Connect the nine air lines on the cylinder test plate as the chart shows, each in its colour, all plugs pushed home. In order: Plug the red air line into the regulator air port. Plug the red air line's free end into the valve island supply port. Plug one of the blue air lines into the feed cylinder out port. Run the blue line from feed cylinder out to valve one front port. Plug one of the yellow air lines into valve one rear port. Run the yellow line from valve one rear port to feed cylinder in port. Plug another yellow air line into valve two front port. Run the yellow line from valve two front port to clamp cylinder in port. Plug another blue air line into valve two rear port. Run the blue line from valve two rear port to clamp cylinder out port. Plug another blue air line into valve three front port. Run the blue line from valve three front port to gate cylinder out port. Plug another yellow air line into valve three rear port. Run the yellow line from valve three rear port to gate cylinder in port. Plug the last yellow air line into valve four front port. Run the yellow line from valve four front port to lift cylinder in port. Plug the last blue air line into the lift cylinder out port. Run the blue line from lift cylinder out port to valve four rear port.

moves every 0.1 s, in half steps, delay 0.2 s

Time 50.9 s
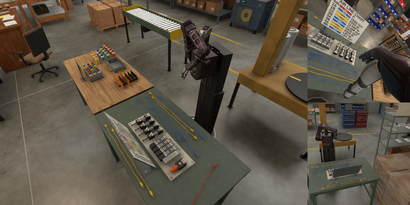C544 R558687510500600500404500471081t513490603i518589604m503590605r489590602l476588586e560625580

hold
Rm500499500
Ri498500500m500484499r500491501l500498501
Ri496500500m500463488r500464495l502480506
Ri496500500m501453468r502446473l505455497
Ri497500500m502464463r502456456l506448473
Rm501484473l503468461
Rl502489470
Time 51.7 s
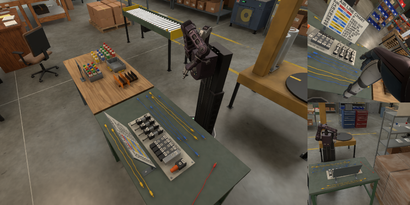C544 R558687510500600500404500471069t513490603i514589604m504553593r489553596l478566591e560625580

Rm500499494l500500486
Rr500501496l501500495
B501501502
Rr500501497 B502502506
B505504512
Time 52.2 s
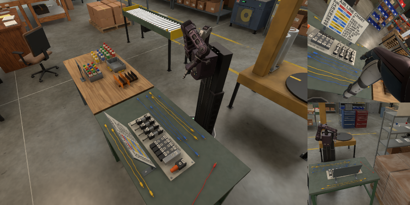C544 R558687510500600500404500471061t513489603i513589604m505536563r491533558l482532551e560625580

B508506518
B511508525
B513510531
B515512536
B517515542
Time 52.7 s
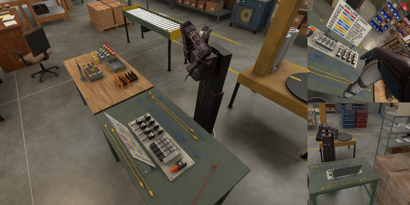C544 R559686503500600500406500465061t513489603i513589604m505536563r491534556l482533550e557625574

B519517548
B521518553
B524520558
B526522563
B527523567
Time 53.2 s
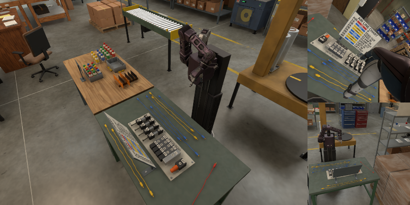C544 R565686487500600500412500452061t513489603i513589604m505536563r491534556l482533550e552625556

B528524571
B530526575
B531528578
B532529581
B533530584
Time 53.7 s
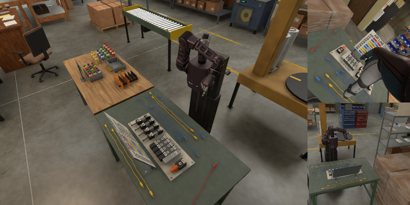C544 R581686461500600500429500430061t513489603i513589604m505536563r491534556l482533550e550625527

B534530585
B534531587
B535532589
B535531589
B535531589
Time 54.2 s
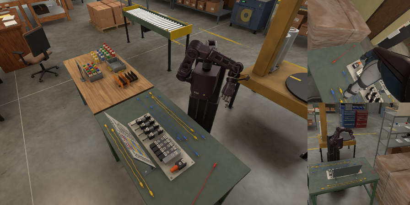C544 R604686439500600500451500413061t513489603i513589604m505536563r491534556l482533550e557625491

B535532589
B535532588
B535531588
B534531587
B533530584
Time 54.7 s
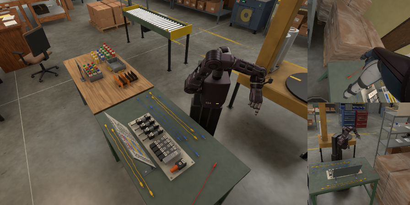C544 R640687422500600500484500401061t513489603i513589604m505536563r491534556l482533550e576625458

B533529583
B532528580
B530527576
B529526573
B528524569
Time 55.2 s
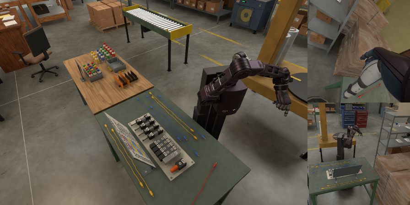C544 R674687418500600500514500401061t513489603i513589604m505536563r491534556l482533550e603625433

B526522565
B524521560
B522519556
B520517551
B518515545
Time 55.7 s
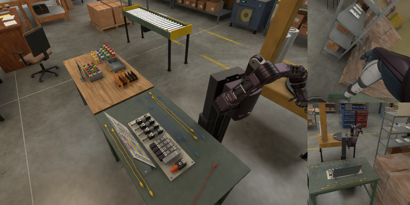C544 R701687423500600500537500407061t513489603i513589604m505536563r491534556l482533550e629625420

B517514539
B514512534
B512509528
B509507522
B507505516
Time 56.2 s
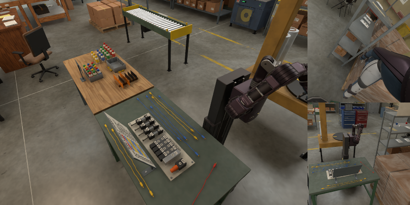C544 R717687429500600500551500414061t513489603i513589604m505536563r491534556l482533550e647625415

B504503509
hold
hold
hold
R500494500
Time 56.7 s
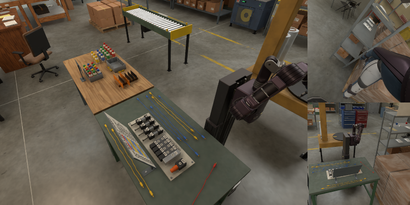C544 R721687431500600500554500416061t513489603i513589604m505536563r491534556l482533550e653625414

R502482501e500482500
R502468501e500464500
R500454500e500452500
R500444500e498452499
R500442500e498452499
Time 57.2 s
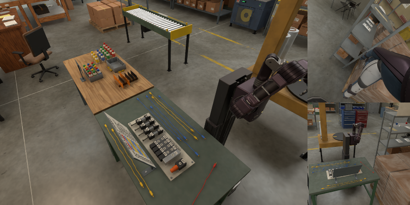C544 R721682431500600500554500416061t513489603i513589604m505536563r491534556l482533550e653621414

R500448500e500454500
R500456500e500456500
R500458500e500456500
R500460500e502456501
R500456500e500454500
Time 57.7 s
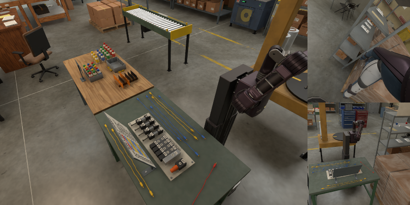C544 R721670431500600500554500416061t513489603i513589604m505536563r491534556l482533550e653609414

R500458500e502456501
R500470500e504458501
hold
R502498501
hold
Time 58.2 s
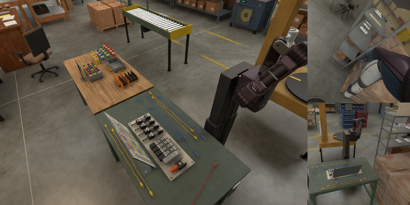C544 R721659431500600500554500416061t513489603i513589604m505536563r491534556l482533550e653598414

hold
hold
R493510472510506495500t500505501i500495501
R487522442520512492500t500510499i500489497e483508425
R479534418527518491500t500511495i500487492e477520389
R474538407529522489500t500513489i500487487e471530381
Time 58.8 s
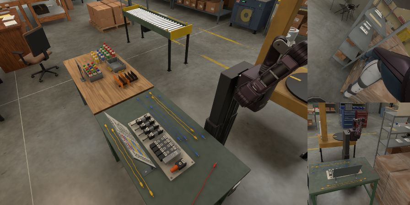C544 R721660430501600502553501415059t513490604i513587604m505536563r491534556l482533550e652597412

R468542412531524492500t500511488i500489490
R460542424532526495500t500512491i500489494
R456542435531526496500t501511496i501490499
R453544442530528498500t501510499i501495500
R452544446527528501500t501504499i501495500
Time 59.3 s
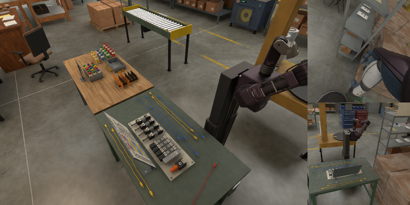C544 R715669411510597524539518410031t513508593i513568592m505536563r491534556l482533550e644604386

R452544451529528502500
R452544457528528504500i500497500
R450546462528528504500t500501500
R450546469526528505500t500503500
R448546473528528506500t500502500
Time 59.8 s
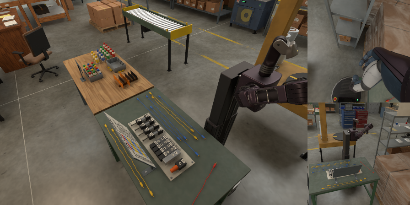C544 R702681396520586547515545412017t514518590i514558592m505536563r491534556l482533550e631613369

R451546478527528508500t500504499i501494498m500500498r500500499l500500499
R450546480526528510500t500502500i500500499m500501499r501500500l500501500
R450546486526528510500i500501500r501500500l500501500
R451546488528530510500r500500501l500500501
R450546492527528512500r499500500
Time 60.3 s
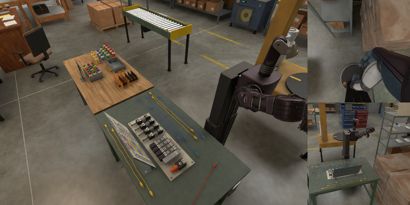C544 R689692389529574560492565424011t514522590i515555591m505536562r492534555l482533550e618624359

R451546495526528512500l500499500
R451546499525528513500
R451544499527528514500
R452542504527526514500
R451544506526526516500
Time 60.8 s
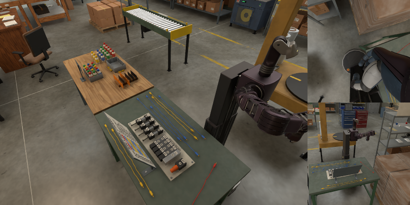C544 R677703387539562568468578447013t514522590i514557592m505537562r491534556l482533550e606635354

R452544508526526516500
R454542509525526518500e456552499
R453542511525526518500e452558502
R453542513525524520500e449560505
R452542514525524520500
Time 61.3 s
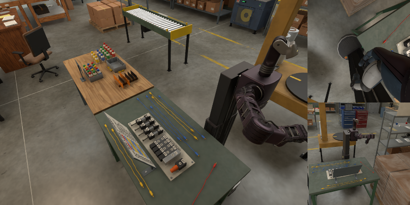C544 R664714388548552571448582476013t514522590i514557592m505537562r491534556l482532550e594647353

R452542514525524520500e457552514
R452542514525524520500e453546517
R450544516524524522500e459544519
R448544515523522523500e463532519
R448544515523522523500e465530519
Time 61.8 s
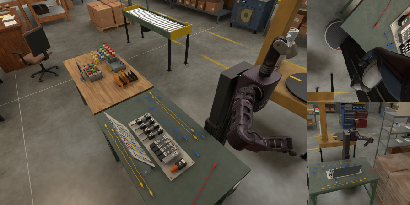C544 R652725390556544570433574507013t514522590i514557592m505537562r491534556l482532550e583660355

R446546514523522525500e463534525
R442548513520522527500
R438550511520522527500
R436552511519522528500
R431554509517522530500e474524525
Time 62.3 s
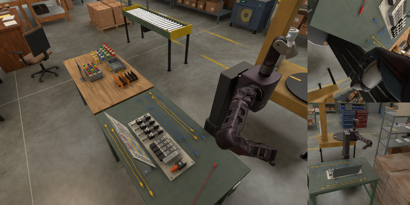C544 R638737393560543567423554534013t514522590i514557592m505537562r491534556l482532550e573669361

R424558504514520533500
R415562499511518534500
R412564491508516535500
R408562483504514536500
R408560477498510533500
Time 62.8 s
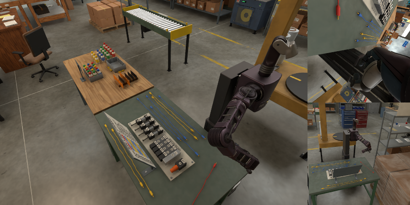C544 R619751394561549562421527555013t514522590i514557592m505537562r491534556l482532550e567674366

R410558471495506532500
R414558466491504531500
R424558464490502528500
R435558468489500524500e515528493
R463556480493500514500e520538492
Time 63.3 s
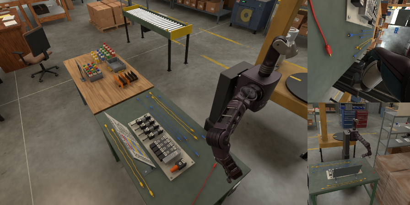C544 R595767388550565557422505562013t514522590i514557592m505537562r491534556l482532550e567677367

R486552493e522538493
R501534498
hold
hold
hold
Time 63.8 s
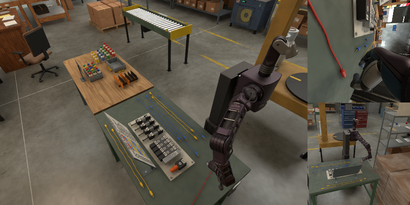C544 R586780383543573554422500563013t514522590i514557592m505537562r491534556l482532550e572685365

hold
hold
hold
R504498501
hold
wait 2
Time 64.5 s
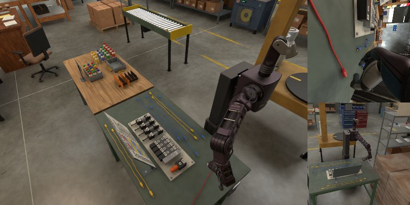C544 R586781383543573553422500563013t514522590i514557592m505537562r491534556l482532550e572685365

R509516510
R515534516
R518542520
R517540519e516536504
R512532515
R507524509
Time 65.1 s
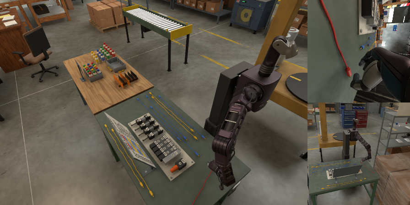C544 R589786385543573553422500563013t514522590i514557592m505537562r491534556l482532550e575689364

R505512504
hold
hold
hold
R502502501
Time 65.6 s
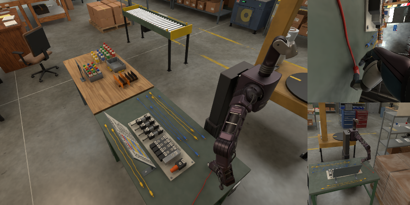C544 R590791387543573553422500563013t514522590i514557592m505537562r491534556l482532550e577694365

R502504501
R502506501
R501506503
R501508503
R502506501
R502506501
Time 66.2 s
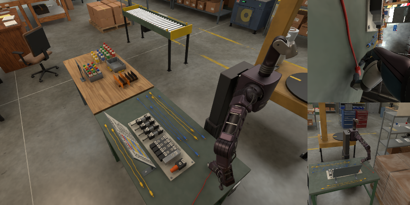C544 R590793387543573553422500563013t514522590i514557592m505537562r491534556l482532550e578695365

R502506501
R502508501
R502498501
Rt501499501
hold
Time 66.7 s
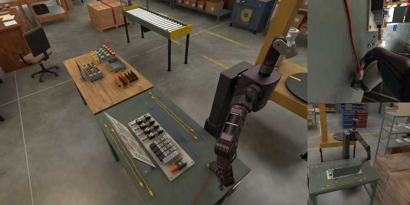C544 R590794387543573553422500563013t514522590i514558591m505537562r491534556l482532550e579697365

hold
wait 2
R502498505
R503498510
R504500512
R502500511
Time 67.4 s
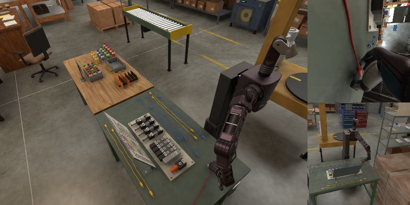C544 R590793387543573553422500563013t514522590i514558592m505537562r491534556l482532550e578696365

hold
R501500504
hold
hold
Rt500505500i500495500
hold
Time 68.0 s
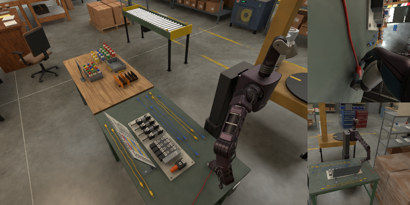C544 R591794389543573553422500563013t514521590i514558592m505537562r491534556l482532550e578696365

Ri501495500
Ri501495500
Ri501495500
Rt500501500i500495500
Ri500499500
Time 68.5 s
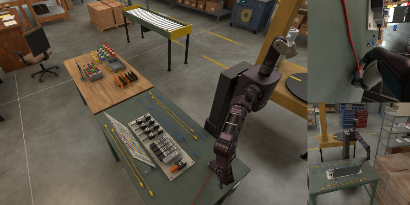C544 R590793389543573553422500563006t514526591i515552592m505537562r491534556l482532550e578696365

Rt501501498i501497498r500500499
Rt501505497i501494497m500500498r500500498l501500498
Rt501508496i501491495m500500497r500500497
Rt500505498i500495498
Rt500502499i500498499m500500497r500500498l501500498
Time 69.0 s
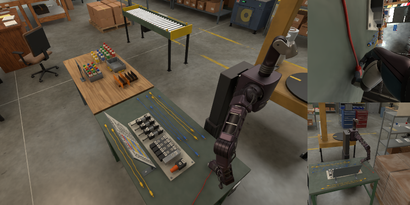C544 R591794389543573553422500563004t515527590i515549591m505537561r491534554l482532549e578696365

Rr500500498
Rm500500497r500500498l500500498
Rt501504499i501496499r500500498l500500498
hold
Rt500504499m500500498r500501498l500501499
R504494501t500505498i500495498l500501499
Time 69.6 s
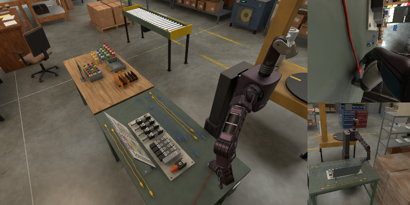C544 R591794389543573553422500563004t514527590i515549591m505537556r492533551l482533546e578696365

R516470504499500496500t500506498l500501499
R531442509500500487500t501505499i501495498m500501498r500501498l500501498
R560438516500500477500m500501499
R585450523502502467500l500501499
R601460526504502461500t500506497i501494496r500501499
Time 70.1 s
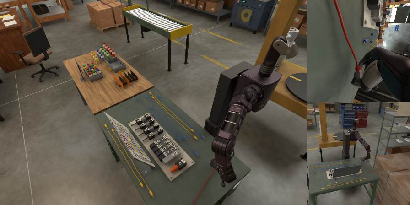C544 R595786390547571553422505563004t515527590i515549592m505538553r492535548l482534544e575692365

R604464525504502459500t500507497i501493496
R604466525502502458500t500508496i501492495r500501499
R603468527502502458500t501509496i502491495e514506492
R605468528502502458500
R606466526502502458500
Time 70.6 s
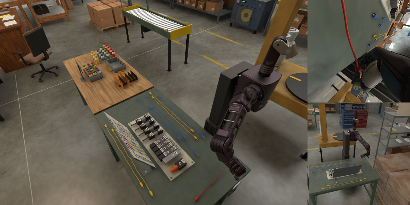C544 R620776397568550554428529564004t514527590i515549592m505538553r492536547l482535543e573689365

R606466526502502458500
R604468525502502458500
R602468525501502458500
R598468523498504459500
R581472517493508461500
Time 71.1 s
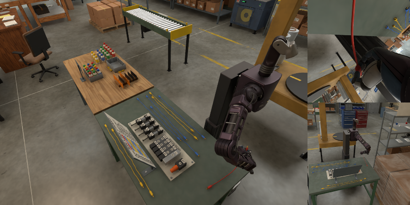C544 R646767403581522554443550565004t514527590i517549592m505538553r492536547l482535543e579693363

R561476507485510465500
R532482495477514470500
R506488485472518477500
R482494479470522483500
R470496476468522488500t501506498i500494497m500500499
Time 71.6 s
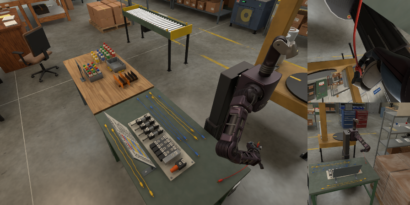C544 R662760405588502547466572561004t514527590i517549592m505538553r492536547l482535543e581698364

R463498474467522490500t501503499i500496498
R462498471467524492500m501500500r500500501
R460500470467524492500i500496498
R461500473467524490500m500500501
R465500474469522491500
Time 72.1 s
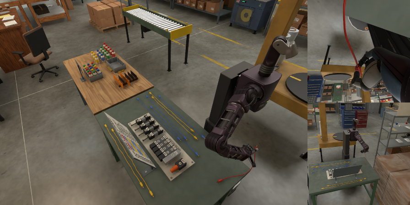C544 R655759398595503530483588545004t515527590i516549592m505538552r492536547l482535543e568691371

R466500477470520493500t500504498
R472500479474516495500
R477500481479514494500
R480500484481514495500t500504499
R482500485482514496500
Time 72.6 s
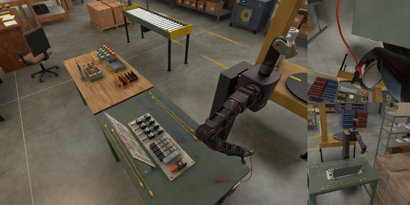C544 R645759390599501511496598521004t515527590i516549592m505538553r492536548l482535543e558686380

R481500482479514494500i501495498
R476502478477516494500i501496498
R468502476473518492500
R465502474471520492500t501505498i501495497e473530616
R462502471467524492500t501506497i501494496e481538634
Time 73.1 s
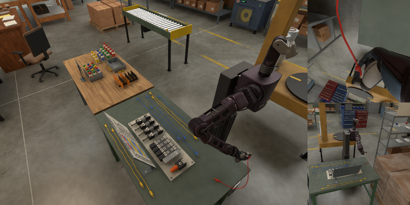C544 R639759385600497498503600503004t514527590i516549592m505538553r492536548l482535543e550688394

R460502470467524492500t501507497i501493496r500500499e496546639
R460500470467524492500t501508497i501492496m500500499e513552639
R460502470467524492500t501509496i501491495e531558637
R457502472465524496500e544558623
R448502474464522500500e551550606
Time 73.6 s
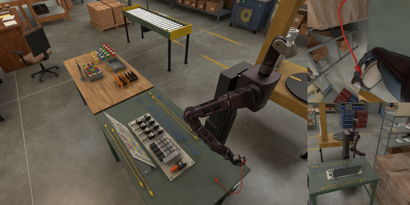C544 R628759377598487482508596474004t515527590i516549592m505538553r492536547l482535543e547697425

R437500481466520507500e550536591
R425500490469516516500t501508497i501492496e546524579
R418500498472512524500t501509496i501491495
R414500507476510530500
R415500511479508533500
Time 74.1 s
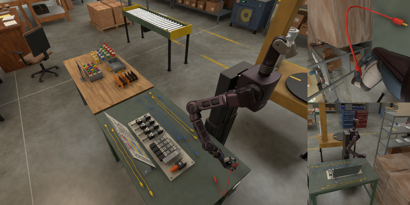C544 R612759372595486471496585447004t515527590i516549592m505538552r492536547l482535543e558708450

R415500516482506536500e516486542
R415498516484504537500e527498544
R417498518486504538500t501506497i501493496e535506543
R419498517486506538500t501507497e534510534
R421498513484506539500t501508497i501492496
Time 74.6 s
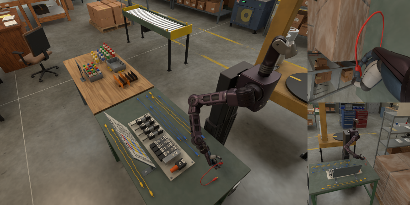C544 R591760375594507467472571436004t515527590i516549592m505538552r492536547l482535543e563705462

R423498508484504539500t501507497i501493496
R429498502484504537500t501508497i501492496
R433500497486506538500t501505498i501494497
R434500493484506537500t500504498i501495497l500500499
R434498493484504537500t500503499i501496498
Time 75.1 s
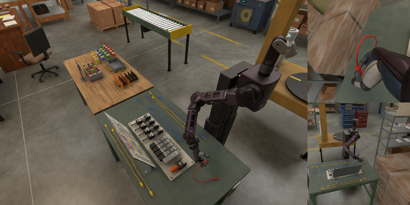C544 R568760378585534460447546429004t515527590i515549592m505538552r492536547l482535543e568706468

R434498493484504539500t500504499m500500501l501500500
R436498494486506539500t500505498i501495497
R436500494486506538500
R438500494487504536500
R444500495486504533500i501496498
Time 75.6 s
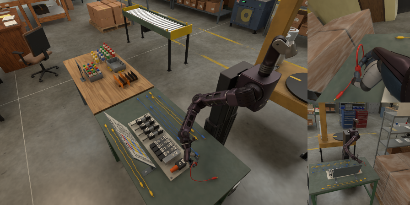C544 R552761376570552452435520427004t515526590i515549592m505538553r492536547l482535543e571710467

R459500496488504526500i501495497
R479500499t500506498i501494497
Rm500500499
Rt500504499i500496498
Ri501496498m500499500r500500501
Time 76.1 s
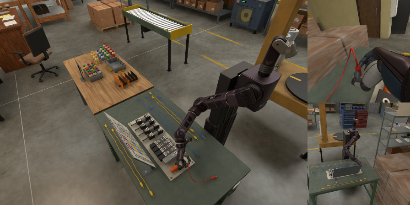C544 R539761375555562444431497428004t515527590i515549591m505538553r492536547l482535543e573716463

Rm500500501
Rl500500501
R493502519499500502500
R479506541
R468512563
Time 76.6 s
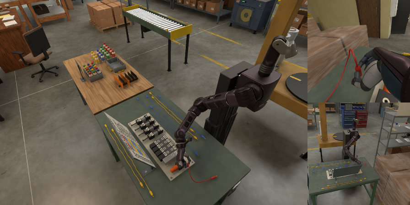C544 R539761375555562444431497428004t514527590i516549592m505538554r492536548l482535543e573716463

R464516568500502500500
R472528554
R485540531
R496544511t501505498i501495497
R499542502t501506498i501494497
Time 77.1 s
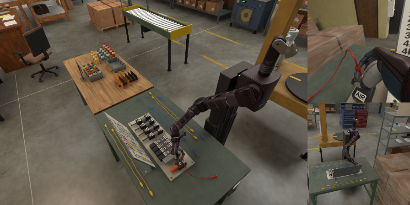C544 R532765388554562443430496429004t514527590i516549592m505538554r492536548l482535544e575717464

R503528499t501505498i501495497m500500499r499500499l500500499
Ri500496498
Rt500504499
hold
Rm500500501r500500501l500500501
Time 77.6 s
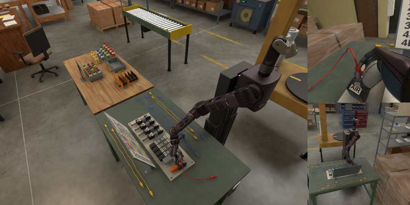C544 R531774390555562444430496429004t515527590i515549592m505538553r491536547l482535543e576720459

R503502499
R501508498497500503500
R499512497494500504500
R498510495
R498508493
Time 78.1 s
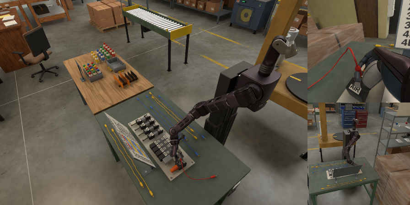C544 R531775390554562443430495428004t514527591i515549592m505538554r491536548l481535544e576721459

R500504494
R503504497
R504504499
R504504499
R502504501
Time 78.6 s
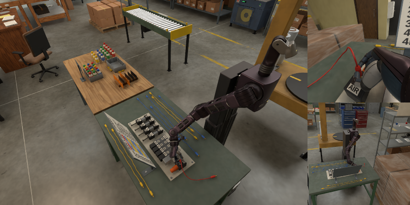C544 R530777389553562442430493429004t514527591i515549592m505538554r491536548l481535544e575722456

R502504501
hold
Rt500505498i501495498
Rt500506497i501494497r500500499
Rt500507497m500500499l501500499
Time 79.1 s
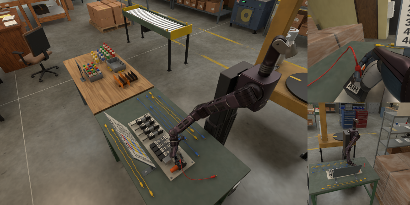C544 R530778389553562442430493429004t515527591i515549591m505538554r491536548l481535544e575723455

Rt500508496i501492496
R504502499t501511495i502489494
R504506499
R504508499t501512494r500501500
R503508499
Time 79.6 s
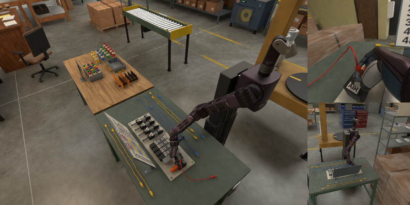C544 R530778389553562442430493429004t515527590i515549591m505538553r491536547l482535543e576723455

R502510501
hold
R504506499
R504504499
hold
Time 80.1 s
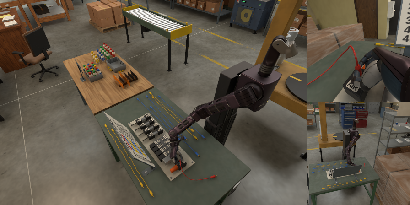C544 R530779389553561442430493429004t516527590i515549591m505538553r491536547l482535543e575723454

hold
R504500501512500509500t499507497i501493496e497488520
R504496501522500516500t500501500i500499500
R504490501526502522500t500498500i500502500
R504486499526502522500t500496500i500503500
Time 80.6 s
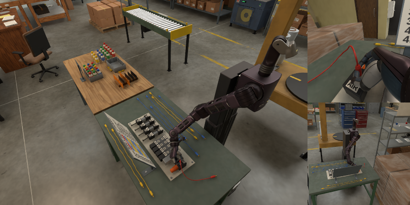C544 R530779389551566445431494428004t516527590i515549591m505538553r491536547l482535543e575723455

R505484498526502522500
R504484499527502520500
R504484499526502522500t500501500i500502500m500499503r500498502l500500502
R504484499526500522500t499501500m500500505r500499503l500499503e460440517
R505484498526500522500m500500505r500498505l500498505e469454510
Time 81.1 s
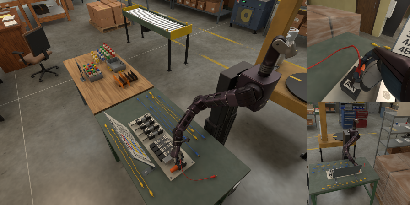C544 R530777390536585462430498429009t516523590i515552592m505538553r491536547l482535543e572713466

R505484498525500520500i499501500m500500505r500499503
R503488497517502513500m500499504r500500502l500500502
Rt500500501m500499504r500500502l501500501
Rm500500502l501500501
Rr500500502
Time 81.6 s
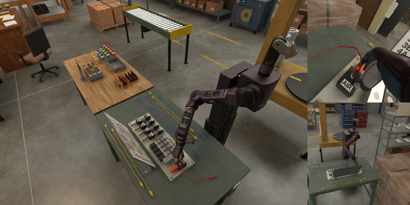C544 R530774390522595478430500429008t515525590i515554592m505537560r492534552l482533548e567704469

Rm500500501r500500502l500500502
Rt500505500i501495500
Rl500500501
Ri501495500
Ri501495500
Ri500495500
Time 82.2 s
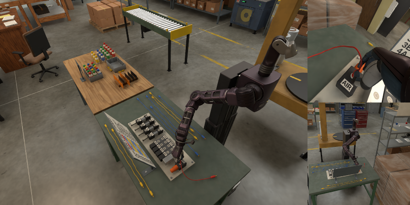C544 R530774390522595479430500429002t515528591i515550592m505536562r492534555l482533550e567704469

Rt499502500i500495500
Rt499503500i500495500
Rt500504500i501495499
Rt500500499i501495498
Rt500501499i500498499
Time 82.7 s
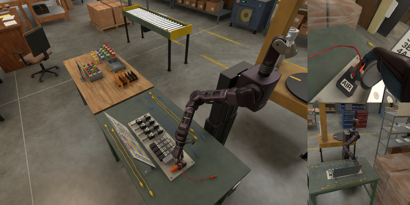C544 R530774390522595478430500429000t514530591i516545592m505536563r492534555l482533550e567704469

R503502499t500506497i501494496m500500499r500500499l500500499
Rt500507497i501494496m500500498r500500498l500500498
R504504499t500508497i501493496m500500497
R503508499t501508496i502493495m500500497r500500498l501500498
R503512499t501509496i502492495m500500497r500500498l501501498
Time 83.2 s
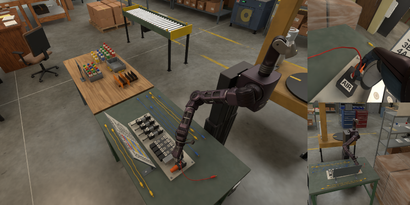C544 R530774390522595479430500429000t515531591i516543592m505536562r492534554l482533549e567704468

R503516499m500500497r500500498
R503518499t501510496i502491495r500500498l500500498
R503522499m500500497r500500498l500500498
R503524499t500511496i502490495r500500498
R504526499m500501498r500501498
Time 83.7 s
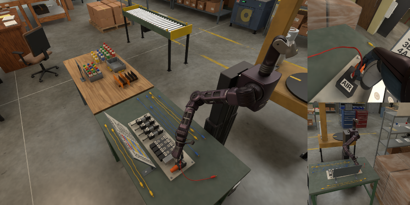C544 R529775390522595478430500429000t515531589i516543591m505536557r492534551l482534546e567705468

R504522499t501512495i502489494l500501499
Rm500501499l500501499
Rt501513495i502488494r500501499l500501499
Ri502487494m500500499r500501498
Rm500500499l500500499
Ri502488494l500500499
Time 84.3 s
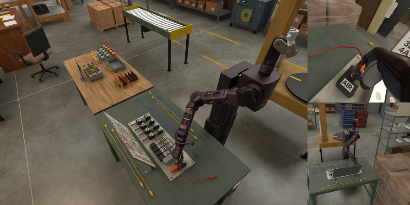C544 R529776390522595478430499429000t516531588i517543590m505538554r492535549l482535544e567705467

R504514501t500507498i501494497m500500501r500500501l500500501
R504508501t499496501i499507501m500499506r500497503l501499503
R502504501500500500500t498488503i498516502m500499507r500497506l501498506
R501498503t498486503i497517502m500500505r500499506
R497490509t497485504i497513501m500500504
R490480516t499492501i499504500r500501503
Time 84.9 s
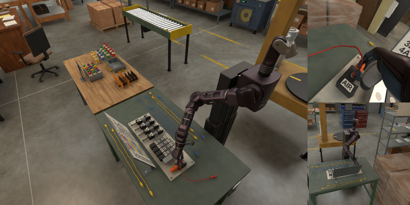C544 R529776389522595478430500428005t516528588i515553591m506536559r492533552l482533547e567705467

R484468520t500499500l500500501e491474512
R480458520e501480515
R478440524e512492519
R478422524e520496522
R487416517e520502520
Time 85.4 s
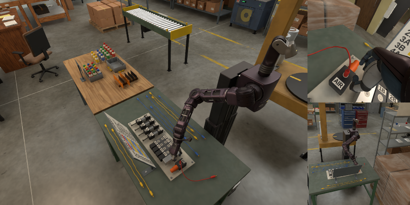C544 R526771393522595478430500429018t514518591i514561591m506536562r492534556l482533550e566701470

R495426507e517508511
R502456501e509508503
R503484499e503504499
hold
hold
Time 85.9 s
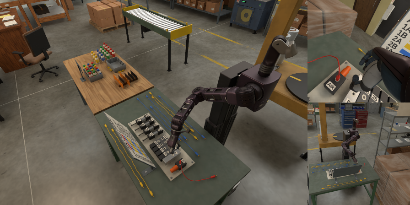C544 R522753397522595478430500429018t514518591i514560591m506536562r492534556l482533550e571701474

hold
B499499497
B498497486
B496494471
B493491456
B491488444
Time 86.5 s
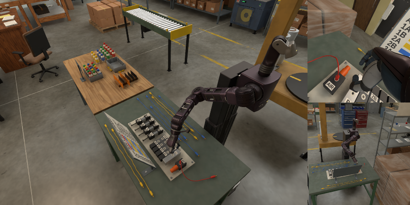C544 R522753398522595478430500429018t514518591i514560591m506536562r492534556l482533550e570701475

B490486434
R502498501 B489484427
B488484424
B488484426
B488485430
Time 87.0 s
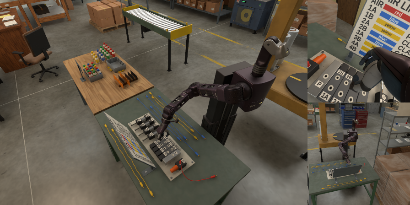C544 R503753426517595474416500446018t514518591i514560591m506536562r492534556l482533550e567701491

B490487437
B492489448
B494492461
B496495477
B499498490
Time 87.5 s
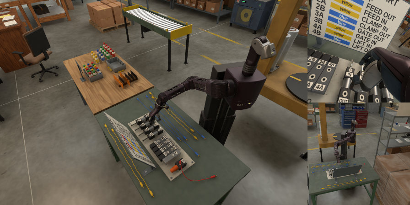C544 R489753462510595470405500467018t514518591i514560591m506536562r492534556l482533550e568701509

hold
hold
hold
hold
R511500466499492504500e506528485
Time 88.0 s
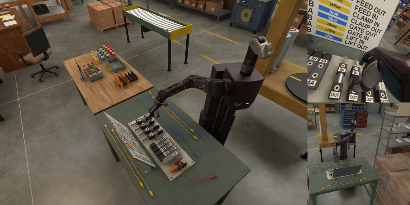C544 R488753468508595470404500471018t514518591i514560591m506536562r492534556l482533550e568701513

R521500427497486508500e512560466
R529500398496480511500e511570457
R531502388495478513500e504556461
R531502386495476513500e496542464
R532502384493476512500e490538464
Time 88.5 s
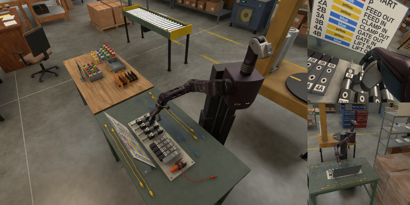C544 R491753456507595469407495464018t514518591i514560591m506536562r492534556l482533550e570710507

R532502384493474512500e480530467
R532502384493474512500e476528466
R536500383493474512500
R538500384493476514500
R545500389492474516500
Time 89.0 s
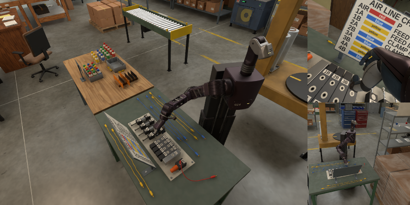C544 R498754428503594466418483445018t514518591i514560591m506536562r492534556l482533550e567720498

R551502391489472517500
R556500395487472519500
R559500396484472520500e492522465
R565500398484470522500e483514470
R564502400485470522500e483512466
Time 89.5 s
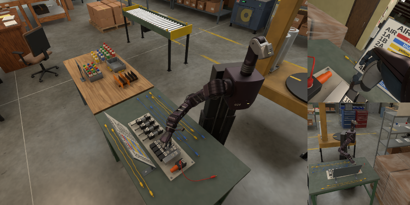C544 R510755400499591458436467430018t514518591i514560591m506536562r492534556l482533550e565728487

R564502400484470522500e482516457
R564502400484470522500
R564502402484470522500
R564500406484470522500
R564502417484470522500
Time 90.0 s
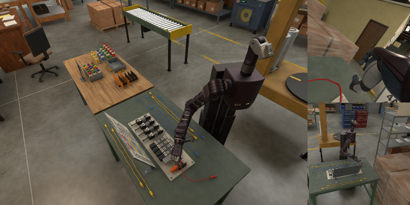C544 R525755374495584445464447423018t514518591i514560591m506536562r492534556l482533550e562733477

R567502429484470522500
R567500439482470521500
R568500448482470521500
R567502456482470521500
R569502463482470521500
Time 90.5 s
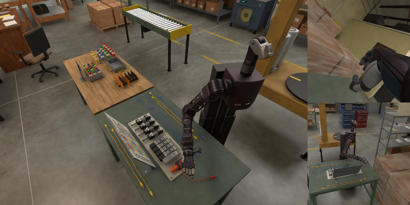C544 R542754353495573432495432427018t514518591i514560591m506536562r492534556l482533550e553733465

R567502467482470521500
R569500468480470518500
R567500467480470518500
R567502467482470521500
R567502469482470521500
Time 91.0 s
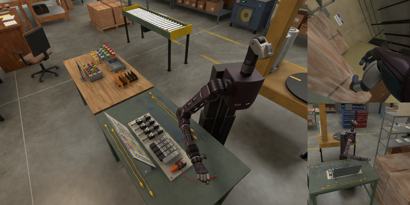C544 R559754343502561421526423442018t514518591i514560591m506536562r492534556l482533550e541729455

R565500473482470521500
R561500478482470521500
R557500483484470522500
R553500490484468522500
R548500496484468520500
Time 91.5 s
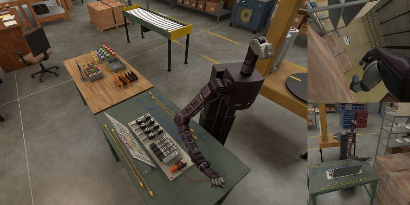C544 R576754336513548413552422465018t514518591i514560591m506536562r492534556l482533550e536726439

R543502505486468520500
R541502511486468520500
R538500514485468522500
R534500517485468522500
R533500521486466520500
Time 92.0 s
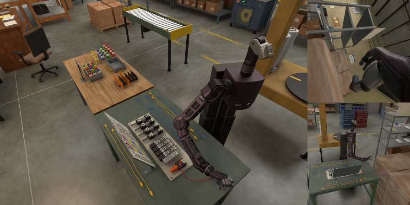C544 R588754335529539413572431493018t514518591i514560591m506536562r492534556l482533550e534721428

R533502521486466520500
R533502521488468521500
R533502521488468521500
R528502523488468521500
R521504523488466521500
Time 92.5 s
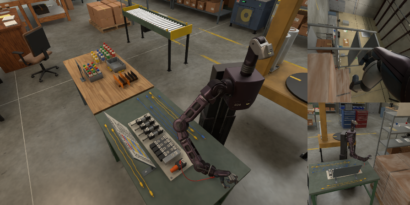C544 R596755340546536419581446522018t514518591i514560591m506536562r492534556l482533550e532716420

R512508526490466522500
R503512527492466523500
R491516531495468526500
R484518532495468526500
R474522535497466525500
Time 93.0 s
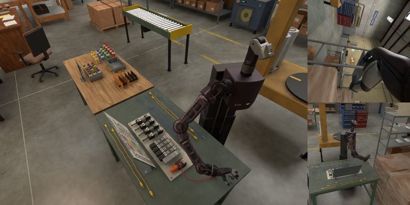C544 R601757347561538431579465550018t514518591i514560591m506536562r492534556l482533550e531711414

R465524536499466525500
R461526537501468526500
R458528538501468526500
R457528537501468526500
R457528537501468526500
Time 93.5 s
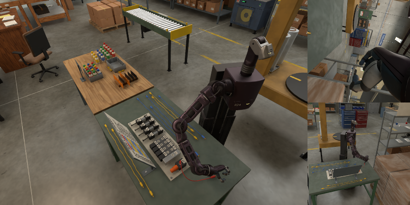C544 R593763356568551448567483572018t514518591i514560591m506536562r492534556l482533550e528704410

R458528538501468526500e497476484
R458530538499468525500
R462534535499470525500
R467540533501474522500
R480546520501484515500
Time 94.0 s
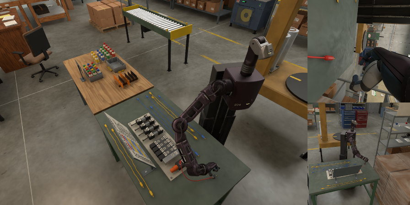C544 R583770365568565465550494587018t514518591i514560591m506536562r492534556l482533550e527699407

R492548510
R501534503
R504514501
hold
hold
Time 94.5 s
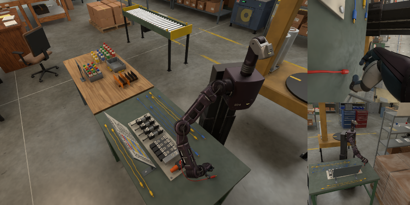C544 R577782370564573475536500593018t514518591i514560591m506536562r492534556l482533550e531703405

hold
hold
R510512497500496500500
R519528494500492500500
R524536492500492500500
R524536492500494500500
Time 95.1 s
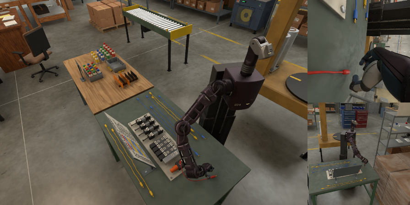C544 R577783370564573475536500593018t514518591i514560591m506536562r492534556l482533550e531703404

R522532493500494500500
R517528494
R512522496499498502500
R509518499
hold
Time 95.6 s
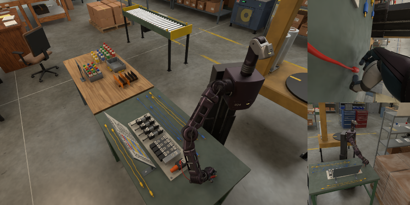C544 R582791368565573480530499595018t514518591i514560591m506536562r492534556l482533550e542711400

hold
hold
Rt501505500i500495500
hold
hold
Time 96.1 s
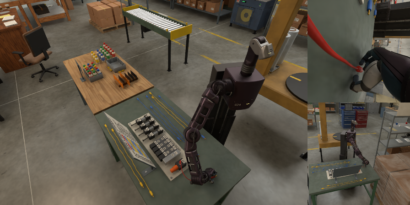C544 R583794368565573480530500595018t513518590i514560591m506536562r492534556l482533550e544712399

R502502501i501495500
hold
Rt500498500i500495500
Rt500496500i500495500
hold
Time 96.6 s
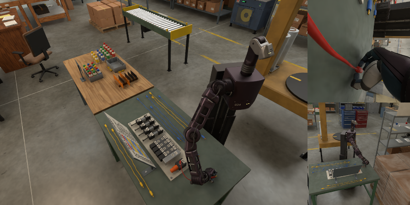C544 R584794368565573480530500595010t514523590i515554591m506536562r492534556l482533550e545712399

Ri500496500
Ri500496500
Ri500496500
Ri500496500
Ri500496500
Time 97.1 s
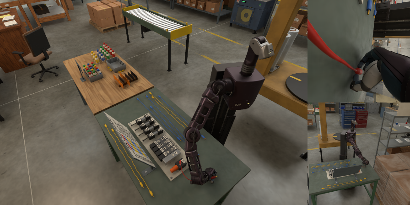C544 R584793368565573480530500595011t514519590i515550591m506536562r492534556l482533550e545712399

Ri500496501
Ri500500501
Rt501505499i501497499m500500499r500500499l500500499
Rt501509498i501494497m500500497r500500497l500500498
Rt501510497i502492495
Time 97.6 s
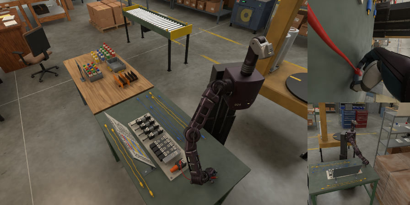C544 R584793368565573480530500595010t514519590i515547591m506536562r492534556l482533550e544712399

Rm500500497l501500498
Rt500507498i501491496m500500497r500500498l501501498
Rr500500498
Ri501490496m500500497r500500498l500500498
Ri502490495r500500498l500500498
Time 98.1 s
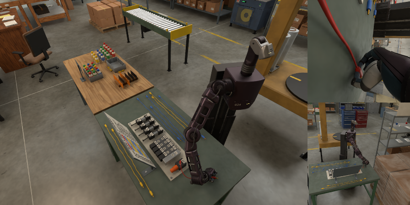C544 R584793368565573480530500595004t515525590i516547591m506537558r492534553l483533547e544712399

hold
R502500501m500500498r500500498l500500498
hold
hold
Rm500501499r499501499l500501499
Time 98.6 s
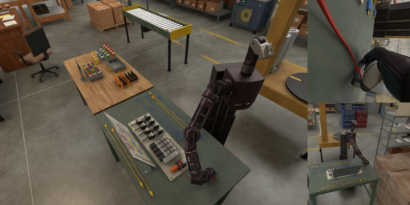C544 R583793368565573480530500595004t515526590i515547592m506537555r492534549l482533544e544712399

R502500501
hold
hold
Rr500501499l500501499
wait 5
Rt500503499i501494497
Rt500501500i500499500
Rt500498500i500502500
Rt500496500i500504500
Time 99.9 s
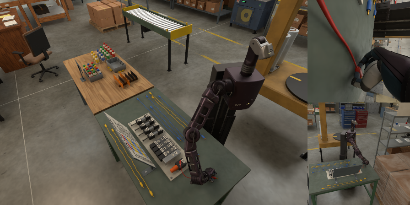C544 R583793368565573480530500595004t515526590i515547592m506538553r491536547l482535542e544712399

Rt499493500i499510500m500500502r500500501l500500501
Rt499493500i499510499m500499505r500500503l500499503
Rt500498500i499509499m500500505r500499503l501498505
Rt500503500m500500505r500499505l500499503
R502498501i500499501m500500504r500499504l501498503
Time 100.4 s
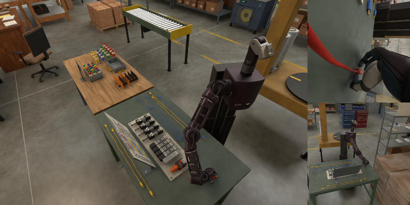C544 R583793368565573480530500595013t514520591i515554592m506537554r491535548l482535543e544712399

Rt501503500m500499504r500500503l500499502
R504500501r500500502l501499502
R508500503t500501500r500500502
R508502503l500500501
R506502502i500497499
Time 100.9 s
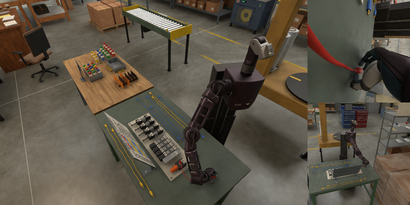C544 R583793368565573480530500595013t514522591i514558592m506536562r492534554l482533548e544712399

R504502501t501503499i501495498m500500498r500500499l500501499
Rt501505498i501493498m500500497r500500498l501500498
Rt501501500i500499500l501501498
Rt500499501i499503501m500500497r500500498l500500498
Ri499502501m500500499l500501499
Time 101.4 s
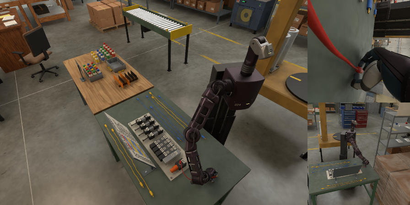C544 R584794368565573480530500595008t514524590i515553590m506536561r492534554l482533548e544712399

Ri499503501l500500501
Rm500500502r500500501
Rt501501500i500498500
Rt501504499i501494499m500500501
Rt501508497i501491497m500500498r500500498l500500498
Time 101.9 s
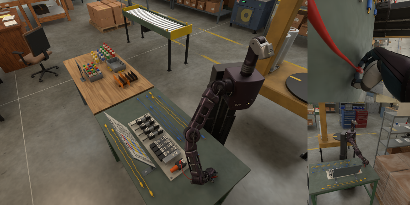C544 R584794368565573480530500595008t514524590i515554591m506536559r492534552l482533547e544712399

Rt501508497i501492497m500500497
Rt501507497i501493497
Rt501506498m500500497r500500498l501501498
Rr500500498
Rt500506498i501492497m500500497r500500498l500501498
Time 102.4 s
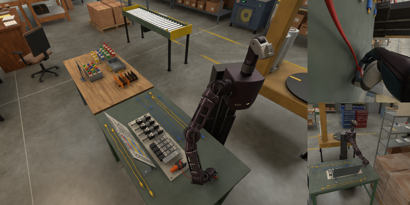C544 R584794368565573480530500595003t515528589i515551590m506536558r492534551l482533546e544712399

Rt500507498r500500498l500500498
hold
R502498501i502491496m500501499r500501498l500501499
R502494501
R502486501m500501499
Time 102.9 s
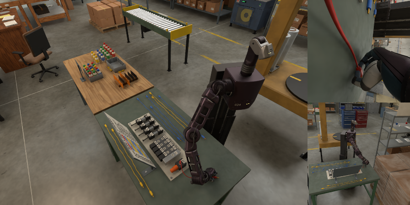C544 R584794368565573480530500595003t515528589i515551591m506536554r492534548l482534543e544712399

R502480501t500504499i500494497m500501499r499501499
R501482503t500502500i500496498
Rr500501500
Rm500500501
Rr500500501l500499501
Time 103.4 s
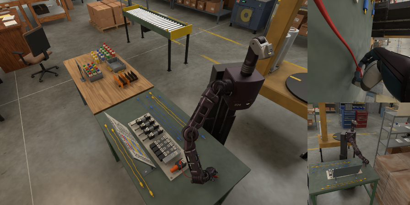C544 R584791368565573480530500595004t514528590i515550591m506538553r491536547l482535543e541710400

hold
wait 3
R501500503
hold
hold
R506464502503502499500
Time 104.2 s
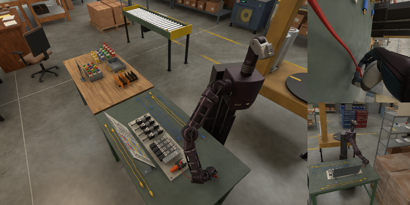C544 R584790369565573480530500595004t514527590i515550591m506538554r491536548l481534544e541710400

R509432505507508498500
R516422508515518499500t501504498
R521434512522526497500t501505498i501495497
R527440514527530495500t501506498i501494497l500501499
R527442514529530496500t501507497i501493496m500500499r500501499
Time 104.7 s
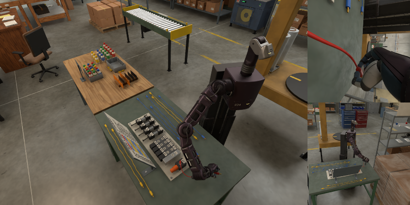C544 R586779370563575479538493592004t514527590i515550591m506538554r491536548l481534544e534704402

R527444514529530496500i502492496
R525448513527530495500t501508497i502491495
R521456512527530495500
R517462511530530494500t501508497i501491495
R513468511530530494500t501507498i501492496
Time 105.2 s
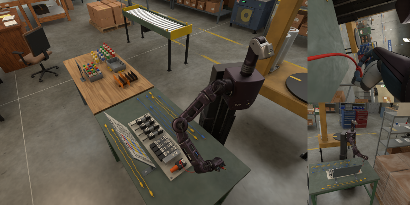C544 R592766373561577481558473577003t515528590i516550591m506538553r491536547l481535543e527698406

R509474512529530496500t500504499i500494497
R507482511529528496500t500503499i499495497
R505488510529528496500m500500501
R501494509530528494500r500499501l501499501
R497498509530528494500
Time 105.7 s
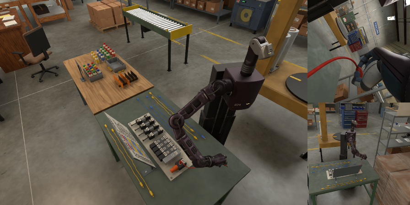C544 R594759375559580486574453547004t515527590i515550591m506538553r491536547l481535543e522695411

R495500509530528494500
R492500510529528496500
R490498509529528496500
R486500510530528494500
R481500510528528493500
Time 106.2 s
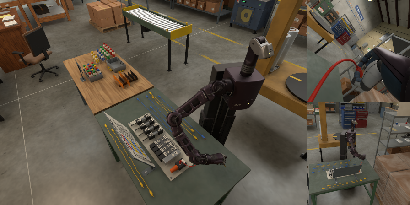C544 R593758378560580493580441514004t515527590i515550591m506538554r492535548l482534544e520695416

R479500511528528493500
R477500511530528494500
R475500510530528494500
R471500511530528494500
R468500512530528494500
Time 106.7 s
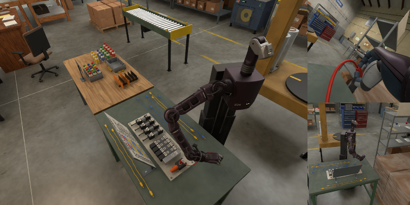C544 R587758380563578498576438478004t515527590i515550591m506538554r492535548l482534544e517693422

R465502513530528494500
R465500515529528491500
R460500515529528491500
R458500516529528491500
R455502518528528493500
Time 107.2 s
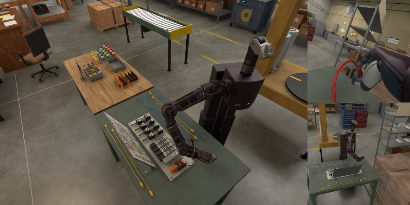C544 R579758383567574502564443449004t515527590i515550591m506538554r492535548l482534544e513689428

R451500518528530493500
R448500519527530491500
R448500519527530491500
R446502521527530491500
R443502522527530491500
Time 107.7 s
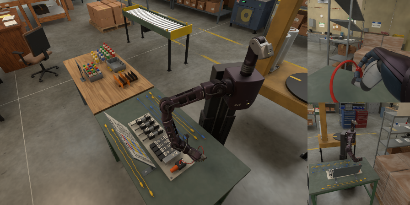C544 R566758388574568501541457420004t515527590i515550591m506538554r492535548l482534544e511683434

R442502525524530492500
R439502527524532492500
R437502528525532490500
R434502529525532490500
R431502530524532492500
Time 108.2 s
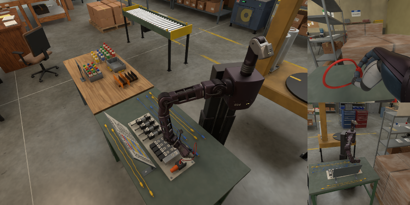C544 R551759394578562495514475404004t515527590i515550591m506538554r492535548l482534544e509677438

R431504532522534491500
R428504533522534491500
R427504535522534491500
R430508534520532492500
R436516530518530492500t500505498i501494497
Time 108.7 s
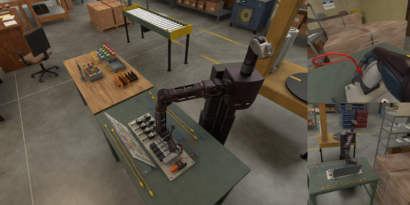C544 R534759401581558486487493401004t515527590i515550591m506538554r492535548l482534544e508673440

R456532520513522494500t500506498r500501499l500501499
R476548513510514497500t500507498i501493496m500500499
R492554504t501508497i502492495
R500552500t501508497i502491495
R503532499t501509496
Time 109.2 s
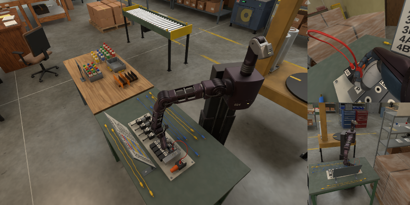C544 R520767407580555476466508406004t514528590i515550591m506538553r492536547l482535543e509678441

hold
R503500499t500507497i501492495
Rt500504499i501494497
R503500499t500503499i501495497
Rm500500501
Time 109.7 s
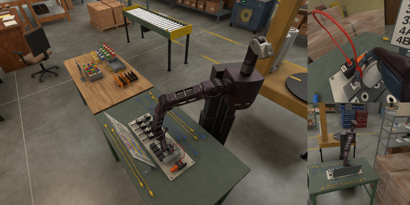C544 R520772407580556476466509407003t514528590i516550591m506538553r492536547l482535543e510685441

R503502499501500503500i500495497l500499501
R504504499504500508500r500499501
R505506498507500511500
R506506496506500513500
R504506495505500510500
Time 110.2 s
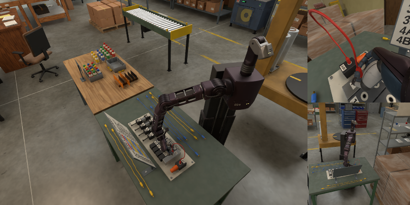C544 R520773407578558477465509407004t514527590i515549591m506538554r492536548l481534544e510684441

R504508495
R504508495501500503500
R503506497
R503504499
R503506499t500505498
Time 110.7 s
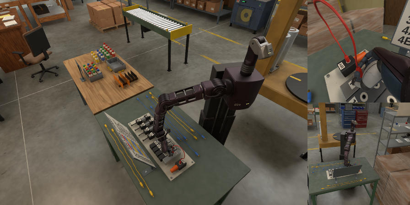C544 R520775406574564478465509407004t515527590i515549591m506538554r492535548l481534544e510683441

R503506499t500506498i501494497r500501499
R502506501t500505499i501495498l501501499
R502506501t499506498i501494497m500500499
Rt499507498
Rt499508497i501493497
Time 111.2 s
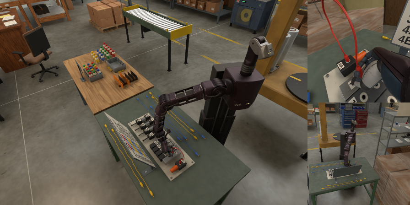C544 R520776406574564478465509407004t515527590i515549591m506538554r492536548l482535543e510684441

Rt500509496i502492496
hold
hold
R504496501
R504488501
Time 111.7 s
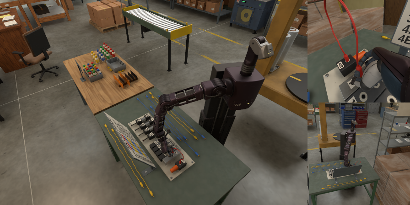C544 R520777406574564478465509407003t515528590i517549590m506538553r492536547l482535543e510684441

R502484501
R500484500t500505498i499494497
R502488501t500503499i499496498
R501492503m500500501
R501494503i501496499l500500501
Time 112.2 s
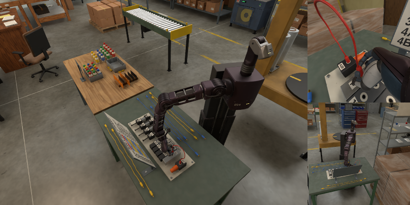C544 R520774406574564478465509407003t514528590i516549590m506538553r492536547l482535543e509682441

hold
hold
hold
hold
hold
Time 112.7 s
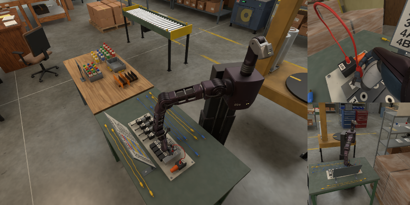C544 R520773407574564478465509407004t514527590i516549591m506538554r492536547l482535544e509681441

R505500498
hold
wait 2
R503506499490500498500
R503512499482500498500e510544495
R503514497484500496500
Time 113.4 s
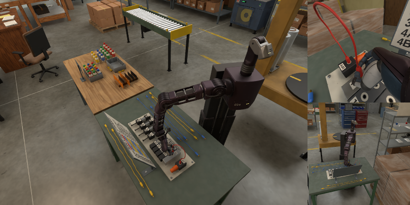C544 R520773406574563478465509407004t514527590i516549591m506538554r492536547l482535544e509681441

R503510492
R504508495t501505498r500500501
R504506495i500497498
R503504497l500499500
R502504501
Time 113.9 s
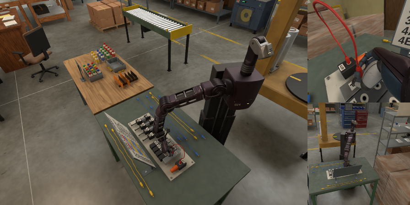C544 R521776405575560473465502406004t514527590i516549591m506538554r492536548l482535544e511688440

R501504503
R502504501
R502504501
Ri501495498r500500499
Rt500506498
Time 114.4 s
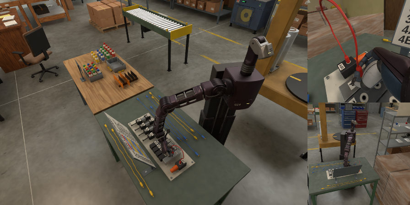C544 R521777405575560473465502406004t515527590i515549591m506538554r492536548l482534544e511689440

Rt500507497i501494497m500500499l500501499
Rt500508497i501493497
R504502499t501511495i502490495
R504504499
R504508499t501511495i502489495
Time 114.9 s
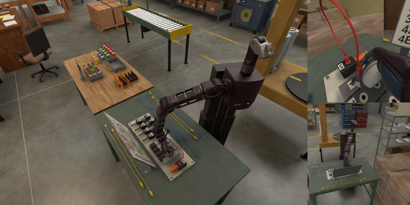C544 R520777405575560473465502406003t515528590i515549591m506538553r492536547l481535543e511689440

R504508501
R504508501
R503508499
R503508499
hold
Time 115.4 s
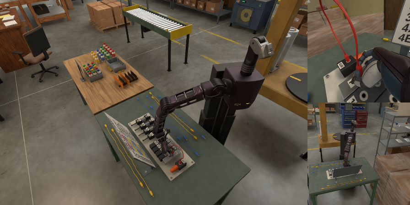C544 R521778406575560473465502406002t515529589i519548591m506538553r492536547l481535543e512690440

hold
R503504497
hold
R503502497504500508500t500505499i498494497
R503498499508500520500t499500500i500499500
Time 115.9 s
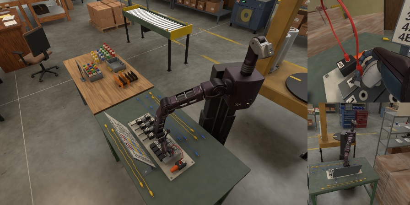C544 R521779406575560473465502406002t516529589i519548591m506538553r492536547l481535543e512691440

R503492499511500529500t500498500i501502500
R503488499512500532500t500497500i501503500
R503486499511498534500i501502500
R503484499511498534500i500502500
R504484499512500532500i499502500m500499503r500500501l500499502
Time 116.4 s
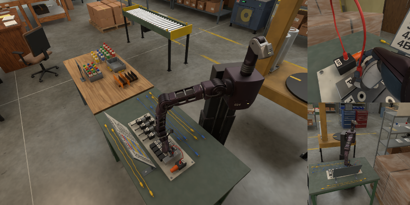C544 R520778406562575477464501407006t515526589i519551591m506538553r492536547l481535543e510682440

R503484499512500532500i498502500m500500505r500497503
R503486499512498532500t499500501i497502500m500500505r500498505l501498505
R503484499512498532500t499499501m500500505r500499503l501499503
R504488499509500527500m500499504r500500502
R504494501505500515500i499500500m500499504r500500502l500500501
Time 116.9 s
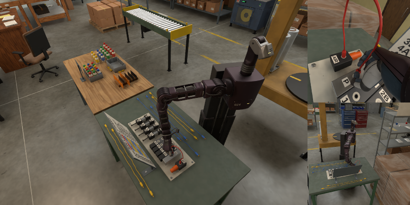C544 R519775406537592486465500406008t515525590i517554591m506537558r492534551l482533546e508671441

Ri499500500l500500501
Rr500500502l500500501
Rr500500502l500500501
Rl500500501
Rt500505500i500495500l501500502
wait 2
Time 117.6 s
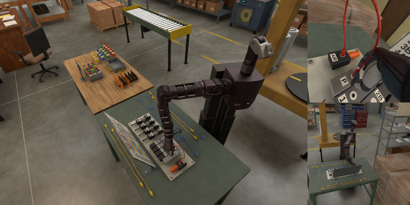C544 R519774406529595489465500406009t514524591i515554591m506536562r492534555l482533549e508668441

Ri500495500
Ri501495500
Rt500502500
Rt500503500i501495500
Rt500504500i500495500
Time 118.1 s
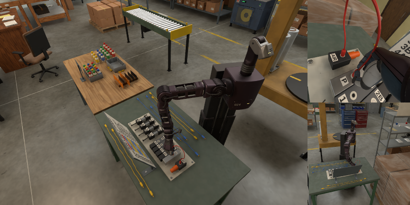C544 R519774406529595489465500406000t515529591i515547592m506536562r492534555l483533550e508668441

Rt500502500i500495499
Rt500500499i500499499
Rt500506497i501495497m499500499l500500499
R503502499m500500498r500500498l500500498
Ri501494497
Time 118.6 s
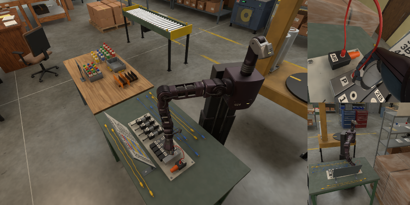C544 R519774406529595489465500406000t515530591i516544592m506536562r492534555l483533550e508667441

R503506499t500507497i501493496m500500497r500500497l500500498
R503510499t501507496l500500498
R503514499t501508496i502492495m500500497r500500498
R501516498t501509496m500500497r500500498l500500498
R501518498i502492496r500500498
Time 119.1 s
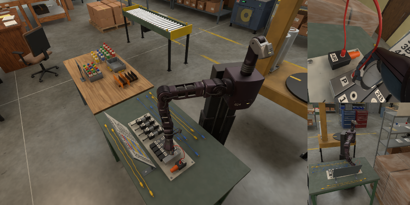C544 R519774406529595489465500406000t515531590i516544591m506536559r492534553l482533548e508668441

R503522499t501510497i502491496m500500498l500501498
R503524499t501510497m500501498r500501499
R503524497t501511496i502490495
Rt501512496r499501499
Ri502489495r499501499l500500499
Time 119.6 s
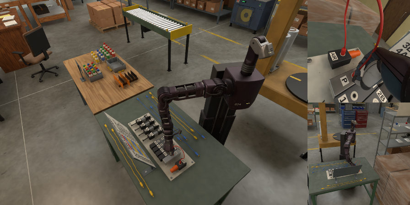C544 R519776406529595488465499406000t516531589i516543590m506537555r492534550l482534545e508670441

Rt501513496i502489495m500500499
Rt501513495i502488494r500501498
Rt501514495m500500499l500501499
R502516501t501512496i502490495r500500499
R503510499t500504500i500499500m500499503r500500501l501499503
R502504501t499494503i498510502m500499507r500498505l501497504
R499498502t499490502i498514502m500499507r500499504l500499504
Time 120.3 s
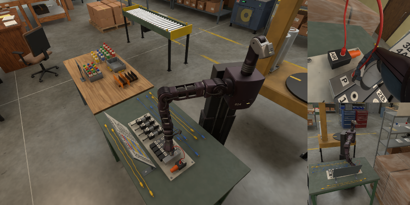C544 R519776406529595488465499406000t516531588i516543589m506537553r491536548l482535543e508670441

R492490504t499488503i498515502l500500502
R482480508t498489502i499508501r500500502l500500501
R472460511t499497500i500502500m500500502l500500501
R464440512t500501500i500499500r500500502l500500501
R472432490491494501500t500502500r500500502l500500501
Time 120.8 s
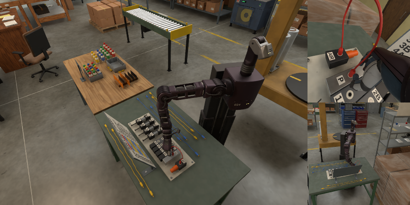C544 R516774407529595489465500406015t514520591i514558592m506536561r492534552l482533548e508668441

R494438453478484501500l500500501
R514450422470478500500l500500501
R526462407466476500500r500500501
R532472407466478500500l501500501
R535478411466478500500
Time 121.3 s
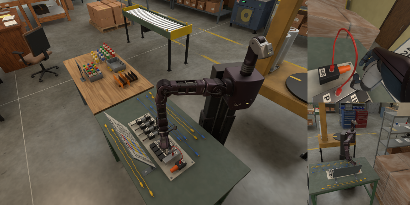C544 R513759398530593478475486404013t514521591i514557592m506536562r492534555l482533549e508658442

R534478412465478502500
R536474413464476504500
R537466418464478504500
R538458420464478504500
R537452422464478504500
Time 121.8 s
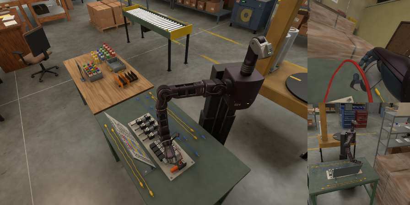C544 R521752375535584458495457410013t514521591i514557592m506536562r492534555l482533550e508665440

R538448426466478505500
R536448432468480505500
R533452440470482506500
R524464458477488504500
R512482479489494502500
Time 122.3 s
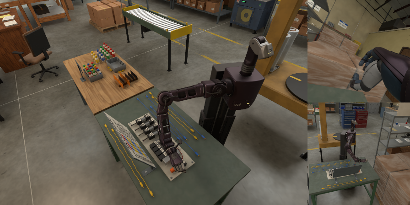C544 R530741357541572444511435425013t514521591i514557592m506536562r492534555l482533550e508672437

hold
hold
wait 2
B500500499
B496496492
B489490480
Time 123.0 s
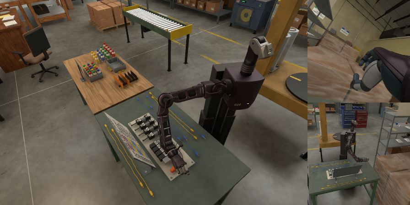C544 R532736351543567439516428432013t514521591i514557592m506536562r492534555l482533550e509674435

B480483465
B473477451
B466472439
B461468431
B458466426
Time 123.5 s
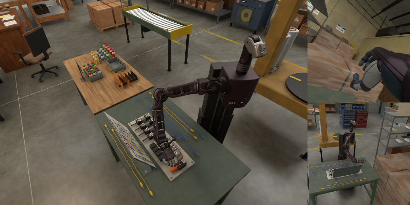C544 R516737366537567436510428431013t514521591i514557592m506536562r492534555l482533550e500674453

B457466424
B458467425
B461469431
B465471438
B471476448
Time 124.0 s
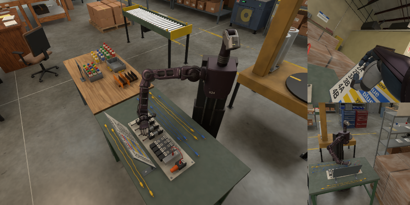C544 R480737414521567429494428431013t514521591i514557592m506536562r492534555l482533550e484674507

B479482460
B487489475
hold
hold
hold
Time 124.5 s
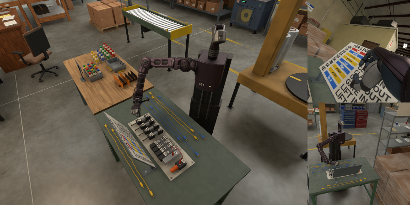C544 R460736460507567426480428434013t514521591i514557592m506536562r492534555l482533550e481674543

hold
hold
hold
hold
hold
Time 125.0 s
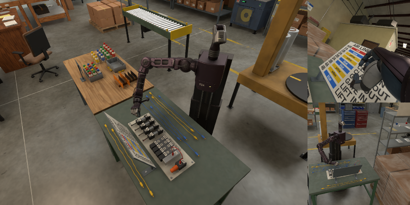C544 R460736459507567426480428433013t514521591i514557592m506536562r492534555l482533550e481674544

R503498497
hold
hold
R515504495499494504500
R533512486496486511500
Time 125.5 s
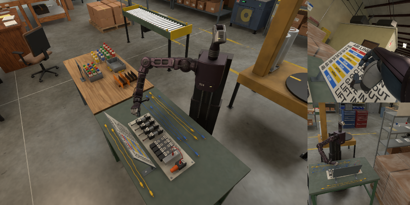C544 R460736459507567426480428433013t514521591i514557592m506536562r492534555l482533550e481674544

R551518478495478519500
R561522473494472523500
R563522472494468523500
R566524471494468523500
R565522473493468525500
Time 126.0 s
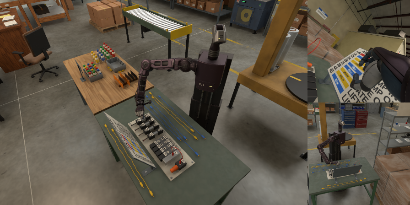C544 R468739456509565425497425434013t514521591i514557592m506536562r492534555l482533550e481678542

R565520473493468525500
R565518473493468525500
R566516471494468523500
R566516471494468523500
R563514472493470525500
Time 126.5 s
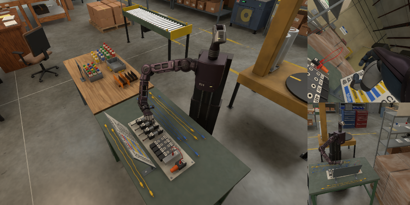C544 R486745449517563424534424445013t514521591i514557592m506536562r492534555l482533550e482686537

R565512473493470525500
R567510474493468525500
R568510472494468523500
R565510473494468523500
R565510473493470525500
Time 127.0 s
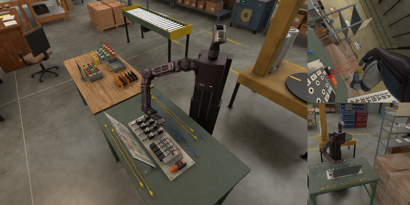C544 R503749442524563426563432463013t514521591i514557592m506536562r492534555l482533550e482692531

R566510471493470525500
R566508471495468526500
R563508472495468526500e496502452
R565510473493468525500e498502446
R565514473494468523500
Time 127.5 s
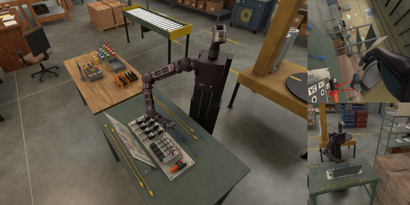C544 R519751435530564429583446486013t514521591i514557592m506536562r492534555l482533550e482696522

R566518471494470523500
R566522471493470525500
R567526474493470525500
R565530473495468526500
R565536473495468526500
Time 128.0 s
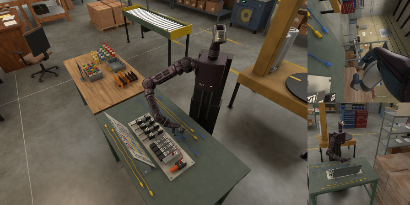C544 R535756428535566434593465514013t514521591i514557592m506536562r492534555l482533550e483698507

R565540473493470525500
R567544474494470523500
R567548474494470523500
R563550474494472523500
R557554478494474521500
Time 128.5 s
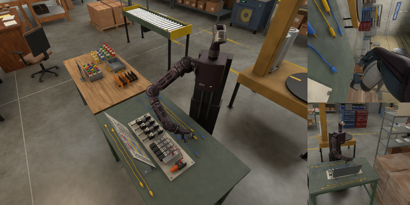C544 R550765422537570439591485538013t514521591i514557592m506536562r492534555l482533550e489701488

R540554485496480516500
R522554493498490510500
R507542498
hold
hold
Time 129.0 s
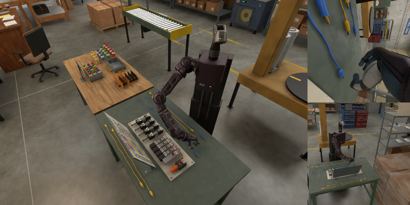C544 R562780417538573443583500555013t514521591i514557592m506536562r492534555l482533550e501706474

hold
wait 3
R503500503
hold
hold
hold
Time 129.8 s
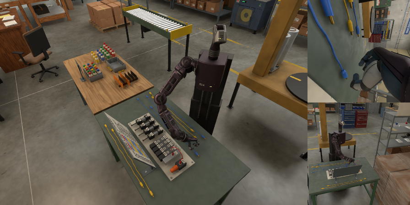C544 R561782417537573443584500555013t514521591i514557592m506536562r492534555l482533550e502707474

R505514491
R510528484
R513536481
R511534481500502500500
R509532482
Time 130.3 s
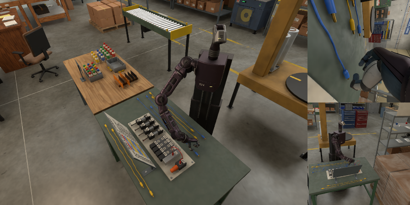C544 R562784416537573443584500555013t514521591i514557592m506536562r492534555l482533550e505710473

R507530486
R506524489
R507518494
hold
hold
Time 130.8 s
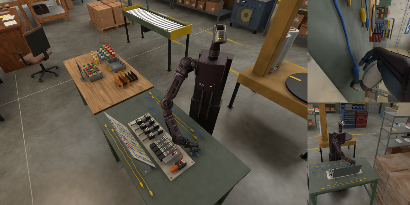C544 R564792412537573443584500554013t514521591i514557592m506536562r492534555l482533550e514715470

R502500501
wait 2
Rt501505500i501495500
hold
Ri501495500
Rt500502500i500495500
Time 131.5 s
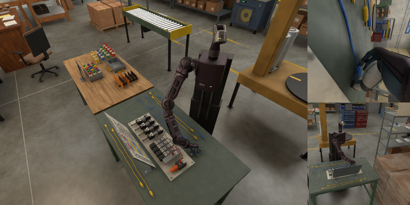C544 R564793412537573443584500554013t514522591i514557592m506536562r492534555l482533550e515716470

Ri500495500
Rt500497500i500495500
Rt500500499i500498499
Rt501505497i501496497m500500498r500500498l500500498
Rt501510496i501494496m500500497
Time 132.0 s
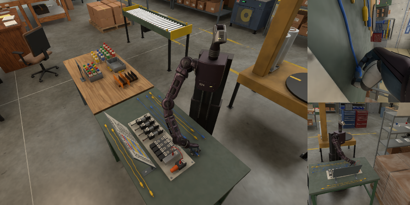C544 R564793412537573443584500554005t514526591i515550592m506536562r492534555l482533550e515716470

Rt501507497i501495497r500500497
Rt501505499i501496499m500500497l501500498
Rt500503499m500500497r500500498
Rr500500498l500500498
Rm500500497r500500498l500500498
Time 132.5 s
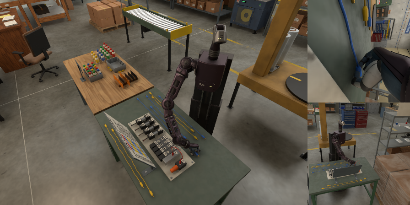C544 R564793412537573443584500554004t515526590i515549591m506536559r492534553l482533548e515716470

Rt500504499r500500498
R502496501r500501498l500501498
R497468503503502499500m500501499
R493438508506506496500i500497498m500501499
R480424520512514490500i500496498r500501499
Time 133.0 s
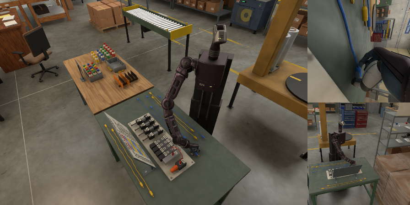C544 R564793412537573443584500554004t515526590i516549592m506536555r492534549l482534544e515716470

R469432533519522483500t501505498i501495497m500501499l500501499
R460438541522526480500t501506498i501494497r500501498
R458442540522526480500t501507497i501493496m500500499
R458442538522526480500t501508497
R460444539525526479500t501509496i502492495m500500499e449464552
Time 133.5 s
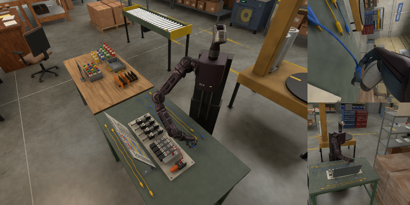C544 R557776419536577447591484539004t515527590i515549592m506538554r492536548l482535543e499707477

R460448541525526479500
R460452541524526481500t501510496i502490495
R460460541522526480500
R460468539522524480500
R460478539525524479500
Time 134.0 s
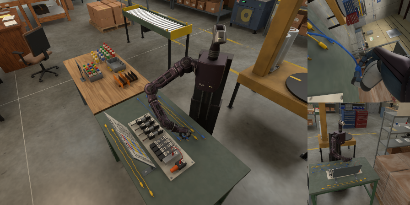C544 R546763429538581455592463512004t515527590i516549592m506538553r492536547l482535543e486698491

R458482538525526479500t501508497i501492496
R458490540524526481500t500505498i500494497
R460494541524526481500t500504499i500495498
R460498539522526480500t500504498m500500501
R460500539522526480500r500500501
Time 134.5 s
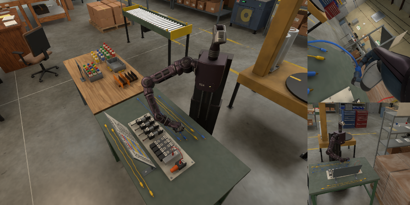C544 R535758439543583463584449482004t515527590i515549592m506538553r492536547l482535543e481694506

R458500540524526481500l500500501
R458500540524526481500
R458500540524526481500
R458500540523526483500
R460500539523526483500
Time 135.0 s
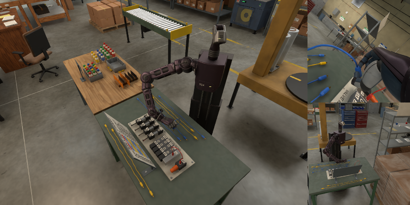C544 R524758449549582469567442453004t515526590i515548592m506538554r492536548l482535544e480691518

R460500539524526481500
R458500540524526481500
R458500540522526480500
R458500540522528480500
R458500540524528481500
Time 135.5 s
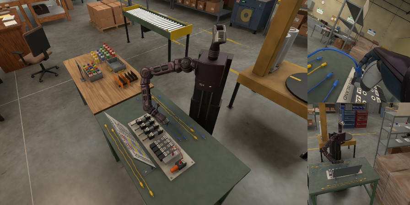C544 R513758460555579474544446429004t515526590i515548592m506538554r492536548l482535544e479687527

R460502541524526481500
R460502539524524481500
R458504540524526481500
R458504538523526483500
R458504540524526481500
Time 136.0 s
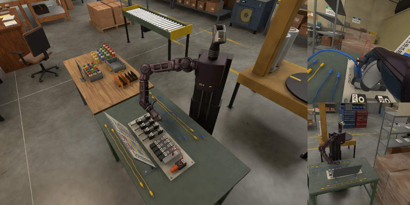C544 R502758470563574476517457411004t515526590i515548592m506538554r492536548l482535544e480683535

R460504541524526481500
R460504541524526481500
R460504539521526482500
R458504540524526481500
R458506540524526481500
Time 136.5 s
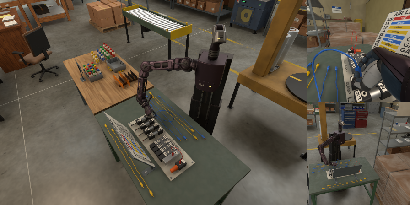C544 R492759480569568476490476403004t515526590i515548592m506538554r492536548l482535544e481680539

R461512537523526483500
R466518534520524486500
R476534525515516488500
R486548514509508493500
R497556503503504497500i501495497
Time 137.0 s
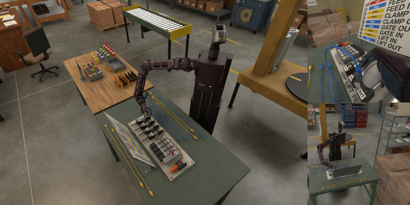C544 R482762490573562473467498406004t515526590i515548592m506538554r492536548l482535544e481679542

R501550498t500506498i501494496e503546467
R503532499t501507498i502493495r499500499l500500499
Rt501508497i502492495m500500499
Rt500505499i501495497
Rt500504499
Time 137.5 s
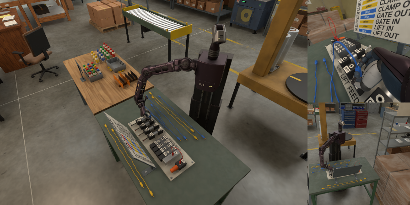C544 R480773491574561472464501407004t515526590i515548592m506538554r492536548l481535544e482689535

Rm500500501
Rl501500501
Rr500500501
R501498498
hold
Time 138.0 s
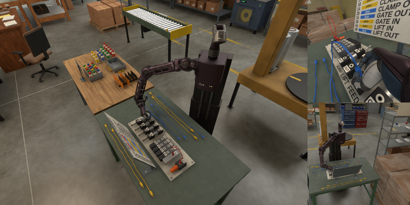C544 R480773491574561472464501407005t515526591i515548592m506538554r491536548l482535543e482689535

R501500498
hold
hold
hold
R501504496496500499500
R500510494495500496500
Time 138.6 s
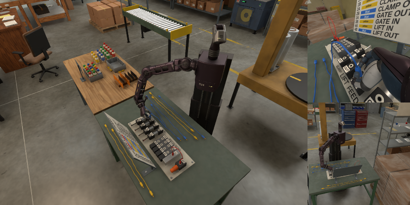C544 R480773491574561472464501407005t515526591i515548592m506538554r491536548l482535544e482689535

R501512492
R501508492
R503506492
R501504496
R503504499
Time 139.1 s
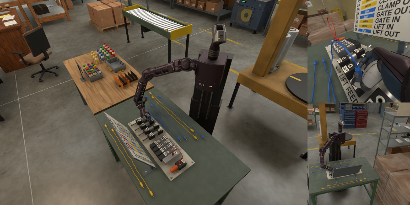C544 R480775489575559471465499407005t515526591i515548592m506538554r491536548l482535544e482693533

R503504499
R503504499
R502504501
hold
Rt501506498
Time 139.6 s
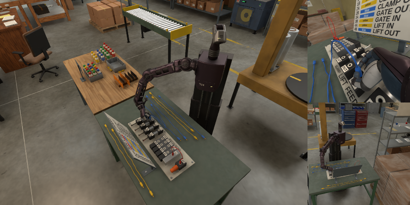C544 R480776489575559471464499407005t515526591i515548592m506538554r491536548l482535544e483694532

Ri501494497r500500499
Rt501508497i501493497m500500499l500500499
Ri502492496
Rt501509496
Rt501510496i502491495
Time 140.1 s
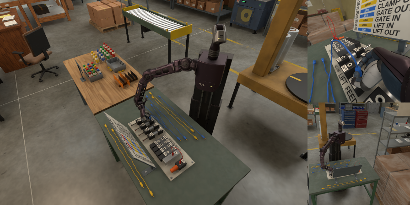C544 R480777489575559471464499407004t515527591i515548592m506538553r491536548l482535543e483694532

R503500499t500507497i500493496r500501499
Rt500504499i499495498
Ri499495497
R503502499t501506497i501493496
R502504501t501508496i502492495
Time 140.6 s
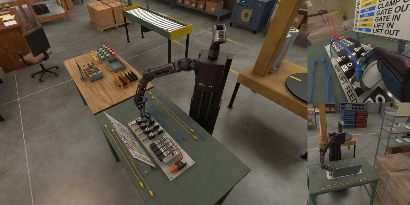C544 R480777489575559471464499407004t515527591i516549592m506538553r491536547l482535543e483694532

R502506501t501510496i502491495
R502508501500500500500t500511495i501489494
R502508501t500512495i501488493
R502508501
R504508499
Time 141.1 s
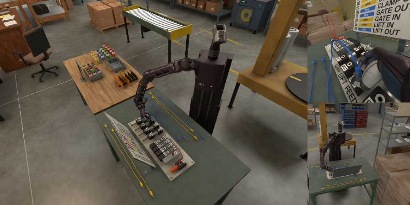C544 R480778489575559471464499407004t516527590i517548591m506538553r491537547l482535543e483695531

hold
hold
hold
R502500501506500513500t501510495i502489494
R502496501512500526500t500505498i501495497
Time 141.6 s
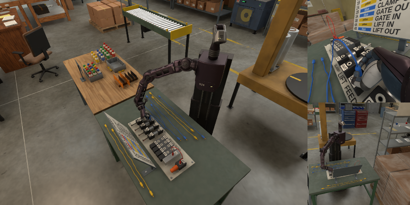C544 R480778489575559471464499407004t515527590i515549592m506538553r491537547l482535543e484696531

R503490503514500533500t500499500i500501500
R503486503514500533500t500497500i500502500
R502484501514500533500t500496500i499503499
R503484499514500533500i499502500
R503484497513500535500t500499500
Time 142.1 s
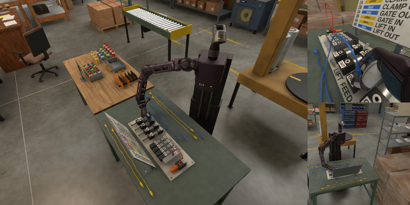C544 R480778490562575476464499407006t515526590i515550592m506538553r491537547l482535543e481686537

R503484497513500535500t500501500i500502500m500499503r500499502l500499502
R504486499514500533500m500500505l501498503
R504486499512500530500t499501500m500500505r500498506l501498505
R504490499510500521500i500501500m500500505r500499503l500500503
Rm500499504l500500503
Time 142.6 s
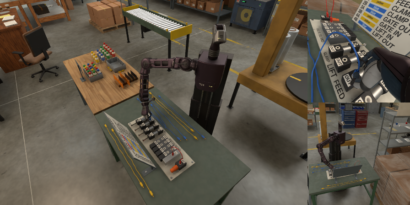C544 R479774490537592485464500407009t515524590i515553591m506537556r491536548l482534544e482676544

Rm499499504r500500502
hold
Rm500500501l500500501
Rr500500502
R504500499
Rl501500501
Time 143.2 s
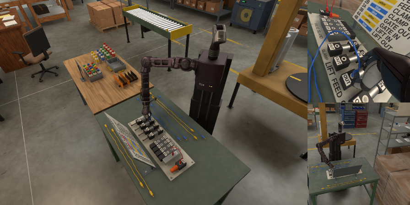C544 R479773490529595489464500407008t515525590i515554591m505536562r491534554l482533549e482673546

R504500499r500499501
hold
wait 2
Rt500505500i500495500
hold
Ri500495500
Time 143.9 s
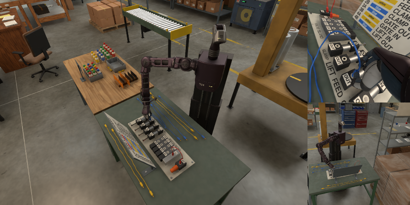C544 R479773490529595489464500407008t515525590i515554591m506536562r492533556l482533550e482673546

Ri501495500
Ri501495500
Rt500502500i501495500
Rt500503500i500495499
Rt500504500i500495499
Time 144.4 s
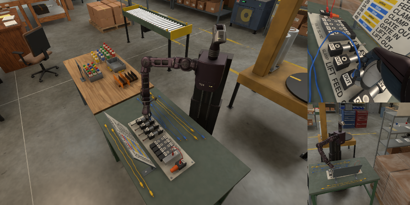C544 R479773490529595489464500407000t515530590i516547592m506536562r492533556l482533550e482673546

Rt500504500i501495499
R504502499t500504500i500499500
Rt500502498i500497498
Rt501508495i502492494m500500498r500501498l500500499
R503504499t502512492i503487491m500500497r500500497l500500498
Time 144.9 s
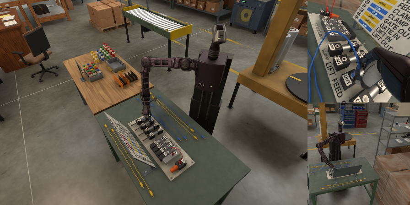C544 R479773490529595489464500407000t515531591i516544593m506536562r492533556l482533550e482673546

R503508499t502514492i503486491
R503512499m500500497r500500498l501500498
R503514499m500500497r500500498l501500498
R501518498r500500498
R501520498m500500497r500500498l500500498
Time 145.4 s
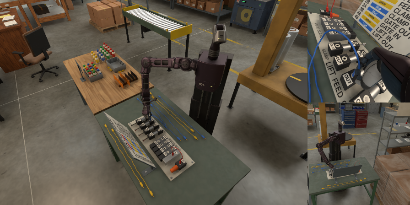C544 R479774490529595489464500407000t515532590i516544591m506537559r492534553l482533548e482674545

R501524498r500500498l500500498
R501526498m500500498r500500498
R501522498m500500498r500500498l500500498
Rr500501498l500501498
Rm500501498
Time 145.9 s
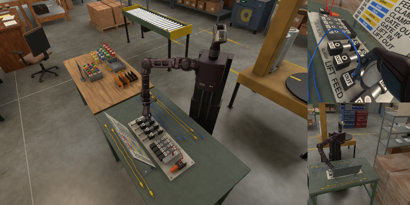C544 R479776489528595488464499407000t515532589i516544590m506537555r492533550l482533545e482676544

hold
Rr500501499l500501499
R504518501t501513495i502488494l500501500
R504512501t500508498i501493497m500500502r500500501l500500501
R502506501t499498501i499505501m500500505r500499505l501498505
R502500501t499491503i498513502m500499509l500499504
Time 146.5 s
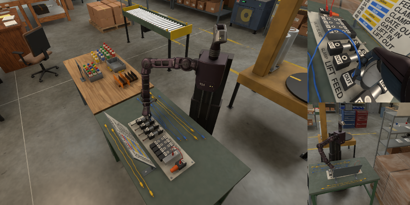C544 R479776489528595488464499407000t515532588i516544590m506538553r492535547l482535543e482676544

R497494501t498488504i497514502r500500506l500499505
R488484504t498487504i497512502
R476472508t499495500i499504500r500500502
R466452511498500499500t500500499r500500501l500500501
R466436505496498501500i500499500
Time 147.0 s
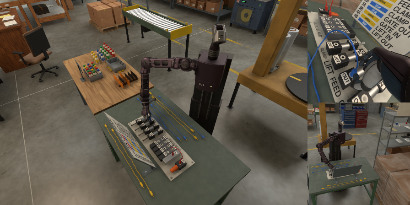C544 R477774490529595489464500407015t514520592i514558592m506537562r492534555l482533549e482675545

R493438474486490503500i500499500
R527452438475484506500
R551470414468480505500
R558478406466478507500
R560482407466478507500
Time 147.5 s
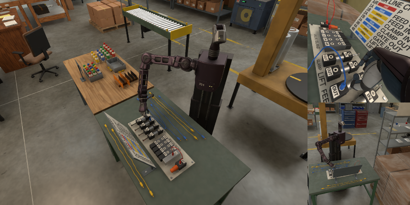C544 R475761484527594480472488405013t514521591i514558592m506537562r492534555l482533550e483668548

R559484409466478507500
R559482409465480508500
R557480408463482508500
R551476412462488510500e494540459
R547472417462496512500e495540460
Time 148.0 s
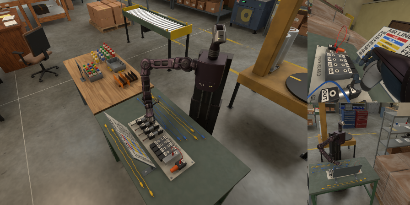C544 R490756460528586458491458409013t514521591i514558592m506537562r492534555l482533550e481676541

R540468425462504512500
R535468434462508512500
R528466440462512512500
R524466447464516512500
R517468453468522512500
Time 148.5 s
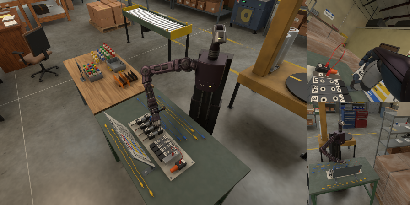C544 R500748440520570431496431428013t514521591i514558592m506537562r492534555l482533550e480686532

R508470460470526512500
R498474471474530512500
R490480481481532512500
R481486493488536510500
R473488503490538509500
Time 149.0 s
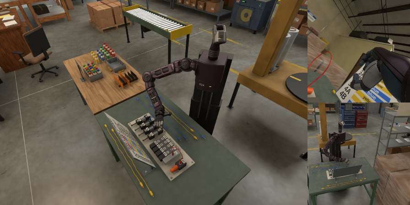C544 R501740430500552415492415448013t514521591i514558592m506537562r492534555l482533550e483696527

R468492512495540509500
R464496517497542508500
R462498522500542506500
R464502527502540505500
R466506534508540503500e516518521
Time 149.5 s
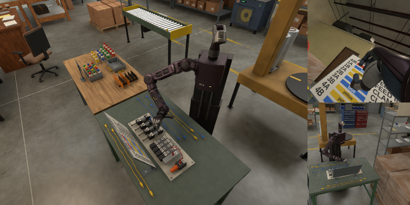C544 R491738432464544418482410459013t514521591i514558592m506537562r492534555l482533550e485702527

R467512543512540502500e521522531
R469518555516538502500e522518538
R471522562520536499500e519512541
R473524567522534497500e518506543
R473526569525532496500e518506543
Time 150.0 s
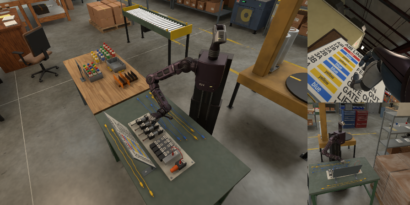C544 R482741443439550439471414459013t514521591i514558592m506537562r492534555l482533550e489706532

R474528571525532494500e526510546
R474530571525532494500e535518549
R476530572525532494500e543522550
R477530575527532495500e548522549
R484528579528530493500e549518548
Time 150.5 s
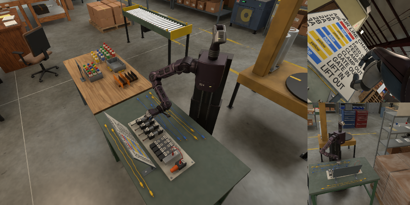C544 R474748462428563470454425452013t514521591i514558592m506537562r492534555l482533550e495708544

R489530583529530491500e550514548
R499532589529526489500e552510549
R507532592530524488500e554504552
R518532596531520484500e557498555
R523532600532518482500e565496556
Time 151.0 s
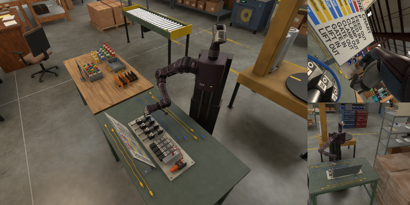C544 R471756485430572504437442449013t514521591i514558592m506537562r492534555l482533550e507712556

R525532601532518482500e576500553
R525532601534518483500e583502547
R525532601532518482500e586502540
R525532601533516480500e588502534
R525534601533516480500e588504526
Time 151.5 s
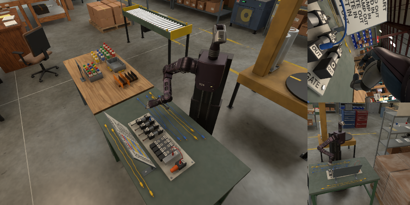C544 R476765512445576535421468447013t514521591i514558592m506537562r492534555l482533550e524711570

R526534599532516482500e586508515
R523538594530516483500e585514501
R518542579526514486500e577522488
R513550547516508491500e558532476
R505550515e530532475
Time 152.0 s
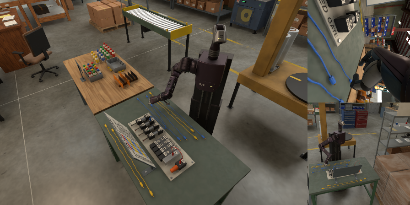C544 R482774538464571561412495454013t514521591i514558592m506537562r492534555l482533550e546713576

R503534499e511520483
hold
hold
hold
hold
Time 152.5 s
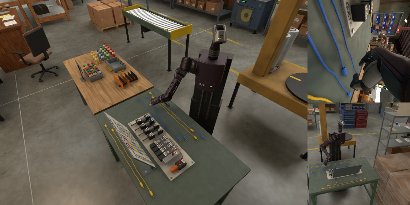C544 R484782542468569565410500456013t514521591i514558592m506537562r492534555l482533550e554718572

hold
R499498497502500501500
R497498497
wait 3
R496514505500504500500
R493528512500506500500
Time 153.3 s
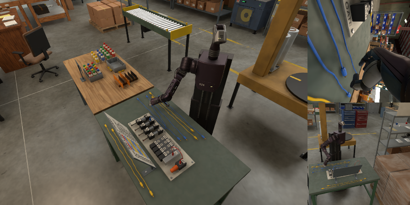C544 R483782542467568566410500456013t514521591i514558592m506537562r492534555l482533550e554718571

R493536514500506500500
R493534514500504500500
R493530512500504500500
R494526511
R497522508
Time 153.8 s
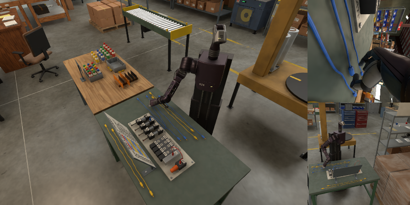C544 R482788545470568567409500459013t514521591i514558592m506537562r492534555l482533550e553720569

R499516504
R500508500
hold
hold
hold
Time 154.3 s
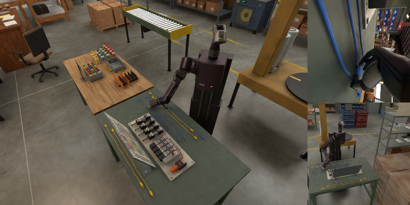C544 R481793548471568567408500460013t514521591i514558592m506537562r492534555l482533550e552722568

Rt501504500i501495500
hold
Ri501495500
Rt500503500i500495500
Ri500495500
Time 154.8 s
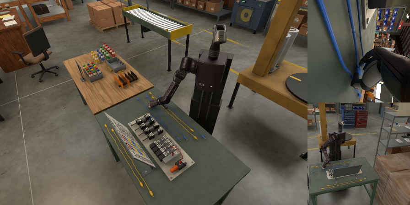C544 R481793548471568567408500460008t514524591i515553592m506537562r492534555l482533550e552722568

Rt500498500i500495500
Rt500500499i500498499
Rt501505497i501495497m500500499r500500499l501500499
Rt502510496i502492495m500500497r500500497l501500498
Rt502510496i502491495
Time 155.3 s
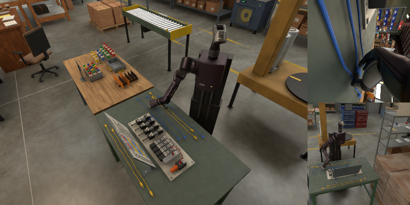C544 R481793548471568567408500460006t514524591i515549592m506537562r492534555l482533550e552722568

Rm500500497l500500498
Rm500500497r500500498l500500498
Rt501510496r500500498
Ri501490495m500500497r500500498l500500498
hold
R499494496m500500498r499500498l500501498
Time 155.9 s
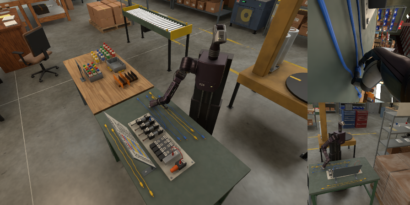C544 R481793548471568567408500460004t515526590i516548592m506537557r492534551l482533546e552722568

R500468487497498501500
R502440477493494502500m500501498r500501498l500501498
R503436450482486502500
R505448423475480504500
R506460408470476506500e504492506
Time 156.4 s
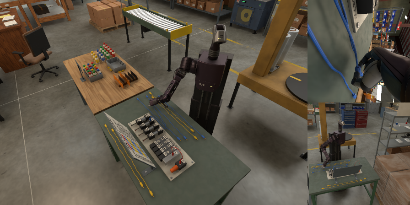C544 R481787545469570565409499458004t515526591i515548592m506537554r491534549l482534544e552719570

R505462406468474505500r499501499l500501500e503496503
R506464408466474505500
R504462408466474505500
R504464408468474505500
R504464408468474505500
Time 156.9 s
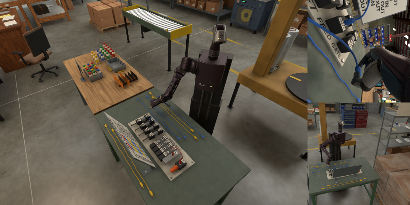C544 R482776521455582535421481442004t515526591i515548592m506538553r491536547l482535543e552717573

R504464408468474505500e493510491
R504464408466474505500
R504464408466474505500
R504466408468474505500
R508466407469474504500
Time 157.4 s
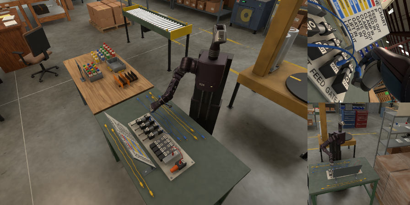C544 R482767497448585500436460434004t515526591i515548592m506538553r491536547l482535543e549718571

R514470409471472498500e477520477
R524474411473470492500e465512481
R531480415477468487500e440500489
R541488423483468481500e415482494
R546494432488468474500e401472491
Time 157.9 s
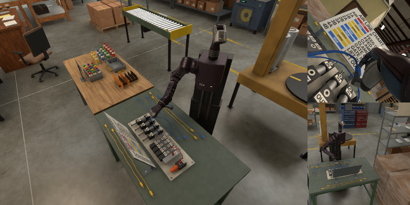C544 R486759474453582466451444433004t515526591i515548592m506538553r491536547l482535543e543723566

R549496437491468473500e395468485
R552498440493470472500e396468475
R553500443495468473500e400468465
R553500443496468471500e410470456
R551500442496468471500e419474447
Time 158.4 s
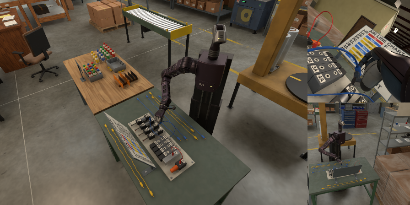C544 R499758457482584449458447426004t515526591i515548592m506538553r491536547l482535543e520717562

R552500440496470471500e428480440
R552500440495470473500e440486437
R552502440495468473500e448490434
R552502440495468473500e457494431
R549502441498470471500
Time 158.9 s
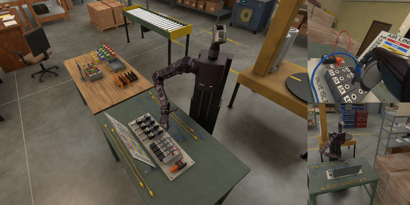C544 R512758444513583445466452419004t515526591i515548592m506538553r491536547l482535543e501712549

R545502440500472470500
R537502439503476467500
R523504442512484466500
R505508451521492467500
R488508462528500470500
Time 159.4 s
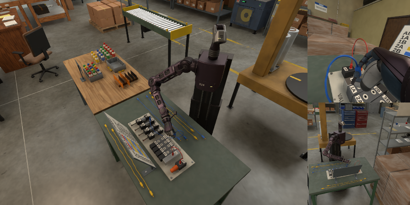C544 R525758428549573453476460412004t515526591i515548592m506538553r491536547l482535543e493712530

R479510471531504473500
R473512475532508478500
R473520480528508481500
R482536485522506487500
R490550492514504492500e515524478
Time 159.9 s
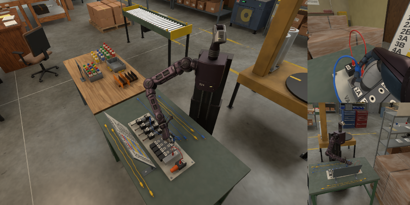C544 R522761420565569468469486406004t515526591i515548592m506538553r491536547l482535543e485702511

R499554496e525544494
R502550501503500499500e529548502
R502532501e519532501
hold
hold
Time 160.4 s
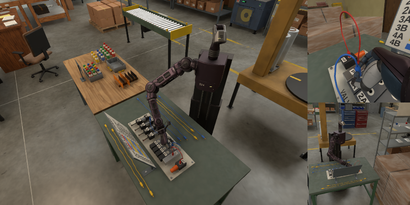C544 R520772418570567473465499406004t515526591i515548592m506538553r491536547l482535543e488707506

hold
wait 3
R504500501
R506500502
hold
hold
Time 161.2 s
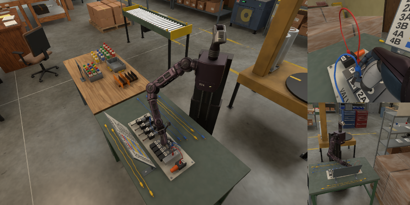C544 R520774418569567473465499406004t515526591i515548592m506538553r491536547l482535543e489709506

R502498501
hold
R501502498499500502500
R497508497496500505500
R498510495495500507500
R499510496
R500506494
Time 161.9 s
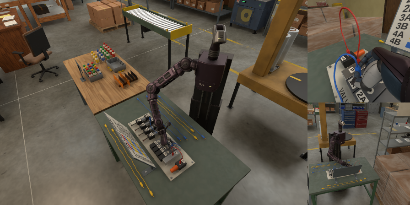C544 R519775418568568472466497406004t515526591i515548592m506538553r491536547l482535543e489709506

R502506494
R503506497e509512503
hold
R501504503
R501504503
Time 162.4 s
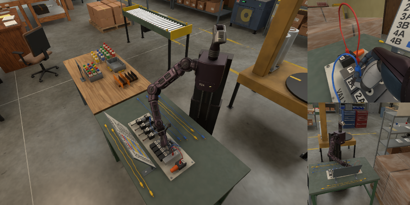C544 R519777417567568472465496406004t515526591i515548592m506538553r491536547l482535543e491712506

R502506501
R502504501
hold
hold
R502504501t501512494i502488493
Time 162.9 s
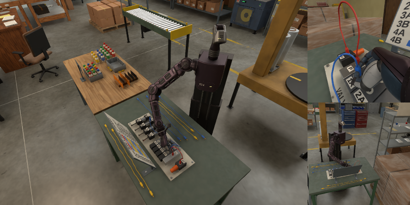C544 R519777417567568472465496406004t515526590i515548592m506538553r491536547l482535543e492713506

R504506501t501513494
R504508501
R502508501
R502508501
R503510499
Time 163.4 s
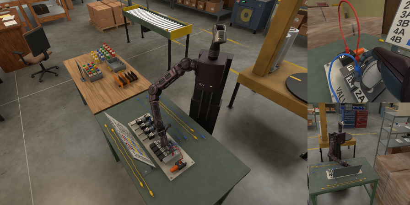C544 R519778417567568472465495406004t515527590i518548592m506538553r491536547l482535543e493714507

hold
hold
hold
R503498499503490510500t501509496i499490494
R503492499506478517500t500503499i499497498
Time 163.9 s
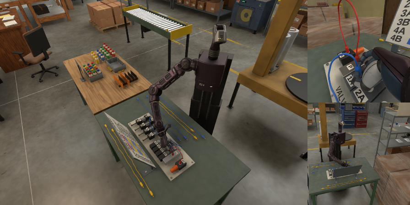C544 R519779417567568472465495406003t515527590i518548592m506538553r491536547l482535543e493715507

R503488499507472522500t500499500i500501500
R503484499507472522500t500497500i502502500
R504480499506472524500t500496501i501503500
R504480499506472524500t501497500
R504480499508472524500t501500500i501502500
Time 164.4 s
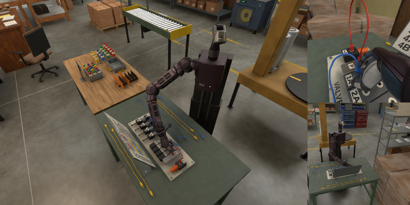C544 R519777417561578486482496402006t515525590i517550593m506538553r491536547l482535543e489707500

R503482499507474522500t500502499i499503499m500499504r500500501l500499503
R503488499505482515500m500498506r500498505
Rt499501500m500499506r500500504l500499503
R504498501i498501500m499500505r500499503
R502498501m499501504r500500502l501498503
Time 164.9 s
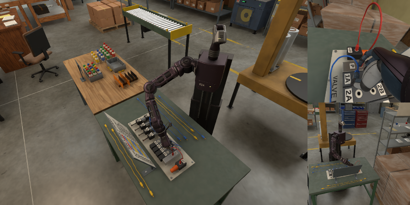C544 R519774418547588502504500400008t515524590i517554592m506536556r491535549l481535545e485695491

Ri499500500
Rr500500502
Rr500500502l500500502
Rt500504500i500495500r500500502
hold
Rt500504500i500495500
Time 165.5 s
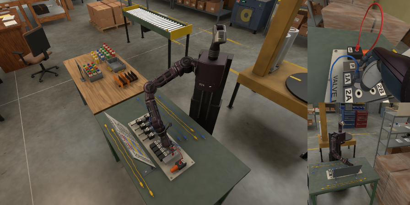C544 R519774418547588502505500400009t514524590i515555592m505537562r491534553l482532549e485695491

Ri500495500
Ri500495500
Rt500502500i501495500
Rt500503500i501495499
Rt500504500i501496499
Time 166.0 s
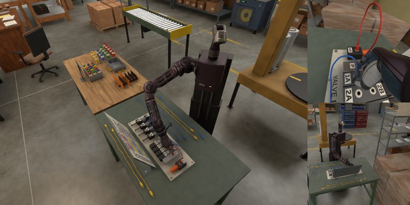C544 R519774418547588502505500400001t514529590i515548592m505537562r491534555l482533550e485695491

Rt500504500i500500499
Rt500504500
R502500501t500504500
Rt500504500i500499500
R502502501t500505500i500499500
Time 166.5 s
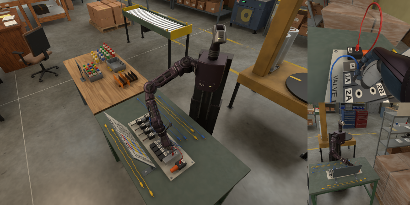C544 R519774418547588502505500400000t515533591i516546592m505537562r491534555l482533550e485695491

R504506501
R504510499t500502498i500496498
R504516499t501507495i502490495m500500498r500500499l501500498
R503520499t502512492i503486492m500500497r500500498
R502522501t502514492i503486492
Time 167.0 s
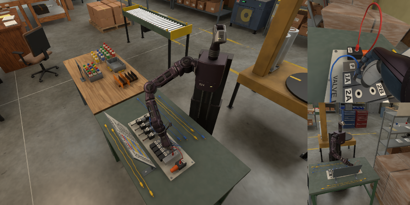C544 R519774418547588502505500400000t515535591i515548592m505537562r491534555l482533550e485695491

R504524501i501486492m500500497r500500498l501500498
R506528502r500500498
R504532501m500500497r500500498l501500498
Rr500500498l500500498
R505530504t501514495i502487494m501500498r500500498
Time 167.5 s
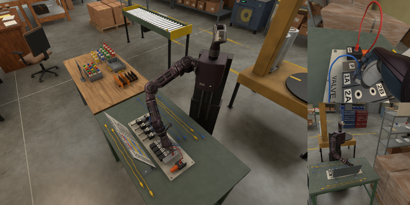C544 R519774417547588501504499400000t515535588i516546590m505537558r491534552l483533547e486697491

Rm501500498r500500498l500500498
Rm500500498r500501498
Rm500500498r500501498l500501498
Rm500501498
R502530507r500501498
Rl500501499
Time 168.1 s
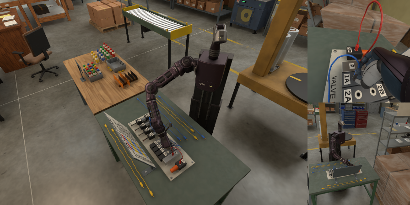C544 R519775417547588501504499400000t515534588i516546590m505537554r492535548l482533544e486698491

R503528510
hold
R508526507r500501500l500501500
R508520503
R510520502
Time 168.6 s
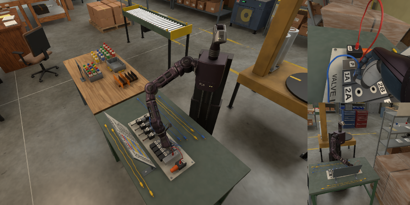C544 R519776418547588501504499400000t515534589i516546590m506538553r492536547l482534543e486698492

R508520501
R509520499
R507520498
R505520498
R504520499
hold
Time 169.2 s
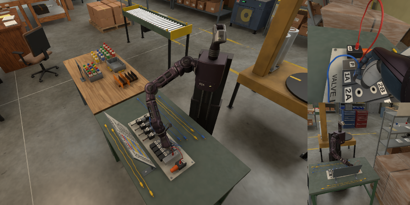C544 R519776418547588501504499400000t515534589i516546590m506538553r492536547l481535543e486698491

R506520502
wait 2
R506514502
R506508502t501509496i502492496m500499502r500499501l500500501
R504504501t500497500i500502499m500500505r500498505l500499502
R502498501t499489502i498510500m500498507r500499505l501498506
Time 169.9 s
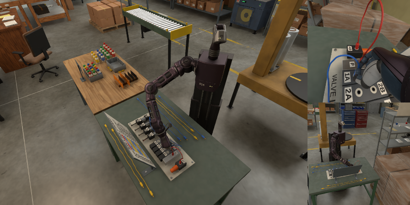C544 R519776418547588501504499400000t515534589i516546590m506538553r492536547l481535543e486698491

R494488500t498487501i496512501m499499507r500499504l501499504
R483478500t498486502
R472466500t500494500i499504501r500500502l500500501
R468454499498500499500t500499500i499500500r500500502l500500501e483470511
R471434485492500499500i500499500m500500501
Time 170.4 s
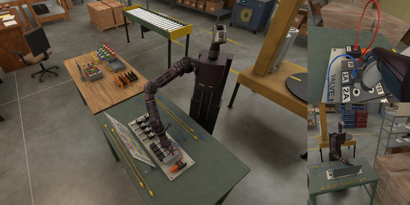C544 R517774417547588502505500400012t514522590i515557591m505536561r492534552l482534548e485697492

R481422472485500499500r500500501l500500501
R495434456477502500500r500500501
R507456447468504501500
R505468446463506501500r500499501
R492468452465510502500l500499501
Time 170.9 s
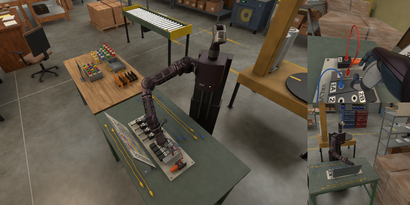C544 R510758412547588494504491401013t514521590i514557592m505536562r492534555l482534549e482690495

R479470465470514502500
R477474477475514504500
R483484487484510503500
hold
hold
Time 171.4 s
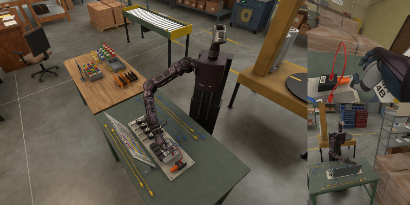C544 R507751400544583466496464407013t514521590i514557592m505536562r492533556l482533550e484698498

hold
hold
hold
B498508495
B495520485
B493535474
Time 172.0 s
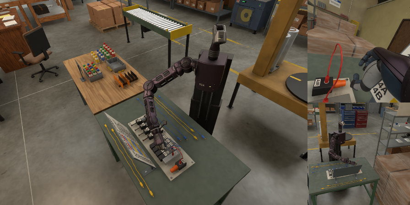C544 R506750400543582463495461408013t514521590i514557592m505536562r492533556l482533550e485699499

B491547466
B489556459
B488561456
B488561456
B489558458
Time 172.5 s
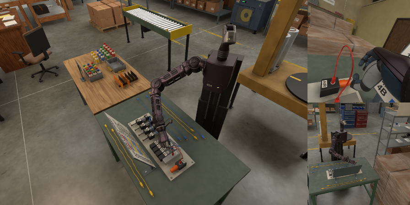C544 R513750403540582460488461409013t514521590i514557592m505536562r492533556l482533550e502699504

B490549463
B492538471
B495524482
hold
hold
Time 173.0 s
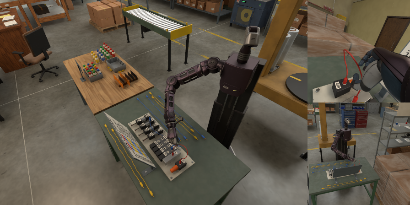C544 R528750407533583454474461412013t514521590i514557592m505536562r492533556l482533550e529699509

hold
hold
hold
hold
hold
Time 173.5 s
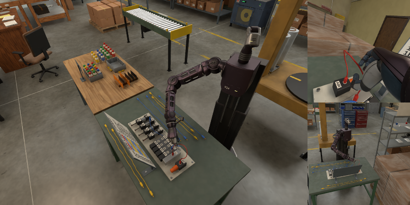C544 R527750408533582454472461412013t514521590i514557592m505536562r492533556l482533550e531699509

hold
hold
hold
hold
R495484492492500510500
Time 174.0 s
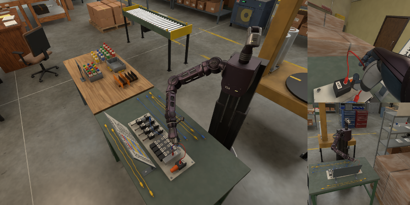C544 R528750408532582454472461412013t514521590i514557592m505536562r492533556l482533550e531699509

R483468483486502520500
R474458478479502528500
R467456479478504532500
R457460490479508533500
R445464503483512534500
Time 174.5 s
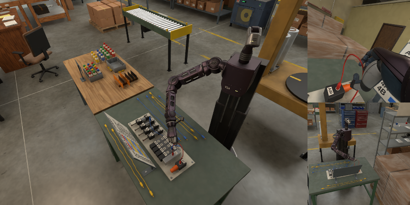C544 R524745405523581447477451416013t514521590i514557592m505536562r492533556l482533550e532701509

R434474523488518534500
R425486541492522533500
R420496556495526530500
R422504567500528528500
R427512578504528525500
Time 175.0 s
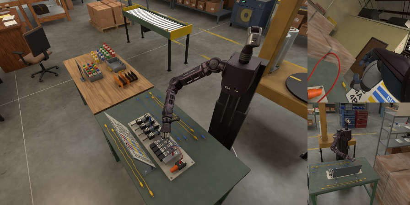C544 R510738406496576436484436425013t514521590i514557592m505536562r492533556l482533550e535705514

R434520587510528521500
R438526592511528517500
R440526593512528515500e506488547
R446526595514528514500e507486545
R451524599517528513500e502474548
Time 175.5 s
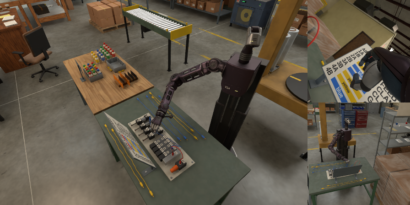C544 R488741428463574444480435427013t514521590i514557592m505536562r492533556l482533550e537705526

R462524603517526511500e499462549
R472522607518524509500e497456548
R479518609519524505500e501452549
R483516611520524503500
R485516610520524503500
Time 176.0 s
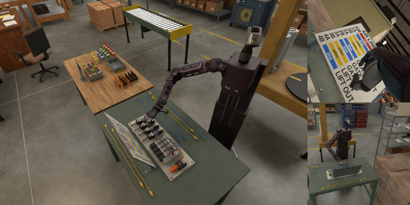C544 R476747451446575463470441425013t514521590i514557592m505536562r492533556l482533550e538698538

R485516610520522503500
R485518610520522503500
R488518613523524502500
R497522612523524502500
R504524610522522499500
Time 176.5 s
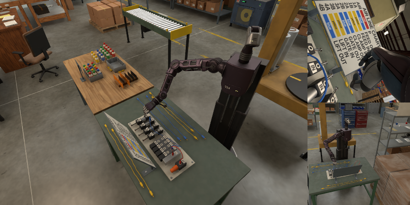C544 R470752483438578490455454423013t514521590i514557592m505536562r492533556l482533550e539687549

R515526610520520497500
R524528609523520496500
R529530607523518496500
R532532605521518495500
R532530605521518495500
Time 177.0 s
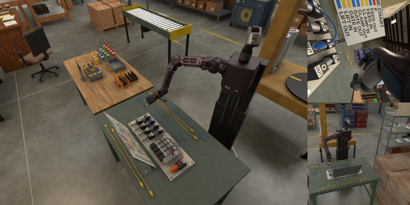C544 R472758512439578516441469426013t514521590i514557592m505536562r492533556l482533550e540678554

R534532606521520495500
R532530605521518495500
R533532608521518495500
R531532607522518493500
R532532603522520493500
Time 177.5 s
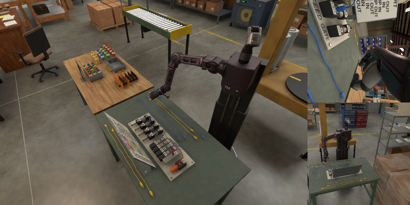C544 R480766540446575538429484431013t514521590i514557592m505536562r492533556l482533550e541675556

R530536594521518495500
R526540580516514497500
R516548549510508497500
R508548520504504499500
R502532501
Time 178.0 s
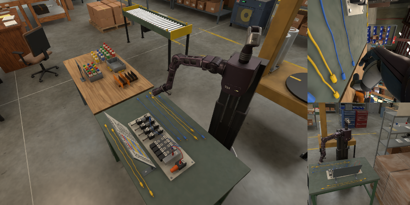C544 R487775566456569557419498441013t514521590i514557592m505536562r492533556l482533550e543680558

hold
hold
hold
hold
hold
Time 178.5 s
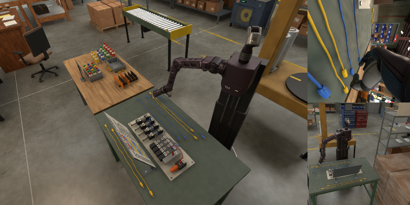C544 R488782569458568560418500442013t514521590i514557592m505536562r492533556l482533550e545687557

hold
R499498496
hold
hold
R501500498
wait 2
R496512505500502500500
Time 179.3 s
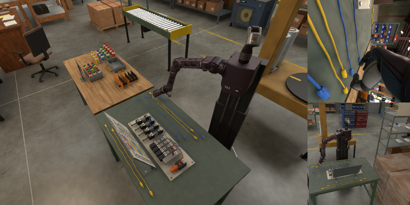C544 R487782569458568560418499442013t514521590i514557592m505536562r492533556l482533550e545687557

R491526514500504500500
R489534517500504500500
R489532517502504501500
R491528514502504501500
R494526511500504500500
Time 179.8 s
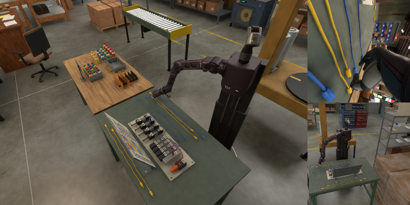C544 R486786571459568560417500444013t514521590i514557592m505536562r492533556l482533550e547693556

R497520508
R499516504
hold
hold
hold
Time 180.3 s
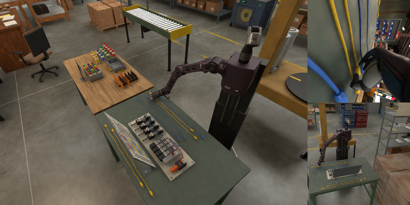C544 R484793574461568561416500446013t514521590i514557592m505536562r492533556l482533550e550702553

hold
Rt502504501i501495500
hold
Ri500495500
R501502498t501504500i500495500
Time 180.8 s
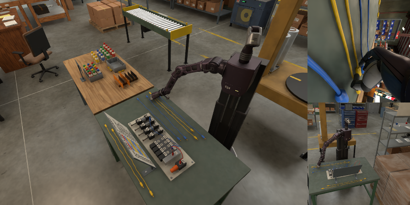C544 R484793574461568561416500446012t513522590i515556592m505536562r492533556l482533550e550702553

Ri500495500
R501502498i501495500
Rt502498500
Rt502503499i501496498m500500499r500500499
Rt502507497i501493496m500500498r500500498l501500498
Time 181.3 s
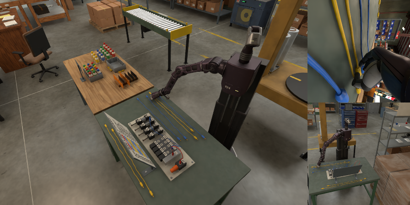C544 R484793575461568561416500446005t513525591i515550592m505536562r492533556l482533550e550702553

Rt503510496i502491494m500500497r500500497
Rt503510496
Ri501491495m500500497r500500498l501500498
Rr500500498
Rt502510496m501500497r500500498l500500498
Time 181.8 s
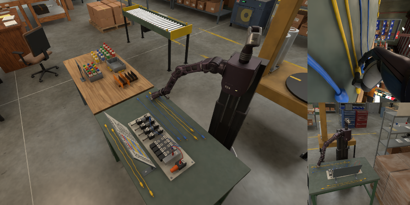C544 R484793575460568561416500446004t513526590i517548592m505536560r492533553l482533548e550702553

hold
Ri502490495m500500497r500500498l500500498
R503482492
R504450482
R498422465494496493500i501490494m500501498r500501498l500501499
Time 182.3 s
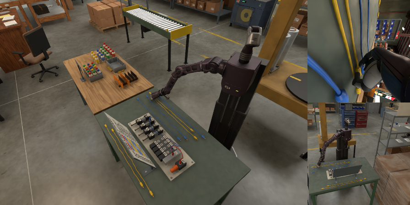C544 R484793575460568561416500446004t513526590i516548592m506536556r492533551l482533546e550702553

R488412440484490486500
R481410425476488478500
R484406422475488476500
R496400428475490474500m500501500r499501499l500501499
R509394435476490472500
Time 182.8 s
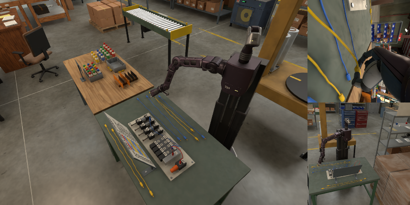C544 R482777564463577553419501442004t514526590i518547592m505537553r492534548l482534544e543680557

R519392443478490473500
R527390448479490475500
R536392454481492476500
R541392458483492477500
R542392460484490479500
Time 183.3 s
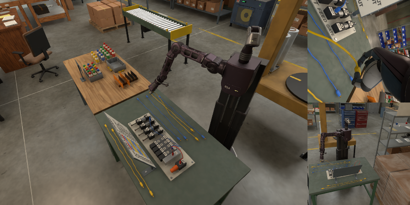C544 R484754550477590536424506435004t514526590i518547592m505538553r491535547l482535543e541650555

R543392463485488482500e575444540
R543390465487488484500e576452536
R538388465486486486500e574460531
R531384467488486491500
R526384469489486494500
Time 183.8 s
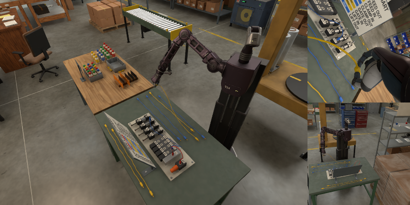C544 R495725539491597521433509427004t514526590i518547592m505538553r491535547l482535543e557631562

R519382473490486498500e563494532
R510380478489486502500e556514538
R504380484489486507500e546524536
R496380488490488511500e532526529
R491380490488492515500e520534527
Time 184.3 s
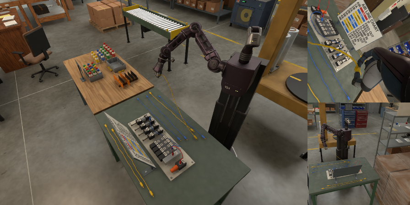C544 R501696532492599511442504419004t514526590i518547592m505538553r491535547l482535543e574626569

R488384493486496516500e511530521
R489398496486498514500e501530515
R492420497488498510500e496524511
R494440498490500509500
R494448500490502509500
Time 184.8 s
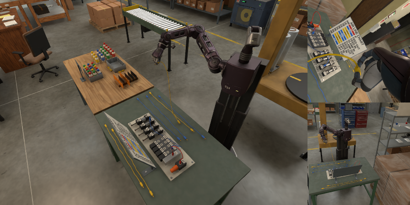C544 R498667530480598500448489415004t514526590i518547592m505538553r491535547l482535543e579632574

R496456501491502507500
R496460499491500507500
R498468499493500506500
R498472499494500504500
R498476499494502504500
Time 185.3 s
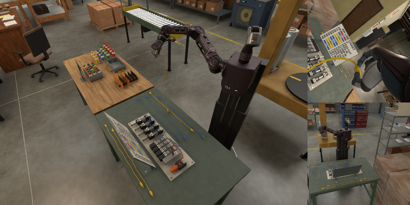C544 R497655530474596492448479417004t514526590i518547592m505538553r491535547l482535543e579634576

R499476497494502504500
R501476498494500504500
R500476500492500504500
R499472502492502504500e490516503
R499466502490502505500
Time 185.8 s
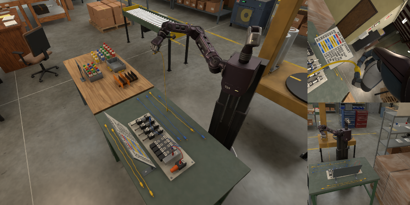C544 R496647531469594486449472419004t514526590i518547592m505538553r491535547l482535543e579635576

R499460504487502506500
R501454504485502507500
R502452507485502507500
R502454507485502507500
R501456509483502506500
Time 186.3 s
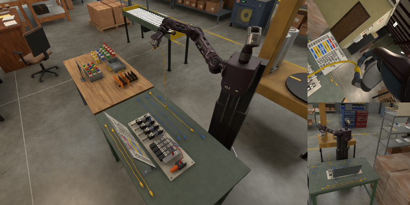C544 R496640532466591479449463422004t514526590i518547592m505538553r491535547l482535543e578638576

R501458509483502506500
R503460510483502505500
R504462508483502505500
R504464508482502504500e489516502
R504466508483502505500e484522503
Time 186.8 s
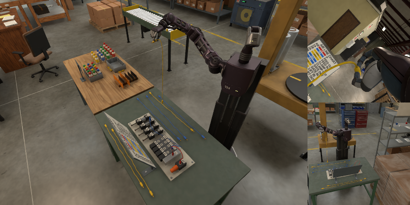C544 R496627535460585465450448430004t514526590i518547592m505538553r491535547l482535543e577639577

R502476507488500504500e491512501
R501488503493500502500e496504501
hold
hold
hold
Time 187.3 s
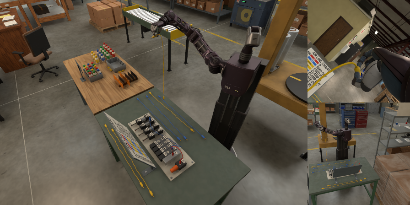C544 R496620538457579456452438438004t514526590i518547592m505538553r491535547l482535543e576642577

hold
hold
R500500494
hold
hold
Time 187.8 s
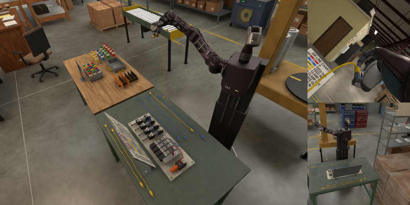C544 R496620538457579455451438438004t514526590i518547592m505538553r491535547l482535543e575642577

hold
hold
hold
R484502469493494506500
R464502440484486513500t503511495r500501499
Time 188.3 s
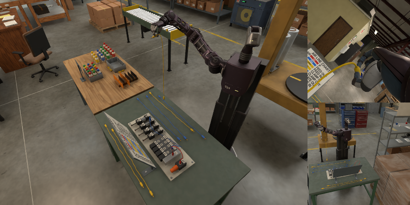C544 R496620537457579456451438438004t514526590i518547592m505538553r491535547l482535543e575642577

R451500414478480520500
R449494400477478523500
R458482393476478525500e425538466
R470470389476480525500
R485460390478480526500
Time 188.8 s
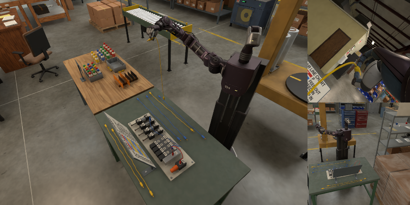C544 R488620523455567441467426442004t514526590i518547592m505538553r491536547l482535543e563650574

R496452390478480526500
R503446393480482525500
R511442395481484523500e415542411
R519438401481484523500e415542394
R528434406480484525500
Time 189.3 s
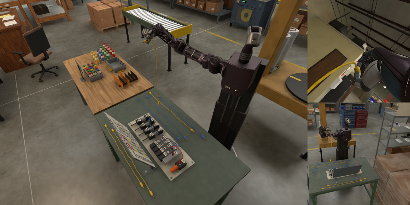C544 R484609495455544422494411454004t514526590i518547592m505538553r491536547l482535543e545657561

R533438416484486522500
R532444431485488518500
R521466459
R510486484496498505500
hold
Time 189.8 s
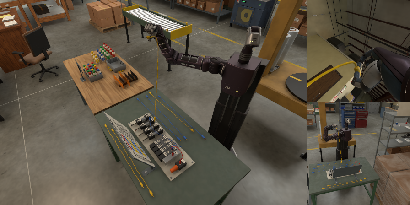C544 R490593473459523412516407468004t514526590i518547592m505538553r491536547l482535543e529662537

R503500503
hold
hold
hold
hold
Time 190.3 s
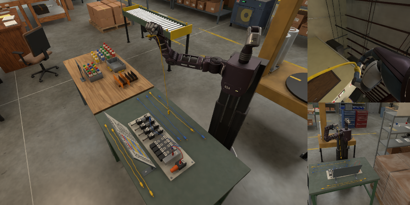C544 R491592471460521411518406470004t514526590i518547592m505538553r491536547l482535543e528662535

R504498501
hold
hold
R505500498
hold
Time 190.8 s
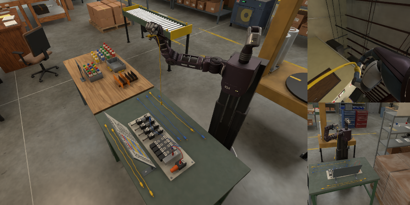C544 R491592471460521411518406470004t514526590i518547592m505538553r491536547l482535543e528662535

hold
hold
hold
B506499500
B519496499
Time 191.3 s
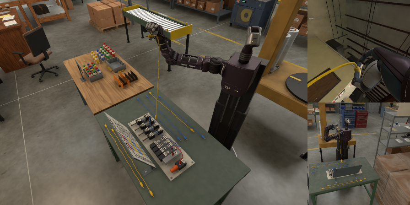C544 R491592471460521411518406470004t514526590i518547592m505538553r491536547l482535543e528662535

B534492499
B542490499
B540491499
B529494499
B513497500
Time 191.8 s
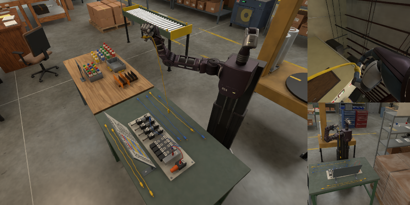C544 R482592465459521411518406470004t514526590i518547592m505538553r491536547l482535543e519662528

hold
hold
hold
hold
hold
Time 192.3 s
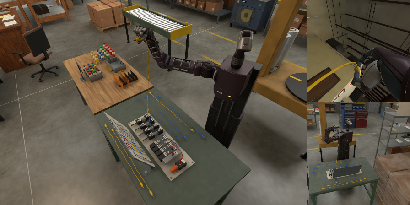C544 R476592461459521411518406470004t514526590i518547592m505538553r491536547l482535543e513662525

hold
hold
hold
hold
hold
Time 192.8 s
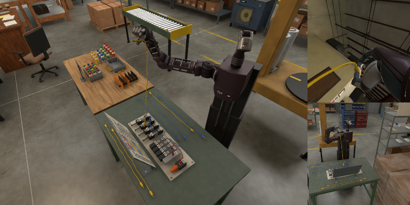C544 R475592460459521411518406470004t514526590i518547592m505538553r491536547l482535543e513662524

hold
hold
R519500490500496500500
R533500480499492502500
R544498473501490503500
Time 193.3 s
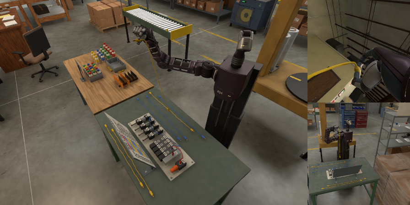C544 R475592460459521411518406470004t514526590i518547592m505538553r491536547l482535543e513662524

R549498471501488503500
R552500470501486503500
R552502470501486503500
R552500470501488504500
R554498469499486504500
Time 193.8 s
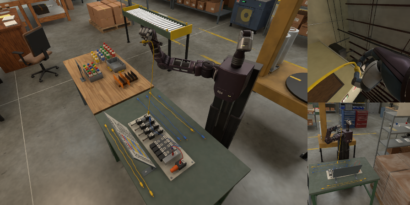C544 R485592454467521408522407471004t514526590i518547592m505538553r491536547l482535543e513663524

R565500462499482504500
R577500452501480504500e494500481
R591500444502478505500e493498478
R596500441502474505500e491496471
R599502440501474504500e489496460
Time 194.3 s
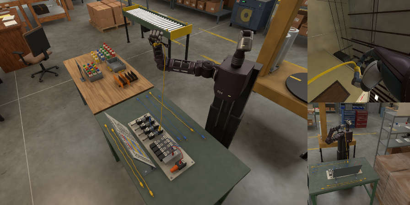C544 R500592445479520404529408475004t514526590i518547592m505538553r491536547l482535543e511664520

R599502440501474504500e488498451
R599502440500474506500e489492443
R599500440500474506500
R599500440500474506500
R600500441501474504500
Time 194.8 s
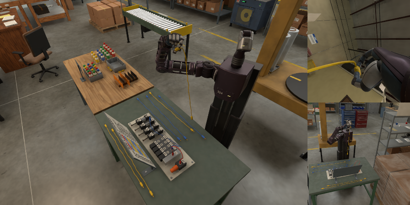C544 R522593432497520402537409480004t514526590i518547592m505538553r491536547l482535543e509662510

R600500441501474504500
R599500438500474506500
R599502438500474506500e508480420
R599500440500474506500
R600502441502474505500
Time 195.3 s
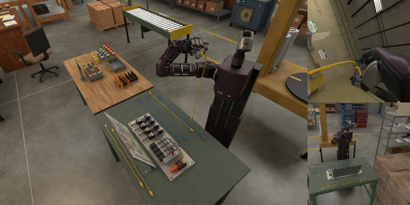C544 R548593418518521404545411489004t514526590i518547592m505538553r491536547l482535543e508658491

R600500441501474504500
R599502438501476504500
R596500441500476506500
R589500448500478506500
R580500455501480504500e541490430
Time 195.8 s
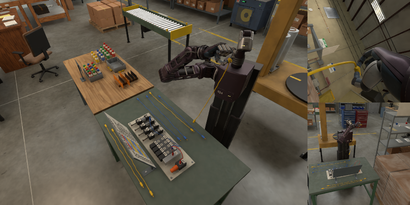C544 R575594401540523411551414500004t514526590i518547592m505538553r491536547l482535543e514653468

R568502461501482503500e538492442
R557500467499486502500
R552500470499488502500
R551500472499488504500
R552500470501486504500
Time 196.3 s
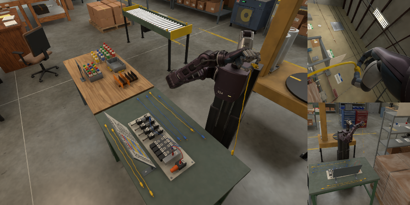C544 R594594390553525419553416509004t514526590i518547592m505538553r491536547l482535543e524651451

R551500472501488503500
R543500475499490502500
R531500484499494502500
R517498494500496500500
hold
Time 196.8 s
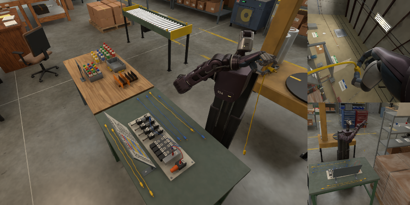C544 R606594383561527425554417514004t514526590i518547592m505538553r491536547l482535543e534651440

hold
R504500501
hold
R504500499
hold
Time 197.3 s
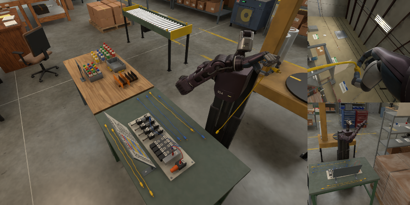C544 R608594382562527426554417515004t514526590i518547592m505538553r491536547l482535543e536651438

hold
R487530506
R472562511
R457588514e457582529
R451598516
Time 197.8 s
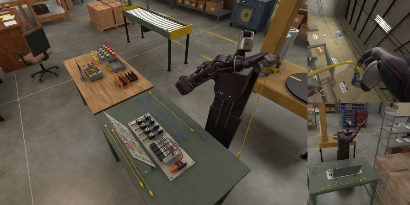C544 R607596382562527426554417515004t514526590i518547592m505538553r491536547l482535543e535653438

R451602516
R453604517
R455604518
R455604518e488598549
R453604517
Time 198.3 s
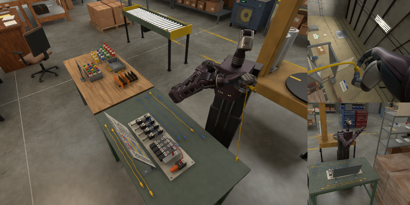C544 R595620386562526426554417515004t514526590i518547592m505538553r491536547l482535543e527677447

R450602514502500501500
R448600509507502498500
R446596502515504495500
R441586491523508489500
R439578482531512486500
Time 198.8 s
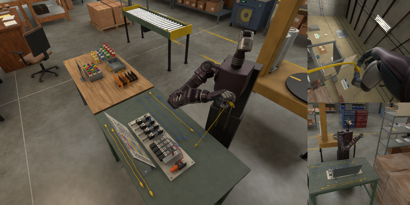C544 R581646389561527426553416514004t514526590i518547592m505538553r491536547l482535543e527701460

R440566478533514485500e489512543
R442562477533514485500e486504539
R444560479534514483500
R444562484534514483500
R447564489534514483500
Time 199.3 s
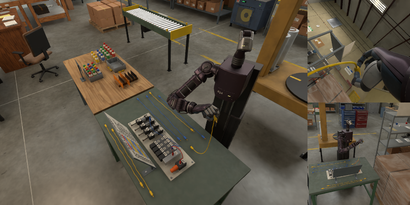C544 R567664386559536428544411491004t514526590i518547592m505538553r491536547l482535543e526708471

R448566492532514482500
R449568494532516482500
R449568499532516482500
R450570503533514480500
R451568506531514479500e491498535
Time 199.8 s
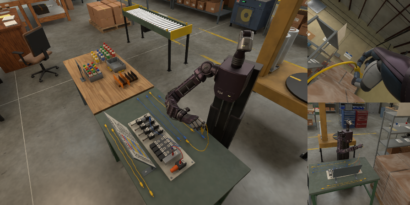C544 R551683383557548434525413458004t514526590i518547592m505538553r491536547l482535543e524710480

R452572508533516480500
R453572511532516482500
R456570516530514481500
R457566518530514481500
R458562523531516479500
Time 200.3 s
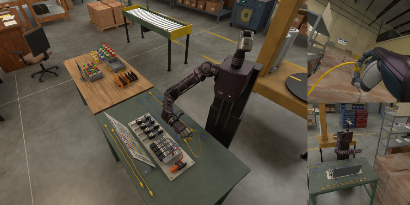C544 R538701385558556441503426433004t514526590i518547592m505538553r491536547l482535543e523710488

R459556525531518479500
R461554530531516479500
R462552533529516479500
R464556534529516479500e490484533
R465562536528518481500
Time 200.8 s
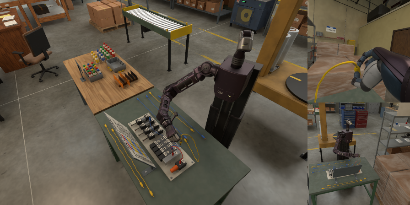C544 R527717391561560448481448417004t514526590i518547592m505538553r491536547l482535543e521709496

R468572541530518481500
R470580547531518479500
R471588549529518479500
R473594550528518481500
R475596544525516484500
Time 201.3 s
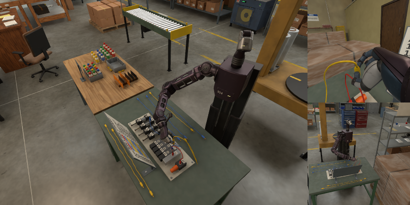C544 R518734401565561454461475411004t514526590i518547592m505538553r491536547l482535543e520707504

R480590537522514487500
R489580524514510490500
R494568515508506495500
R498560506e515522478
R501558503503502499500
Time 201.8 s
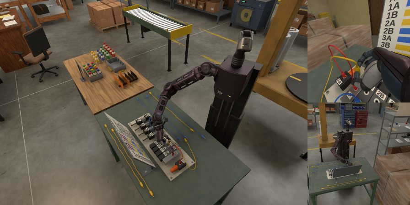C544 R511757411568560458448499415004t515526590i518547592m505538553r491536547l482535543e524712506

R503556499
R503550499
R503530499
hold
hold
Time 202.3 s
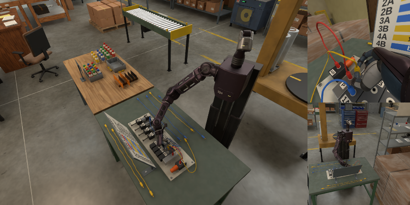C544 R511772412569559458446502416004t515526590i518547592m505538553r491536547l482535543e528718499

hold
hold
hold
R502498501
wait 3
R500504500504500508500
R501506498510500514500
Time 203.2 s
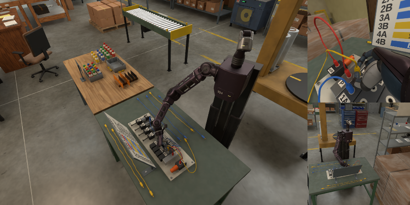C544 R511773412568559458446502416004t515526590i518547592m505538553r491536547l482535543e529718498

R501506498511500517500
R501506498512500515500
R501508498507500509500
R501508496
R501506496
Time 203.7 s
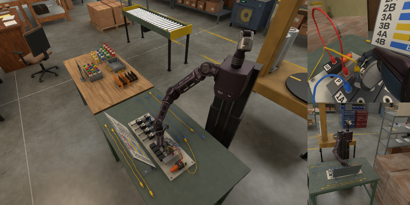C544 R511775412563567461446502416004t515526590i518547592m505538553r491536547l482535543e527717499

R502504494
R501504496
R503504499
R502504501
R503504503
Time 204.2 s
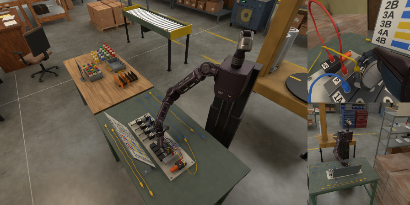C544 R510777411561570463446502416004t515526590i518547592m505538553r491536547l482535543e528717498

hold
R502502501
hold
hold
R502504501t501512494i500489494
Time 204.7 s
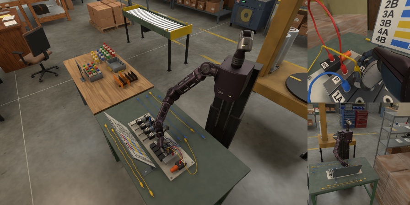C544 R510777412561570463446502416004t515526590i518547592m505538553r491536547l482535543e528717498

R502506501t501513493i500489493
R504510501i501488493
R506510502
R506512502t500513494
Rt499513494
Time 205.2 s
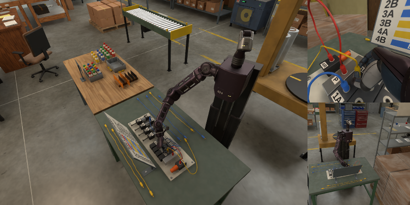C544 R510778412561570463446502416005t515526590i515548592m505538553r491536547l482535543e528718497

hold
hold
R504500501509500512500t499510496i501490495
R504494499515498523500t500503499i501496499
R504490499519498530500t500499500i500501500
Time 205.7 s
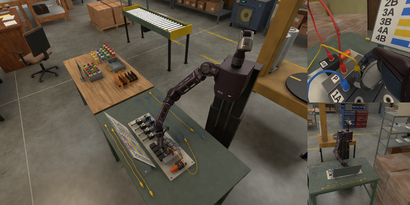C544 R510779412561570462446502416004t515526590i516548592m505538553r491536547l482535543e529718497

R504486499517500530500t501496500i500503499e459446513
R506482500517500530500t501495500i500504499e458442504
R508480501517500530500
R509480499517498530500t500501500i500503500
R507480498516500527500i499503500m500499504r500498502l500499503
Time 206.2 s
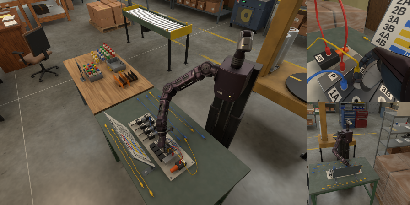C544 R510777412543586474446501416009t515523590i515551592m505538553r491536547l482535543e520708500

R503486499510502519500t499503500m500498506r500499505
Rm500499506r500499504l500499505
Rm500500505
Rm500500504r500501503l501499503
Rr500500503
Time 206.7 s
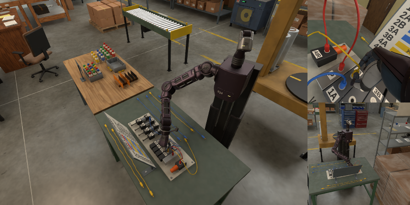C544 R510773412526595483446500416009t515524590i514555592m505536558r492534551l482534546e519705501

Rt500504500i501494499r500499504l501500502
Rl500500501
Rt500504500i501494500
Ri501495500
Ri500495500
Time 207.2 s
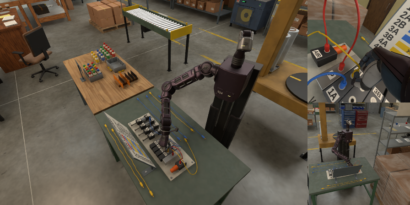C544 R510774412526595483446500416006t515526590i515552592m505536562r492534555l482533550e519705501

Rt500496500i500495500
Rt500496500i501495500
Ri501495499
Ri501495498
Rt500502499i500498498
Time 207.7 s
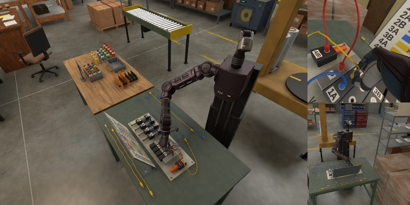C544 R510774412526595483446500416001t515527590i516545592m505536562r492533555l482533550e519705501

Rt501507497i501495496m500500498r500501498l500500499
R502500501t500505500i500497499m500501500r500501500l501500500
Rt500505501m500500501
Rt499505501i499500500m500500501r500500501
R504502501t500504498i501496497
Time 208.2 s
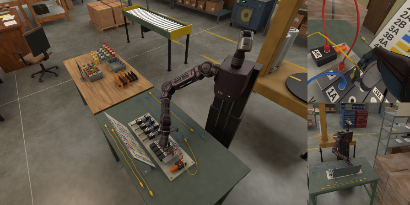C544 R510774412526595483446500416000t515528590i517541591m505537561r492534554l482533550e519705501

R503508499t501509495i502491493m500500498r500500498l500500498
R501514498t502513492i503486489m500500497
R503516499i503486490r500500497
R503518499502500501500m500500497l501500498
R503520499m500500497r500500498
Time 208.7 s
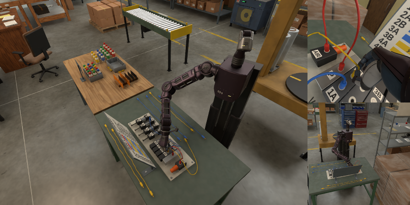C544 R510774412526595483446499416000t515530589i516542591m505537561r492534554l482533549e519706500

R503524499r500500498l501500498
R503528499i503487492m500500497r500500498l500500498
R503528499r500500498l500500498
Rm500500498r500500498l500500498
Rm500500498r500500498
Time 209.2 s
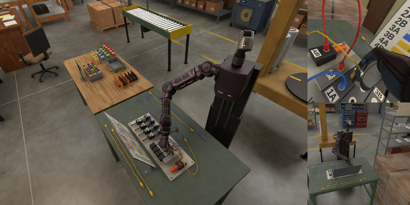C544 R510776412526595483446499416000t515530589i516542590m505537557r492534551l483533546e519707499

Rr500501498l500501499
Rm500501498
Rt501513495
R503514503t500509497i501494496m500500501r500500501l500500501
R503508503t499499501i499506500m500498504r500499503l501498502
R501502503t499492503i498514501m500498507r500499507l500499504
R497494503t499490504i497515502m500499507
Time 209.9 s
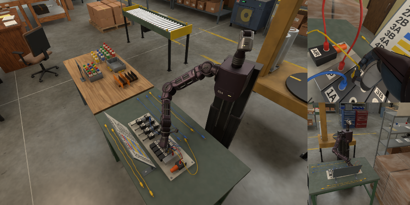C544 R510776412526595483446499416000t515530588i517542590m506538553r492535548l482534544e520707499

R488484509t499489504i498512502m500501505r499501503
R480472514t499496500i499504500r500500501l500500501
R469452521t500500499r500500501l500500501
R462434522501502498500i500499500l500500501
R461422513505510493500l500500502e477448517
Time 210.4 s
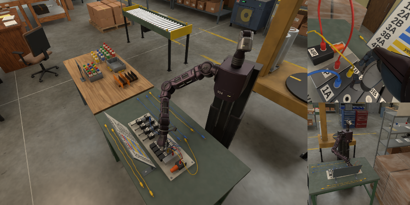C544 R507774414526595484446500416015t514520592i514558592m506536562r492534554l482533548e518704501

R463422497509520488500e479454499
R468438484511528483500
R471458481514532480500
R478464484513530481500
R483466487510524484500
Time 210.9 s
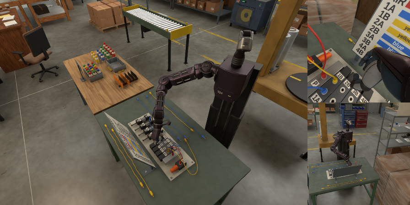C544 R497756415532593484434510425013t514521591i514557592m506537562r492534555l482533550e513694503

R492476493505514491500
R499490497
hold
hold
hold
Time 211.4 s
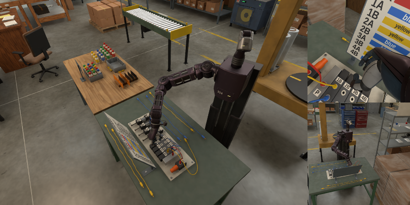C544 R494750413539591485426521436013t514521591i514557592m506537562r492534555l482533550e512691498

B499499504
B497497511
B494495520
B491493528
B488491536
B486489543
B484488550
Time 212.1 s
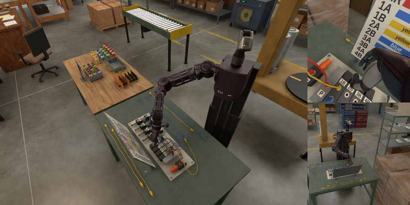C544 R498750409539591487429521432013t514521591i514557592m506537562r492534555l482533550e512691495

B482486557
B481484563
B479482569
B477481574
B476480578
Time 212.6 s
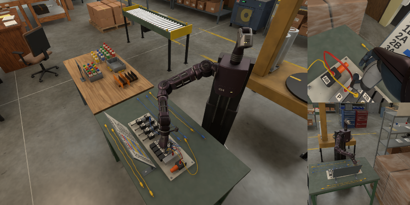C544 R514750397541591495443521420013t514521591i514557592m506537562r492534555l482533550e511692484

B475478581
B475478584
B474477586
B474477586
B473477587
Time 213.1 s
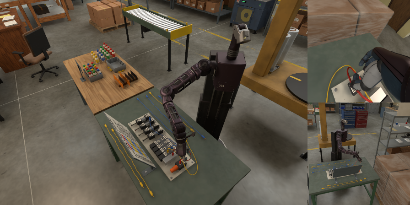C544 R542750385541591507468521408013t514521591i514557592m506537562r492534555l482533550e515692468

B474478586
B475478585
B475478582
B476479580
B477480576
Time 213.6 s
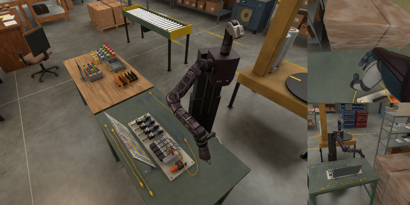C544 R575750381537591519498521402013t514521591i514557592m506537562r492534555l482533550e524692452

B478481572
B479483567
B481485562
B483486554
B485488547
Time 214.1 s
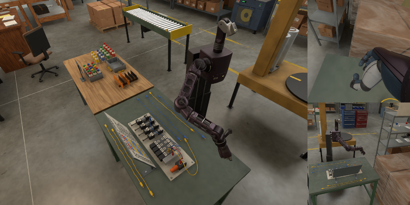C544 R603750386530591528524521405013t514521591i514557592m506537562r492534555l482533550e535692441

B487490540
B490492533
B492494525
B495496517
B497498508
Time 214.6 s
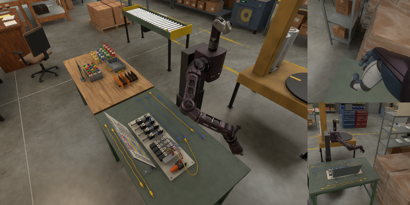C544 R619750393525591533540521411013t514521591i514557592m506537562r492534555l482533550e543692436

hold
hold
hold
R501492503e500494500
R501478503e500478500
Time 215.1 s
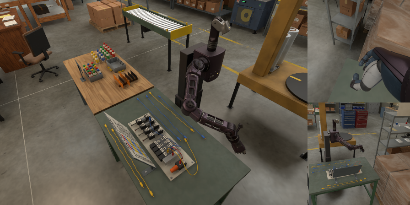C544 R622750395524591533542521412013t514521591i514557592m506537562r492534555l482533550e545692435

R501460503e498462499
R501448503e498454499
R501448504e497454501
R501456504e499456502
R501474503e502468501
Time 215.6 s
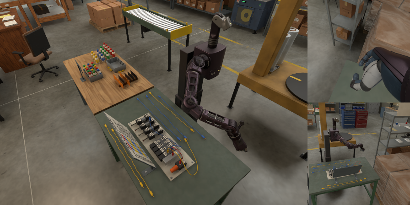C544 R623742395525591533542521412013t514521591i514557592m506537562r492534555l482533550e544685435

hold
hold
hold
hold
hold
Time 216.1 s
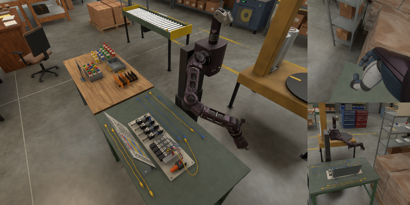C544 R623738395524591533542521412013t514521591i514557592m506537562r492534555l482533550e545679435

R485506512502508507500
R469514521503518516500
R457520529504524523500
R453522534506528524500
R450524533506528525500
R450524533506528525500
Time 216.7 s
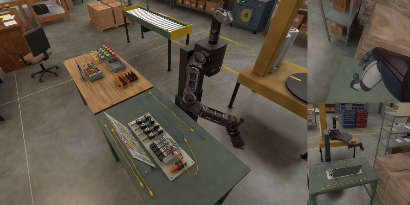C544 R618740397521592533534525409013t514521591i514557592m506537562r492534555l482533550e542678436

R450522533507528526500
R450520533507530526500
R452516533507530528500e496496501
R452514533507528528500e500484494
R450512533507528528500e501478492
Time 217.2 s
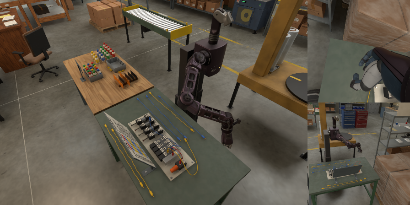C544 R604746406508594535500535406013t514521591i514557592m506537562r492534555l482533550e538679437

R450512531506528525500e502474490
R450510531506528525500e506474489
R450510533507528526500e512464485
R452510533507528526500e520456482
R452510531507530526500e526460482
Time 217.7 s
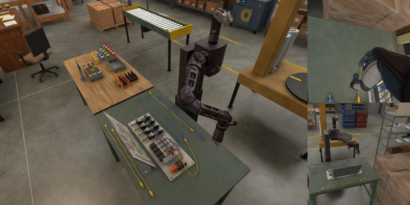C544 R591750413496592538469536412013t514521591i514557592m506537562r492534555l482533550e539674435

R450510531507530528500e527466484
R448512530507528528500e528476487
R448516530506528525500e528484489
R450520531507528526500e524490492
R450526531507530526500e525506494
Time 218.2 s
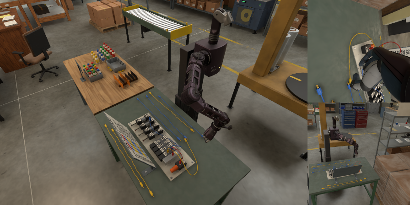C544 R577753421486588546441530425013t514521591i514557592m506537562r492534555l482533550e544665431

R450532533507530526500e527520497
R450542533506528525500e523528500
R450548533506528525500e525538503
R448552530506528525500
R450554531506528525500
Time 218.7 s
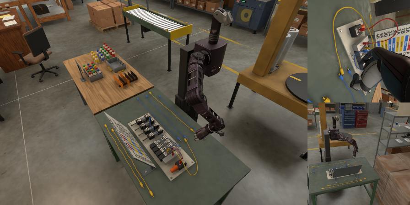C544 R565759428481582554420519443013t514521591i514557592m506537562r492534555l482533550e551667430

R454558528506526524500
R463560525504520518500
R477560515502512511500
R491552507
R499532502
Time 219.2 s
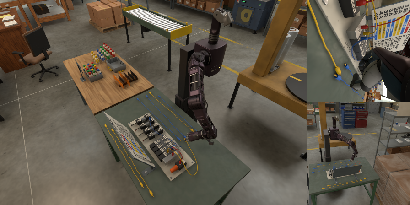C544 R552774436478574564406502466013t514521591i514557592m506537562r492534555l482533550e556681434

hold
hold
hold
hold
R503478491496492492500t500505500i500495500e490470486
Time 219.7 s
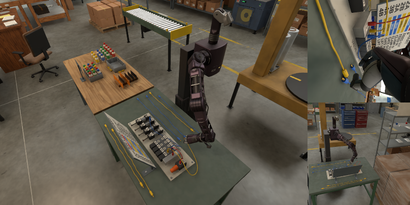C544 R550782436478573565405500468013t514521591i514557592m506537562r492534555l482533550e559689437

R505458481495482485500
R503444474493476478500i501495500
R504440472493472474500i500496500
R505436470493472474500t500501500i500497500
R507436470493470474500t500502500i500498500
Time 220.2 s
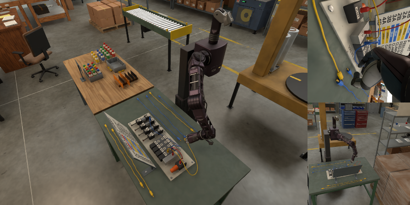C544 R551774432479578559411509456006t514526591i515552592m506537562r492534555l482533550e554679433

R506442472493470474500t500502500
R508450473493470474500t500500499i500498499
R510458472493468474500t501504497i501494497m500500499r500500499l501500499e437468520
R512464474494468476500t500502499i500498499m499500500r499500500l501500500e437484526
R511472476494468476500t501506498i501495498m500500499r500500498l500500498e444490526
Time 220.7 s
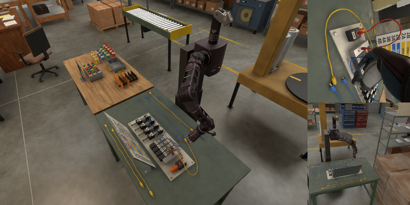C544 R553759423484586548430524433002t514528590i515549591m506537562r492534555l482533550e539663433

R513480477493468478500t499500502i499503502m500500501r500500501l500500501e450496526
R516488478493466478500e454506528
R516494480493466478500r500500501l500500501e461508526
R516498480493466478500t500498500e466506524
R517498483492466480500e474500518
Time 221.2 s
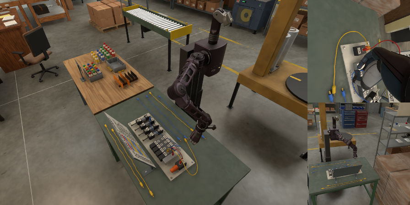C544 R556754417488591540455531416000t514531590i515548591m505536562r492533555l482533550e525661439

R516498485492466480500e480496514
R517498489494464481500e480494514
R516500491494464483500
R515498493494464483500
R516498497494464483500
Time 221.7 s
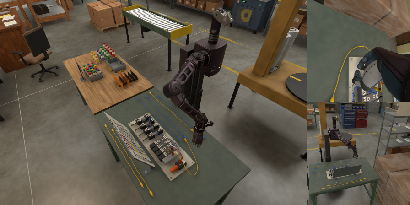C544 R560754412493595532492531405001t514529590i515549592m505537562r492533556l482533550e519661444

R515498499495462483500
R515500501495462485500
R514500503495462485500
R515498506495462485500
R512498509494462487500
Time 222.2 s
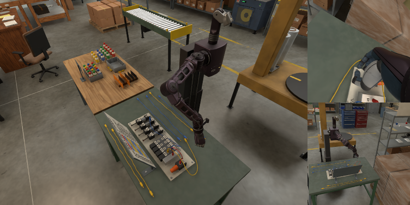C544 R564754411497596526523526406001t514529590i515549592m505537562r492533556l482533550e515661447

R509500510494462487500
R506500513496462488500
R505498515498462489500e490502511
R504498518497462490500e490504511
R501500522497460490500e490502511
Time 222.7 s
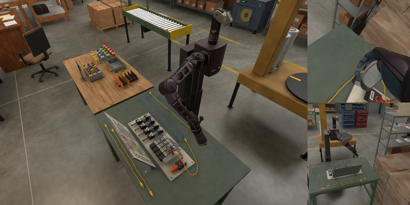C544 R566754413500598521559517421001t514529590i515549592m505537562r492533556l482533550e513660448

R500500523495458492500e493504508
R499502525495458492500
R499502527496460492500
R496506528498460493500
R493508530498458493500
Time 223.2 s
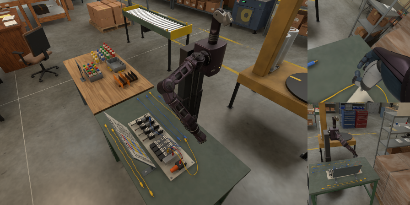C544 R565754418501598518583510445001t514529590i515549592m505537562r492533556l482533550e510661451

R490514528498458493500
R485518529498458493500
R482524532500458494500
R478528532499458496500
R474532531499460496500
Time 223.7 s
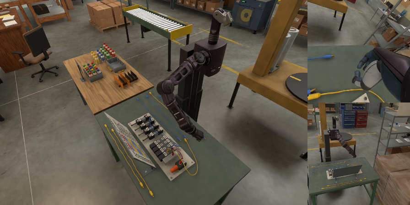C544 R562758425500599517597504478001t514529590i515549592m505537562r492533556l482533550e510664452

R471536532501460498500
R471538534501458498500
R471538534501458498500
R474542531501462498500
R478546526500466500500
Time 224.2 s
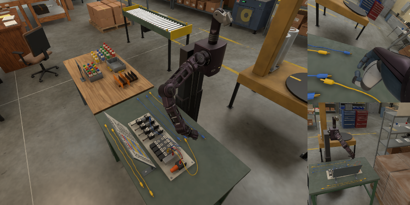C544 R555767433497599517599501513001t514529590i515549592m505537562r492533556l482533550e512669451

R485552518500478500500
R495550509
R501534504
hold
hold
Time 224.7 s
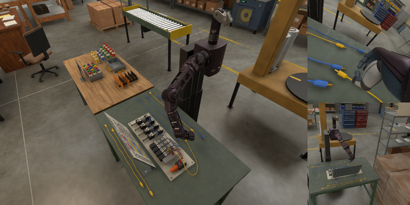C544 R550779437495598517595499533001t514529590i515549592m505537562r492533556l482533550e517679450

hold
R497512508e498516510
R494526515e501528515
R492534521e503534516
R495534519500498500500e505532515
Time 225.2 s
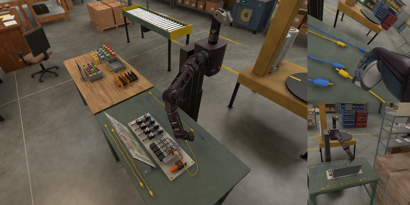C544 R550781437495599516595500533001t514529590i515549592m505537562r492533555l482533550e518681450

R494532517e505532517
R496528516e505528517
R496516511e502518511
R500506506
hold
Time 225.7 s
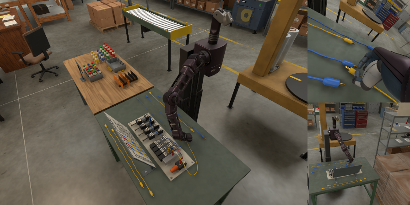C544 R548790442495598517594500533001t514529590i515549592m505537562r492533555l482533550e519689454

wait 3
R503498499
hold
hold
R502500501
hold
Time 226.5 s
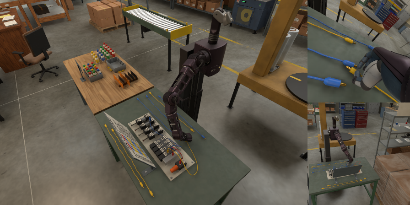C544 R548790442494598517594500533001t514529590i515549592m505537562r492533555l482533550e519690455

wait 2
R502504501
R502506501
R501506503e502512507
R501506503e499512508
R501508503
R502506501
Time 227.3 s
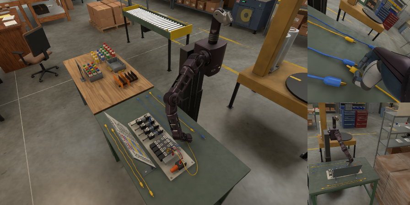C544 R548791442494598516594500533001t514529590i515549592m505537562r492533556l482533550e520691455

R502504501
R502504501
R502498501
Rt500501501
hold
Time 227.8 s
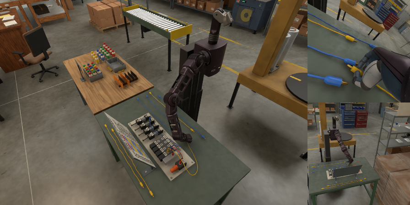C544 R548792442494598517594500533002t514529590i515550592m505537562r492533555l482533550e520693456

Rt500501500
hold
hold
Ri500500499
hold
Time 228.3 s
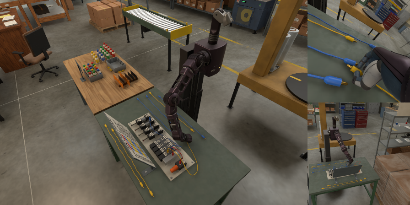C544 R548792442494598517594500533002t514529591i515550592m505537562r492533556l482533550e520692456

R502500501
R512500496
R528500489499498502500
R538500484i500500501
R538500482
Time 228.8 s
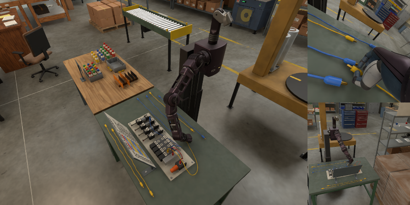C544 R549792442494598517594500533001t515529591i515550591m505537562r492533555l482533550e520693456

R536500483
R536500483i500499500
R537500486
R538500484
R538500484i500499499
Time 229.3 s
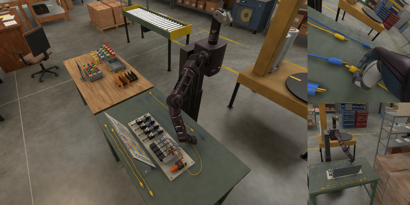C544 R557792437494598516594500534002t514529591i515550592m505537562r492533555l482533550e525695453

R536500483
R535500485
R538498484t500502499
R538498484
R536498483
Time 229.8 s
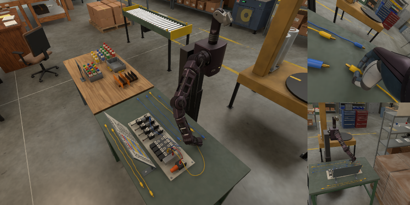C544 R566792433494598516594500534002t514529591i515550592m505537562r492533555l482533550e531697451

R530492488i500498499
R524482487t500502500
R518464485t500501500i500499500e494474483
R513448481t500499500i500501500e484462479
R511440476e484458479
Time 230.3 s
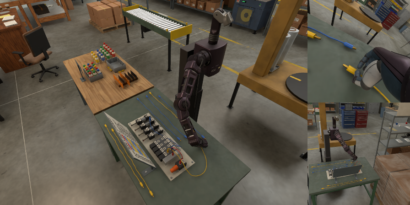C544 R574791429494598516594501534000t515530590i515549591m505537562r492533555l482533550e536698449

R511440476i500501500
R508458484
hold
hold
hold
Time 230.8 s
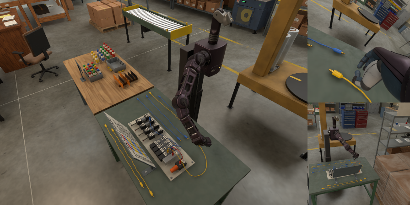C544 R577778424493599516594501534001t514529590i515550591m505537562r492533555l482533550e532689445

hold
hold
hold
R501500504
hold
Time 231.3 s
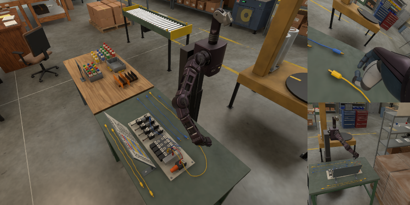C544 R577778423494598516594501534001t514529590i515550591m505537562r492533555l482533550e532688445

hold
hold
B502502500
B509511500
B519523500
B527533501
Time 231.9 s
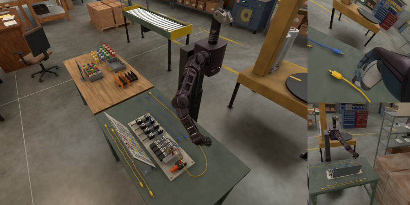C544 R577778424494598516594500534001t514529590i515550591m505537562r492533556l482533550e533689445

B530537501
B528534501
B520524500
B509511500
hold
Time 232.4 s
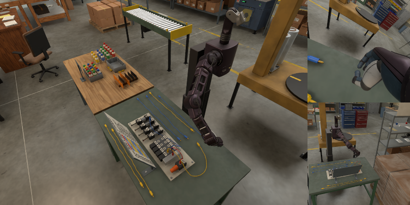C544 R599778422493598516594501534001t514529590i515550591m505537562r492533555l482533550e552688442

hold
hold
hold
hold
R504498501
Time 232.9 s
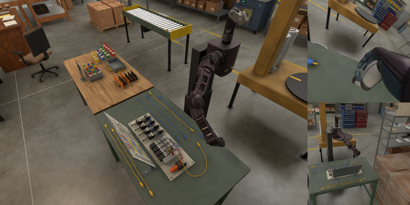C544 R599778421494598516594500534001t514529590i515550591m505537562r492533555l482533550e556689442

hold
hold
hold
R501500503501502503500t500498500i500502500
R501500509505506508500t500492501i499508500
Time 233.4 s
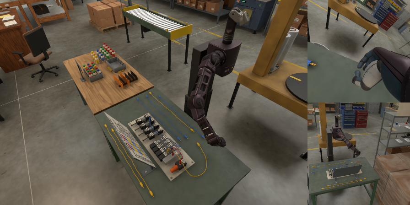C544 R600778421494598516594500534001t514529590i515550591m505537562r492533555l482533550e556688442

R500502517512512515500
R497504525518518521500
R497506526521520525500t500498500
R497506526522522527500
R495506526522522527500
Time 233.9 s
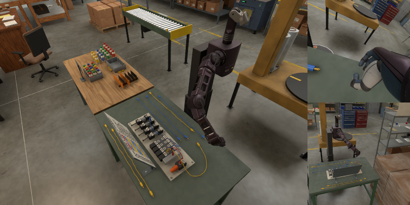C544 R600778424488597522596506529011t514523591i515557591m505537562r492533555l482533550e556688442

R494506528520522527500
R494506528520522527500
R495506526520522527500
R496506524519522528500
R496506522517522530500
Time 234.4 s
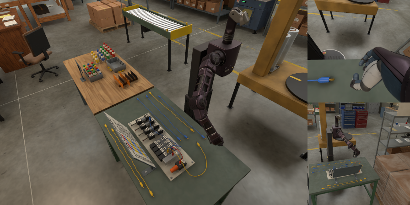C544 R598780431472585545596526511013t514522591i514557591m505537562r492533555l482533550e559689440

R494506521514522531500e518498492
R492504521512522530500
R493504519512522530500
R493502519512522532500
R494502517509522533500
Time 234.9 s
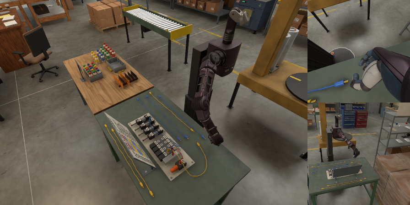C544 R596781437463569563587549498013t514522591i514557591m505537562r492533555l482533550e563689439

R493502514507522532500
R493504514507522532500
R493504514507522532500
R493502512505522534500
R492502510503522533500
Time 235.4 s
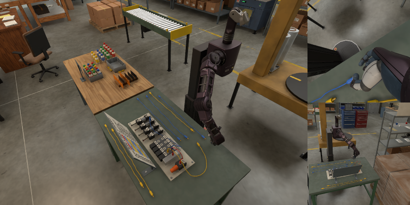C544 R593781441460552576569572488013t514522591i514557591m505537562r492533555l482533550e567690438

R491502507503522533500
R491502507500522534500
R492502505498522533500
R492502505498520533500
R492502504498520533500e522498493
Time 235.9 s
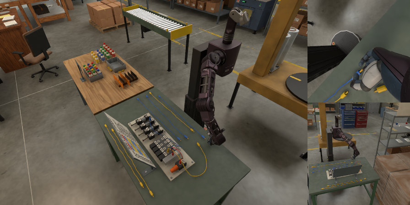C544 R591782444463538585542588479013t514522591i514557591m505537562r492533555l482533550e570690437

R490502503496520535500
R489502500494522534500
R489502500492520533500
R489502500492520533500
R487502500489520534500
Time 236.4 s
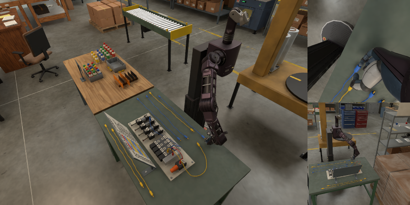C544 R589782444469530590510595471013t514522591i514557591m505537562r492533555l482533550e574690436

R489500496488520534500
R489500494488518534500e506502502
R488500493486518533500
R488502493484518532500
R488500491484518532500
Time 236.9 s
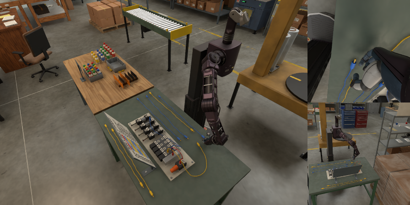C544 R586783443477531592476590464013t514522591i514557591m505537562r492533555l482533550e577690435

R489500490482518532500
R487500489482518532500
R487498489481518529500
R487498489481516527500
R489496490483514524500
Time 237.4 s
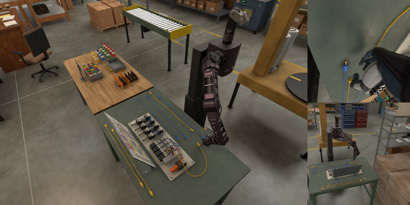C544 R583783440482538591447574458013t514522591i514557591m505537562r492533555l482533550e579690435

R491496490484510520500
R493496491485510518500
R493498491487510519500
R491498490485510518500e514498497
R491496490485508518500
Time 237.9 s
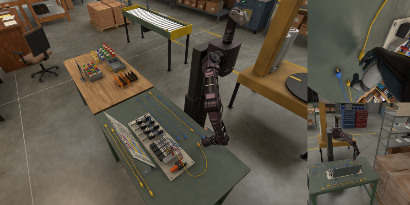C544 R580783437484548586429555456013t514522591i514557591m505537562r492533555l482533550e581689434

R491494488483508517500
R493494489483508517500
R491496488484508515500
R491496488484508515500
R491496488483508517500
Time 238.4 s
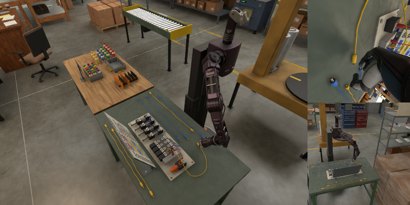C544 R578783434483556581419539456013t514522591i514557591m505537562r492533555l482533550e583688434

R491494488483508517500
R491494488483508517500
R493496489484508515500
R493496489484508515500
R493496489484508515500
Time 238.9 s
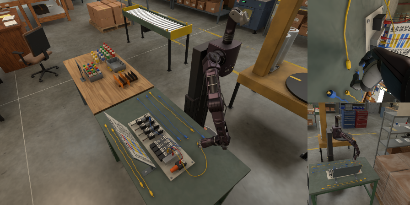C544 R575782430480565573412521458013t514522591i514557591m505537562r492533555l482533550e585688433

R493496489484508515500
R493496491486506514500
R495498496491504507500
R500498500
hold
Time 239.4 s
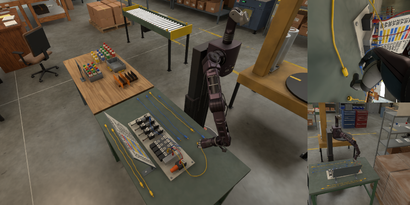C544 R573782426476572565407502463013t514522591i514557591m505537562r492533555l482533550e587689434

hold
hold
R498514510
R496528518
R494536521
R494536521
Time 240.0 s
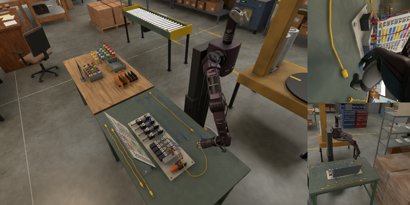C544 R573782426476573563407500464013t514522591i514557591m505537562r492533555l482533550e587690434

R498532518
R496528516
R498522512
R498518510
hold
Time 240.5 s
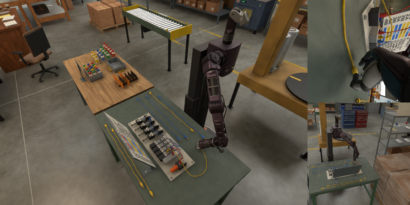C544 R571791430476573564407500464013t514522591i514557591m505537562r492533555l482533550e589698439

hold
hold
Rt500505500i500495500
hold
hold
Ri500495500
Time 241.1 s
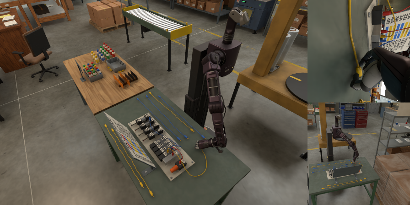C544 R571793431476573564407500464012t514522591i514557591m505537562r492533555l482533550e590700441

hold
Rt500496500i500495500
Rt500499499i500499499
R501500503t501504497i501496497m500500498r500501498l500500498
Rt501509496i501494496m500500497r500500497l501500498
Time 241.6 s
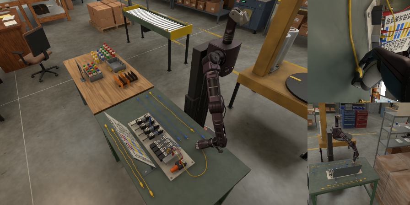C544 R571793431476573564407500464005t514526591i515550592m505537562r492533555l482533550e590700441

Rt501505498i501496498
Rt500502500i500497499m500500497r500500498l501501498
Rm500500497r500500498
Rr500500498l500500498
Rt500503499i500496499m500500497r500500498l500500498
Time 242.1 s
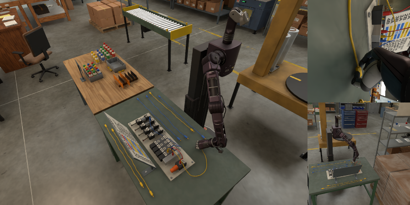C544 R571794431476573564407500464004t515527589i515549591m506537559r492534553l482533548e590700441

hold
R499494502
R497466508504498499500t501504499i501496498m500501499r500501498l500501499
R492438516510496497500
R484434532519492490500t500505499i501495498l500501499
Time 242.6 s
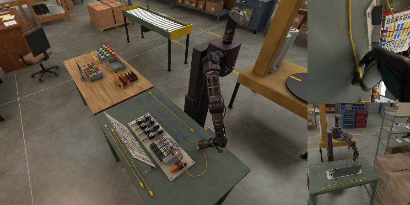C544 R571793431476573564407500464004t514526590i515549591m506537555r492534550l482533545e590700441

R476446549527488484500t500506498i501494497m500500499r499501499l500501499
R473456556534486483500t500507498i501493497
R472458558536486483500t501507497m500500499r500501499l500500499
R473458556534486483500t501508496i502491495r500501499l500500499
R472458554534486483500t501509496
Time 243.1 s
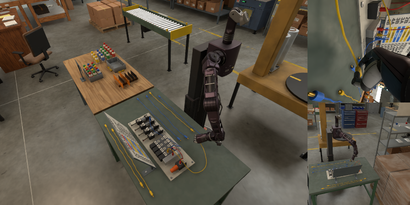C544 R567781439476566572410513458004t514527590i515549592m506538554r492535548l482535544e577684433

R471460555534486483500m500500499
R472460558534486483500e458472504
R473462556534484483500t501507497i501492495
R474464554534484483500t501508497i501491495
R472468554532486482500t501505498i500494496
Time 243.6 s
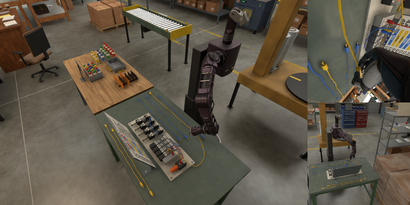C544 R559769454474544586421541455004t514527590i516549592m506538553r491536547l482535543e564676433

R467472554532486482500t501503499i500495498
R466478552531484479500m500500501e454492521
R465482549531484479500e455498524
R464488546531484479500r500500501l501500501e459500525
R462492546531484479500e460504528
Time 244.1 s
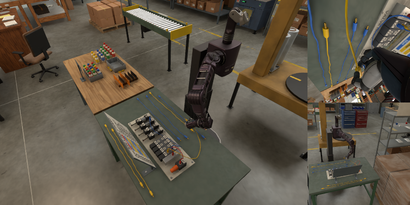C544 R551761468467523591436565460004t515526590i516549592m506538553r491536547l482535543e553672436

R461496543529484479500e463504527
R459500542528484476500e464504527
R459500542528484476500e467502526
R459500542528484476500e471504526
R460502541528484476500e474506525
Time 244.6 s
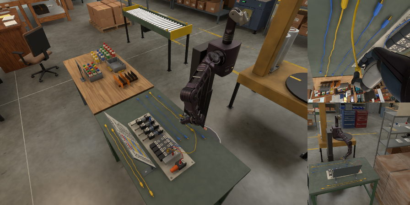C544 R540759478456507590455585472004t515526590i516548592m506538553r492536548l482535544e544673443

R458500538528484476500e477506523
R457500535527482478500e477504523
R456500533525482477500e480502520
R453500530526482475500
R454500528524482475500t500505499i500495497
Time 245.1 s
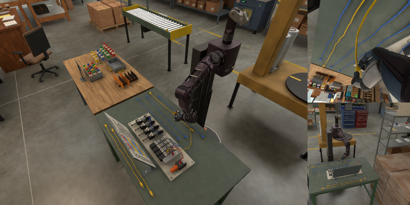C544 R530759487445496584475596488004t515526590i516548592m506538553r492536548l482535544e537674449

R452498525524480475500t500506498r500500499e486500516
R451498523524480475500t500507498i501493496l500500499e486500516
R450498520524480475500t501508497i502492495e489502513
R451500518524478475500t501509496m500500499e489500513
R451498518523478477500i502491494e488500515
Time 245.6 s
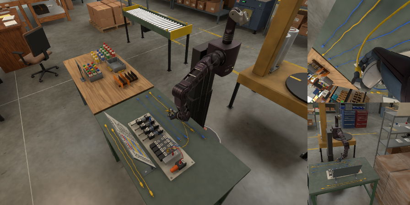C544 R516759494429492570498599510004t514526591i515549592m506538553r492536548l482535544e533674453

R451498516523478477500t501509496
R453498513523478477500
R454498509523478477500
R455496507523478477500
R454496504523478477500
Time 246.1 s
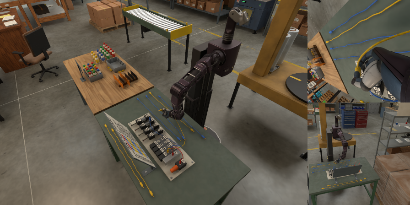C544 R502759498416495554515593532004t515527590i516548591m506538553r492536547l482535543e531674456

R455496501523476477500
R456498497523476479500i501492495
R460498494523474479500t501507497i500493496
R458496493523474479500t501504499i500496498
R458496491523474479500m500500501
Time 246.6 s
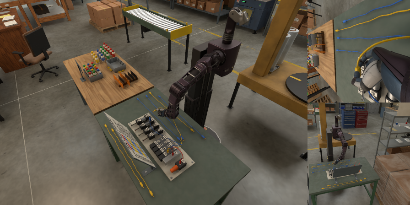C544 R491759498407502538523582552004t515527590i516548591m506538553r492536547l482535543e530675457

R458496491523476479500
R461496490523476479500l500500501
R464494489523474479500
R467494486524474481500
R469494485524474481500
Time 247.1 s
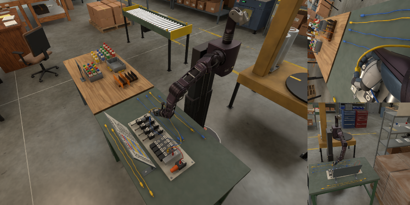C544 R480759495403515518524564573004t515526591i516549591m506538553r492536547l482535543e529675458

R473494481524474481500
R473492480524472481500
R476490478525472484500e493494506
R479490477525472484500e490492509
R481492476525474484500
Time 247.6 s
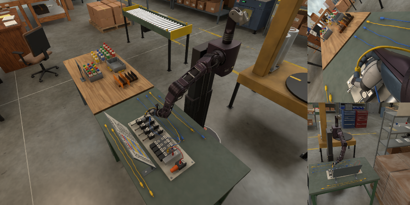C544 R471758490405531499513542590004t515526591i516549591m506538553r492536548l482535544e528674459

R482492474525474484500
R482492474525474484500
R482492474525472484500
R482494474523472483500
R482500474523472485500
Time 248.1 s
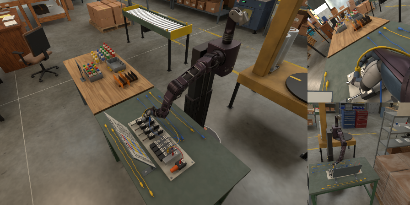C544 R466757484411545487497522598004t515526591i516549592m506538553r492536548l482535544e527672460

R483516477522476487500
R488532481519480488500
R493528489511488493500
Rt500504498i500496498
hold
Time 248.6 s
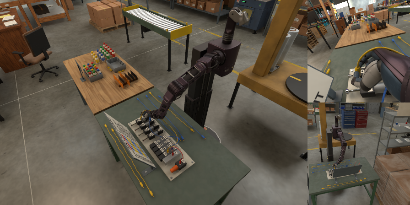C544 R460760477423561479475502597004t515526591i516549592m506538553r492536548l482535544e528674460

R504496501500500500500r500500501
R504498499m500500501
hold
hold
hold
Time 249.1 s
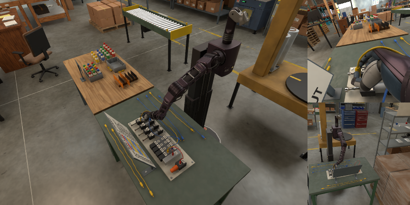C544 R460762476424562478473501596005t515526591i515549592m506538554r492536548l482535544e528676460

R502522501
R502546501
R503556499t500505498i501495498
R503550499t500506497i501494497m500500499r500500499
R504530501t500508497i501493497l500500499
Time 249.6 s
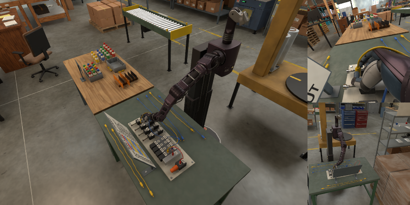C544 R460766476424562478473501596005t515526591i515549592m506538554r492536548l482535544e530682461

Rt501509496i502492496
R504500501500498500500t500508497i501493497m500500499
Rt500505498i501495498
hold
R504498501500500500500m500500501
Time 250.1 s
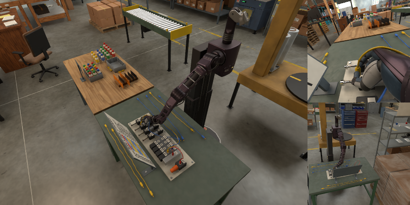C544 R460773476425562478473501596004t515527591i515549592m506538553r492536548l482535543e533690464

R504484501l501500501
R504460501
R502442501
R502436501
R502450501t501506498i501494497
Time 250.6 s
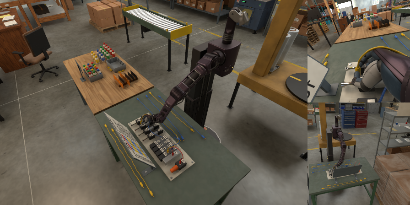C544 R460769476425562478473501596004t514527591i516549592m506538554r492536548l482535544e531686463

R503472499i501495497
hold
hold
Rt500505498
hold
hold
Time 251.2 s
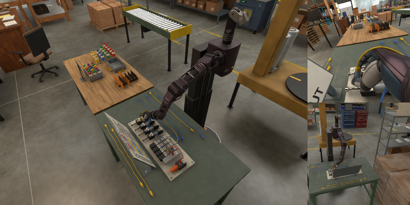C544 R460761476425562478473501596004t515527591i516549592m506538554r492536548l482535544e528675460

R504496501
R504496499
hold
hold
hold
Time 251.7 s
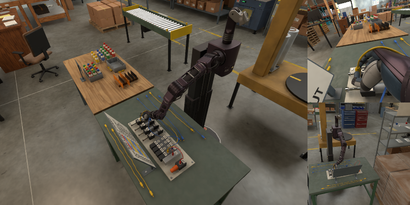C544 R460761476425562478473501596004t514527591i516549592m506538554r492536548l482535544e528675460

R504516501
R504534501
R504544499
R503542499e523556508
R504538499
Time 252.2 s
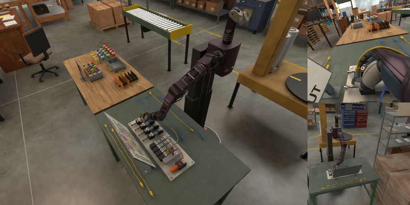C544 R460765476425562478473501596004t514527591i516549592m506538554r492536548l482535544e529679461

R504532499
R504518501
hold
hold
hold
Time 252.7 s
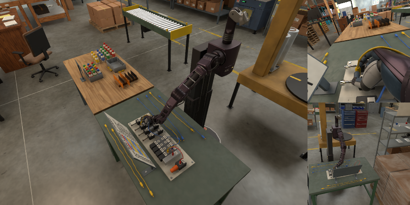C544 R460773476425562478473501596004t514527591i516549592m506538554r492536548l482535544e533690463

R502498501499494502500
R502498501499486502500
R503498503500484500500
R503496503500484500500
R503498503500484500500
R503498503500482500500
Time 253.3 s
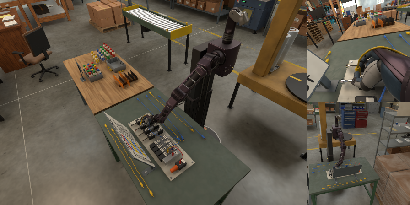C544 R460773476426562473466501594004t514527591i516549592m506538554r492536548l482535544e533689463

R503498503500482500500
R501498503499482502500e495500509
R501498503499484502500
R501496503500484500500t501506498i501494497
R501496503500482500500t501507497
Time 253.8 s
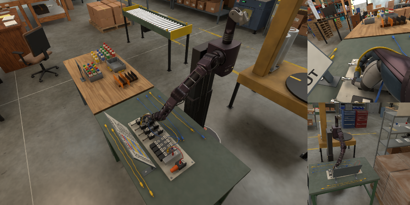C544 R460773476431562463453501588004t514527591i516549592m506538554r492536548l482535544e532689464

R501498503500482500500t501508497i501492496m500500499l500500499e493502512
R501498503500484500500t501509496
R499498502500486500500t501510496i501491495
R502498501500490500500t501511495i501490494
Ri502490494
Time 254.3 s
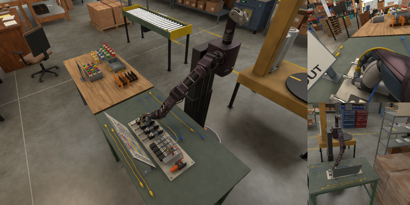C544 R460773476436562454442501581004t514527591i516549592m506538553r492536548l482535543e531689466

Rt501508497i502492496r500501499
Rt501505498i501495498
hold
R502498501499496502500m500500501r500499501l500500501
R502498501499490502500i501494497
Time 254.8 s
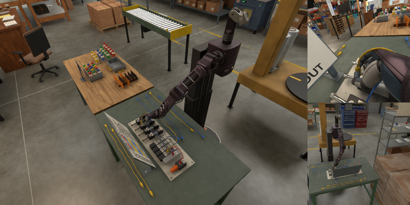C544 R460773476439562451438501578004t514527591i516549592m506538553r492536547l482535543e531689466

R503498503500486500500
R503500503500484500500
R502498501500482500500
R502498501500482500500
R502498501500484500500
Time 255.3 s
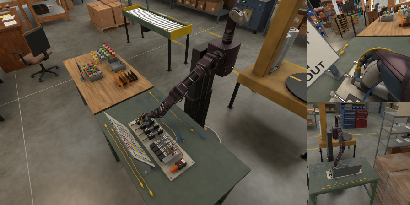C544 R460773476443562446431500573004t515527591i516549592m506538554r492536548l482535544e530690468

R502498501500484500500
R502498501500482500500
R504498501499482502500
R504498501500484500500
R502496501500484500500
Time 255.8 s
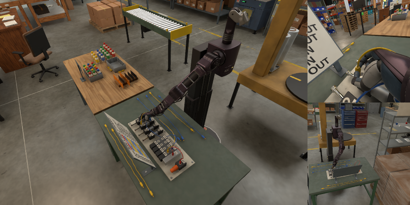C544 R460773476451562439422501563004t515527591i516549592m506538554r492536548l482535544e530692470

R502498501500484500500
R504500501500484500500
R504498501500488500500
hold
R503498499
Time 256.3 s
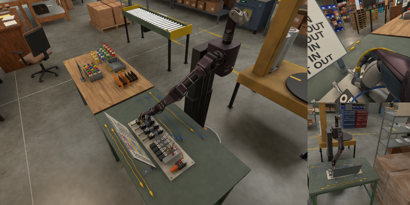C544 R461773476461562432414501550004t515527591i516549592m506538554r492536548l482535544e530694473

hold
hold
R502504501
R500508500
R500510500
R497508501
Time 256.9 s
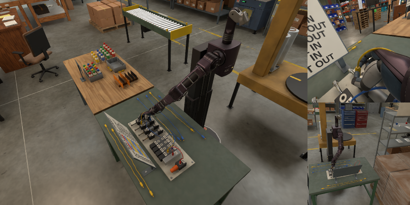C544 R461773476463562431412501548004t515527591i516549592m506538554r492536548l482535544e530694474

R498506499
R498504499
R503502499
R503502499
R504504499
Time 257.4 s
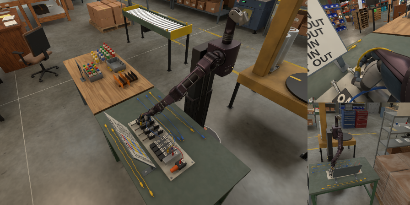C544 R460776476463562431412501548004t515527591i516549592m506538554r492536548l482535544e531697476

R504504499
R504504499t500506498i501494497
Rt500507497i501493496m500500499
Rt500508497i501492496r500501499l500500499
Rt500509496i501491495
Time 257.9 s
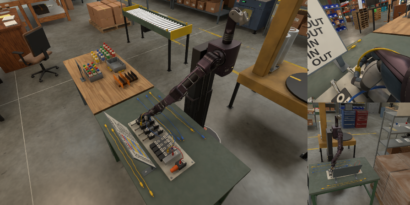C544 R460776477463562431412501548004t515527591i516549592m506538554r492536548l482535544e531698477

Rt500510496i501490495
R504498499
R504492499
R503486497i502490494
R503482497t500508497i501492496
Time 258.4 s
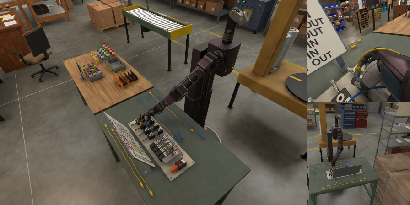C544 R460776477463562431412501548004t515527591i515549592m506538553r492536547l482535543e531698477

R506484500t500505498i501494497
R508488501
R506492500m500500501l501500501
Rr500499501
hold
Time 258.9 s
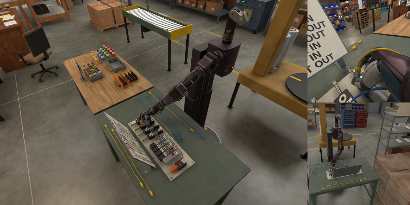C544 R460773476463562431412501548004t515527591i515549592m506538553r492536547l482535543e530694474

hold
R504498501503492499500
R504498501507486498500
R502498501509484499500
R502498501509484499500e493498514
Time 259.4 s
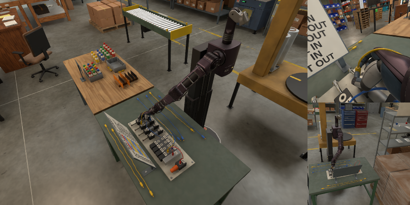C544 R461773477465563431411501545004t515527591i515549592m506538554r492535548l482535544e530694474

R502498501508482496500
R502498501508482496500
R502500501508484496500
R502498501509484499500
R502498501509484499500
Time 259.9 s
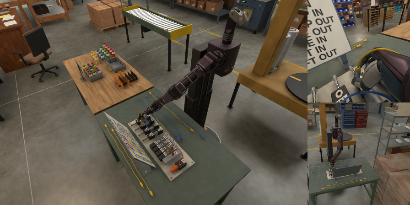C544 R461774477477569431405500532004t515527591i515549592m506538554r492535548l482535544e528694477

R502498501510482497500
R502498501508482496500
R502496501508484496500
R502498501507484498500t500506497
R502496501507486498500t500505498r499501499e493496514
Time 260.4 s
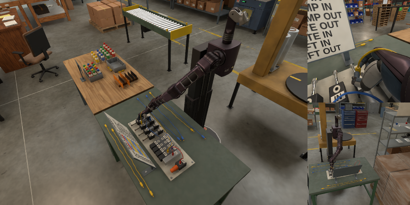C544 R461774477487574434402500519004t515527591i515549592m506538554r492535548l482535544e528694479

R504498501504490499500t500506497
Rt500505498
hold
hold
Rr500499500
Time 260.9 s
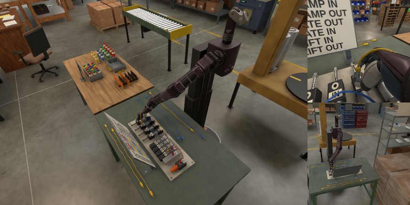C544 R461774477494577436401500510004t514527591i515549592m506538554r491536548l482535544e527694481

R503498499
R503498497
R503498497
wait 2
R500502500502500501500
R500508500504500501500
R500510500504500501500
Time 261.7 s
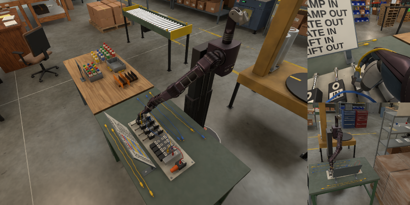C544 R461774477494577436401500510004t514527591i515549592m506538554r491535548l482535544e527694481

R498508499
R498504499502500501500
R500502500
R502502501
R504504501
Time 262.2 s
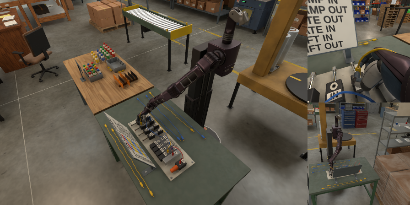C544 R460776477493578438401500510004t514527591i515549592m506538554r491535548l482535544e527696483

R504504499
R504504499
hold
Rt501507497i502493496r500501500
Rt501508497i502492496m500500499l500500499
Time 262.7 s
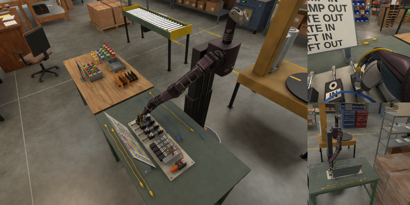C544 R460777477493578438401499510004t514527591i515549592m506538554r491535548l482535544e528697484

Ri502491495r500501499
Rt500509496
R504502499t501512495i501488493
Rt501513494
R503506497
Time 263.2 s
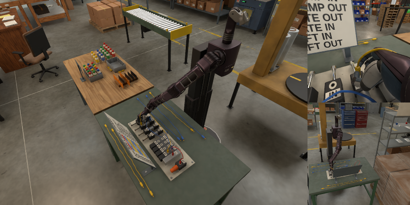C544 R460777477493578438401499510004t515527590i517549592m506538553r491536547l482535543e528697484

R503508497i501488492
R504508499
R504510499
hold
hold
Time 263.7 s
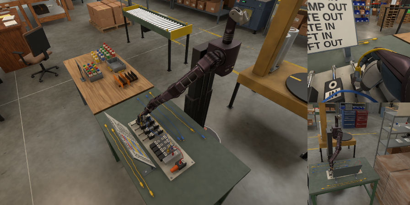C544 R460778477493578438401499510004t515527590i515549592m506538553r491536547l482535543e528698485

R507498498513500498500t500510496i502490495
R505490498527500497500t500503499i501496499
R504484495534500495500t500499500i500501500
R503478497534500495500t500496500i499503500e485446454
R505474498534500495500i499503499e485444458
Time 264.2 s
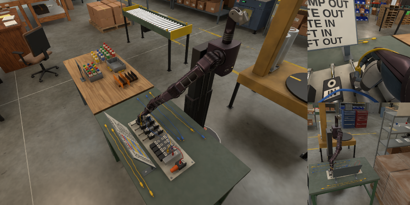C544 R460778477494583445401499510004t515527591i515549592m506538553r491536547l482535543e528695481

R505474498532500495500
R505480498520500497500t500501500i500503500m500499502r500500501l500500501
Rt500501500m500500505r500497503l501498502
R504498501m500500505r500497504l500498504
Rm500500505r500498506l500499503
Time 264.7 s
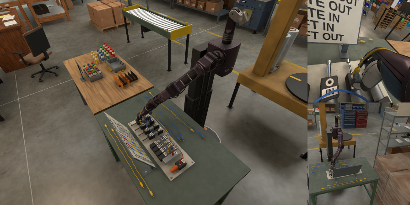C544 R460774477497595468401500510009t515523591i515553592m506537553r491536547l482535543e525683471

Rm500500504l500500502
Rt499500500m500499504l501500501
Rr500500502l500500501
Rt499504500i500496500l500500503
Rt500505500i500495500
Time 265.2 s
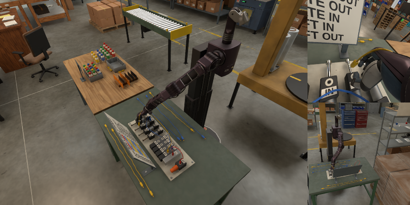C544 R460774477497595469401500510009t515524591i515554592m506537561r492533554l482533547e525683471

Ri500495500
Ri501495500
Ri501495500
Rt500502500i501495500
Rt500503500i501495499
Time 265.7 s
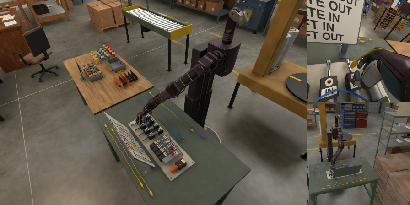C544 R460774477497595469401500510001t515529591i515549592m506536562r492533555l482533550e525683471

Rt500504500
Rt500504500
Rt500504500i500499500
hold
R504500499t500502498i500497498m500501499
Rt500503498i500496498m500500498r500501498l501500498
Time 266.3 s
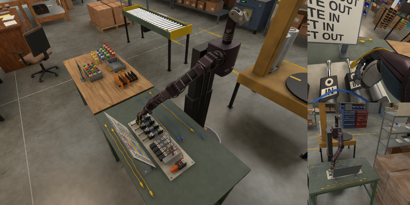C544 R460774477497595469401500510000t515533591i517543592m506536562r492533555l482533550e525683471

R503502499m500500497r500500498
R503506499r500500497
R503510499m500500498r500500498l500500498
R503510499m500500498
R502510501r500501499
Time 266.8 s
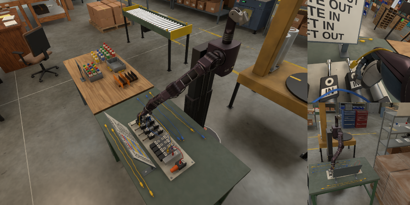C544 R460775477497595469401500510000t514534591i516542592m506536559r492534553l482533548e525684472

R502510501t501502498i501498498r500501499
R502510501
R503508499
R503506499
Rt500502499
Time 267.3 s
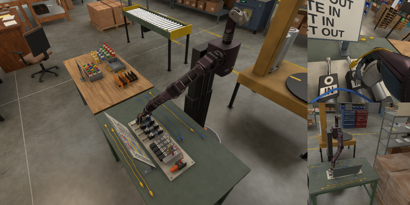C544 R460778477497595469401500510000t514533590i517542591m506536558r492534551l482533546e526687474

hold
Ri500499499
hold
R504488499
R504464499
R504440499
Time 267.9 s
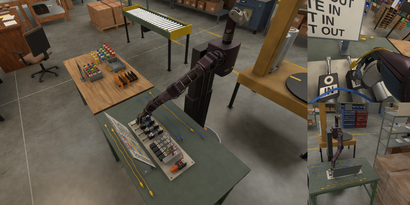C544 R460779477497595469401500510000t514533590i517543591m506536558r492535551l482533546e526688474

R504428499
R509428503502504501500
R519436511500510500500
R531446520500520500500
R543462528499528502500
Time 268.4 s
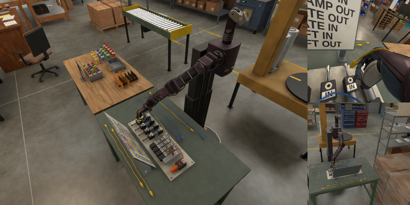C544 R461764478495595469401499513000t514533590i517543591m506536557r492535551l482533546e523675468

R552476534499536502500
R556490538497538501500
R556496538497538501500
R558498538499540504500i500498499
R556498538499540504500
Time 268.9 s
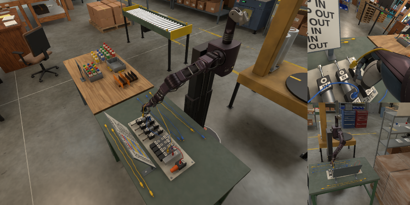C544 R471757486486594470408498539000t514533590i517543591m506536557r492535551l482533546e523662464

R557498536499540502500
R556498538499540502500
R556498538499540502500
R555500537499538504500
R552502534499538504500
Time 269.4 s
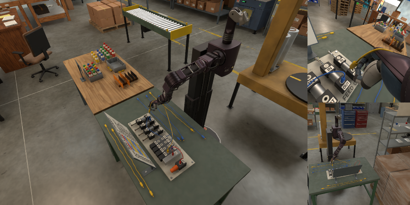C544 R483757495475594476425497566000t514533590i516543591m506536557r492535551l482533546e523659463

R550506533499540504500
R548508532497540501500
R545510529497540501500
R543512528499540502500
R542514526499540504500
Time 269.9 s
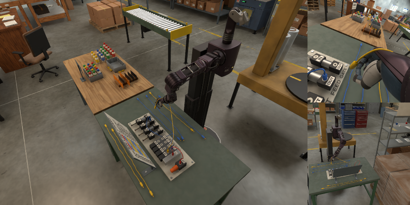C544 R495758504465592484452497587000t514533590i516543591m506536557r492535551l482533546e523660462

R540516525499540504500
R538518525499538504500
R537518526499538502500
R535516526499540502500
R535518526499540504500
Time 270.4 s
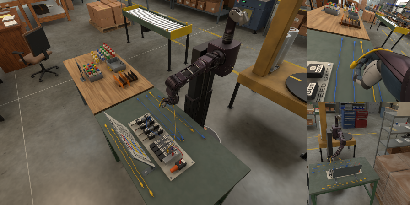C544 R506762512459591497488497599000t514533590i516543591m506536557r492535551l482533546e524664462

R536518524497540503500
R535518526497540503500
R535520526499538502500
R532530522499534502500
R528540517499528502500
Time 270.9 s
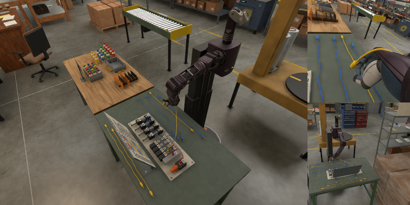C544 R513766518458590509519499598000t514533590i516543591m506536557r492535551l482533546e525669462

R517550511499518502500
R511554506e518552504
R506554502500502500500
R504542499
R504522501
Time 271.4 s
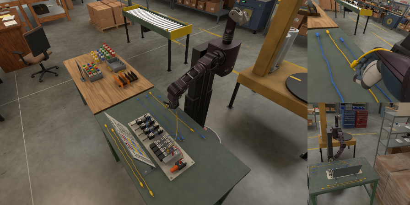C544 R518779522459590517539500592000t514533590i516543591m506536557r492535551l482533546e527679464

hold
hold
R503498499
hold
hold
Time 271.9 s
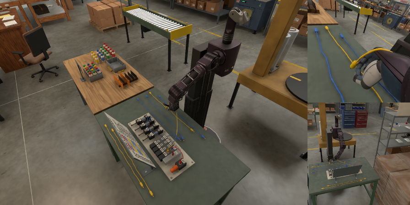C544 R518783522460590517539500592000t514533590i516543591m506536557r492535551l482533546e529685465

hold
R501514496
R502528494497500501500
R502528490490500505500
R500514487482500508500
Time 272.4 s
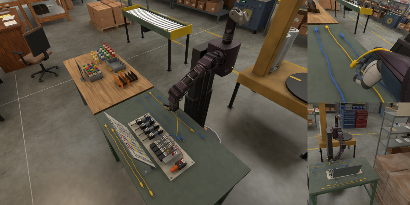C544 R518785521459590517539500592000t514533590i516543591m506536557r492535551l482533546e529685465

R501504485479500510500
R501500485478500509500
R501498485475500510500
R498498487474500512500
R499500485474500512500
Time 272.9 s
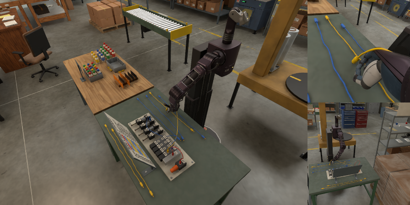C544 R518788518454589505539515591000t514533590i516543591m506536557r492535551l482533546e530687465

R500500483475498510500
R500500483475498510500
R499500485475500510500
R499500485475500510500
R499498485475500510500
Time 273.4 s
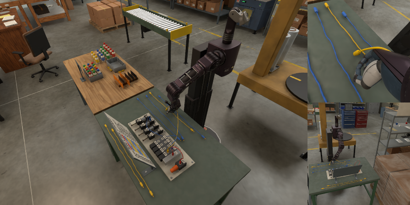C544 R517788513446583485536539585000t514533590i516543591m506536557r492535551l482533546e526684470

R502500484474500512500t500501499
R502500484475500510500
R502500484475500510500
R499500485475500510500
R498500487477498511500
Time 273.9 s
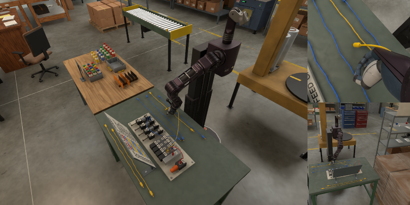C544 R516788509439572468532559574000t514533590i516542591m506536557r492535551l482533546e524685475

R500500489482500508500
R500498494490500505500
hold
hold
R504500499
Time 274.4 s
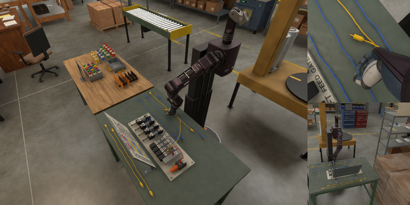C544 R515787506434563458528572564000t514533590i516542591m506536557r492535551l482533546e523686478

hold
hold
Rt500502499
R502502501
Rt501502499
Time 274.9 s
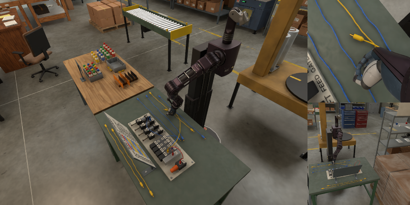C544 R515787506435563458528572564000t514533590i516542591m506536557r492535551l482533546e523687478

hold
hold
R511468498499502497500t500501500i500499500
R525440494496504494500t500496501i499506501m500500502r500500502l500500501
R558440487488508485500t500490501i498513501m499500504r500499503l501499502
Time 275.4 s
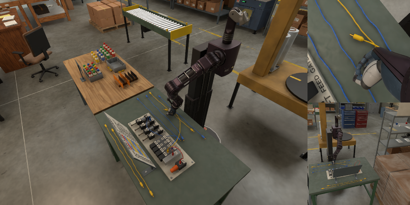C544 R515788506435563458528572564000t515533590i516542591m506536557r492535551l482533546e524687478

R587460479481514476500t500488502i498514501m499500505
R603472474476518472500t500492501m500500502r500499502l500499502
R605478475476518472500t500496500m500500501r500500502
R601482473476518472500t500499499i500501499l500500501
R596488469477520470500t500500499l500501501
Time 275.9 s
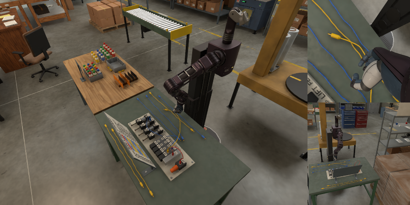C544 R533776502441568456546573550012t514522592i514557592m505536562r492533554l482532549e522679474

R594492464477520470500
R592496463478520473500
R588498462478522473500
R585498461478522473500
R577500458478522473500
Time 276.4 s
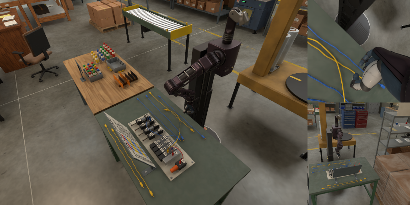C544 R557774494450572452570566526013t514522590i514557591m505536562r492534556l482533550e522683476

R572500456475522474500
R566500454475522474500e513530511
R562498452477524475500
R557498450477524475500
R552498451477524477500
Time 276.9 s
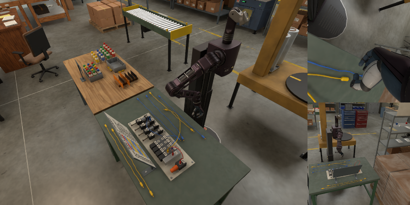C544 R575774483457573447587550499013t514522590i514557591m505536562r492534556l482533550e525690480

R546494451477524477500
R539492451477524477500
R536490449477524477500
R532488448476524478500
R527488455477522481500e511522529
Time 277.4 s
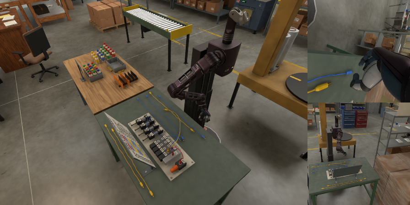C544 R586773471460571442592531474013t514522590i514557591m505536562r492534556l482533550e528698484

R523490461481518482500e508520537
R512494479489510490500e502512529
R505498491
hold
hold
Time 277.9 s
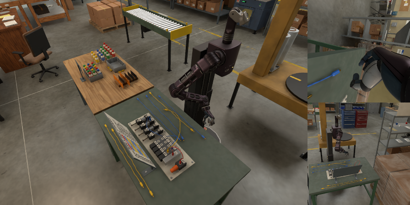C544 R591770461461567437589510455013t514522590i514557591m505536562r492534556l482533550e531703491

B500500498
B500500492
B501499482
B501498472
B501497462
B501497454
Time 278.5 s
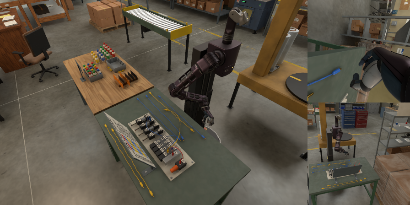C544 R590770461459567438588510453013t514522590i514557591m505536562r492534556l482533550e529703493

B502497445
B502497438
B502496431
B502495427
B502495421
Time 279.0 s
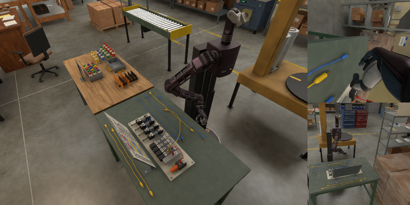C544 R577770464450567445580510440013t514522590i514557591m505536562r492534556l482533550e522703507

B502495419
B503495416
B503495416
B502495414
B502495417
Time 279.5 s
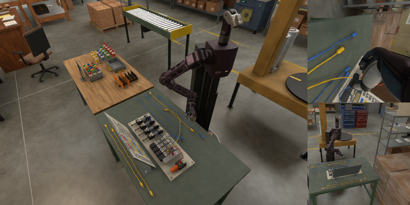C544 R554770476436567462558510419013t514522590i514557591m505536562r492534556l482533550e514703531

B502495419
B502495424
B502495428
B502496434
B502497441
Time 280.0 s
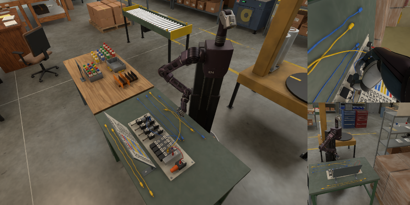C544 R536770494428567483532510406013t514522590i514557591m505536562r492534556l482533550e515703558

B502497448
B502497457
B501498466
B500499475
B500499485
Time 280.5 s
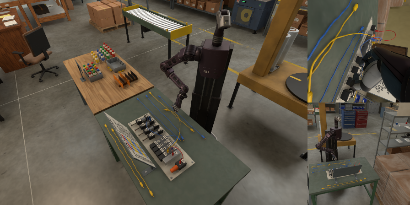C544 R528770508426567497513510401013t514522590i514557591m505536562r492534556l482533550e519703576

hold
hold
hold
hold
hold
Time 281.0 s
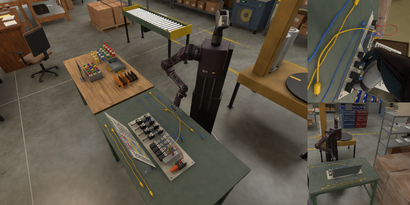C544 R526770513426567502507510401013t514522590i514557591m505536562r492534556l482533550e521703581

R499504508497510501500e517504511
R493508519496522501500e539508523
R492510529494532500500e555510531
R490510533493536502500e560510528
R489512536493538502500e563510525
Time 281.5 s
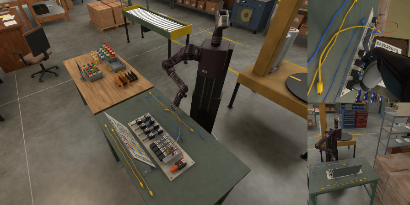C544 R525771514426567506500508400013t514522590i514557591m505536562r492534556l482533550e525704583

R488514534493538502500e565510522
R488520532493534502500e566512518
R490528526493530502500e563516508
R494538515496520501500e544518497
R499542504
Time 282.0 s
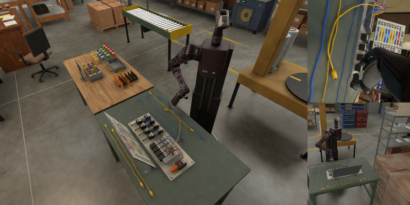C544 R522775524431568524469502405013t514522590i514557591m505536562r492534556l482533550e540706589

R501530498
R501514498
hold
hold
hold
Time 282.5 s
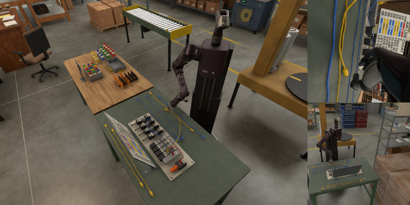C544 R521782527433568529461500408013t514522590i514557591m505536562r492534556l482533550e547710587

R492512499500502500500
R480526501500504500500
R473536503500506500500
R475536504
R480532503500504500500
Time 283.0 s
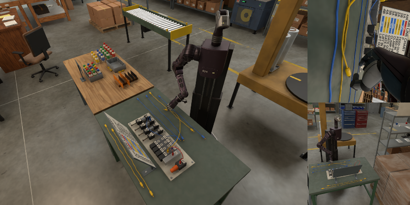C544 R519786527433568530459500409013t514522590i514557591m505536562r492534556l482533550e546711586

R484526503
R489522500
R492516499
R496510499
hold
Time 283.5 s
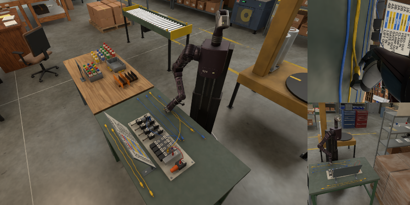C544 R514793528434568531457500410013t514522590i514557591m505536562r492534556l482533550e546713582

hold
Rt501505501i500496501
hold
Rt501504500i501495500
Rt501503500i501495500
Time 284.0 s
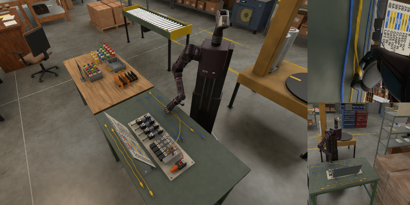C544 R514793528434568531457500410010t513523591i514556592m505536562r492534556l482533550e546714582

Ri501495500
Ri501495500
Rt501497500i501495500
Ri501495500
Rt501501499i500498499
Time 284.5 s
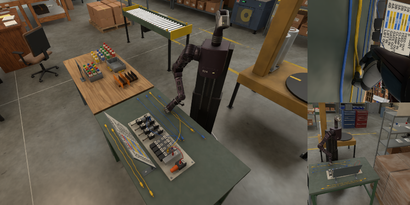C544 R514793528434568531457500410005t514526591i515552592m505536562r492534556l482533550e545714582

Rt501506497i501495497m500500498r500500498l500500498
Rt501510496i501492495m500500497l501500498
Rt502510496r500500497
Rm500500497l501501498
Rm500500497r500500498
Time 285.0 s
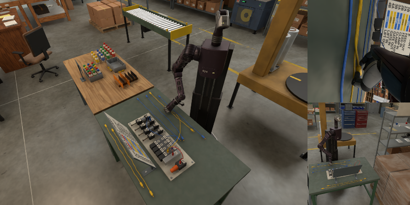C544 R514793528434568531457500410004t514526590i515549591m505536560r492534554l482533548e545714582

Ri502491496r500500498l500500498
Rm500500497r500500498l500500498
hold
Rt501509496m500500498r500500498l500500498
R501484498501502498500
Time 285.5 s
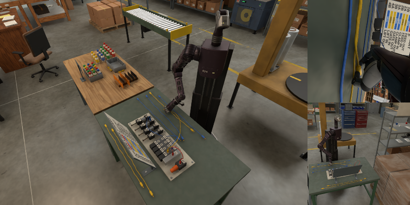C544 R514793528434568531457500410003t514527590i516549591m505536556r492534551l482534546e545714582

R498452495497502497500m500501498r500501498l500501498
R484420486490504492500t501508497i500492496
R469406474483508483500t501507498i500493497e448454532
R459406461476512478500t501508497i501492496m500501499r499501499l500501499e436452523
R454410456471514474500t501509496i502491495m500501500
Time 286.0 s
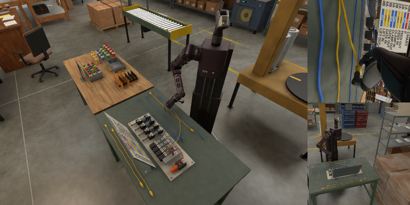C544 R512783527438573530455498411004t514527590i515549592m505537553r492534548l482534543e543710586

R456420458471514474500t501510496
R456432458471512474500t501507497i501494496r500501499
R458446459471512474500t501504499i500496498
R457460461471514474500r500501500l500500501
R455472460471514474500m500499501
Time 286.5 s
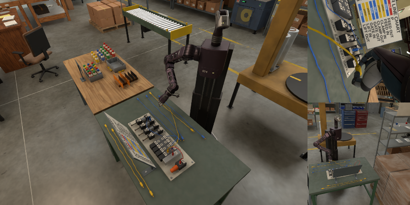C544 R501763516459590516443488418004t514527590i516549592m505538553r491536547l482535542e528698590

R455484460471514474500r500500501e464480489
R455490460471514474500
R455496460471512474500
R456498463471512474500
R456500463471514474500t501505498l501499500
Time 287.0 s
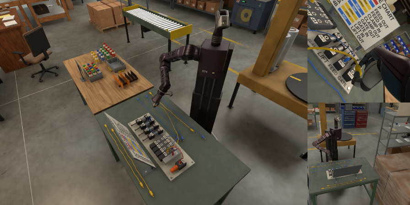C544 R490758506482598495431484430004t515527591i515549592m505537554r492536548l481535543e518693587

R454498462471514474500t500506497i501494497
R457500461471512474500t500507497m500501499r500500499
R457500461471514474500t501508496i502493496l500500499
R456500463471514474500i501492495
R456498463473514475500t502509496i502491495
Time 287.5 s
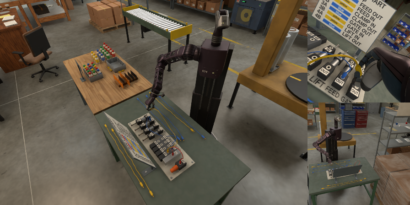C544 R480758496503596471420485442004t514527590i515549592m505538553r492536548l482534543e513693583

R458498463473512475500
R462498465472512477500t501509496
R465498468475512480500
R475498476482510485500
Rt501506498i500494497l500501500
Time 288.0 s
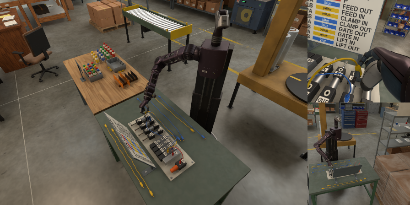C544 R470758487517585450412491453004t515527590i517549592m505538553r492536547l482535543e507693575

Rt501503499i499496498
Rl500500501
Rm500500501
Rt501504498r500500501
R501500498
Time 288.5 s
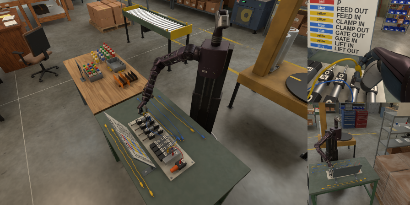C544 R467757484521579443410493458004t514527590i515549592m505538553r492536547l481535543e505694572

hold
hold
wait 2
R490510486492502493500
R480524473484506486500
R472534466481508482500
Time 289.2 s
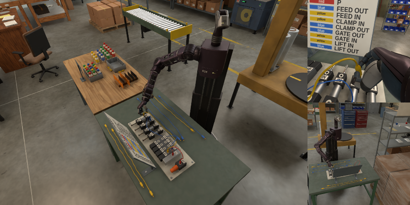C544 R467758484521580443410493458004t515527590i515549592m505538554r492536548l481535543e505694572

R473538469483508483500t501505498i501495497
R482544480487506489500t501506498i501494497r500500499
R492550493t501507497m500500499
R503552499t501508497i502493496
R502546501t501509496i502492495r500501499l500500499
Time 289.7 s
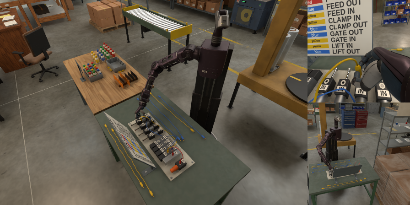C544 R461766477527568432407500463004t515527590i515549592m505538554r492536548l481535543e500696559

R503528499t501510496i502491495
R503510499
Rt501508497i500492496
Rt501505498i499494497
Rt501504499i499495498
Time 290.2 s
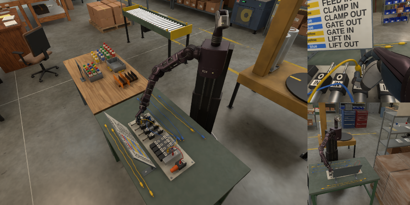C544 R461775476527567431407500463003t514527590i517549592m505538553r492536547l481535543e501700552

Rm500500501r500499501l501500501
hold
R504498501
hold
hold
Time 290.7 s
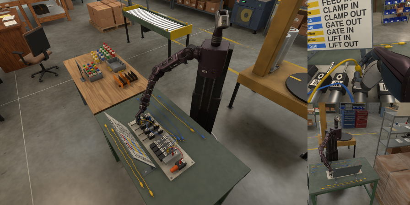C544 R461775476527567431407500463004t514527591i515549592m505538553r492536547l482535543e501700552

hold
R500504500492500499500
R500510500484500498500
R499510497485500499500
R499508496t501506497i501494497
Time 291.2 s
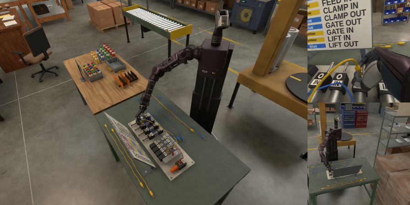C544 R461775477527566430407499463004t514527591i515549592m505538554r492536548l482535543e502701552

R499504496t501505498i501495498
R499504496
R501504498
R503504499i501495497
R504504501
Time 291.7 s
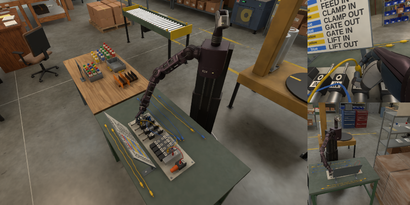C544 R460777476527561426407498463004t514527590i515549592m505538554r492536548l482535543e503703547

R504504501
hold
R503504499t500506497i501494497
Rt500507497i501493497
Rt500508497i501492496m500500499r500501499
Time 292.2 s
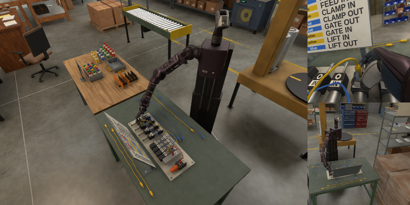C544 R460778476527561426407497464004t515527590i515549592m505538554r492536548l482535543e503704547

Rt500509497l500500499
Rt500512495i502489494
R504506499
R504508499i502488493
R504510499t500512494
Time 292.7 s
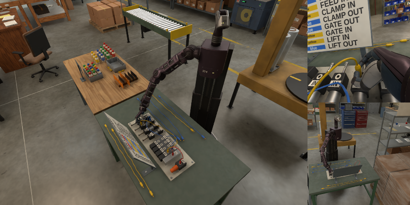C544 R460778476527561426407497464004t515527590i515549592m505538553r492536547l482535543e503704546

R504510499
R503510499
hold
hold
hold
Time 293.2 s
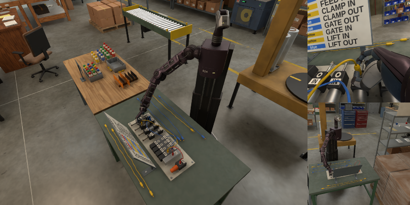C544 R461779476527561426407497464003t516527590i520547591m505538553r492536547l482535542e504705545

R501500498513502505500t500506498i497494497
R501496498524502509500t500500501i500499500
R501490498532500512500t500498500i501502500
R503488497533498510500t500496500i502503500
R505484498533498510500
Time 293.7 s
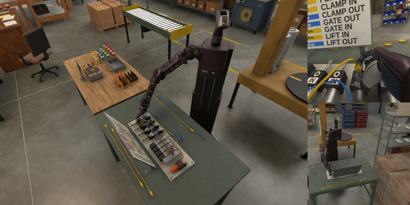C544 R461779476525568431407498464004t515526590i519548592m505538553r492536547l482535542e503704548

R505482498533500510500i501503500
R505482498532500512500t500502500i498504500m500499504r500499501l500499501
R505482498532500512500i496503500m500500505r500498505l500499504
R505482498534500512500t499502500i495502500m500500505r500499504e492492497
R503484499531500509500m500500505r500499506l501499505e488488493
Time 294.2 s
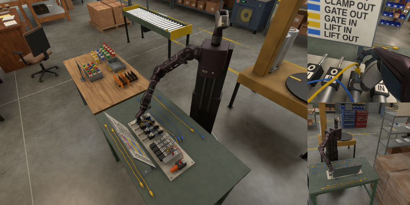C544 R460777477519585450407499464010t515522590i521551592m505538553r492536547l482535542e504703554

R501488498519500507500i498501500m500499504e490492492
R503494499508500503500i498500500m500499504r500499504l500499503
hold
Ri499500500
hold
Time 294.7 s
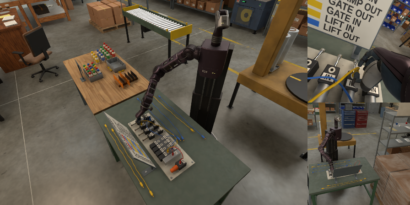C544 R460774477511595471407500464008t514525590i515554592m505537561r492534554l482533549e503702553

Rt500505500i500495500
hold
hold
Ri500495500
Ri501495500
Rt500502500i501495500
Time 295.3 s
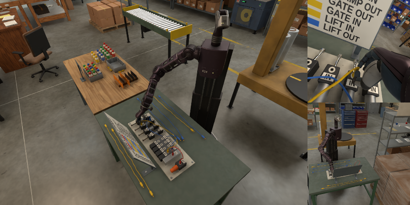C544 R461774477511595471407500464002t514529590i515550592m505536562r492534555l482532549e503702554

Rt500503500i501495499
Rt500504500i500495499
Rt500504500i500495499
Rt500504500i501495498
Rt500502499i501497498
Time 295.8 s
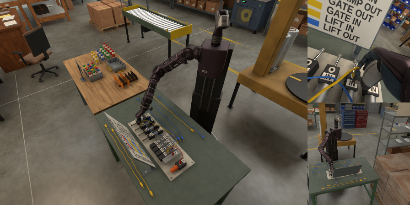C544 R461774477511595471407500464000t515531591i516545592m505536562r492534555l482532549e503702554

Rt501508495i502491494m500500498r500500498l501501499
Rt502513492i503487491m500500497l501501498
Rt502514492i503486490r500500497
R503500499m500500497l500500498
Rm500500497r500500498l500500498
R503502499r500500498
Rm500500497r500500498l500500498
R502504501r500500498
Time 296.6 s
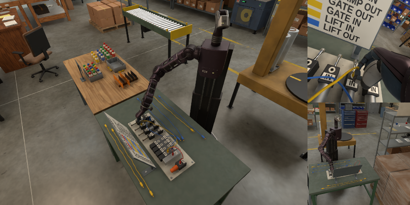C544 R461774477511595471407500464000t515532591i516544592m505537557r492534552l482533546e503702553

R500508500m500500498r500500498l500501498
R500512500t502514492m500500498r500500498
R503518499
R503520499m500501498r499501499l500501499
R503522499
R502526501503500499500r500501499
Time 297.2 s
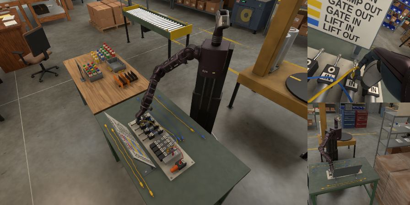C544 R460774477511595471407499464000t515532590i516544592m505537554r492534549l482534544e503702553

R502530501r500501499
R503528499
Rr500501499
R504522499i503487492
hold
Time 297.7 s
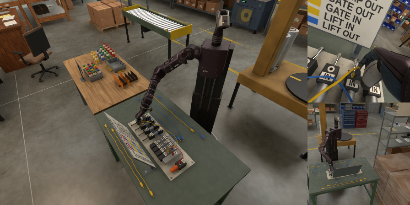C544 R460776477511595471407499464000t515532589i516543591m505538553r492535547l482535543e503703551

hold
R504516499t501512495i502489494m500500501r500500501
R504510499t500503499i500499498m500498503r500500503l501499503
R504504501t499493501i498510500m500500506r500498507l501497504
R501498503t499489503i498513501m500500508r500499505l500499504
R498488512t499487504i498514502
R494476521t499492501i499507501m500500504r500500502l500500501
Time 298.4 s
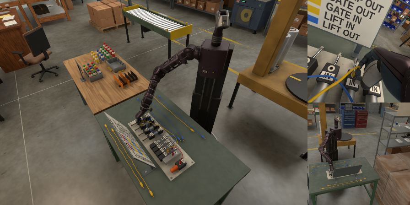C544 R460776478511595471407500464000t515531588i515548590m505537557r492534552l482533546e503703552

R490458533t500498499i500502500l500500501
R489444534499498502500t500501499i500499500l500500501
R499436519500488506500r500500501l500500501
R514438497498478512500l500500501
R526448475498470516500l500500501
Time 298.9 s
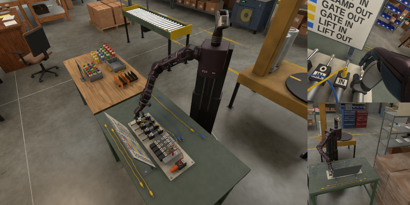C544 R458769483511595471407500463014t514521591i514558592m505537562r492534554l482533548e500696559

R533464463498466518500
R535480457497464520500
R537488458497466520500
R539490459495466519500
R540490459495466519500
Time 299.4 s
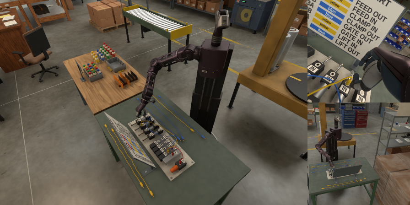C544 R464757477504596471422485439013t514522591i514557592m505537562r492534555l482533549e498690563

R542488460495468519500l501499501
R542484462494468521500
R543480463494468521500
R545478465494468521500
R547476466494468521500
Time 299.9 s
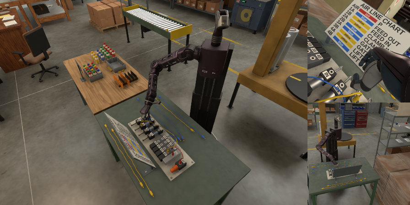C544 R473754467495594467446470421013t514522591i514557592m505537562r492534555l482532550e499693561

R546476468492468521500
R543478471493472519500
R536482477494476515500
R522490487497486509500
R508496495
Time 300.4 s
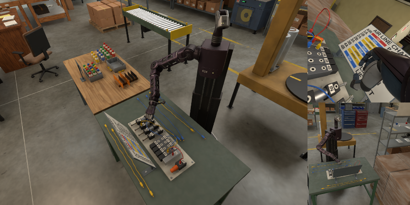C544 R484748459488591460475458413013t514522591i514557592m505537562r492534555l483532550e499694559

hold
hold
hold
B504499504
B515497517
B531495535
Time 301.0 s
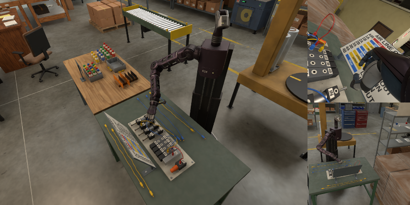C544 R486747458487590459480457412013t514522591i514557592m505537562r492534555l483532550e499694559

B544493550
B552492559
B553492561
B548493555
B537495541
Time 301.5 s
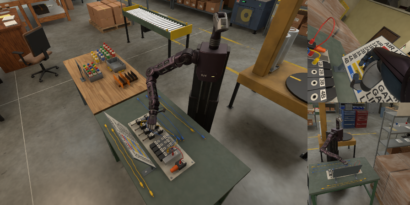C544 R487748429493590457491457410013t514522591i514557592m505537562r492534555l483532550e487694530

B521497524
hold
hold
hold
hold
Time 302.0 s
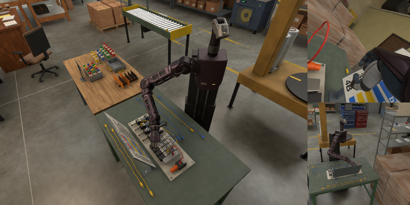C544 R493748400498590457503457410013t514522591i514557592m505537562r492534555l483532550e480694503

hold
hold
hold
hold
R517504517496490505500
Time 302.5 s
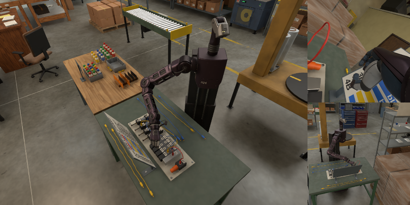C544 R493748402498590457502457410013t514522591i514557592m505537562r492534555l483532550e480694503

R531510531494478511500
R542516541491470514500
R546518544488466515500
R549518548487464517500
R550516548489464517500
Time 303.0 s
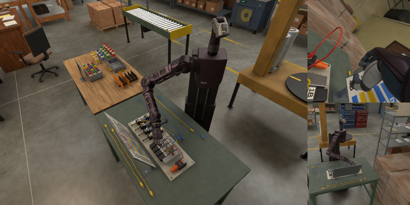C544 R496749406498589454513455412013t514522591i514557592m505537562r492534555l483532550e481695507

R550514548489464517500
R549514548487464517500
R549512548488464515500
R549508546490464516500
R549504546489464517500
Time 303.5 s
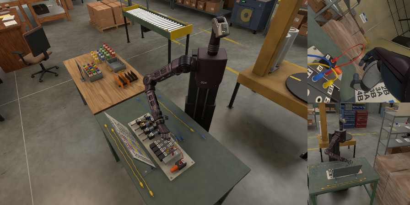C544 R508753418501584445545451426013t514522591i514557592m505537562r492534555l483532550e485697517

R547504545489464517500
R549504548490464516500
R547502547490464516500
R547500547488464515500
R549500546487464517500
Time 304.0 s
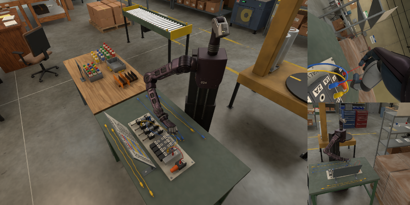C544 R521754431509578438574454452013t514522591i514557592m505537562r492534555l483532550e485695522

R549500546489464517500
R547502545489464517500
R547504545490464516500
R547506545490466516500
R547510545490466516500
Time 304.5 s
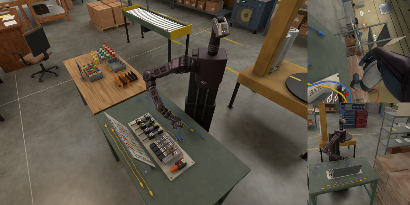C544 R533754443518573434591463483013t514522591i514557592m505537562r492534555l483532550e484691524

R547514545489464517500
R547522545489464517500
R547528545489464517500
R547536545490464516500
R547544545490464516500e512526490
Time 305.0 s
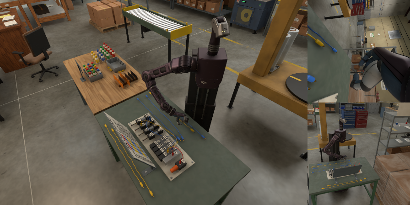C544 R545757455527570434596476515013t514522591i514557592m505537562r492534555l483532550e482690521

R547550545490464516500e517532489
R547554545489464517500e519534488
R542556541490468516500
R536558535493472514500
R524558522497482509500
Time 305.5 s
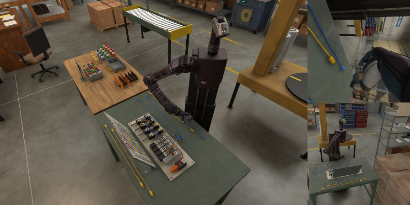C544 R557769467538568437589493546013t514522591i514557592m505537562r492534555l483532550e485697518

R512554507
R504534501
hold
hold
R501500498
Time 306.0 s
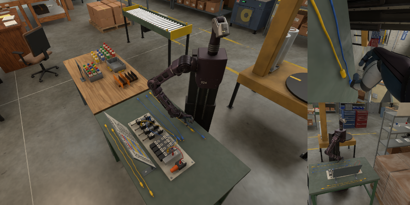C544 R563782472542568440582500557013t514522591i514557592m505537562r492534555l483532550e492705517

hold
hold
hold
R501502496
R499502496
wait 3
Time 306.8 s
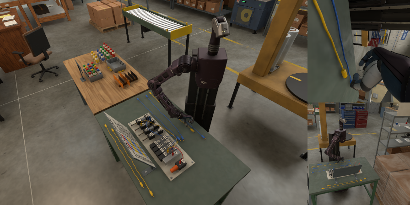C544 R562782472542568440582500557013t514522591i514557592m505537562r492534555l483532550e492705517

R508514490
R513528483
R515534478500502500500
R514534480
R511532481
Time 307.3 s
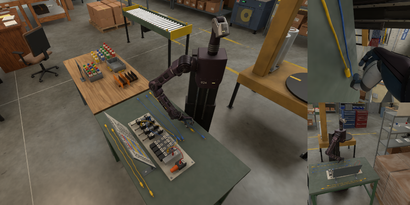C544 R563785470542568440582500557013t514522591i514557592m505537562r492534555l483532550e494708516

R510528484
R509522488
R505516491
R504510495
hold
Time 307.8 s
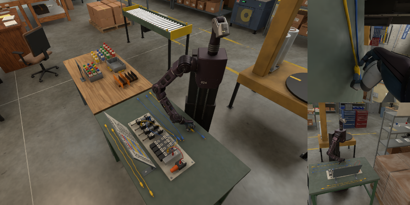C544 R566793466541568439582500557013t514522591i514557592m505537562r492534555l483532550e500714514

hold
hold
hold
Rt501500500
hold
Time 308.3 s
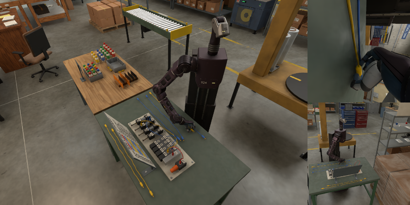C544 R566793466541568439583500557013t514522590i514557592m505537562r492534555l483532550e501714513

Rt501505500i501495500
hold
Ri501495500
Ri501495500
Ri500495500
Rt500497500i500495500
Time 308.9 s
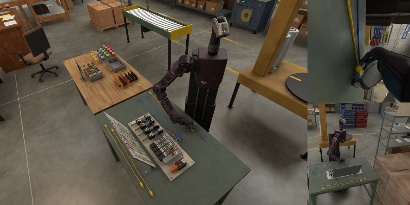C544 R566793466541568439582500557007t514526590i515553592m506537562r492534555l483532550e501714513

R499502497
Rt501502499i501496498m500500499l500500499
Rt501508497i501493496m500500497r500500498l500500498
Rt501511496i502491495
Rm500500497r500500498l501500498
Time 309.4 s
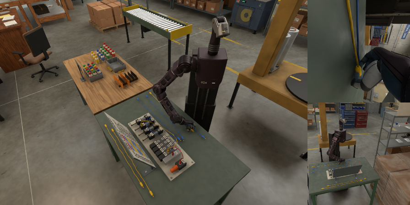C544 R566793466541568440582500557005t515525590i515549591m506537562r492534555l482532550e501714513

Rm500500497r500500498l501500498
Rr500500498
Rt501509496i501491495m500500497r500500498l500500498
Rr500500498l500500498
hold
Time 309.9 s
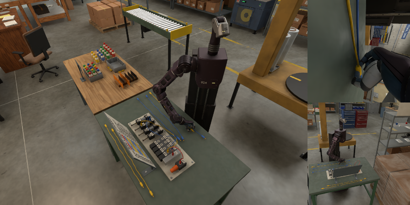C544 R566793466541568439583500556004t515527590i516549591m506537557r492534552l483532547e501714513

Rm500500498r499500498l500500498
R501496498500502500500
R497466497503504499500
R494434493508506496500t501508497i502492496m500501498r500501498l500501499
R484420486517512494500t500505498i501494498
R479422477527520491500t500506498i501493497
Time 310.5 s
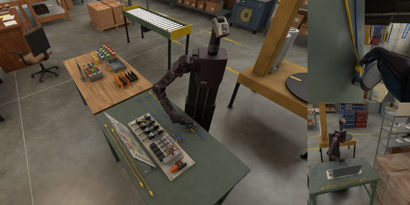C544 R566793465541568439583500556004t515527590i515549591m506537554r492534549l482533544e500713513

R472428473530524488500t500507497r500501499l500501499
R472430473530524488500t501508497i502492496
R472436473532524488500t501509496i502491495r500501499
R470440472532526488500l500501500
R470450472531526486500r500501500
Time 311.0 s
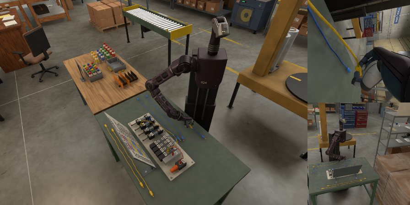C544 R560774461537576447590485542004t514527590i515549592m506538552r492535547l482534543e487702511

R470458472531524486500t501508496
R472468473530524488500t501509496
R472476473532524488500t501506497i501493496
R471484470532524488500t501504499i500495498
R470490472532524488500m500500501
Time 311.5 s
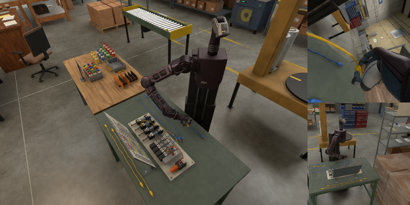C544 R552761455536585462593467515004t515527590i516549592m506538552r492536547l482535543e480693508

R470494472530524488500
R469498474529524489500t500504498r500500501l501500501
R469500474529526489500
R470500472531526490500
R470500472532524488500
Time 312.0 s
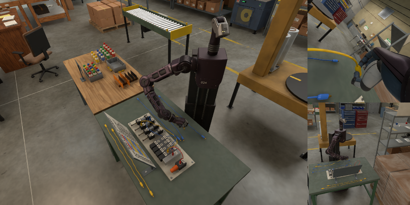C544 R543758448539590480589457482004t515527591i515549592m506538553r492536547l482535543e478691506

R470500472532524488500
R469500474530524488500
R469500474529526489500
R469500474531526490500
R469500474531524490500
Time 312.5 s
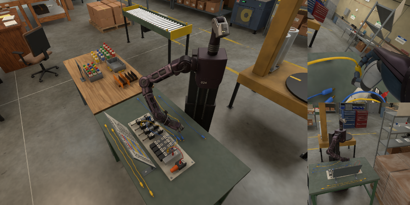C544 R536758443545589494578458455004t514527590i515549592m506538553r492536548l482535544e478690502

R469500474530524488500
R469500474530524488500
R469498474532524488500
R469496474531526490500
R469496474531526490500
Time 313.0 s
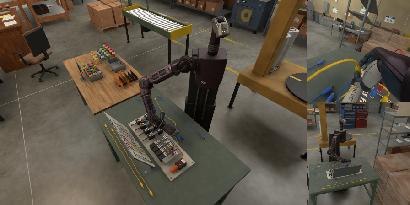C544 R528758437554584507562466429004t514527590i515549592m506538553r492536548l482535544e478690499

R468496476529524489500
R468500476530524488500
R468506476530524488500
R472524477527522491500
R477536481524518494500
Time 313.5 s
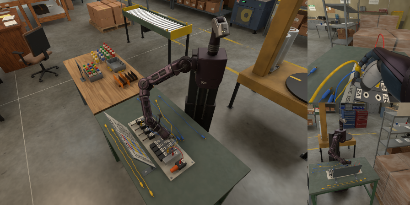C544 R519757430566574517540485409004t514526590i515549592m506538553r492536548l482535544e477689494

R489530490514512497500t501505498i501495497
R497512497t501506498
Rt501505498r500500499l500500499
R502498501500500500500t501504498i501496497
hold
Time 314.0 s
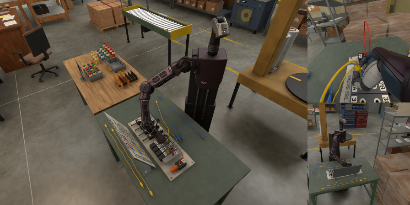C544 R514763426572567519527499404004t514527590i515549592m506538553r492536548l482535544e480693490

Ri501496498l500500501
Rr500500501
R502512501
R499536502
R499552504
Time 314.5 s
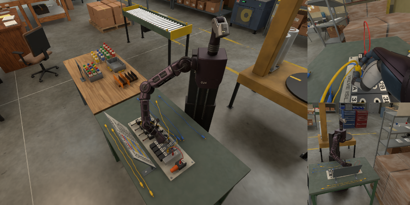C544 R514763426572566519527499404004t515527590i516549592m506538553r492536548l482535543e480693490

R499554502i501495498
R501540503t501506498i501494497r499500499
R502520501t501507498l500500499
Rt501506498
R502500501t500504499i500496498
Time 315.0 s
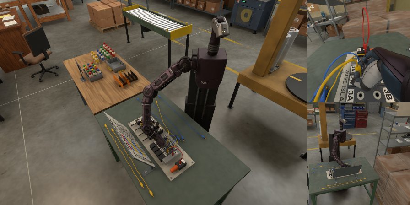C544 R514773427573566519527499404004t515527590i516549592m506538553r492536548l482535544e485701486

hold
hold
Rl501500501
hold
R502498501
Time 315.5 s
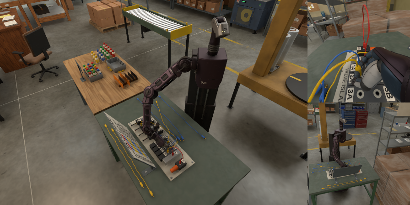C544 R514774427572566519527499404004t514527590i515549592m506538553r491536547l482535543e486701486

hold
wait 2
R503506499496500499500
R503512499492500499500
R505512498492500499500
R508508496
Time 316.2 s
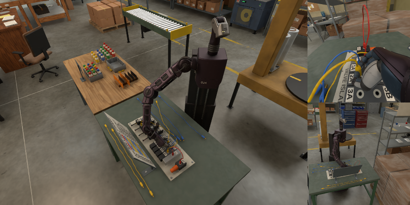C544 R514774427572566519527498404004t514527590i515549592m506538553r491536548l482535544e486701486

R506506496
R503504497
R503504499
R503504499
R502506501
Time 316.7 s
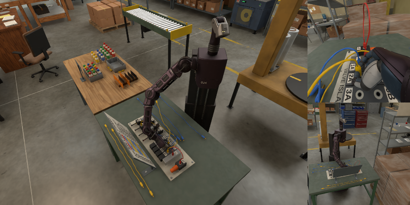C544 R514777426573567517527494404004t514527590i515549592m506538553r491536548l482535544e488704485

hold
R501504503
Rt500505498i501495497
R502502501t500506498i501494497l500500499
Rt500507497i501493496
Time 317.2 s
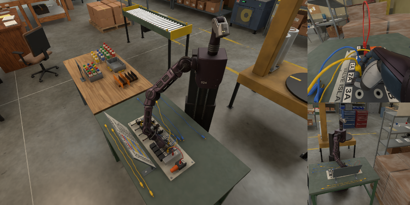C544 R514778426573567516527494404004t515527590i515549592m506538553r491536548l482535544e489705484

Rt501508497i502492496
Rt501509496m500500499
R502502501t501512495i502489494
R502504501
R502506501
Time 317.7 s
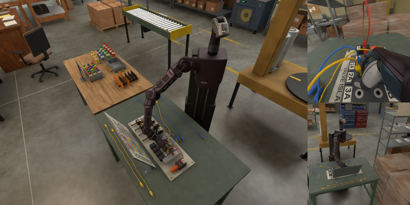C544 R514778426573567516527495404004t515527590i516549592m506538553r491536547l482535543e489705484

R502508501t501512494
R501510503
R501510503
hold
hold
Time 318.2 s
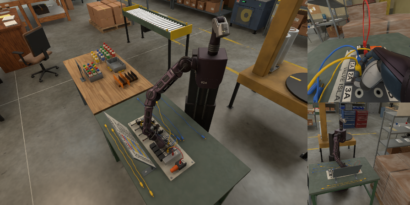C544 R514779426573567516527494404004t516527590i515549592m506538552r491536547l482535543e490705483

hold
hold
R501500503499500515500t500506498i501494497
R501494503495502530500t500501500i500499500
R501488503494502538500t500498500i500502500
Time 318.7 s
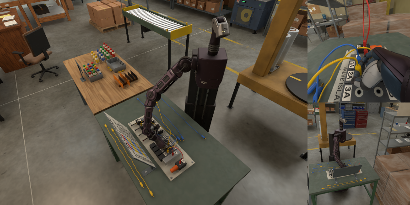C544 R514779426573567516527494404004t516527590i515549592m506538552r491536547l482535543e490706483

R502482501494502538500t500496501i500503500
R504478499494500538500t500497500
R504478499493500538500
R504480499493500538500t499501500i499503500m500499504r500500501l500499502e470448495
R504482501494502534500t499501500i499502500m500498506r501497503l501498503e472444479
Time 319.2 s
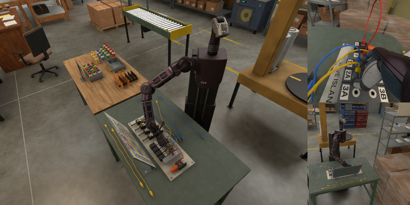C544 R514777426547587512527499404009t516524591i515552592m506538552r491536547l482535543e481695490

R504486499494502521500m500499507r500498505l501498505e482458480
Rm500500505r500499503l500500503
R504498501m500500504r500500502l500500503
Rr500500502
Rr500499502l501499502
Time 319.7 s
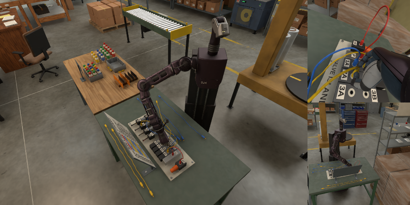C544 R513774426530595507526499404008t515525590i515554592m506536560r491534552l482533547e476685487

Rr500500502l500500501
Rr500500502l500500501
R506498500
hold
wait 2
Rt500505500i501495500
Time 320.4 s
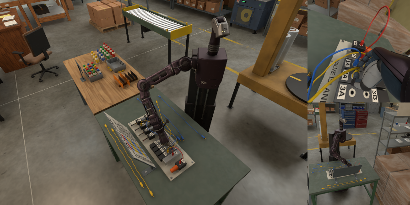C544 R513774426530595508527499404008t515525590i515554592m506536562r492533555l482533550e476685487

hold
Ri501494500
Ri501494500
Ri500495500
R504500499t499502500i500495499
Rt500503500i501495499
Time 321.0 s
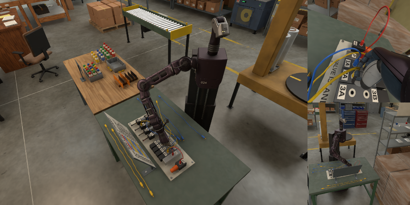C544 R513774426530595508527499404001t515529591i516549592m506536562r492533555l482533550e476685487

Rt500504500i501495499
Rt500504500i501495498
Rt500502499i500497498
Rt500508495i501492494m500500499r500501498l501500499
Rt501513492i502487490m500500497r500500497l501500498
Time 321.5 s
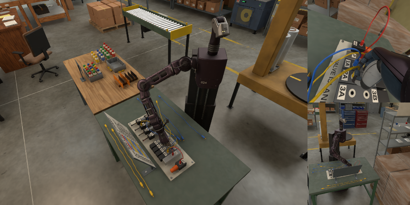C544 R513774426530595507526499404000t515531591i516544593m506536562r492533555l482533550e476685487

Rt502514492i503486490
Rt502513493m500500497r500500498l501500498
Rm500500497r500500498l501500498
R502500501r500500498
Rm500500497r500500498l500500498
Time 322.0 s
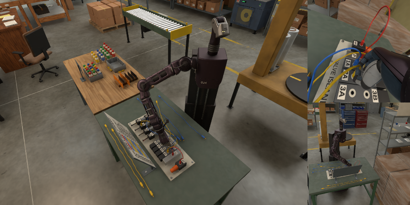C544 R514774426530595508527499404000t514532590i516542591m506536559r492534552l482533548e476685487

R503504499r500500498l500500498
R503508499m500500497r500500498
R504512499r500501498l500500498
R504516501m500501498
R504518499502500501500l500501499
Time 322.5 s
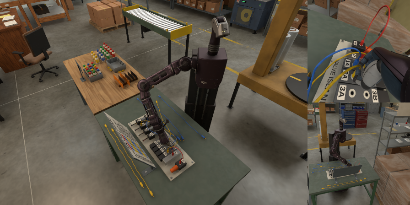C544 R513774426530595507526499404000t514532589i516542591m506536555r492533550l482533545e476685487

R504522501r500501499
R504524499m500501500
R504524499l500501499
Rt502513495i502489493r499501499
R504520501
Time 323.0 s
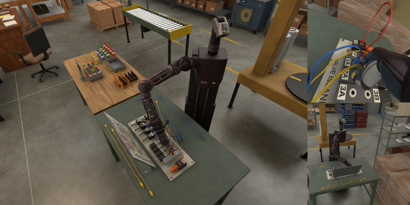C544 R513776426530595507526499404000t514532588i516542590m506537553r492535548l482534543e477688487

hold
hold
hold
hold
R504512501t501512496i501490495
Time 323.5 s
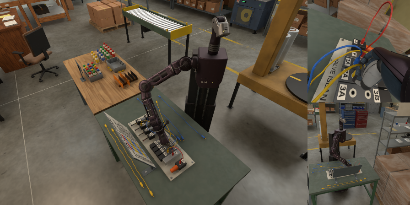C544 R513776425530595507526499403000t515532588i517542589m506538553r491536547l482535543e477688487

R504508501t500505500i500498499m500499503r500500502l501499502
R502502501t500495502i498510502m500498506r500499503l501499505
R500498500t499489503i497515502m499500506r500498507l501499506
R491488497t500487504i498516502m499500505r500499504l500499505
R481478493t499489502i498511501m500500504l500499503
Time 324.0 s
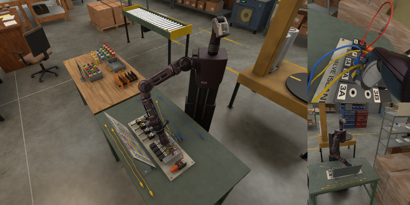C544 R513776426530595508527500404000t515532588i516546590m506536557r491535549l482534546e477687487

R474464490t500497500i500503500r500500502
R473450488498500499500m500500502
R484434473490498498500t500502500i500498500
R502428458482496498500t500501500r500500501
R531438445474496497500
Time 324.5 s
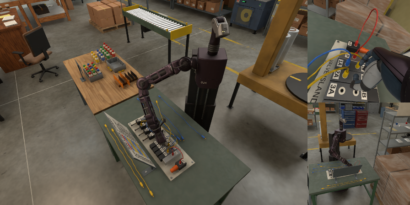C544 R507768423530595507526499404014t514521591i514558591m505537562r491534554l482533550e475683489

R552456438466496494500
R560472435463498495500
R559478437463502495500
R550472439463506497500
R543466446463508497500
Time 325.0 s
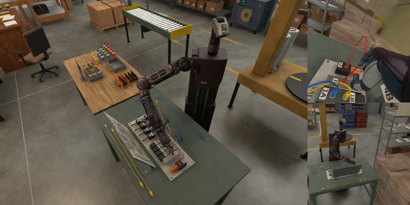C544 R515757410533593486529476407013t514521591i514557592m505537562r491534555l482533550e475684488

R532462454467510498500
R524468464473510499500
R515480478485508501500
R510492491494504500500
hold
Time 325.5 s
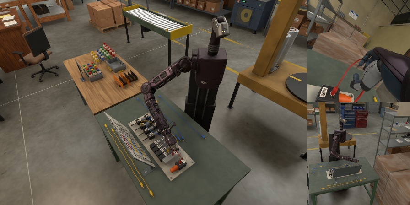C544 R524748395533584457522448417013t514521591i514557592m505537562r491534555l482533550e481696489

hold
hold
B500502495
B500508482
B500515464
B500522448
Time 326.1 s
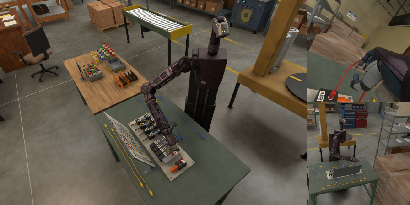C544 R524747395533583455521447418013t514521591i514557592m505537562r491534555l482533550e482696489

B501526439
B501527437
B501524443
B500518456
B500510474
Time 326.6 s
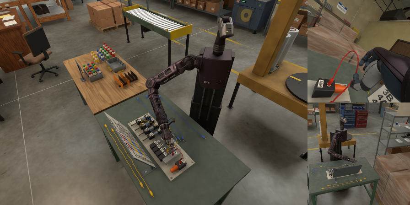C544 R517747404525583450508447415013t514521591i514557592m505537562r491534555l482533550e491696506

hold
hold
hold
hold
hold
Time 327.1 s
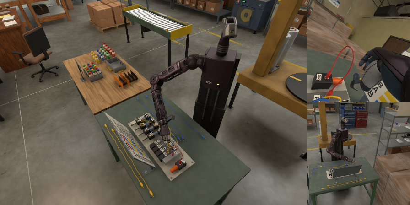C544 R513747411519583448498447415013t514521591i514557592m505537562r491534555l482533550e497696514

R504498499
hold
hold
R525506518502494490500
R548514539503486480500
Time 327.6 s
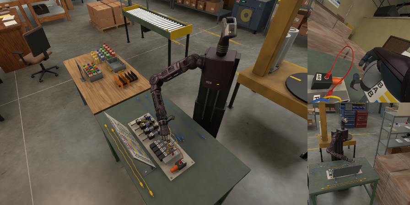C544 R513747411520583448498447415013t514521591i514557592m505537562r491534555l482533550e496696513

R566520558503480474500
R570518564503480469500
R564508564495486466500
R551498559487494465500
R530484547479504471500
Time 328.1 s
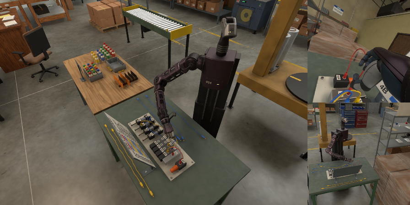C544 R524751421539579453500450414013t514521591i514557592m505537562r491534555l482533550e506705523

R513474535475512476500
R498472529473520480500
R486476527475526482500
R473484526479532488500
R463490527486536493500
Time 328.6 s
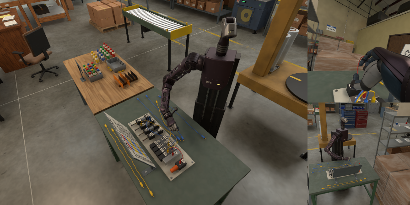C544 R531746433553559439483437424013t514521591i514557592m505537562r491534555l482533550e525714537

R454498528492538497500
R450502526496540501500
R448504526497540503500
R450506526499540504500e568514499
R451506529501540503500
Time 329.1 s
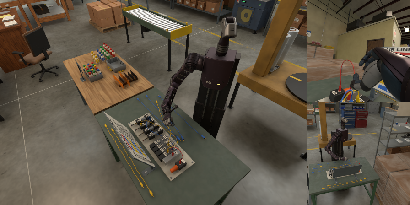C544 R522743439537548421460431439013t514521591i514557592m505537562r491534555l482533550e542717543

R452506533505540504500
R452508538509540505500
R454510543513538505500
R459510547515536506500
R462510550519536505500
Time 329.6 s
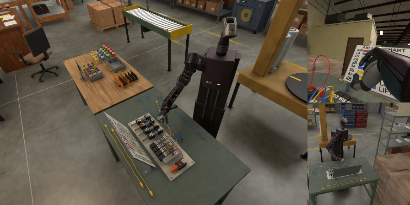C544 R506745448503551414443430457013t514521591i514557592m505537562r491534555l482533550e557719544

R467512554524534504500
R469512557526532505500
R468514559526530505500
R469514557526530505500
R469514555526532505500
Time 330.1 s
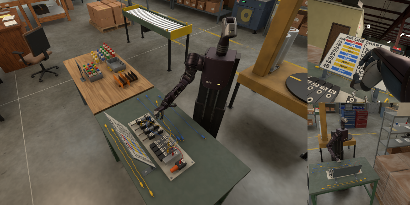C544 R496748462477564427434434463013t514521591i514557592m505537562r491534555l482533550e565717548

R469514557526532503500
R472514558526530503500
R474514559529528502500
R480516561532528501500e498486518
R486518561532526499500e494484521
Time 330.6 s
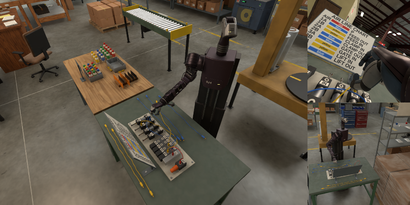C544 R487752477459576449428439467013t514521591i514557592m505537562r491534555l482533550e569714550

R494520564533522497500e496482524
R501520566534520495500e493480525
R509522567534518493500e494476528
R514522567535518492500e493476525
R516524566536516488500e494478521
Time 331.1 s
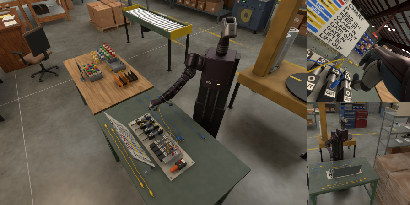C544 R483757494452586481420448468013t514521591i514557592m505537562r491534555l482533550e568710556

R516524566536516488500e493480519
R518524568536516488500
R518524568536516488500
R518524568536514488500
R518526568536514488500
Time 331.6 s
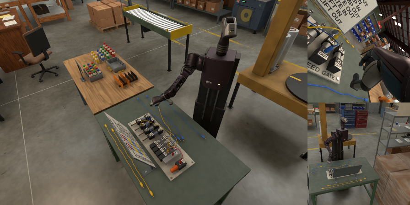C544 R487763515460590518411467467013t514521591i514557592m505537562r491534555l482533550e567705561

R516524568536514490500
R516526568536516490500e494502500
R516524566536516490500e490504498
R516526566536516488500
R515532563534514489500
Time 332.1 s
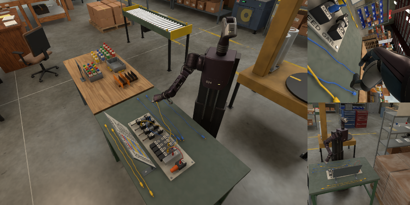C544 R491769534473583549405486472013t514521591i514557592m505537562r491534555l482533550e567703562

R512538554529512491500
R509546533519508494500
R504546512
R501530498
R501512496
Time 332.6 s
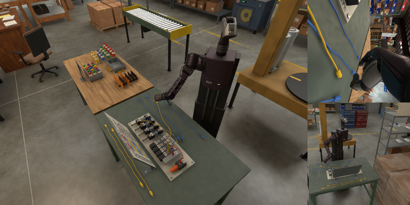C544 R495778549486569571402500481013t514521591i514557592m505537562r491534555l482533550e565707559

hold
hold
hold
hold
hold
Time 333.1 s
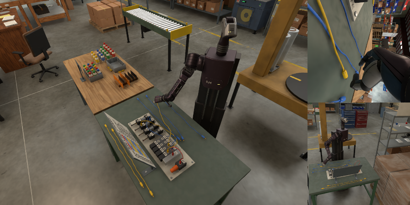C544 R495782550486568572402500481013t514521591i514557592m505537562r491534555l482533550e565709557

R497500497
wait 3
R499512508500502500500
R498526518500506500500
R495534526500506500500
R496534524500506500500
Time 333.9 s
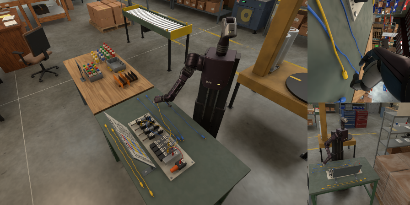C544 R495783550486569572402500481013t514521591i514557592m505537562r491534555l482533550e564709557

R496530522500504500500
R498526518502504501500
R500522513
R502516507
R499508502
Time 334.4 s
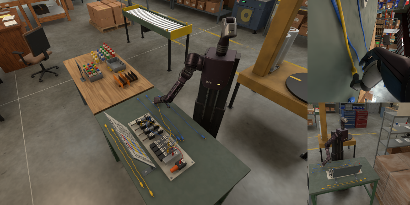C544 R494791557490568572401500486013t514521591i514557592m505537562r491534555l482533550e562712554

R500502500
hold
hold
Rt501504500i501495500
hold
Ri501495500
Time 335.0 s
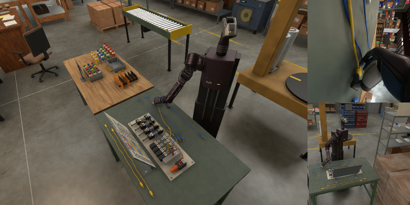C544 R493793558490568573401500486013t514522590i514557592m505537562r491534555l482533550e561713553

Rt500503500i500495500
Ri500495500
Rt500497500i500495500
Rt500498500i500499500
Rt501502498i501497498m500500499
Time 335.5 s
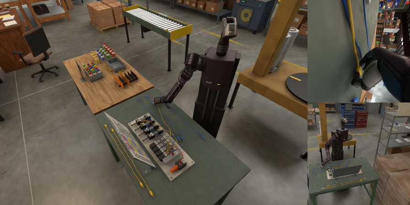C544 R493793558490568573401500486005t514526591i515551592m505537562r491534555l482533550e561713553

Rt501508497i501493496m500500497r500500498l500500498
Rt501510496i502491495l501500498
Rt500507498i501493497m500500497r500500498
Rt501507497m500500497r500500498l501501498
Rt501508497i501492496r500500498
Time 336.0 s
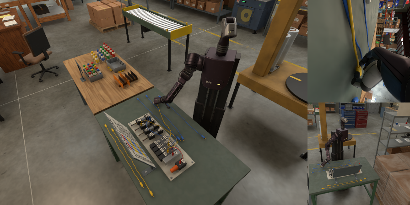C544 R493793558490568573401500486004t515526590i515549591m505537560r491534553l482533548e561713553

Rt501509497i502491496m500500497r500500498l500500498
Rr500500498l500500498
R501494498
R501468492496500499500m500500498r500500498l500500498e500480523
R497434484494498498500t501507497m500500498r500501498l500501498
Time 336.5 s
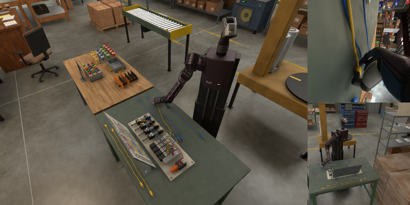C544 R493793558490568573401500486004t515527590i516549591m505537556r492534551l482533546e561713553

R494414459484494492500t501504498i500494497
R491410437475492487500t501505498m500501498r500501498
R488412421468490484500t500506497i500493496r500501499l500501499
R487416419468488484500t501508497i501492496r500501499e465448543
R486424416466488483500t501509496i502491495e460454534
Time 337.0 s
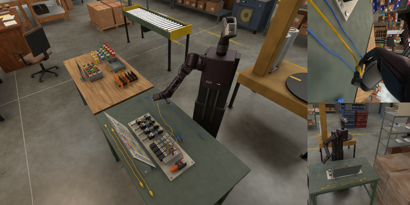C544 R492776549492578563402504482004t515526590i516549592m505537553r492535548l482534543e562704562

R489434415466488483500e470476517
R487448414464488482500e478494501
R487462414464488482500e482510491
R485476414464488482500e470512489
R485488418466488483500t501506498i500494496
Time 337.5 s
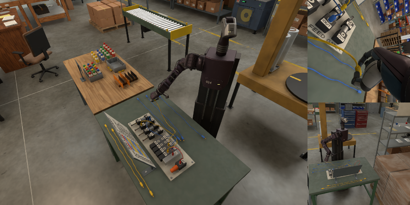C544 R490761530498592539405511471004t515527590i517548592m505538552r492536547l482535543e555697568

R485494418466488483500t501507497i500493495
R485498418464488482500t501508497i500492495
R486498416463488484500i501491495
R486500416465490485500t501509496
R488500417466490483500
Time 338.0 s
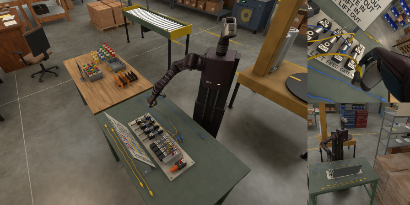C544 R486758506512599507411514456004t515527590i516548592m505538552r492536547l482535543e545699565

R488500417464488482500
R485500418464488482500
R485500418466488483500
R486498416465488485500
R486498416465488485500
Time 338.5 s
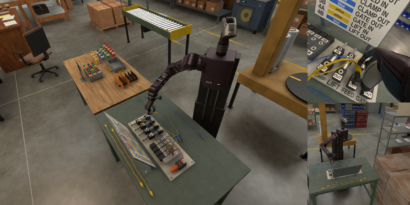C544 R483758484527594479418511444003t514527590i517548592m505538552r492536547l482535543e533701558

R486496416464490482500
R488496417466490483500
R487500419465490485500
R488506421467490486500t503508497
R489522436473492488500
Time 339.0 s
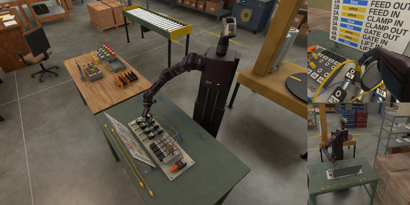C544 R480757465542581458425505434003t514527590i517548592m505538552r492536547l482535543e523705547

R494540453480494491500
R498554476
R502558490496498499500
R503556499
R503550499
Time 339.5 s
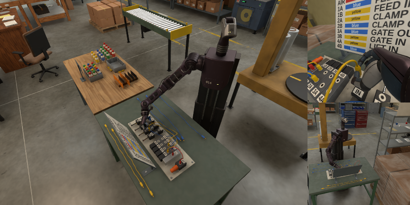C544 R478766451552566446430498429004t515527590i517548592m505538552r492536547l482535543e521715529

R500530500
R500512500
Rt501507497i499492495
Rt501504499i499495497
R503498499t501503499i500496498m500500501
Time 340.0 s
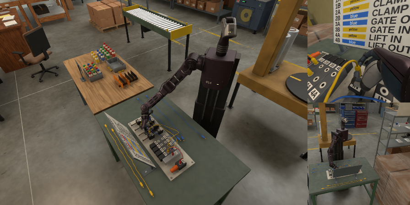C544 R478774451553566446430498429004t516527590i517548592m505538552r492536547l482535543e522718521

Rl500500501
Rr500500501
Rm500500501
R502504501503500499500
R502510501504500495500
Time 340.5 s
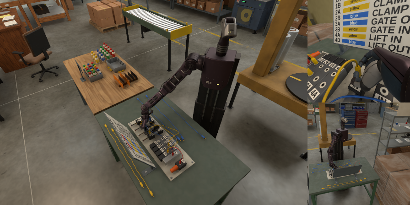C544 R478774451553566446430498429005t516526590i516548592m505538553r492536547l481535543e522718521

R501512498
R500510494
R501508492
R502506494
R501504498
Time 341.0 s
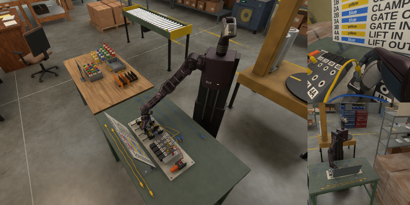C544 R478776450554566447430501429005t516526590i516548592m505538554r492536548l481535544e521718519

R502504501
R502504501
R502506501
Rt499505498i500495497
Rt499506498m500500499r500500499
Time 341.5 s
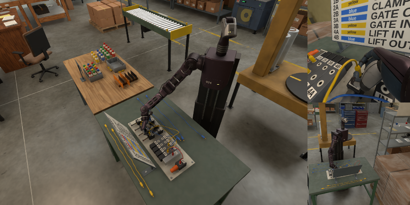C544 R478778450554566447430500429005t516526590i516548592m505538554r492536548l481535544e521718518

Rt500507498i501494497
Rt500508497i501493496r500501499l500500499
Rt500509497i502492496
R504504499t500511495i502489494
R504506499
R503508499t500512495i501488493
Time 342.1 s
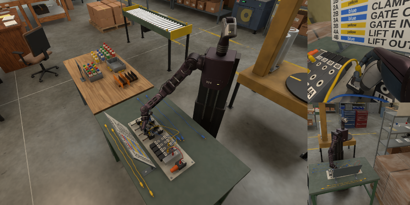C544 R478778450554566447430500429004t516526590i515548591m505538553r492536547l481535543e521718517

R503508499
R503510499
R504512499
hold
R504508501
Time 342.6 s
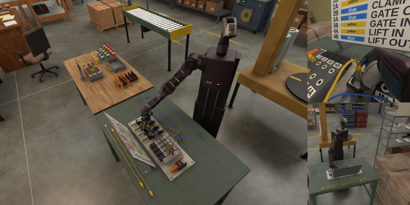C544 R478779450554566447430500429004t516527590i515548592m505538553r492536547l481535543e521719517

hold
hold
R504502501511500510500t500510496i502490495
R504496501522500521500t500504499i501496498
R504490501529500526500t500499500i500501500
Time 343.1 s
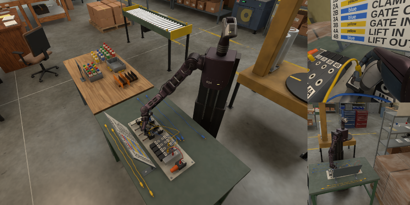C544 R478779450554566447430500429004t516527590i515548591m505538553r492536547l481535543e520719516

R504486499528500527500t500497500i500503500
R505480498526500529500t500496500i499503500
R505478498526500529500
R505478498526500527500t500500499i499502500
R503480497525500526500t499502500i500503500m500499504r500500503l500500501
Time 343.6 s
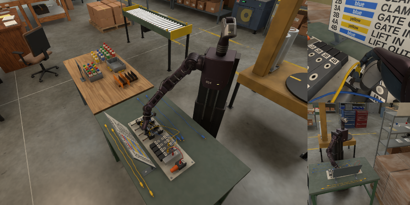C544 R477778451540583462430501429007t516524590i515550592m505538553r492536547l481535543e520716527

R501488496515500516500m500500505r500498505l501498505
Rm500500505r500497504l501499503
R501498498502500501500m500500505r500498504l501499505
Rt499500500m500499504r500499504
Rm500499503r500501503l500499503
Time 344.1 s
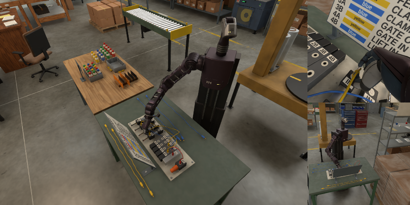C544 R477774451522595478430500429009t515524590i515554592m505537558r492535551l482533546e520714530

R503500499m500500502r500500502
hold
hold
R504500501
hold
hold
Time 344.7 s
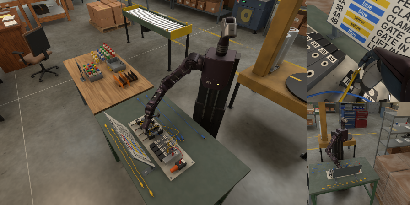C544 R477774451522595478430500429009t514524590i515555592m505537562r492534555l482533550e520714530

R503500499
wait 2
Rt500505500i500495500
hold
Rt500504500i500494500
Ri501494499
Ri501494499
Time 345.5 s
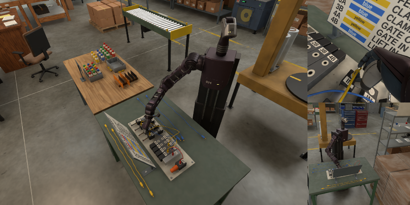C544 R478774451522595478430500429004t514528590i515551592m505537562r492534555l482533550e521714530

Rt500502500i501495499
Rt500499500i500499500
Rt501505497i501494497m500500499r500500499
Rt501509495i502491494m500500497r500500497l501501498
Rt501506498i501494497
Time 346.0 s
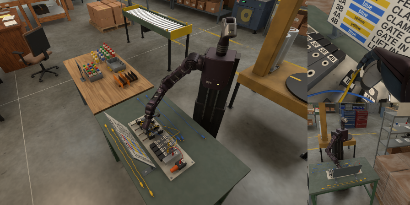C544 R478774451522595478430500429000t514529591i516546592m505537562r492534555l482533550e521714530

R503502499t501504498i501496498m500500497
Rt500503499i500497499r500501498l500500498
Rt500504498i501496498m500500498
Rt500505498i501495498
R501504498t500506497m500500498r499501499
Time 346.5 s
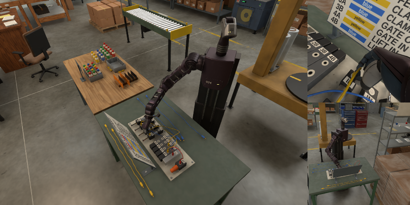C544 R478774451522595478430500429000t515531589i516543590m505537559r492534552l483533547e521714530

R501508498t501507497i501494497r499500498l500501499
R501512498t501508497i501493497
R501516498i501493496m500500499r500500499
R501520498t500509497r500501499l500500499
R501522498i502492496
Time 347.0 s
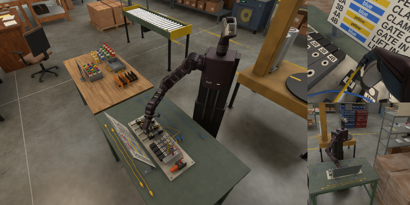C544 R477775451522595478430500429000t515532589i517542590m505537556r491535550l482534545e520714530

R503526499t501510497m500501499
R503530499t501510497i502491496r500500499
R503530499t501511496m500501498l500501499
Ri502491495r500500499
Rr500501499
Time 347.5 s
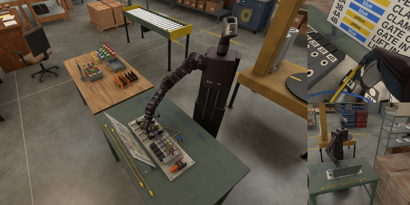C544 R477776451522595477430499429000t516532588i517541589m505538555r491535549l482534544e520715529

Ri502491495m500500499r500501499
Rl500500499
Ri502491496r500500499
R502514501t500506499i501497499m500500501r500499501l501499501
R502508501t499497502i499508502m500499503r500497503l501499503
R499502502t498490503i498515503m500498507r500498507l501498505
R497496503t498488504i497516503m500498507l500499505
R490486511t498487503i497514502m500500506r500500504
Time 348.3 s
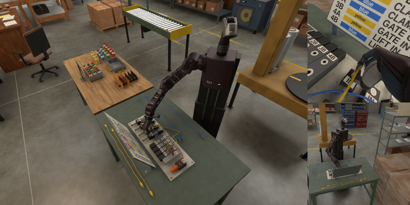C544 R477776451522595478430500429000t516533587i518542589m505538554r492535549l482534544e520715529

R482472519t499493502i499505501
R473450528499500502500t499499500i499500500r500500501l500500501
R465436536501500504500t500502500i500498500r500500501
R452430550502500513500l501500501
R442436564504500525500
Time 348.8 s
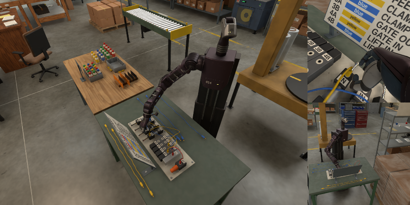C544 R474773454522595478430500429016t514519591i514559592m506537562r492534555l482533549e518711533

R437452579507500534500
R438470588512502538500
R442480596514504537500
R445482597517504536500
R451480599519506535500
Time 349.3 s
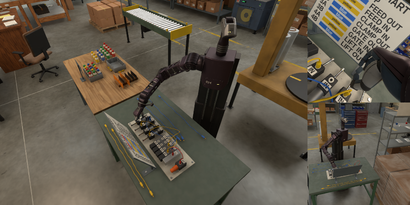C544 R460758470504598481431489429013t514521591i514557592m506537562r492534555l482533550e515701546

R457476601521506531500
R462470603521506529500
R468468603522506527500
R474470595521506525500
R480476578518506520500
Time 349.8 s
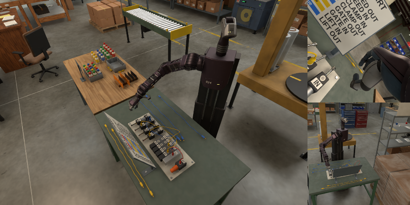C544 R445752498472596498433479429013t514521591i514557592m506537562r492534555l482533550e521694556

R488486545513504511500
R494494515
hold
R501498496
hold
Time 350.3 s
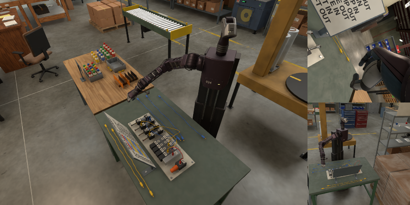C544 R439746515460591511433479429013t514521591i514557592m506537562r492534555l482533550e526691562

B502503495
B510511482
B520522464
B529532448
B534537438
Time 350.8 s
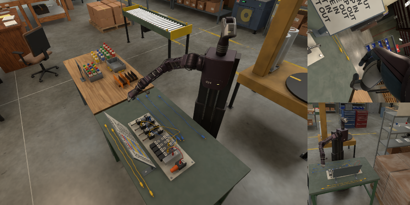C544 R440747517460591512431479430013t514521591i514557592m506537562r492534555l482533550e528692561

B535537438
B531533445
R494506504500500500500 B522525459
B512513478
hold
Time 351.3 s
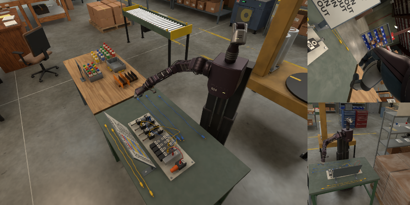C544 R455746525463591520419479445013t514521591i514557592m506537562r492534555l482533550e549692553

hold
hold
hold
hold
hold
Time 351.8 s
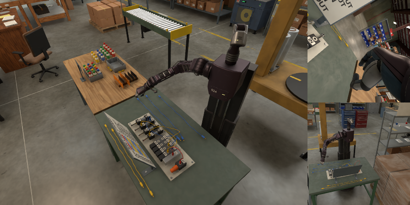C544 R456747529464591521417479449013t514521591i514557592m506537562r492534555l482533550e552692551

hold
R500500500
hold
hold
R501500496
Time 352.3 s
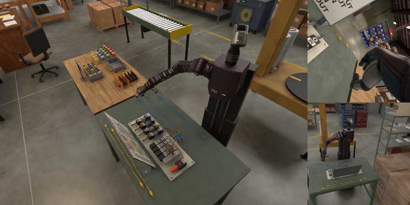C544 R457747528464591521417479448013t514521591i514557592m506537562r492534555l482533550e552692551

R501508496e497508501
R501524498e497522501
R501538498e497538501
R499550497e496548499
R499558496e497552497
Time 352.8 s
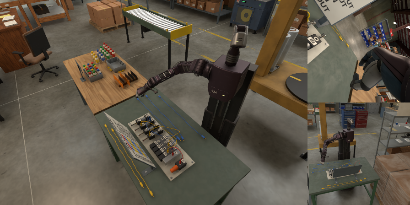C544 R457749528464591521417479448013t514521591i514557592m506537562r492534555l482533550e552694551

R501556496e497550497
R501548498e498546499
R501546498e498546499
R501544498e497544501
R501546496e498544499
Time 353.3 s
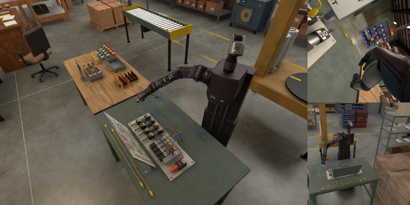C544 R457762528464591521417479448013t514521591i514557592m506537562r492534555l482533550e552706550

R501542496e497542501
R501542498e497542501
R501540498e499542502
R501532498e499538504
R501516498e499522504
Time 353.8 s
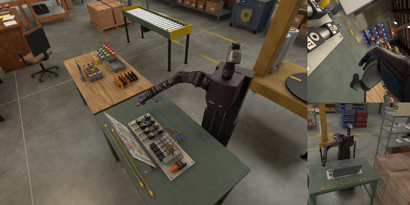C544 R457774528464591521417479448013t514521591i514557592m506537562r492534555l482533550e552718550

hold
R501498496
hold
hold
hold
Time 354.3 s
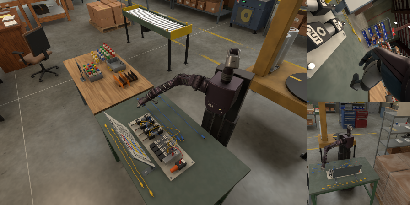C544 R457778528464591521417479448013t514521591i514557592m506537562r492534555l482533550e552723551

R522482510501504496500
R547464522503508492500e544486518
R570450534504510489500e567496514
R578442537505512487500e577510505
R579440540506514485500e576516496
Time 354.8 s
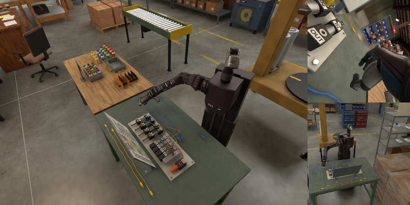C544 R463773531468592524415482451013t514522591i514557592m506537562r492534555l482533550e557722552

R579442542507514486500e570520489
R579446546509512486500e564522483
R576452553511510487500e557526478
R570464566517508489500e548528475
R561478578524504492500e544520480
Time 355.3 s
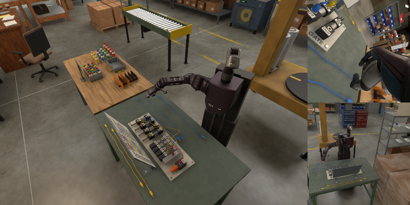C544 R483759543481593532408495460013t514522591i514557592m506537562r492534555l482533550e576725551

R543500586531500496500e535518479
R519518588533496502500e520520480
R483542570531492509500e497526480
R448558549527488514500e474528484
R426568533524484517500e454530485
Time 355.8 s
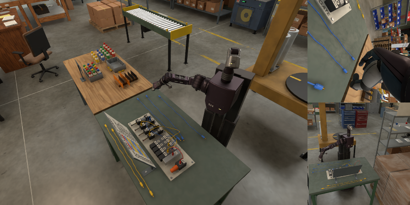C544 R494757564483584552408506461013t514522591i514557592m506537562r492534555l482533550e586731546

R420568522521484518500e447526487
R429568514517486517500e449522488
R443564509514490514500
R469560504507494509500
R485550499
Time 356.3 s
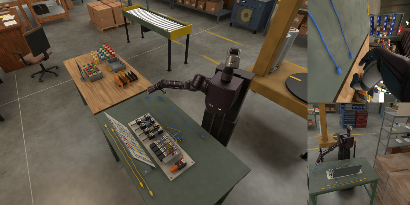C544 R476774572466571562413501451013t514522591i514557592m506537562r492534555l482533550e576737542

R497530497
hold
hold
hold
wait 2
R498498495
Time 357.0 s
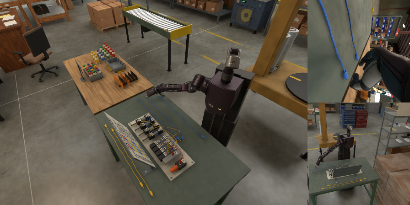C544 R473782573463568563414500449013t514522591i514557592m506537562r492534555l482533550e572739541

hold
hold
hold
R493512508500502500500
R487526519500506500500
R482532525500508500500
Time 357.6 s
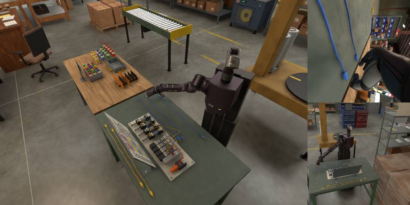C544 R473782573463568563414500449013t514522591i514557592m506537562r492534555l482533550e571739541

R485532524503508499500
R486530520503506499500
R489528517500504500500
R491522512
R493516508
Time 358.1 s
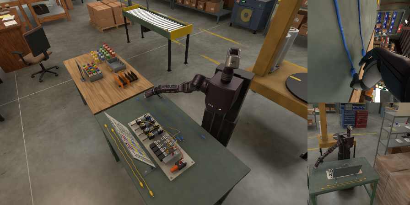C544 R469791579467568565411500454013t514522591i514557592m506537562r492534555l482533550e564739540

R497508503
hold
hold
hold
Rt501503500i501495500
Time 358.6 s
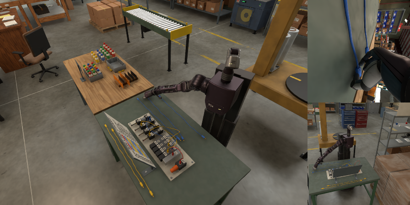C544 R468793581467568565411500455013t514522590i514557592m506537562r492534555l482533550e560737542

hold
Ri501495500
Rt501503500i501495500
Ri500495500
Rt500502500i500495500
Rt500503500i500495500
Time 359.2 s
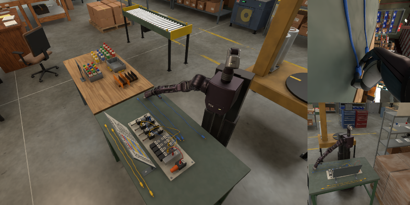C544 R468793581467568565411500455007t514525590i515553592m506537562r492534555l482533550e560737542

Rt500501499i500497498
Rt501505497i501494496m500500498r500500498l500500498
Rt501508496i502492495m500500497
Rr500500497
Rt501509497i502491496m500500497l501500498
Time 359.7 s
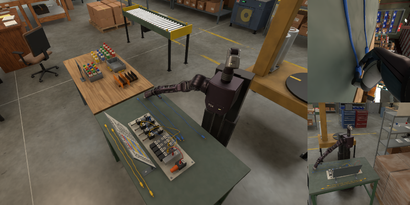C544 R468793581467568565411500455004t514526590i515549591m506537562r492534555l482533550e560737542

Rr500500498
Rm500500497r500500498l501500498
Rr500500498l500500498
R502498494
R505470487m500500498r500500498l500500498
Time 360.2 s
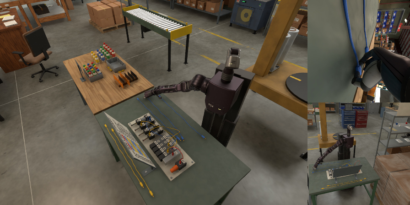C544 R467793581467568565411500455003t515527590i516549592m506537557r492534551l483533546e560737542

R506434477499498502500
R498410459498488510500t501506497i500493496m500500498r500501498l500501498e538498506
R485404443498478518500i500492496m500501498
R479404435496474522500t501508496
R483400436495474526500t501509496i501491495r500501499l500501499
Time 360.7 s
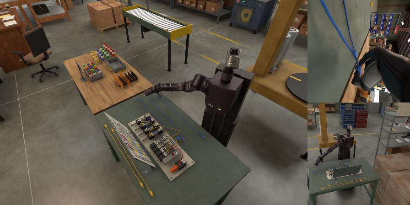C544 R468783577463568563412497452003t514527590i516549592m506537554r492534549l482533544e566738542

R493394442492476529500i502491495
R505390453491478531500
R514386462488482532500r499501499e539460527
R519384471486488533500e538484507
R521382482484492532500e532510488
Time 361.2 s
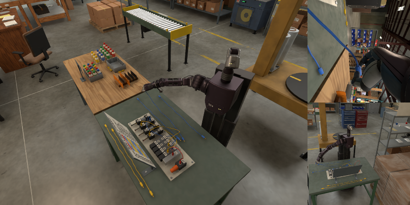C544 R465754562435558548429474435004t515527590i516549592m506538553r492535547l482535543e574730549

R523382489479494533500e523516485
R524382498476494532500e516510491
R522380504474496531500e507502498
R518380509471496528500
R514378509469494527500
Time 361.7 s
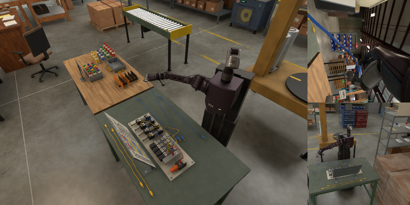C544 R470725559418546535443446438004t515527590i516549592m506538553r491536547l482535543e582730548

R509378505470492525500
R508380503470490525500
R507378498468486522500
R508380496470484523500e462480516
R507382492473480522500e460476517
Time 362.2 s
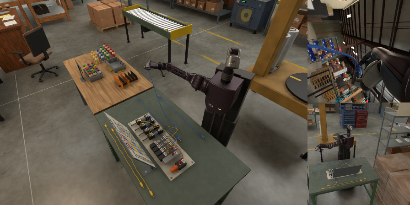C544 R473694561408534518461421453004t515527590i516549592m506538553r491536547l482535543e579727550

R510384489473478522500e457478514
R512398485476478519500e459480513
R513416483482482515500
R512432485487484512500
R509446486490486511500t502506498i501493496r500501500
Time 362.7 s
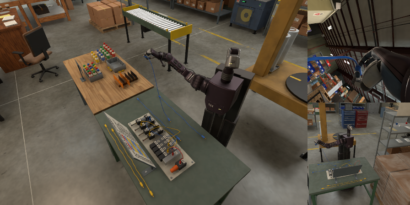C544 R475668559402521497481407467004t515527590i516549592m506538553r491536547l482535543e570721554

R509462488493490508500t501503499i500496498
R506470489493492506500l500500501
R506474489496494505500m500500501r500500501
R505476491496494505500
R505478491497494503500
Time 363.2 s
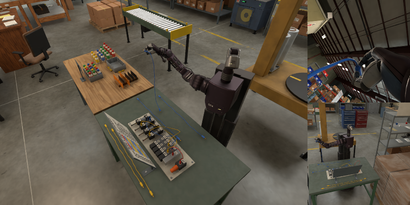C544 R477654556402512483492403475004t515526590i515549592m506538553r491536547l482535543e565718555

R507478492497494503500
R508478490496494505500
R508478490496494505500
R505478491496492505500
R505478491497492503500
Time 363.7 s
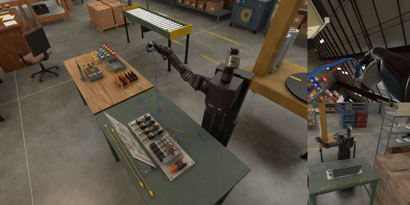C544 R479649555403508478497403478005t515526590i515549592m506538554r491536548l481535543e562717556

R508478490499494504500
R510476489499494504500
R513468488495490507500e475496497
R516462487493486506500e469494497
R516458485495484509500e471490498
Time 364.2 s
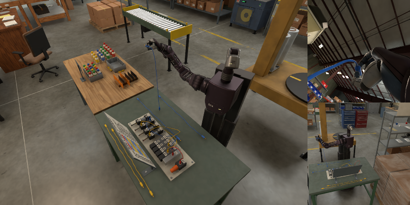C544 R481643553404504472502402480005t515526590i515549592m506538554r491536548l481535543e560716556

R519458483495484509500e477486500
R521458484495486509500
R520464486495486507500
R512476490
hold
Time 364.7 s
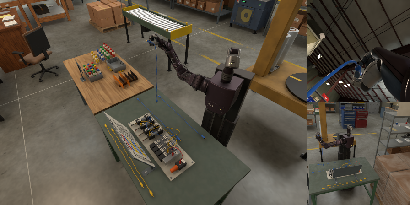C544 R485633550409496460511402486005t515526590i515549592m506538554r491536548l481535543e554713556

hold
hold
hold
hold
R502500494
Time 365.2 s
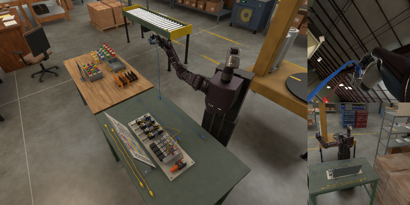C544 R486631549410495457512402487005t515526590i515549592m506538554r491536548l481535543e552712556

hold
hold
hold
hold
hold
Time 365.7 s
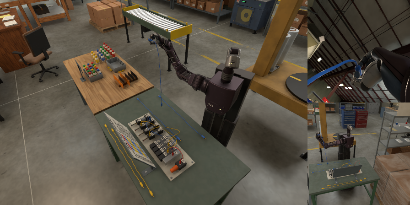C544 R487631549410495457512402487005t515526590i515549592m506538554r491536548l481535543e552712556

R512518468
R523538438
R533554416
R536560409t501505498i501495497e556558480
R535566404501498498500t500506498i501494497m500500499r500500499e561554478
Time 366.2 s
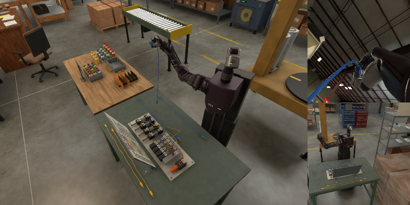C544 R490636542410494458512402487005t515526590i515549592m506538554r491536548l481535543e556716555

R529568404499494496500t500507497i501493496e558548475
R513570407497488490500t501508497l500500499e543540475
R492574412495482485500t501509496i502492495e525532477
R469572423493476478500i502491495
R455568432492472476500
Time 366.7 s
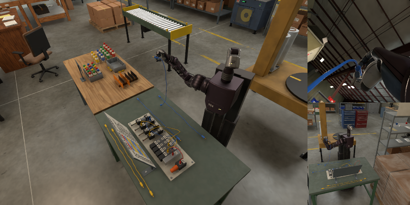C544 R496653519412497453509401490004t515527590i515549592m506538553r491536547l481535543e570729549

R447562440493470474500
R446560444493468474500
R450558445493468472500
R454556440495470473500e465500498
R460556434495470473500e466494500
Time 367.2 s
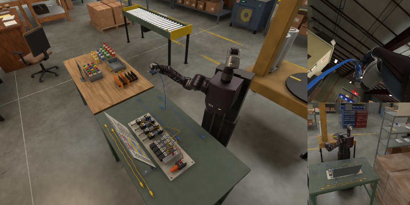C544 R484670503427509433490401497004t515527590i516548592m506538553r491536547l481535543e566734546

R465556427497468473500e461496496
R471554421499468474500e458496493
R475554418503468475500e455494494
R478554415503468475500e453492494
R482552415503468475500e450492490
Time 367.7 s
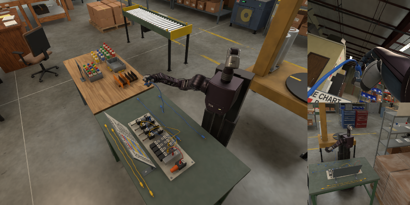C544 R476684485452521415468405494004t515527590i516548592m506538553r491536547l481535543e556734544

R487552412504466476500e449490488
R493552414508466477500e449488488
R501552415510468478500e450486486
R508552415510468478500e450484486
R512550415512468479500
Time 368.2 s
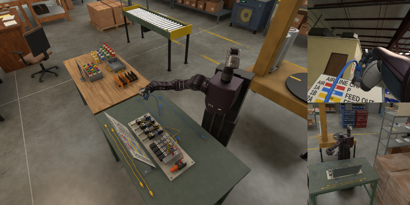C544 R473698464484531406454414479004t515527590i516548592m506538553r491536547l481535543e543732541

R516550416514468480500
R519550420516468480500
R524552424516468480500
R527552427518468481500
R529552432520470482500e448474473
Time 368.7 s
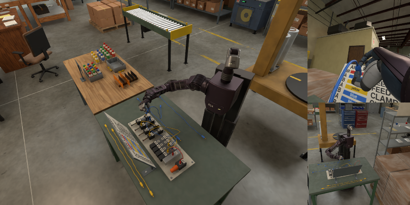C544 R478712443517541410448426456004t515527590i516549592m506538553r491536547l481535543e530728536

R533552438521470482500e450472473
R535552445523470485500
R536554449524470486500
R536554454526472486500
R538554461528474487500
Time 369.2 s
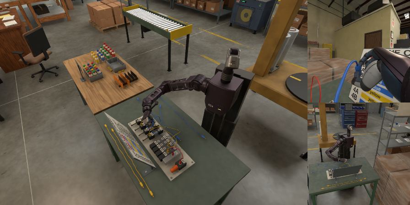C544 R486725429544550425452442434004t515527590i516549592m506538553r491536547l481535543e518723528

R538554467528474487500
R535556474530476488500
R534556483530476488500
R533556491531478490500
R532556495533478491500
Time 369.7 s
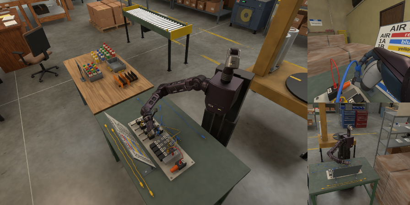C544 R496741420567558454466469411004t515527590i516549592m506538553r491536547l481535543e510722517

R531562496533480491500
R529566498531480492500
R522566497522486493500t502507498i501492495
R516564497514490497500t502508497i501491494
R509562499t502507498i501492495
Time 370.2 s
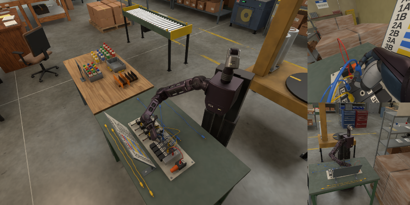C544 R504757420578560484482496402004t515527590i516549592m506538553r491536547l481535543e507724508

R504562499504498501500t501508497i501491495e507518481
R504558501
R503550499
R503530499
R503512499i502492495
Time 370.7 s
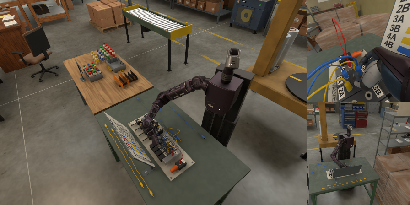C544 R506772420579560489485501401004t516527590i515548591m506538553r491536547l481535543e509730501

Rt500507498i501493496
Rt500504499i501496498
Rt500503499
Rm500500501l501500501
R502498501r500500501
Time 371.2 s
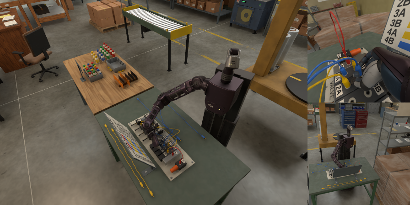C544 R506775420579560489485501401004t516526591i515549592m506538553r491536547l481535543e510732500

R503498503
hold
hold
hold
hold
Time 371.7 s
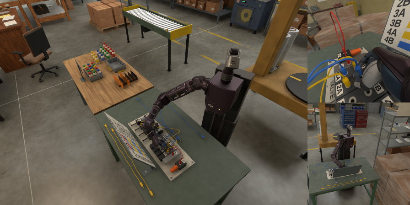C544 R506775421579560489485501401005t515526591i516549592m506538554r491536548l482535543e510731501

R501504498495500507500
R501508498493500512500
R503510497494500511500
R504508495
R504506495
R504504495
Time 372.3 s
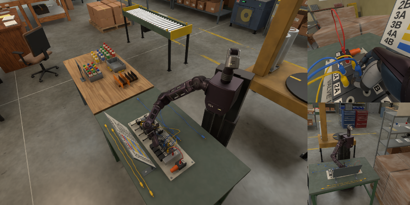C544 R506776420576564487485497401005t515526591i516549592m506538554r491536548l482535543e511732501

R503504499
R502504501
R502504501
R502506501
hold
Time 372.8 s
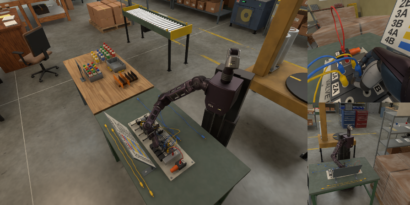C544 R506778420575564486485497401005t516526591i516548592m506538554r491536548l482535543e511733501

Rt499505498
Rt500506498i501494497m500500499r500500499
Rt499507497i501493496
Rt500508497l500500499
R503504499t500511495i502490494
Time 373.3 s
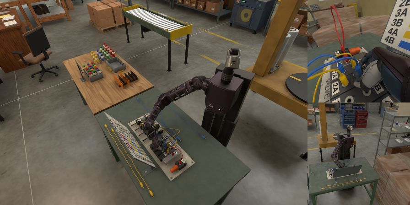C544 R506778420575564486485497401004t516526590i516548591m506538554r491536548l482535543e512733500

R502506501i502489494
R502508501t500512495i502488493
R503508499
R503510499
R502512501
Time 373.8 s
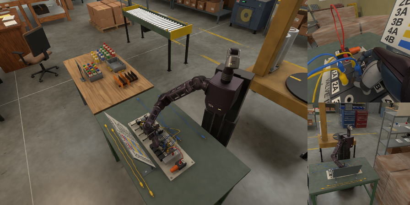C544 R506779420575564486485497401004t516527590i518548591m506538553r491536547l482535543e512733500

hold
hold
hold
R502502501505500515500t500506498i501494497
R501496503508500531500t499500500i500499500
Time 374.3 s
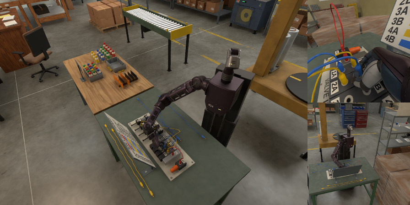C544 R506779420575564486485496401004t516527590i515548591m506538553r491536547l482535543e512734500

R503490503509500539500t500498500i500502500
R504484501509500539500t500496500i500503499
R504480499509500539500
R503478499509502539500i500502500
R505480498507502539500t499501500i499503501m500499504r500499503l500499501
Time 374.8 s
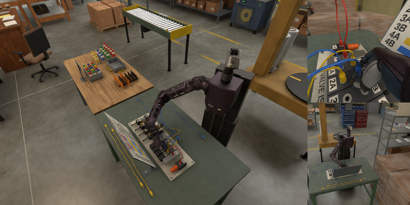C544 R505778420558581490486499401007t516525590i515551592m506538553r491536547l482535543e510729506

R505480498506500536500m500499506l501498505
R503486499504500523500m500499506r500498504l500499503
R501494498503500510500m500500505r500499504l500499502
Rm500500504r500499504l500500501
R503500499r500500504
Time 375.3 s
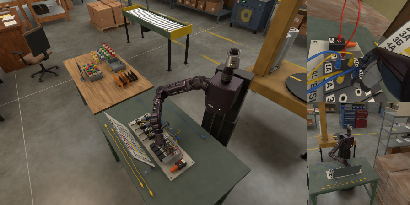C544 R505774420531595495485500401009t515524590i515554592m506537558r492535550l482533546e507722510

Rr500500502l501500501
Rt500505500i501495500r500500501l501500503
hold
Ri501495500
Ri500495500
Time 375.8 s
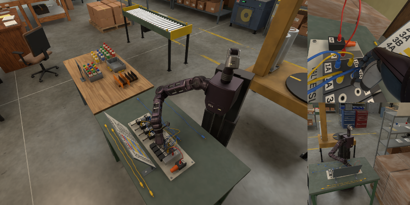C544 R505774420531595496485500401005t515526590i515552592m506537562r492534555l482533548e507722510

Ri500495500
Rt499502500i500495499
Rt499499500i500499499
Rt500504498i501495497m500500499
Rm500500498r500500498l500500499
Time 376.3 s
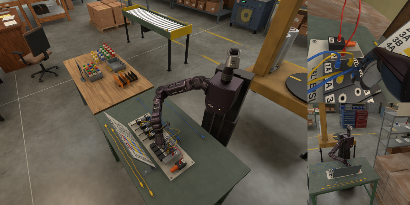C544 R505774420531595496485500401000t515529591i515546592m506537562r492534555l482533550e507722510

Ri501495498l500500498
Rm500500498
R503502499r500501498
R503504499t500504498
R501508498
R501512498m500500499
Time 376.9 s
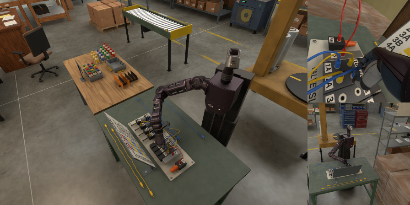C544 R505774420531595496485500401000t515530590i516544591m506537559r492534553l482533548e507722510

R503516499
R503520499t500504499
R503522499
R504524499
R504528499
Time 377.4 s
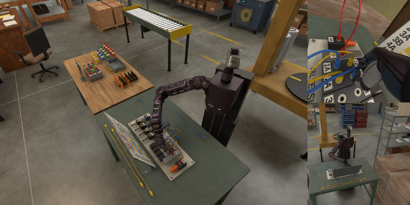C544 R505775420530595495485499401000t515529589i516544590m506537558r492535552l482533548e507723509

R504528499
R503522499
hold
hold
hold
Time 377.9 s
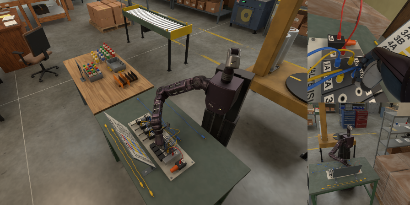C544 R505777420530595495485499401000t514528589i517543588m506537558r492535552l482533548e507724509

R503514499
R503508499t500503500i499502502m500500501r500500501
R503504499t500498501i498509503m499500502r500500502l500500501
R500500500t500494501i498514503m500499503
R491492501t500493501i498515503m500500503r500500502l500500501
R482482502m500500502l500500501
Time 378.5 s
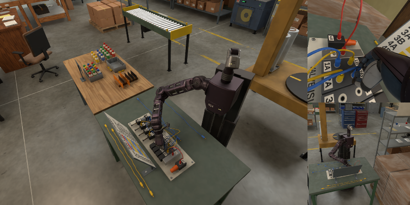C544 R505776420530595495485500401000t514528590i516544589m506536559r492534553l482533548e507723509

R475468504t500498500i500503500l500500501
R471458504r500499501
R466438505i500499500e483464505
R464422504
R476416502
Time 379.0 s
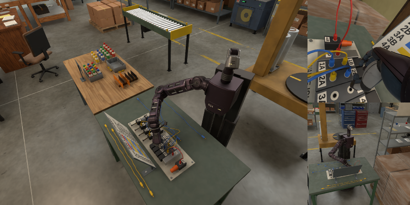C544 R500772421531595496485500401013t514521591i514558592m505536562r492534555l482533549e506720509

R494428500
R502454501
hold
hold
hold
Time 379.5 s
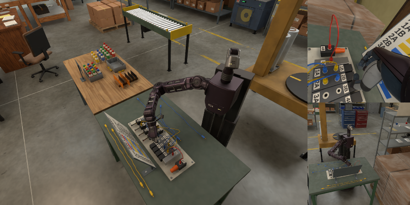C544 R494754421530595496485500401013t514521590i514557592m505536562r492533556l482533550e502712510

hold
hold
R503500499
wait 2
R503500499 B498504500
B494516498
B489529497
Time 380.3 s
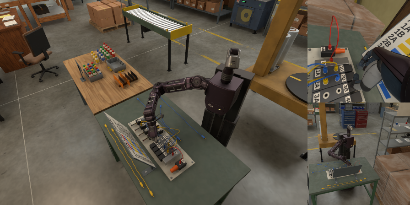C544 R494754421531595496485500401013t514521590i514557592m505536562r492533556l482533550e502712510

B486538496
B487535497
B492523498
hold
hold
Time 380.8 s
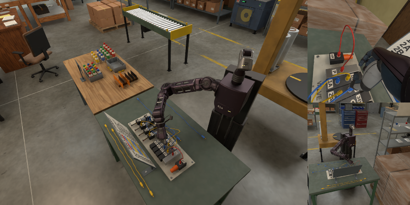C544 R509753417530595496484500401013t514521590i514557592m505536562r492533556l482533550e516713506

hold
hold
hold
hold
hold
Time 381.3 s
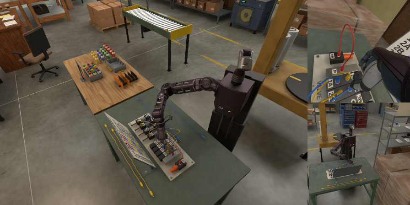C544 R509754417531595495484500401013t514521590i514557592m505536562r492533556l482533550e518712505

hold
hold
hold
R503498527507508505500
R501500556513518511500
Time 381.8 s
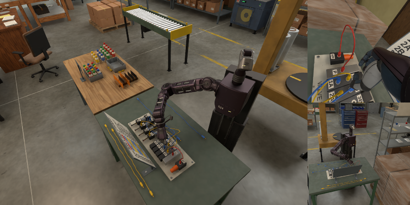C544 R509754417531595495484500401013t514521590i514557592m505536562r492533556l482533550e518712505

R498500580518526515500
R500500587520528516500
R500500592522530516500
R500502592522530516500
R499502591522530516500
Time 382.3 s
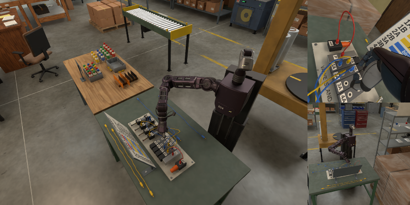C544 R509754431522598501468508406013t514521590i514557592m505536562r492533556l482533550e520703517

R499500591522530516500
R499498589522530516500
R499500591522530515500
R497500590522532515500
R497500590522532516500
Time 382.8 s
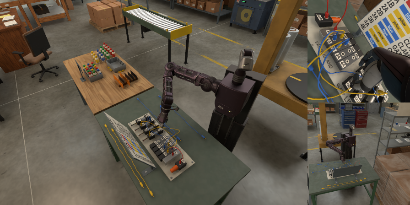C544 R507754457508598517441518422013t514521590i514557592m505536562r492533556l482533550e526682529

R497500590522530516500
R499500591522530516500
R497500590522530516500
R497500590522530516500
R497504590522530516500
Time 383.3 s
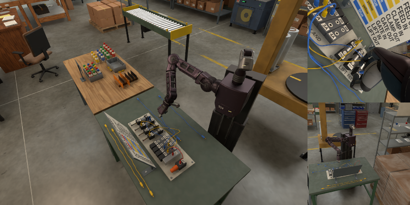C544 R506754481502595533420521444013t514521590i514557592m505536562r492533556l482533550e531667532

R497508590522530516500
R497516590524532517500
R495524590524532517500
R495538590522530516500
R495548590522530515500
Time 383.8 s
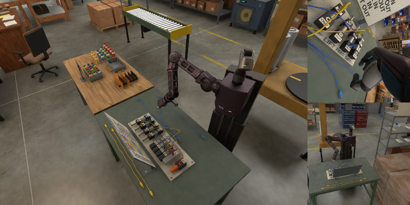C544 R505756503499588547407516468013t514521590i514557592m505536562r492533556l482533550e534662533

R495556590522530515500
R496560588522530516500
R496564580520526516500
R497564565517522513500
R499562538511514506500
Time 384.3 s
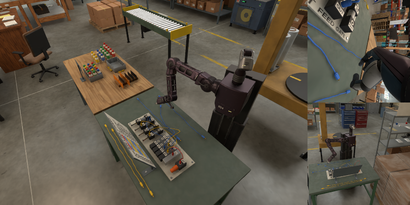C544 R503769529503577564400505499013t514521590i514557592m505536562r492533556l482533550e530672533

R502554513
R503534499
R501514496
hold
hold
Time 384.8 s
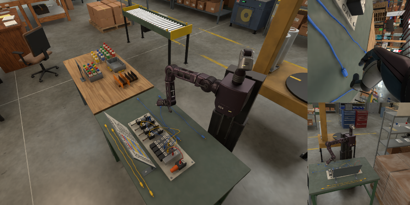C544 R503782536505573568400500507013t514521590i514557592m505536562r492533556l482533550e528686531

hold
hold
hold
R499498497
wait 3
R502512507
R503528514
R504536518
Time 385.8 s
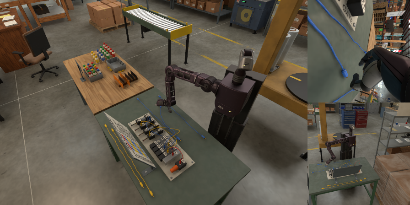C544 R502782536505573568400501507013t514521590i514557592m505536562r492533556l482533550e528686531

R502536518501500503500
R503532516
R502528511
R501520509500500500500
R502516505
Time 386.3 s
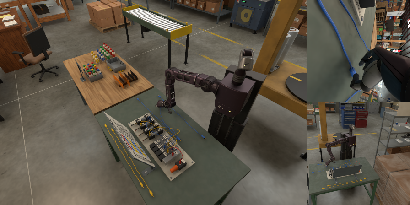C544 R503790540505573568400500507013t514521590i514557592m505536562r492533556l482533550e527693530

R501508503
hold
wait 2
Rt500505500i500495500
hold
Ri500495500
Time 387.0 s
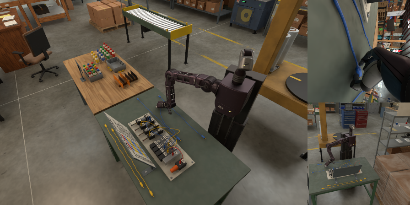C544 R503793542505573568400500507013t514521590i514557592m505536562r492533556l482533550e527696530

Ri501495500
Rt500501500i500495500
Rt500497500i501495500
Rt500500499i500498499
Rt501504498i501496497m500500498r500501498l501500499
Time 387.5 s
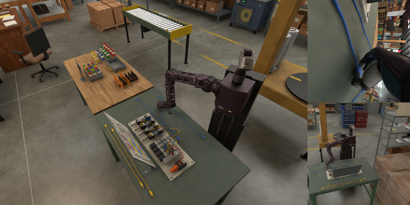C544 R503793542505573568400500507005t514526591i515550592m505536562r492533556l482533550e527696530

Rt501509496i501494495m500500497r500500497l501500498
Rt501509496i501493496
Rt501510496i502492496m500500497r500500498l500500498
Rt501506498i501494498m500500497r500500498l500500498
Rt500504499i500496499r500500498
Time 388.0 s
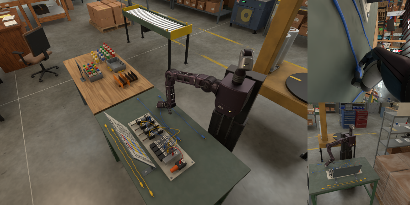C544 R503793542505573568400500507004t515526590i515549591m505536560r492534553l482533548e527696530

Rm500500497r500500498l500500498
Rr500500498
R501494498i501496498l500501498
R502466494498500499500
R500434487494498498500m500501499r500501499
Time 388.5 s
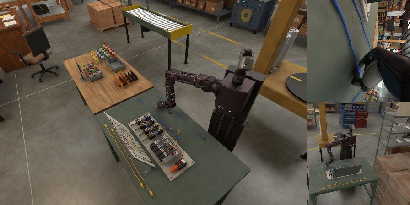C544 R503793542505573568400500507004t514526590i515549592m505536555r492534550l482533545e527696530

R498412471482494496500
R496408454470490493500i501495497
R495408445463488491500t501506498i501494497m500501499r499501499l500501499
R494414440463488491500t501507497i501493496e536392511
R494424440463488491500r500501499
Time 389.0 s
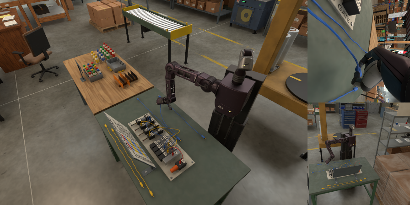C544 R502778536504580560400503503004t514526590i516549592m505537554r492534549l482534544e529678532

R493438442461490490500t501508496i501492495m500500499r500501499
R493454444461490490500t501509496i502491495
R493466442461488490500t501510496i502490495
R493478442461488490500
R493484442463488491500
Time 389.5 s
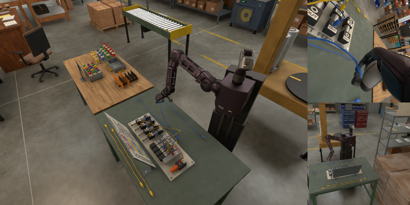C544 R501762523507593535401510493004t515527590i515549592m505538553r492536548l482535543e538656534

R492492442462488493500
R492496442462488493500t501508497i501492496
R493500444463488491500t501505498i501494497r500501499
R493500444463488491500i501495497
R493500442463490491500t501506498i501494497
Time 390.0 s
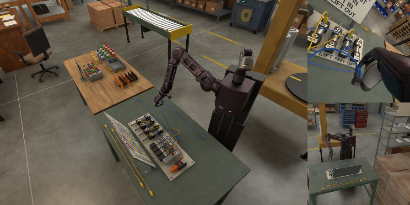C544 R499758508512599504403513478004t515527590i515548592m505538553r492536547l482535543e541654536

R492500442460490492500t500505498i501495497
R491500443463490491500m500500501r500499501
R492500442463488491500l500500501
R493500442463488491500i501495498
R492498440462488493500
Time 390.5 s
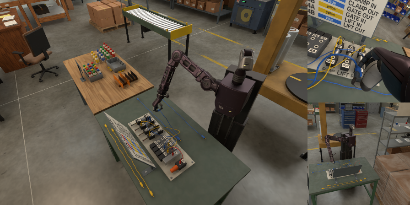C544 R498758493522594474407511465004t515526590i515548592m505538553r492537547l482535543e540662539

R493496442462490493500
R493496442463490491500
R493500444463488491500
R492510446465490491500
R494524453472492494500
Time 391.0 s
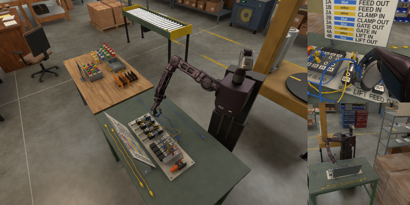C544 R496757476534577446413505452004t514527590i515549592m505538554r492536548l482535544e536674538

R495540466480494497500
R499552480t501505498i501495497
R499558491496500499500t501506498i501494497
R501556498t501507497i501493496l500500499
R503550499500500500500t501508497i501492495m500500499r500501499
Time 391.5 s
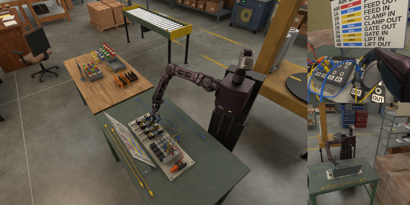C544 R495764466542562434417498445004t514527590i515549592m505538554r492536548l482535544e528686532

R503532499t502509497i502491495
R503512499t501510496i502490494
Rt501508496i502491495
Rt500506498i501493497
Rt500505498i501494497
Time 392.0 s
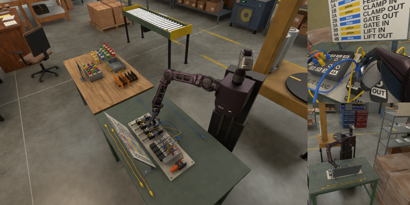C544 R495774466542561433417498445004t515527591i515548592m505538553r492536547l481535543e525693527

Rm500500501
R505498491502500501500r500499501l501500501
R516494480506500502500t501505498
R516494478506500502500
R511496487
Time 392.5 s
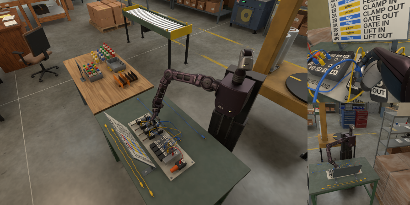C544 R495774466542562434416498445004t514527591i515548592m505538553r492536547l481535543e525693527

R504498495
hold
hold
R501506498497500501500
R499512496496500501500
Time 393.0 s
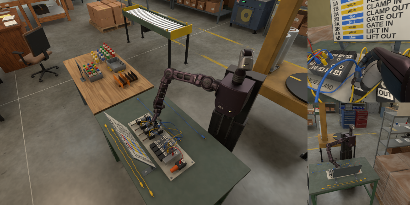C544 R497773463541564435416499445004t514526591i515548592m505538553r492535548l482535544e525692528

R499514496
R498510493
R500506494
R500504494
R501504498
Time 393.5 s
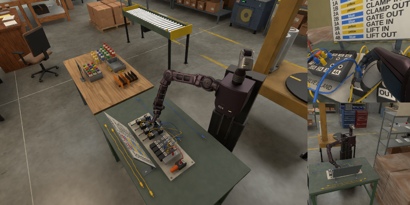C544 R496775462541562434416497445004t514526591i515548592m505538553r492535548l482535544e524694526

R500504500
R502504501
R503504499
R503504499
hold
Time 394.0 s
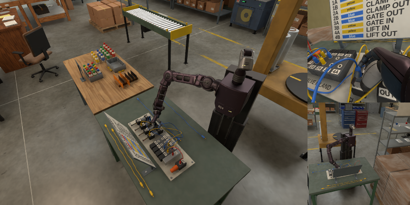C544 R496776462541562434416497445004t515526591i515548592m505538553r492535548l482535544e524695526

Rt500507498i501493497
Rt500508497i501492496r500501499l500500499
Ri502491496m500500499
Rt501512494i503488493
R503506499t501513494
R503508499
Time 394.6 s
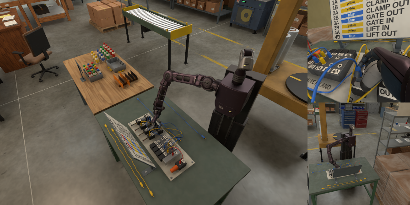C544 R496777462541563434416497445004t515526590i515548592m505538553r492536547l482535543e524695525

R502510501i503487493
R502510501
R503510499
R503508497
R504506499
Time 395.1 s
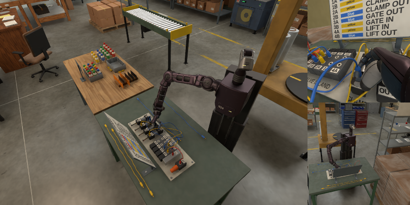C544 R496778462541562434416497445004t516527590i515548592m505538553r492536547l482535543e524696525

hold
hold
hold
R504502499510492508500
R505498498520484516500t500510496i502492495m500499502r500499501l500500501
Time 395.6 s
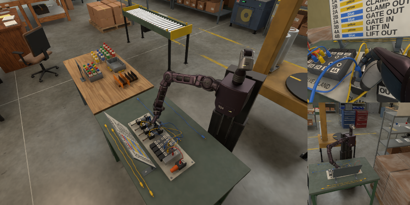C544 R496778462541562434416497445004t516527590i515548592m505538553r492536547l482535543e524696525

R503492497527478520500t499503499i500500498m500498506r500499502l500499502
R503488499526478522500t499498500i499505499m500499506r500498507l501498506
R501484496525478524500i499506499m500499507l500499504
R503484497526478522500t499497500i499505500m500500502l500499502
R503486497526478522500t500499500i500502500m500500503l500500501
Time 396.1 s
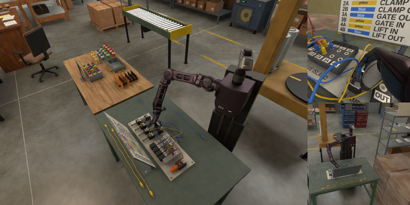C544 R497777463539579452426496433005t515526591i515552592m505536558r492534552l482533547e525693527

R503486497524478522500m500501502r500500502l500500501
R502484494524476522500
R501486496524478522500l500500501
R501490498516486514500l501499502
hold
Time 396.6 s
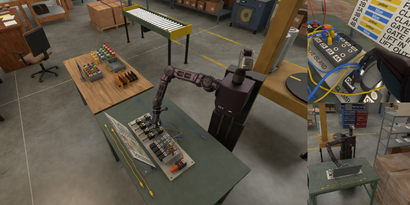C544 R497774463529593477441499419009t514524590i515555591m505537562r492534556l482533548e526688529

hold
hold
Rt500504500i500495500
hold
Rt500504500i500495500
Ri501495500
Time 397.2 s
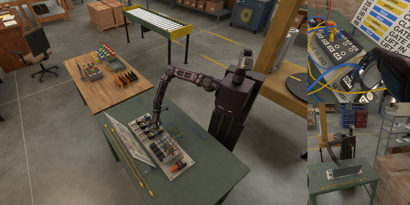C544 R497774463526595483444500417009t515525590i515555591m505537562r492534556l483532550e526687530

Ri501495500
Rt500502500i501495500
Rt500503500i500495500
Rt500504500i500495499
Rt500504500i501495499
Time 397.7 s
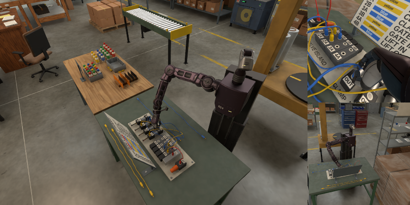C544 R497774463526595483444500417000t515529591i516546592m505537562r492534556l483532550e526687530

Rt500505499i501495498
Rt500504498r500500499
Rt501509495i502491494m500500498r500500497l500500498
Rt502514491i503486490m500500497
Ri503486490
Rm500500497r500500498l501500498
Rr500500498
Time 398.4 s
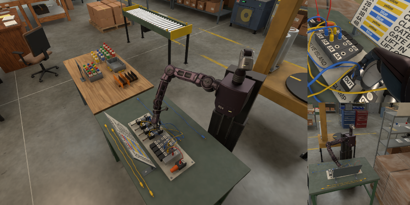C544 R497773463526595483444500417000t515531591i516544592m506537561r492534554l482532549e526687530

R501500496m500500497r500500498l501500498
Rr500500498l500500498
Rm500500497r499500498l500500498
R501504496r499500498l500500498
R501510496m500500498r500500498l500501498
R501512496m500500498r500501498
R503514499502500501500m500501498
R501518498t501514493l500501499
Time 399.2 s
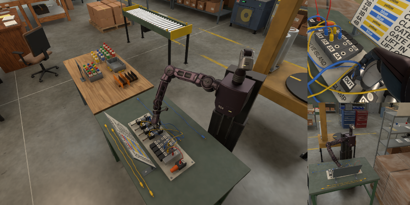C544 R496774463526595482444500417000t515532590i516543591m506537555r492534549l482533544e526688529

R501520498r500501499
R501524496
R503526497l500501500
Rr500501499
hold
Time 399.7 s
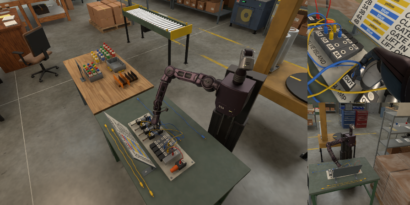C544 R496776463525595483444500417000t516531589i516543590m506538553r492535547l482534543e525689528

Ri502487493
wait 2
R504512495t501512496i502490495m500500501r500500501
R503506497t499503499i500499499m500499504r500499503l501499503
R501500496t499494501i499510501m500500505r500498507l501498506
R499494497t498490503i498514502m500499505r500499504l500499504
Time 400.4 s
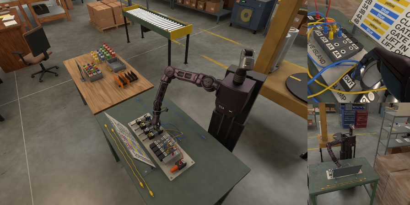C544 R496776463525595483444500417000t516531588i517543590m506538553r492536547l482535543e525689528

R490486503t499489503i498515502
R483476511t499492502i499507501m500500504r500500502l500500501
R475462516t500497500m500500504
R472446518t500500499i500499500
R472424513497500503500r500500502l500500501
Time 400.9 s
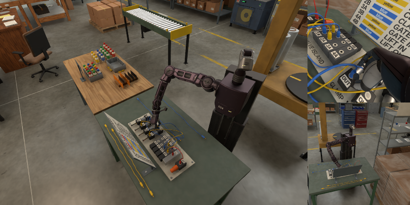C544 R495775464526595483445500417013t514522591i514558592m506537559r492535552l482534548e526688529

R476410506494498504500t500501500l500500501
R486424491488496509500e520484522
R495450479485494512500e513496516
R499478480488496510500e506504507
R500492489
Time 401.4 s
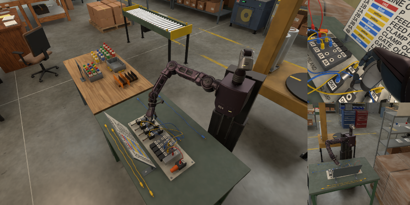C544 R488756467523595480446495416013t514521591i514557592m506537562r492534555l482533549e530682534

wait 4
R503500497
hold
hold
hold
B502498495
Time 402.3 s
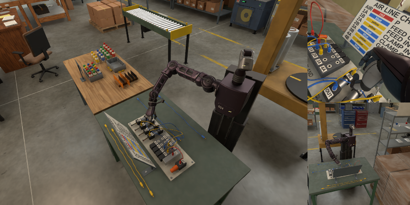C544 R487754464519595475447488416013t514521591i514557592m506537562r492534555l482533549e531682535

B508492482
B517484464
B524476448
B527472439
B527471438
B523476447
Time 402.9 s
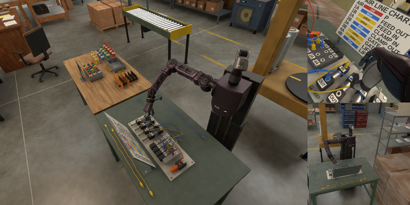C544 R482753473517595473442488420013t514521591i514557592m506537562r492534555l482533549e530682543

B517483461
B509492480
hold
hold
hold
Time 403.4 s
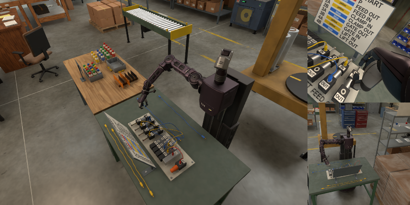C544 R468754501512595471428488432013t514521591i514557592m506537562r492534555l482533549e529682558

hold
hold
hold
hold
R493486519507500509500
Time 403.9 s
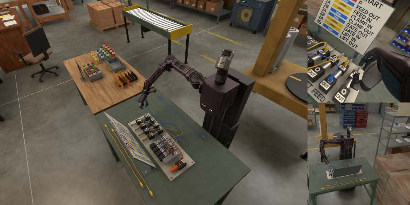C544 R468754500512595471428488432013t514521591i514557592m506537562r492534555l482533549e529682558

R480474542514500520500
R471466562518500526500
R468462569521500529500
R469460574522500532500
R472464577524500532500
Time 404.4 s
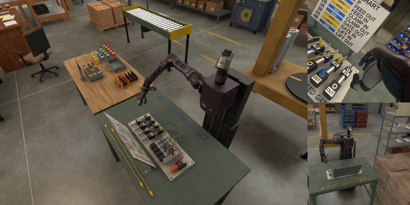C544 R465751506504597476429486431013t514521591i514557592m506537562r492534555l482533549e532680560

R475466580525502530500
R478470584525504530500
R482474589526508529500e536496513
R487478593526508527500e536502513
R492486597529510526500e536500511
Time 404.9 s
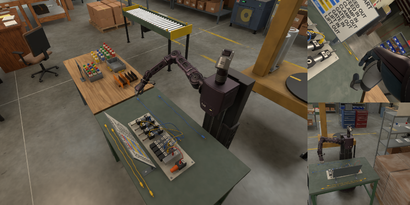C544 R456741529475597498433481428013t514521591i514557592m506537562r492534555l482533549e540675563

R496494599529512526500e533504510
R503508601530516524500e531508509
R508522599529516519500
R511542591531518515500
R512560579531520514500
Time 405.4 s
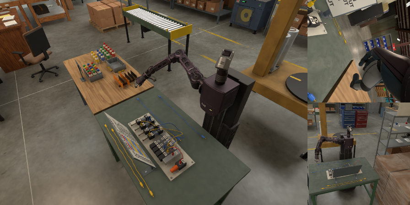C544 R454738555455586524430483430013t514521591i514557592m506537562r492534555l482533549e548676566

R506582549529518508500
R498600516526516503500
R487606483522512499500
R481604459517506495500
R479596454512504496500
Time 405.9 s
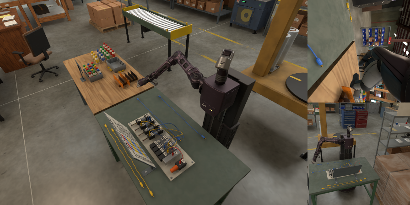C544 R455752572452573548423490437013t514521591i514557592m506537562r492534555l482533549e542678564

R485588460510502495500
R491572473
R497556486
R502532494
hold
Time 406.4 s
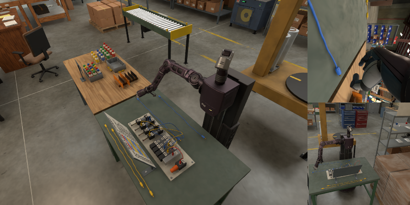C544 R451776565456568559420500440013t514521591i514557592m506537562r492534555l482533549e524690555

hold
R501498496
hold
hold
hold
R501498498
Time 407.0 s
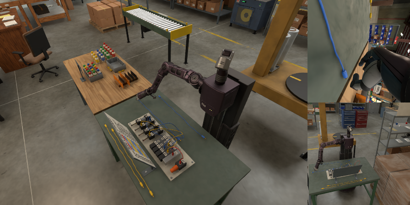C544 R451782564456568559420500440013t514521591i514557592m506537562r492534555l482533549e522692553

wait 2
R493512506
R488524515
R485534518
R487534519
R487530517
R489524513
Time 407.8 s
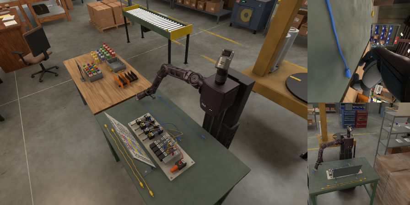C544 R449786567456568559420500440013t514521591i514557592m506537562r492534555l482533549e519697550

R493520508
R496516505
R499508502
hold
hold
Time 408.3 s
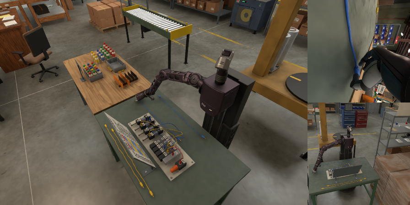C544 R446793571456568559420500440013t514521591i514557592m506537562r492534555l482533549e516705545

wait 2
Rt500504500i500495500
hold
Rt500504500i500495500
Ri501495500
Rt500502500i500495500
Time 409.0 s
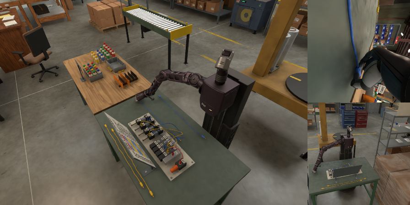C544 R446793571456568559420500440008t514525591i515553592m506537562r492534555l482533549e516705545

Rt500497500i501495500
Rt500500499i500498499
Rt501504497i501496497m500500498r500500498l500500499
Rt501510496i501494496m500500497l500500498
Rt501509496i501493496r500500497
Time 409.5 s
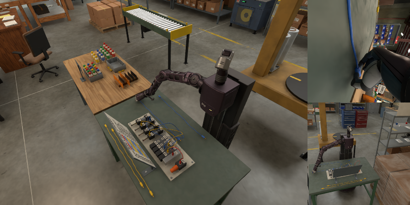C544 R446793571456568559420500440006t514524591i515549592m506537562r492534555l482533549e516705545

Rt501510496i502492496m500500497l501500498
Ri502491496m500500497r500500498l501501498
Rr500500498
Ri501491495m500500497r500500498l500500498
hold
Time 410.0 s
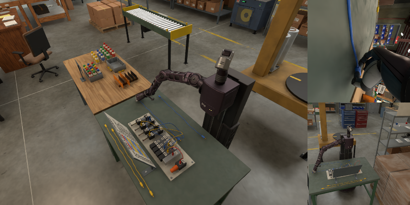C544 R446793571456568559420500440004t514527590i517548592m506537558r492534552l483534546e516705545

R503494497m500500498r499500498l500500498
R510466497m500500498r499500498
R520430499498502499500
R528402506492502497500t502509496m500501498r500501498l500501499
R531388514487500495500
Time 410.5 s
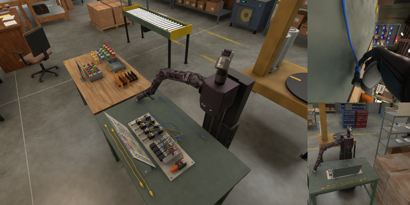C544 R446791571456568559420500440004t514527590i517548592m506537555r491534549l482534544e516703546

R530382517485498494500
R529380515484498496500
R525382507485498501500
R524380504486496503500
R525380503488496504500
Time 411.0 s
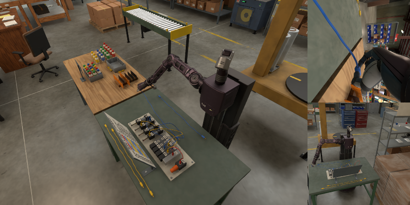C544 R454762575459575551420497441004t515526590i517548592m506538553r492535548l482535543e533681560

R526380505489496507500
R526382505493496508500
R525382507492496510500
R526382510494498511500
R528384510493498512500
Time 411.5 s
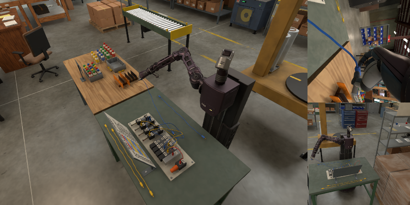C544 R460733577453577543422487439004t515527590i517548592m506538553r492535548l482535543e555672566

R530386511495498513500
R532386512495498513500
R532386512495498513500e545510499
R533386510494496515500e539512499
R532388505492496516500e530510498
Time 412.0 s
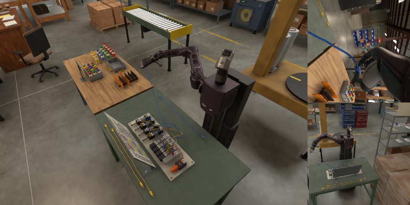C544 R467704580445574539425476438004t515527590i517548592m506538553r492535548l482535543e572670567

R533386502491494518500
R531386496490492522500
R528390493490492522500
R523406489489490519500
R518424485490490516500
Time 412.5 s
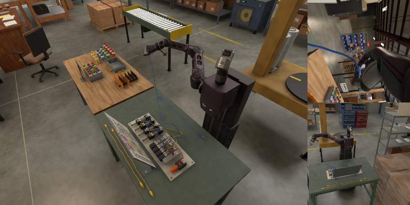C544 R475675581432567530433460437004t515527590i517548592m506538553r492535548l482535543e581671566

R512440485493490514500
R509448486493492512500
R507454486493492512500t503509497r500501499
R506456483493492512500
R506460485494492511500e483512505
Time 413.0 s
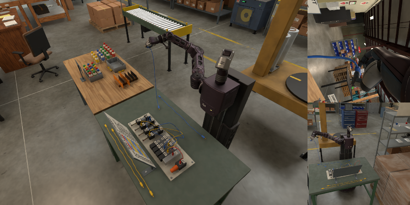C544 R479657579422559520444447436004t515527590i517548592m506538553r492535547l482535543e581672566

R505464487495494509500
R502472488495494507500
R502478488497494508500
R502480488497494508500
R502480488496496505500
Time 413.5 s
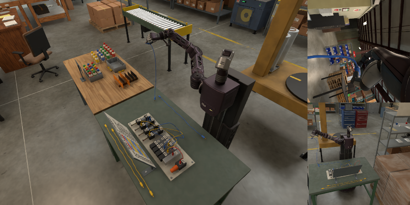C544 R480648576416554512452440436004t517526591i517548591m506538553r492536547l482535543e579673567

R500480487496496505500
R500478487498494506500
R502476488497494508500
R501474485495492507500
R502468482493492508500
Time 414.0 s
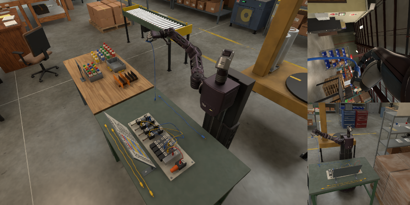C544 R481643574413549507459436435004t517526591i517548592m506538553r492536547l482535543e577674567

R501464479492490510500t500510495
R502462477491488512500
R501464479493488512500
R501466479493488512500
R501470481494490511500
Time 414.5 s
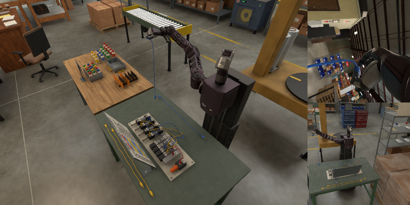C544 R481635570409542496470429437004t516526591i517548592m506538553r492536547l482535543e574674568

R499480485496492505500
hold
R500498494500500500500
hold
hold
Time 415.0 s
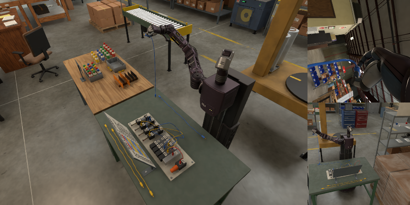C544 R481629567408537489478425437004t516526591i517548592m506538553r492536547l482535543e570674568

hold
hold
R510518467
R525536439
R537550416
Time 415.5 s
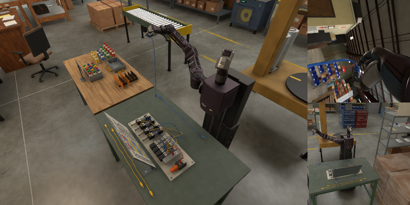C544 R482630567408537489477425438004t516526591i517548592m506538553r492536547l482535543e570674568

R541556404e567542492
R541560400e561546490
R537562399499496497500
R525562398498492493500
R509562399498488487500
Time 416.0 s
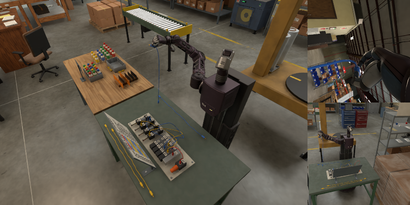C544 R490642548407536490477425438004t516526591i517548592m506538553r492536547l482535543e586684566

R485558403499480478500
R462552412499474474500
R448548421498470470500
R444544431498472470500e385526524
R448544432498472470500e379536517
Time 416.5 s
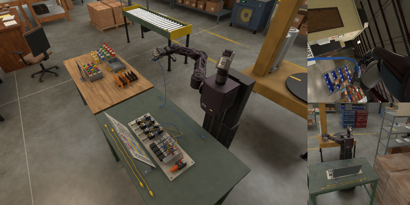C544 R490658522416549476476428435004t516526591i517548592m506538553r492536547l482535543e589681566

R448544432500474470500
R456550428502474467500
R463550427502474467500
R467556426502474467500
R470560425503476467500
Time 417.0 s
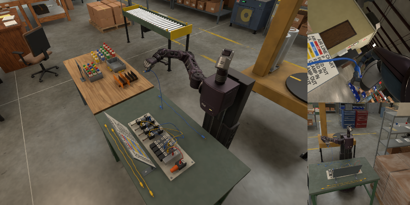C544 R479669506438567460473434430004t516526591i517548592m506538553r492536547l482535543e564682568

R474560426503476467500
R480562427503476467500e415504475
R487566425505476468500e420510473
R491566426507478469500e421510467
R497570427508478467500
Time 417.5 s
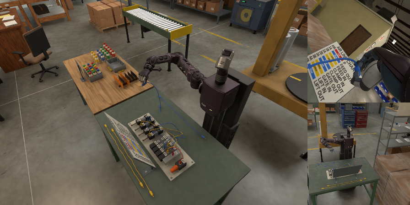C544 R472687486474583451472445422004t516526591i517548592m506538553r492536547l482535543e542679564

R503572429508478467500
R509574429508478467500
R513572430510480467500
R518574432510480467500
R524576434511480466500
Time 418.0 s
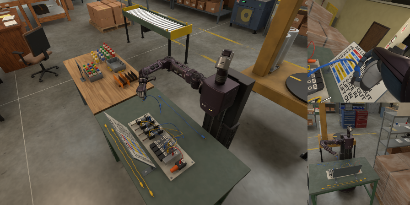C544 R474705468509589455474459413004t516526591i517548592m506538553r492536547l482535543e523683555

R532576437512480468500
R538576437512478468500e450524445
R541576440514478469500
R545576442514480467500
R552578445516480468500
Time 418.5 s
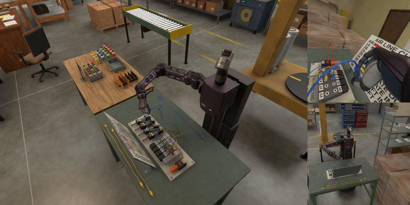C544 R482724453542585469481474405004t516526591i517548592m506538553r492536547l482535543e509689541

R558574447515480469500
R563574451515478469500
R568574455515478469500
R566576458515480471500
R561576463513482475500
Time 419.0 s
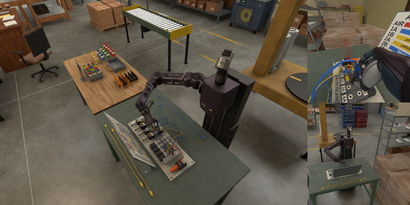C544 R495742442566574488493490401004t516526591i517548592m506538553r492536547l482535543e499698525

R546572472511488483500
R528566482508492490500
R514562492
R507562498
R504560499500500500500
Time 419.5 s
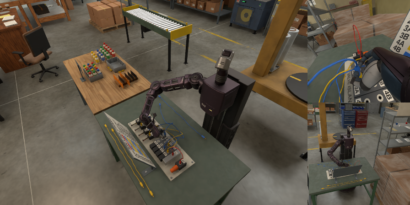C544 R508761434580560506506501400004t516526591i517548592m506538553r492536547l482535543e497710510

R503552499
R501532498
hold
hold
hold
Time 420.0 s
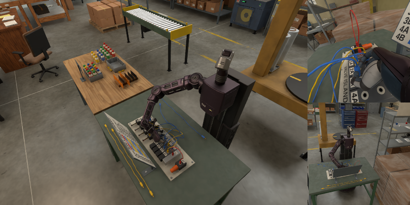C544 R508773434580559506507501400004t516526591i517548592m506538553r492536547l482535543e499717505

hold
hold
R504498501
hold
hold
R503500499
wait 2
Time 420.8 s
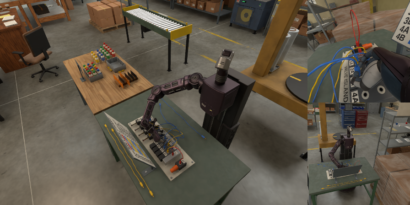C544 R508773434580560506506501400004t516526591i517548592m506538553r492536547l482535543e499717505

R503502499497500509500
R501506498492500516500
R501506498490502522500
R501506498491502520500
R503506497493500512500
R504508495
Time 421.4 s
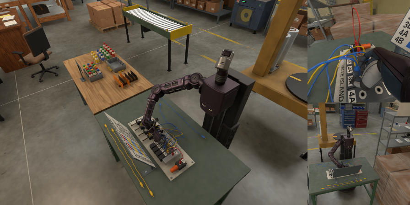C544 R508775434574567503506497400004t516526591i517548592m506538553r492536547l482535543e499717508

R505508493
R504506495
R503504497
R503504499
R502506501
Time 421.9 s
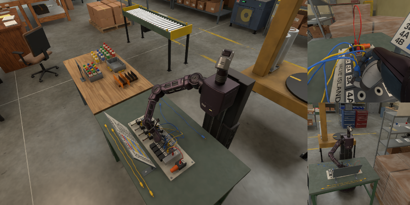C544 R508777433571571501506495400004t516526591i517548592m506538553r492536547l482535543e500717508

R502508501
hold
hold
hold
R503504499t499512494i501490495
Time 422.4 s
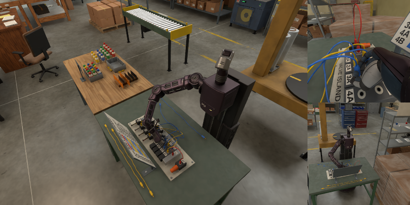C544 R508777433571571501506494400004t517526591i517548591m506538553r492536547l482535543e500718508

R503506499
R503508499i500490494
R501508498t499513493i499490494
R501510498
R500510500
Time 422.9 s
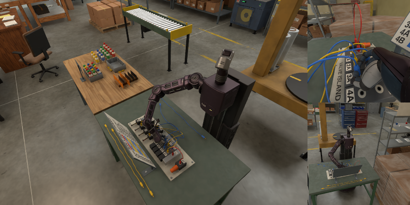C544 R508778433571571501506494400004t517526591i518548592m506538553r492536547l482535543e500718508

R503506499
hold
hold
hold
R503498497502500513500t499506498i498493497
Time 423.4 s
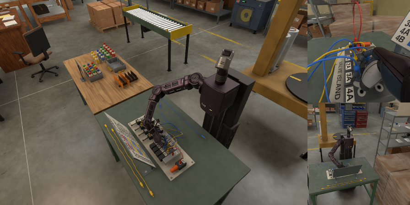C544 R508779434571571501506495400004t517526590i520548591m506538553r492536547l482535543e500718507

R503494497501500526500t500500501i500499500
R503488497503500533500t500498500i501502500
R504484499502502535500t500496500i501504500
R506480500502502535500
R506480500500500534500i500503500
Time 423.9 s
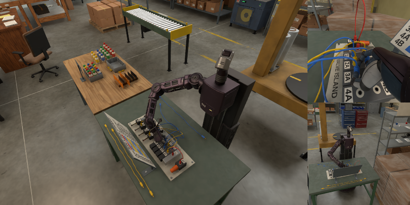C544 R508778433557582502507497400007t516524591i520549592m506538553r492536547l482535543e499715510

R506480500501500532500t500502500i498504500m500499504r500500501l500499503
R506482500502500530500t499503500i496504500m500498506r500498505
R504486499501500520500i495503500m500499507r500499504l500498505
Rt499501500i496502500m500500505r500498504
Rt499500500i496500500m500500504r500499504l500500502
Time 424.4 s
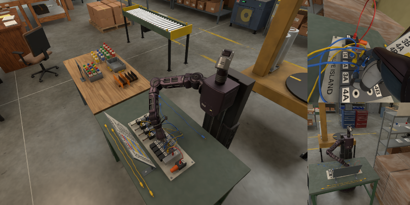C544 R508774434532595502507500400009t516524591i517554592m506536557r492535550l482534546e497705515

R503500499i499499500r500499504l501500501
Ri500499500r500500503l501500501
hold
Rl500500501
Rt500505500i501495500
hold
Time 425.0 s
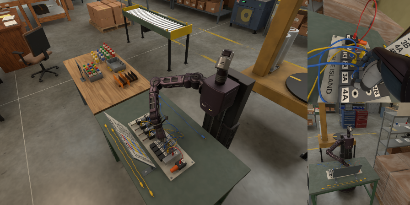C544 R508774434531595502507500400009t515524591i514555592m506536562r492533555l482533549e497704515

Ri501495500
Ri500495500
Ri500495500
Rt500502500i501495500
Rt500503500i501495500
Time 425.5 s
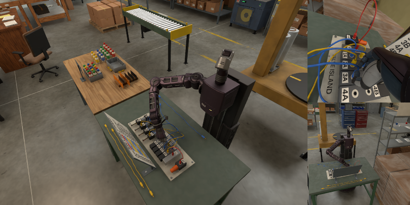C544 R508774434531595502507500400000t515529591i515548592m506536562r492534555l482533550e497704515

Rt500504500i501495499
Rt500505499i501495498
Rt499505499i500495498
R503502499t499504497i500496497
Rt500509495i501491494m500500498r500500498l500500498
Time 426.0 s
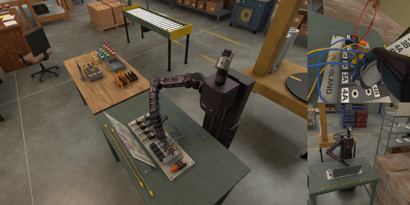C544 R508774434531595502507500400000t515531591i517544593m506536562r492534555l482533550e497704515

R503504499t501514491i503486490m500500497
R503508499t501515491i503486490r500500497l501500498
R503512499m500500497l501501498
R503516499t501514492m500500497r500500498
R503520499r500500498l500500498
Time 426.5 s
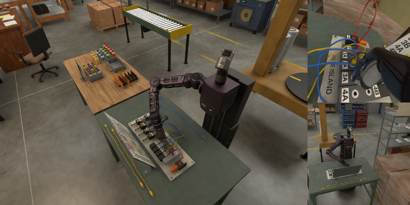C544 R508774433531595502507500400000t515532590i516543592m506536559r492533553l482533548e497704515

R503522499m500500497r500500498l500500498
R503524499i503487492r500500498
R503526499m500500497r500500498l500500498
R503526499r500501498l500501498
Rm500501498
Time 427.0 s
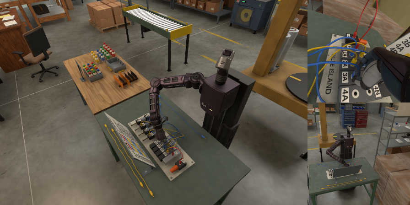C544 R508776433531595502507500400000t516531589i516543591m506536555r492533550l482534545e497705514

Rr500501499
Rr500501499
hold
Rt501514494m500501500
R504514499t500509497i501494496m500500502r500500501l500500501
R504508499t499499500i499505500m499499506r500499505l500499503
R503502499t498491503i497513501m499498507r500499504l500499504
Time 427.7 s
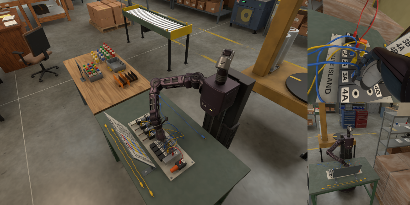C544 R508776433531595502506500400000t516531589i516543590m506537553r492535548l482535543e497705514

R499494497t498490502i497515502m500499507
R486484497t498488503i497511501r500500502
R475472497t499494501l500500501
R463452495t500499500i499502500m500501501l500500501
R461436490497500501500r500500503l501499503
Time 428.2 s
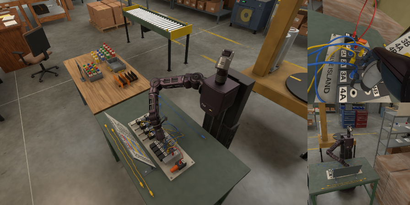C544 R507775433531595502507500400012t514522590i515557591m505536561r492534552l482534547e497705514

R476426472485496505500i500499500
R498424454473492509500t500501500l500500501
R515430442466490511500l500500501
R523436438464490512500
R528440436462490512500
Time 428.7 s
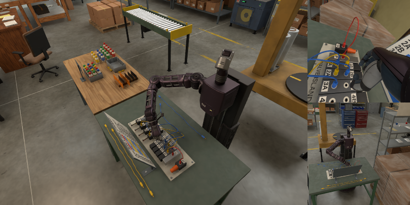C544 R500760428528596494509491401014t514521590i514558591m505537562r492534556l482533550e496700515

R528442436462490512500
R528444436462490512500
R529444438462492512500
R527444438461492513500
R527444438461490513500
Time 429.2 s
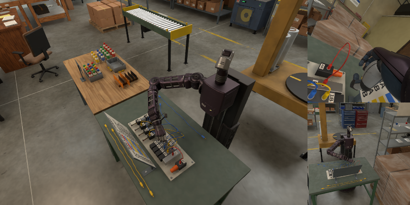C544 R505744411520592466521462410013t514522591i514558591m505537562r492534556l482533551e495702511

R525442437462490512500
R525442439462492512500
R519438447462496512500
R512434455462500512500
R504430465462506512500
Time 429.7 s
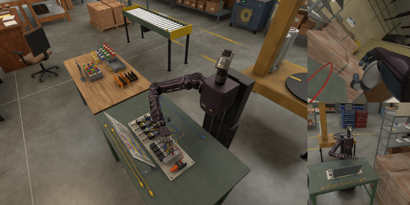C544 R512728393514575436533435431013t514522591i514558591m505537562r492534556l482533551e495708503

R499430474462510512500
R493428485462514510500
R488426491463518508500
R485426494464520506500
R484426496464520506500
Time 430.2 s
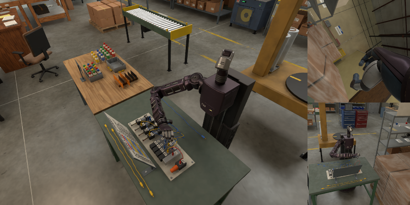C544 R511709386503552414536420453013t514522591i514558591m505537562r492534556l482533551e497714499

R484426496464520506500
R484426498464520506500
R481428499466522507500
R477432504466524507500e500504487
R472440513469526504500e498496495
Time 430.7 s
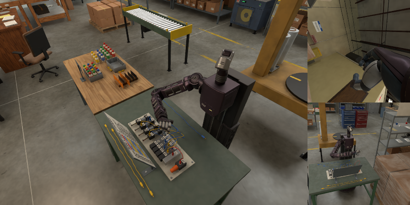C544 R505689385485522404534410474013t514522591i514558591m505537562r492534556l482533551e498717497

R464450523471530502500e499498504
R455462535477534498500e501498515
R449474545482536496500e503498527
R446486555486538493500e504498536
R442492560488538491500e505500538
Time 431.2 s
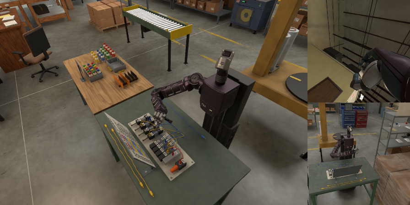C544 R494676391460499408530406488013t514522591i514558591m505537562r492534556l482533551e498717497

R439496561490540492500e505500538
R439498561491540490500e507500534
R439498561489540490500e506500530
R439498563489538490500
R441502563491540490500
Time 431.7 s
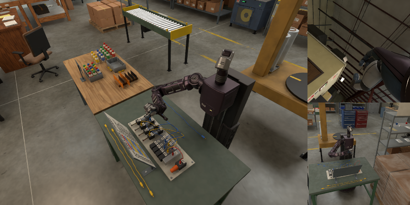C544 R478674407432496427519402488013t514522591i514558591m505537562r492534556l482533551e499717506

R444506567493540489500
R449516569497538486500
R455528575500538483500e512496538
R467544579505536481500e514494548
R478556584508534479500e519492554
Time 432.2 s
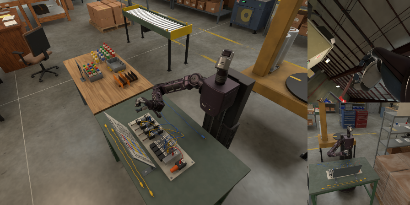C544 R462677424412500453505401490013t514522591i514558591m505537562r492534556l482533551e501718512

R484566584511532476500e524496556
R486570584512530474500e534510553
R489572583513530475500e540524547
R489572583513530475500e546532542
R487572583513530475500e548534537
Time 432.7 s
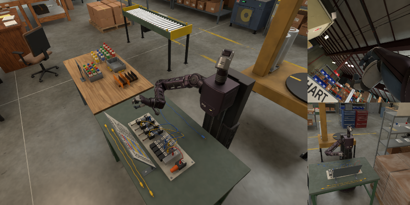C544 R456693447404521480482403484013t514522591i514558591m505537562r492534556l482533551e506717526

R487572583512530474500e550536533
R486574584512530474500e552538527
R487574583513530475500e554540522
R492574585514530473500e558544517
R501574584514528473500e564546513
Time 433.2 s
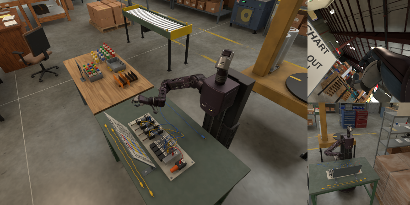C544 R452710467409540504460410482013t514522591i514558591m505537562r492534556l482533551e518725535

R517572581515524471500e571548511
R533570578515522469500e578546509
R552568574514518467500e586546508
R561564571514516467500e596544505
R568562570516514468500e601542499
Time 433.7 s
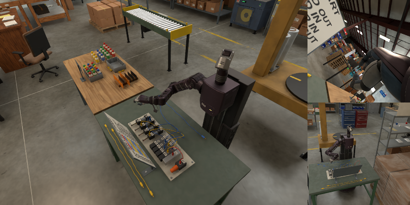C544 R456730491427560531433428482013t514522591i514558591m505537562r492534556l482533551e535736539

R569562568515512469500e603538491
R569562568515512469500e602536482
R567562567514512467500e599532474
R567562567516512468500e593524472
R567564567516512468500e586514474
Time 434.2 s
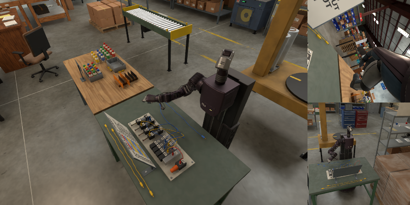C544 R473746510449573547414451483013t514522591i514558591m505537562r492534556l482533551e560745538

R567562567516514468500e576502485
R567562567514514467500e563488502
R565562566514512469500
R560560563513512471500
R541538540509508480500
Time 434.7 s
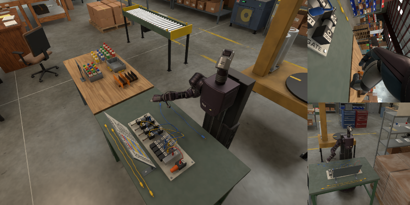C544 R489761526474576559404477487013t514522591i514558591m505537562r492534556l482533551e581747535

hold
hold
hold
hold
hold
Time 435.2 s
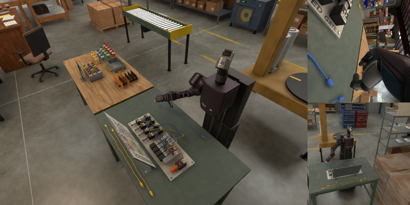C544 R498769536488575565401491491013t514522591i514558591m505537562r492534556l482533551e587744537

hold
R497500497
hold
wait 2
R518526515505502491500
R534550534508506484500
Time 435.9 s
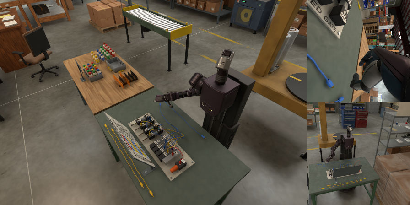C544 R498769535488575565401491491013t514522591i514558591m505537562r492534556l482533551e587744537

R531562531507506486500
R513554511
R503534499501500498500
R499514496
hold
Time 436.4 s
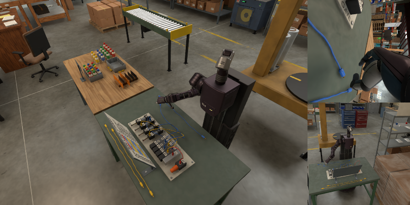C544 R503780541496573568400500494013t514522591i514558591m505537562r492534556l482533551e591744536

hold
hold
R497512508500502500500
R496528518500504500500e495500502
R496536522500506500500e494502500
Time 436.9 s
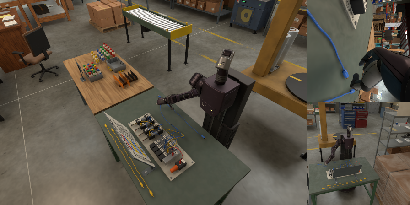C544 R503782540496573568400500494013t514522591i514558591m505537562r492534556l482533551e591744535

R496536522500506500500
R498532518
R499528515500504500500
R498522510
R500518506
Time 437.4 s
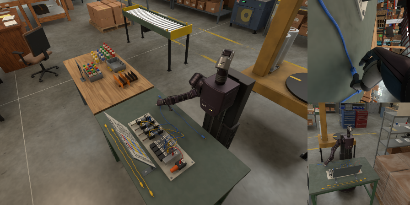C544 R502790546499573568400500498013t514522591i514558591m505537562r492534556l482533551e590745534

hold
R500502500
hold
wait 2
Rt500504500i500495500
hold
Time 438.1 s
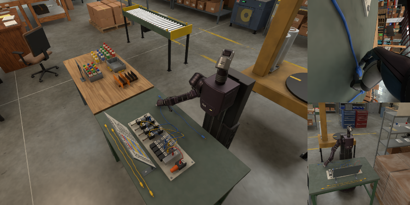C544 R502793548499573568400500499013t514522591i514558591m505537562r492534556l482533551e589746534

hold
Rt501502500i501495500
Rt500502500
Rt500502500i500495500
Rt500498500i500499500
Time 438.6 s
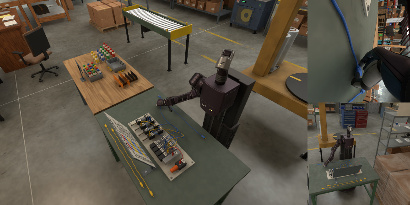C544 R502793548499573568400500499006t514526591i515551592m505537562r492534556l482533551e589746534

Rt501502498i501497498m500500499r499500499l500500499
Rt501506496i501494496m500500497r500500497l500500498
Rt501509496i501492496l501500498
Rt500504498i500496498m500500497l501500498
Rt500503500i501496499m500500497r500500498l501500498
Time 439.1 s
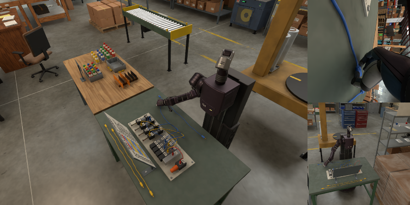C544 R502793548499573568400500499004t515526590i516549591m506537561r492534555l482533550e589746534

Rr500500498l500500498
Rt500503499m500500497r499500498l500500498
Rr499500498l500500498
hold
R499482496m500501498r500501498l500501499
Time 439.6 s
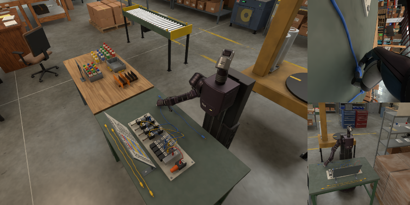C544 R502793548499573568400500499004t515526590i516549592m506537557r492534551l483533547e589746534

R496448492496500499500
R490418488487500500500
R481404476473498499500i500496498r500501499l500501499e476468549
R476402466465496498500t501505498i501495497e464468553
R473406463461496496500t501506498i501494497m500500499r500501498l500501499e455472547
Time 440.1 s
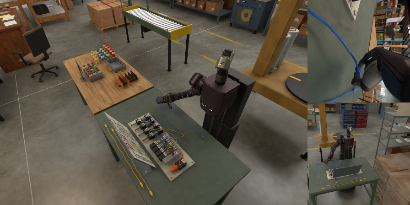C544 R501782546499577563400500499005t515526590i516549592m506538554r492535549l482534545e589744537

R473418463459496496500t501507497i501493496l500501499e452470544
R473432463459496496500t501508497r500501499e452454550
R473448463459496496500i502492496l500500499e455444554
R473462464458498498500e461444548
R471476464458498498500i501493496e466446541
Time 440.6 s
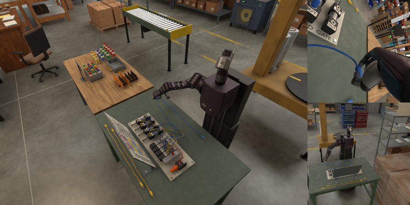C544 R494762537500594533400502495004t515527590i515549591m506538553r492536547l482535543e578735549

R473486463458498498500t501508497i500492495e472456530
R473492463458498498500t501507497i500493496e477478515
R473496464458496498500t501508497i502492496
R473498464458496498500t501505498i501495497r500500499
R473500464460496498500t500503499i500497498
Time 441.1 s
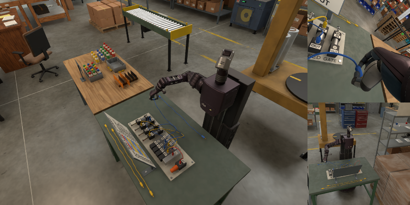C544 R488758528503600501400503492004t515527590i515548591m506538553r492536547l481535543e570724558

R473500464460498498500r499500500
R473500464458498498500r500500501l501500501
R474500465459496496500m500500501
R473498464461496496500
R473496463460498498500
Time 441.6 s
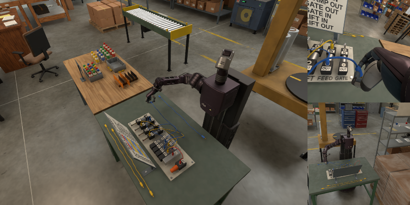C544 R481758517506593463401502488004t514527590i515549591m506538553r492536547l482535543e565727556

R473496463458498498500
R475498463458498498500
R475500463460496498500
R476512466465498498500
R480530473471498498500
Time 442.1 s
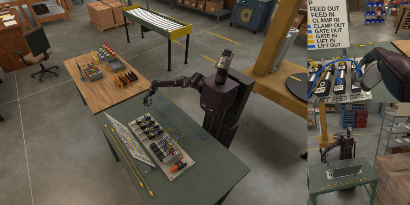C544 R474757507510574433401500485004t514527590i515549591m506538554r492536548l482535543e559733551

R487546483481500499500
R495556490492500499500t501503499i501496498
R499558496498500499500t501504498i501495497
R501558498t501505498i501494497m500500499
R501542498t501506497i501493496r500500499l500500499
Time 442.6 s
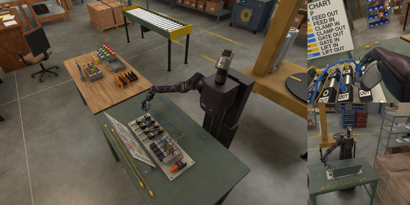C544 R471766502512560421401499484004t515527590i515549591m506538554r492536548l482535543e555741543

R503522497t501507497i501492496
Rt501506498i501493497
Rt501503499i501496498
hold
R498498499r500500501l500500501
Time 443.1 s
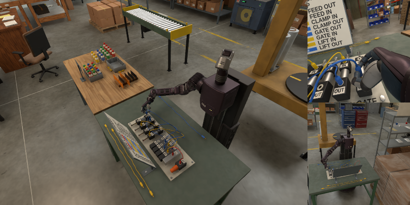C544 R471773502512560421401499484004t515527590i515549591m506538553r492536547l482535543e555744540

Rt500503499m500500501
hold
hold
R499506497498500499500
R496512499497500497500
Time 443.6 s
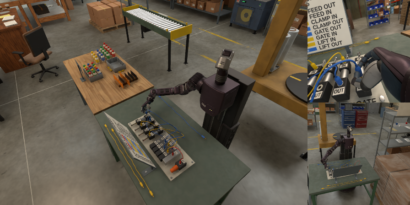C544 R471773502512560421401499484005t515526590i516548591m506538554r492536548l482535543e554743540

R494514498497500497500
R495510496
R498506495
R499504496
R499504496
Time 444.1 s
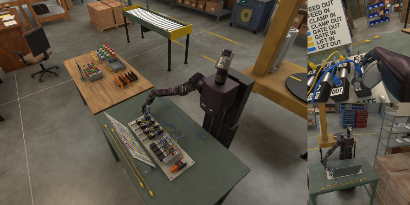C544 R470776502513558420401500484005t515526590i516548591m506538554r492536548l482535543e553744539

R501506498
hold
R502504501
hold
R501502498
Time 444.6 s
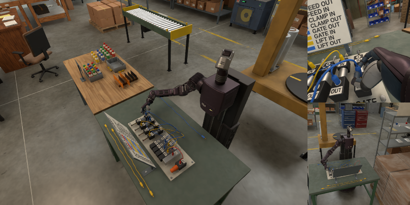C544 R470777502513558420401500484005t515526590i516548591m506538554r492536548l482535543e552745538

hold
Rt500504499
Rt500505499i500495498
R501502498t501508497i501493496m500500499
R501504498t501510496i502491495r499500499
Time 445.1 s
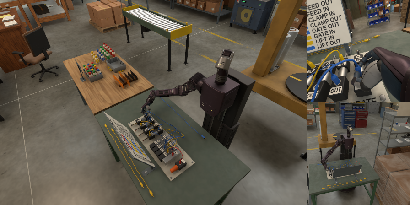C544 R470777502513558420401500484005t515526590i516548591m506538554r492536548l482535543e552745538

R501506496t501511495i502490494l500500499
R503508497
R503510499
R503510499
hold
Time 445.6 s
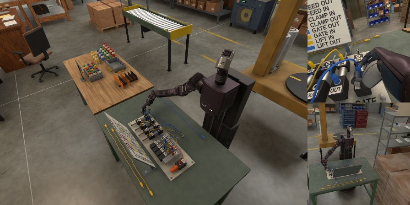C544 R470778502513558420401499484004t516527590i515549591m506538553r491536547l481535543e552745538

hold
R503504499515500501500t499508497i501492495
R501498496528500504500t500503499i501497498
R501492496537500505500t500499500i500501500
R501488496537500505500t500496500i500503500
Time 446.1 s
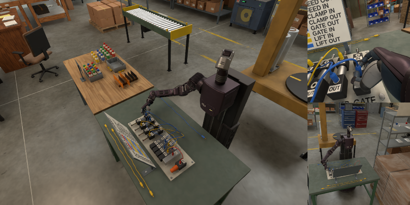C544 R470779502513563424401500484004t516527589i515549591m506538553r491536547l481535543e553745538

R501484496534500506500
R501484496536500507500
R501486496536500507500t500501500i500502500m500499503r500500501l500499502
R501486496537500505500m500500505r501497503l500499503
R502484494535500504500t499501501i499502500m500500505r500498505l501498505
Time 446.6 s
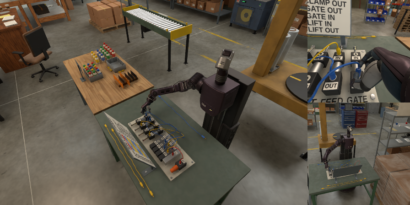C544 R470776502508584447401500484009t516523590i515552591m506538553r491536547l481535543e554739545

R502484494532500505500m500500505r500499503l501500503
R501490496522500504500m500499504r500500502l500500503
Rm500499503r500500502l500500501
Rm500500502l500500501
Rr500500502l500500501
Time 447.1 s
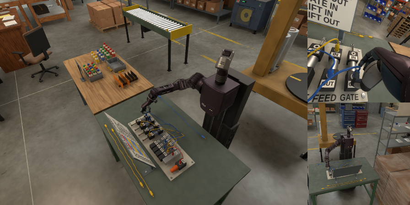C544 R470774503505595469401500484009t515524590i515554591m506537561r492534552l482534548e552735548

Rr500500502
Rt500505500i501495500r500500502l501499502
hold
hold
Ri500495500
hold
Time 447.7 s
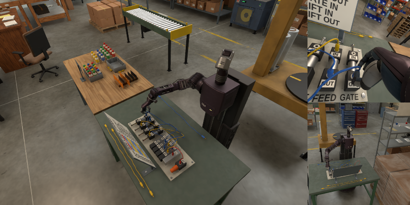C544 R470774503505595469401500484004t515528591i515551591m506537562r492534555l482533550e552735548

Rt499502500i500495500
Rt500503500i501495500
Rt500504500i501495500
Rt500499500i501495499
Ri501495498
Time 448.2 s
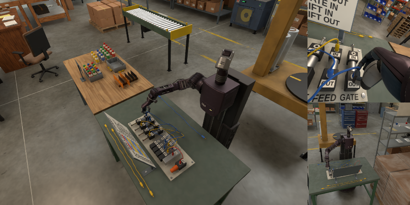C544 R470774503505595469401500484000t514530591i516545592m506537562r492534555l482533550e552735548

Rt500504497
Rt500508497i500495497m500500498r500500498l500500498
Rt500508497i500495496m500500497
Rt501508497i501494496r500500497
Rt501509496i502493495m500500497l500500498
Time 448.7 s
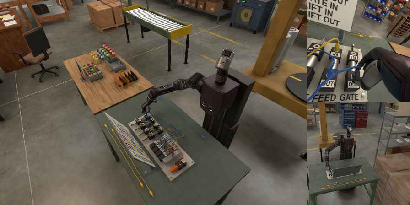C544 R470774503505595469401500484000t515530591i516542592m506537562r492534555l482533550e552735548

Rr500500498
R499504497t501509496i502492495m500500497r500501498l501501498
R499508497t501510495i502492494
R501512498i502491494m500500498r500501498l500501498
R501516498t501511495m500500498
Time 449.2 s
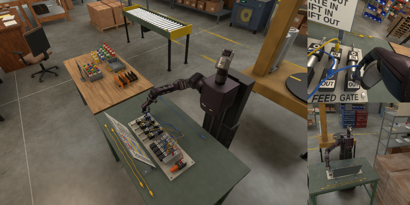C544 R470774503505595469401500484000t515531590i516542591m506537557r492534551l482533547e552735547

R500518500t501511495i502490494r500501498
R498522499t501512494l500501499
R499524497i502489493m500500499l500501499
R501528498t501513494r500501499l500501499
R501528498i502488493m500501499l500500499
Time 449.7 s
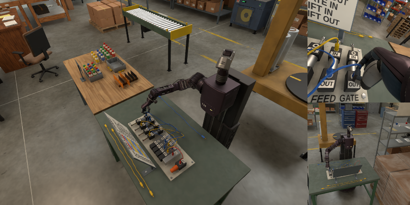C544 R470775503504595469401499484000t515532589i516542590m506537555r492535549l482534545e552736547

Rr500501498
hold
Rm500500499l500500499
hold
Ri502489494
R501514498t500508497i501495497m500499502r500499501l501500501
R501508498t499497501i499507501m499498506r500498505l501499505
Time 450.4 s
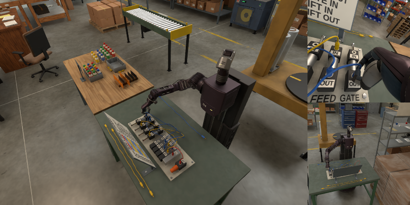C544 R469776503504595469401499484000t516532588i517542590m506538553r492536547l481535543e552736547

R500502500t499490502i498515502m499499506r500499505l501498504
R499496502t499488503i498517502r500499507l500498506
R498488512t498487503i498514501m500500502
R498476523t499494501i499505500m500500504r500499503l500500502
R497462531t500499500i499500500l500500501
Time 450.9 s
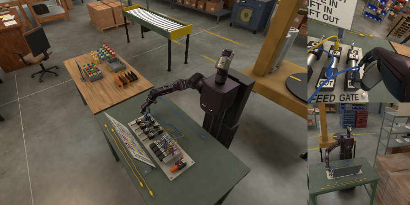C544 R469776503505595469401500484011t515523590i515557591m505536559r492534553l482533548e552736547

R493450536502500501500i500498500
R475436540506500507500
R455430541512502513500t500501500
R432442535521502518500
R416458527526502522500
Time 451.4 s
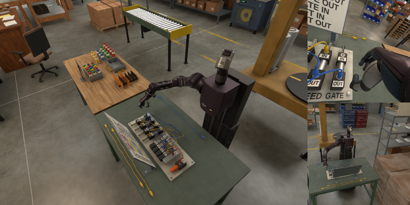C544 R467766511503596471401499484015t514520591i514558591m505536562r492534555l482532550e551730552

R408480518530502522500
R408494507533502521500
R410514495535498519500
R416532486535496515500
R428546482530496511500
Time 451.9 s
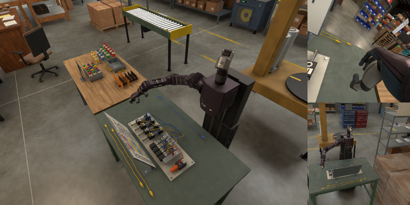C544 R446757519487599492402486483014t514521591i514558591m505536562r492534555l482532550e537723551

R444550479524496509500
R469536485
R491516490
hold
hold
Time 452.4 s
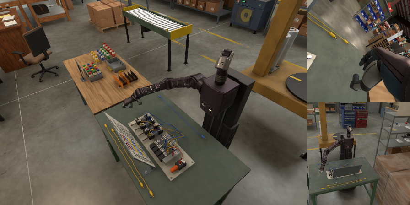C544 R429766516478597514405482476014t514521591i514558591m505536562r492534555l482532550e524725540

hold
hold
hold
R503500499
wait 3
B501497500
B505489500
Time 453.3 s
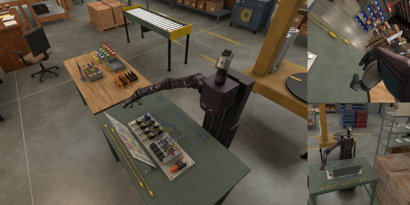C544 R429767516478597514405481476014t514521591i514558591m505536562r492534555l482532550e524726540

B510477500
B515465499
B519456499
B522451499
B523448499
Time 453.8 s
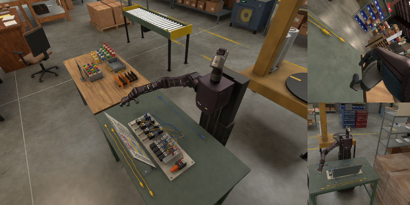C544 R420767522478596514405481477014t514521591i514558591m505536562r492534555l482532550e516726545

R501498496502500501500 B522450499
B520454499
B516461500
B512471500
B507483500
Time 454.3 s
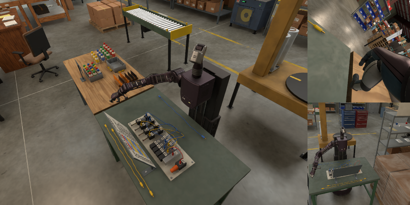C544 R398767537478596515405481477014t514521591i514558591m505536562r492534555l482532550e493726560

hold
hold
hold
R502500501
hold
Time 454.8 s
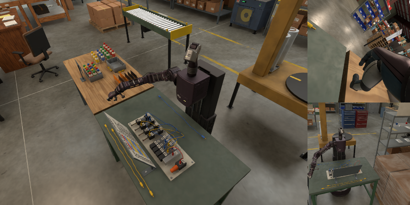C544 R392767541477596515405481477014t514521591i514558591m505536562r492534555l482532550e486726565

hold
hold
hold
R500476472508492503500
R497456445516486504500
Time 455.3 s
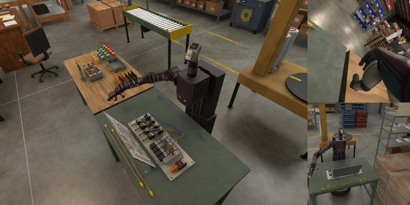C544 R391767542478596515405481477014t514521591i514558591m505536562r492534555l482532550e486726565

R493442421521478506500
R491446407526474505500
R490460400528472506500
R490478398528472506500
R492494399527472508500
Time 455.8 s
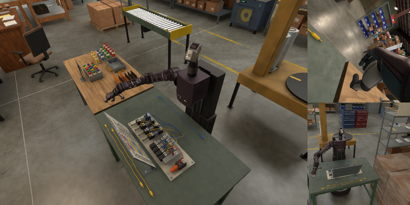C544 R389756526471592526410483459014t514521591i514558591m505536562r492534555l482532550e481725561

R492504399527472508500
R492520399527472508500
R491536403526474505500
R493558410525476507500
R493576421523478506500
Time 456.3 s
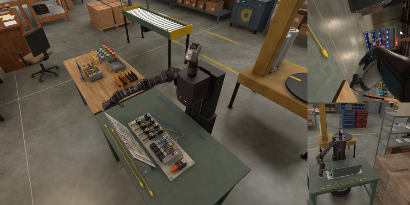C544 R386757501458582538424491436014t514521591i514558591m505536562r492534555l482532550e472728546

R496586435518480504500
R499582451513484505500
R501570473
R502558490
R503534499500500500500
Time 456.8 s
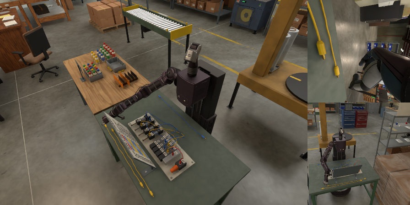C544 R384776484448573544436500423014t514521591i514558591m505536562r492534555l482532550e471734528

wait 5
R502498501
hold
hold
hold
R495512507
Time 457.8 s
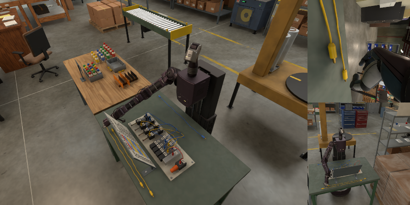C544 R384782484447573544436500423014t514521591i514558591m505536562r492534555l482532550e472736525

R489526513
R484534515500498500500
R483534513
R485532512
R488526509
R493522508
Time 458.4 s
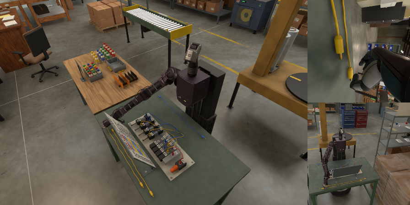C544 R381788487447573543437500422014t514521591i514558591m505536562r492534555l482532550e471736521

R496516505
R499508502
hold
hold
Rt501504500i501495500
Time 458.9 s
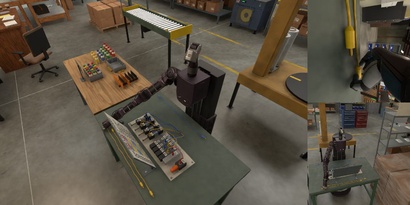C544 R379793488447573543437500422014t514521591i514558591m505536562r492534555l482532550e470734516

hold
hold
Rt500503500i500495500
Ri500495500
Rt500502500i500495500
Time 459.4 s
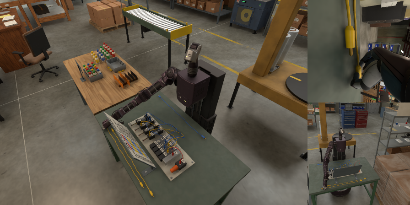C544 R379793488447573543437500422008t515524590i515554591m505536562r492534555l482532550e470734516

Rt500499500i500499500
Rt501502498i501497498m500500499l501500499
Rt501506497i501494497m500500497r500500498l501500498
Rt501508496i502492496
Rt501506498i501494498m500500497r500500497l501500498
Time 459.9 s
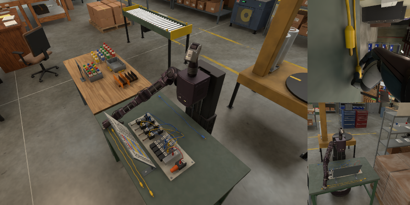C544 R379793488447573543437500422005t515525590i515550591m505536562r492534555l482532550e470734516

Rt500505499i500496499m500500497l501500498
Rt501504499i500497500r500500498
Rm500500497r500500498l500500498
Rr500500498
Rm500500498r500500498
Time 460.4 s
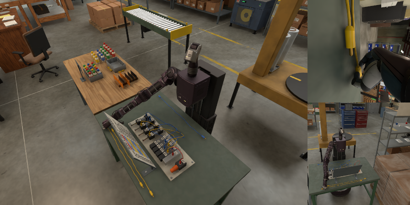C544 R379793488447573543437500422004t514526590i515549591m505536557r492533552l483532547e470735516

R501482503t501505498i500497498m500501498l500501499
R504448506r499501499
R517424517501508498500t500504498l500501499
R538420535501522498500r500501499
R547416541499528502500t501505497i501496498r500501499l500501499
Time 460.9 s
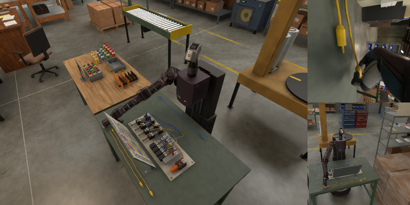C544 R379787489447573544437500423005t515526590i515549591m505537554r492534549l482533545e470734520

R534400534495528509500t501506497i501495498m500500499
R517386523490524516500t501507497i501494498r500501499l500501499
R505382517489520519500t501508497i501493497r500501499e494480534
R499380515487516523500t501509496i501492496
R494378515487514525500r500501499l500500499
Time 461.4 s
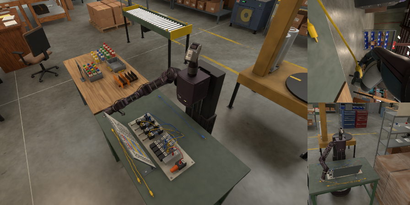C544 R386766497453573550423494436004t515526590i515549591m505537553r492535548l482535544e473734536

R494382515485512524500t502510496i502491496
R495384513485510524500
R493382514484508526500t501509497i501493497
R493380514484506526500t501508497i500494497
R493382514484504526500t501505498i500496498
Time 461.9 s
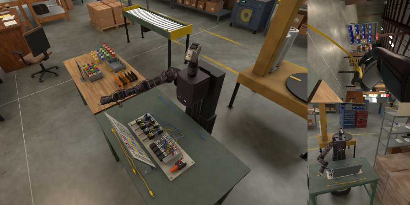C544 R384734501443568546420468449004t515527590i517548592m505537553r492536547l482535543e471729541

R493384512481504527500
R491382512481502529500m500500501l500500501
R492382510483500530500r500500501e484472503
R491382507483498530500e484470503
R492384505483496530500
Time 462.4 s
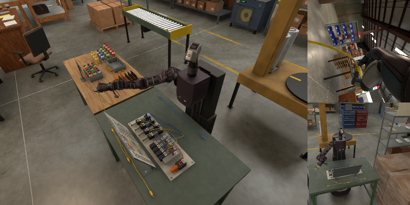C544 R381704505430560538429443458004t515526591i516548592m505537553r492536547l482535543e468724542

R490384503481494529500
R489384500481492529500
R490388498483490528500
R491400497486488527500t501506498
R493416495487490523500t502507497i501494497m500500499r499500499
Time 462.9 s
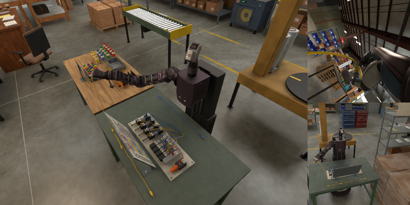C544 R378674505415546526448422466004t515526591i516548592m505537554r492536548l481535544e463716540

R495434496489492517500t501506497i500495498
R498448495491492514500t502507497i501494497l500500499
R498454495491492512500t501505498i501496499
R499458496494492511500l501500500
R499464497495494509500m500500501
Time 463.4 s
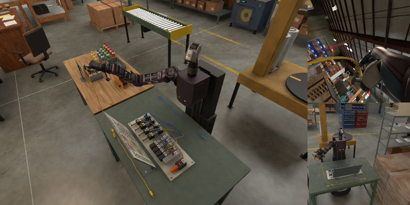C544 R375656504407534515463411471004t515526591i515548592m505537553r491536547l481535543e459710536

R501470498495496507500r500500501
R501474498495496507500
R501476498496496505500
R501476498496496505500
R501474498495496507500
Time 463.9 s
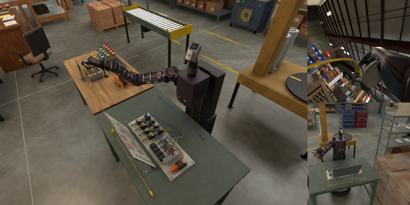C544 R374648503404528509471408474004t515526591i516549592m505537554r491536548l482535543e458707535

R501474498495494507500
R499470497495494507500
R498464499493492508500
R496458499492492510500
R495452502490490509500
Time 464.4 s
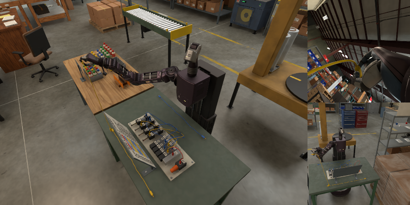C544 R373642503403524504476406476004t515526591i516549592m505537554r491536548l482535543e457704534

R495452502490490509500
R496456505488490509500
R499468504491492507500
R501482503
hold
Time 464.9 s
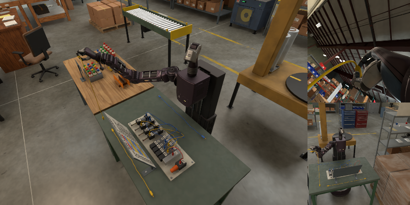C544 R371631503402517495484403482004t515526591i516549592m505537554r491536548l482535543e455698532

hold
hold
hold
hold
R505498498
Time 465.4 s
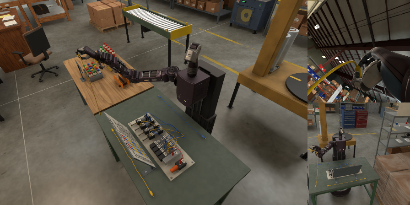C544 R371629504401515492486402484004t515526591i516549592m505537554r491536548l482535543e455697532

hold
R505498498
Ri500495497
hold
hold
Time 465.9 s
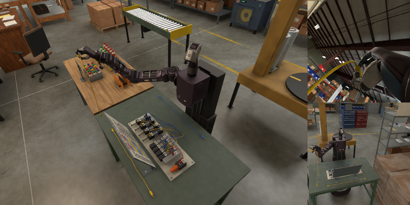C544 R371629504401515492486402484004t515526591i516549592m505537554r491536548l482535543e455697531

hold
hold
R515498501499504502500
R528500506499510504500
R537500509499516508500
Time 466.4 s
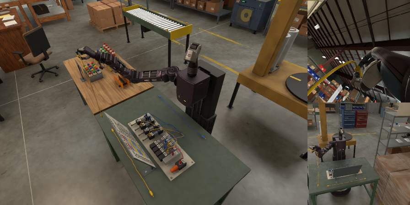C544 R371629504401515493486402484004t515526591i515548592m505537554r491536548l482535543e455697531

R540498513499518508500e506530496
R540498513497518508500t501506498i501495497r500500499e505526493
R540498513497520508500t501507497i501494496m500500499
R540500513499520508500i501495497
R543500511499520508500i501494497
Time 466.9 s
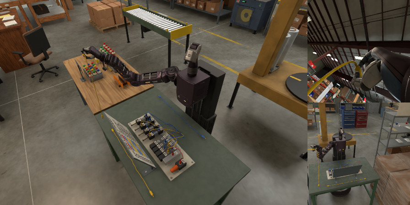C544 R379629507401509506490401487004t515526591i515548591m505537554r491536548l482535543e456703530

R550500514498524510500t501508497i501493497
R561500520495530513500t502509496i502492496
R571500522496534516500t502510495i502491495
R576498524496538516500
R576498526496538516500l500500499
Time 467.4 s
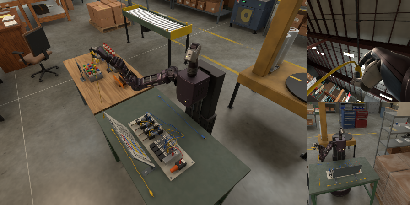C544 R392630512404500527497400491004t515526591i516548591m505537553r491536547l482535543e457711525

R576500526496538516500e511528481
R574500525496538516500
R574500525496538516500
R574498525496540516500
R574500525496540516500
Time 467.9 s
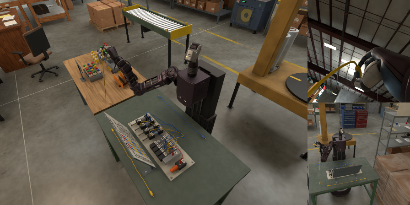C544 R408630519416491553507400493004t515527590i516548591m505537553r491536547l482535542e460719519

R574498525496538518500e507512494
R573498527496538518500e506510502
R573498527496538516500e504508508
R573498527496538516500
R573498527496538516500
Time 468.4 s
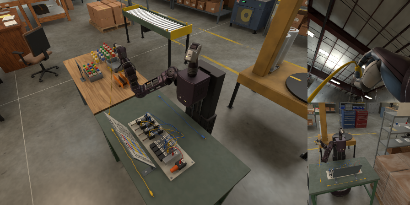C544 R427629527439483577519402493004t515527590i516548591m505537553r491536547l482535542e462723516

R573498527496538516500
R573498527496540516500
R573498529496540516500
R573498529496538518500
R573498529496538518500
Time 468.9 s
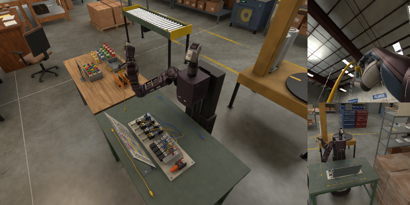C544 R446629535470479593528405488004t515527590i516548591m505537553r491536547l482535542e463724519

R573498529496538516500e500490540
R573498529496538516500
R572498531496538516500t502509496i500492496
R570498530496536516500t502508497i500493497
R565498526496534516500t502507497i501494497
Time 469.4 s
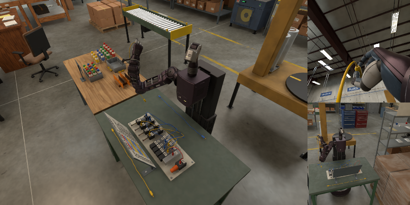C544 R467629544508481598537409479004t515527590i516548591m505537553r491536547l482535542e463722527

R559498524497530514500t501505498i500497498
R550498520496524511500l500500501
R543498518497520509500m500500501
R538496514499520508500r500500501
R536498513499520508500
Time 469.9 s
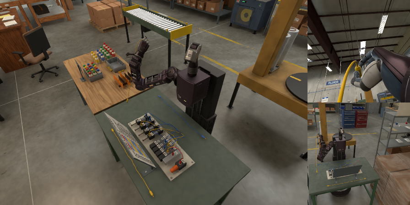C544 R482629550534486593541413472004t516526590i515549591m505537553r491536547l481535543e464720536

R538498514497520508500
R536498513497518508500
R530498511499514508500
R523498508500510506500
R514498503
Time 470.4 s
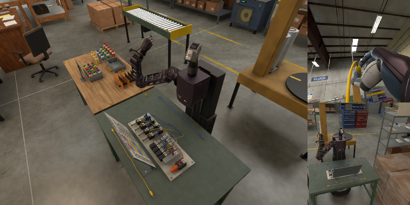C544 R491629554550491586541415467004t516526590i515549591m505537554r491536548l481535543e465718542

hold
hold
hold
hold
hold
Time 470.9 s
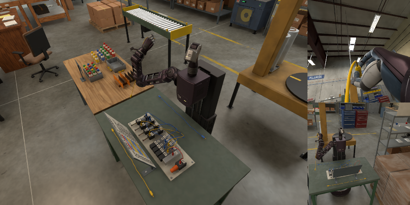C544 R493629555553492584542416465004t516526590i515549591m505537554r491536548l481535543e465717545

R501500498
hold
hold
hold
hold
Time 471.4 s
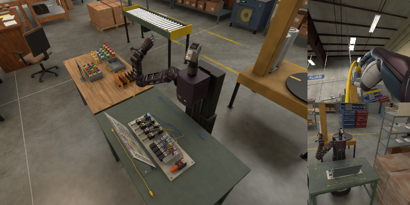C544 R493629555553492584542416466004t516526590i515549591m505537554r491536548l481535543e465717544

R502502494
R504520472
R506542443
R506558419
R506566408500502500500t500506498i501495498e515556442
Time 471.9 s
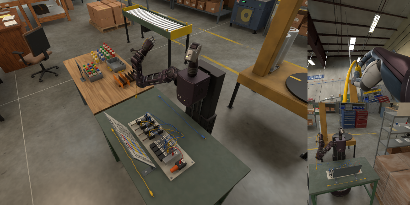C544 R493632552553492584542416466004t516526590i515549591m505537554r491536548l481535543e465718544

R501566404501504498500i501494498r500500499e520560439
R496562401505504493500t500508497i501493497m500500499e525554449
R486552399512508485500t501509496i501492496e527546472
R475540399518512479500t502510496e530540483
R467522409522514474500i502491495l500500499e522524499
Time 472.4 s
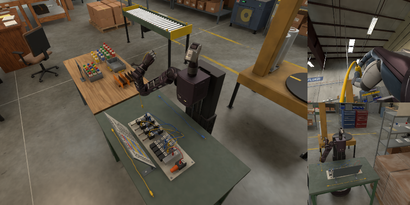C544 R493648529553487584538415463004t515527591i515548592m505537553r491536548l481535543e470731531

R464510419526514471500e516514510
R464502429526514471500m500501500e511510510
R463500433526514471500e512510507
R463498433524514470500e508506507
R464500436524512470500e507504509
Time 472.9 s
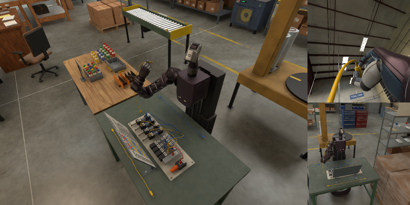C544 R484651508556459572513419443004t515527591i516548592m505538553r491536547l481535542e475738530

R466500434526512471500e505502510
R468504435527514472500e500496517
R472512432528516476500e502498518
R476522432530518481500e505500515
R486534429532520488500e501494526
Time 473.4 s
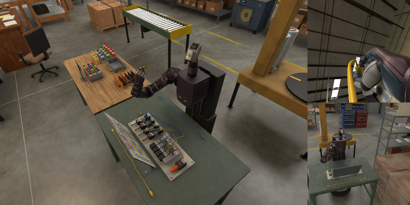C544 R475651491549432554487433427004t515527591i516548592m505538553r491536547l481535542e476739531

R496546430534520495500e497486537
R504554436535520504500e492474544
R509560440535520509500e490468545
R513566441534518512500e486464539
R515568442533518514500e484464532
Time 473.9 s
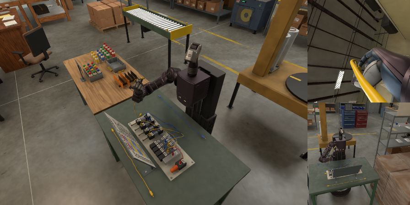C544 R472660474551419527471454416004t515527591i516548592m505538553r491536547l481535542e476736538

R516566444532518516500e484464526
R516566444534518517500e484468520
R516566444535518515500e484470513
R517566442533518514500e485474507
R517566442533518514500e487478502
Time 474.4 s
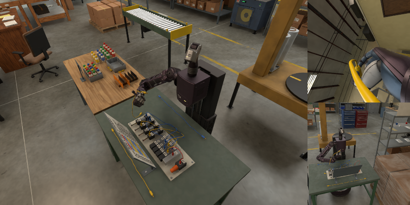C544 R476679458563423492460477411004t515527591i516548592m505538553r491536547l481535542e472728545

R517566442535518515500e486482497
R517566442535518515500e489490494
R517566442534518517500e491494490
R519564443534518517500e497504486
R519564443534518517500e502514484
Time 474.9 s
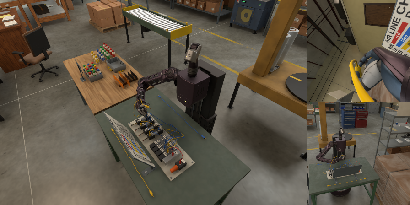C544 R480695444568436464449495414004t515527591i516548592m505538553r491536547l481535542e469724545

R520564446532516516500e505518481
R520564450532516518500e508522479
R522566457530512522500
R523566466529508526500
R523562477527504531500
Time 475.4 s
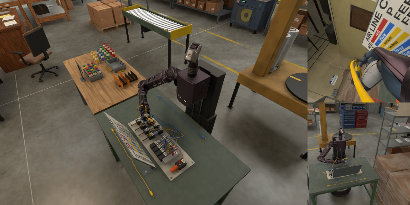C544 R485714428568463437436510424004t515527591i516548592m505538553r491536547l481535542e469727540

R524560486524502534500
R525556494521496535500
R526554499519494535500
R524550504517492536500
R525548507517490536500t501509496i500493496
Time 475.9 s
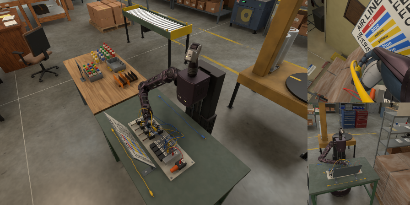C544 R490730424573496432433507426004t515527591i516548592m505538553r491536547l481535542e469729537

R525548507517490536500t501506498i500495498r500501499e490486498
R525548507515490535500t501505498i500496498e497498497
R526544505514490533500r500500501l501500501
R521534506511492528500m500499501
R514520503506496517500
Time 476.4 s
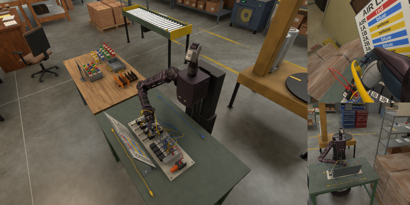C544 R496744426575528440438497422004t515527591i515549592m505538553r491536547l481535542e467726536

R506508500504498508500
hold
hold
hold
hold
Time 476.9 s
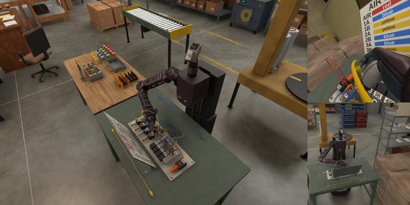C544 R498748427573538443441494420004t515527591i515549592m505537554r491536548l482535543e467726535

R508526501505498508500
R513554505508496518500e513518498
R515572506511494523500e518526498
R515572506509494522500e520530497
R510566502507496515500t501506497i501494497e518526496
R506560500504498508500t501507497m500501499r500500499e518524496
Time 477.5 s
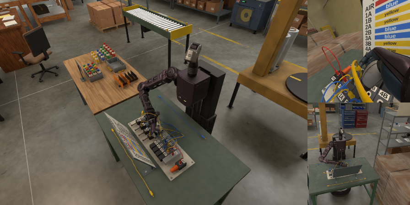C544 R500759428570549448444492417004t515527591i515549592m505537554r491536548l482535543e468729535

R503554499t501505498i501496498e517520495
R502546501e510516495
R502528501m500500501e505508498
R501510498
hold
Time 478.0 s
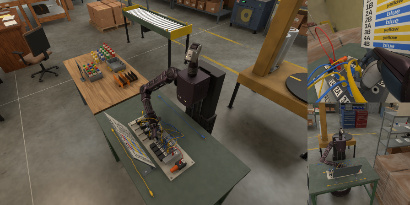C544 R501773429568554450446491416004t515527591i516549592m505538553r492536547l482535543e472734533

hold
hold
R501502498502500505500
R501506498507500509500
R501506498510500512500
R501508498510500512500
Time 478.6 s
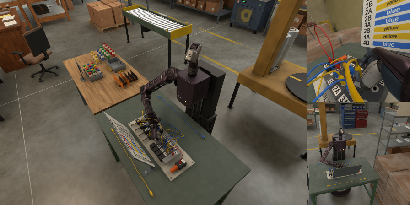C544 R501773428568554450446491416004t515527591i516549592m505538554r492536547l482535543e473735533

R500508494
R501508492503500503500
R501506492
R500506494
R501504498
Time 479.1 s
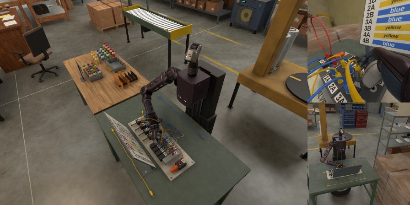C544 R500776428563563454447492416004t515527591i516549592m505538554r492536547l482535543e474736532

R502504501
R502506501
R502506501
hold
Rt500506498i501495498
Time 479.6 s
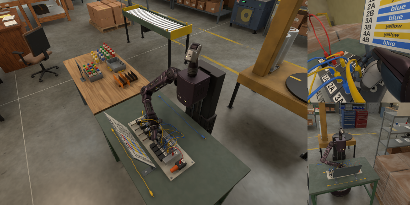C544 R500777427563563454447492416004t516527591i516549592m505538554r492536547l482535543e474737531

Rt500507497i501494497m500500499
Ri501493497
Rt500508496i501492496
R501504498t501512494i502489494
R501506498
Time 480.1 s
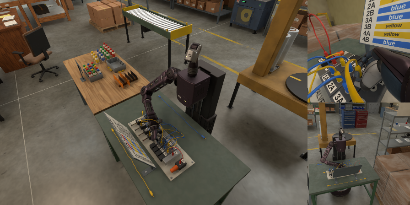C544 R500777428563563454447492416004t516527590i516549591m505538553r492536547l482535543e474737531

R502508501l500500499
R502510501t500512494
R502512501
R502512501
hold
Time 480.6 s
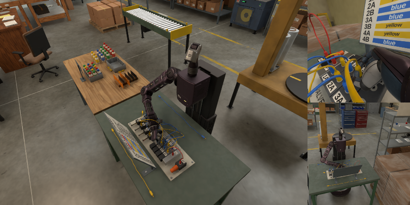C544 R500778427563563454447492416004t516527590i515549591m505538553r492536547l482535543e474737531

hold
R500506500
hold
hold
R500502500507492511500t500506497i501494497
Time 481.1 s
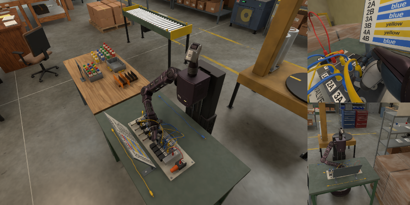C544 R501779428563563454447492416004t516527590i515549591m505538553r492536547l482535542e474737531

R501496498513484522500t499500500i500499500
R501492498517480530500t500498500i500502500
R503488497517480530500t500496500i500504500
R503486497517478530500
R505484498517478530500
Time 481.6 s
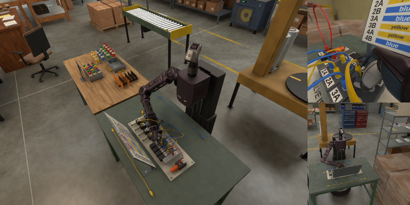C544 R500778428559571462453492412005t516526590i515549592m505538553r492536547l482535542e470733528

R503484499517478530500t499501500i499502500m500499504r500499503l500499503
R503484499517478530500m500498506
R503484497517478530500m500499506r500498504l501499505
R505486498516480527500m500500505r500499504l501499503
R505490498510488519500m500500504r500499504l500500501
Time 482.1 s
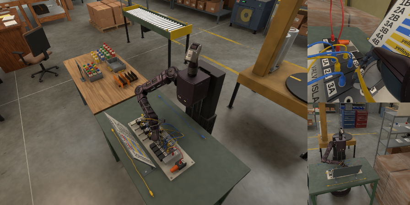C544 R500775428541590485474496404009t515524590i515554591m505537556r492535549l481534545e463725519

Rm500500502r500500504l500500501
Rm500500501r500500502l500500501
Rr500500501
Rl500500501
Rt500505500i501495500l501500502
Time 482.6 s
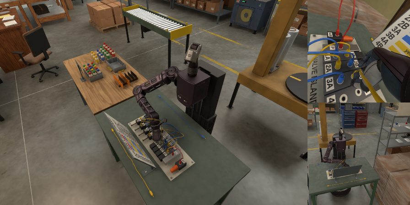C544 R500774429530595495483500401009t515524590i515554592m505536562r492534555l482533548e461721514

Rm500500501
Ri501495500
Ri500495500
Ri500495500
Rt500496500i501495500
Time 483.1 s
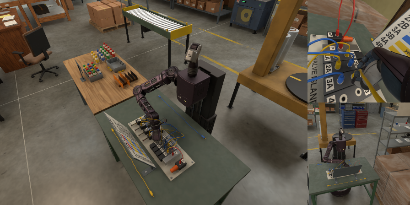C544 R500773428530595495483500401002t515529590i516549592m505536562r492534555l483533550e461721514

Ri501495499
Ri501495499
Ri500496499
Rt500501500i500499500
Rt500505499i500497498m500500499l500500499
Rt500504500i501497499m500501500l499500500
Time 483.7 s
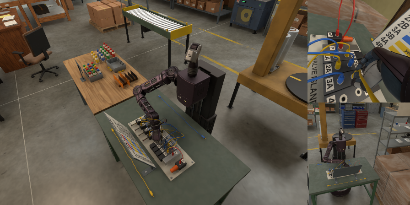C544 R500774428530595495483500401001t515525590i516542591m505536562r492534555l483533550e461721514

Rt500505500l500500501
R503500499t500505500l500500501
Rt500506500
R503502499t500504498i500496497l500500499
R503504499t501508496i501491494m500500498r500500498l500500498
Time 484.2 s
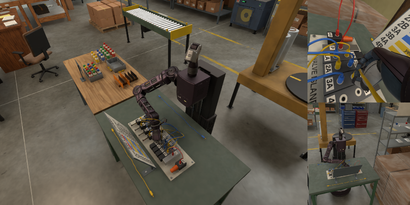C544 R500773428530595495483500401000t515529591i517541592m505537562r492534555l482533550e461721514

R503510499t501513493i502487490m500500497
R501512498t502514493i503487490r500500497l501500498
R501514498t502513493m500500497l501501498
R503516499r500500498
R503520499m500500497r500500498l500500498
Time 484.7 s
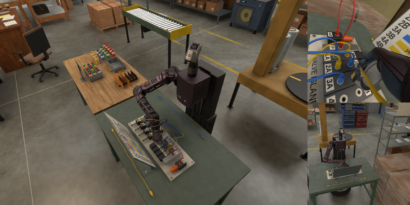C544 R500774428530595495483500401000t515531589i517540591m505537560r492534553l482533548e461721513

R500524500r500500498l500500498
R500526500t502513495m500500497r500500498
R500526500r500500498l500500498
Rm500500498r500501498
Rm500500498l500501498
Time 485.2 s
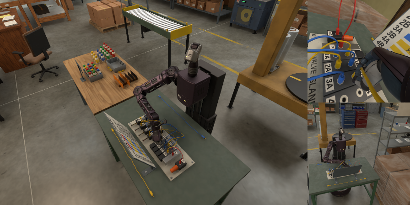C544 R500776428530595495483500401000t515530588i517540589m505537557r492534550l482534546e462722513

hold
Rm500501498r500501499
Ri502489493
R501512503t501508498i501495496m500500502r500500501l500500501
R501506503t500498501i499508501m500499506r500499503l501499504
R499500502501500498500t499492503i497516502m500500507r500499507l500499504
R496494501t499489504i497517503m500499507l500499505
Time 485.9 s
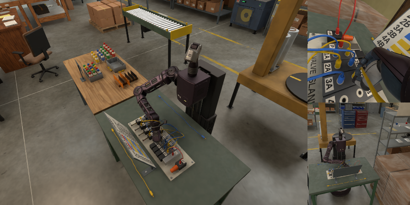C544 R500776428530595495483500401000t515531588i517540590m505538553r492535547l482535543e462722513

R485484501t499489504i498513502m500500502
R475474504t499495500i499505500m500500502l501499502
R466458505t500500499i500501500m500500502r500500501l500500501
R465446508497498501500i500499500l500500501
R486440510488496498500i500499500
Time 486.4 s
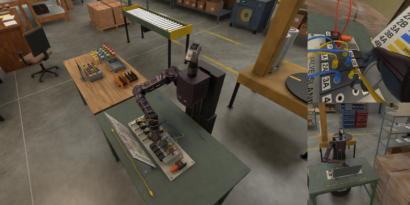C544 R497773428531595495483500401015t514520592i514558592m505537561r492534555l482533549e460719514

R513444516478492496500
R531452520469490497500
R535458521464492500500
R525462526460498505500
R511464529461502509500
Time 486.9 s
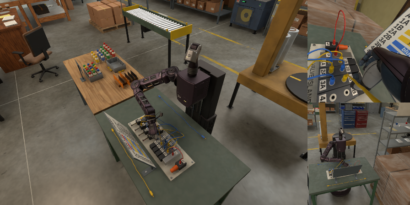C544 R495760431532593484488488402013t514522590i514558592m505537563r492534555l482533550e458714523

R494466534464508512500
R481468535467512515500e549536586
R469472538470518517500e563542589
R461476541472522519500e575544587
R453482547475526521500e589546584
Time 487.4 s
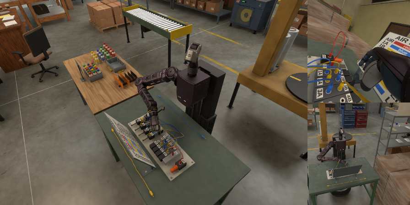C544 R496751438524586455487456411013t514522590i514558592m505537563r492534555l482533550e466721542

R445488550480528520500e601550578
R441494555482530519500e609546568
R438500558485532518500e609538557
R437508562489534517500e604528547
R436512564493534514500e598522536
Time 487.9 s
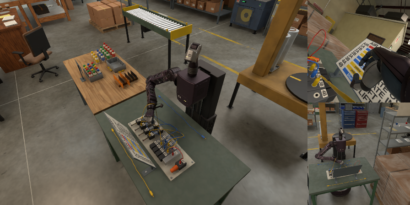C544 R484746448501577437480438424013t514522590i514558592m505537563r492534555l482533550e488732562

R439516567493534512500e592516529
R443520569495532509500e584514522
R446524572495532507500
R448524572495530507500
R452524574496530505500
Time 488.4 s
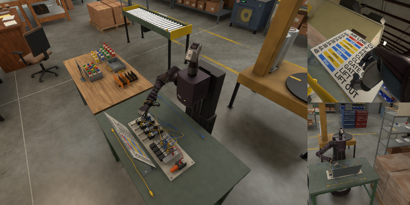C544 R466749466470569434468428439013t514522590i514558592m505537563r492534555l482533550e511737571

R455526575497528503500
R459528577497528501500
R463530578497526501500
R467530579497524501500
R470530581497524501500
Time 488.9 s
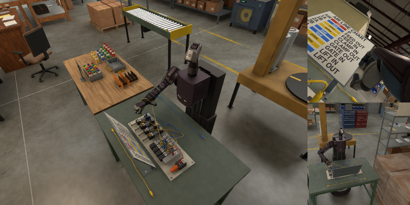C544 R453755486451565442456424452013t514522590i514558592m505537563r492534555l482533550e527738572

R472530581498524499500
R474532582498524499500
R478530584498524499500
R480530582498522499500
R487526572498520499500
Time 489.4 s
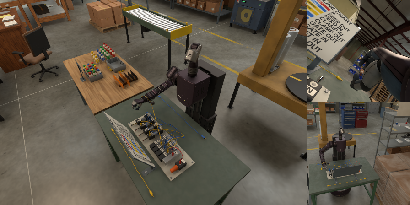C544 R445763507439564453447423464013t514522590i514558592m505537563r492534555l482533550e537739572

R489520558498514499500
R495512532500508500500
hold
hold
hold
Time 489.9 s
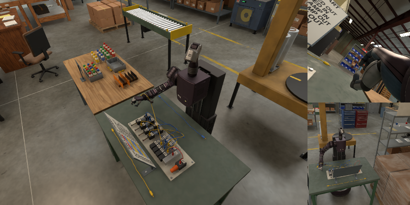C544 R441768524433563461442423475013t514522590i514558592m505537563r492534555l482533550e542739571

hold
hold
R499500497
R497500497
hold
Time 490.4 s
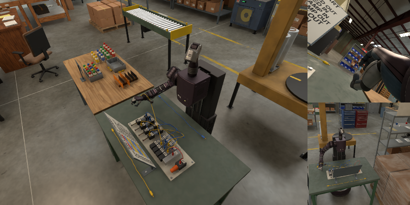C544 R441769524433563462442423474013t514522590i514558592m505537563r492534555l482533550e542739570

R499498497500500500500
hold
hold
R501500498
R498502510497504501500
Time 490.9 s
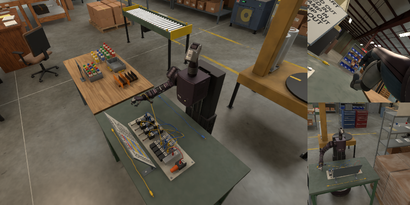C544 R441768524432563462442422475013t514522590i514558592m505537563r492534555l482533550e542739570

R497504533495514502500
R492506557490524503500
R491508571488530504500
R489508577485534505500
R488508579486536508500
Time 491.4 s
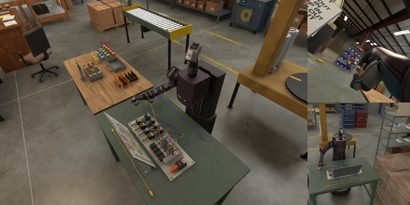C544 R440769530428561466441421483013t514522590i514558592m505537563r492534555l482533550e545741567

R486508578487536506500
R487508576487534506500
R490506569487532506500
R491504554490526505500
R494502534495516502500
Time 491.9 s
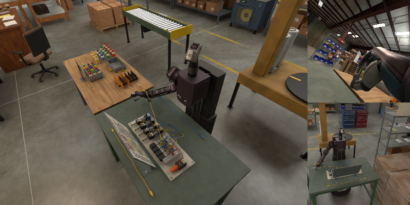C544 R436771551417553482444418510013t514522590i514558592m505537563r492534555l482533550e548748557

R497500514497508501500
hold
R501500498
hold
R499500497
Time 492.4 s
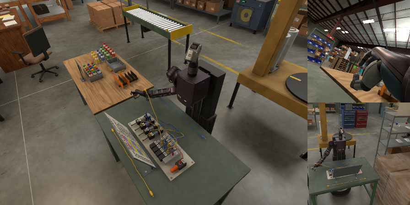C544 R435772559414551490449417522013t514522590i514558592m505537563r492534555l482533550e548751552

hold
hold
R499498502
R499498508
R498500512
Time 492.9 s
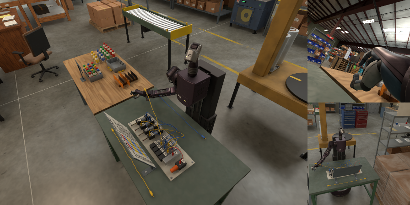C544 R435772559414551490449417522013t514522590i514558592m505537563r492534555l482533550e547751552

R498500510
R498498510
R498498510
R498500510
R498500510
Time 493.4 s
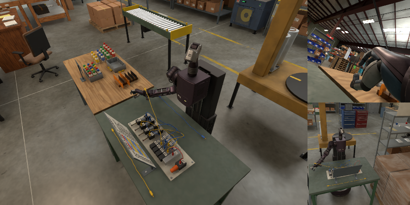C544 R435772562414551490449417522013t514522590i514558592m505537563r492534555l482533550e547750554

R498500510
R498498510
R499498508
R499500508
R498500510
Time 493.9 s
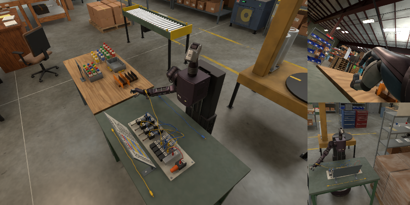C544 R434772565414551490448417522013t514522590i514558592m505537563r492534555l482533550e546749557

R498500510
R498500510
R498500510
R498498510
R499498508
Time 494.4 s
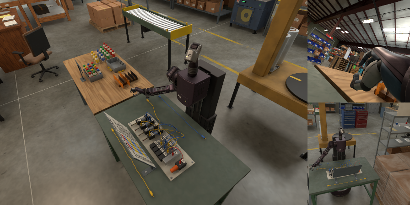C544 R434772568414551490448417522013t514522590i514558592m505537563r492534555l482533550e545748559

R499500508
R498500510
R498500510
R498498510
R498498510
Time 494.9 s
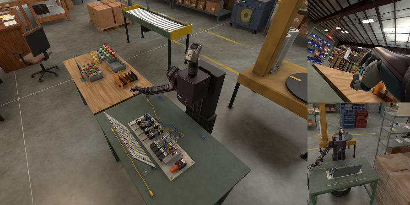C544 R434772571414551490448417522013t514522590i514558592m505537563r492534555l482533550e544747561

R498500510
R498500510
R498500510
R498498510e493490514
R499500508
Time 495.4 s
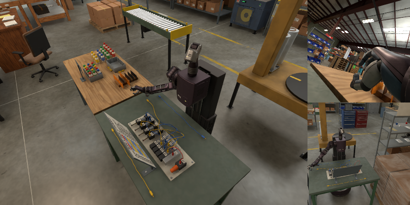C544 R433772575414551490448417522013t514522590i514558592m505537563r492534555l482533550e543745563

R499500508
R497498509
R497498509
R498500510
R498500510
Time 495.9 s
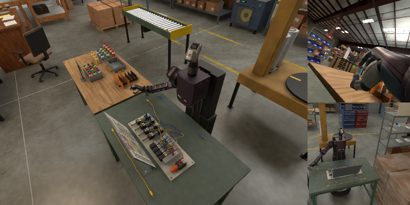C544 R433771578414551490448417522013t514522590i514558592m505537563r492534555l482533550e542743566

R498498510
R498498510
R498500510
R498500510
R499500508
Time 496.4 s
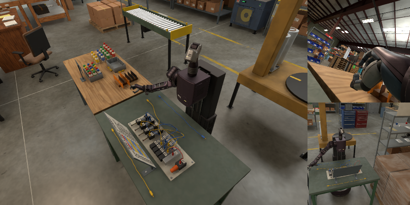C544 R432771581414551490448417522013t514522590i514558592m505537563r492534555l482533550e540742567

R498498510
R498498510
R498498510
R499500508
R499500508e491488514
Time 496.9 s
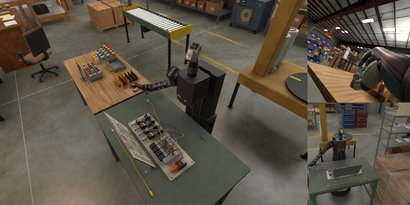C544 R432771584414551490448417522013t514522590i514558592m505537563r492534555l482533550e539741569

R498498510
R498498510
R498500510
R497500508
R498500510
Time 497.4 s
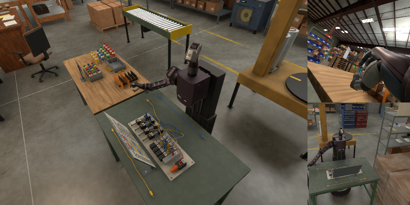C544 R432771587414551490448417522013t514522590i514558592m505537563r492534555l482533550e537738572

R498498510
R499498508
R499498504
hold
hold
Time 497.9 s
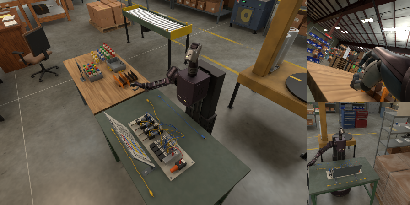C544 R432771590414551490448417522013t514522590i514558592m505537563r492534555l482533550e536737573

hold
R499480497
R499460497
R501450498
R501454496
R499470496
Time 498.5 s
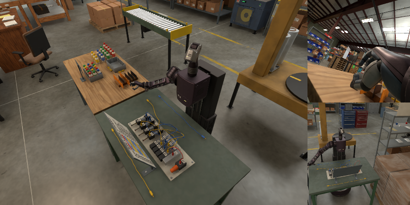C544 R431768590414551490448417522013t514522590i514558592m505537563r492534555l482533550e537736574

R499488497
hold
hold
hold
B500504500
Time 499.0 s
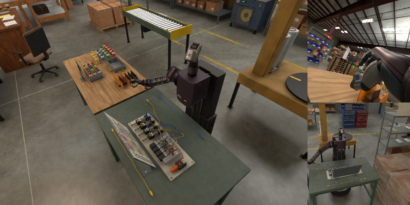C544 R431762591414551490448417522013t514522590i514558592m505537563r492534555l482533550e540734575

B501516500
B501532500
B501546500
B502551500
B502549500
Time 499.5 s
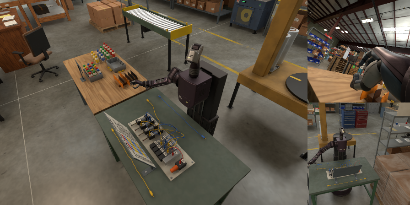C544 R435762584414551490448417522013t514522590i514558592m505537563r492534555l482533550e543734570

B501539500
B500523500
R496504505
hold
hold
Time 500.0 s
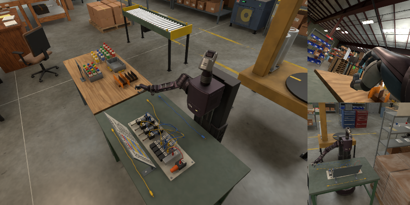C544 R447761566414550490449417522013t514522590i514558592m505537563r492534555l482533550e554734552

hold
hold
hold
hold
hold
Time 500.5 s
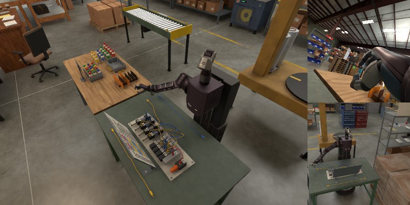C544 R446761567414551490449417522013t514522590i514558592m505537563r492534555l482533550e554734552

hold
hold
R503494499489500502500
R504488501476502506500
R505484504467504509500
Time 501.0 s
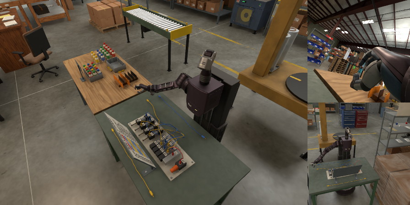C544 R446761567414550490449417522013t514522590i514558592m505537563r492534555l482533550e554734552

R505482504462504510500
R505482504461502509500
R505482504461502509500
R505482504461504509500
R505482504461504509500
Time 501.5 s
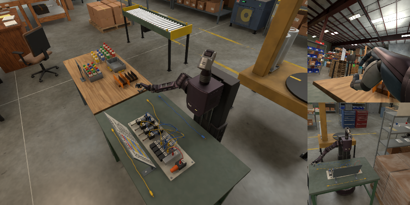C544 R447757568411539478455425548013t514522590i514558592m505537563r492534555l482533550e555734551

R503482503462504510500
R504482501462502510500
R506482502460502511500
R505482504460504511500
R505484504461504509500
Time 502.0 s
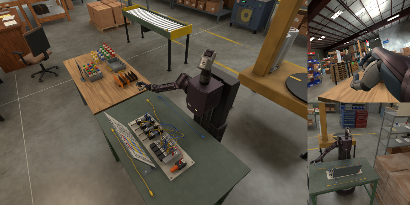C544 R448753569408525470461440570013t514522590i514558592m505537563r492534555l482533550e557735550

R505486504462504510500
R506488507462502512500
R506490507462502512500
R508492507460502511500
R508492507462504512500
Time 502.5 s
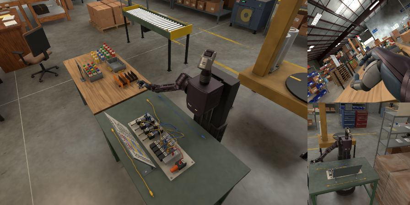C544 R450748571406505468468465588013t514522590i514558592m505537563r492534555l482533550e559738547

R507492509462504512500
R507494509462504512500
R509496510462502512500
R509494510462502512500
R509494510462502512500
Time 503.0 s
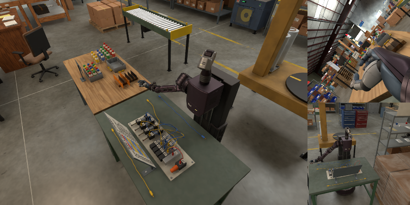C544 R452746574405483473473497596013t514522590i514558592m505537563r492534555l482533550e560740544

R507494509462504512500
R507496509462504512500
R508496507462504512500
R508496507462502512500
R509498505462504512500e501514481
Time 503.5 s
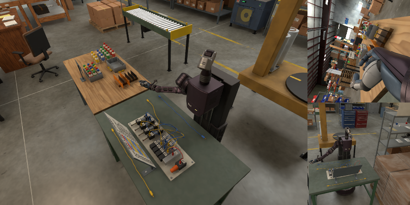C544 R454744578407466483474527593013t514522590i514558592m505537563r492534555l482533550e561744540

R509500505462504512500e505500498
R510504508462504512500
R508506507461504513500
R509506505461506513500
R509508503462506512500
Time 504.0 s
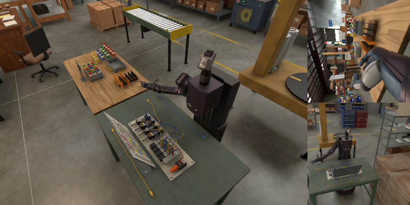C544 R457744581411454500472554580013t514522590i514558592m505537563r492534555l482533550e562746536

R509510503462504512500
R510510502462504512500
R509510503462506512500
R509510503462506512500
R508510503461504513500
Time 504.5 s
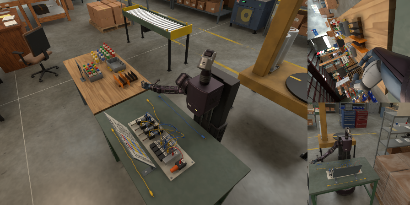C544 R459746583416448519469573561013t514522590i514558592m505537563r492534555l482533550e564744538

R508510501462504512500
R508510501462506512500
R509510499464506512500
R509510499462506512500
R510512497462506512500
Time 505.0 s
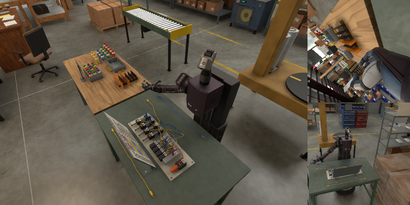C544 R462749585423450540463586535013t514522590i514558592m505537563r492534555l482533550e566742540

R508512495462508512500
R507514492462508512500
R506516489462508510500
R507516488462508510500
R509516486462508510500
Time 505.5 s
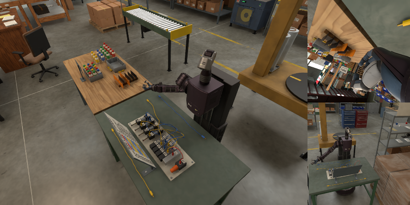C544 R464753585432461562454589505013t514522590i514558592m505537563r492534555l482533550e568741541

R509516486462508512500
R507516486462508512500
R507516488462508512500
R507516488462508510500
R507516486462508510500
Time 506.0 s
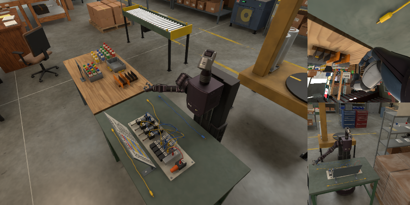C544 R467758583440478577445581480013t514522590i514558592m505537563r492534555l482533550e569741540

R508516484461508509500
R507516481461508509500e504502495
R507514481461510509500
R506512479463510508500
R506512477463510508500
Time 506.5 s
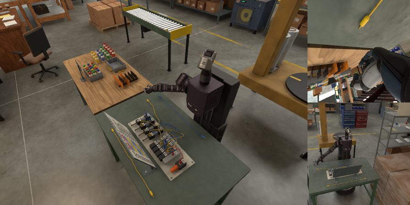C544 R469763580447502585437566459013t514522590i514558592m505537563r492534555l482533550e570741539

R506512472461510507500
R505510470461510507500
R505510468462510505500
R505508468462510505500
R505508468460510505500
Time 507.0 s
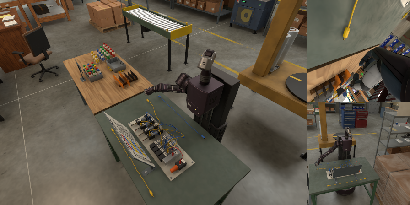C544 R471767575453525585430547447013t514522590i514558592m505537563r492534555l482533550e571742537

R505508468460510505500
R505510468460510505500
R505510468462510505500
R505510468462510505500
R505510468462510505500e501510485
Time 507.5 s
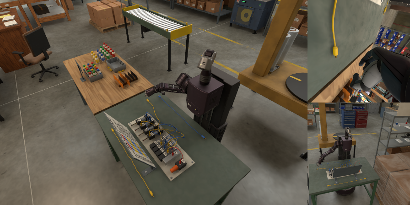C544 R473771566459553574422522441013t514522590i514558592m505537563r492534555l482533550e572743536

R504516472464510506500
R505524474468510505500
R504538482480506503500
R501546492491502501500
R499534497498500499500
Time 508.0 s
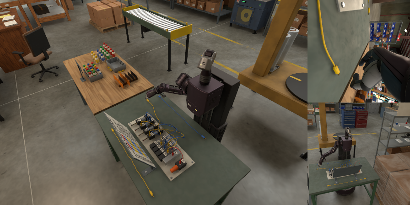C544 R474776559462572558417501445013t514522590i514558592m505537563r492534555l482533550e573745532

hold
hold
hold
hold
hold
hold
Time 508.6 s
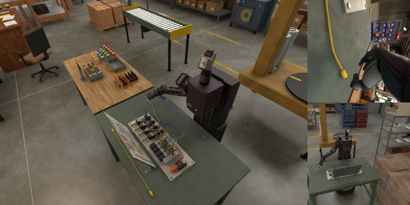C544 R474781558462573557417500445013t514522590i514558592m505537563r492534555l482533550e573746531

hold
R496514505
R493528512500502500500
R493536514
R493534514500502500500
R494532511
R495528509
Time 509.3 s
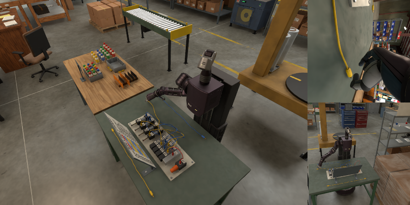C544 R473787561463573557416500446013t514522590i514558592m505537563r492534555l482533550e572746531

R495522507
R497516503
R498510499
hold
hold
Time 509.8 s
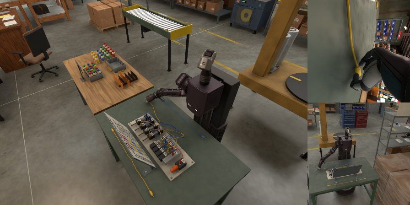C544 R472793564463573557416500446013t514522590i514558592m505537563r492534555l482533550e569746533

hold
Rt501504500i501495500
hold
Ri500495500
Rt500502500i500495500
Rt500502500i501495500
Rt500497500i501495500
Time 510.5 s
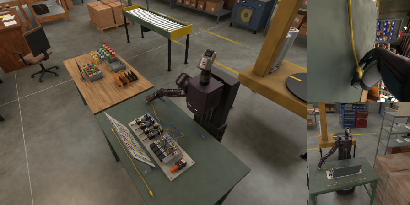C544 R472793564463573557416500446008t515525591i515553592m505537563r492534555l482533550e569746533

Rt500499499i501498499m500500499
Rt500504498i500496497m500500498r500500499l500500498
Rt501510496i501494495m500500497r500500497l501500498
Ri501493496m500500497
Rt500506498i501494498m500500497l501500498
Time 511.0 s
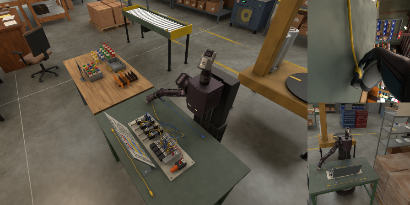C544 R472793564463573557416500446006t515524590i516549592m506537562r492534555l482533550e569746533

Rt500504499i501496499m500500497r500500498
Rr500500498l500500498
Rm500500497r500500498l500500498
Rr500500498
R499494497
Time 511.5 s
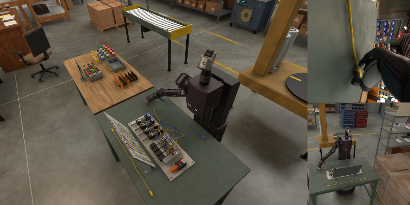C544 R472793564463573557416500446004t515526590i516549592m506537557r492534551l483533547e569746533

R500468494499500497500e503500499
R499440485496498494500m500501499r499501499l500501499e505494504
R502424467490494488500e503486520
R501422449483488481500i501495497l500501499e495476537
R501424439479486477500t501505498i501494497m500500499r500501499l500501499
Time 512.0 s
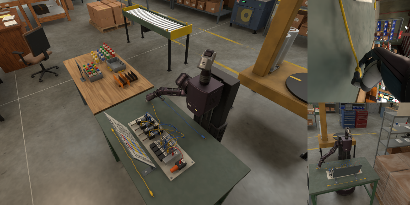C544 R472789563464574557416500446004t515526590i516549592m506537555r492534550l482533545e570746533

R500426436475486474500t501506497i501493496
R500432436475486474500t501507497m500500499r500501499l500501499
R499436434475486474500t501508496i501492495m500500499r500501499
R499446434475486474500t501509496r500501499l500500499e457454559
R498456435473488475500t501510496i501490495e457438565
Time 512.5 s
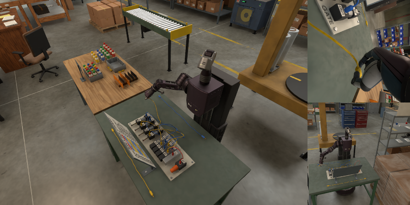C544 R473769548474589539423505436004t515527590i516548592m506538554r492535548l482535544e566739544

R497466437471490474500e455438560
R497474437471490474500e451446548
R496482437473490475500e448454538
R494488440473492475500
R496494447474494478500
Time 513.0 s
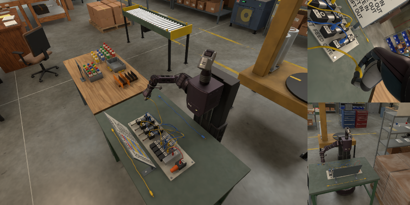C544 R474760534490598518430506429004t515527590i515548592m506538553r492536547l481535543e555726557

R497496456479496482500t501508497i502492495
R500498472489498490500t501505498i501494497
Rt501504499i501495498
R499500496498500499500
Rm500500501l501500501
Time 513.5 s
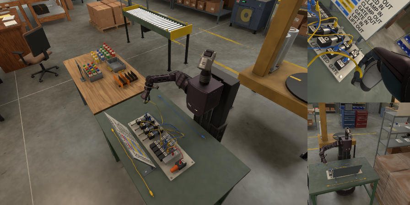C544 R473758520509600498436504424004t515527590i515548592m506538553r492536547l481535543e545723560

Ri501495497r500500501
R498500489495498496500e492492505
R496500471487496489500e477480511
R496500454479496482500e462480510
R493500442474496478500
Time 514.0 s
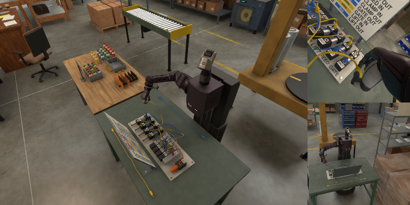C544 R473758519510599495436503423004t515526591i515548592m506538554r492536548l482535544e544722560

R490500439471496474500
R484500439471498474500
R478500445471504474500t500505498
R469496450471510474500t500506498i501494497r500500499
R462494458473516475500t500507497i501493496m500500499l500500499
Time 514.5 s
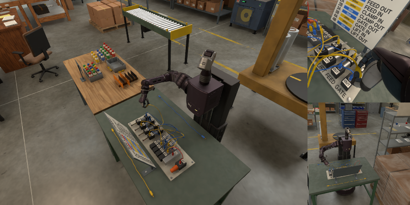C544 R472758507527594477439499421004t515526591i515548592m506538554r492536548l482535544e533721560

R455494465477520477500t501508497
R451496471479522477500t501507497
R448498474480526478500t501506498i501494497
R448512479482526479500t501505498i501495497
R452532480483526481500
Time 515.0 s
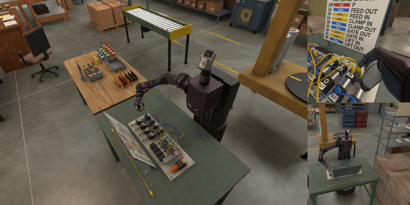C544 R462756495543576451428496431004t515526590i515548592m506538553r492536547l482535543e522724555

R463548484487520484500t501506498i501494497
R482556491t501507497i502493496
R495558496t501508497i502492496
R501556498t501509497i502491495
R501542498t501510496i501490494
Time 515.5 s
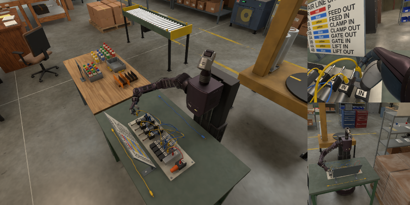C544 R452763490543562435417500444004t515526590i515548592m506538553r492536547l482535543e516731548

hold
Rt501508497i500491495
Rt501505498i500494496
R503500499t501504498i501495497
Rl500500501
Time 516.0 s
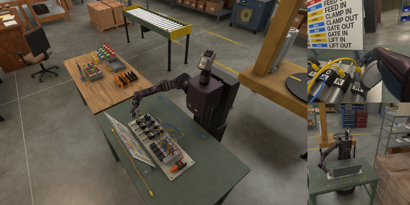C544 R452773490543562435417500445004t515527590i516548592m506538553r492536547l482535543e516735545

Rm500500501
hold
R503500499
hold
hold
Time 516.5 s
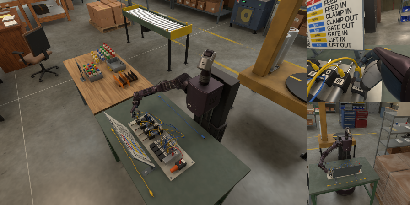C544 R452773490543563435417500445004t516526590i516548592m506538554r492536547l482535544e516735545

hold
R501504498499502502500
R499510497498502506500
R499512497
R498510495
R498506493
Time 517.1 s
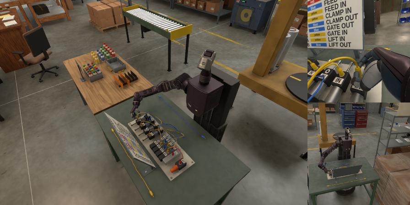C544 R452774490542563434416498445004t516526590i516548592m506538554r492536547l482535544e517736544

R498504493
R499504497
R501504498
R503504499
R503504499
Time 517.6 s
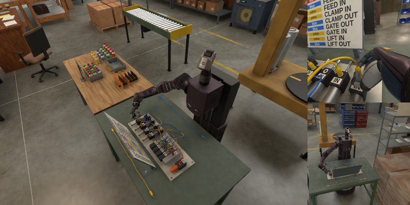C544 R451776490541563434416497445004t516526590i516548592m506538554r492536547l482535544e516737543

R502504501
hold
Rt500506499i501494497
Rt500507498
Ri501493496m500500499l500500499
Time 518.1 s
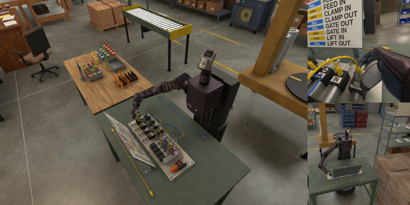C544 R451777490541563434416497445004t516526590i516548592m506538554r492536547l482535544e516737543

R501502498t500511496i501490494
R501504498t501512495i502488493
R503508499
R503510499
R503510499
R503510499
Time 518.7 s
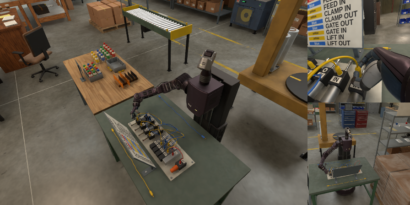C544 R451777490541563434416497445004t516527590i515548592m506538553r492536547l481535543e516737542

R504510499
hold
hold
R503500499514500507500t499506498i501493497e502484518
R503496499529500515500t501500500i500499500
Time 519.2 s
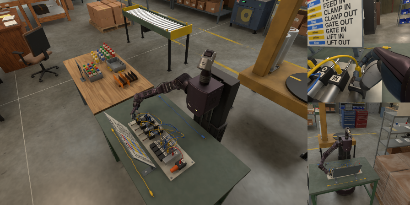C544 R451778490541563434416497446004t517527590i515548592m506538553r492536547l481535543e516738542

R504490499535500519500t500498500i500502500
R505486498537500520500t500496500i499504499
R503482497537500522500i500503499
R504482495537500522500
R502482494535500521500t499501500i499503500m500499503r500500501l500499503
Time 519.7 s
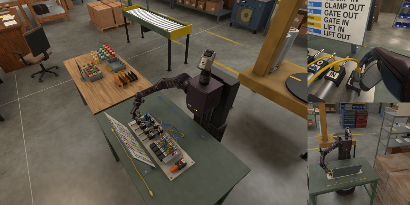C544 R452777491532580449416499445007t517525591i515551592m506538553r492536547l481535543e517731549

R502484494532500518500i500502500m500499506r500498505
R501490496521500512500t498501500m500498506r500499504l501498505
Rm500500505l500500503
Rm500500504r500500502l500500502
Rl500500501
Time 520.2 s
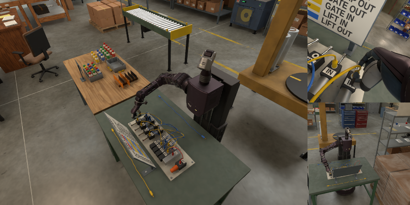C544 R452774491517595474417500445008t515524590i515554592m506536559r492535551l482533547e516722555

R501498498r500500502l500500501
Rt499505500i500495500r500499503l501499502
R501500498
Rt500504500i500495500
Ri501495500
Ri501495500
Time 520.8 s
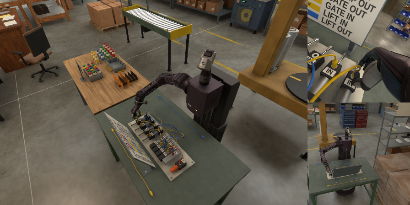C544 R452774491517595474417500445004t514527591i515551592m506536562r492534555l482533550e516721555

Rt500502500i500495500
Rt500503500i500496500
Rt500504500i501495499
Rt500505500
Ri501495498
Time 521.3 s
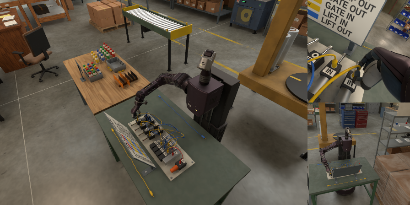C544 R451774491517595474417500445000t515530591i516545592m506536562r492534555l482533550e516722555

Rt500505497i500494496r500500499
Rt501510494i502490493m500500498r500500498l500500498
R501506498t501513492i503487491m500500497r500500497
R501508498t501511494i502489493l501500498
R501512498m500500497r500500498l501501498
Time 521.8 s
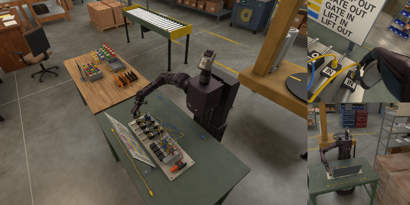C544 R451774491517595474417500445000t515531591i516544592m506536561r492534554l482533549e515721555

R501516496t501512493i502488492m500500497r500500498
R501520496t501513493i502487491r500500498l500500498
R501522498t501514493i502486491m500500497r500500498l500500498
R501524498r500500498
R501528498m500500498r500500498l500500498
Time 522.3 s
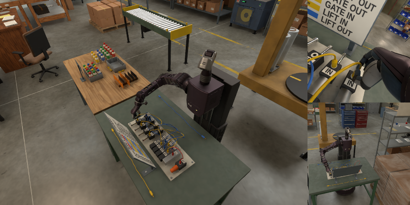C544 R451775490517595474417499445000t516531589i517543591m506536557r492533551l483533546e515722554

R501526498m500501498r500501498l500501498
R503522499
Rt501514494
Rm500501499r499501499l500501499
Ri502487493
R503520499
R503514499t500509497i501493496m500499502r500500501l500500501
R503508499t499498500i499505500m500498506r500499505l501499504
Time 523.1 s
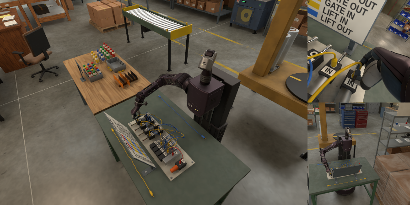C544 R451776490516595474417499445000t516531589i517543590m506538553r491535547l482535543e515723553

R502502501t499491501i498513501m499500507l501498506
R499496504t498489502i497514501m499500508
R491484512t499489503i498512502r500500502l500499503
R486472520t499495501i499504500m500500502r500500502
R480454531t500499500l500500502
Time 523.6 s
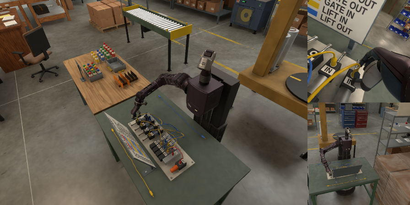C544 R451776491517595474417500445008t515525589i515554591m505537560r491534552l482533548e515723554

R471436534499502502500t500501500i500499500r500500502l500500501
R448426526496508505500
R426430511493516508500
R405452491492520510500
R397478473490522509500
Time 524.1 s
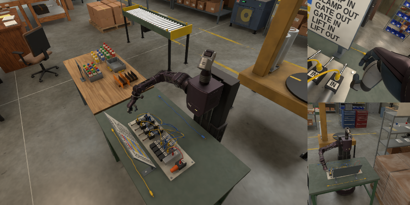C544 R442762498514595472415497448014t514521591i514558591m505537562r492534555l482533550e513716557

R395500455490520511500
R403516445491516512500m500500501
R417530442494510511500
R438536448497506508500
R466528466
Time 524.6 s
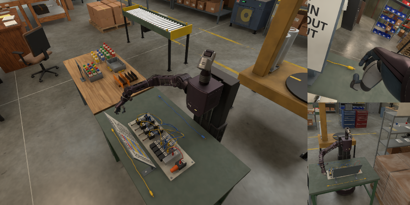C544 R416759490502593463408487462014t514521591i514557592m505537562r492534555l482533550e498719545

hold
R501502496
hold
hold
hold
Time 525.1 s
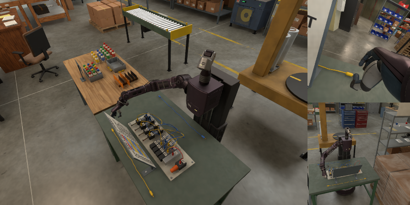C544 R410764484499593462408485464013t514521591i514557592m505537563r492534555l482533550e493725535

B500499500
B500494500
B500483500
B500470500
B500459501
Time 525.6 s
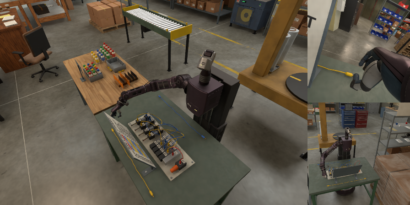C544 R410764484499593462408484464013t514521591i514557592m505537563r492534555l482533550e492725536

B500452501
B500449501
B499449501
B499451501
B500458501
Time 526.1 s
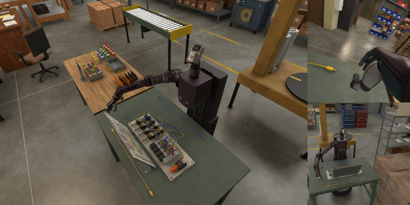C544 R396764504499593462408484464013t514521591i514557592m505537563r492534555l482533550e481725553

B500467500
R504498495 B500479500
hold
hold
hold
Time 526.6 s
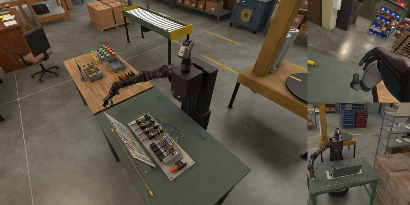C544 R387764518499593462408485464013t514521591i514557592m505537563r492534555l482533550e470725569

hold
hold
hold
hold
hold
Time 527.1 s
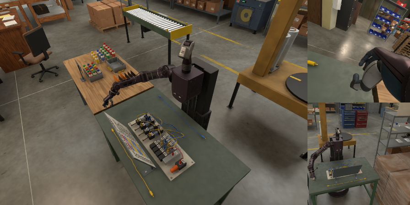C544 R387764518499593462408484464013t514521591i514557592m505537563r492534555l482533550e470725569

R508474473501496498500
R512450445504492495500
R515446414505486491500
R517462395506484489500
R520492388506482489500
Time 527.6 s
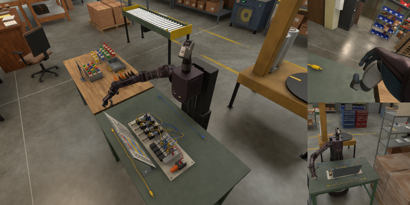C544 R389758511503593464409487460013t514521591i514557592m505537563r492534555l482533550e468724568

R519520390506482489500
R517558408505484491500
R513586430505488493500
R510598450504492495500
R509594463503494497500
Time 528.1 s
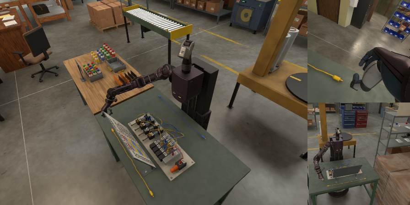C544 R393760488515594469415497448013t514521591i514557592m505537563r492534555l482533550e461726551

R508578479
R505560491
R503534499
hold
hold
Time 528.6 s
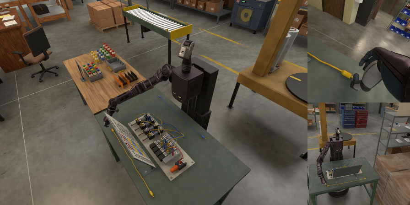C544 R394783480519594472417500444013t514521591i514557592m505537563r492534555l482533550e462732539

hold
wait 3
R503496499
hold
hold
hold
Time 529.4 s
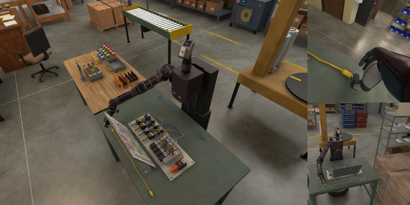C544 R394783480519594472417500444013t514521591i514557592m505537563r492534555l482533550e462733539

R507512492
R514526486500502500500
R518534481
R516532480500502500500
R513528481500502500500
R511524487
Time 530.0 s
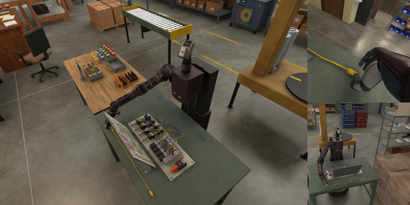C544 R396789477519594472417500445013t514521591i514557592m505537563r492534555l482533550e463735537

R510520491
R507514494
R504508495
R503502497
hold
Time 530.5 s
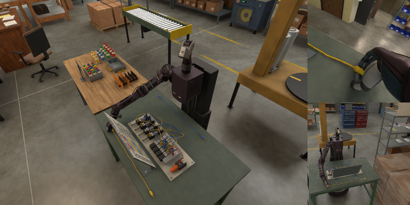C544 R398794474519594472416500445013t514521591i514557592m505537562r492534555l482533550e464737533

hold
Rt500505500i500495500
hold
Ri500495500
Ri501495500
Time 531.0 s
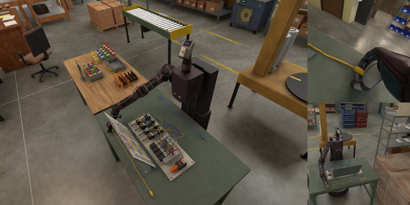C544 R398794474519594472416500445010t514523591i514555592m505537562r492534555l482533550e464737533

Rt500501500i500495500
Rt500502500i500495500
Rt500498499i500499499
Rt501502498i501496497m500500499
Rt501506497i501493496m500500497r500500498l501500498
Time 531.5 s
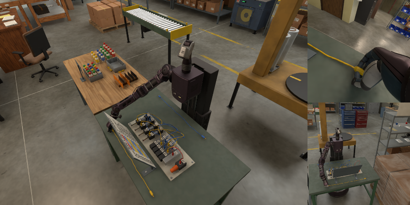C544 R398794474519594472416500445005t514526591i515550593m505537562r492534555l482533550e464737533

Rt501509496i502492495
Ri502493497m500500497r500500498
Rt501507497i501493497m500500497r500500498l501500498
Rt501504499i500496499r500500498
Rt500503499m500500497r500500498l500500498
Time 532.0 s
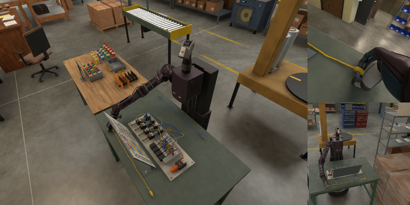C544 R398794474519594472416500445003t515527589i516548591m505537559r492534553l483533548e464737533

Ri500497499r500500498l500500498
Rr500500498
R502488507500502500500r500501498
R501466520
R499456544500504500500
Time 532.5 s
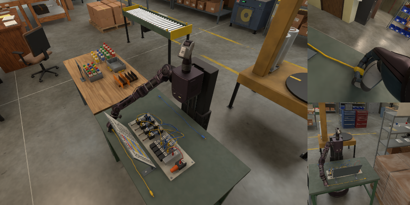C544 R398794474519594472416500445004t514527590i515549591m505537555r492534550l482533545e464737533

R497462573499506502500t501504499i501496498m500501499r500501499l500501499
R496478592500510500500t501505498i501495497
R497488597500510500500t501504499i501496498r500501499
R496498586502508501500l500501499
R495504566
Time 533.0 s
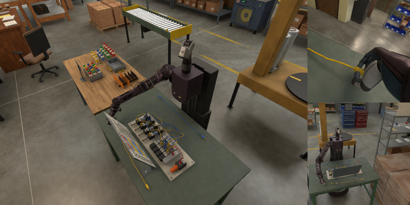C544 R397787490517594471413500451004t514527590i515548591m505538554r492535549l482534544e466735546

R494514545500504500500
R492524529500502500500
R492528521
R491528518
R495520513t501505498i501495498
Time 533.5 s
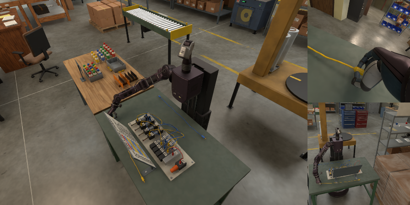C544 R395790504516594471411500453004t515527590i516549591m505538554r492536548l482535543e468734554

R498510506t500504499i500496499
hold
hold
Rt501504498
Rt501503498i501497498
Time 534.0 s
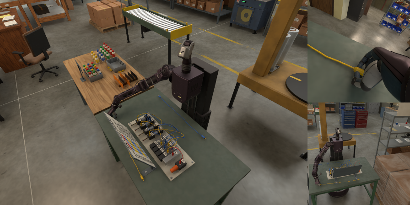C544 R394794506515594471411500453004t514526590i515548592m505538554r492536548l482535543e468735552

Rt500501499i500499499
R503496499t500499500i500501500
Rt499497500i499503500
R503494499t499494501i499505500
R503490499t499491501i499510499m500499504r500499503l500499502
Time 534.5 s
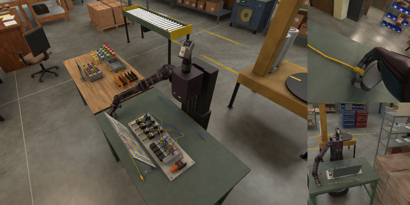C544 R394793506515594471411500454006t514526590i515550592m505538554r492536548l482535543e468735552

R501482503t500496500i499508500m500500505l500499505
R495470513m500500505l500499504
R488460526t501502499i500501500m500500505r500500502
R485454531m500499504l500500501
R485458529t500501500r500500502l500500501
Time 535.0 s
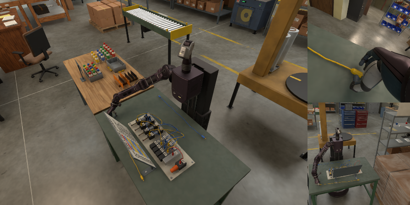C544 R393789508515594471411500454017t514519591i514559592m505537559r492535551l482533548e467734554

R491474518l500500501
Rr500500502l500500501
hold
R503498499r500499502l501499501
hold
R505502491505498504500t500502499i500498499
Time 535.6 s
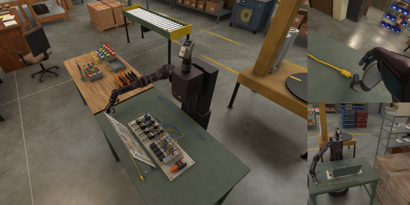C544 R390783513515594471411500453015t514520590i514559592m505536562r492534554l482533549e466730557

R508510477512492509500t501505499i501495499m500500498r500500499l500500499
R511520464520486514500t500502500i500498500m500501500r499500500l500501500
R512524455525484518500t500505499i500496499m500500499r500500499l500501499
R512524451529484519500t500498501i500502501m500500501r500500501l500500501
R510520455530488522500
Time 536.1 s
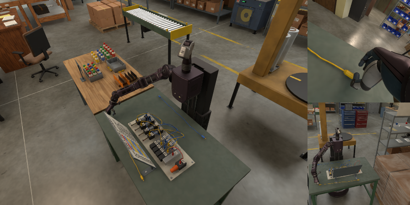C544 R391786508511598481415499448011t514523590i514556591m505537561r492534555l482533549e466731556

R508516460530490522500
R506510466532492524500
R504504472532494524500
R504498476532498524500
R504494482532500524500e502510482
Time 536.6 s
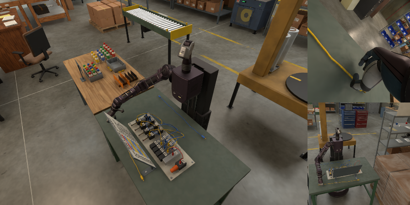C544 R392790500494600505420498440013t514522591i515558592m505537562r492534555l482533550e466734550

R504490489532504524500e502508484
R505484498530508522500e504510484
R508482503531510520500
R510480508527510519500
R512482509524510515500
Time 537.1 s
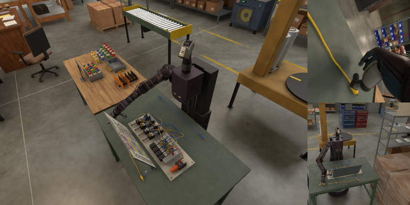C544 R393788497474590534419498441013t514521591i515558592m505537562r492534555l482533550e467737546

R513482511521510512500
R513484511520512509500
R513484511520510509500
R513486511518510509500
R510488508513508505500
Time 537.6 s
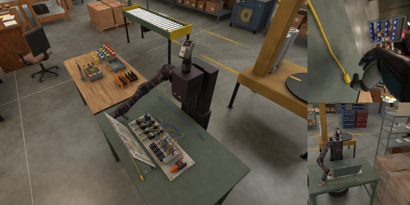C544 R395783501468578553414499449013t514521591i515558592m505537562r492534555l482533550e469739544

R505494504506504502500
hold
hold
hold
R498512506
R496528511
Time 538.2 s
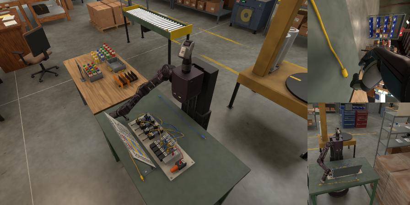C544 R396781502468573560412500452013t514521591i515558592m505537562r492534555l482533550e469740542

R494538515
R492536516500502500500
R493532514
R496526511
R497522508
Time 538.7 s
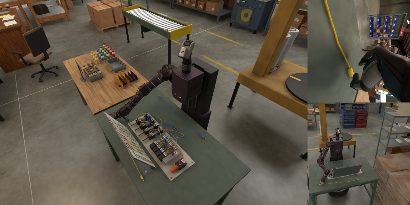C544 R395787505468573560412500453013t514521591i515558592m505537562r492534555l482533550e470741542

R498516506
R499508502
R503502499
hold
hold
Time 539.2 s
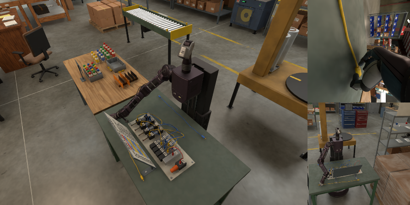C544 R393793507468573560412500453013t514521591i515558592m505537562r492534555l482533550e470741541

hold
Rt500505500i500495500
hold
Ri500495500
Ri501495500
Rt500501500i501495500
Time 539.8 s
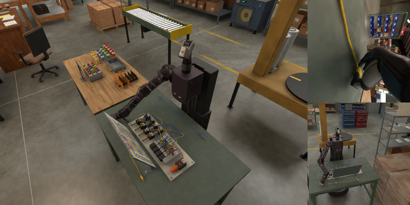C544 R393793507468573560412500453007t514525591i515554592m505537562r492534555l482533550e471742541

Rt500497500i501495500
Rt500499499i500498499
Rt501504497i501496497m500500498r500500498l500500498
Rt501510495i501494495m500500497l501500498
Rt501509496r500500497
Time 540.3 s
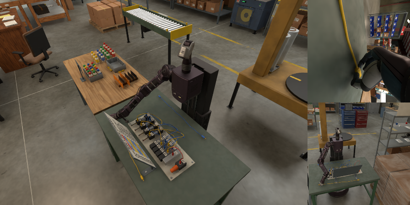C544 R393793507468573560412500453006t514524591i515549592m505537562r492534555l482533550e471742541

Rt501509497i501492496m500500497l501500498
Rr500500498
Ri502491496m500500497r500500498l500500498
Rr500500498l500500498
hold
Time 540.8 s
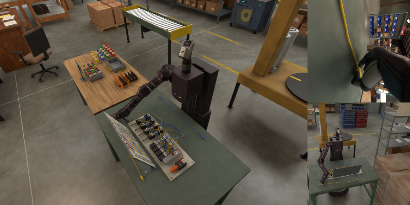C544 R393793507468573560412500453004t515527590i515549591m505537558r492533552l483533547e471742541

R502494501m500500498r500500498l500500498
R500464500499500502500
R499430502498500506500
R492406510492502516500t501509496m500501498r500501498l500501499
R487398519486504527500e493476549
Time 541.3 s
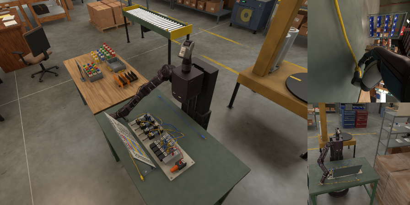C544 R393789507468573560412499453004t515527590i517549592m505537555r492533549l482533544e470741542

R483394524482504532500e495474554
R482392525481504534500e498472552
R482388525483502534500r499501499l500501499
R483388524483498534500
R484386522486496533500
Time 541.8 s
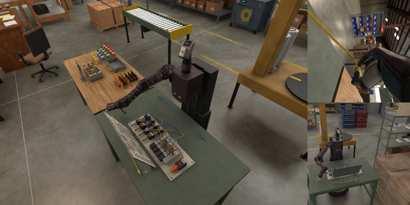C544 R388763512452571551414472457004t515527590i517549592m505538553r492534548l482534543e469735554

R484384522488494532500
R485386518489492530500
R486388514492490529500e493458538
R486386510493488530500
R487382506493488530500
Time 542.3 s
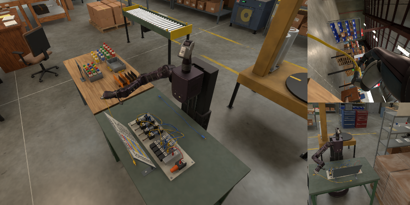C544 R384736517433562541426447459004t515527590i517549592m505538553r491535547l482535543e469727565

R488384504494488528500
R489384502497488526500
R492384499497488526500e490460516
R492386497497488526500
R494386500497490526500
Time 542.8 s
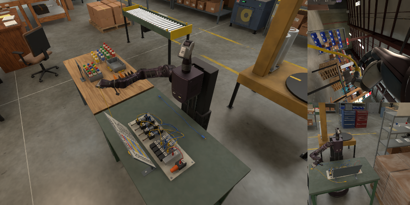C544 R379704518415544529447428455004t515527590i517549592m505538553r491535547l482535543e466718571

R496384501497492525500
R498384499497494525500
R501388498497494525500
R503406497498496523500e486478493
R507424498498498516500
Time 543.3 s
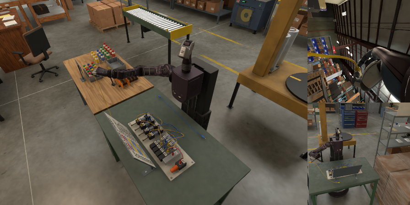C544 R377675518406525522467418454004t515527590i517549592m505538553r491535547l482535543e463710571

R506440500498500512500
R506450500498500510500
R507454498498500510500
R507454498498500510500
R507456498497500509500
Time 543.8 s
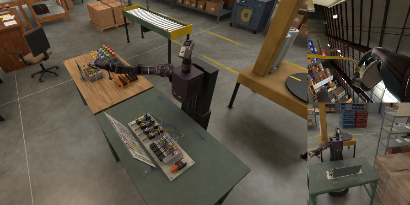C544 R378658518403514521478414455004t515527590i517549592m505538553r491535547l482535543e459706568

R506460500497500508500
R508468501499500508500
R509472499500502506500
R507474498498502506500
R507468498498500506500
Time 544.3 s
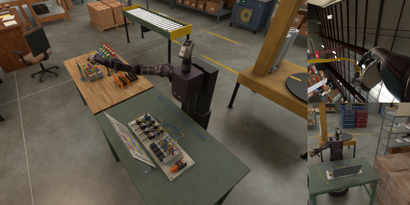C544 R379648519402507520484411456004t515527590i517549592m505538553r491535547l482535543e457704566

R511462500499500508500
R515452501498502510500t502509497r500501500
R515448501497502509500
R515448501497502509500
R515452501497504509500
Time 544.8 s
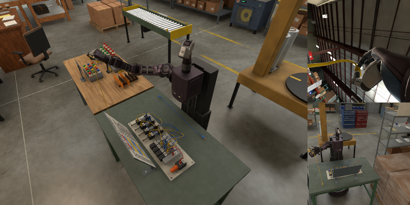C544 R381638519402502522489410458004t515527590i517549592m505538553r491535547l482535543e455702563

R515458501497504508500e492482493
R511472500498502506500e496486499
Re499494502
hold
hold
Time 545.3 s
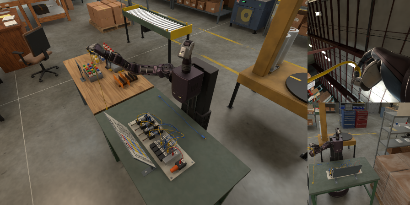C544 R383629520403496524494408460004t516527591i517549592m505538553r491536547l482535543e453698561

hold
hold
hold
R505498498
hold
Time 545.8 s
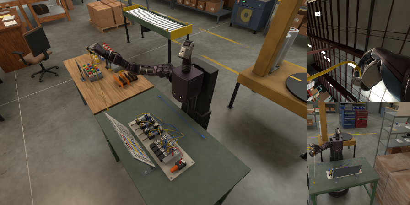C544 R383629520403496524494408460004t516527591i517549592m505538553r491536547l482535543e453698560

hold
hold
hold
hold
R513476511501510504500
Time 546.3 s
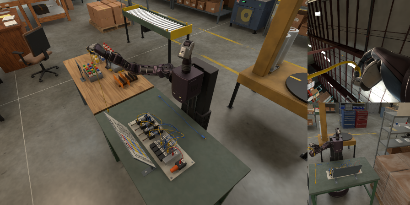C544 R384629520403496524494408460004t516527591i517549592m505538553r491536547l482535543e453698560

R523450523498522510500
R534432534497532514500
R539426540494536515500
R543426546494538515500
R545428551493538514500
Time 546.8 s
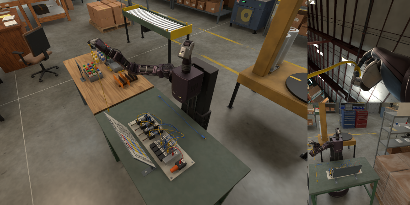C544 R388619525408490539494407463004t516527591i517549592m505538553r491536547l482535543e451695558

R549432552491538514500
R555434552489536513500
R561438550489536513500
R565440549487536512500e495460483
R563448544487534512500e497462486
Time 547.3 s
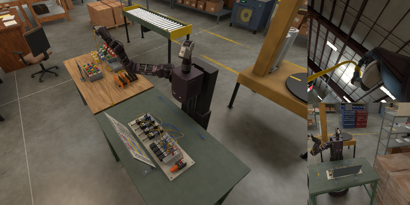C544 R399603538425485564494405471004t516527591i517549592m505538553r491536547l482535543e448688551

R555458537488528510500e498470489
R534476523
R514490507497506501500
R504498499
hold
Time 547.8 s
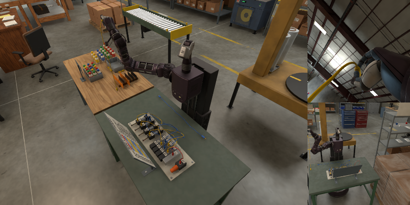C544 R413592549444487582496402482004t516527591i517549592m505538553r491536547l482535543e447680547

hold
hold
hold
R503504499e501506503
R503514499e501516503
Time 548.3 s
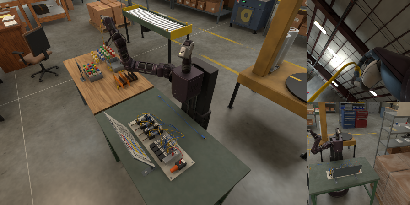C544 R413592549445487582496402482004t516527591i517549592m505538553r491536547l482535543e447679547

R503528499e500530500
R503540497e501544503
R503552497e501554504
R503556499e502556507
R504550499e502550507
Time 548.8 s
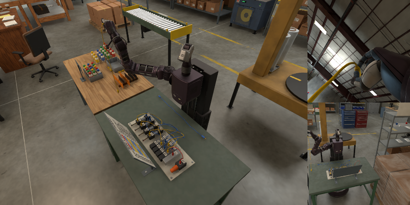C544 R413597549445487582496402482004t516527591i517549592m505538553r491536547l482535543e447685547

R504544499e501546503
R505544498e500546500
R503544497e500548500
R503544499e500546500
R503544499e500546500
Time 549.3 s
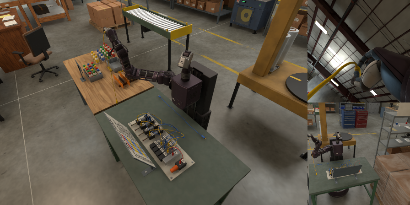C544 R413611549445487582496402482004t516527591i517549592m505538553r491536547l482535543e447698548

R504544499e501548503
R504544499e501548503
R504540499e501544498
R503530499e499534496
hold
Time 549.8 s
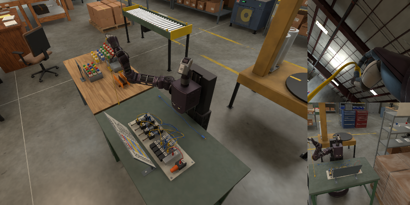C544 R413622549445487582496402482004t516527591i517549592m505538553r491536547l482535543e447709548

R503502497
hold
hold
hold
hold
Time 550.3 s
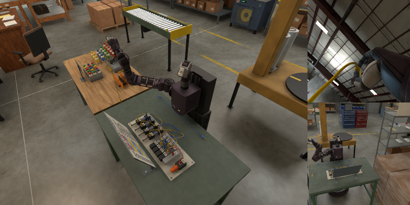C544 R413626549445487582496402482004t516527591i517549592m505538553r491536547l482535543e447714547

hold
R517494500501504504500
R532490505502510507500
R544488508501514509500e499502497
R549490512501516509500e497504490
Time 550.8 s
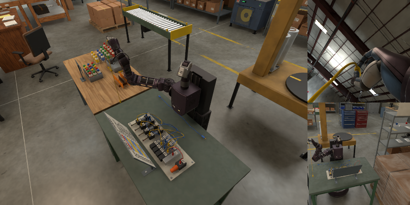C544 R414625550446486583497402482004t516527591i517549592m505538553r491536547l482535543e447714547

R552492510501518509500e498510495
R549494512501518509500e497508490
R549496512499518508500e497508490
R551500512497520508500e498506493
R563500515498524510500e499508497
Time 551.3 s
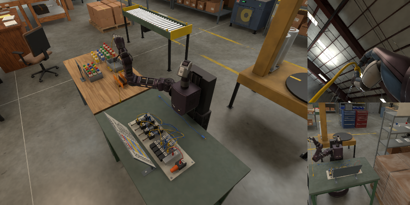C544 R425623553458482589501402481004t516527591i517549592m505538553r491536547l482535543e446714546

R577496517498530512500e498504493
R587496519497534514500e499504497
R591500520497536514500e503496510
R592504523495536513500e503498514
R590508522493536512500e501504504
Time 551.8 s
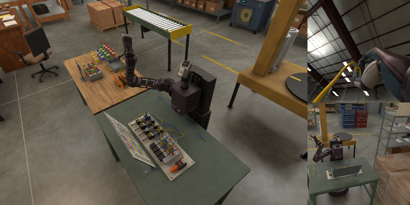C544 R444623558484481597507402482004t516527591i517549592m505538553r491536547l482535543e446716544

R582508520491532512500e500500500
R573508516492528510500e502498507
R563508515495526509500
R553508513495522507500
R547508511495520507500
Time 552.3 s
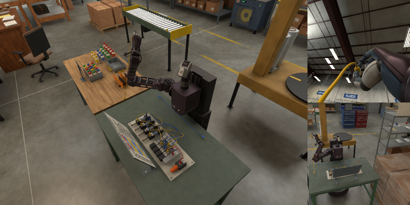C544 R465625564512487598511402485004t516527591i517549592m505538553r491536547l482535543e446715545

R546508508493518506500
R545510506493518506500
R542512507492518505500
R534512506494514504500
R526508503495510502500
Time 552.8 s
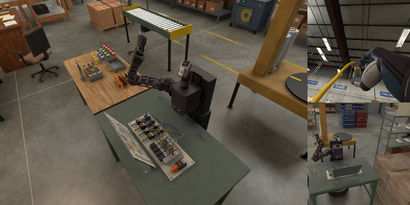C544 R477628566529492595514402488004t516527591i517549592m505538553r491536547l482535543e447715549

R515504499497506501500
hold
R503500499
hold
hold
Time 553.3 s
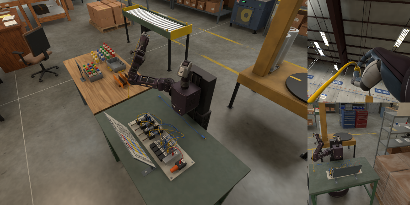C544 R482630567536496593515402490004t516527591i517549592m505538553r491536547l482535543e448715550

hold
hold
hold
R507520470
R511542442e486532457
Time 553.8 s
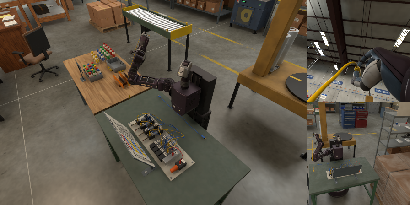C544 R481630567536496593515402490004t516527591i517549592m505538553r491536547l482535543e448715550

R513558417
R514564409e486552429
R517566406503502499500e491558424
R518564404505504498500
R519558401508508495500
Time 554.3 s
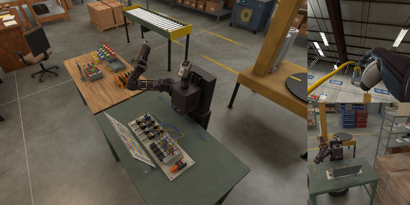C544 R484640553535495593514402490004t516527591i517549592m505538553r491536547l482535543e445722540

R518552398514514490500
R518542398520518486500
R519532402525520484500e510540484
R518526404528520482500e509536486
R519524407528522482500e509534486
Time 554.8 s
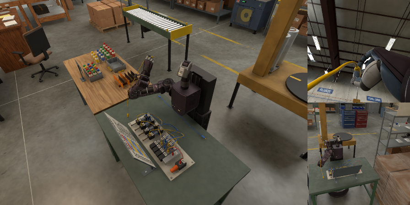C544 R488655526543480588504403476004t516527591i517549592m505538553r491536547l482535543e446736526

R518526409529524485500
R520530409530524488500
R522536410530526494500
R525542413530526500500
R525548420529526508500
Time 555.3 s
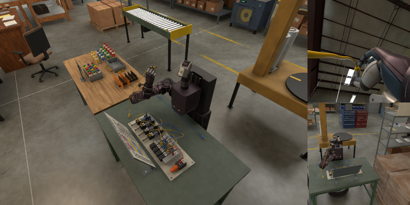C544 R493662503553454571485412454004t516527591i517549592m505538553r491536547l482535543e449745522

R527554427529524515500
R527556433529524519500
R527556438528524521500e497490537
R527556438526524522500e492478533
R526554439526522522500
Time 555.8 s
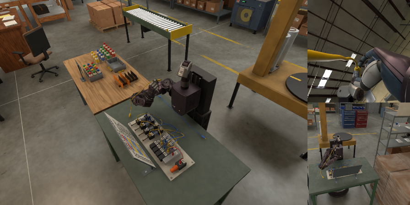C544 R499673485569445548481423439004t516527591i517549592m505538553r491536547l482535543e451751526

R527554438526522522500
R526554439526522522500
R528554440525522524500
R528554440525522524500
R528554440526522522500
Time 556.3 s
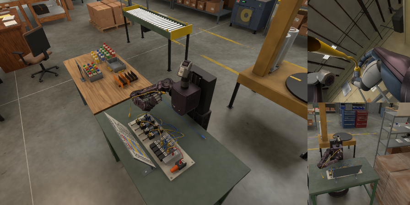C544 R506687468585452521481435427004t516527591i517549592m505538553r491536547l482535543e450748531

R528554440526522522500
R528554440528522523500
R528556442528522523500
R524556447527520525500
R518558451527518525500
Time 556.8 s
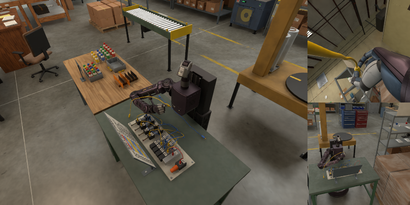C544 R514703451595469492477450416004t516527591i517549592m505538553r491536547l482535543e449747530

R508558460526514527500
R502562471526512529500
R494564481527508531500t501509495
R487564489528506529500
R481564495527504531500
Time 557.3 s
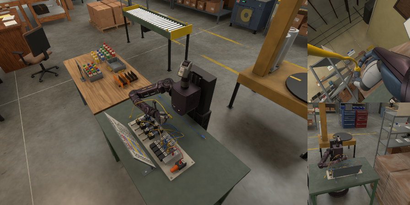C544 R516719441597495476475464410004t516527591i517549592m505538553r491536547l482535543e448743528

R478564501525502530500
R478558503524500528500
R480548503521500525500
R489528500513498516500
R498510499
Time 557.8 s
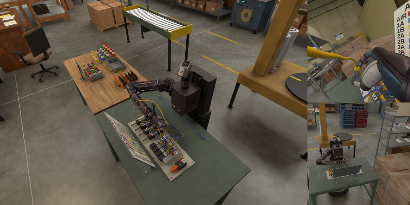C544 R511735440594521475480478405004t516527590i517549592m505538553r491536547l482535543e444724531

hold
hold
hold
hold
R496522501507500509500e502472494
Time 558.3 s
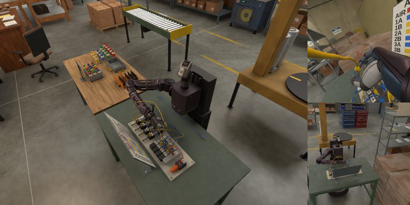C544 R509739440593529477482482403004t516527590i517549592m505538553r491536547l482535543e444717530

R486546503517500519500e502446488
R480564503522500527500e505438481
R478572503524500528500e506446472
R480582503521500525500
R484580503516500521500
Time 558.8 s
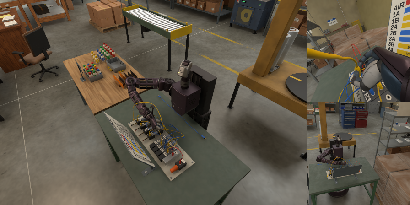C544 R506749441588543481484490402004t516527590i517549592m505538553r491536547l482535543e444709528

R493576502510500512500
R498566499
R502558501
R502548501
R503530499t500510496i501490495
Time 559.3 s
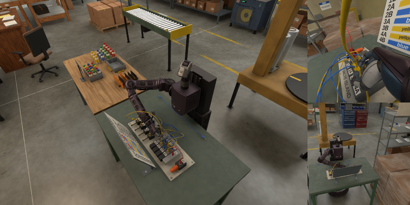C544 R503768442583554486484498401004t516527590i517549592m505538553r491536547l482535543e444711523

hold
hold
R501500498
hold
hold
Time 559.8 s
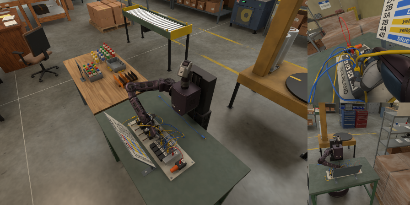C544 R503773442583555486484498401004t515527590i518548592m505538553r491536547l482535543e444717522

hold
R501472496
R497446490
R483440466
R469456440
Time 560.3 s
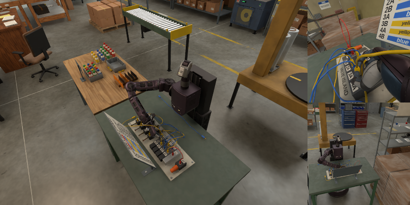C544 R502770442583555486484498401003t515527590i518548592m505538553r491536547l482535543e444716522

R462470429e520444433
R466480436e519460441
R480488463e512478466
R494494487499500502500e503494491
hold
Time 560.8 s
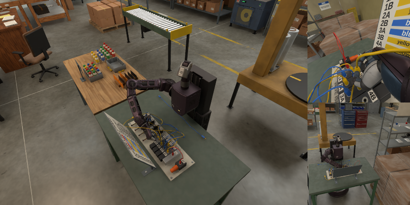C544 R494761428583554486485498401003t515527590i518548592m505538553r491536547l482535543e448701510

hold
hold
hold
R503502499
hold
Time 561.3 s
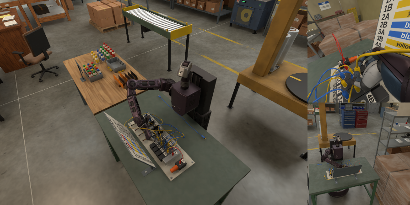C544 R494760427582555486485498401003t515527590i518548592m505538553r491536547l482535543e448700509

R502502501
hold
hold
R503500499
hold
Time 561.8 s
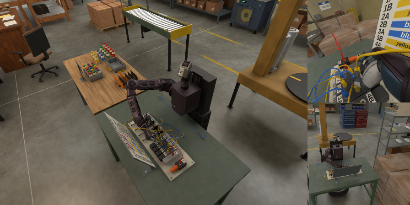C544 R494761428582555486485498401003t515527590i518548592m505538553r491536547l482535543e448701509

R510502512
R524506534
R533510555
R539516568
R536526560
R525538537
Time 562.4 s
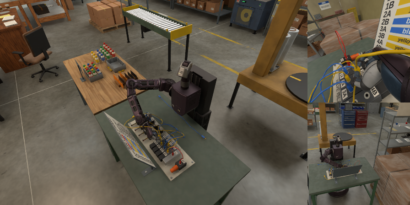C544 R497762432582555486485498401003t515527590i518548592m505538553r491536547l482535543e447703515

R512544515
R506546502
R503536499
hold
hold
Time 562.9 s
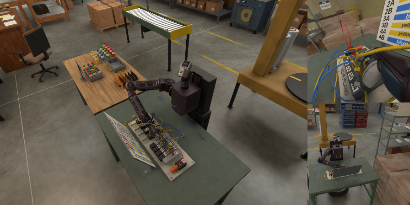C544 R502771442582555486485498401003t515527590i518548592m505538553r491536547l482535543e444715522

hold
hold
hold
R503502499504500508500
R503504499507500515500
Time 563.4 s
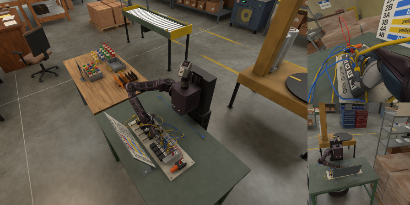C544 R502773442582555486485498401003t515527591i518548592m505538553r491536547l482535543e444716522

R503504499508500520500
R503504497508500520500
R503504497508500520500
R503504497508500520500
R503504497506500513500
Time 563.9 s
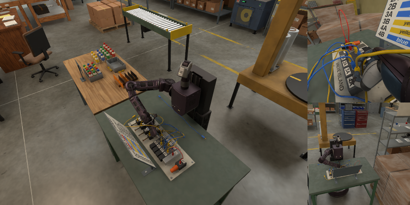C544 R502775442574566489485501401003t515527591i518548592m505538553r491536547l482535543e445712519

R504506495
R502506494501500503500
R501506496
R503506497
R503506499
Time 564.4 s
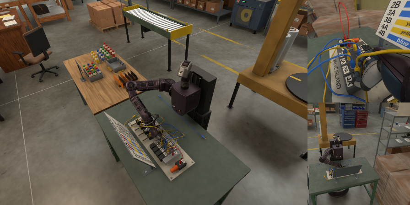C544 R502776441569572491484503401003t515527591i518548592m505538553r491536547l482535543e445709516

R503508499
hold
R503506499
hold
hold
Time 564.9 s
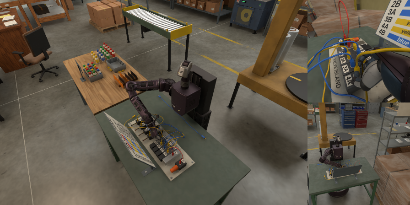C544 R502777442568573491484503401004t516527590i518548592m505538553r491536547l482535543e445710516

R503508499t500512494i499488493
R503510499t500513494i499487492
R500512500
R502512501t501513494i500487492
R502512501
hold
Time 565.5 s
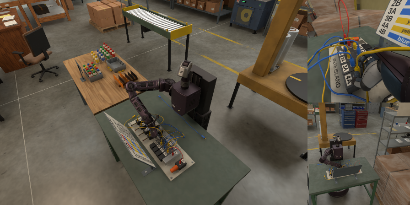C544 R502778442568573491484503401004t515527590i518548592m505538553r491536547l482535543e445711516

hold
hold
hold
R503504499502500511500t500512495i501488493l500500501e500508500
R503498499504500525500t500506497i500495496m500499504r500500501
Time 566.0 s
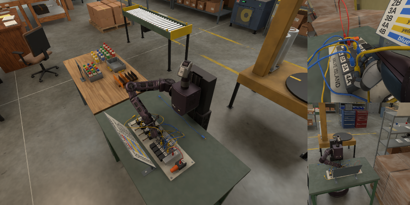C544 R502778442568573491484502401004t516527590i517549592m505538553r491536547l482535543e445712516

R502494501504500531500t499500500i499503499m500498507r500499505l501499504
R503488499504500531500t499498500i499506499m500500506r500498508l501498506
R504484499504500531500t499497500i498506499m500500505e506478483
R505482498503498533500i498505500m500500504e509472476
R507484498503498533500l500500502e510470472
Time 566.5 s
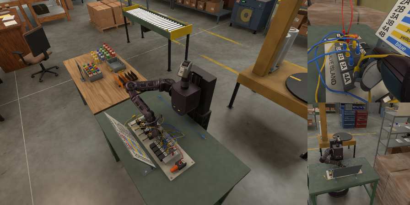C544 R502777442551586493484501401006t515526590i516552591m505537559r492534553l482533548e445710515

R505484498504498531500m500500501l500500501e510466472
R504490499503500520500e507478481
Re503490492
Ri500499500
hold
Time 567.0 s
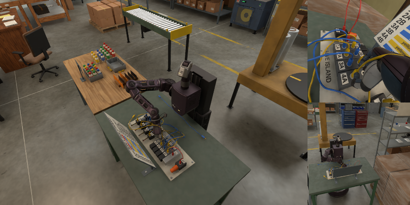C544 R502774442531595495485500401009t514524590i514556591m505536562r491534555l482533550e448703509

hold
hold
hold
hold
Rt501504500i501495500
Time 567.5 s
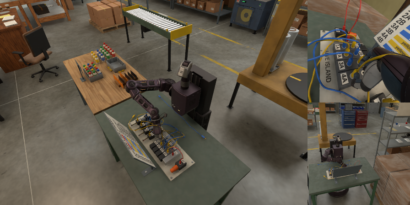C544 R502774442530595495484500401009t514524590i515555591m505536562r491534555l482533550e448703509

hold
Rt500504500
R503500499i500495500
Ri500495500
Rt500499500i500495500
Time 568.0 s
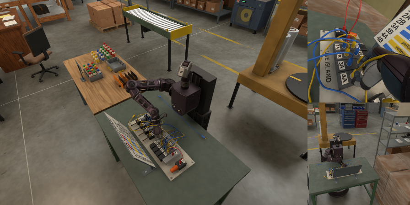C544 R502774442530595495484500401003t515528590i515550591m505536562r491534555l482533550e448703509

Rt500496500i501495500
Ri500495499
Rt500501500i500499500
Rt501506498i501497497m500500499r500500499l500500499
Ri501497498m500500498r500500498l500500498
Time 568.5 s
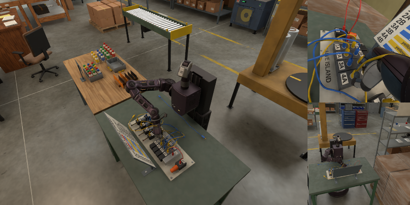C544 R502774442530595495484500401002t514526590i516544592m505536562r491534555l482533550e448703509

Rt501505498m500500498
Rt500505499i500496499m500500498r500500498
R503500499t500506498i500495498m500500498r500501498l501501498
Rt500506498i501495497m500500498
Rt500508497i501494496m500500498r500501498
R501504498t501508497i502493496m500500498l500500499
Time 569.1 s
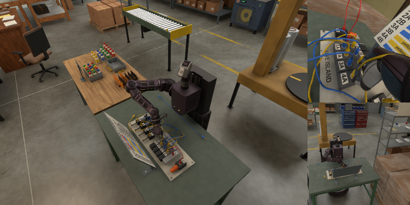C544 R502774442530595495484500401000t515530590i516543591m505536559r492534553l482533548e448703509

R501508498t501509496i501492495r500500498l500500499
R503512499m500501498
R503516497t501510496i502491495l500501499
R501520496t501510496i502491495r500501499l500501499
R501522496t501511495i502490494m500500499
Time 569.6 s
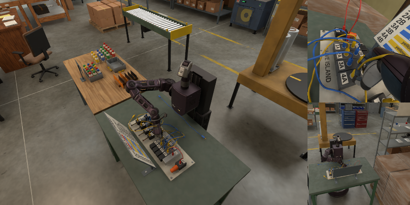C544 R502774442530595495485500401000t515531589i516542591m506536557r492535550l482534546e448704509

R501524498r500501498l500500499
R501524496t501512495i502489494m500500498l500500499
R503524499t501513495i502489494l500500499
Ri502489494
Rr500500499l500500499
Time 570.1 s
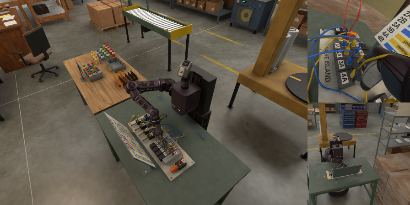C544 R501776441530595494485499401000t515530588i517542589m506537555r492536548l482535544e447706509

Rm500500499
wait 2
R503516497t501510498i501493497m500500501r500500501l500500501
R503510497t500501501i499504501m500500505r500500503l501499503
R501504498t499493503i498513502m500499508r500499507l501498506
R499498497t499490504i498515502m500501506r500499504l500499503
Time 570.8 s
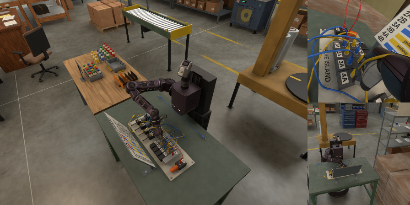C544 R501776441530595495484499401000t515530588i517542589m506537553r492536548l481535543e447706509

R489490500t499489504i498515502l500500502
R477478504502500501500t499494501i498510501m500500503r500500502l500500501
R474472507512502502500t500499499i499507501l501499502
R477468511523502506500t500501499
R479464511531504507500i500501500l500500501e552384474
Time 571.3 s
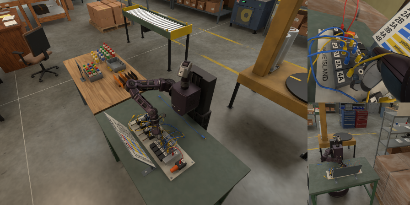C544 R499774442530595496484500401015t514520592i514559591m506538561r492535553l482533548e448703511

R478458513537506509500i500497500r500499501e552398481
R477458521539508510500i500495500e538430495
R478460530539506510500e526456505
R477464540538504507500i500498500e516468514
R476466549536504507500e511474521
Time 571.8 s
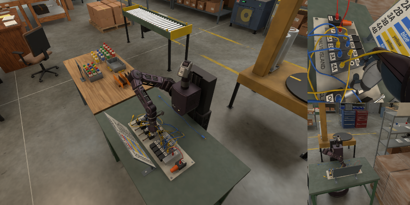C544 R492764447524595522478527406014t514521591i514559592m506537563r492534555l482533550e457680508

R475470563534504506500e509478529
R473474573533504508500
R476480572530504507500
R480484561526504505500
R487490540
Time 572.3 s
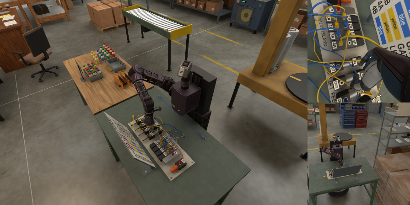C544 R485756463519586548473551419013t514521591i514558592m506537563r492534555l482533550e460673514

R496496516508500501500
R501500503
R503502499502500501500
hold
hold
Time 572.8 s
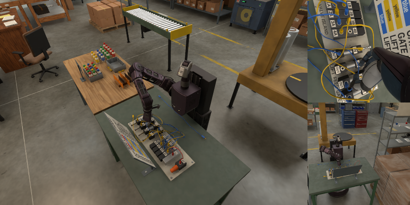C544 R482754470519581555471558424013t514521591i514558592m506537563r492534555l482533550e460672519

hold
hold
hold
hold
hold
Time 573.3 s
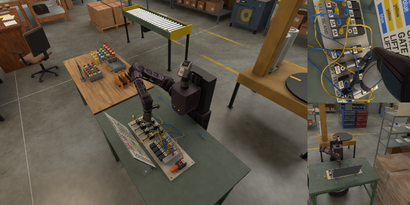C544 R482755470519581555471558424013t514521591i514558592m506537563r492534555l482533550e460672519

hold
R479492475490504503500
R453482453479510505500e498502510
R431472438469514508500
R423468438467514509500
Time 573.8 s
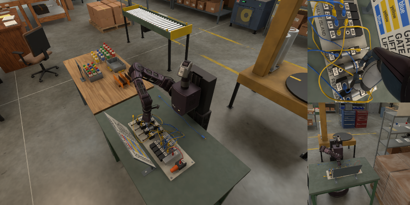C544 R481754469518582554470557423013t514521591i514558592m506537563r492534555l482533550e460673519

R424466447469514510500
R434470459475514510500
R461480477485508507500
hold
R501498498
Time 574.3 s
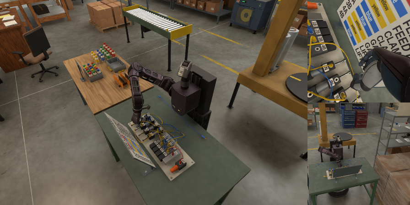C544 R461747454517595528456533416013t514521591i514558592m506537563r492534555l482533550e458675524

Re504494499
hold
hold
hold
B499502500
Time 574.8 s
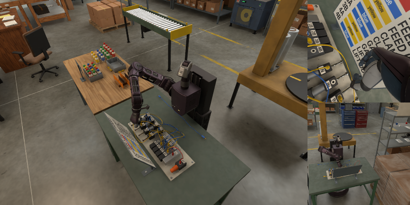C544 R460746453517595526456531416013t514521591i514558592m506537563r492534555l482533550e458674525

B495509500
B489520500
B483531500
B478540501
B474547501
B471553500
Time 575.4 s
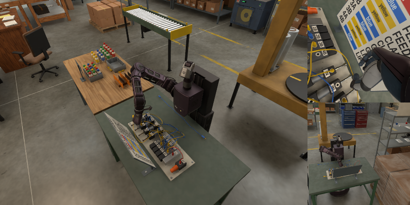C544 R465747451517595526456531416013t514521591i514558592m506537563r492534555l482533550e466674520

B469557500
B467560501
B467560501
B468559500
B470555500
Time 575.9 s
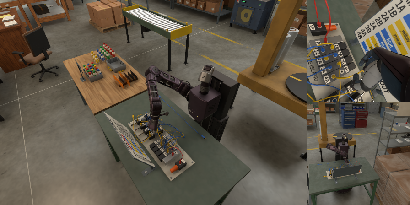C544 R496746434517595527456531416013t514521591i514558592m506537563r492534555l482533550e494674506

B473549501
B477542501
B482534500
B487523500
B493512500
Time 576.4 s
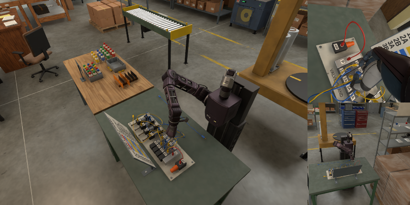C544 R522746421516595527456531416013t514521591i514558592m506537563r492534555l482533550e521674491

hold
hold
hold
hold
hold
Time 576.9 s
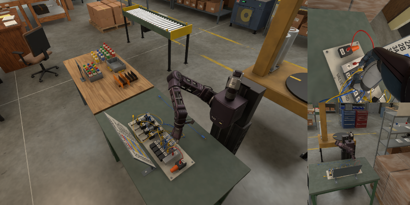C544 R530746417516595527456531416013t514521591i514558592m506537563r492534555l482533550e527674488

hold
hold
hold
R480506525499508502500e486518531
R455514552498518506500e474542565
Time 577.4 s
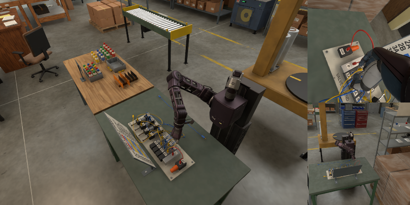C544 R530746416516595527456531416013t514521591i514558592m506537563r492534555l482533550e527674488

R432520575497524508500e474554588
R425522583497526508500e481560593
R422520584497528508500e486564595
R423518587497530508500e495564594
R421514588497530509500e509550586
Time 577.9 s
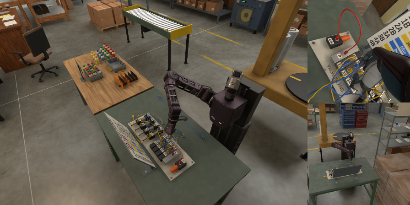C544 R520749427516596523445528421013t514521591i514558592m506537563r492534555l482533550e523684503

R421510588498530510500
R421506588498530510500
R421502588499530508500e518548566
R419502587497530508500e519546558
R419500587497530509500e521536548
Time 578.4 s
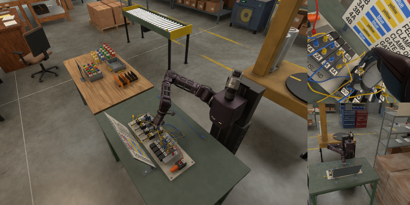C544 R497753451515598515423521439013t514521591i514558592m506537563r492534555l482533550e524696524

R421500588497530509500e523524542
R422500586498528510500e518520532
R420502586498528510500
R420506586498530510500
R422514586497530509500
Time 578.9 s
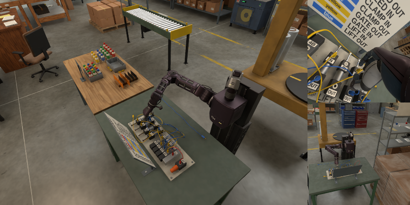C544 R476754474511599508409514461013t514521591i514558592m506537563r492534555l482533550e529705536

R422524584497528508500
R425538581497528508500
R427548578498528510500
R430554575498526510500
R431556571497524509500
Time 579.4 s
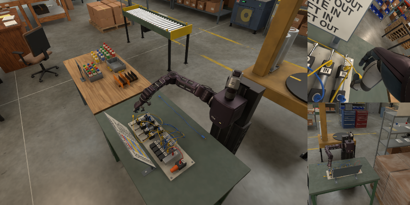C544 R456759495507600503402507484013t514521591i514558592m506537563r492534555l482533550e530709539

R438558565497522508500e476532472
R448560554499520508500e476530468
R469560531500512506500e480528473
R486552510
R499532497
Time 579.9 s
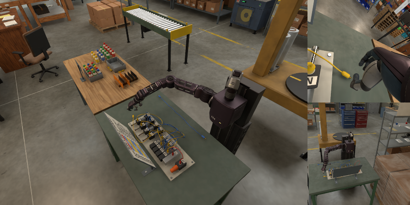C544 R440774513502600500400502505013t514521591i514558592m506537563r492534555l482533550e525715533

R501512496
hold
hold
hold
hold
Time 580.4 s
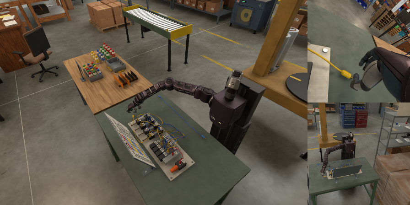C544 R438782515500600500400500506013t514521591i514558592m506537563r492534555l482533550e524718530

hold
R501496496
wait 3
R503512497500496500500
R505526493500488500500
R503536491500484500500
R503536491500484500500
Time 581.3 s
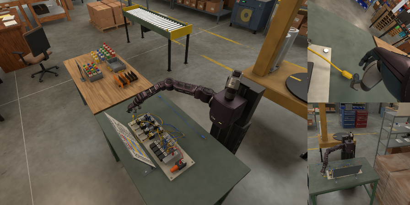C544 R438782514500600500400500506013t514521591i514558592m506537563r492534555l482533550e524718530

R505534491500486500500
R505532491500488500500
R504526495
R504518495
R503508497
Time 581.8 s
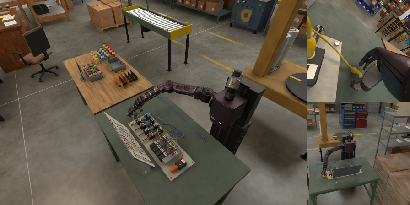C544 R438791512500600500400500493013t514521591i514558592m506537563r492534555l482533550e522723528

hold
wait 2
Rt501504500i501495500
hold
Ri501495500
Rt500502500i501495500
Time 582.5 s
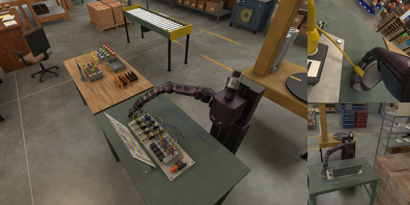C544 R438794512500600500400500492012t514522591i514557592m506537563r492534555l482533550e522724527

Rt500502500i501495500
Rt499497500i500495500
Rt500499499i500499499
Rt500503498i500497498m500500499r500500499
Rt501509496i501495496m500500497r500500497l501500498
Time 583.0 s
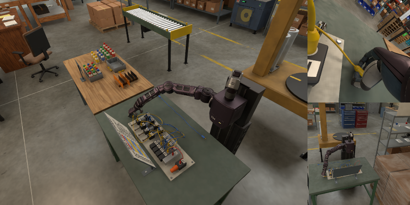C544 R438794512500600500400500492006t515525591i516549592m506537563r492534555l482533550e522724527

Rt501510496i501493496
Rt501508497m500500497
Rt501508497i502492496m500500497r500500498l501500498
Rr500500498
Rt501508497i502491496m500500497r500500498l500500498
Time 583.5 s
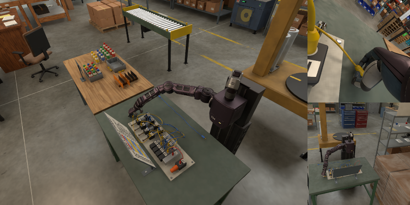C544 R438794512500600500400500492003t515527589i515548591m506537560r492534553l482533548e522724527

Ri500491496r500500498l500500498
hold
R503492497m500500498r500500498l500501498
R503464497
R501430496497502501500
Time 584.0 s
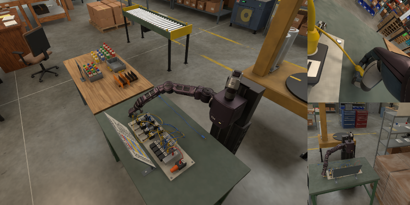C544 R438794512500600500400500492003t515527589i516548591m506537556r492533550l483533545e522724527

R494406487485506505500m500501498r499501499l500501499
R486398476476512508500
R481402470469516510500
R481406470464518510500
R486408474462518510500r500501499l500501500
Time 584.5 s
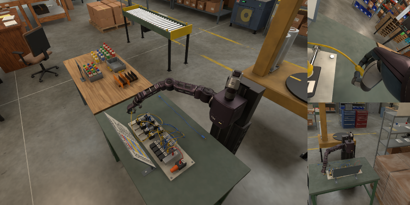C544 R436777509497600491400497496003t515527590i515548591m506538553r492534548l482534543e524719531

R489404479463516508500e509480510
R494398483462514510500e512478515
R498394487462514510500e515480518
R506390496462512510500e519484524
R511386504462512510500
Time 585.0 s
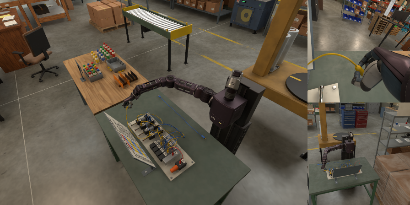C544 R432756503487593465401491512003t515527590i515548591m506538553r491535547l482535543e526713534

R518384509462510510500
R524386515465508508500
R532388522467506509500
R541390528469506510500
R549394535472504511500
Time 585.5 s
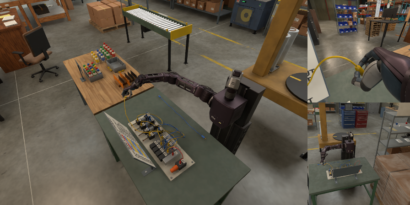C544 R434724503475574437404489526003t515527590i515548591m506538553r491535547l482535543e532710541

R556400540476502513500
R562408546481502512500
R569416551483502513500
R576426553487502512500
R582436556493504512500
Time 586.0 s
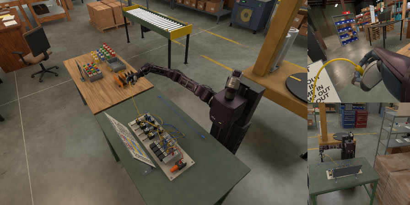C544 R446698512466555424406487533003t515527590i515548591m506538553r491535547l482535543e540713549

R589450558500504513500
R595462560504506512500
R599484560511506510500e537550520
R600504558518508509500e544554520
R594532551526510503500e558550523
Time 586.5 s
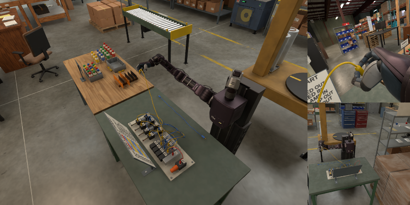C544 R464684525458546422409480537003t515527590i515548591m506538553r491535547l482535543e550720557

R587554547532512499500e581540530
R572574537539510493500e595526533
R556588527540508489500e604514530
R541600517540504485500e606500524
R529604508537502481500e600486517
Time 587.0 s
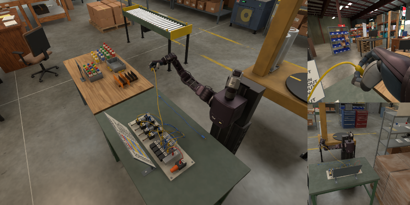C544 R488692541448560439414467540003t515527590i515548591m506538553r491535547l482535543e567732564

R518612502536498477500
R511614498534496476500
R505618493532492476500
R502618490532490476500e519502501
R502618488530488477500e509502499
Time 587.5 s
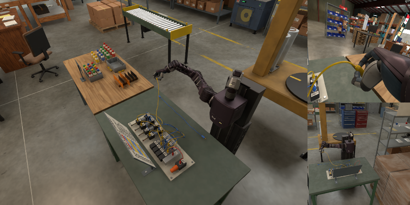C544 R496720545459583463410469530003t515527590i515548591m506538553r491535547l482535543e588731568

R502616484528488476500
R502616484526486475500e496496501
R502616482526484475500e487496502
R506616483523482477500e483496500
R511614483523482477500e478492501
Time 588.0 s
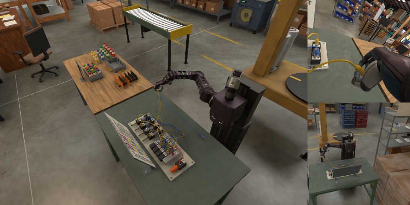C544 R497750543481597483402483514003t515527590i515548591m506538553r491535547l482535543e591730568

R510596489518486481500e483498500
R508582496513490488500
R504564506507494494500
R502556513
R501550515
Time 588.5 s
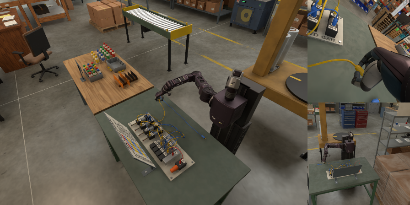C544 R500777541499600499400499499003t515527590i515548591m506538553r491535547l482535543e586730568

R499548515e496512499
R499546515e501518498
R499540515
R501524509
hold
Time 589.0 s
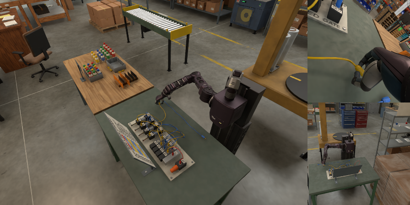C544 R500790545500600500400500498003t515527590i515548591m506538553r491535547l482535543e586732567

hold
hold
R499500497
Rt501506498i502493496r500501500
R499498497t500502500i500497499
Rt500499500i500501500r500499500
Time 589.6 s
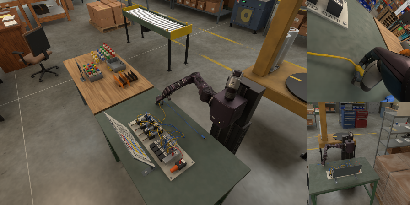C544 R500794547500600500400500498003t515527590i515548591m506538553r491535547l482535543e586732567

R501496498t500497500i499503500r500499500
R501494498t500495500i499505500
R501490498t499491500i498511499m500499504r500500503l500499503
R501484498t499494500i499509499m500500505r500499503
R499468504t500499500i500505499m500500505r500499506l500499503
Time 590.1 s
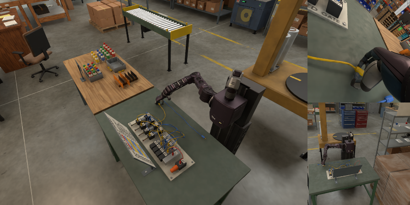C544 R500793547500600500400500498010t514523590i515552592m506538553r492535547l482535543e586732567

R498452510i500501500m499500505
R499446515m499499504l501498503e508482503
R502452513m500499504r500500502e510490502
R501470509
R499486502r500500501l500500501
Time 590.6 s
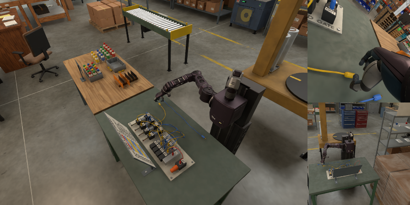C544 R500783549500600500400500498016t514520590i514559591m505537561r492534554l482533548e587729568

Rl500500501
R499500496
hold
hold
hold
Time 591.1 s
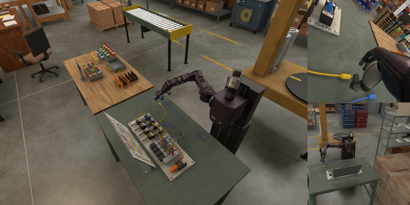C544 R500780550500600500400500498015t514520590i514559591m506536562r492534555l482532549e588728568

hold
hold
hold
hold
hold
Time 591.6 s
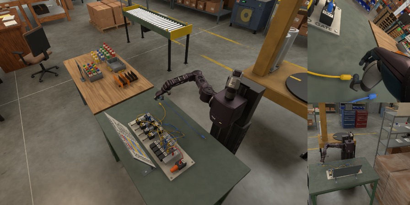C544 R500781550500600500400500498015t514520590i514559591m506536562r492534555l482532550e588728568

hold
hold
hold
R499478497t500502500i500499500
R499460497t500505499i500496499m500500498r500500499l500501499
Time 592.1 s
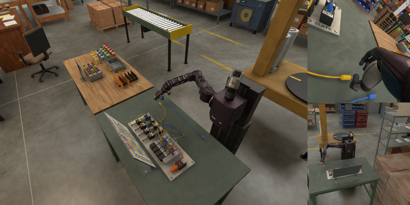C544 R500781550500600500400500498015t514520590i514559591m506536562r492534555l482532550e588728568

R501450498t500502500i500498500m499500500r500501500l500501500
R501454498t500504499i501495499m500500498r500500499l500500499e502496501
R501470498t500498501i500501501m500500501r500500501l500500501
hold
R499498497
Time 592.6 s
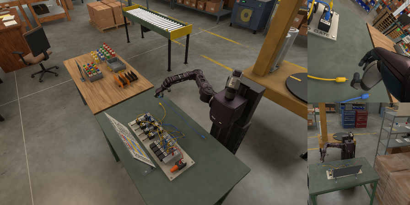C544 R500771550500600500400500498009t514524590i515555591m505536561r492534555l482533549e588726568

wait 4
R499500497
R497500497
hold
R499500497
hold
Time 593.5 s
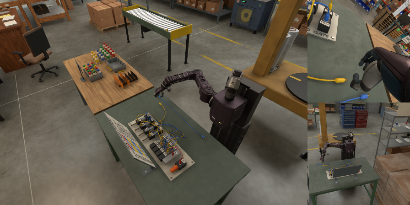C544 R500771550500600500400500498013t514522591i514557592m505536562r492534556l482533550e588726568

hold
B504499495
B514495482
B528490464
B541484448
B548481439
B548481438
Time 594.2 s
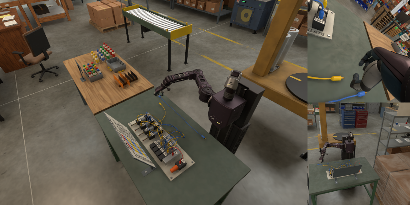C544 R499770555500600500400500503013t514521591i514557592m505536562r492534556l482533550e587726569

B543484444
B534488457
B520493475
hold
hold
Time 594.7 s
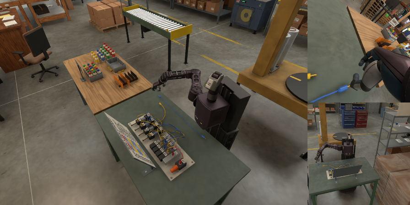C544 R494771575500600500403500523013t514521591i514557592m505536562r492534556l482533550e585726570

hold
hold
hold
hold
R499492497e500494500
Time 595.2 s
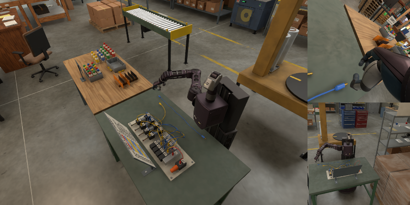C544 R495771576500600500403500525013t514521591i514557592m505536562r492534556l482533550e585726570

R501478498e500480500
R501464498e500464500
R499454497e500454500
R499444497e497448501
R499446497e497454501
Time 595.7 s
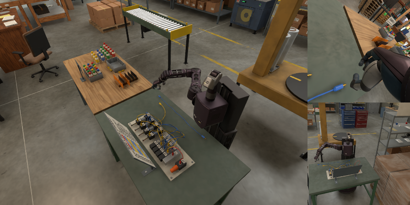C544 R495767577500600500403500525013t514521591i514557592m505536562r492534556l482533550e585722570

R499456496e500462500
R499458497e500460500
R499458497e500458500
R499456497e500458500
R499454496e500456500
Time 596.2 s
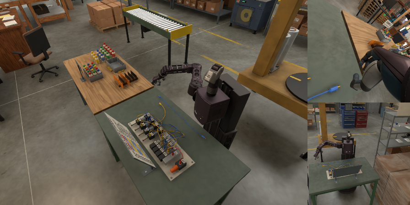C544 R495755576500600500403500525013t514521591i514557592m505536562r492534556l482533550e585711571

R499454497e500454500
R499454497e500452500
R499452497e500452500
R499454497e500452500
R499462497e500454500
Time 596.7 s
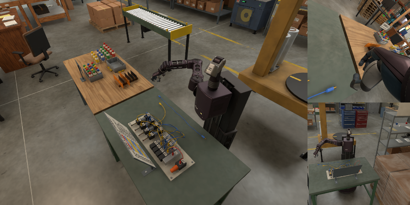C544 R495743577500600500403500525013t514521591i514557592m505536562r492534556l482533550e585700570

R499476497e500470500
hold
R499498497
hold
hold
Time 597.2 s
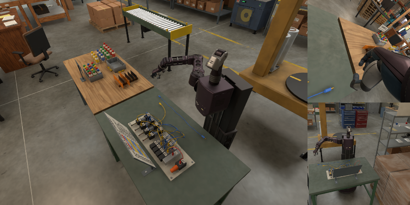C544 R495736576500600500403500525013t514521591i514557592m505536562r492534556l482533550e585691570

R466504488494508500500
R432512477487516500500
R402518471481522499500
R393522467478526501500e391502507
R393522461476528502500
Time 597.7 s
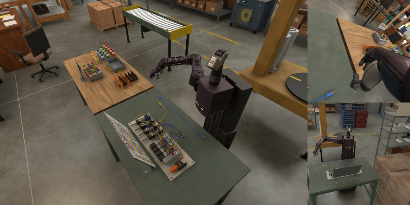C544 R489737575500600496404501530013t514521591i514557592m505536562r492534556l482533550e578691572

R397522456475530504500
R407522451473530503500
R414524449473530503500
R423524448471528504500
R432524447471528504500
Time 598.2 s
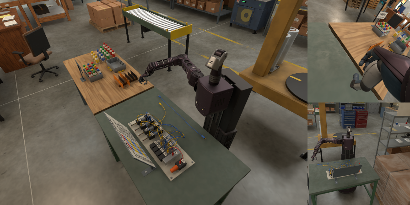C544 R463743564496597475414509550013t514521591i514557592m505536562r492534556l482533550e552688571

R443524447471528504500
R449524447471528504500
R455524449469526504500
R460524451469526504500
R466522453469526504500
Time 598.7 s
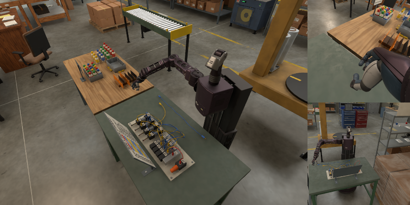C544 R445749551485587453428523566013t514521591i514557592m505536562r492534556l482533550e534686566

R472522456468526501500
R475522457468524501500
R478522460468524501500
R480520461468524501500
R483518464468524499500
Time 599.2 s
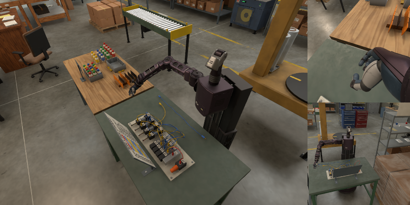C544 R437754540472573437442539571013t514521591i514557592m505536562r492534556l482533550e524687560

R487518465468524499500e478504484
R488518468468524499500
R490516469467524498500
R494516470467522497500
R497516473467522497500
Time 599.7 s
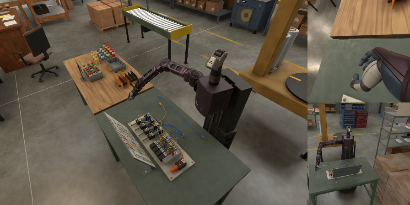C544 R431759530457551426458562567013t514521591i514557592m505536562r492534556l482533550e518689556

R496514475468522499500
R498514476467524498500
R499512478467524497500
R502512482467524497500
R502510484467522497500
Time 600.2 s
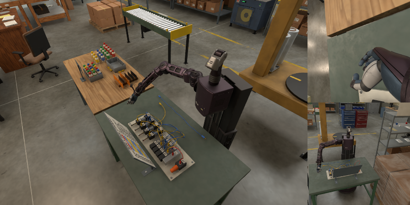C544 R429763523442530424472580553013t514521591i514557592m505536562r492534556l482533550e516694553

R506510485467522497500
R505508487467522497500
R507508488467522497500
R506508489467522497500
R507508492467522497500
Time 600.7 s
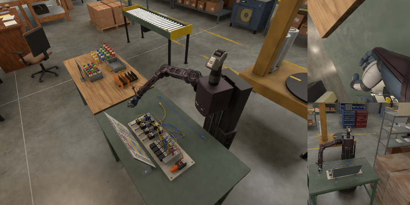C544 R428765520430513430483592534013t514521591i514557592m505536562r492534556l482533550e518700553

R507506492467522497500
R508506495467522497500
R510504495467524497500
R511506498467524497500
R511504498465522496500
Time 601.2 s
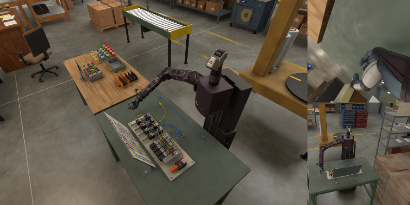C544 R429767519417497444491599508013t514521591i514557592m505536562r492534556l482533550e523709554

R512504502467522497500
R513504505467522497500
R513504505467522498500
R515504506467524498500
R517504506467524497500
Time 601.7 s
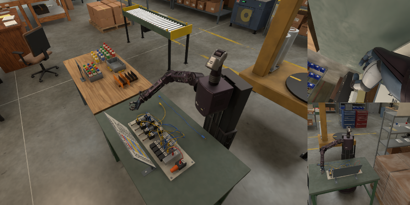C544 R431768520408487464494598481013t514521591i514557592m505536562r492534556l482533550e530717555

R518502509467524497500
R519502511467524498500
R521504512467524498500
R521504512467524497500
R521504512469522497500
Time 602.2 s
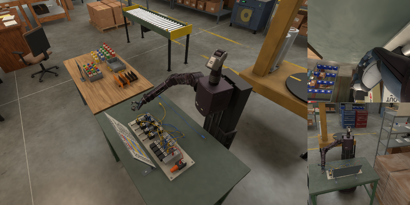C544 R436770524402483491489587452013t514521591i514557592m505536562r492534556l482533550e538726554

R523502513468524499500
R527502514467524498500
R529502515467524497500
R531504515469524497500
R532504516469526497500
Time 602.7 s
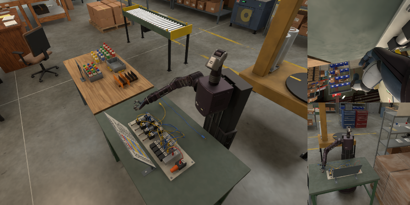C544 R441771528402486514480573435013t514521591i514557592m505536562r492534556l482533550e548734552

R532504516469526497500
R535504515469526497500
R537504516469526497500
R541502517469526497500
R541502517469526497500
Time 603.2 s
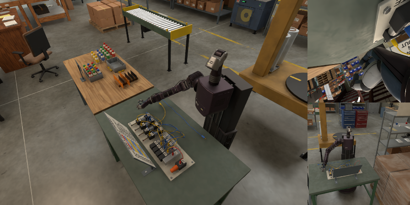C544 R449772534407496537467553422013t514521591i514557592m505536562r492534556l482533550e559740549

R543504516469526497500
R546504515469526497500
R551504512470526495500e550520467
R553504513470526495500
R555502512472528494500
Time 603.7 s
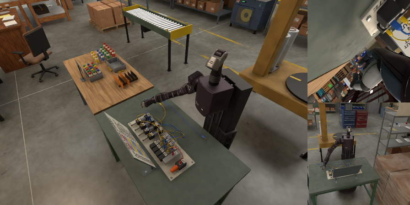C544 R461774539419514557448531420013t514521591i514557592m505536562r492534556l482533550e571745543

R556500510472528494500
R559500509470528493500
R562500506470526493500
R565498503471526492500
R568498499471526492500
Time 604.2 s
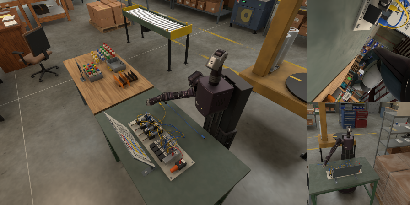C544 R475775543436535568432514428013t514521591i514557592m505536562r492534556l482533550e584748535

R571496498471526492500
R570494496474526490500
R544494495483518494500
R517498495
hold
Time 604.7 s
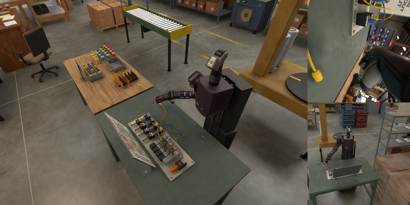C544 R493775544455556569418503443013t514521591i514557592m505536562r492534556l482533550e598747528

hold
hold
R529504496489510496500e521482512
R555510495479518492500e539470514
R549526494481516493500e533476510
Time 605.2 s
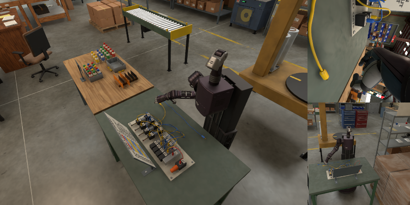C544 R496775544458559569416502446013t514521591i514557592m505536562r492534556l482533550e599747526

R523542496491508497500e514494497
R505534498
R499514497
hold
hold
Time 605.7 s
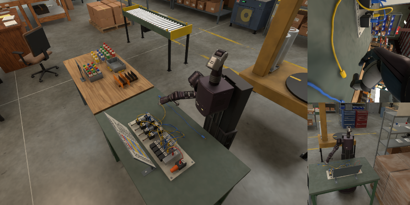C544 R505781543466568565411500454013t514521591i514557592m505536562r492534556l482533550e605743527

hold
R494516511500494500500
R492532523500490500500
R492542529500488500500
R491540524500490500500
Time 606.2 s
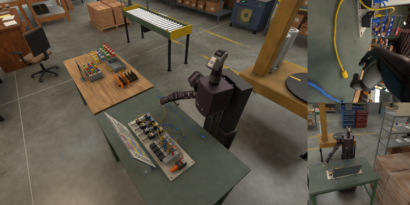C544 R504784544465568564412500452013t514521591i514557592m505536562r492534556l482533550e605743528

R492532516
R495522509
R497510501500498500500
hold
hold
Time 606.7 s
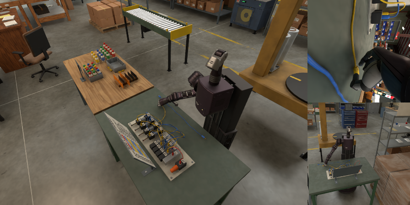C544 R502791549461568562415500447013t514521591i514557592m505536562r492534556l482533550e602741534

hold
R499502497
R499504497
R499506497
R498506499
R500508500
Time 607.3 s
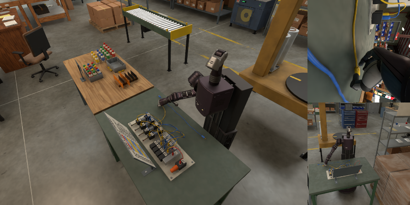C544 R502792549461568562415500447013t514521591i514557592m505536562r492534556l482533550e602741534

R501508498
R499500497
hold
hold
hold
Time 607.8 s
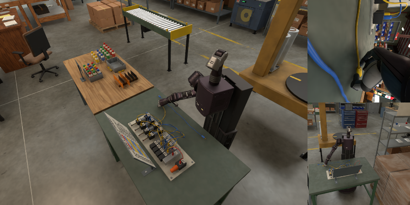C544 R502793549461568562415500447013t514522590i514558592m505536562r492534556l482533550e601742534

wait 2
R498500499t501502500i500497500
R497500501t501505500i501495500
hold
Ri500495500
Ri500495500
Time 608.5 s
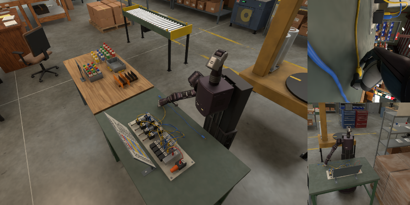C544 R502793550461568562415500447010t514523590i515555592m505536562r492534556l482533550e601741534

R499500497t500501500i500495500
Rt500497500
Rt500501499i500497498m500500499r500500499
Rt501505497i501495496m500500497r500500497l501500498
Rt501504498i501498498
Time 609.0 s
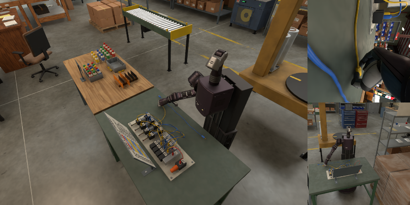C544 R502793550461568562415500447006t514525591i515550592m505536562r492534556l482533550e601741534

Rt501504499i501497499m500500497
Rm500500497r500500498l500500498
Rr500500498
Rt500504499i500496499m500500497r500500498l500500498
R499494497
R496466494499500497500m500500498r500501498l500501498
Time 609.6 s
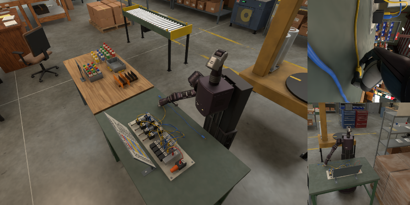C544 R502793550461568562415500447004t515526590i516549591m505536557r492534552l482533547e601741534

R492432486496500494500
R483410464486496486500
R474404444478494479500
R468406431472492473500t501505498i501495497m500501499r500501499l500501499
R467410426471492470500t501506498i501494497
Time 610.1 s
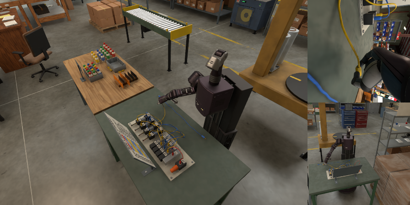C544 R501782547464572559416501446004t515526590i515549592m505536555r492534549l482534545e600737541

R470422425471490470500t501507497i502493496m500501499r500501498l500501499
R469438427472490471500t501508497i502492496m500501499l500500499
R467456426470492472500t501509496e389460547
R467470428470492472500i501491495m500500499e387438546
R467482428471492470500e390432539
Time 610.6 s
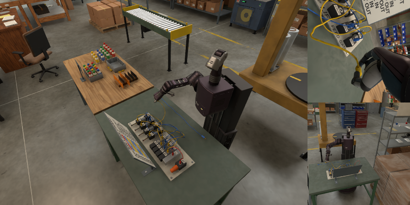C544 R494762529480591537421507439004t515527590i516549592m505538554r492536548l482535543e579729558

R467490428471492470500e397446520
R467496428468492471500
R467498428468492471500
R467498428470494472500
R466498430470494472500
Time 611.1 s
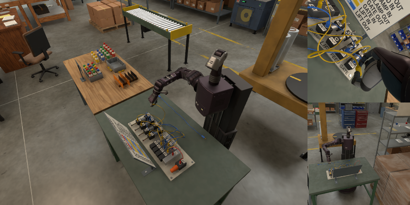C544 R488759512500599515427510432004t515527590i517549592m505538553r492536547l482535543e552716564

R465498427468492471500
R465500426467492473500e438538449
R467498426469492474500t501507497i500492495r499501499e437524451
R469498429472494473500t502508497e439516452
R469496429472494473500i501491495e440514448
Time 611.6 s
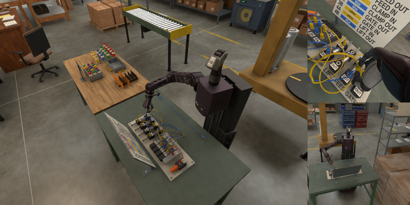C544 R480758492528595488436509424004t515527590i517549592m505538553r492536547l482535543e534721555

R469498427470492472500t502508497i502493496e442510444
R469500427469492474500i502492495e443508441
R472506432473494475500i501493496e448510438
R476520444478496479500i501492495e459512442
R485538458484496486500t501509496i501491495e472512449
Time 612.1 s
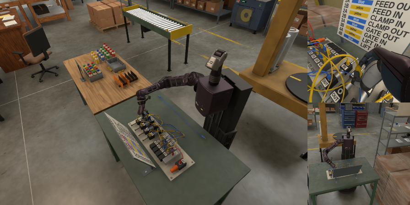C544 R473758473552580468443504418004t515527590i516548592m505538553r491536547l481535543e519724542

R494552476490498492500e483512464
R500558489e494514475
R501558498
R503552499
R503532499
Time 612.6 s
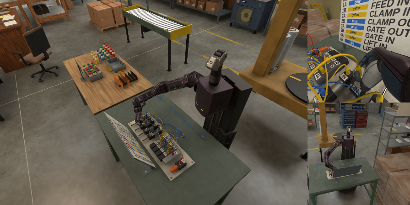C544 R469767464562568461446500416004t516527590i515549592m505538553r491536547l481535543e512727530

hold
Rt500507498i502493497
Rt500504499i501495498
Rm500500501r500500501
hold
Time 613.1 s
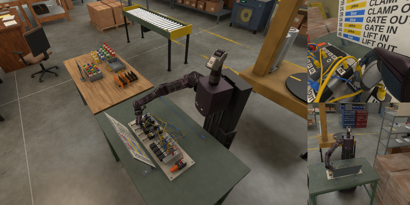C544 R469774464562568461446500416004t515527590i515549592m505538553r491536547l481535543e512730527

Rt500505498l501500501
R503498499
hold
hold
hold
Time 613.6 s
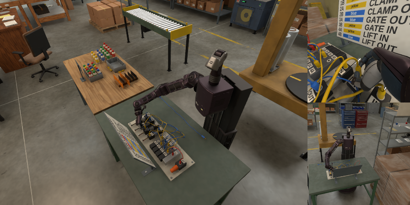C544 R469774464561569461446500416004t515527590i515549592m505538554r491536548l482535544e513729527

R503504497497500503500
R503510497494500504500
R504512495
R502508494
R502506494
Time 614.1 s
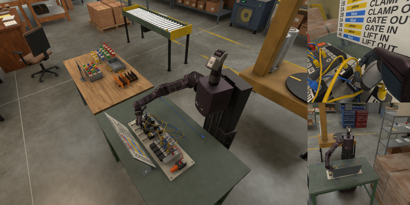C544 R469776464560569459446497416004t515527590i515549592m505538554r491536548l482535544e513730527

R502504494
R503504497
R503504499
R502506501
R503506499
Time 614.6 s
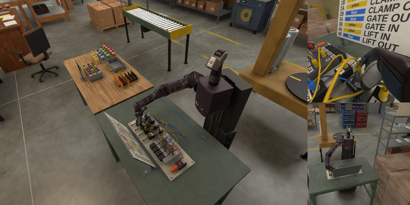C544 R469777463560569459446497416004t515527590i515549592m505538554r491536548l482535544e513731526

Rt500506498i501493497
R503504499i501493496l500500499
Rt500508497i501492496
Ri502491495m500500499r500500499
Rt501510496i502490495
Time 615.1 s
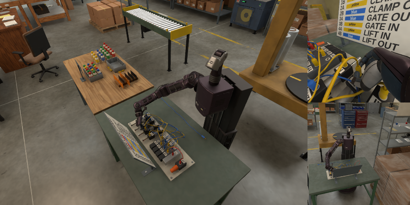C544 R469777463560569459446497416004t515527590i515549592m505538554r491536548l482535544e513731525

R503504499t501512494i503488493
R503506499
R503510499
R502512501
R502512501
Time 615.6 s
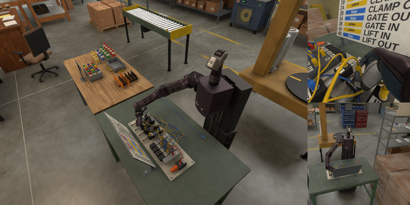C544 R469778463560569459446497416004t515527590i515549592m505538553r491536547l482535543e513731525

R502512501500500500500
hold
R504508501
hold
hold
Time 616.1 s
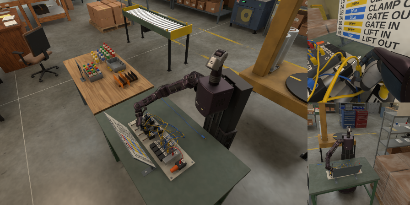C544 R469779463560569459446497416004t516527590i515549592m505538553r491536547l482535543e513732524

R502502501509500510500t500512495
R504496501518500521500t500509496i502492495m500499502r500500501l500500501
R504490501522500527500t499502499i500500498m500498506r500500503l501498505
R502484501521502529500t499498501i499505500m500499506r500498506l501499504
R503480499521502529500t499497501i499505500m500500505l501499506
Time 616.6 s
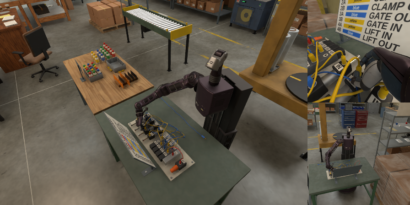C544 R469779464553577465446498416003t515527590i516549592m505537554r491536548l482535543e514731528

R503480497521500529500i499505500m500501505r500499503
R503480497521500529500i500502500m500500504r500500502l500499502
R503480497520500527500r500500502l500500501
R503486499513500517500i500499500
hold
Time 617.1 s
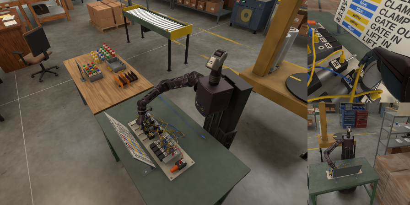C544 R469775464531593480446500416009t514524591i515555592m505536562r491534554l482533550e516726536

R501500498
hold
hold
Rt501505500i501495500
hold
Rt500504500i500495500
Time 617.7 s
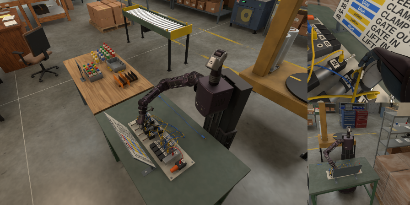C544 R469774464526595484446500416009t514524591i515554592m505536563r491534555l482533550e516724538

Ri501495500
Ri501495500
Rt500502500i501495500
Rt500504499i500495499
R503500499t500500499i500499499
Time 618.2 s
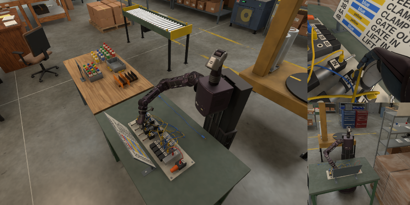C544 R469774464526595483446500416000t514529591i516547592m505536563r491534555l482533550e516724538

Rt501505497i501494497m500500499l500500499
Rm500500498r500500498l500500498
Rt501505498m500500497
Rr500500498l500500498
Rm500500498r500500498
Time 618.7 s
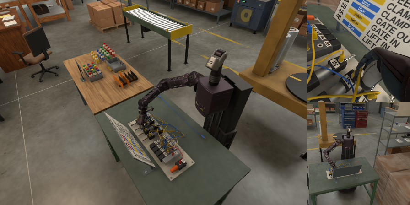C544 R469774464527595484446501416000t515530590i516543591m506536562r491534555l482533550e516724538

Rt500505498m500500498l500500498
R501504498m500500498r500501498
R501508496m500500498l501501498
R501512496
R501516498r500500499
R503518499
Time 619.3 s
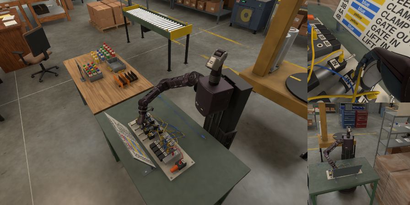C544 R469774464526595483446500416000t515530590i516543591m506536558r492535551l482533546e516724537

R503522499l500500501
R503526499r500500501
R503528499m500500501
R503530499l500499501
hold
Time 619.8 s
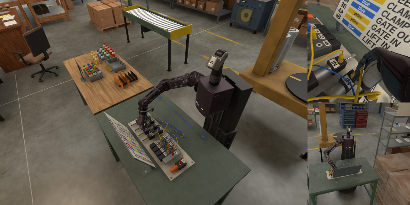C544 R469775464526595483446499416000t515530589i517543590m506536557r492535550l482534546e516725537

hold
hold
R500530500
R500532500
hold
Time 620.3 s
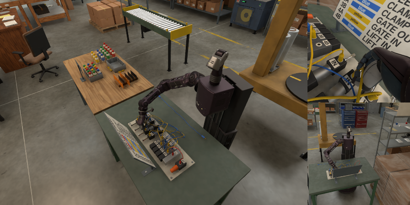C544 R468776464525595483446499416000t515528589i517542588m506536558r492535551l482533547e516725536

R504530501
R504530499
hold
R505530498
R506530496
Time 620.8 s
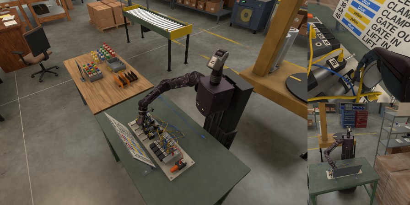C544 R468776464525595483446499416000t515528589i517542588m506536558r492535551l482533547e516726536

R504528495
R499524496
hold
R499524497
hold
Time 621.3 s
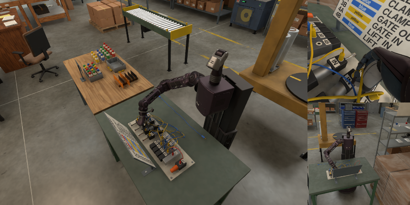C544 R469777464526595483446499416000t515527590i517541588m506536558r492535551l482533547e516726536

R500524500
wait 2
R501518498t500507499i499501502m500500501r500499501
R501512498t500502500i499507504m500500502r500500502l500500501
R500506500t500496501i498514504m500500504l501499502
R496500501t500494502i498516504r500500502l500500503
R486490508t499494501i497516504l500500501
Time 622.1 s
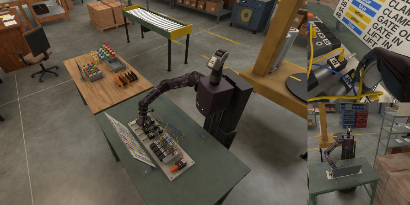C544 R469777464526595483446500416000t515527590i517541588m506536558r492534552l482533547e516726536

R478476513r500500502l500500501
R472456519i499502500r500500501
R468440518499500504500t500500499e484468509
R468432505493496514500r500499501
R474434490487490523500i500499500
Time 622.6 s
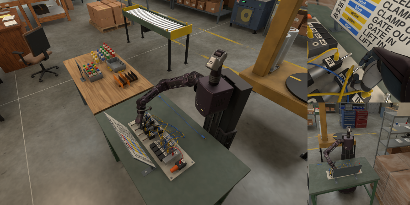C544 R464772466527595484446501416014t514521591i514559592m506536562r492534555l482533550e514724536

R484444479483488530500
R491456478481490534500
R494470487482494536500
R491478501484498537500
R489488519487504536500
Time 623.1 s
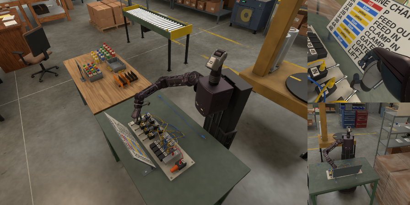C544 R458758465512596476452484413013t514521590i514558592m506536562r492534556l482533550e514720539

R489496534489508536500
R492500557493514536500
R497502573498518533500
R502502592506524530500
R510502602509528527500
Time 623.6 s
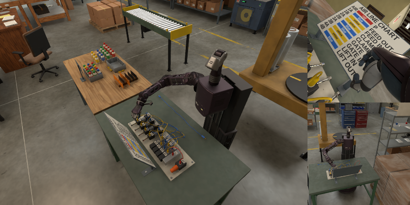C544 R454755471478591465460458418013t514521590i514557592m506536562r492534556l482533550e522720548

R515500597511526521500
R521500589512522515500
R524500579513520511500
R530500575514518509500
R533500578517520506500
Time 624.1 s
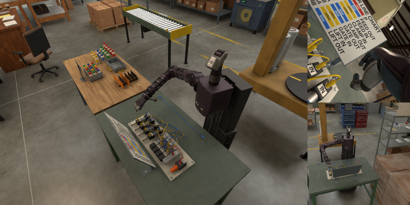C544 R455754495452585479453455424013t514521590i514557592m506536562r492534556l482533550e536708562

R537502586518522504500
R541502596519524505500
R548506603522524504500
R554512603525524503500
R560522597524524498500
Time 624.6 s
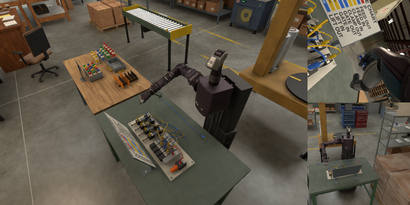C544 R463754517445584498443461427013t514521590i514557592m506536562r492534556l482533550e555709568

R565528590525522496500
R569536585524520494500
R573540580524520494500e585522476
R574542578524518492500e587536466
R574542576524518492500e584542456
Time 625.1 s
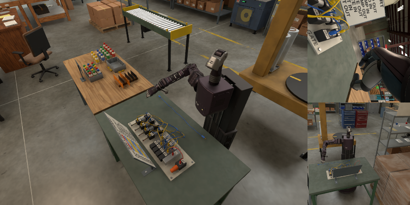C544 R478759542447581525430476433013t514521590i514557592m506536562r492534556l482533550e577710567

R572542576522518491500e575538453
R571542573522518493500
R564544568522516493500
R557546559519514494500
R536550536512510496500
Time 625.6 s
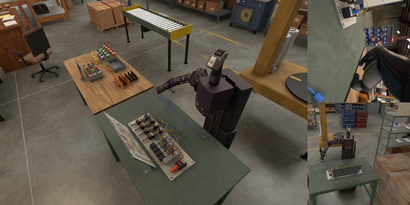C544 R495769560457578546421491440013t514521590i514557592m506536562r492534556l482533550e597718558

R516552514
R502536501
R499516497
hold
R499500497
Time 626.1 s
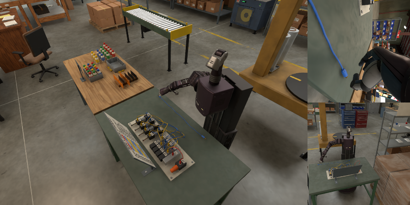C544 R505781572463573557416500446013t514521590i514557592m506536562r492534556l482533550e601723553

hold
R497504501
R493518508
R489530513
R486536516500502500500
R486534516
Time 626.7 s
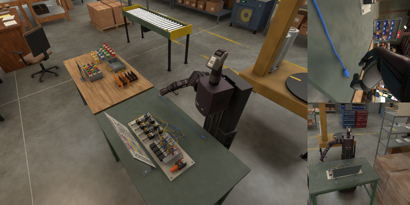C544 R505783572464573557416500446013t514521590i514557592m506536562r492534556l482533550e600723553

R489530513
R492524510
R493522506
R495514502
R498508499
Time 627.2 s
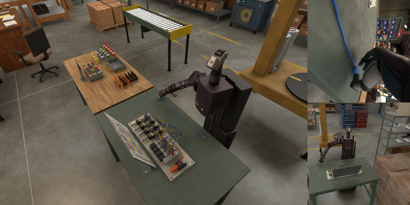C544 R502791576464573558415500447013t514521590i514557592m506536562r492534556l482533550e594726554

hold
hold
Rt501504500i501495500
hold
Ri501495500
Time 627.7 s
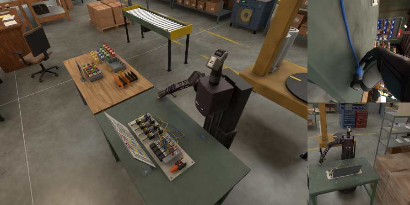C544 R502793577464573558415500447013t514522590i514557592m506536562r492534556l482533550e593726554

Rt500502500i500495500
Rt500502500i500495500
Rt500501500i501495500
Rt500498500i500499500
Rt500501499i501497498r500500499
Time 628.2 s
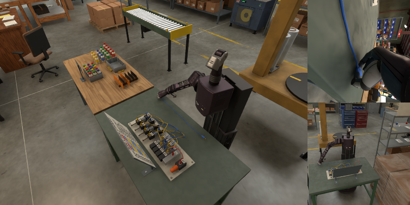C544 R502793577464573558415500447005t515526590i515551592m506536562r492534556l482533550e593726554

Rt500506497i501494496m500500498r500500498l500501498
Rt501509496i502492495m500500497r500500497l501500498
Rt501507498i501493497l501500498
Rt501506499m500500497r500500498l501501498
Rt501506498r500500498l501500498
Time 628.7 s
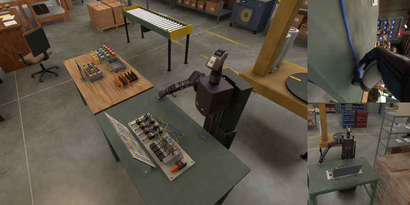C544 R502793577464573558415500447004t515527589i516549591m506536560r492534553l482533548e593726554

Rt501508497i502492496m500500497r500500498l500500498
Ri502491496r500500498l500500498
R499498497t501509496m500500497r500500498l500500498
R498474495501500498500r500500498
R498442489497500497500
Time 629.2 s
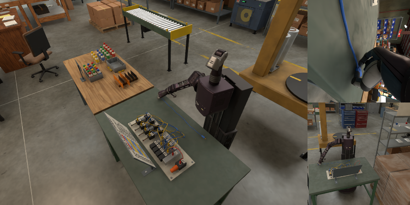C544 R502793577464573558415500447003t515527590i516549591m506536556r492533551l482533545e593726554

R493418468491498490500t500506497i500493496m500501498r500501498l500501499
R489412443481494482500t501505498i500494497e500452530
R486412429477492477500t501506498i500493496e492468523
R486414422474492473500t501507498r499501499l500501499e484488513
R487420421474492473500t501508497i502492496e472508507
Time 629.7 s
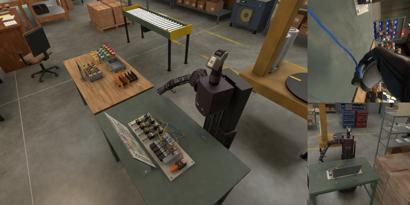C544 R501777570470581550416502445004t515527590i515549592m506537553r492534548l482534543e595719558

R485430418472492473500t501509496i502491495e458524504
R485446420472492473500r500501499e445530503
R484460422472492473500
R484474422472492473500r500501500
R485486420472492473500
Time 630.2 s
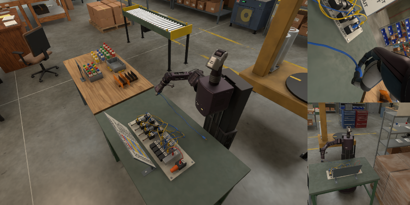C544 R498761550488595528421508439004t515527590i516548592m506538553r491535547l482535543e588721560

R485492420470492472500
R485496420470492472500e432480518
R485498420471492474500e430464521
R485500420471492474500e428464516
R485502420471492474500e427474507
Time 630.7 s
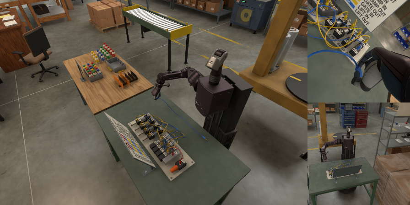C544 R496758529510599504428510431004t515527590i516548592m506538553r491536547l482535542e571718565

R485500420471492474500
R485500420471492474500
R486500422471494474500
R484498422471494474500
R484498422471494474500
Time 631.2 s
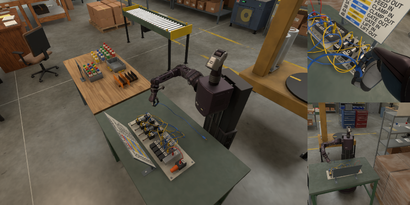C544 R493758511531594484435509424003t515527590i516548592m506538553r491536547l482535542e552711567

R485496420471494474500
R485496418471494474500t502508497i501492495
R487498419471492474500t502507498i501493496e451550448
R488504423473492475500t501504499i500495498e452534451
R489520438480494480500e460526458
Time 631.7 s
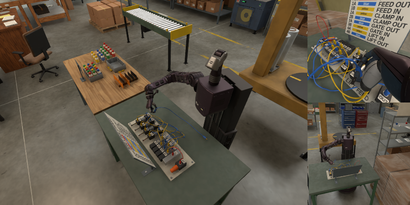C544 R491757491553578466441504419003t515527590i516548592m506538553r491536547l482535542e537720558

R493538455486498486500t500504499i500496498e474526465
R497552473492500493500t500505498i501495497l500500501e489526472
R500556489t500506497i501494496e498526476
R501556496t500508497i501492496e503524480
R503552499t501509496i502491495e504520482
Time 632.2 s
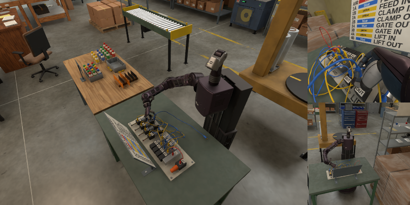C544 R488765476566561457446500416004t515526591i515548592m506538553r491536547l482535543e529728547

R503536499499500502500t501510496i502490495e502514488
Rl500500499
Rt501509496i502491495
Rt500506498i501493497
Rt500505498i500495497
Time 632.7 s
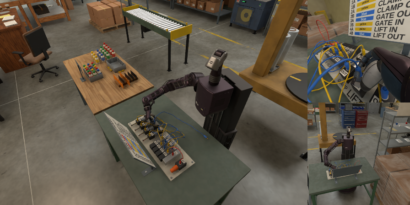C544 R489774476566561457446499416004t515527590i515548592m506538553r491536547l481535543e529732543

Rm500500501l501500501
hold
Rr500500501
hold
R501502498501500498500
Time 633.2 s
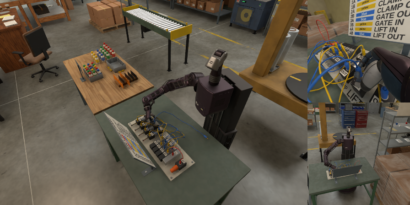C544 R489774477566562457446499416004t514527590i515548592m506538554r491536548l482535543e529732543

R497506497
R496510494
R498510493
R500508494
R500506494
R499504496
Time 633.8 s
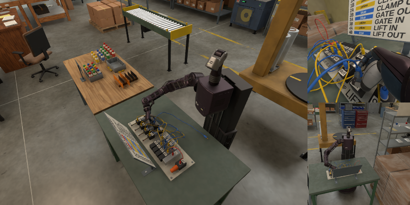C544 R488775476566561457446500416004t514527590i515548592m506538554r491536548l482535543e528733542

R501504496
R501506498
R502506501t501506498i501494497
R500506500i501493497
Rt501508497i502492496r500500499
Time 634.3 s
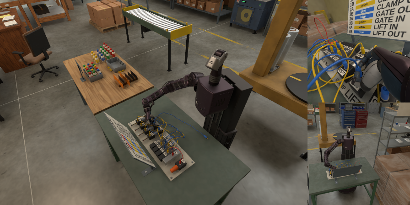C544 R488777475566561457446499416004t515527590i515548592m506538554r491536548l482535543e528734541

Rt501509497i502491496m500500499
Rt501510496i502490495
Rt500511495i501490494l500500499
Ri501489494
R503504499t501513494i502488493
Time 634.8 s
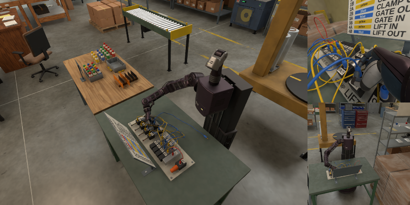C544 R488777476566561457446499416004t516527590i517548592m506538553r491536547l482535543e528734541

R503508499t501513494
R502510501
R502512501501500498500
R502512501
R502510501
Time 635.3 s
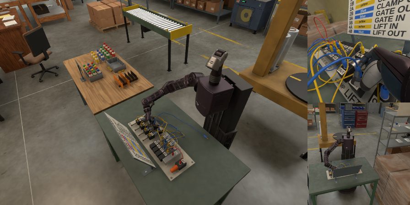C544 R488778476566561457446499416004t516527590i515548592m506537553r492536547l482535542e528734540

hold
hold
R502504501507500509500
R502498501514500520500t500510495i502490494m500500501r500500501l500500501
R504496501520500527500t500504498i501498497m500500505r500499503l500499502
R504492501519500528500t499499500i500505499m500499508r500498507l500499504
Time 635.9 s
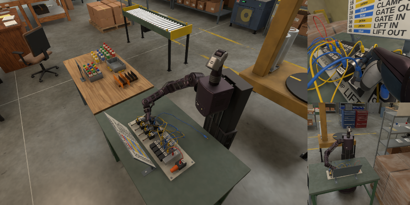C544 R488778475566562457446499416003t516527590i515548592m506537553r492536547l482535542e529734541

R503488499519500528500t499497500i499506499m499501506r500499504l501498506
R503484497519500528500i499505500m499500505r500499503
R503484497519500528500m500500503r500500503
R503486497519500528500
R503486499519500528500i500499500r500500502l500500501
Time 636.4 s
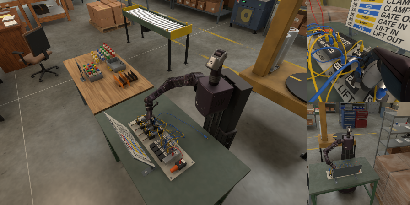C544 R488777476547583470446500416009t514525590i515554591m505537560r492534553l482533548e531728548

R503486497518500528500i500499500
R503490497510500519500
hold
hold
hold
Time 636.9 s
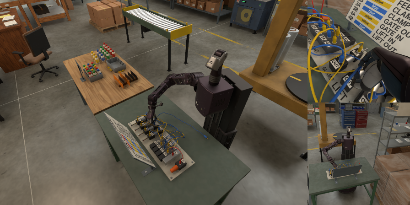C544 R488774476526595483445500416009t514524590i515554592m505537562r492534555l482533550e532723552

hold
R501502498
hold
hold
hold
Rt500504500i500495500
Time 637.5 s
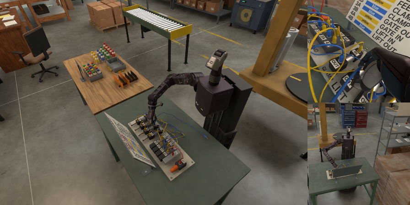C544 R488774476526595483445500416009t514524590i515554592m505537562r492534555l482533550e532723552

hold
Ri500495500
Rt501502500i501495500
Rt500502500i500495500
Rt500497501i501495500
Rt500496500i501495499
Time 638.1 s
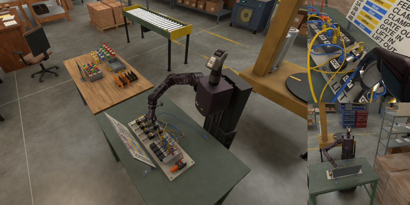C544 R488774476526595483445500416002t515528590i515548592m505537562r492534555l482533550e532723552

Rt500502499i500497498
Rt501506498i501496497m500500498r500500499l500500499
Rr500500498l500501498
Rm500500497
Rt500504499r500500498
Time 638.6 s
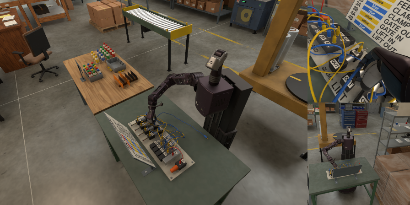C544 R487774476526595483445500416000t515529590i516543591m506537561r492534555l482533549e532723552

Ri500497499r500501498l501500499
R501500498
hold
R501502498t500504498i500496498
R501504498
R501508498i501496498
R501512496
R501516496
R501520498
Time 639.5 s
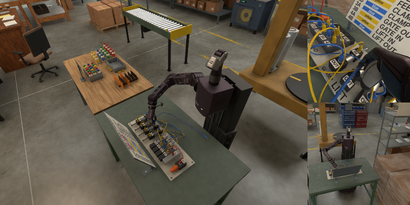C544 R487774476526595483445500416000t515530590i516543591m506537559r492535552l483533547e532723552

R501522498
R501524498
R503528499
R501524496
hold
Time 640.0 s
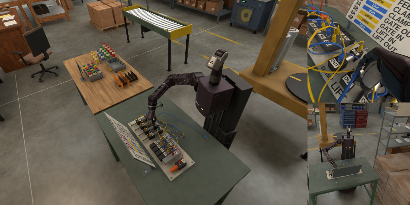C544 R487775476525595482445499416000t515529589i517543589m506537559r492535552l483533547e532724552

hold
hold
R501514498t500505500i500499501
R501508498t500501501i499506503m500500501r500500501l500500501
R500502500t499495502i498513503m500500503r500500502
R497496501t500493502i498515503
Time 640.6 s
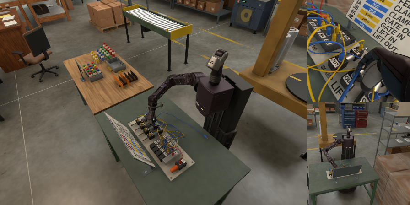C544 R487776476525595483445499416000t515528589i517542589m506537559r492535552l482533547e532725551

R487486506i497514503r500500502l500500501
R477474511t500497500i499506501l500500501
R470456519i500501500l500500501
R462438522i500499500r500499501
R458422523500500506500
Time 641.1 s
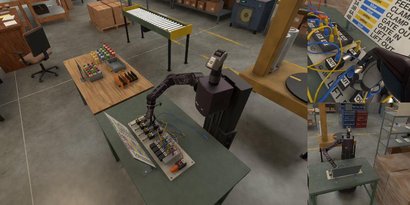C544 R484773478526595483446500416013t515522591i514558592m506537562r492534555l482533549e531723552

R455416520499498515500l500499501
R457422518496498522500
R461434513496498524500
R476460508496500516500
hold
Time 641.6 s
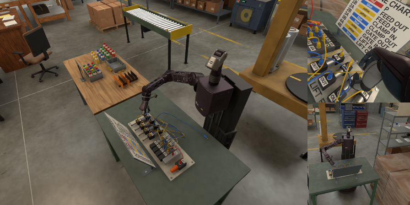C544 R473754484516597481447492416013t514522590i514557592m506537562r492533556l482533550e527715554

R501500498499500502500
hold
hold
B500498503
B500492513
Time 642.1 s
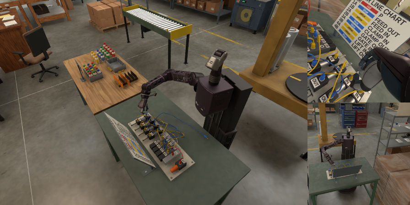C544 R470751484511597480447489416013t514522590i514557592m506537562r492533556l482532550e527713555

B501484528
B501476543
B502469556
B503464566
B503460573
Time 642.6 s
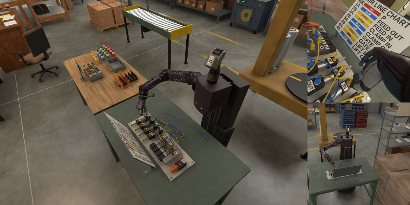C544 R466751480512597481455489411013t514522590i514557592m506537562r492533556l482532550e519713556

B503458576
B503457576
B504459572
B503463566
B502469556
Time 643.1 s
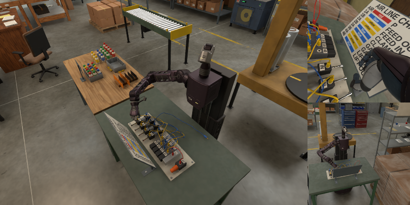C544 R458751466516597485477489403013t514522590i514557592m506537562r492533556l482532550e489713551

R504498495 B501476544
B501484529
B501492514
hold
hold
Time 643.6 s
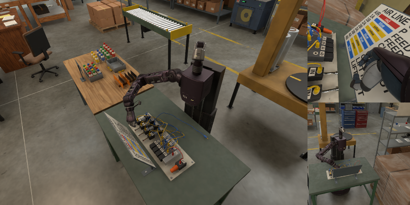C544 R453751453519597488496489401013t514522590i514557592m506537562r492533556l482532550e468713543

hold
hold
hold
hold
hold
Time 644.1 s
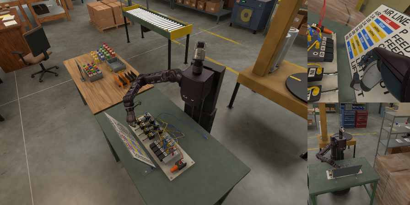C544 R453751453519597488496489401013t514522590i514557592m506537562r492533556l482532550e467713543

R532502478499492504500
R563506457499482508500
R586510440498474512500
R594512436497470514500
R603510435497468514500
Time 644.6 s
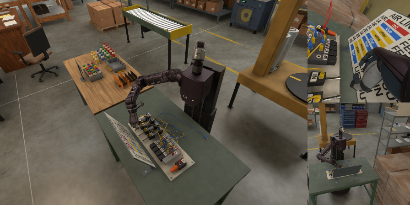C544 R460752448517598489504488401013t514522590i514557592m506537562r492533556l482532550e467716540

R606508439494468515500
R609504442493466514500
R609502446490464516500
R609502453488464515500
R611500458486464514500
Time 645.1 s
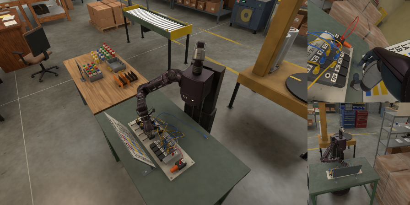C544 R483754434508599488530486406013t514522590i514557592m506537562r492533556l482532550e468727525

R609500465484466513500
R604500472484466513500
R604500478484464513500
R602500484484464513500
R600500490483466513500
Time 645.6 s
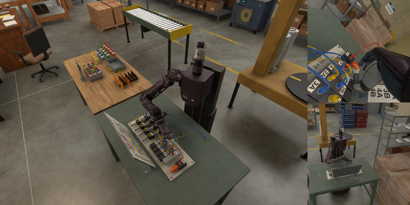C544 R510755424500598478559482421013t514522590i514557592m506537562r492533556l482532550e473736510

R596500495481466510500
R592500500481466510500
R590502505481464510500
R588502511481464510500
R584502516481464510500
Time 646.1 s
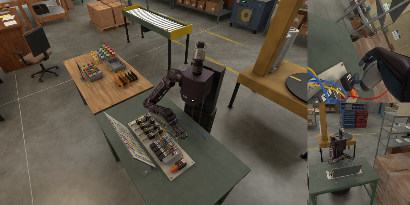C544 R534754421499593463582480446013t514522590i514557592m506537562r492533556l482532550e480742500

R580500521482466508500
R576502526484466509500
R572504531482464508500
R569506534482464508500
R565512539483464506500
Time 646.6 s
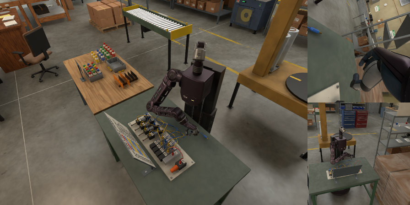C544 R556755426505585448596482480013t514522590i514557592m506537562r492533556l482532550e486745494

R560518541485464507500e514510503
R554526545485464507500
R549532548485464505500
R542540554485462505500
R537546556485462505500
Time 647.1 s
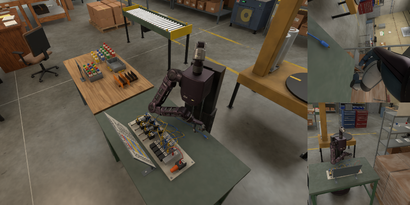C544 R570758435516578439599487510013t514522590i514557592m506537562r492533556l482532550e490747494

R534550557485462505500
R533552557487464506500
R531554554487466506500
R528558546490470505500
R518558528493480502500
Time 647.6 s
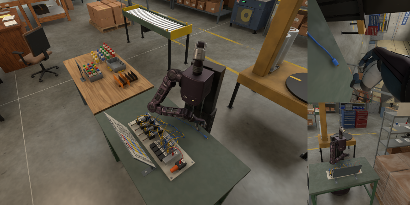C544 R581771451534570438589497545013t514522590i514557592m506537562r492533556l482532550e489747497

R507554511497492501500
R502534501
R500514500
hold
hold
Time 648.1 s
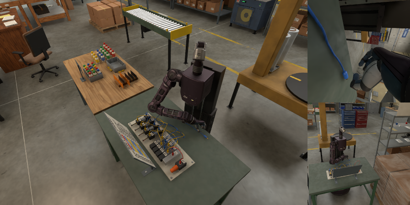C544 R584782456540568439584500555013t514522590i514557592m506537562r492533556l482532550e489748497

hold
R509514488
R517528476
R524534470500502500500
R521534472
R517532476
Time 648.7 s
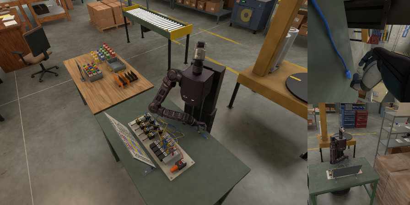C544 R586786453540568439584500555013t514522590i514557592m506537562r492533556l482532550e491748495

R514528480
R513524483
R509518488e514508497
R505510493e508506503
Re503504503
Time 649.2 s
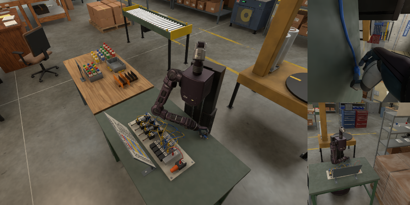C544 R590793448540568438584500554013t514522590i514557592m506537562r492533556l482532550e496750490

hold
hold
Rt501505500i501495500
hold
hold
Ri500495500
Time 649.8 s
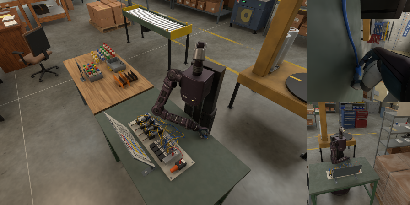C544 R590793447540568438584500554010t514523590i514556592m506537562r492533556l482532550e497751491

Ri500495500
Rt500497500i501495500
Rt500498500i500499500
Rt500502499i500497498m500500499r500500499l500500499
Rt501508497i502493496m500500497r500500497l501500498
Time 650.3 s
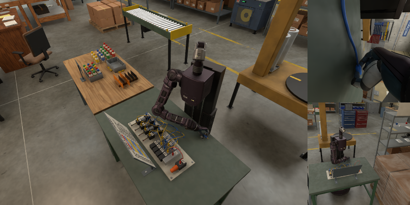C544 R590793447540568438584500554006t514525590i515550592m506537562r492533556l482532550e497751491

Rt501510496i502491495
Rt501508497i501492496m500500497l501501498
Rm500500497r500500498l501500498
Rr500500498
Rm500500497r500500498l500500498
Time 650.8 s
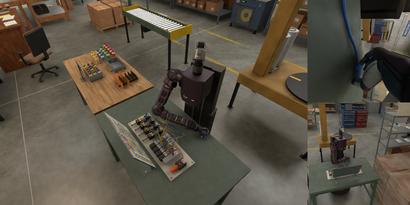C544 R590793447540568438584500554004t515527589i515550591m506537559r492533553l483533548e497751491

Rr500500498l500500498
R500498500502502501500
R496470499503504499500m500500498r500500498l500500498
R490438498505506498500t501506498i502493497
R472422496515512495500t500503499i501495498m500501498r500501498l500501499
R455426494525518490500i501496498
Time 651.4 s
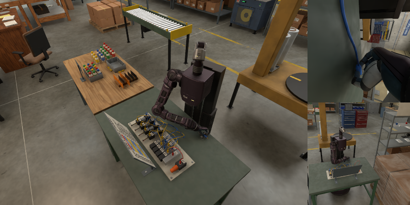C544 R590793447539569439585500553004t515527590i515550591m506537555r492533550l483533545e496751491

R446430491530522488500i500495498
R446432491530524488500t501505498i501494497r499501499l500501499
R446436491529524489500t501506498i501493497
R448440492530522488500t501507497i502493496
R446448491532522488500t501508497i502492496r500501500l500501500
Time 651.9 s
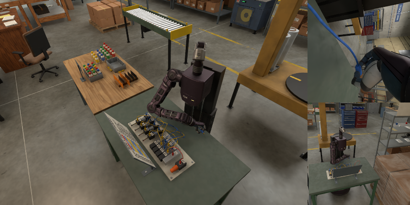C544 R579773446536577447591484538004t515527590i515549591m506538553r492534548l482534544e487746494

R447456489532524488500
R447468489529524489500t501509497i501491495r500501500
R446474491529524489500i500490495
R444482490530524488500t501506498i500493497
R446490491530524488500t501503499i500495498
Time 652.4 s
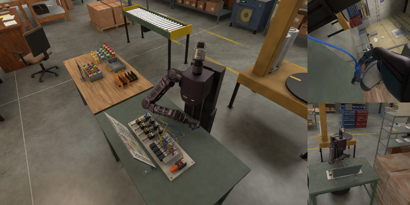C544 R565761445535586462594468512004t515527590i517549592m506538553r492535547l482535543e477738497

R446496491530522488500
R446498491529522489500m500500501
R446500491529524489500
R446502491529524489500
R446502491530524488500
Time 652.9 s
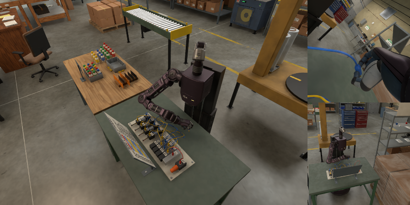C544 R550758443538590478589459483004t515527590i516549592m506538553r492536547l482535543e470732504

R444500490529522489500
R444500490529524489500
R444500490529524489500
R445500493530524488500
R443500492532522488500
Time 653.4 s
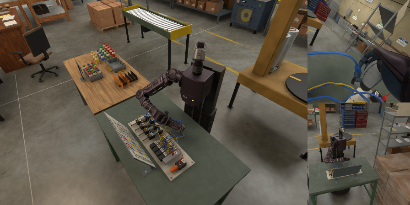C544 R536758442544590493579458455004t515527590i516549592m506538554r492536547l482535543e467727511

R446500491529522489500
R446500491529524489500
R445500493529524489500
R445500493532524488500
R445498493532522488500
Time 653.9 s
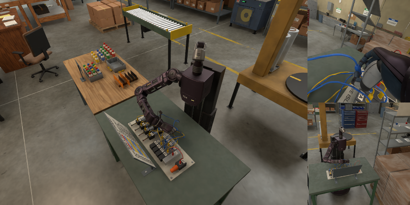C544 R523758440552585505565465432004t515527590i516549592m506538554r492536547l482535543e464723515

R443498492529524489500
R443498492529524489500
R445500493529524489500
R445504493529522489500
R449512494528520489500
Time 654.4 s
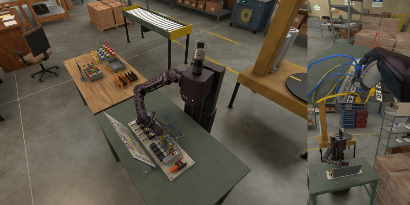C544 R507758439563576516544482412004t515527590i516549592m506538554r492536547l482535543e462720516

R459526496522516491500
R472542496517512495500
R486554497510508497500e507514488
R496558499t500505498i500495497r500500501l500499501
R503556499t501506498i501494496
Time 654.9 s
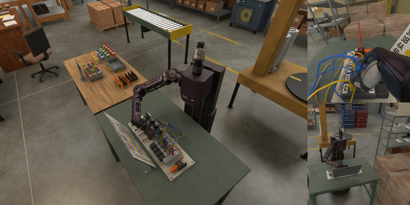C544 R496762437572566521528499404004t515527590i516549592m506538554r492536547l482535543e462720514

R504550501t501507498i501493496m500500499r500501500l501500500
R503530499t501508497i502492495l500500499
Rt501507497i501493496
R503500499t500504499i500495498r500500499
hold
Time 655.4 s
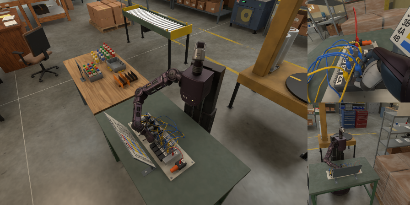C544 R495775437573565520526500404004t515527590i516549592m506538553r492536548l482535544e465725511

Rm500500501r500499500
Ri501495497l501500501
hold
R502502501498500499500
R500510500496500494500
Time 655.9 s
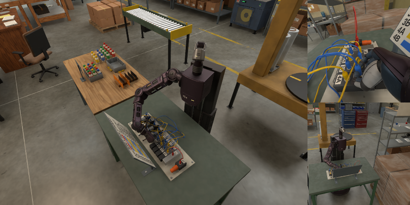C544 R495775437573565520526500404004t515527591i515549592m506538553r492536547l481535543e465725511

R503512499496500494500
R506512496
R507508494
R506506496500500500500
R503504497
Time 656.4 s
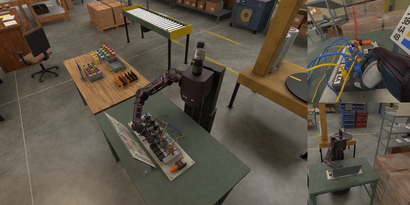C544 R495777437575564519526498404004t515527591i515549592m506538554r492535548l482535544e466727511

R503504499
R502506501
R502506501
R502506501t500506498
Rt500507497i501494497
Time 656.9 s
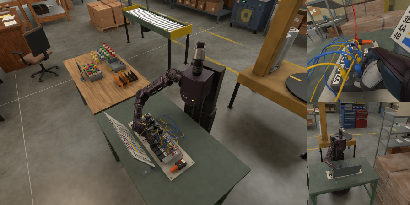C544 R496778436575563519526497404004t515527591i515549592m506538554r492535548l482535544e467728510

Rt500508497i501493497m500500499r500501500l500500499
Rt500508496i502492496r500501499
Rt500509496
Rt500511495i502490494
R502504501t500512495i501489494l500501500
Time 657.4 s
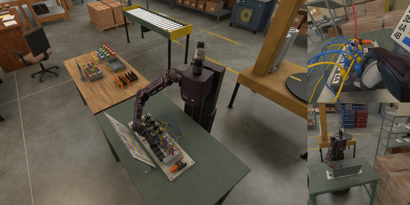C544 R496779436575564519526497404004t516527590i515549591m506538553r492536547l482535543e467728510

R502506501
R502510501
R500512500
R500512500
R502508501
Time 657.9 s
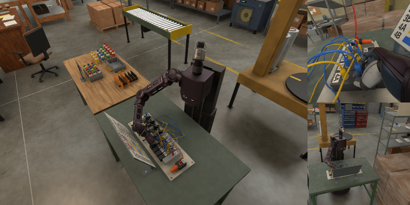C544 R496779437575563519526497404003t516527590i517548591m506538553r492536547l482535543e467728510

hold
hold
hold
R502500501496500516500t499506497i500494497
R502492501493500530500t499500500i500499500
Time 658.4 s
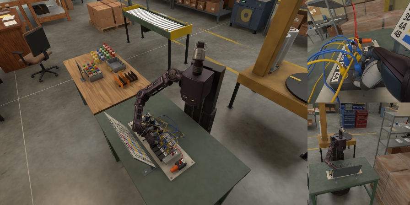C544 R496780437575563519526497404003t517527590i517548591m506538553r492536547l482535543e468729510

R502486501492500540500t500498500i500502500
R502482501492502540500t500496500i500504500
R503476499492502540500
R504476499492500540500
R506478500491500542500t500501500i499502500m500499503r500499503l501498502
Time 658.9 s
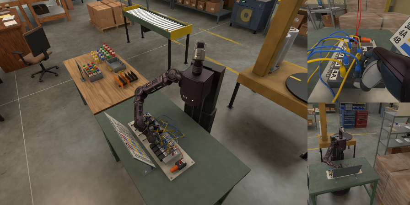C544 R495779437560578516527498404006t516525590i517550592m506538553r492536547l482535543e464723514

R504480499493500538500t499502500m500500505l500499502e485466507
R503486499494500523500i498501500m500500505r500498506l500499504
R503494499497500509500m500500505r500500503l500499502
R502500501m500499504r500500503l501498503
Rm500499504r500500502l501499503
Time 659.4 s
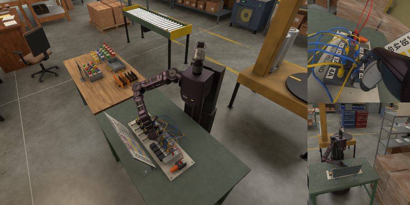C544 R495774436532594509526500404009t515524590i516554592m506537556r492535549l482534544e460715517

Ri500501500l501499502
Rt499504500i500495500r500499503l500500502
Rr500499502
Rt500504500
Ri500495500
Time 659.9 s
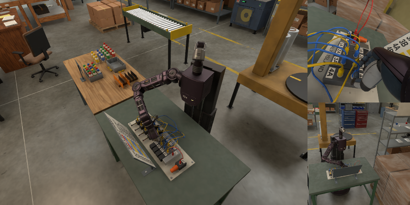C544 R495774436530595508526500404007t515525590i515553592m506536562r492534554l482532549e460715517

Ri500495500
Rt500502500i501495500
Rt500503500i501496499
Rt500502499i501497498
Rt500505498i501495497m500500498r500500498l500501499
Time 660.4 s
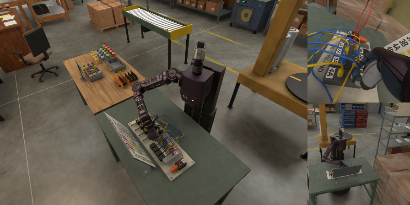C544 R495774436530595508526500404000t515529590i516546592m506536562r492534556l482532550e460715517

hold
Ri500495498m500500498r500500498l500501498
Rm500500498r500501498
hold
R503502499
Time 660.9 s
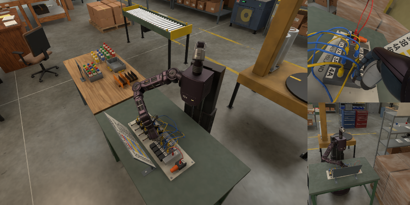C544 R495774436530595508526500404000t515530590i516544592m506536560r492534553l482534548e460715517

R503504499t500505498i501495497
R503508499
R503514499
R503516499
R503520499
R503524499
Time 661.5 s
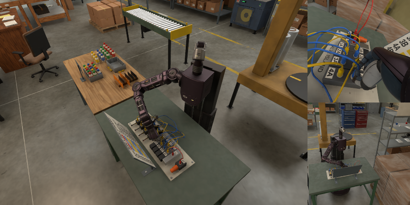C544 R495774436530595508526499404000t515530590i516544591m506536559r492535552l482534548e460716517

R502526501t500505499
R504530501
R504530501
hold
hold
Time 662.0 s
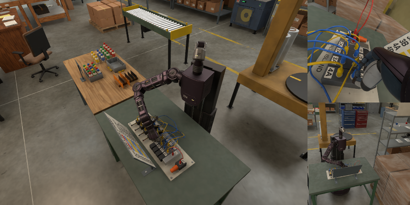C544 R495775436530595507526499403000t514529589i516543589m506536559r492535552l482534548e461716517

hold
hold
R504512499t501506499i499500502
R504506499t500496503i498511504m499500501r500499501l500500501
R503500499t499488502i497522504m499500502r500500502
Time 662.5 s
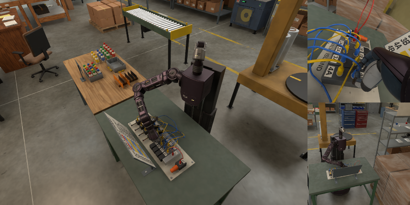C544 R494777436530595507526499403000t513527590i517542588m506536559r492535552l482534548e461717517

R498494499t499484501i496525503m500500503
R487484495t499487500i497519500m500500502r500500502l500500501
R475472493t500493499i499508499m500500502
R464452489l501499501
R458432491501502498500t500499499
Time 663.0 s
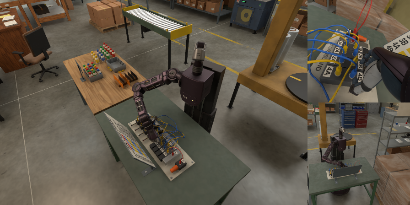C544 R493775435530595508526500404027t512512592i513567592m505536562r492534555l482534549e461716517

R461410501498508493500
R467394515493514489500
R473386526491518484500
R478386530492520482500
R480388531492520480500e501446560
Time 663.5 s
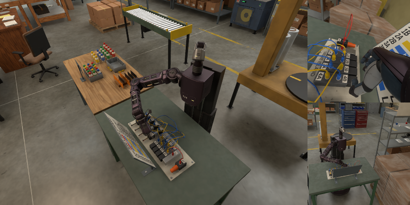C544 R483754436535594503520496402029t513511591i513568591m505536563r492534555l483533550e458708521

R482390532492520480500
R486408527491518484500
R491432520494514487500
R495462509
hold
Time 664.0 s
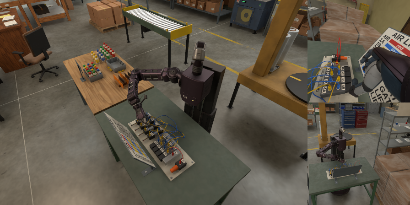C544 R478729443547588491503488401029t512511591i513568591m505536563r492534555l483533550e459695536

hold
hold
hold
hold
hold
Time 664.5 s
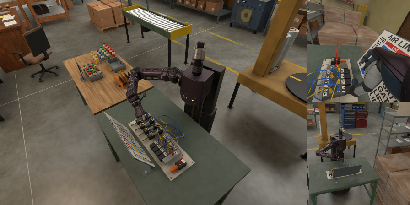C544 R478725444550586488500487401029t512511591i513568591m505536563r492534555l483533550e459694538

hold
hold
hold
hold
hold
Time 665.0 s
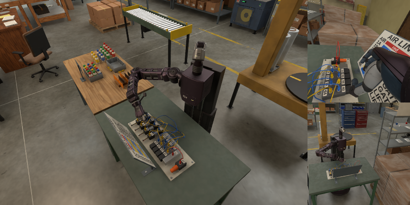C544 R478725444550586488500487401029t512511591i513568591m505536563r492534555l483533550e459694538

done
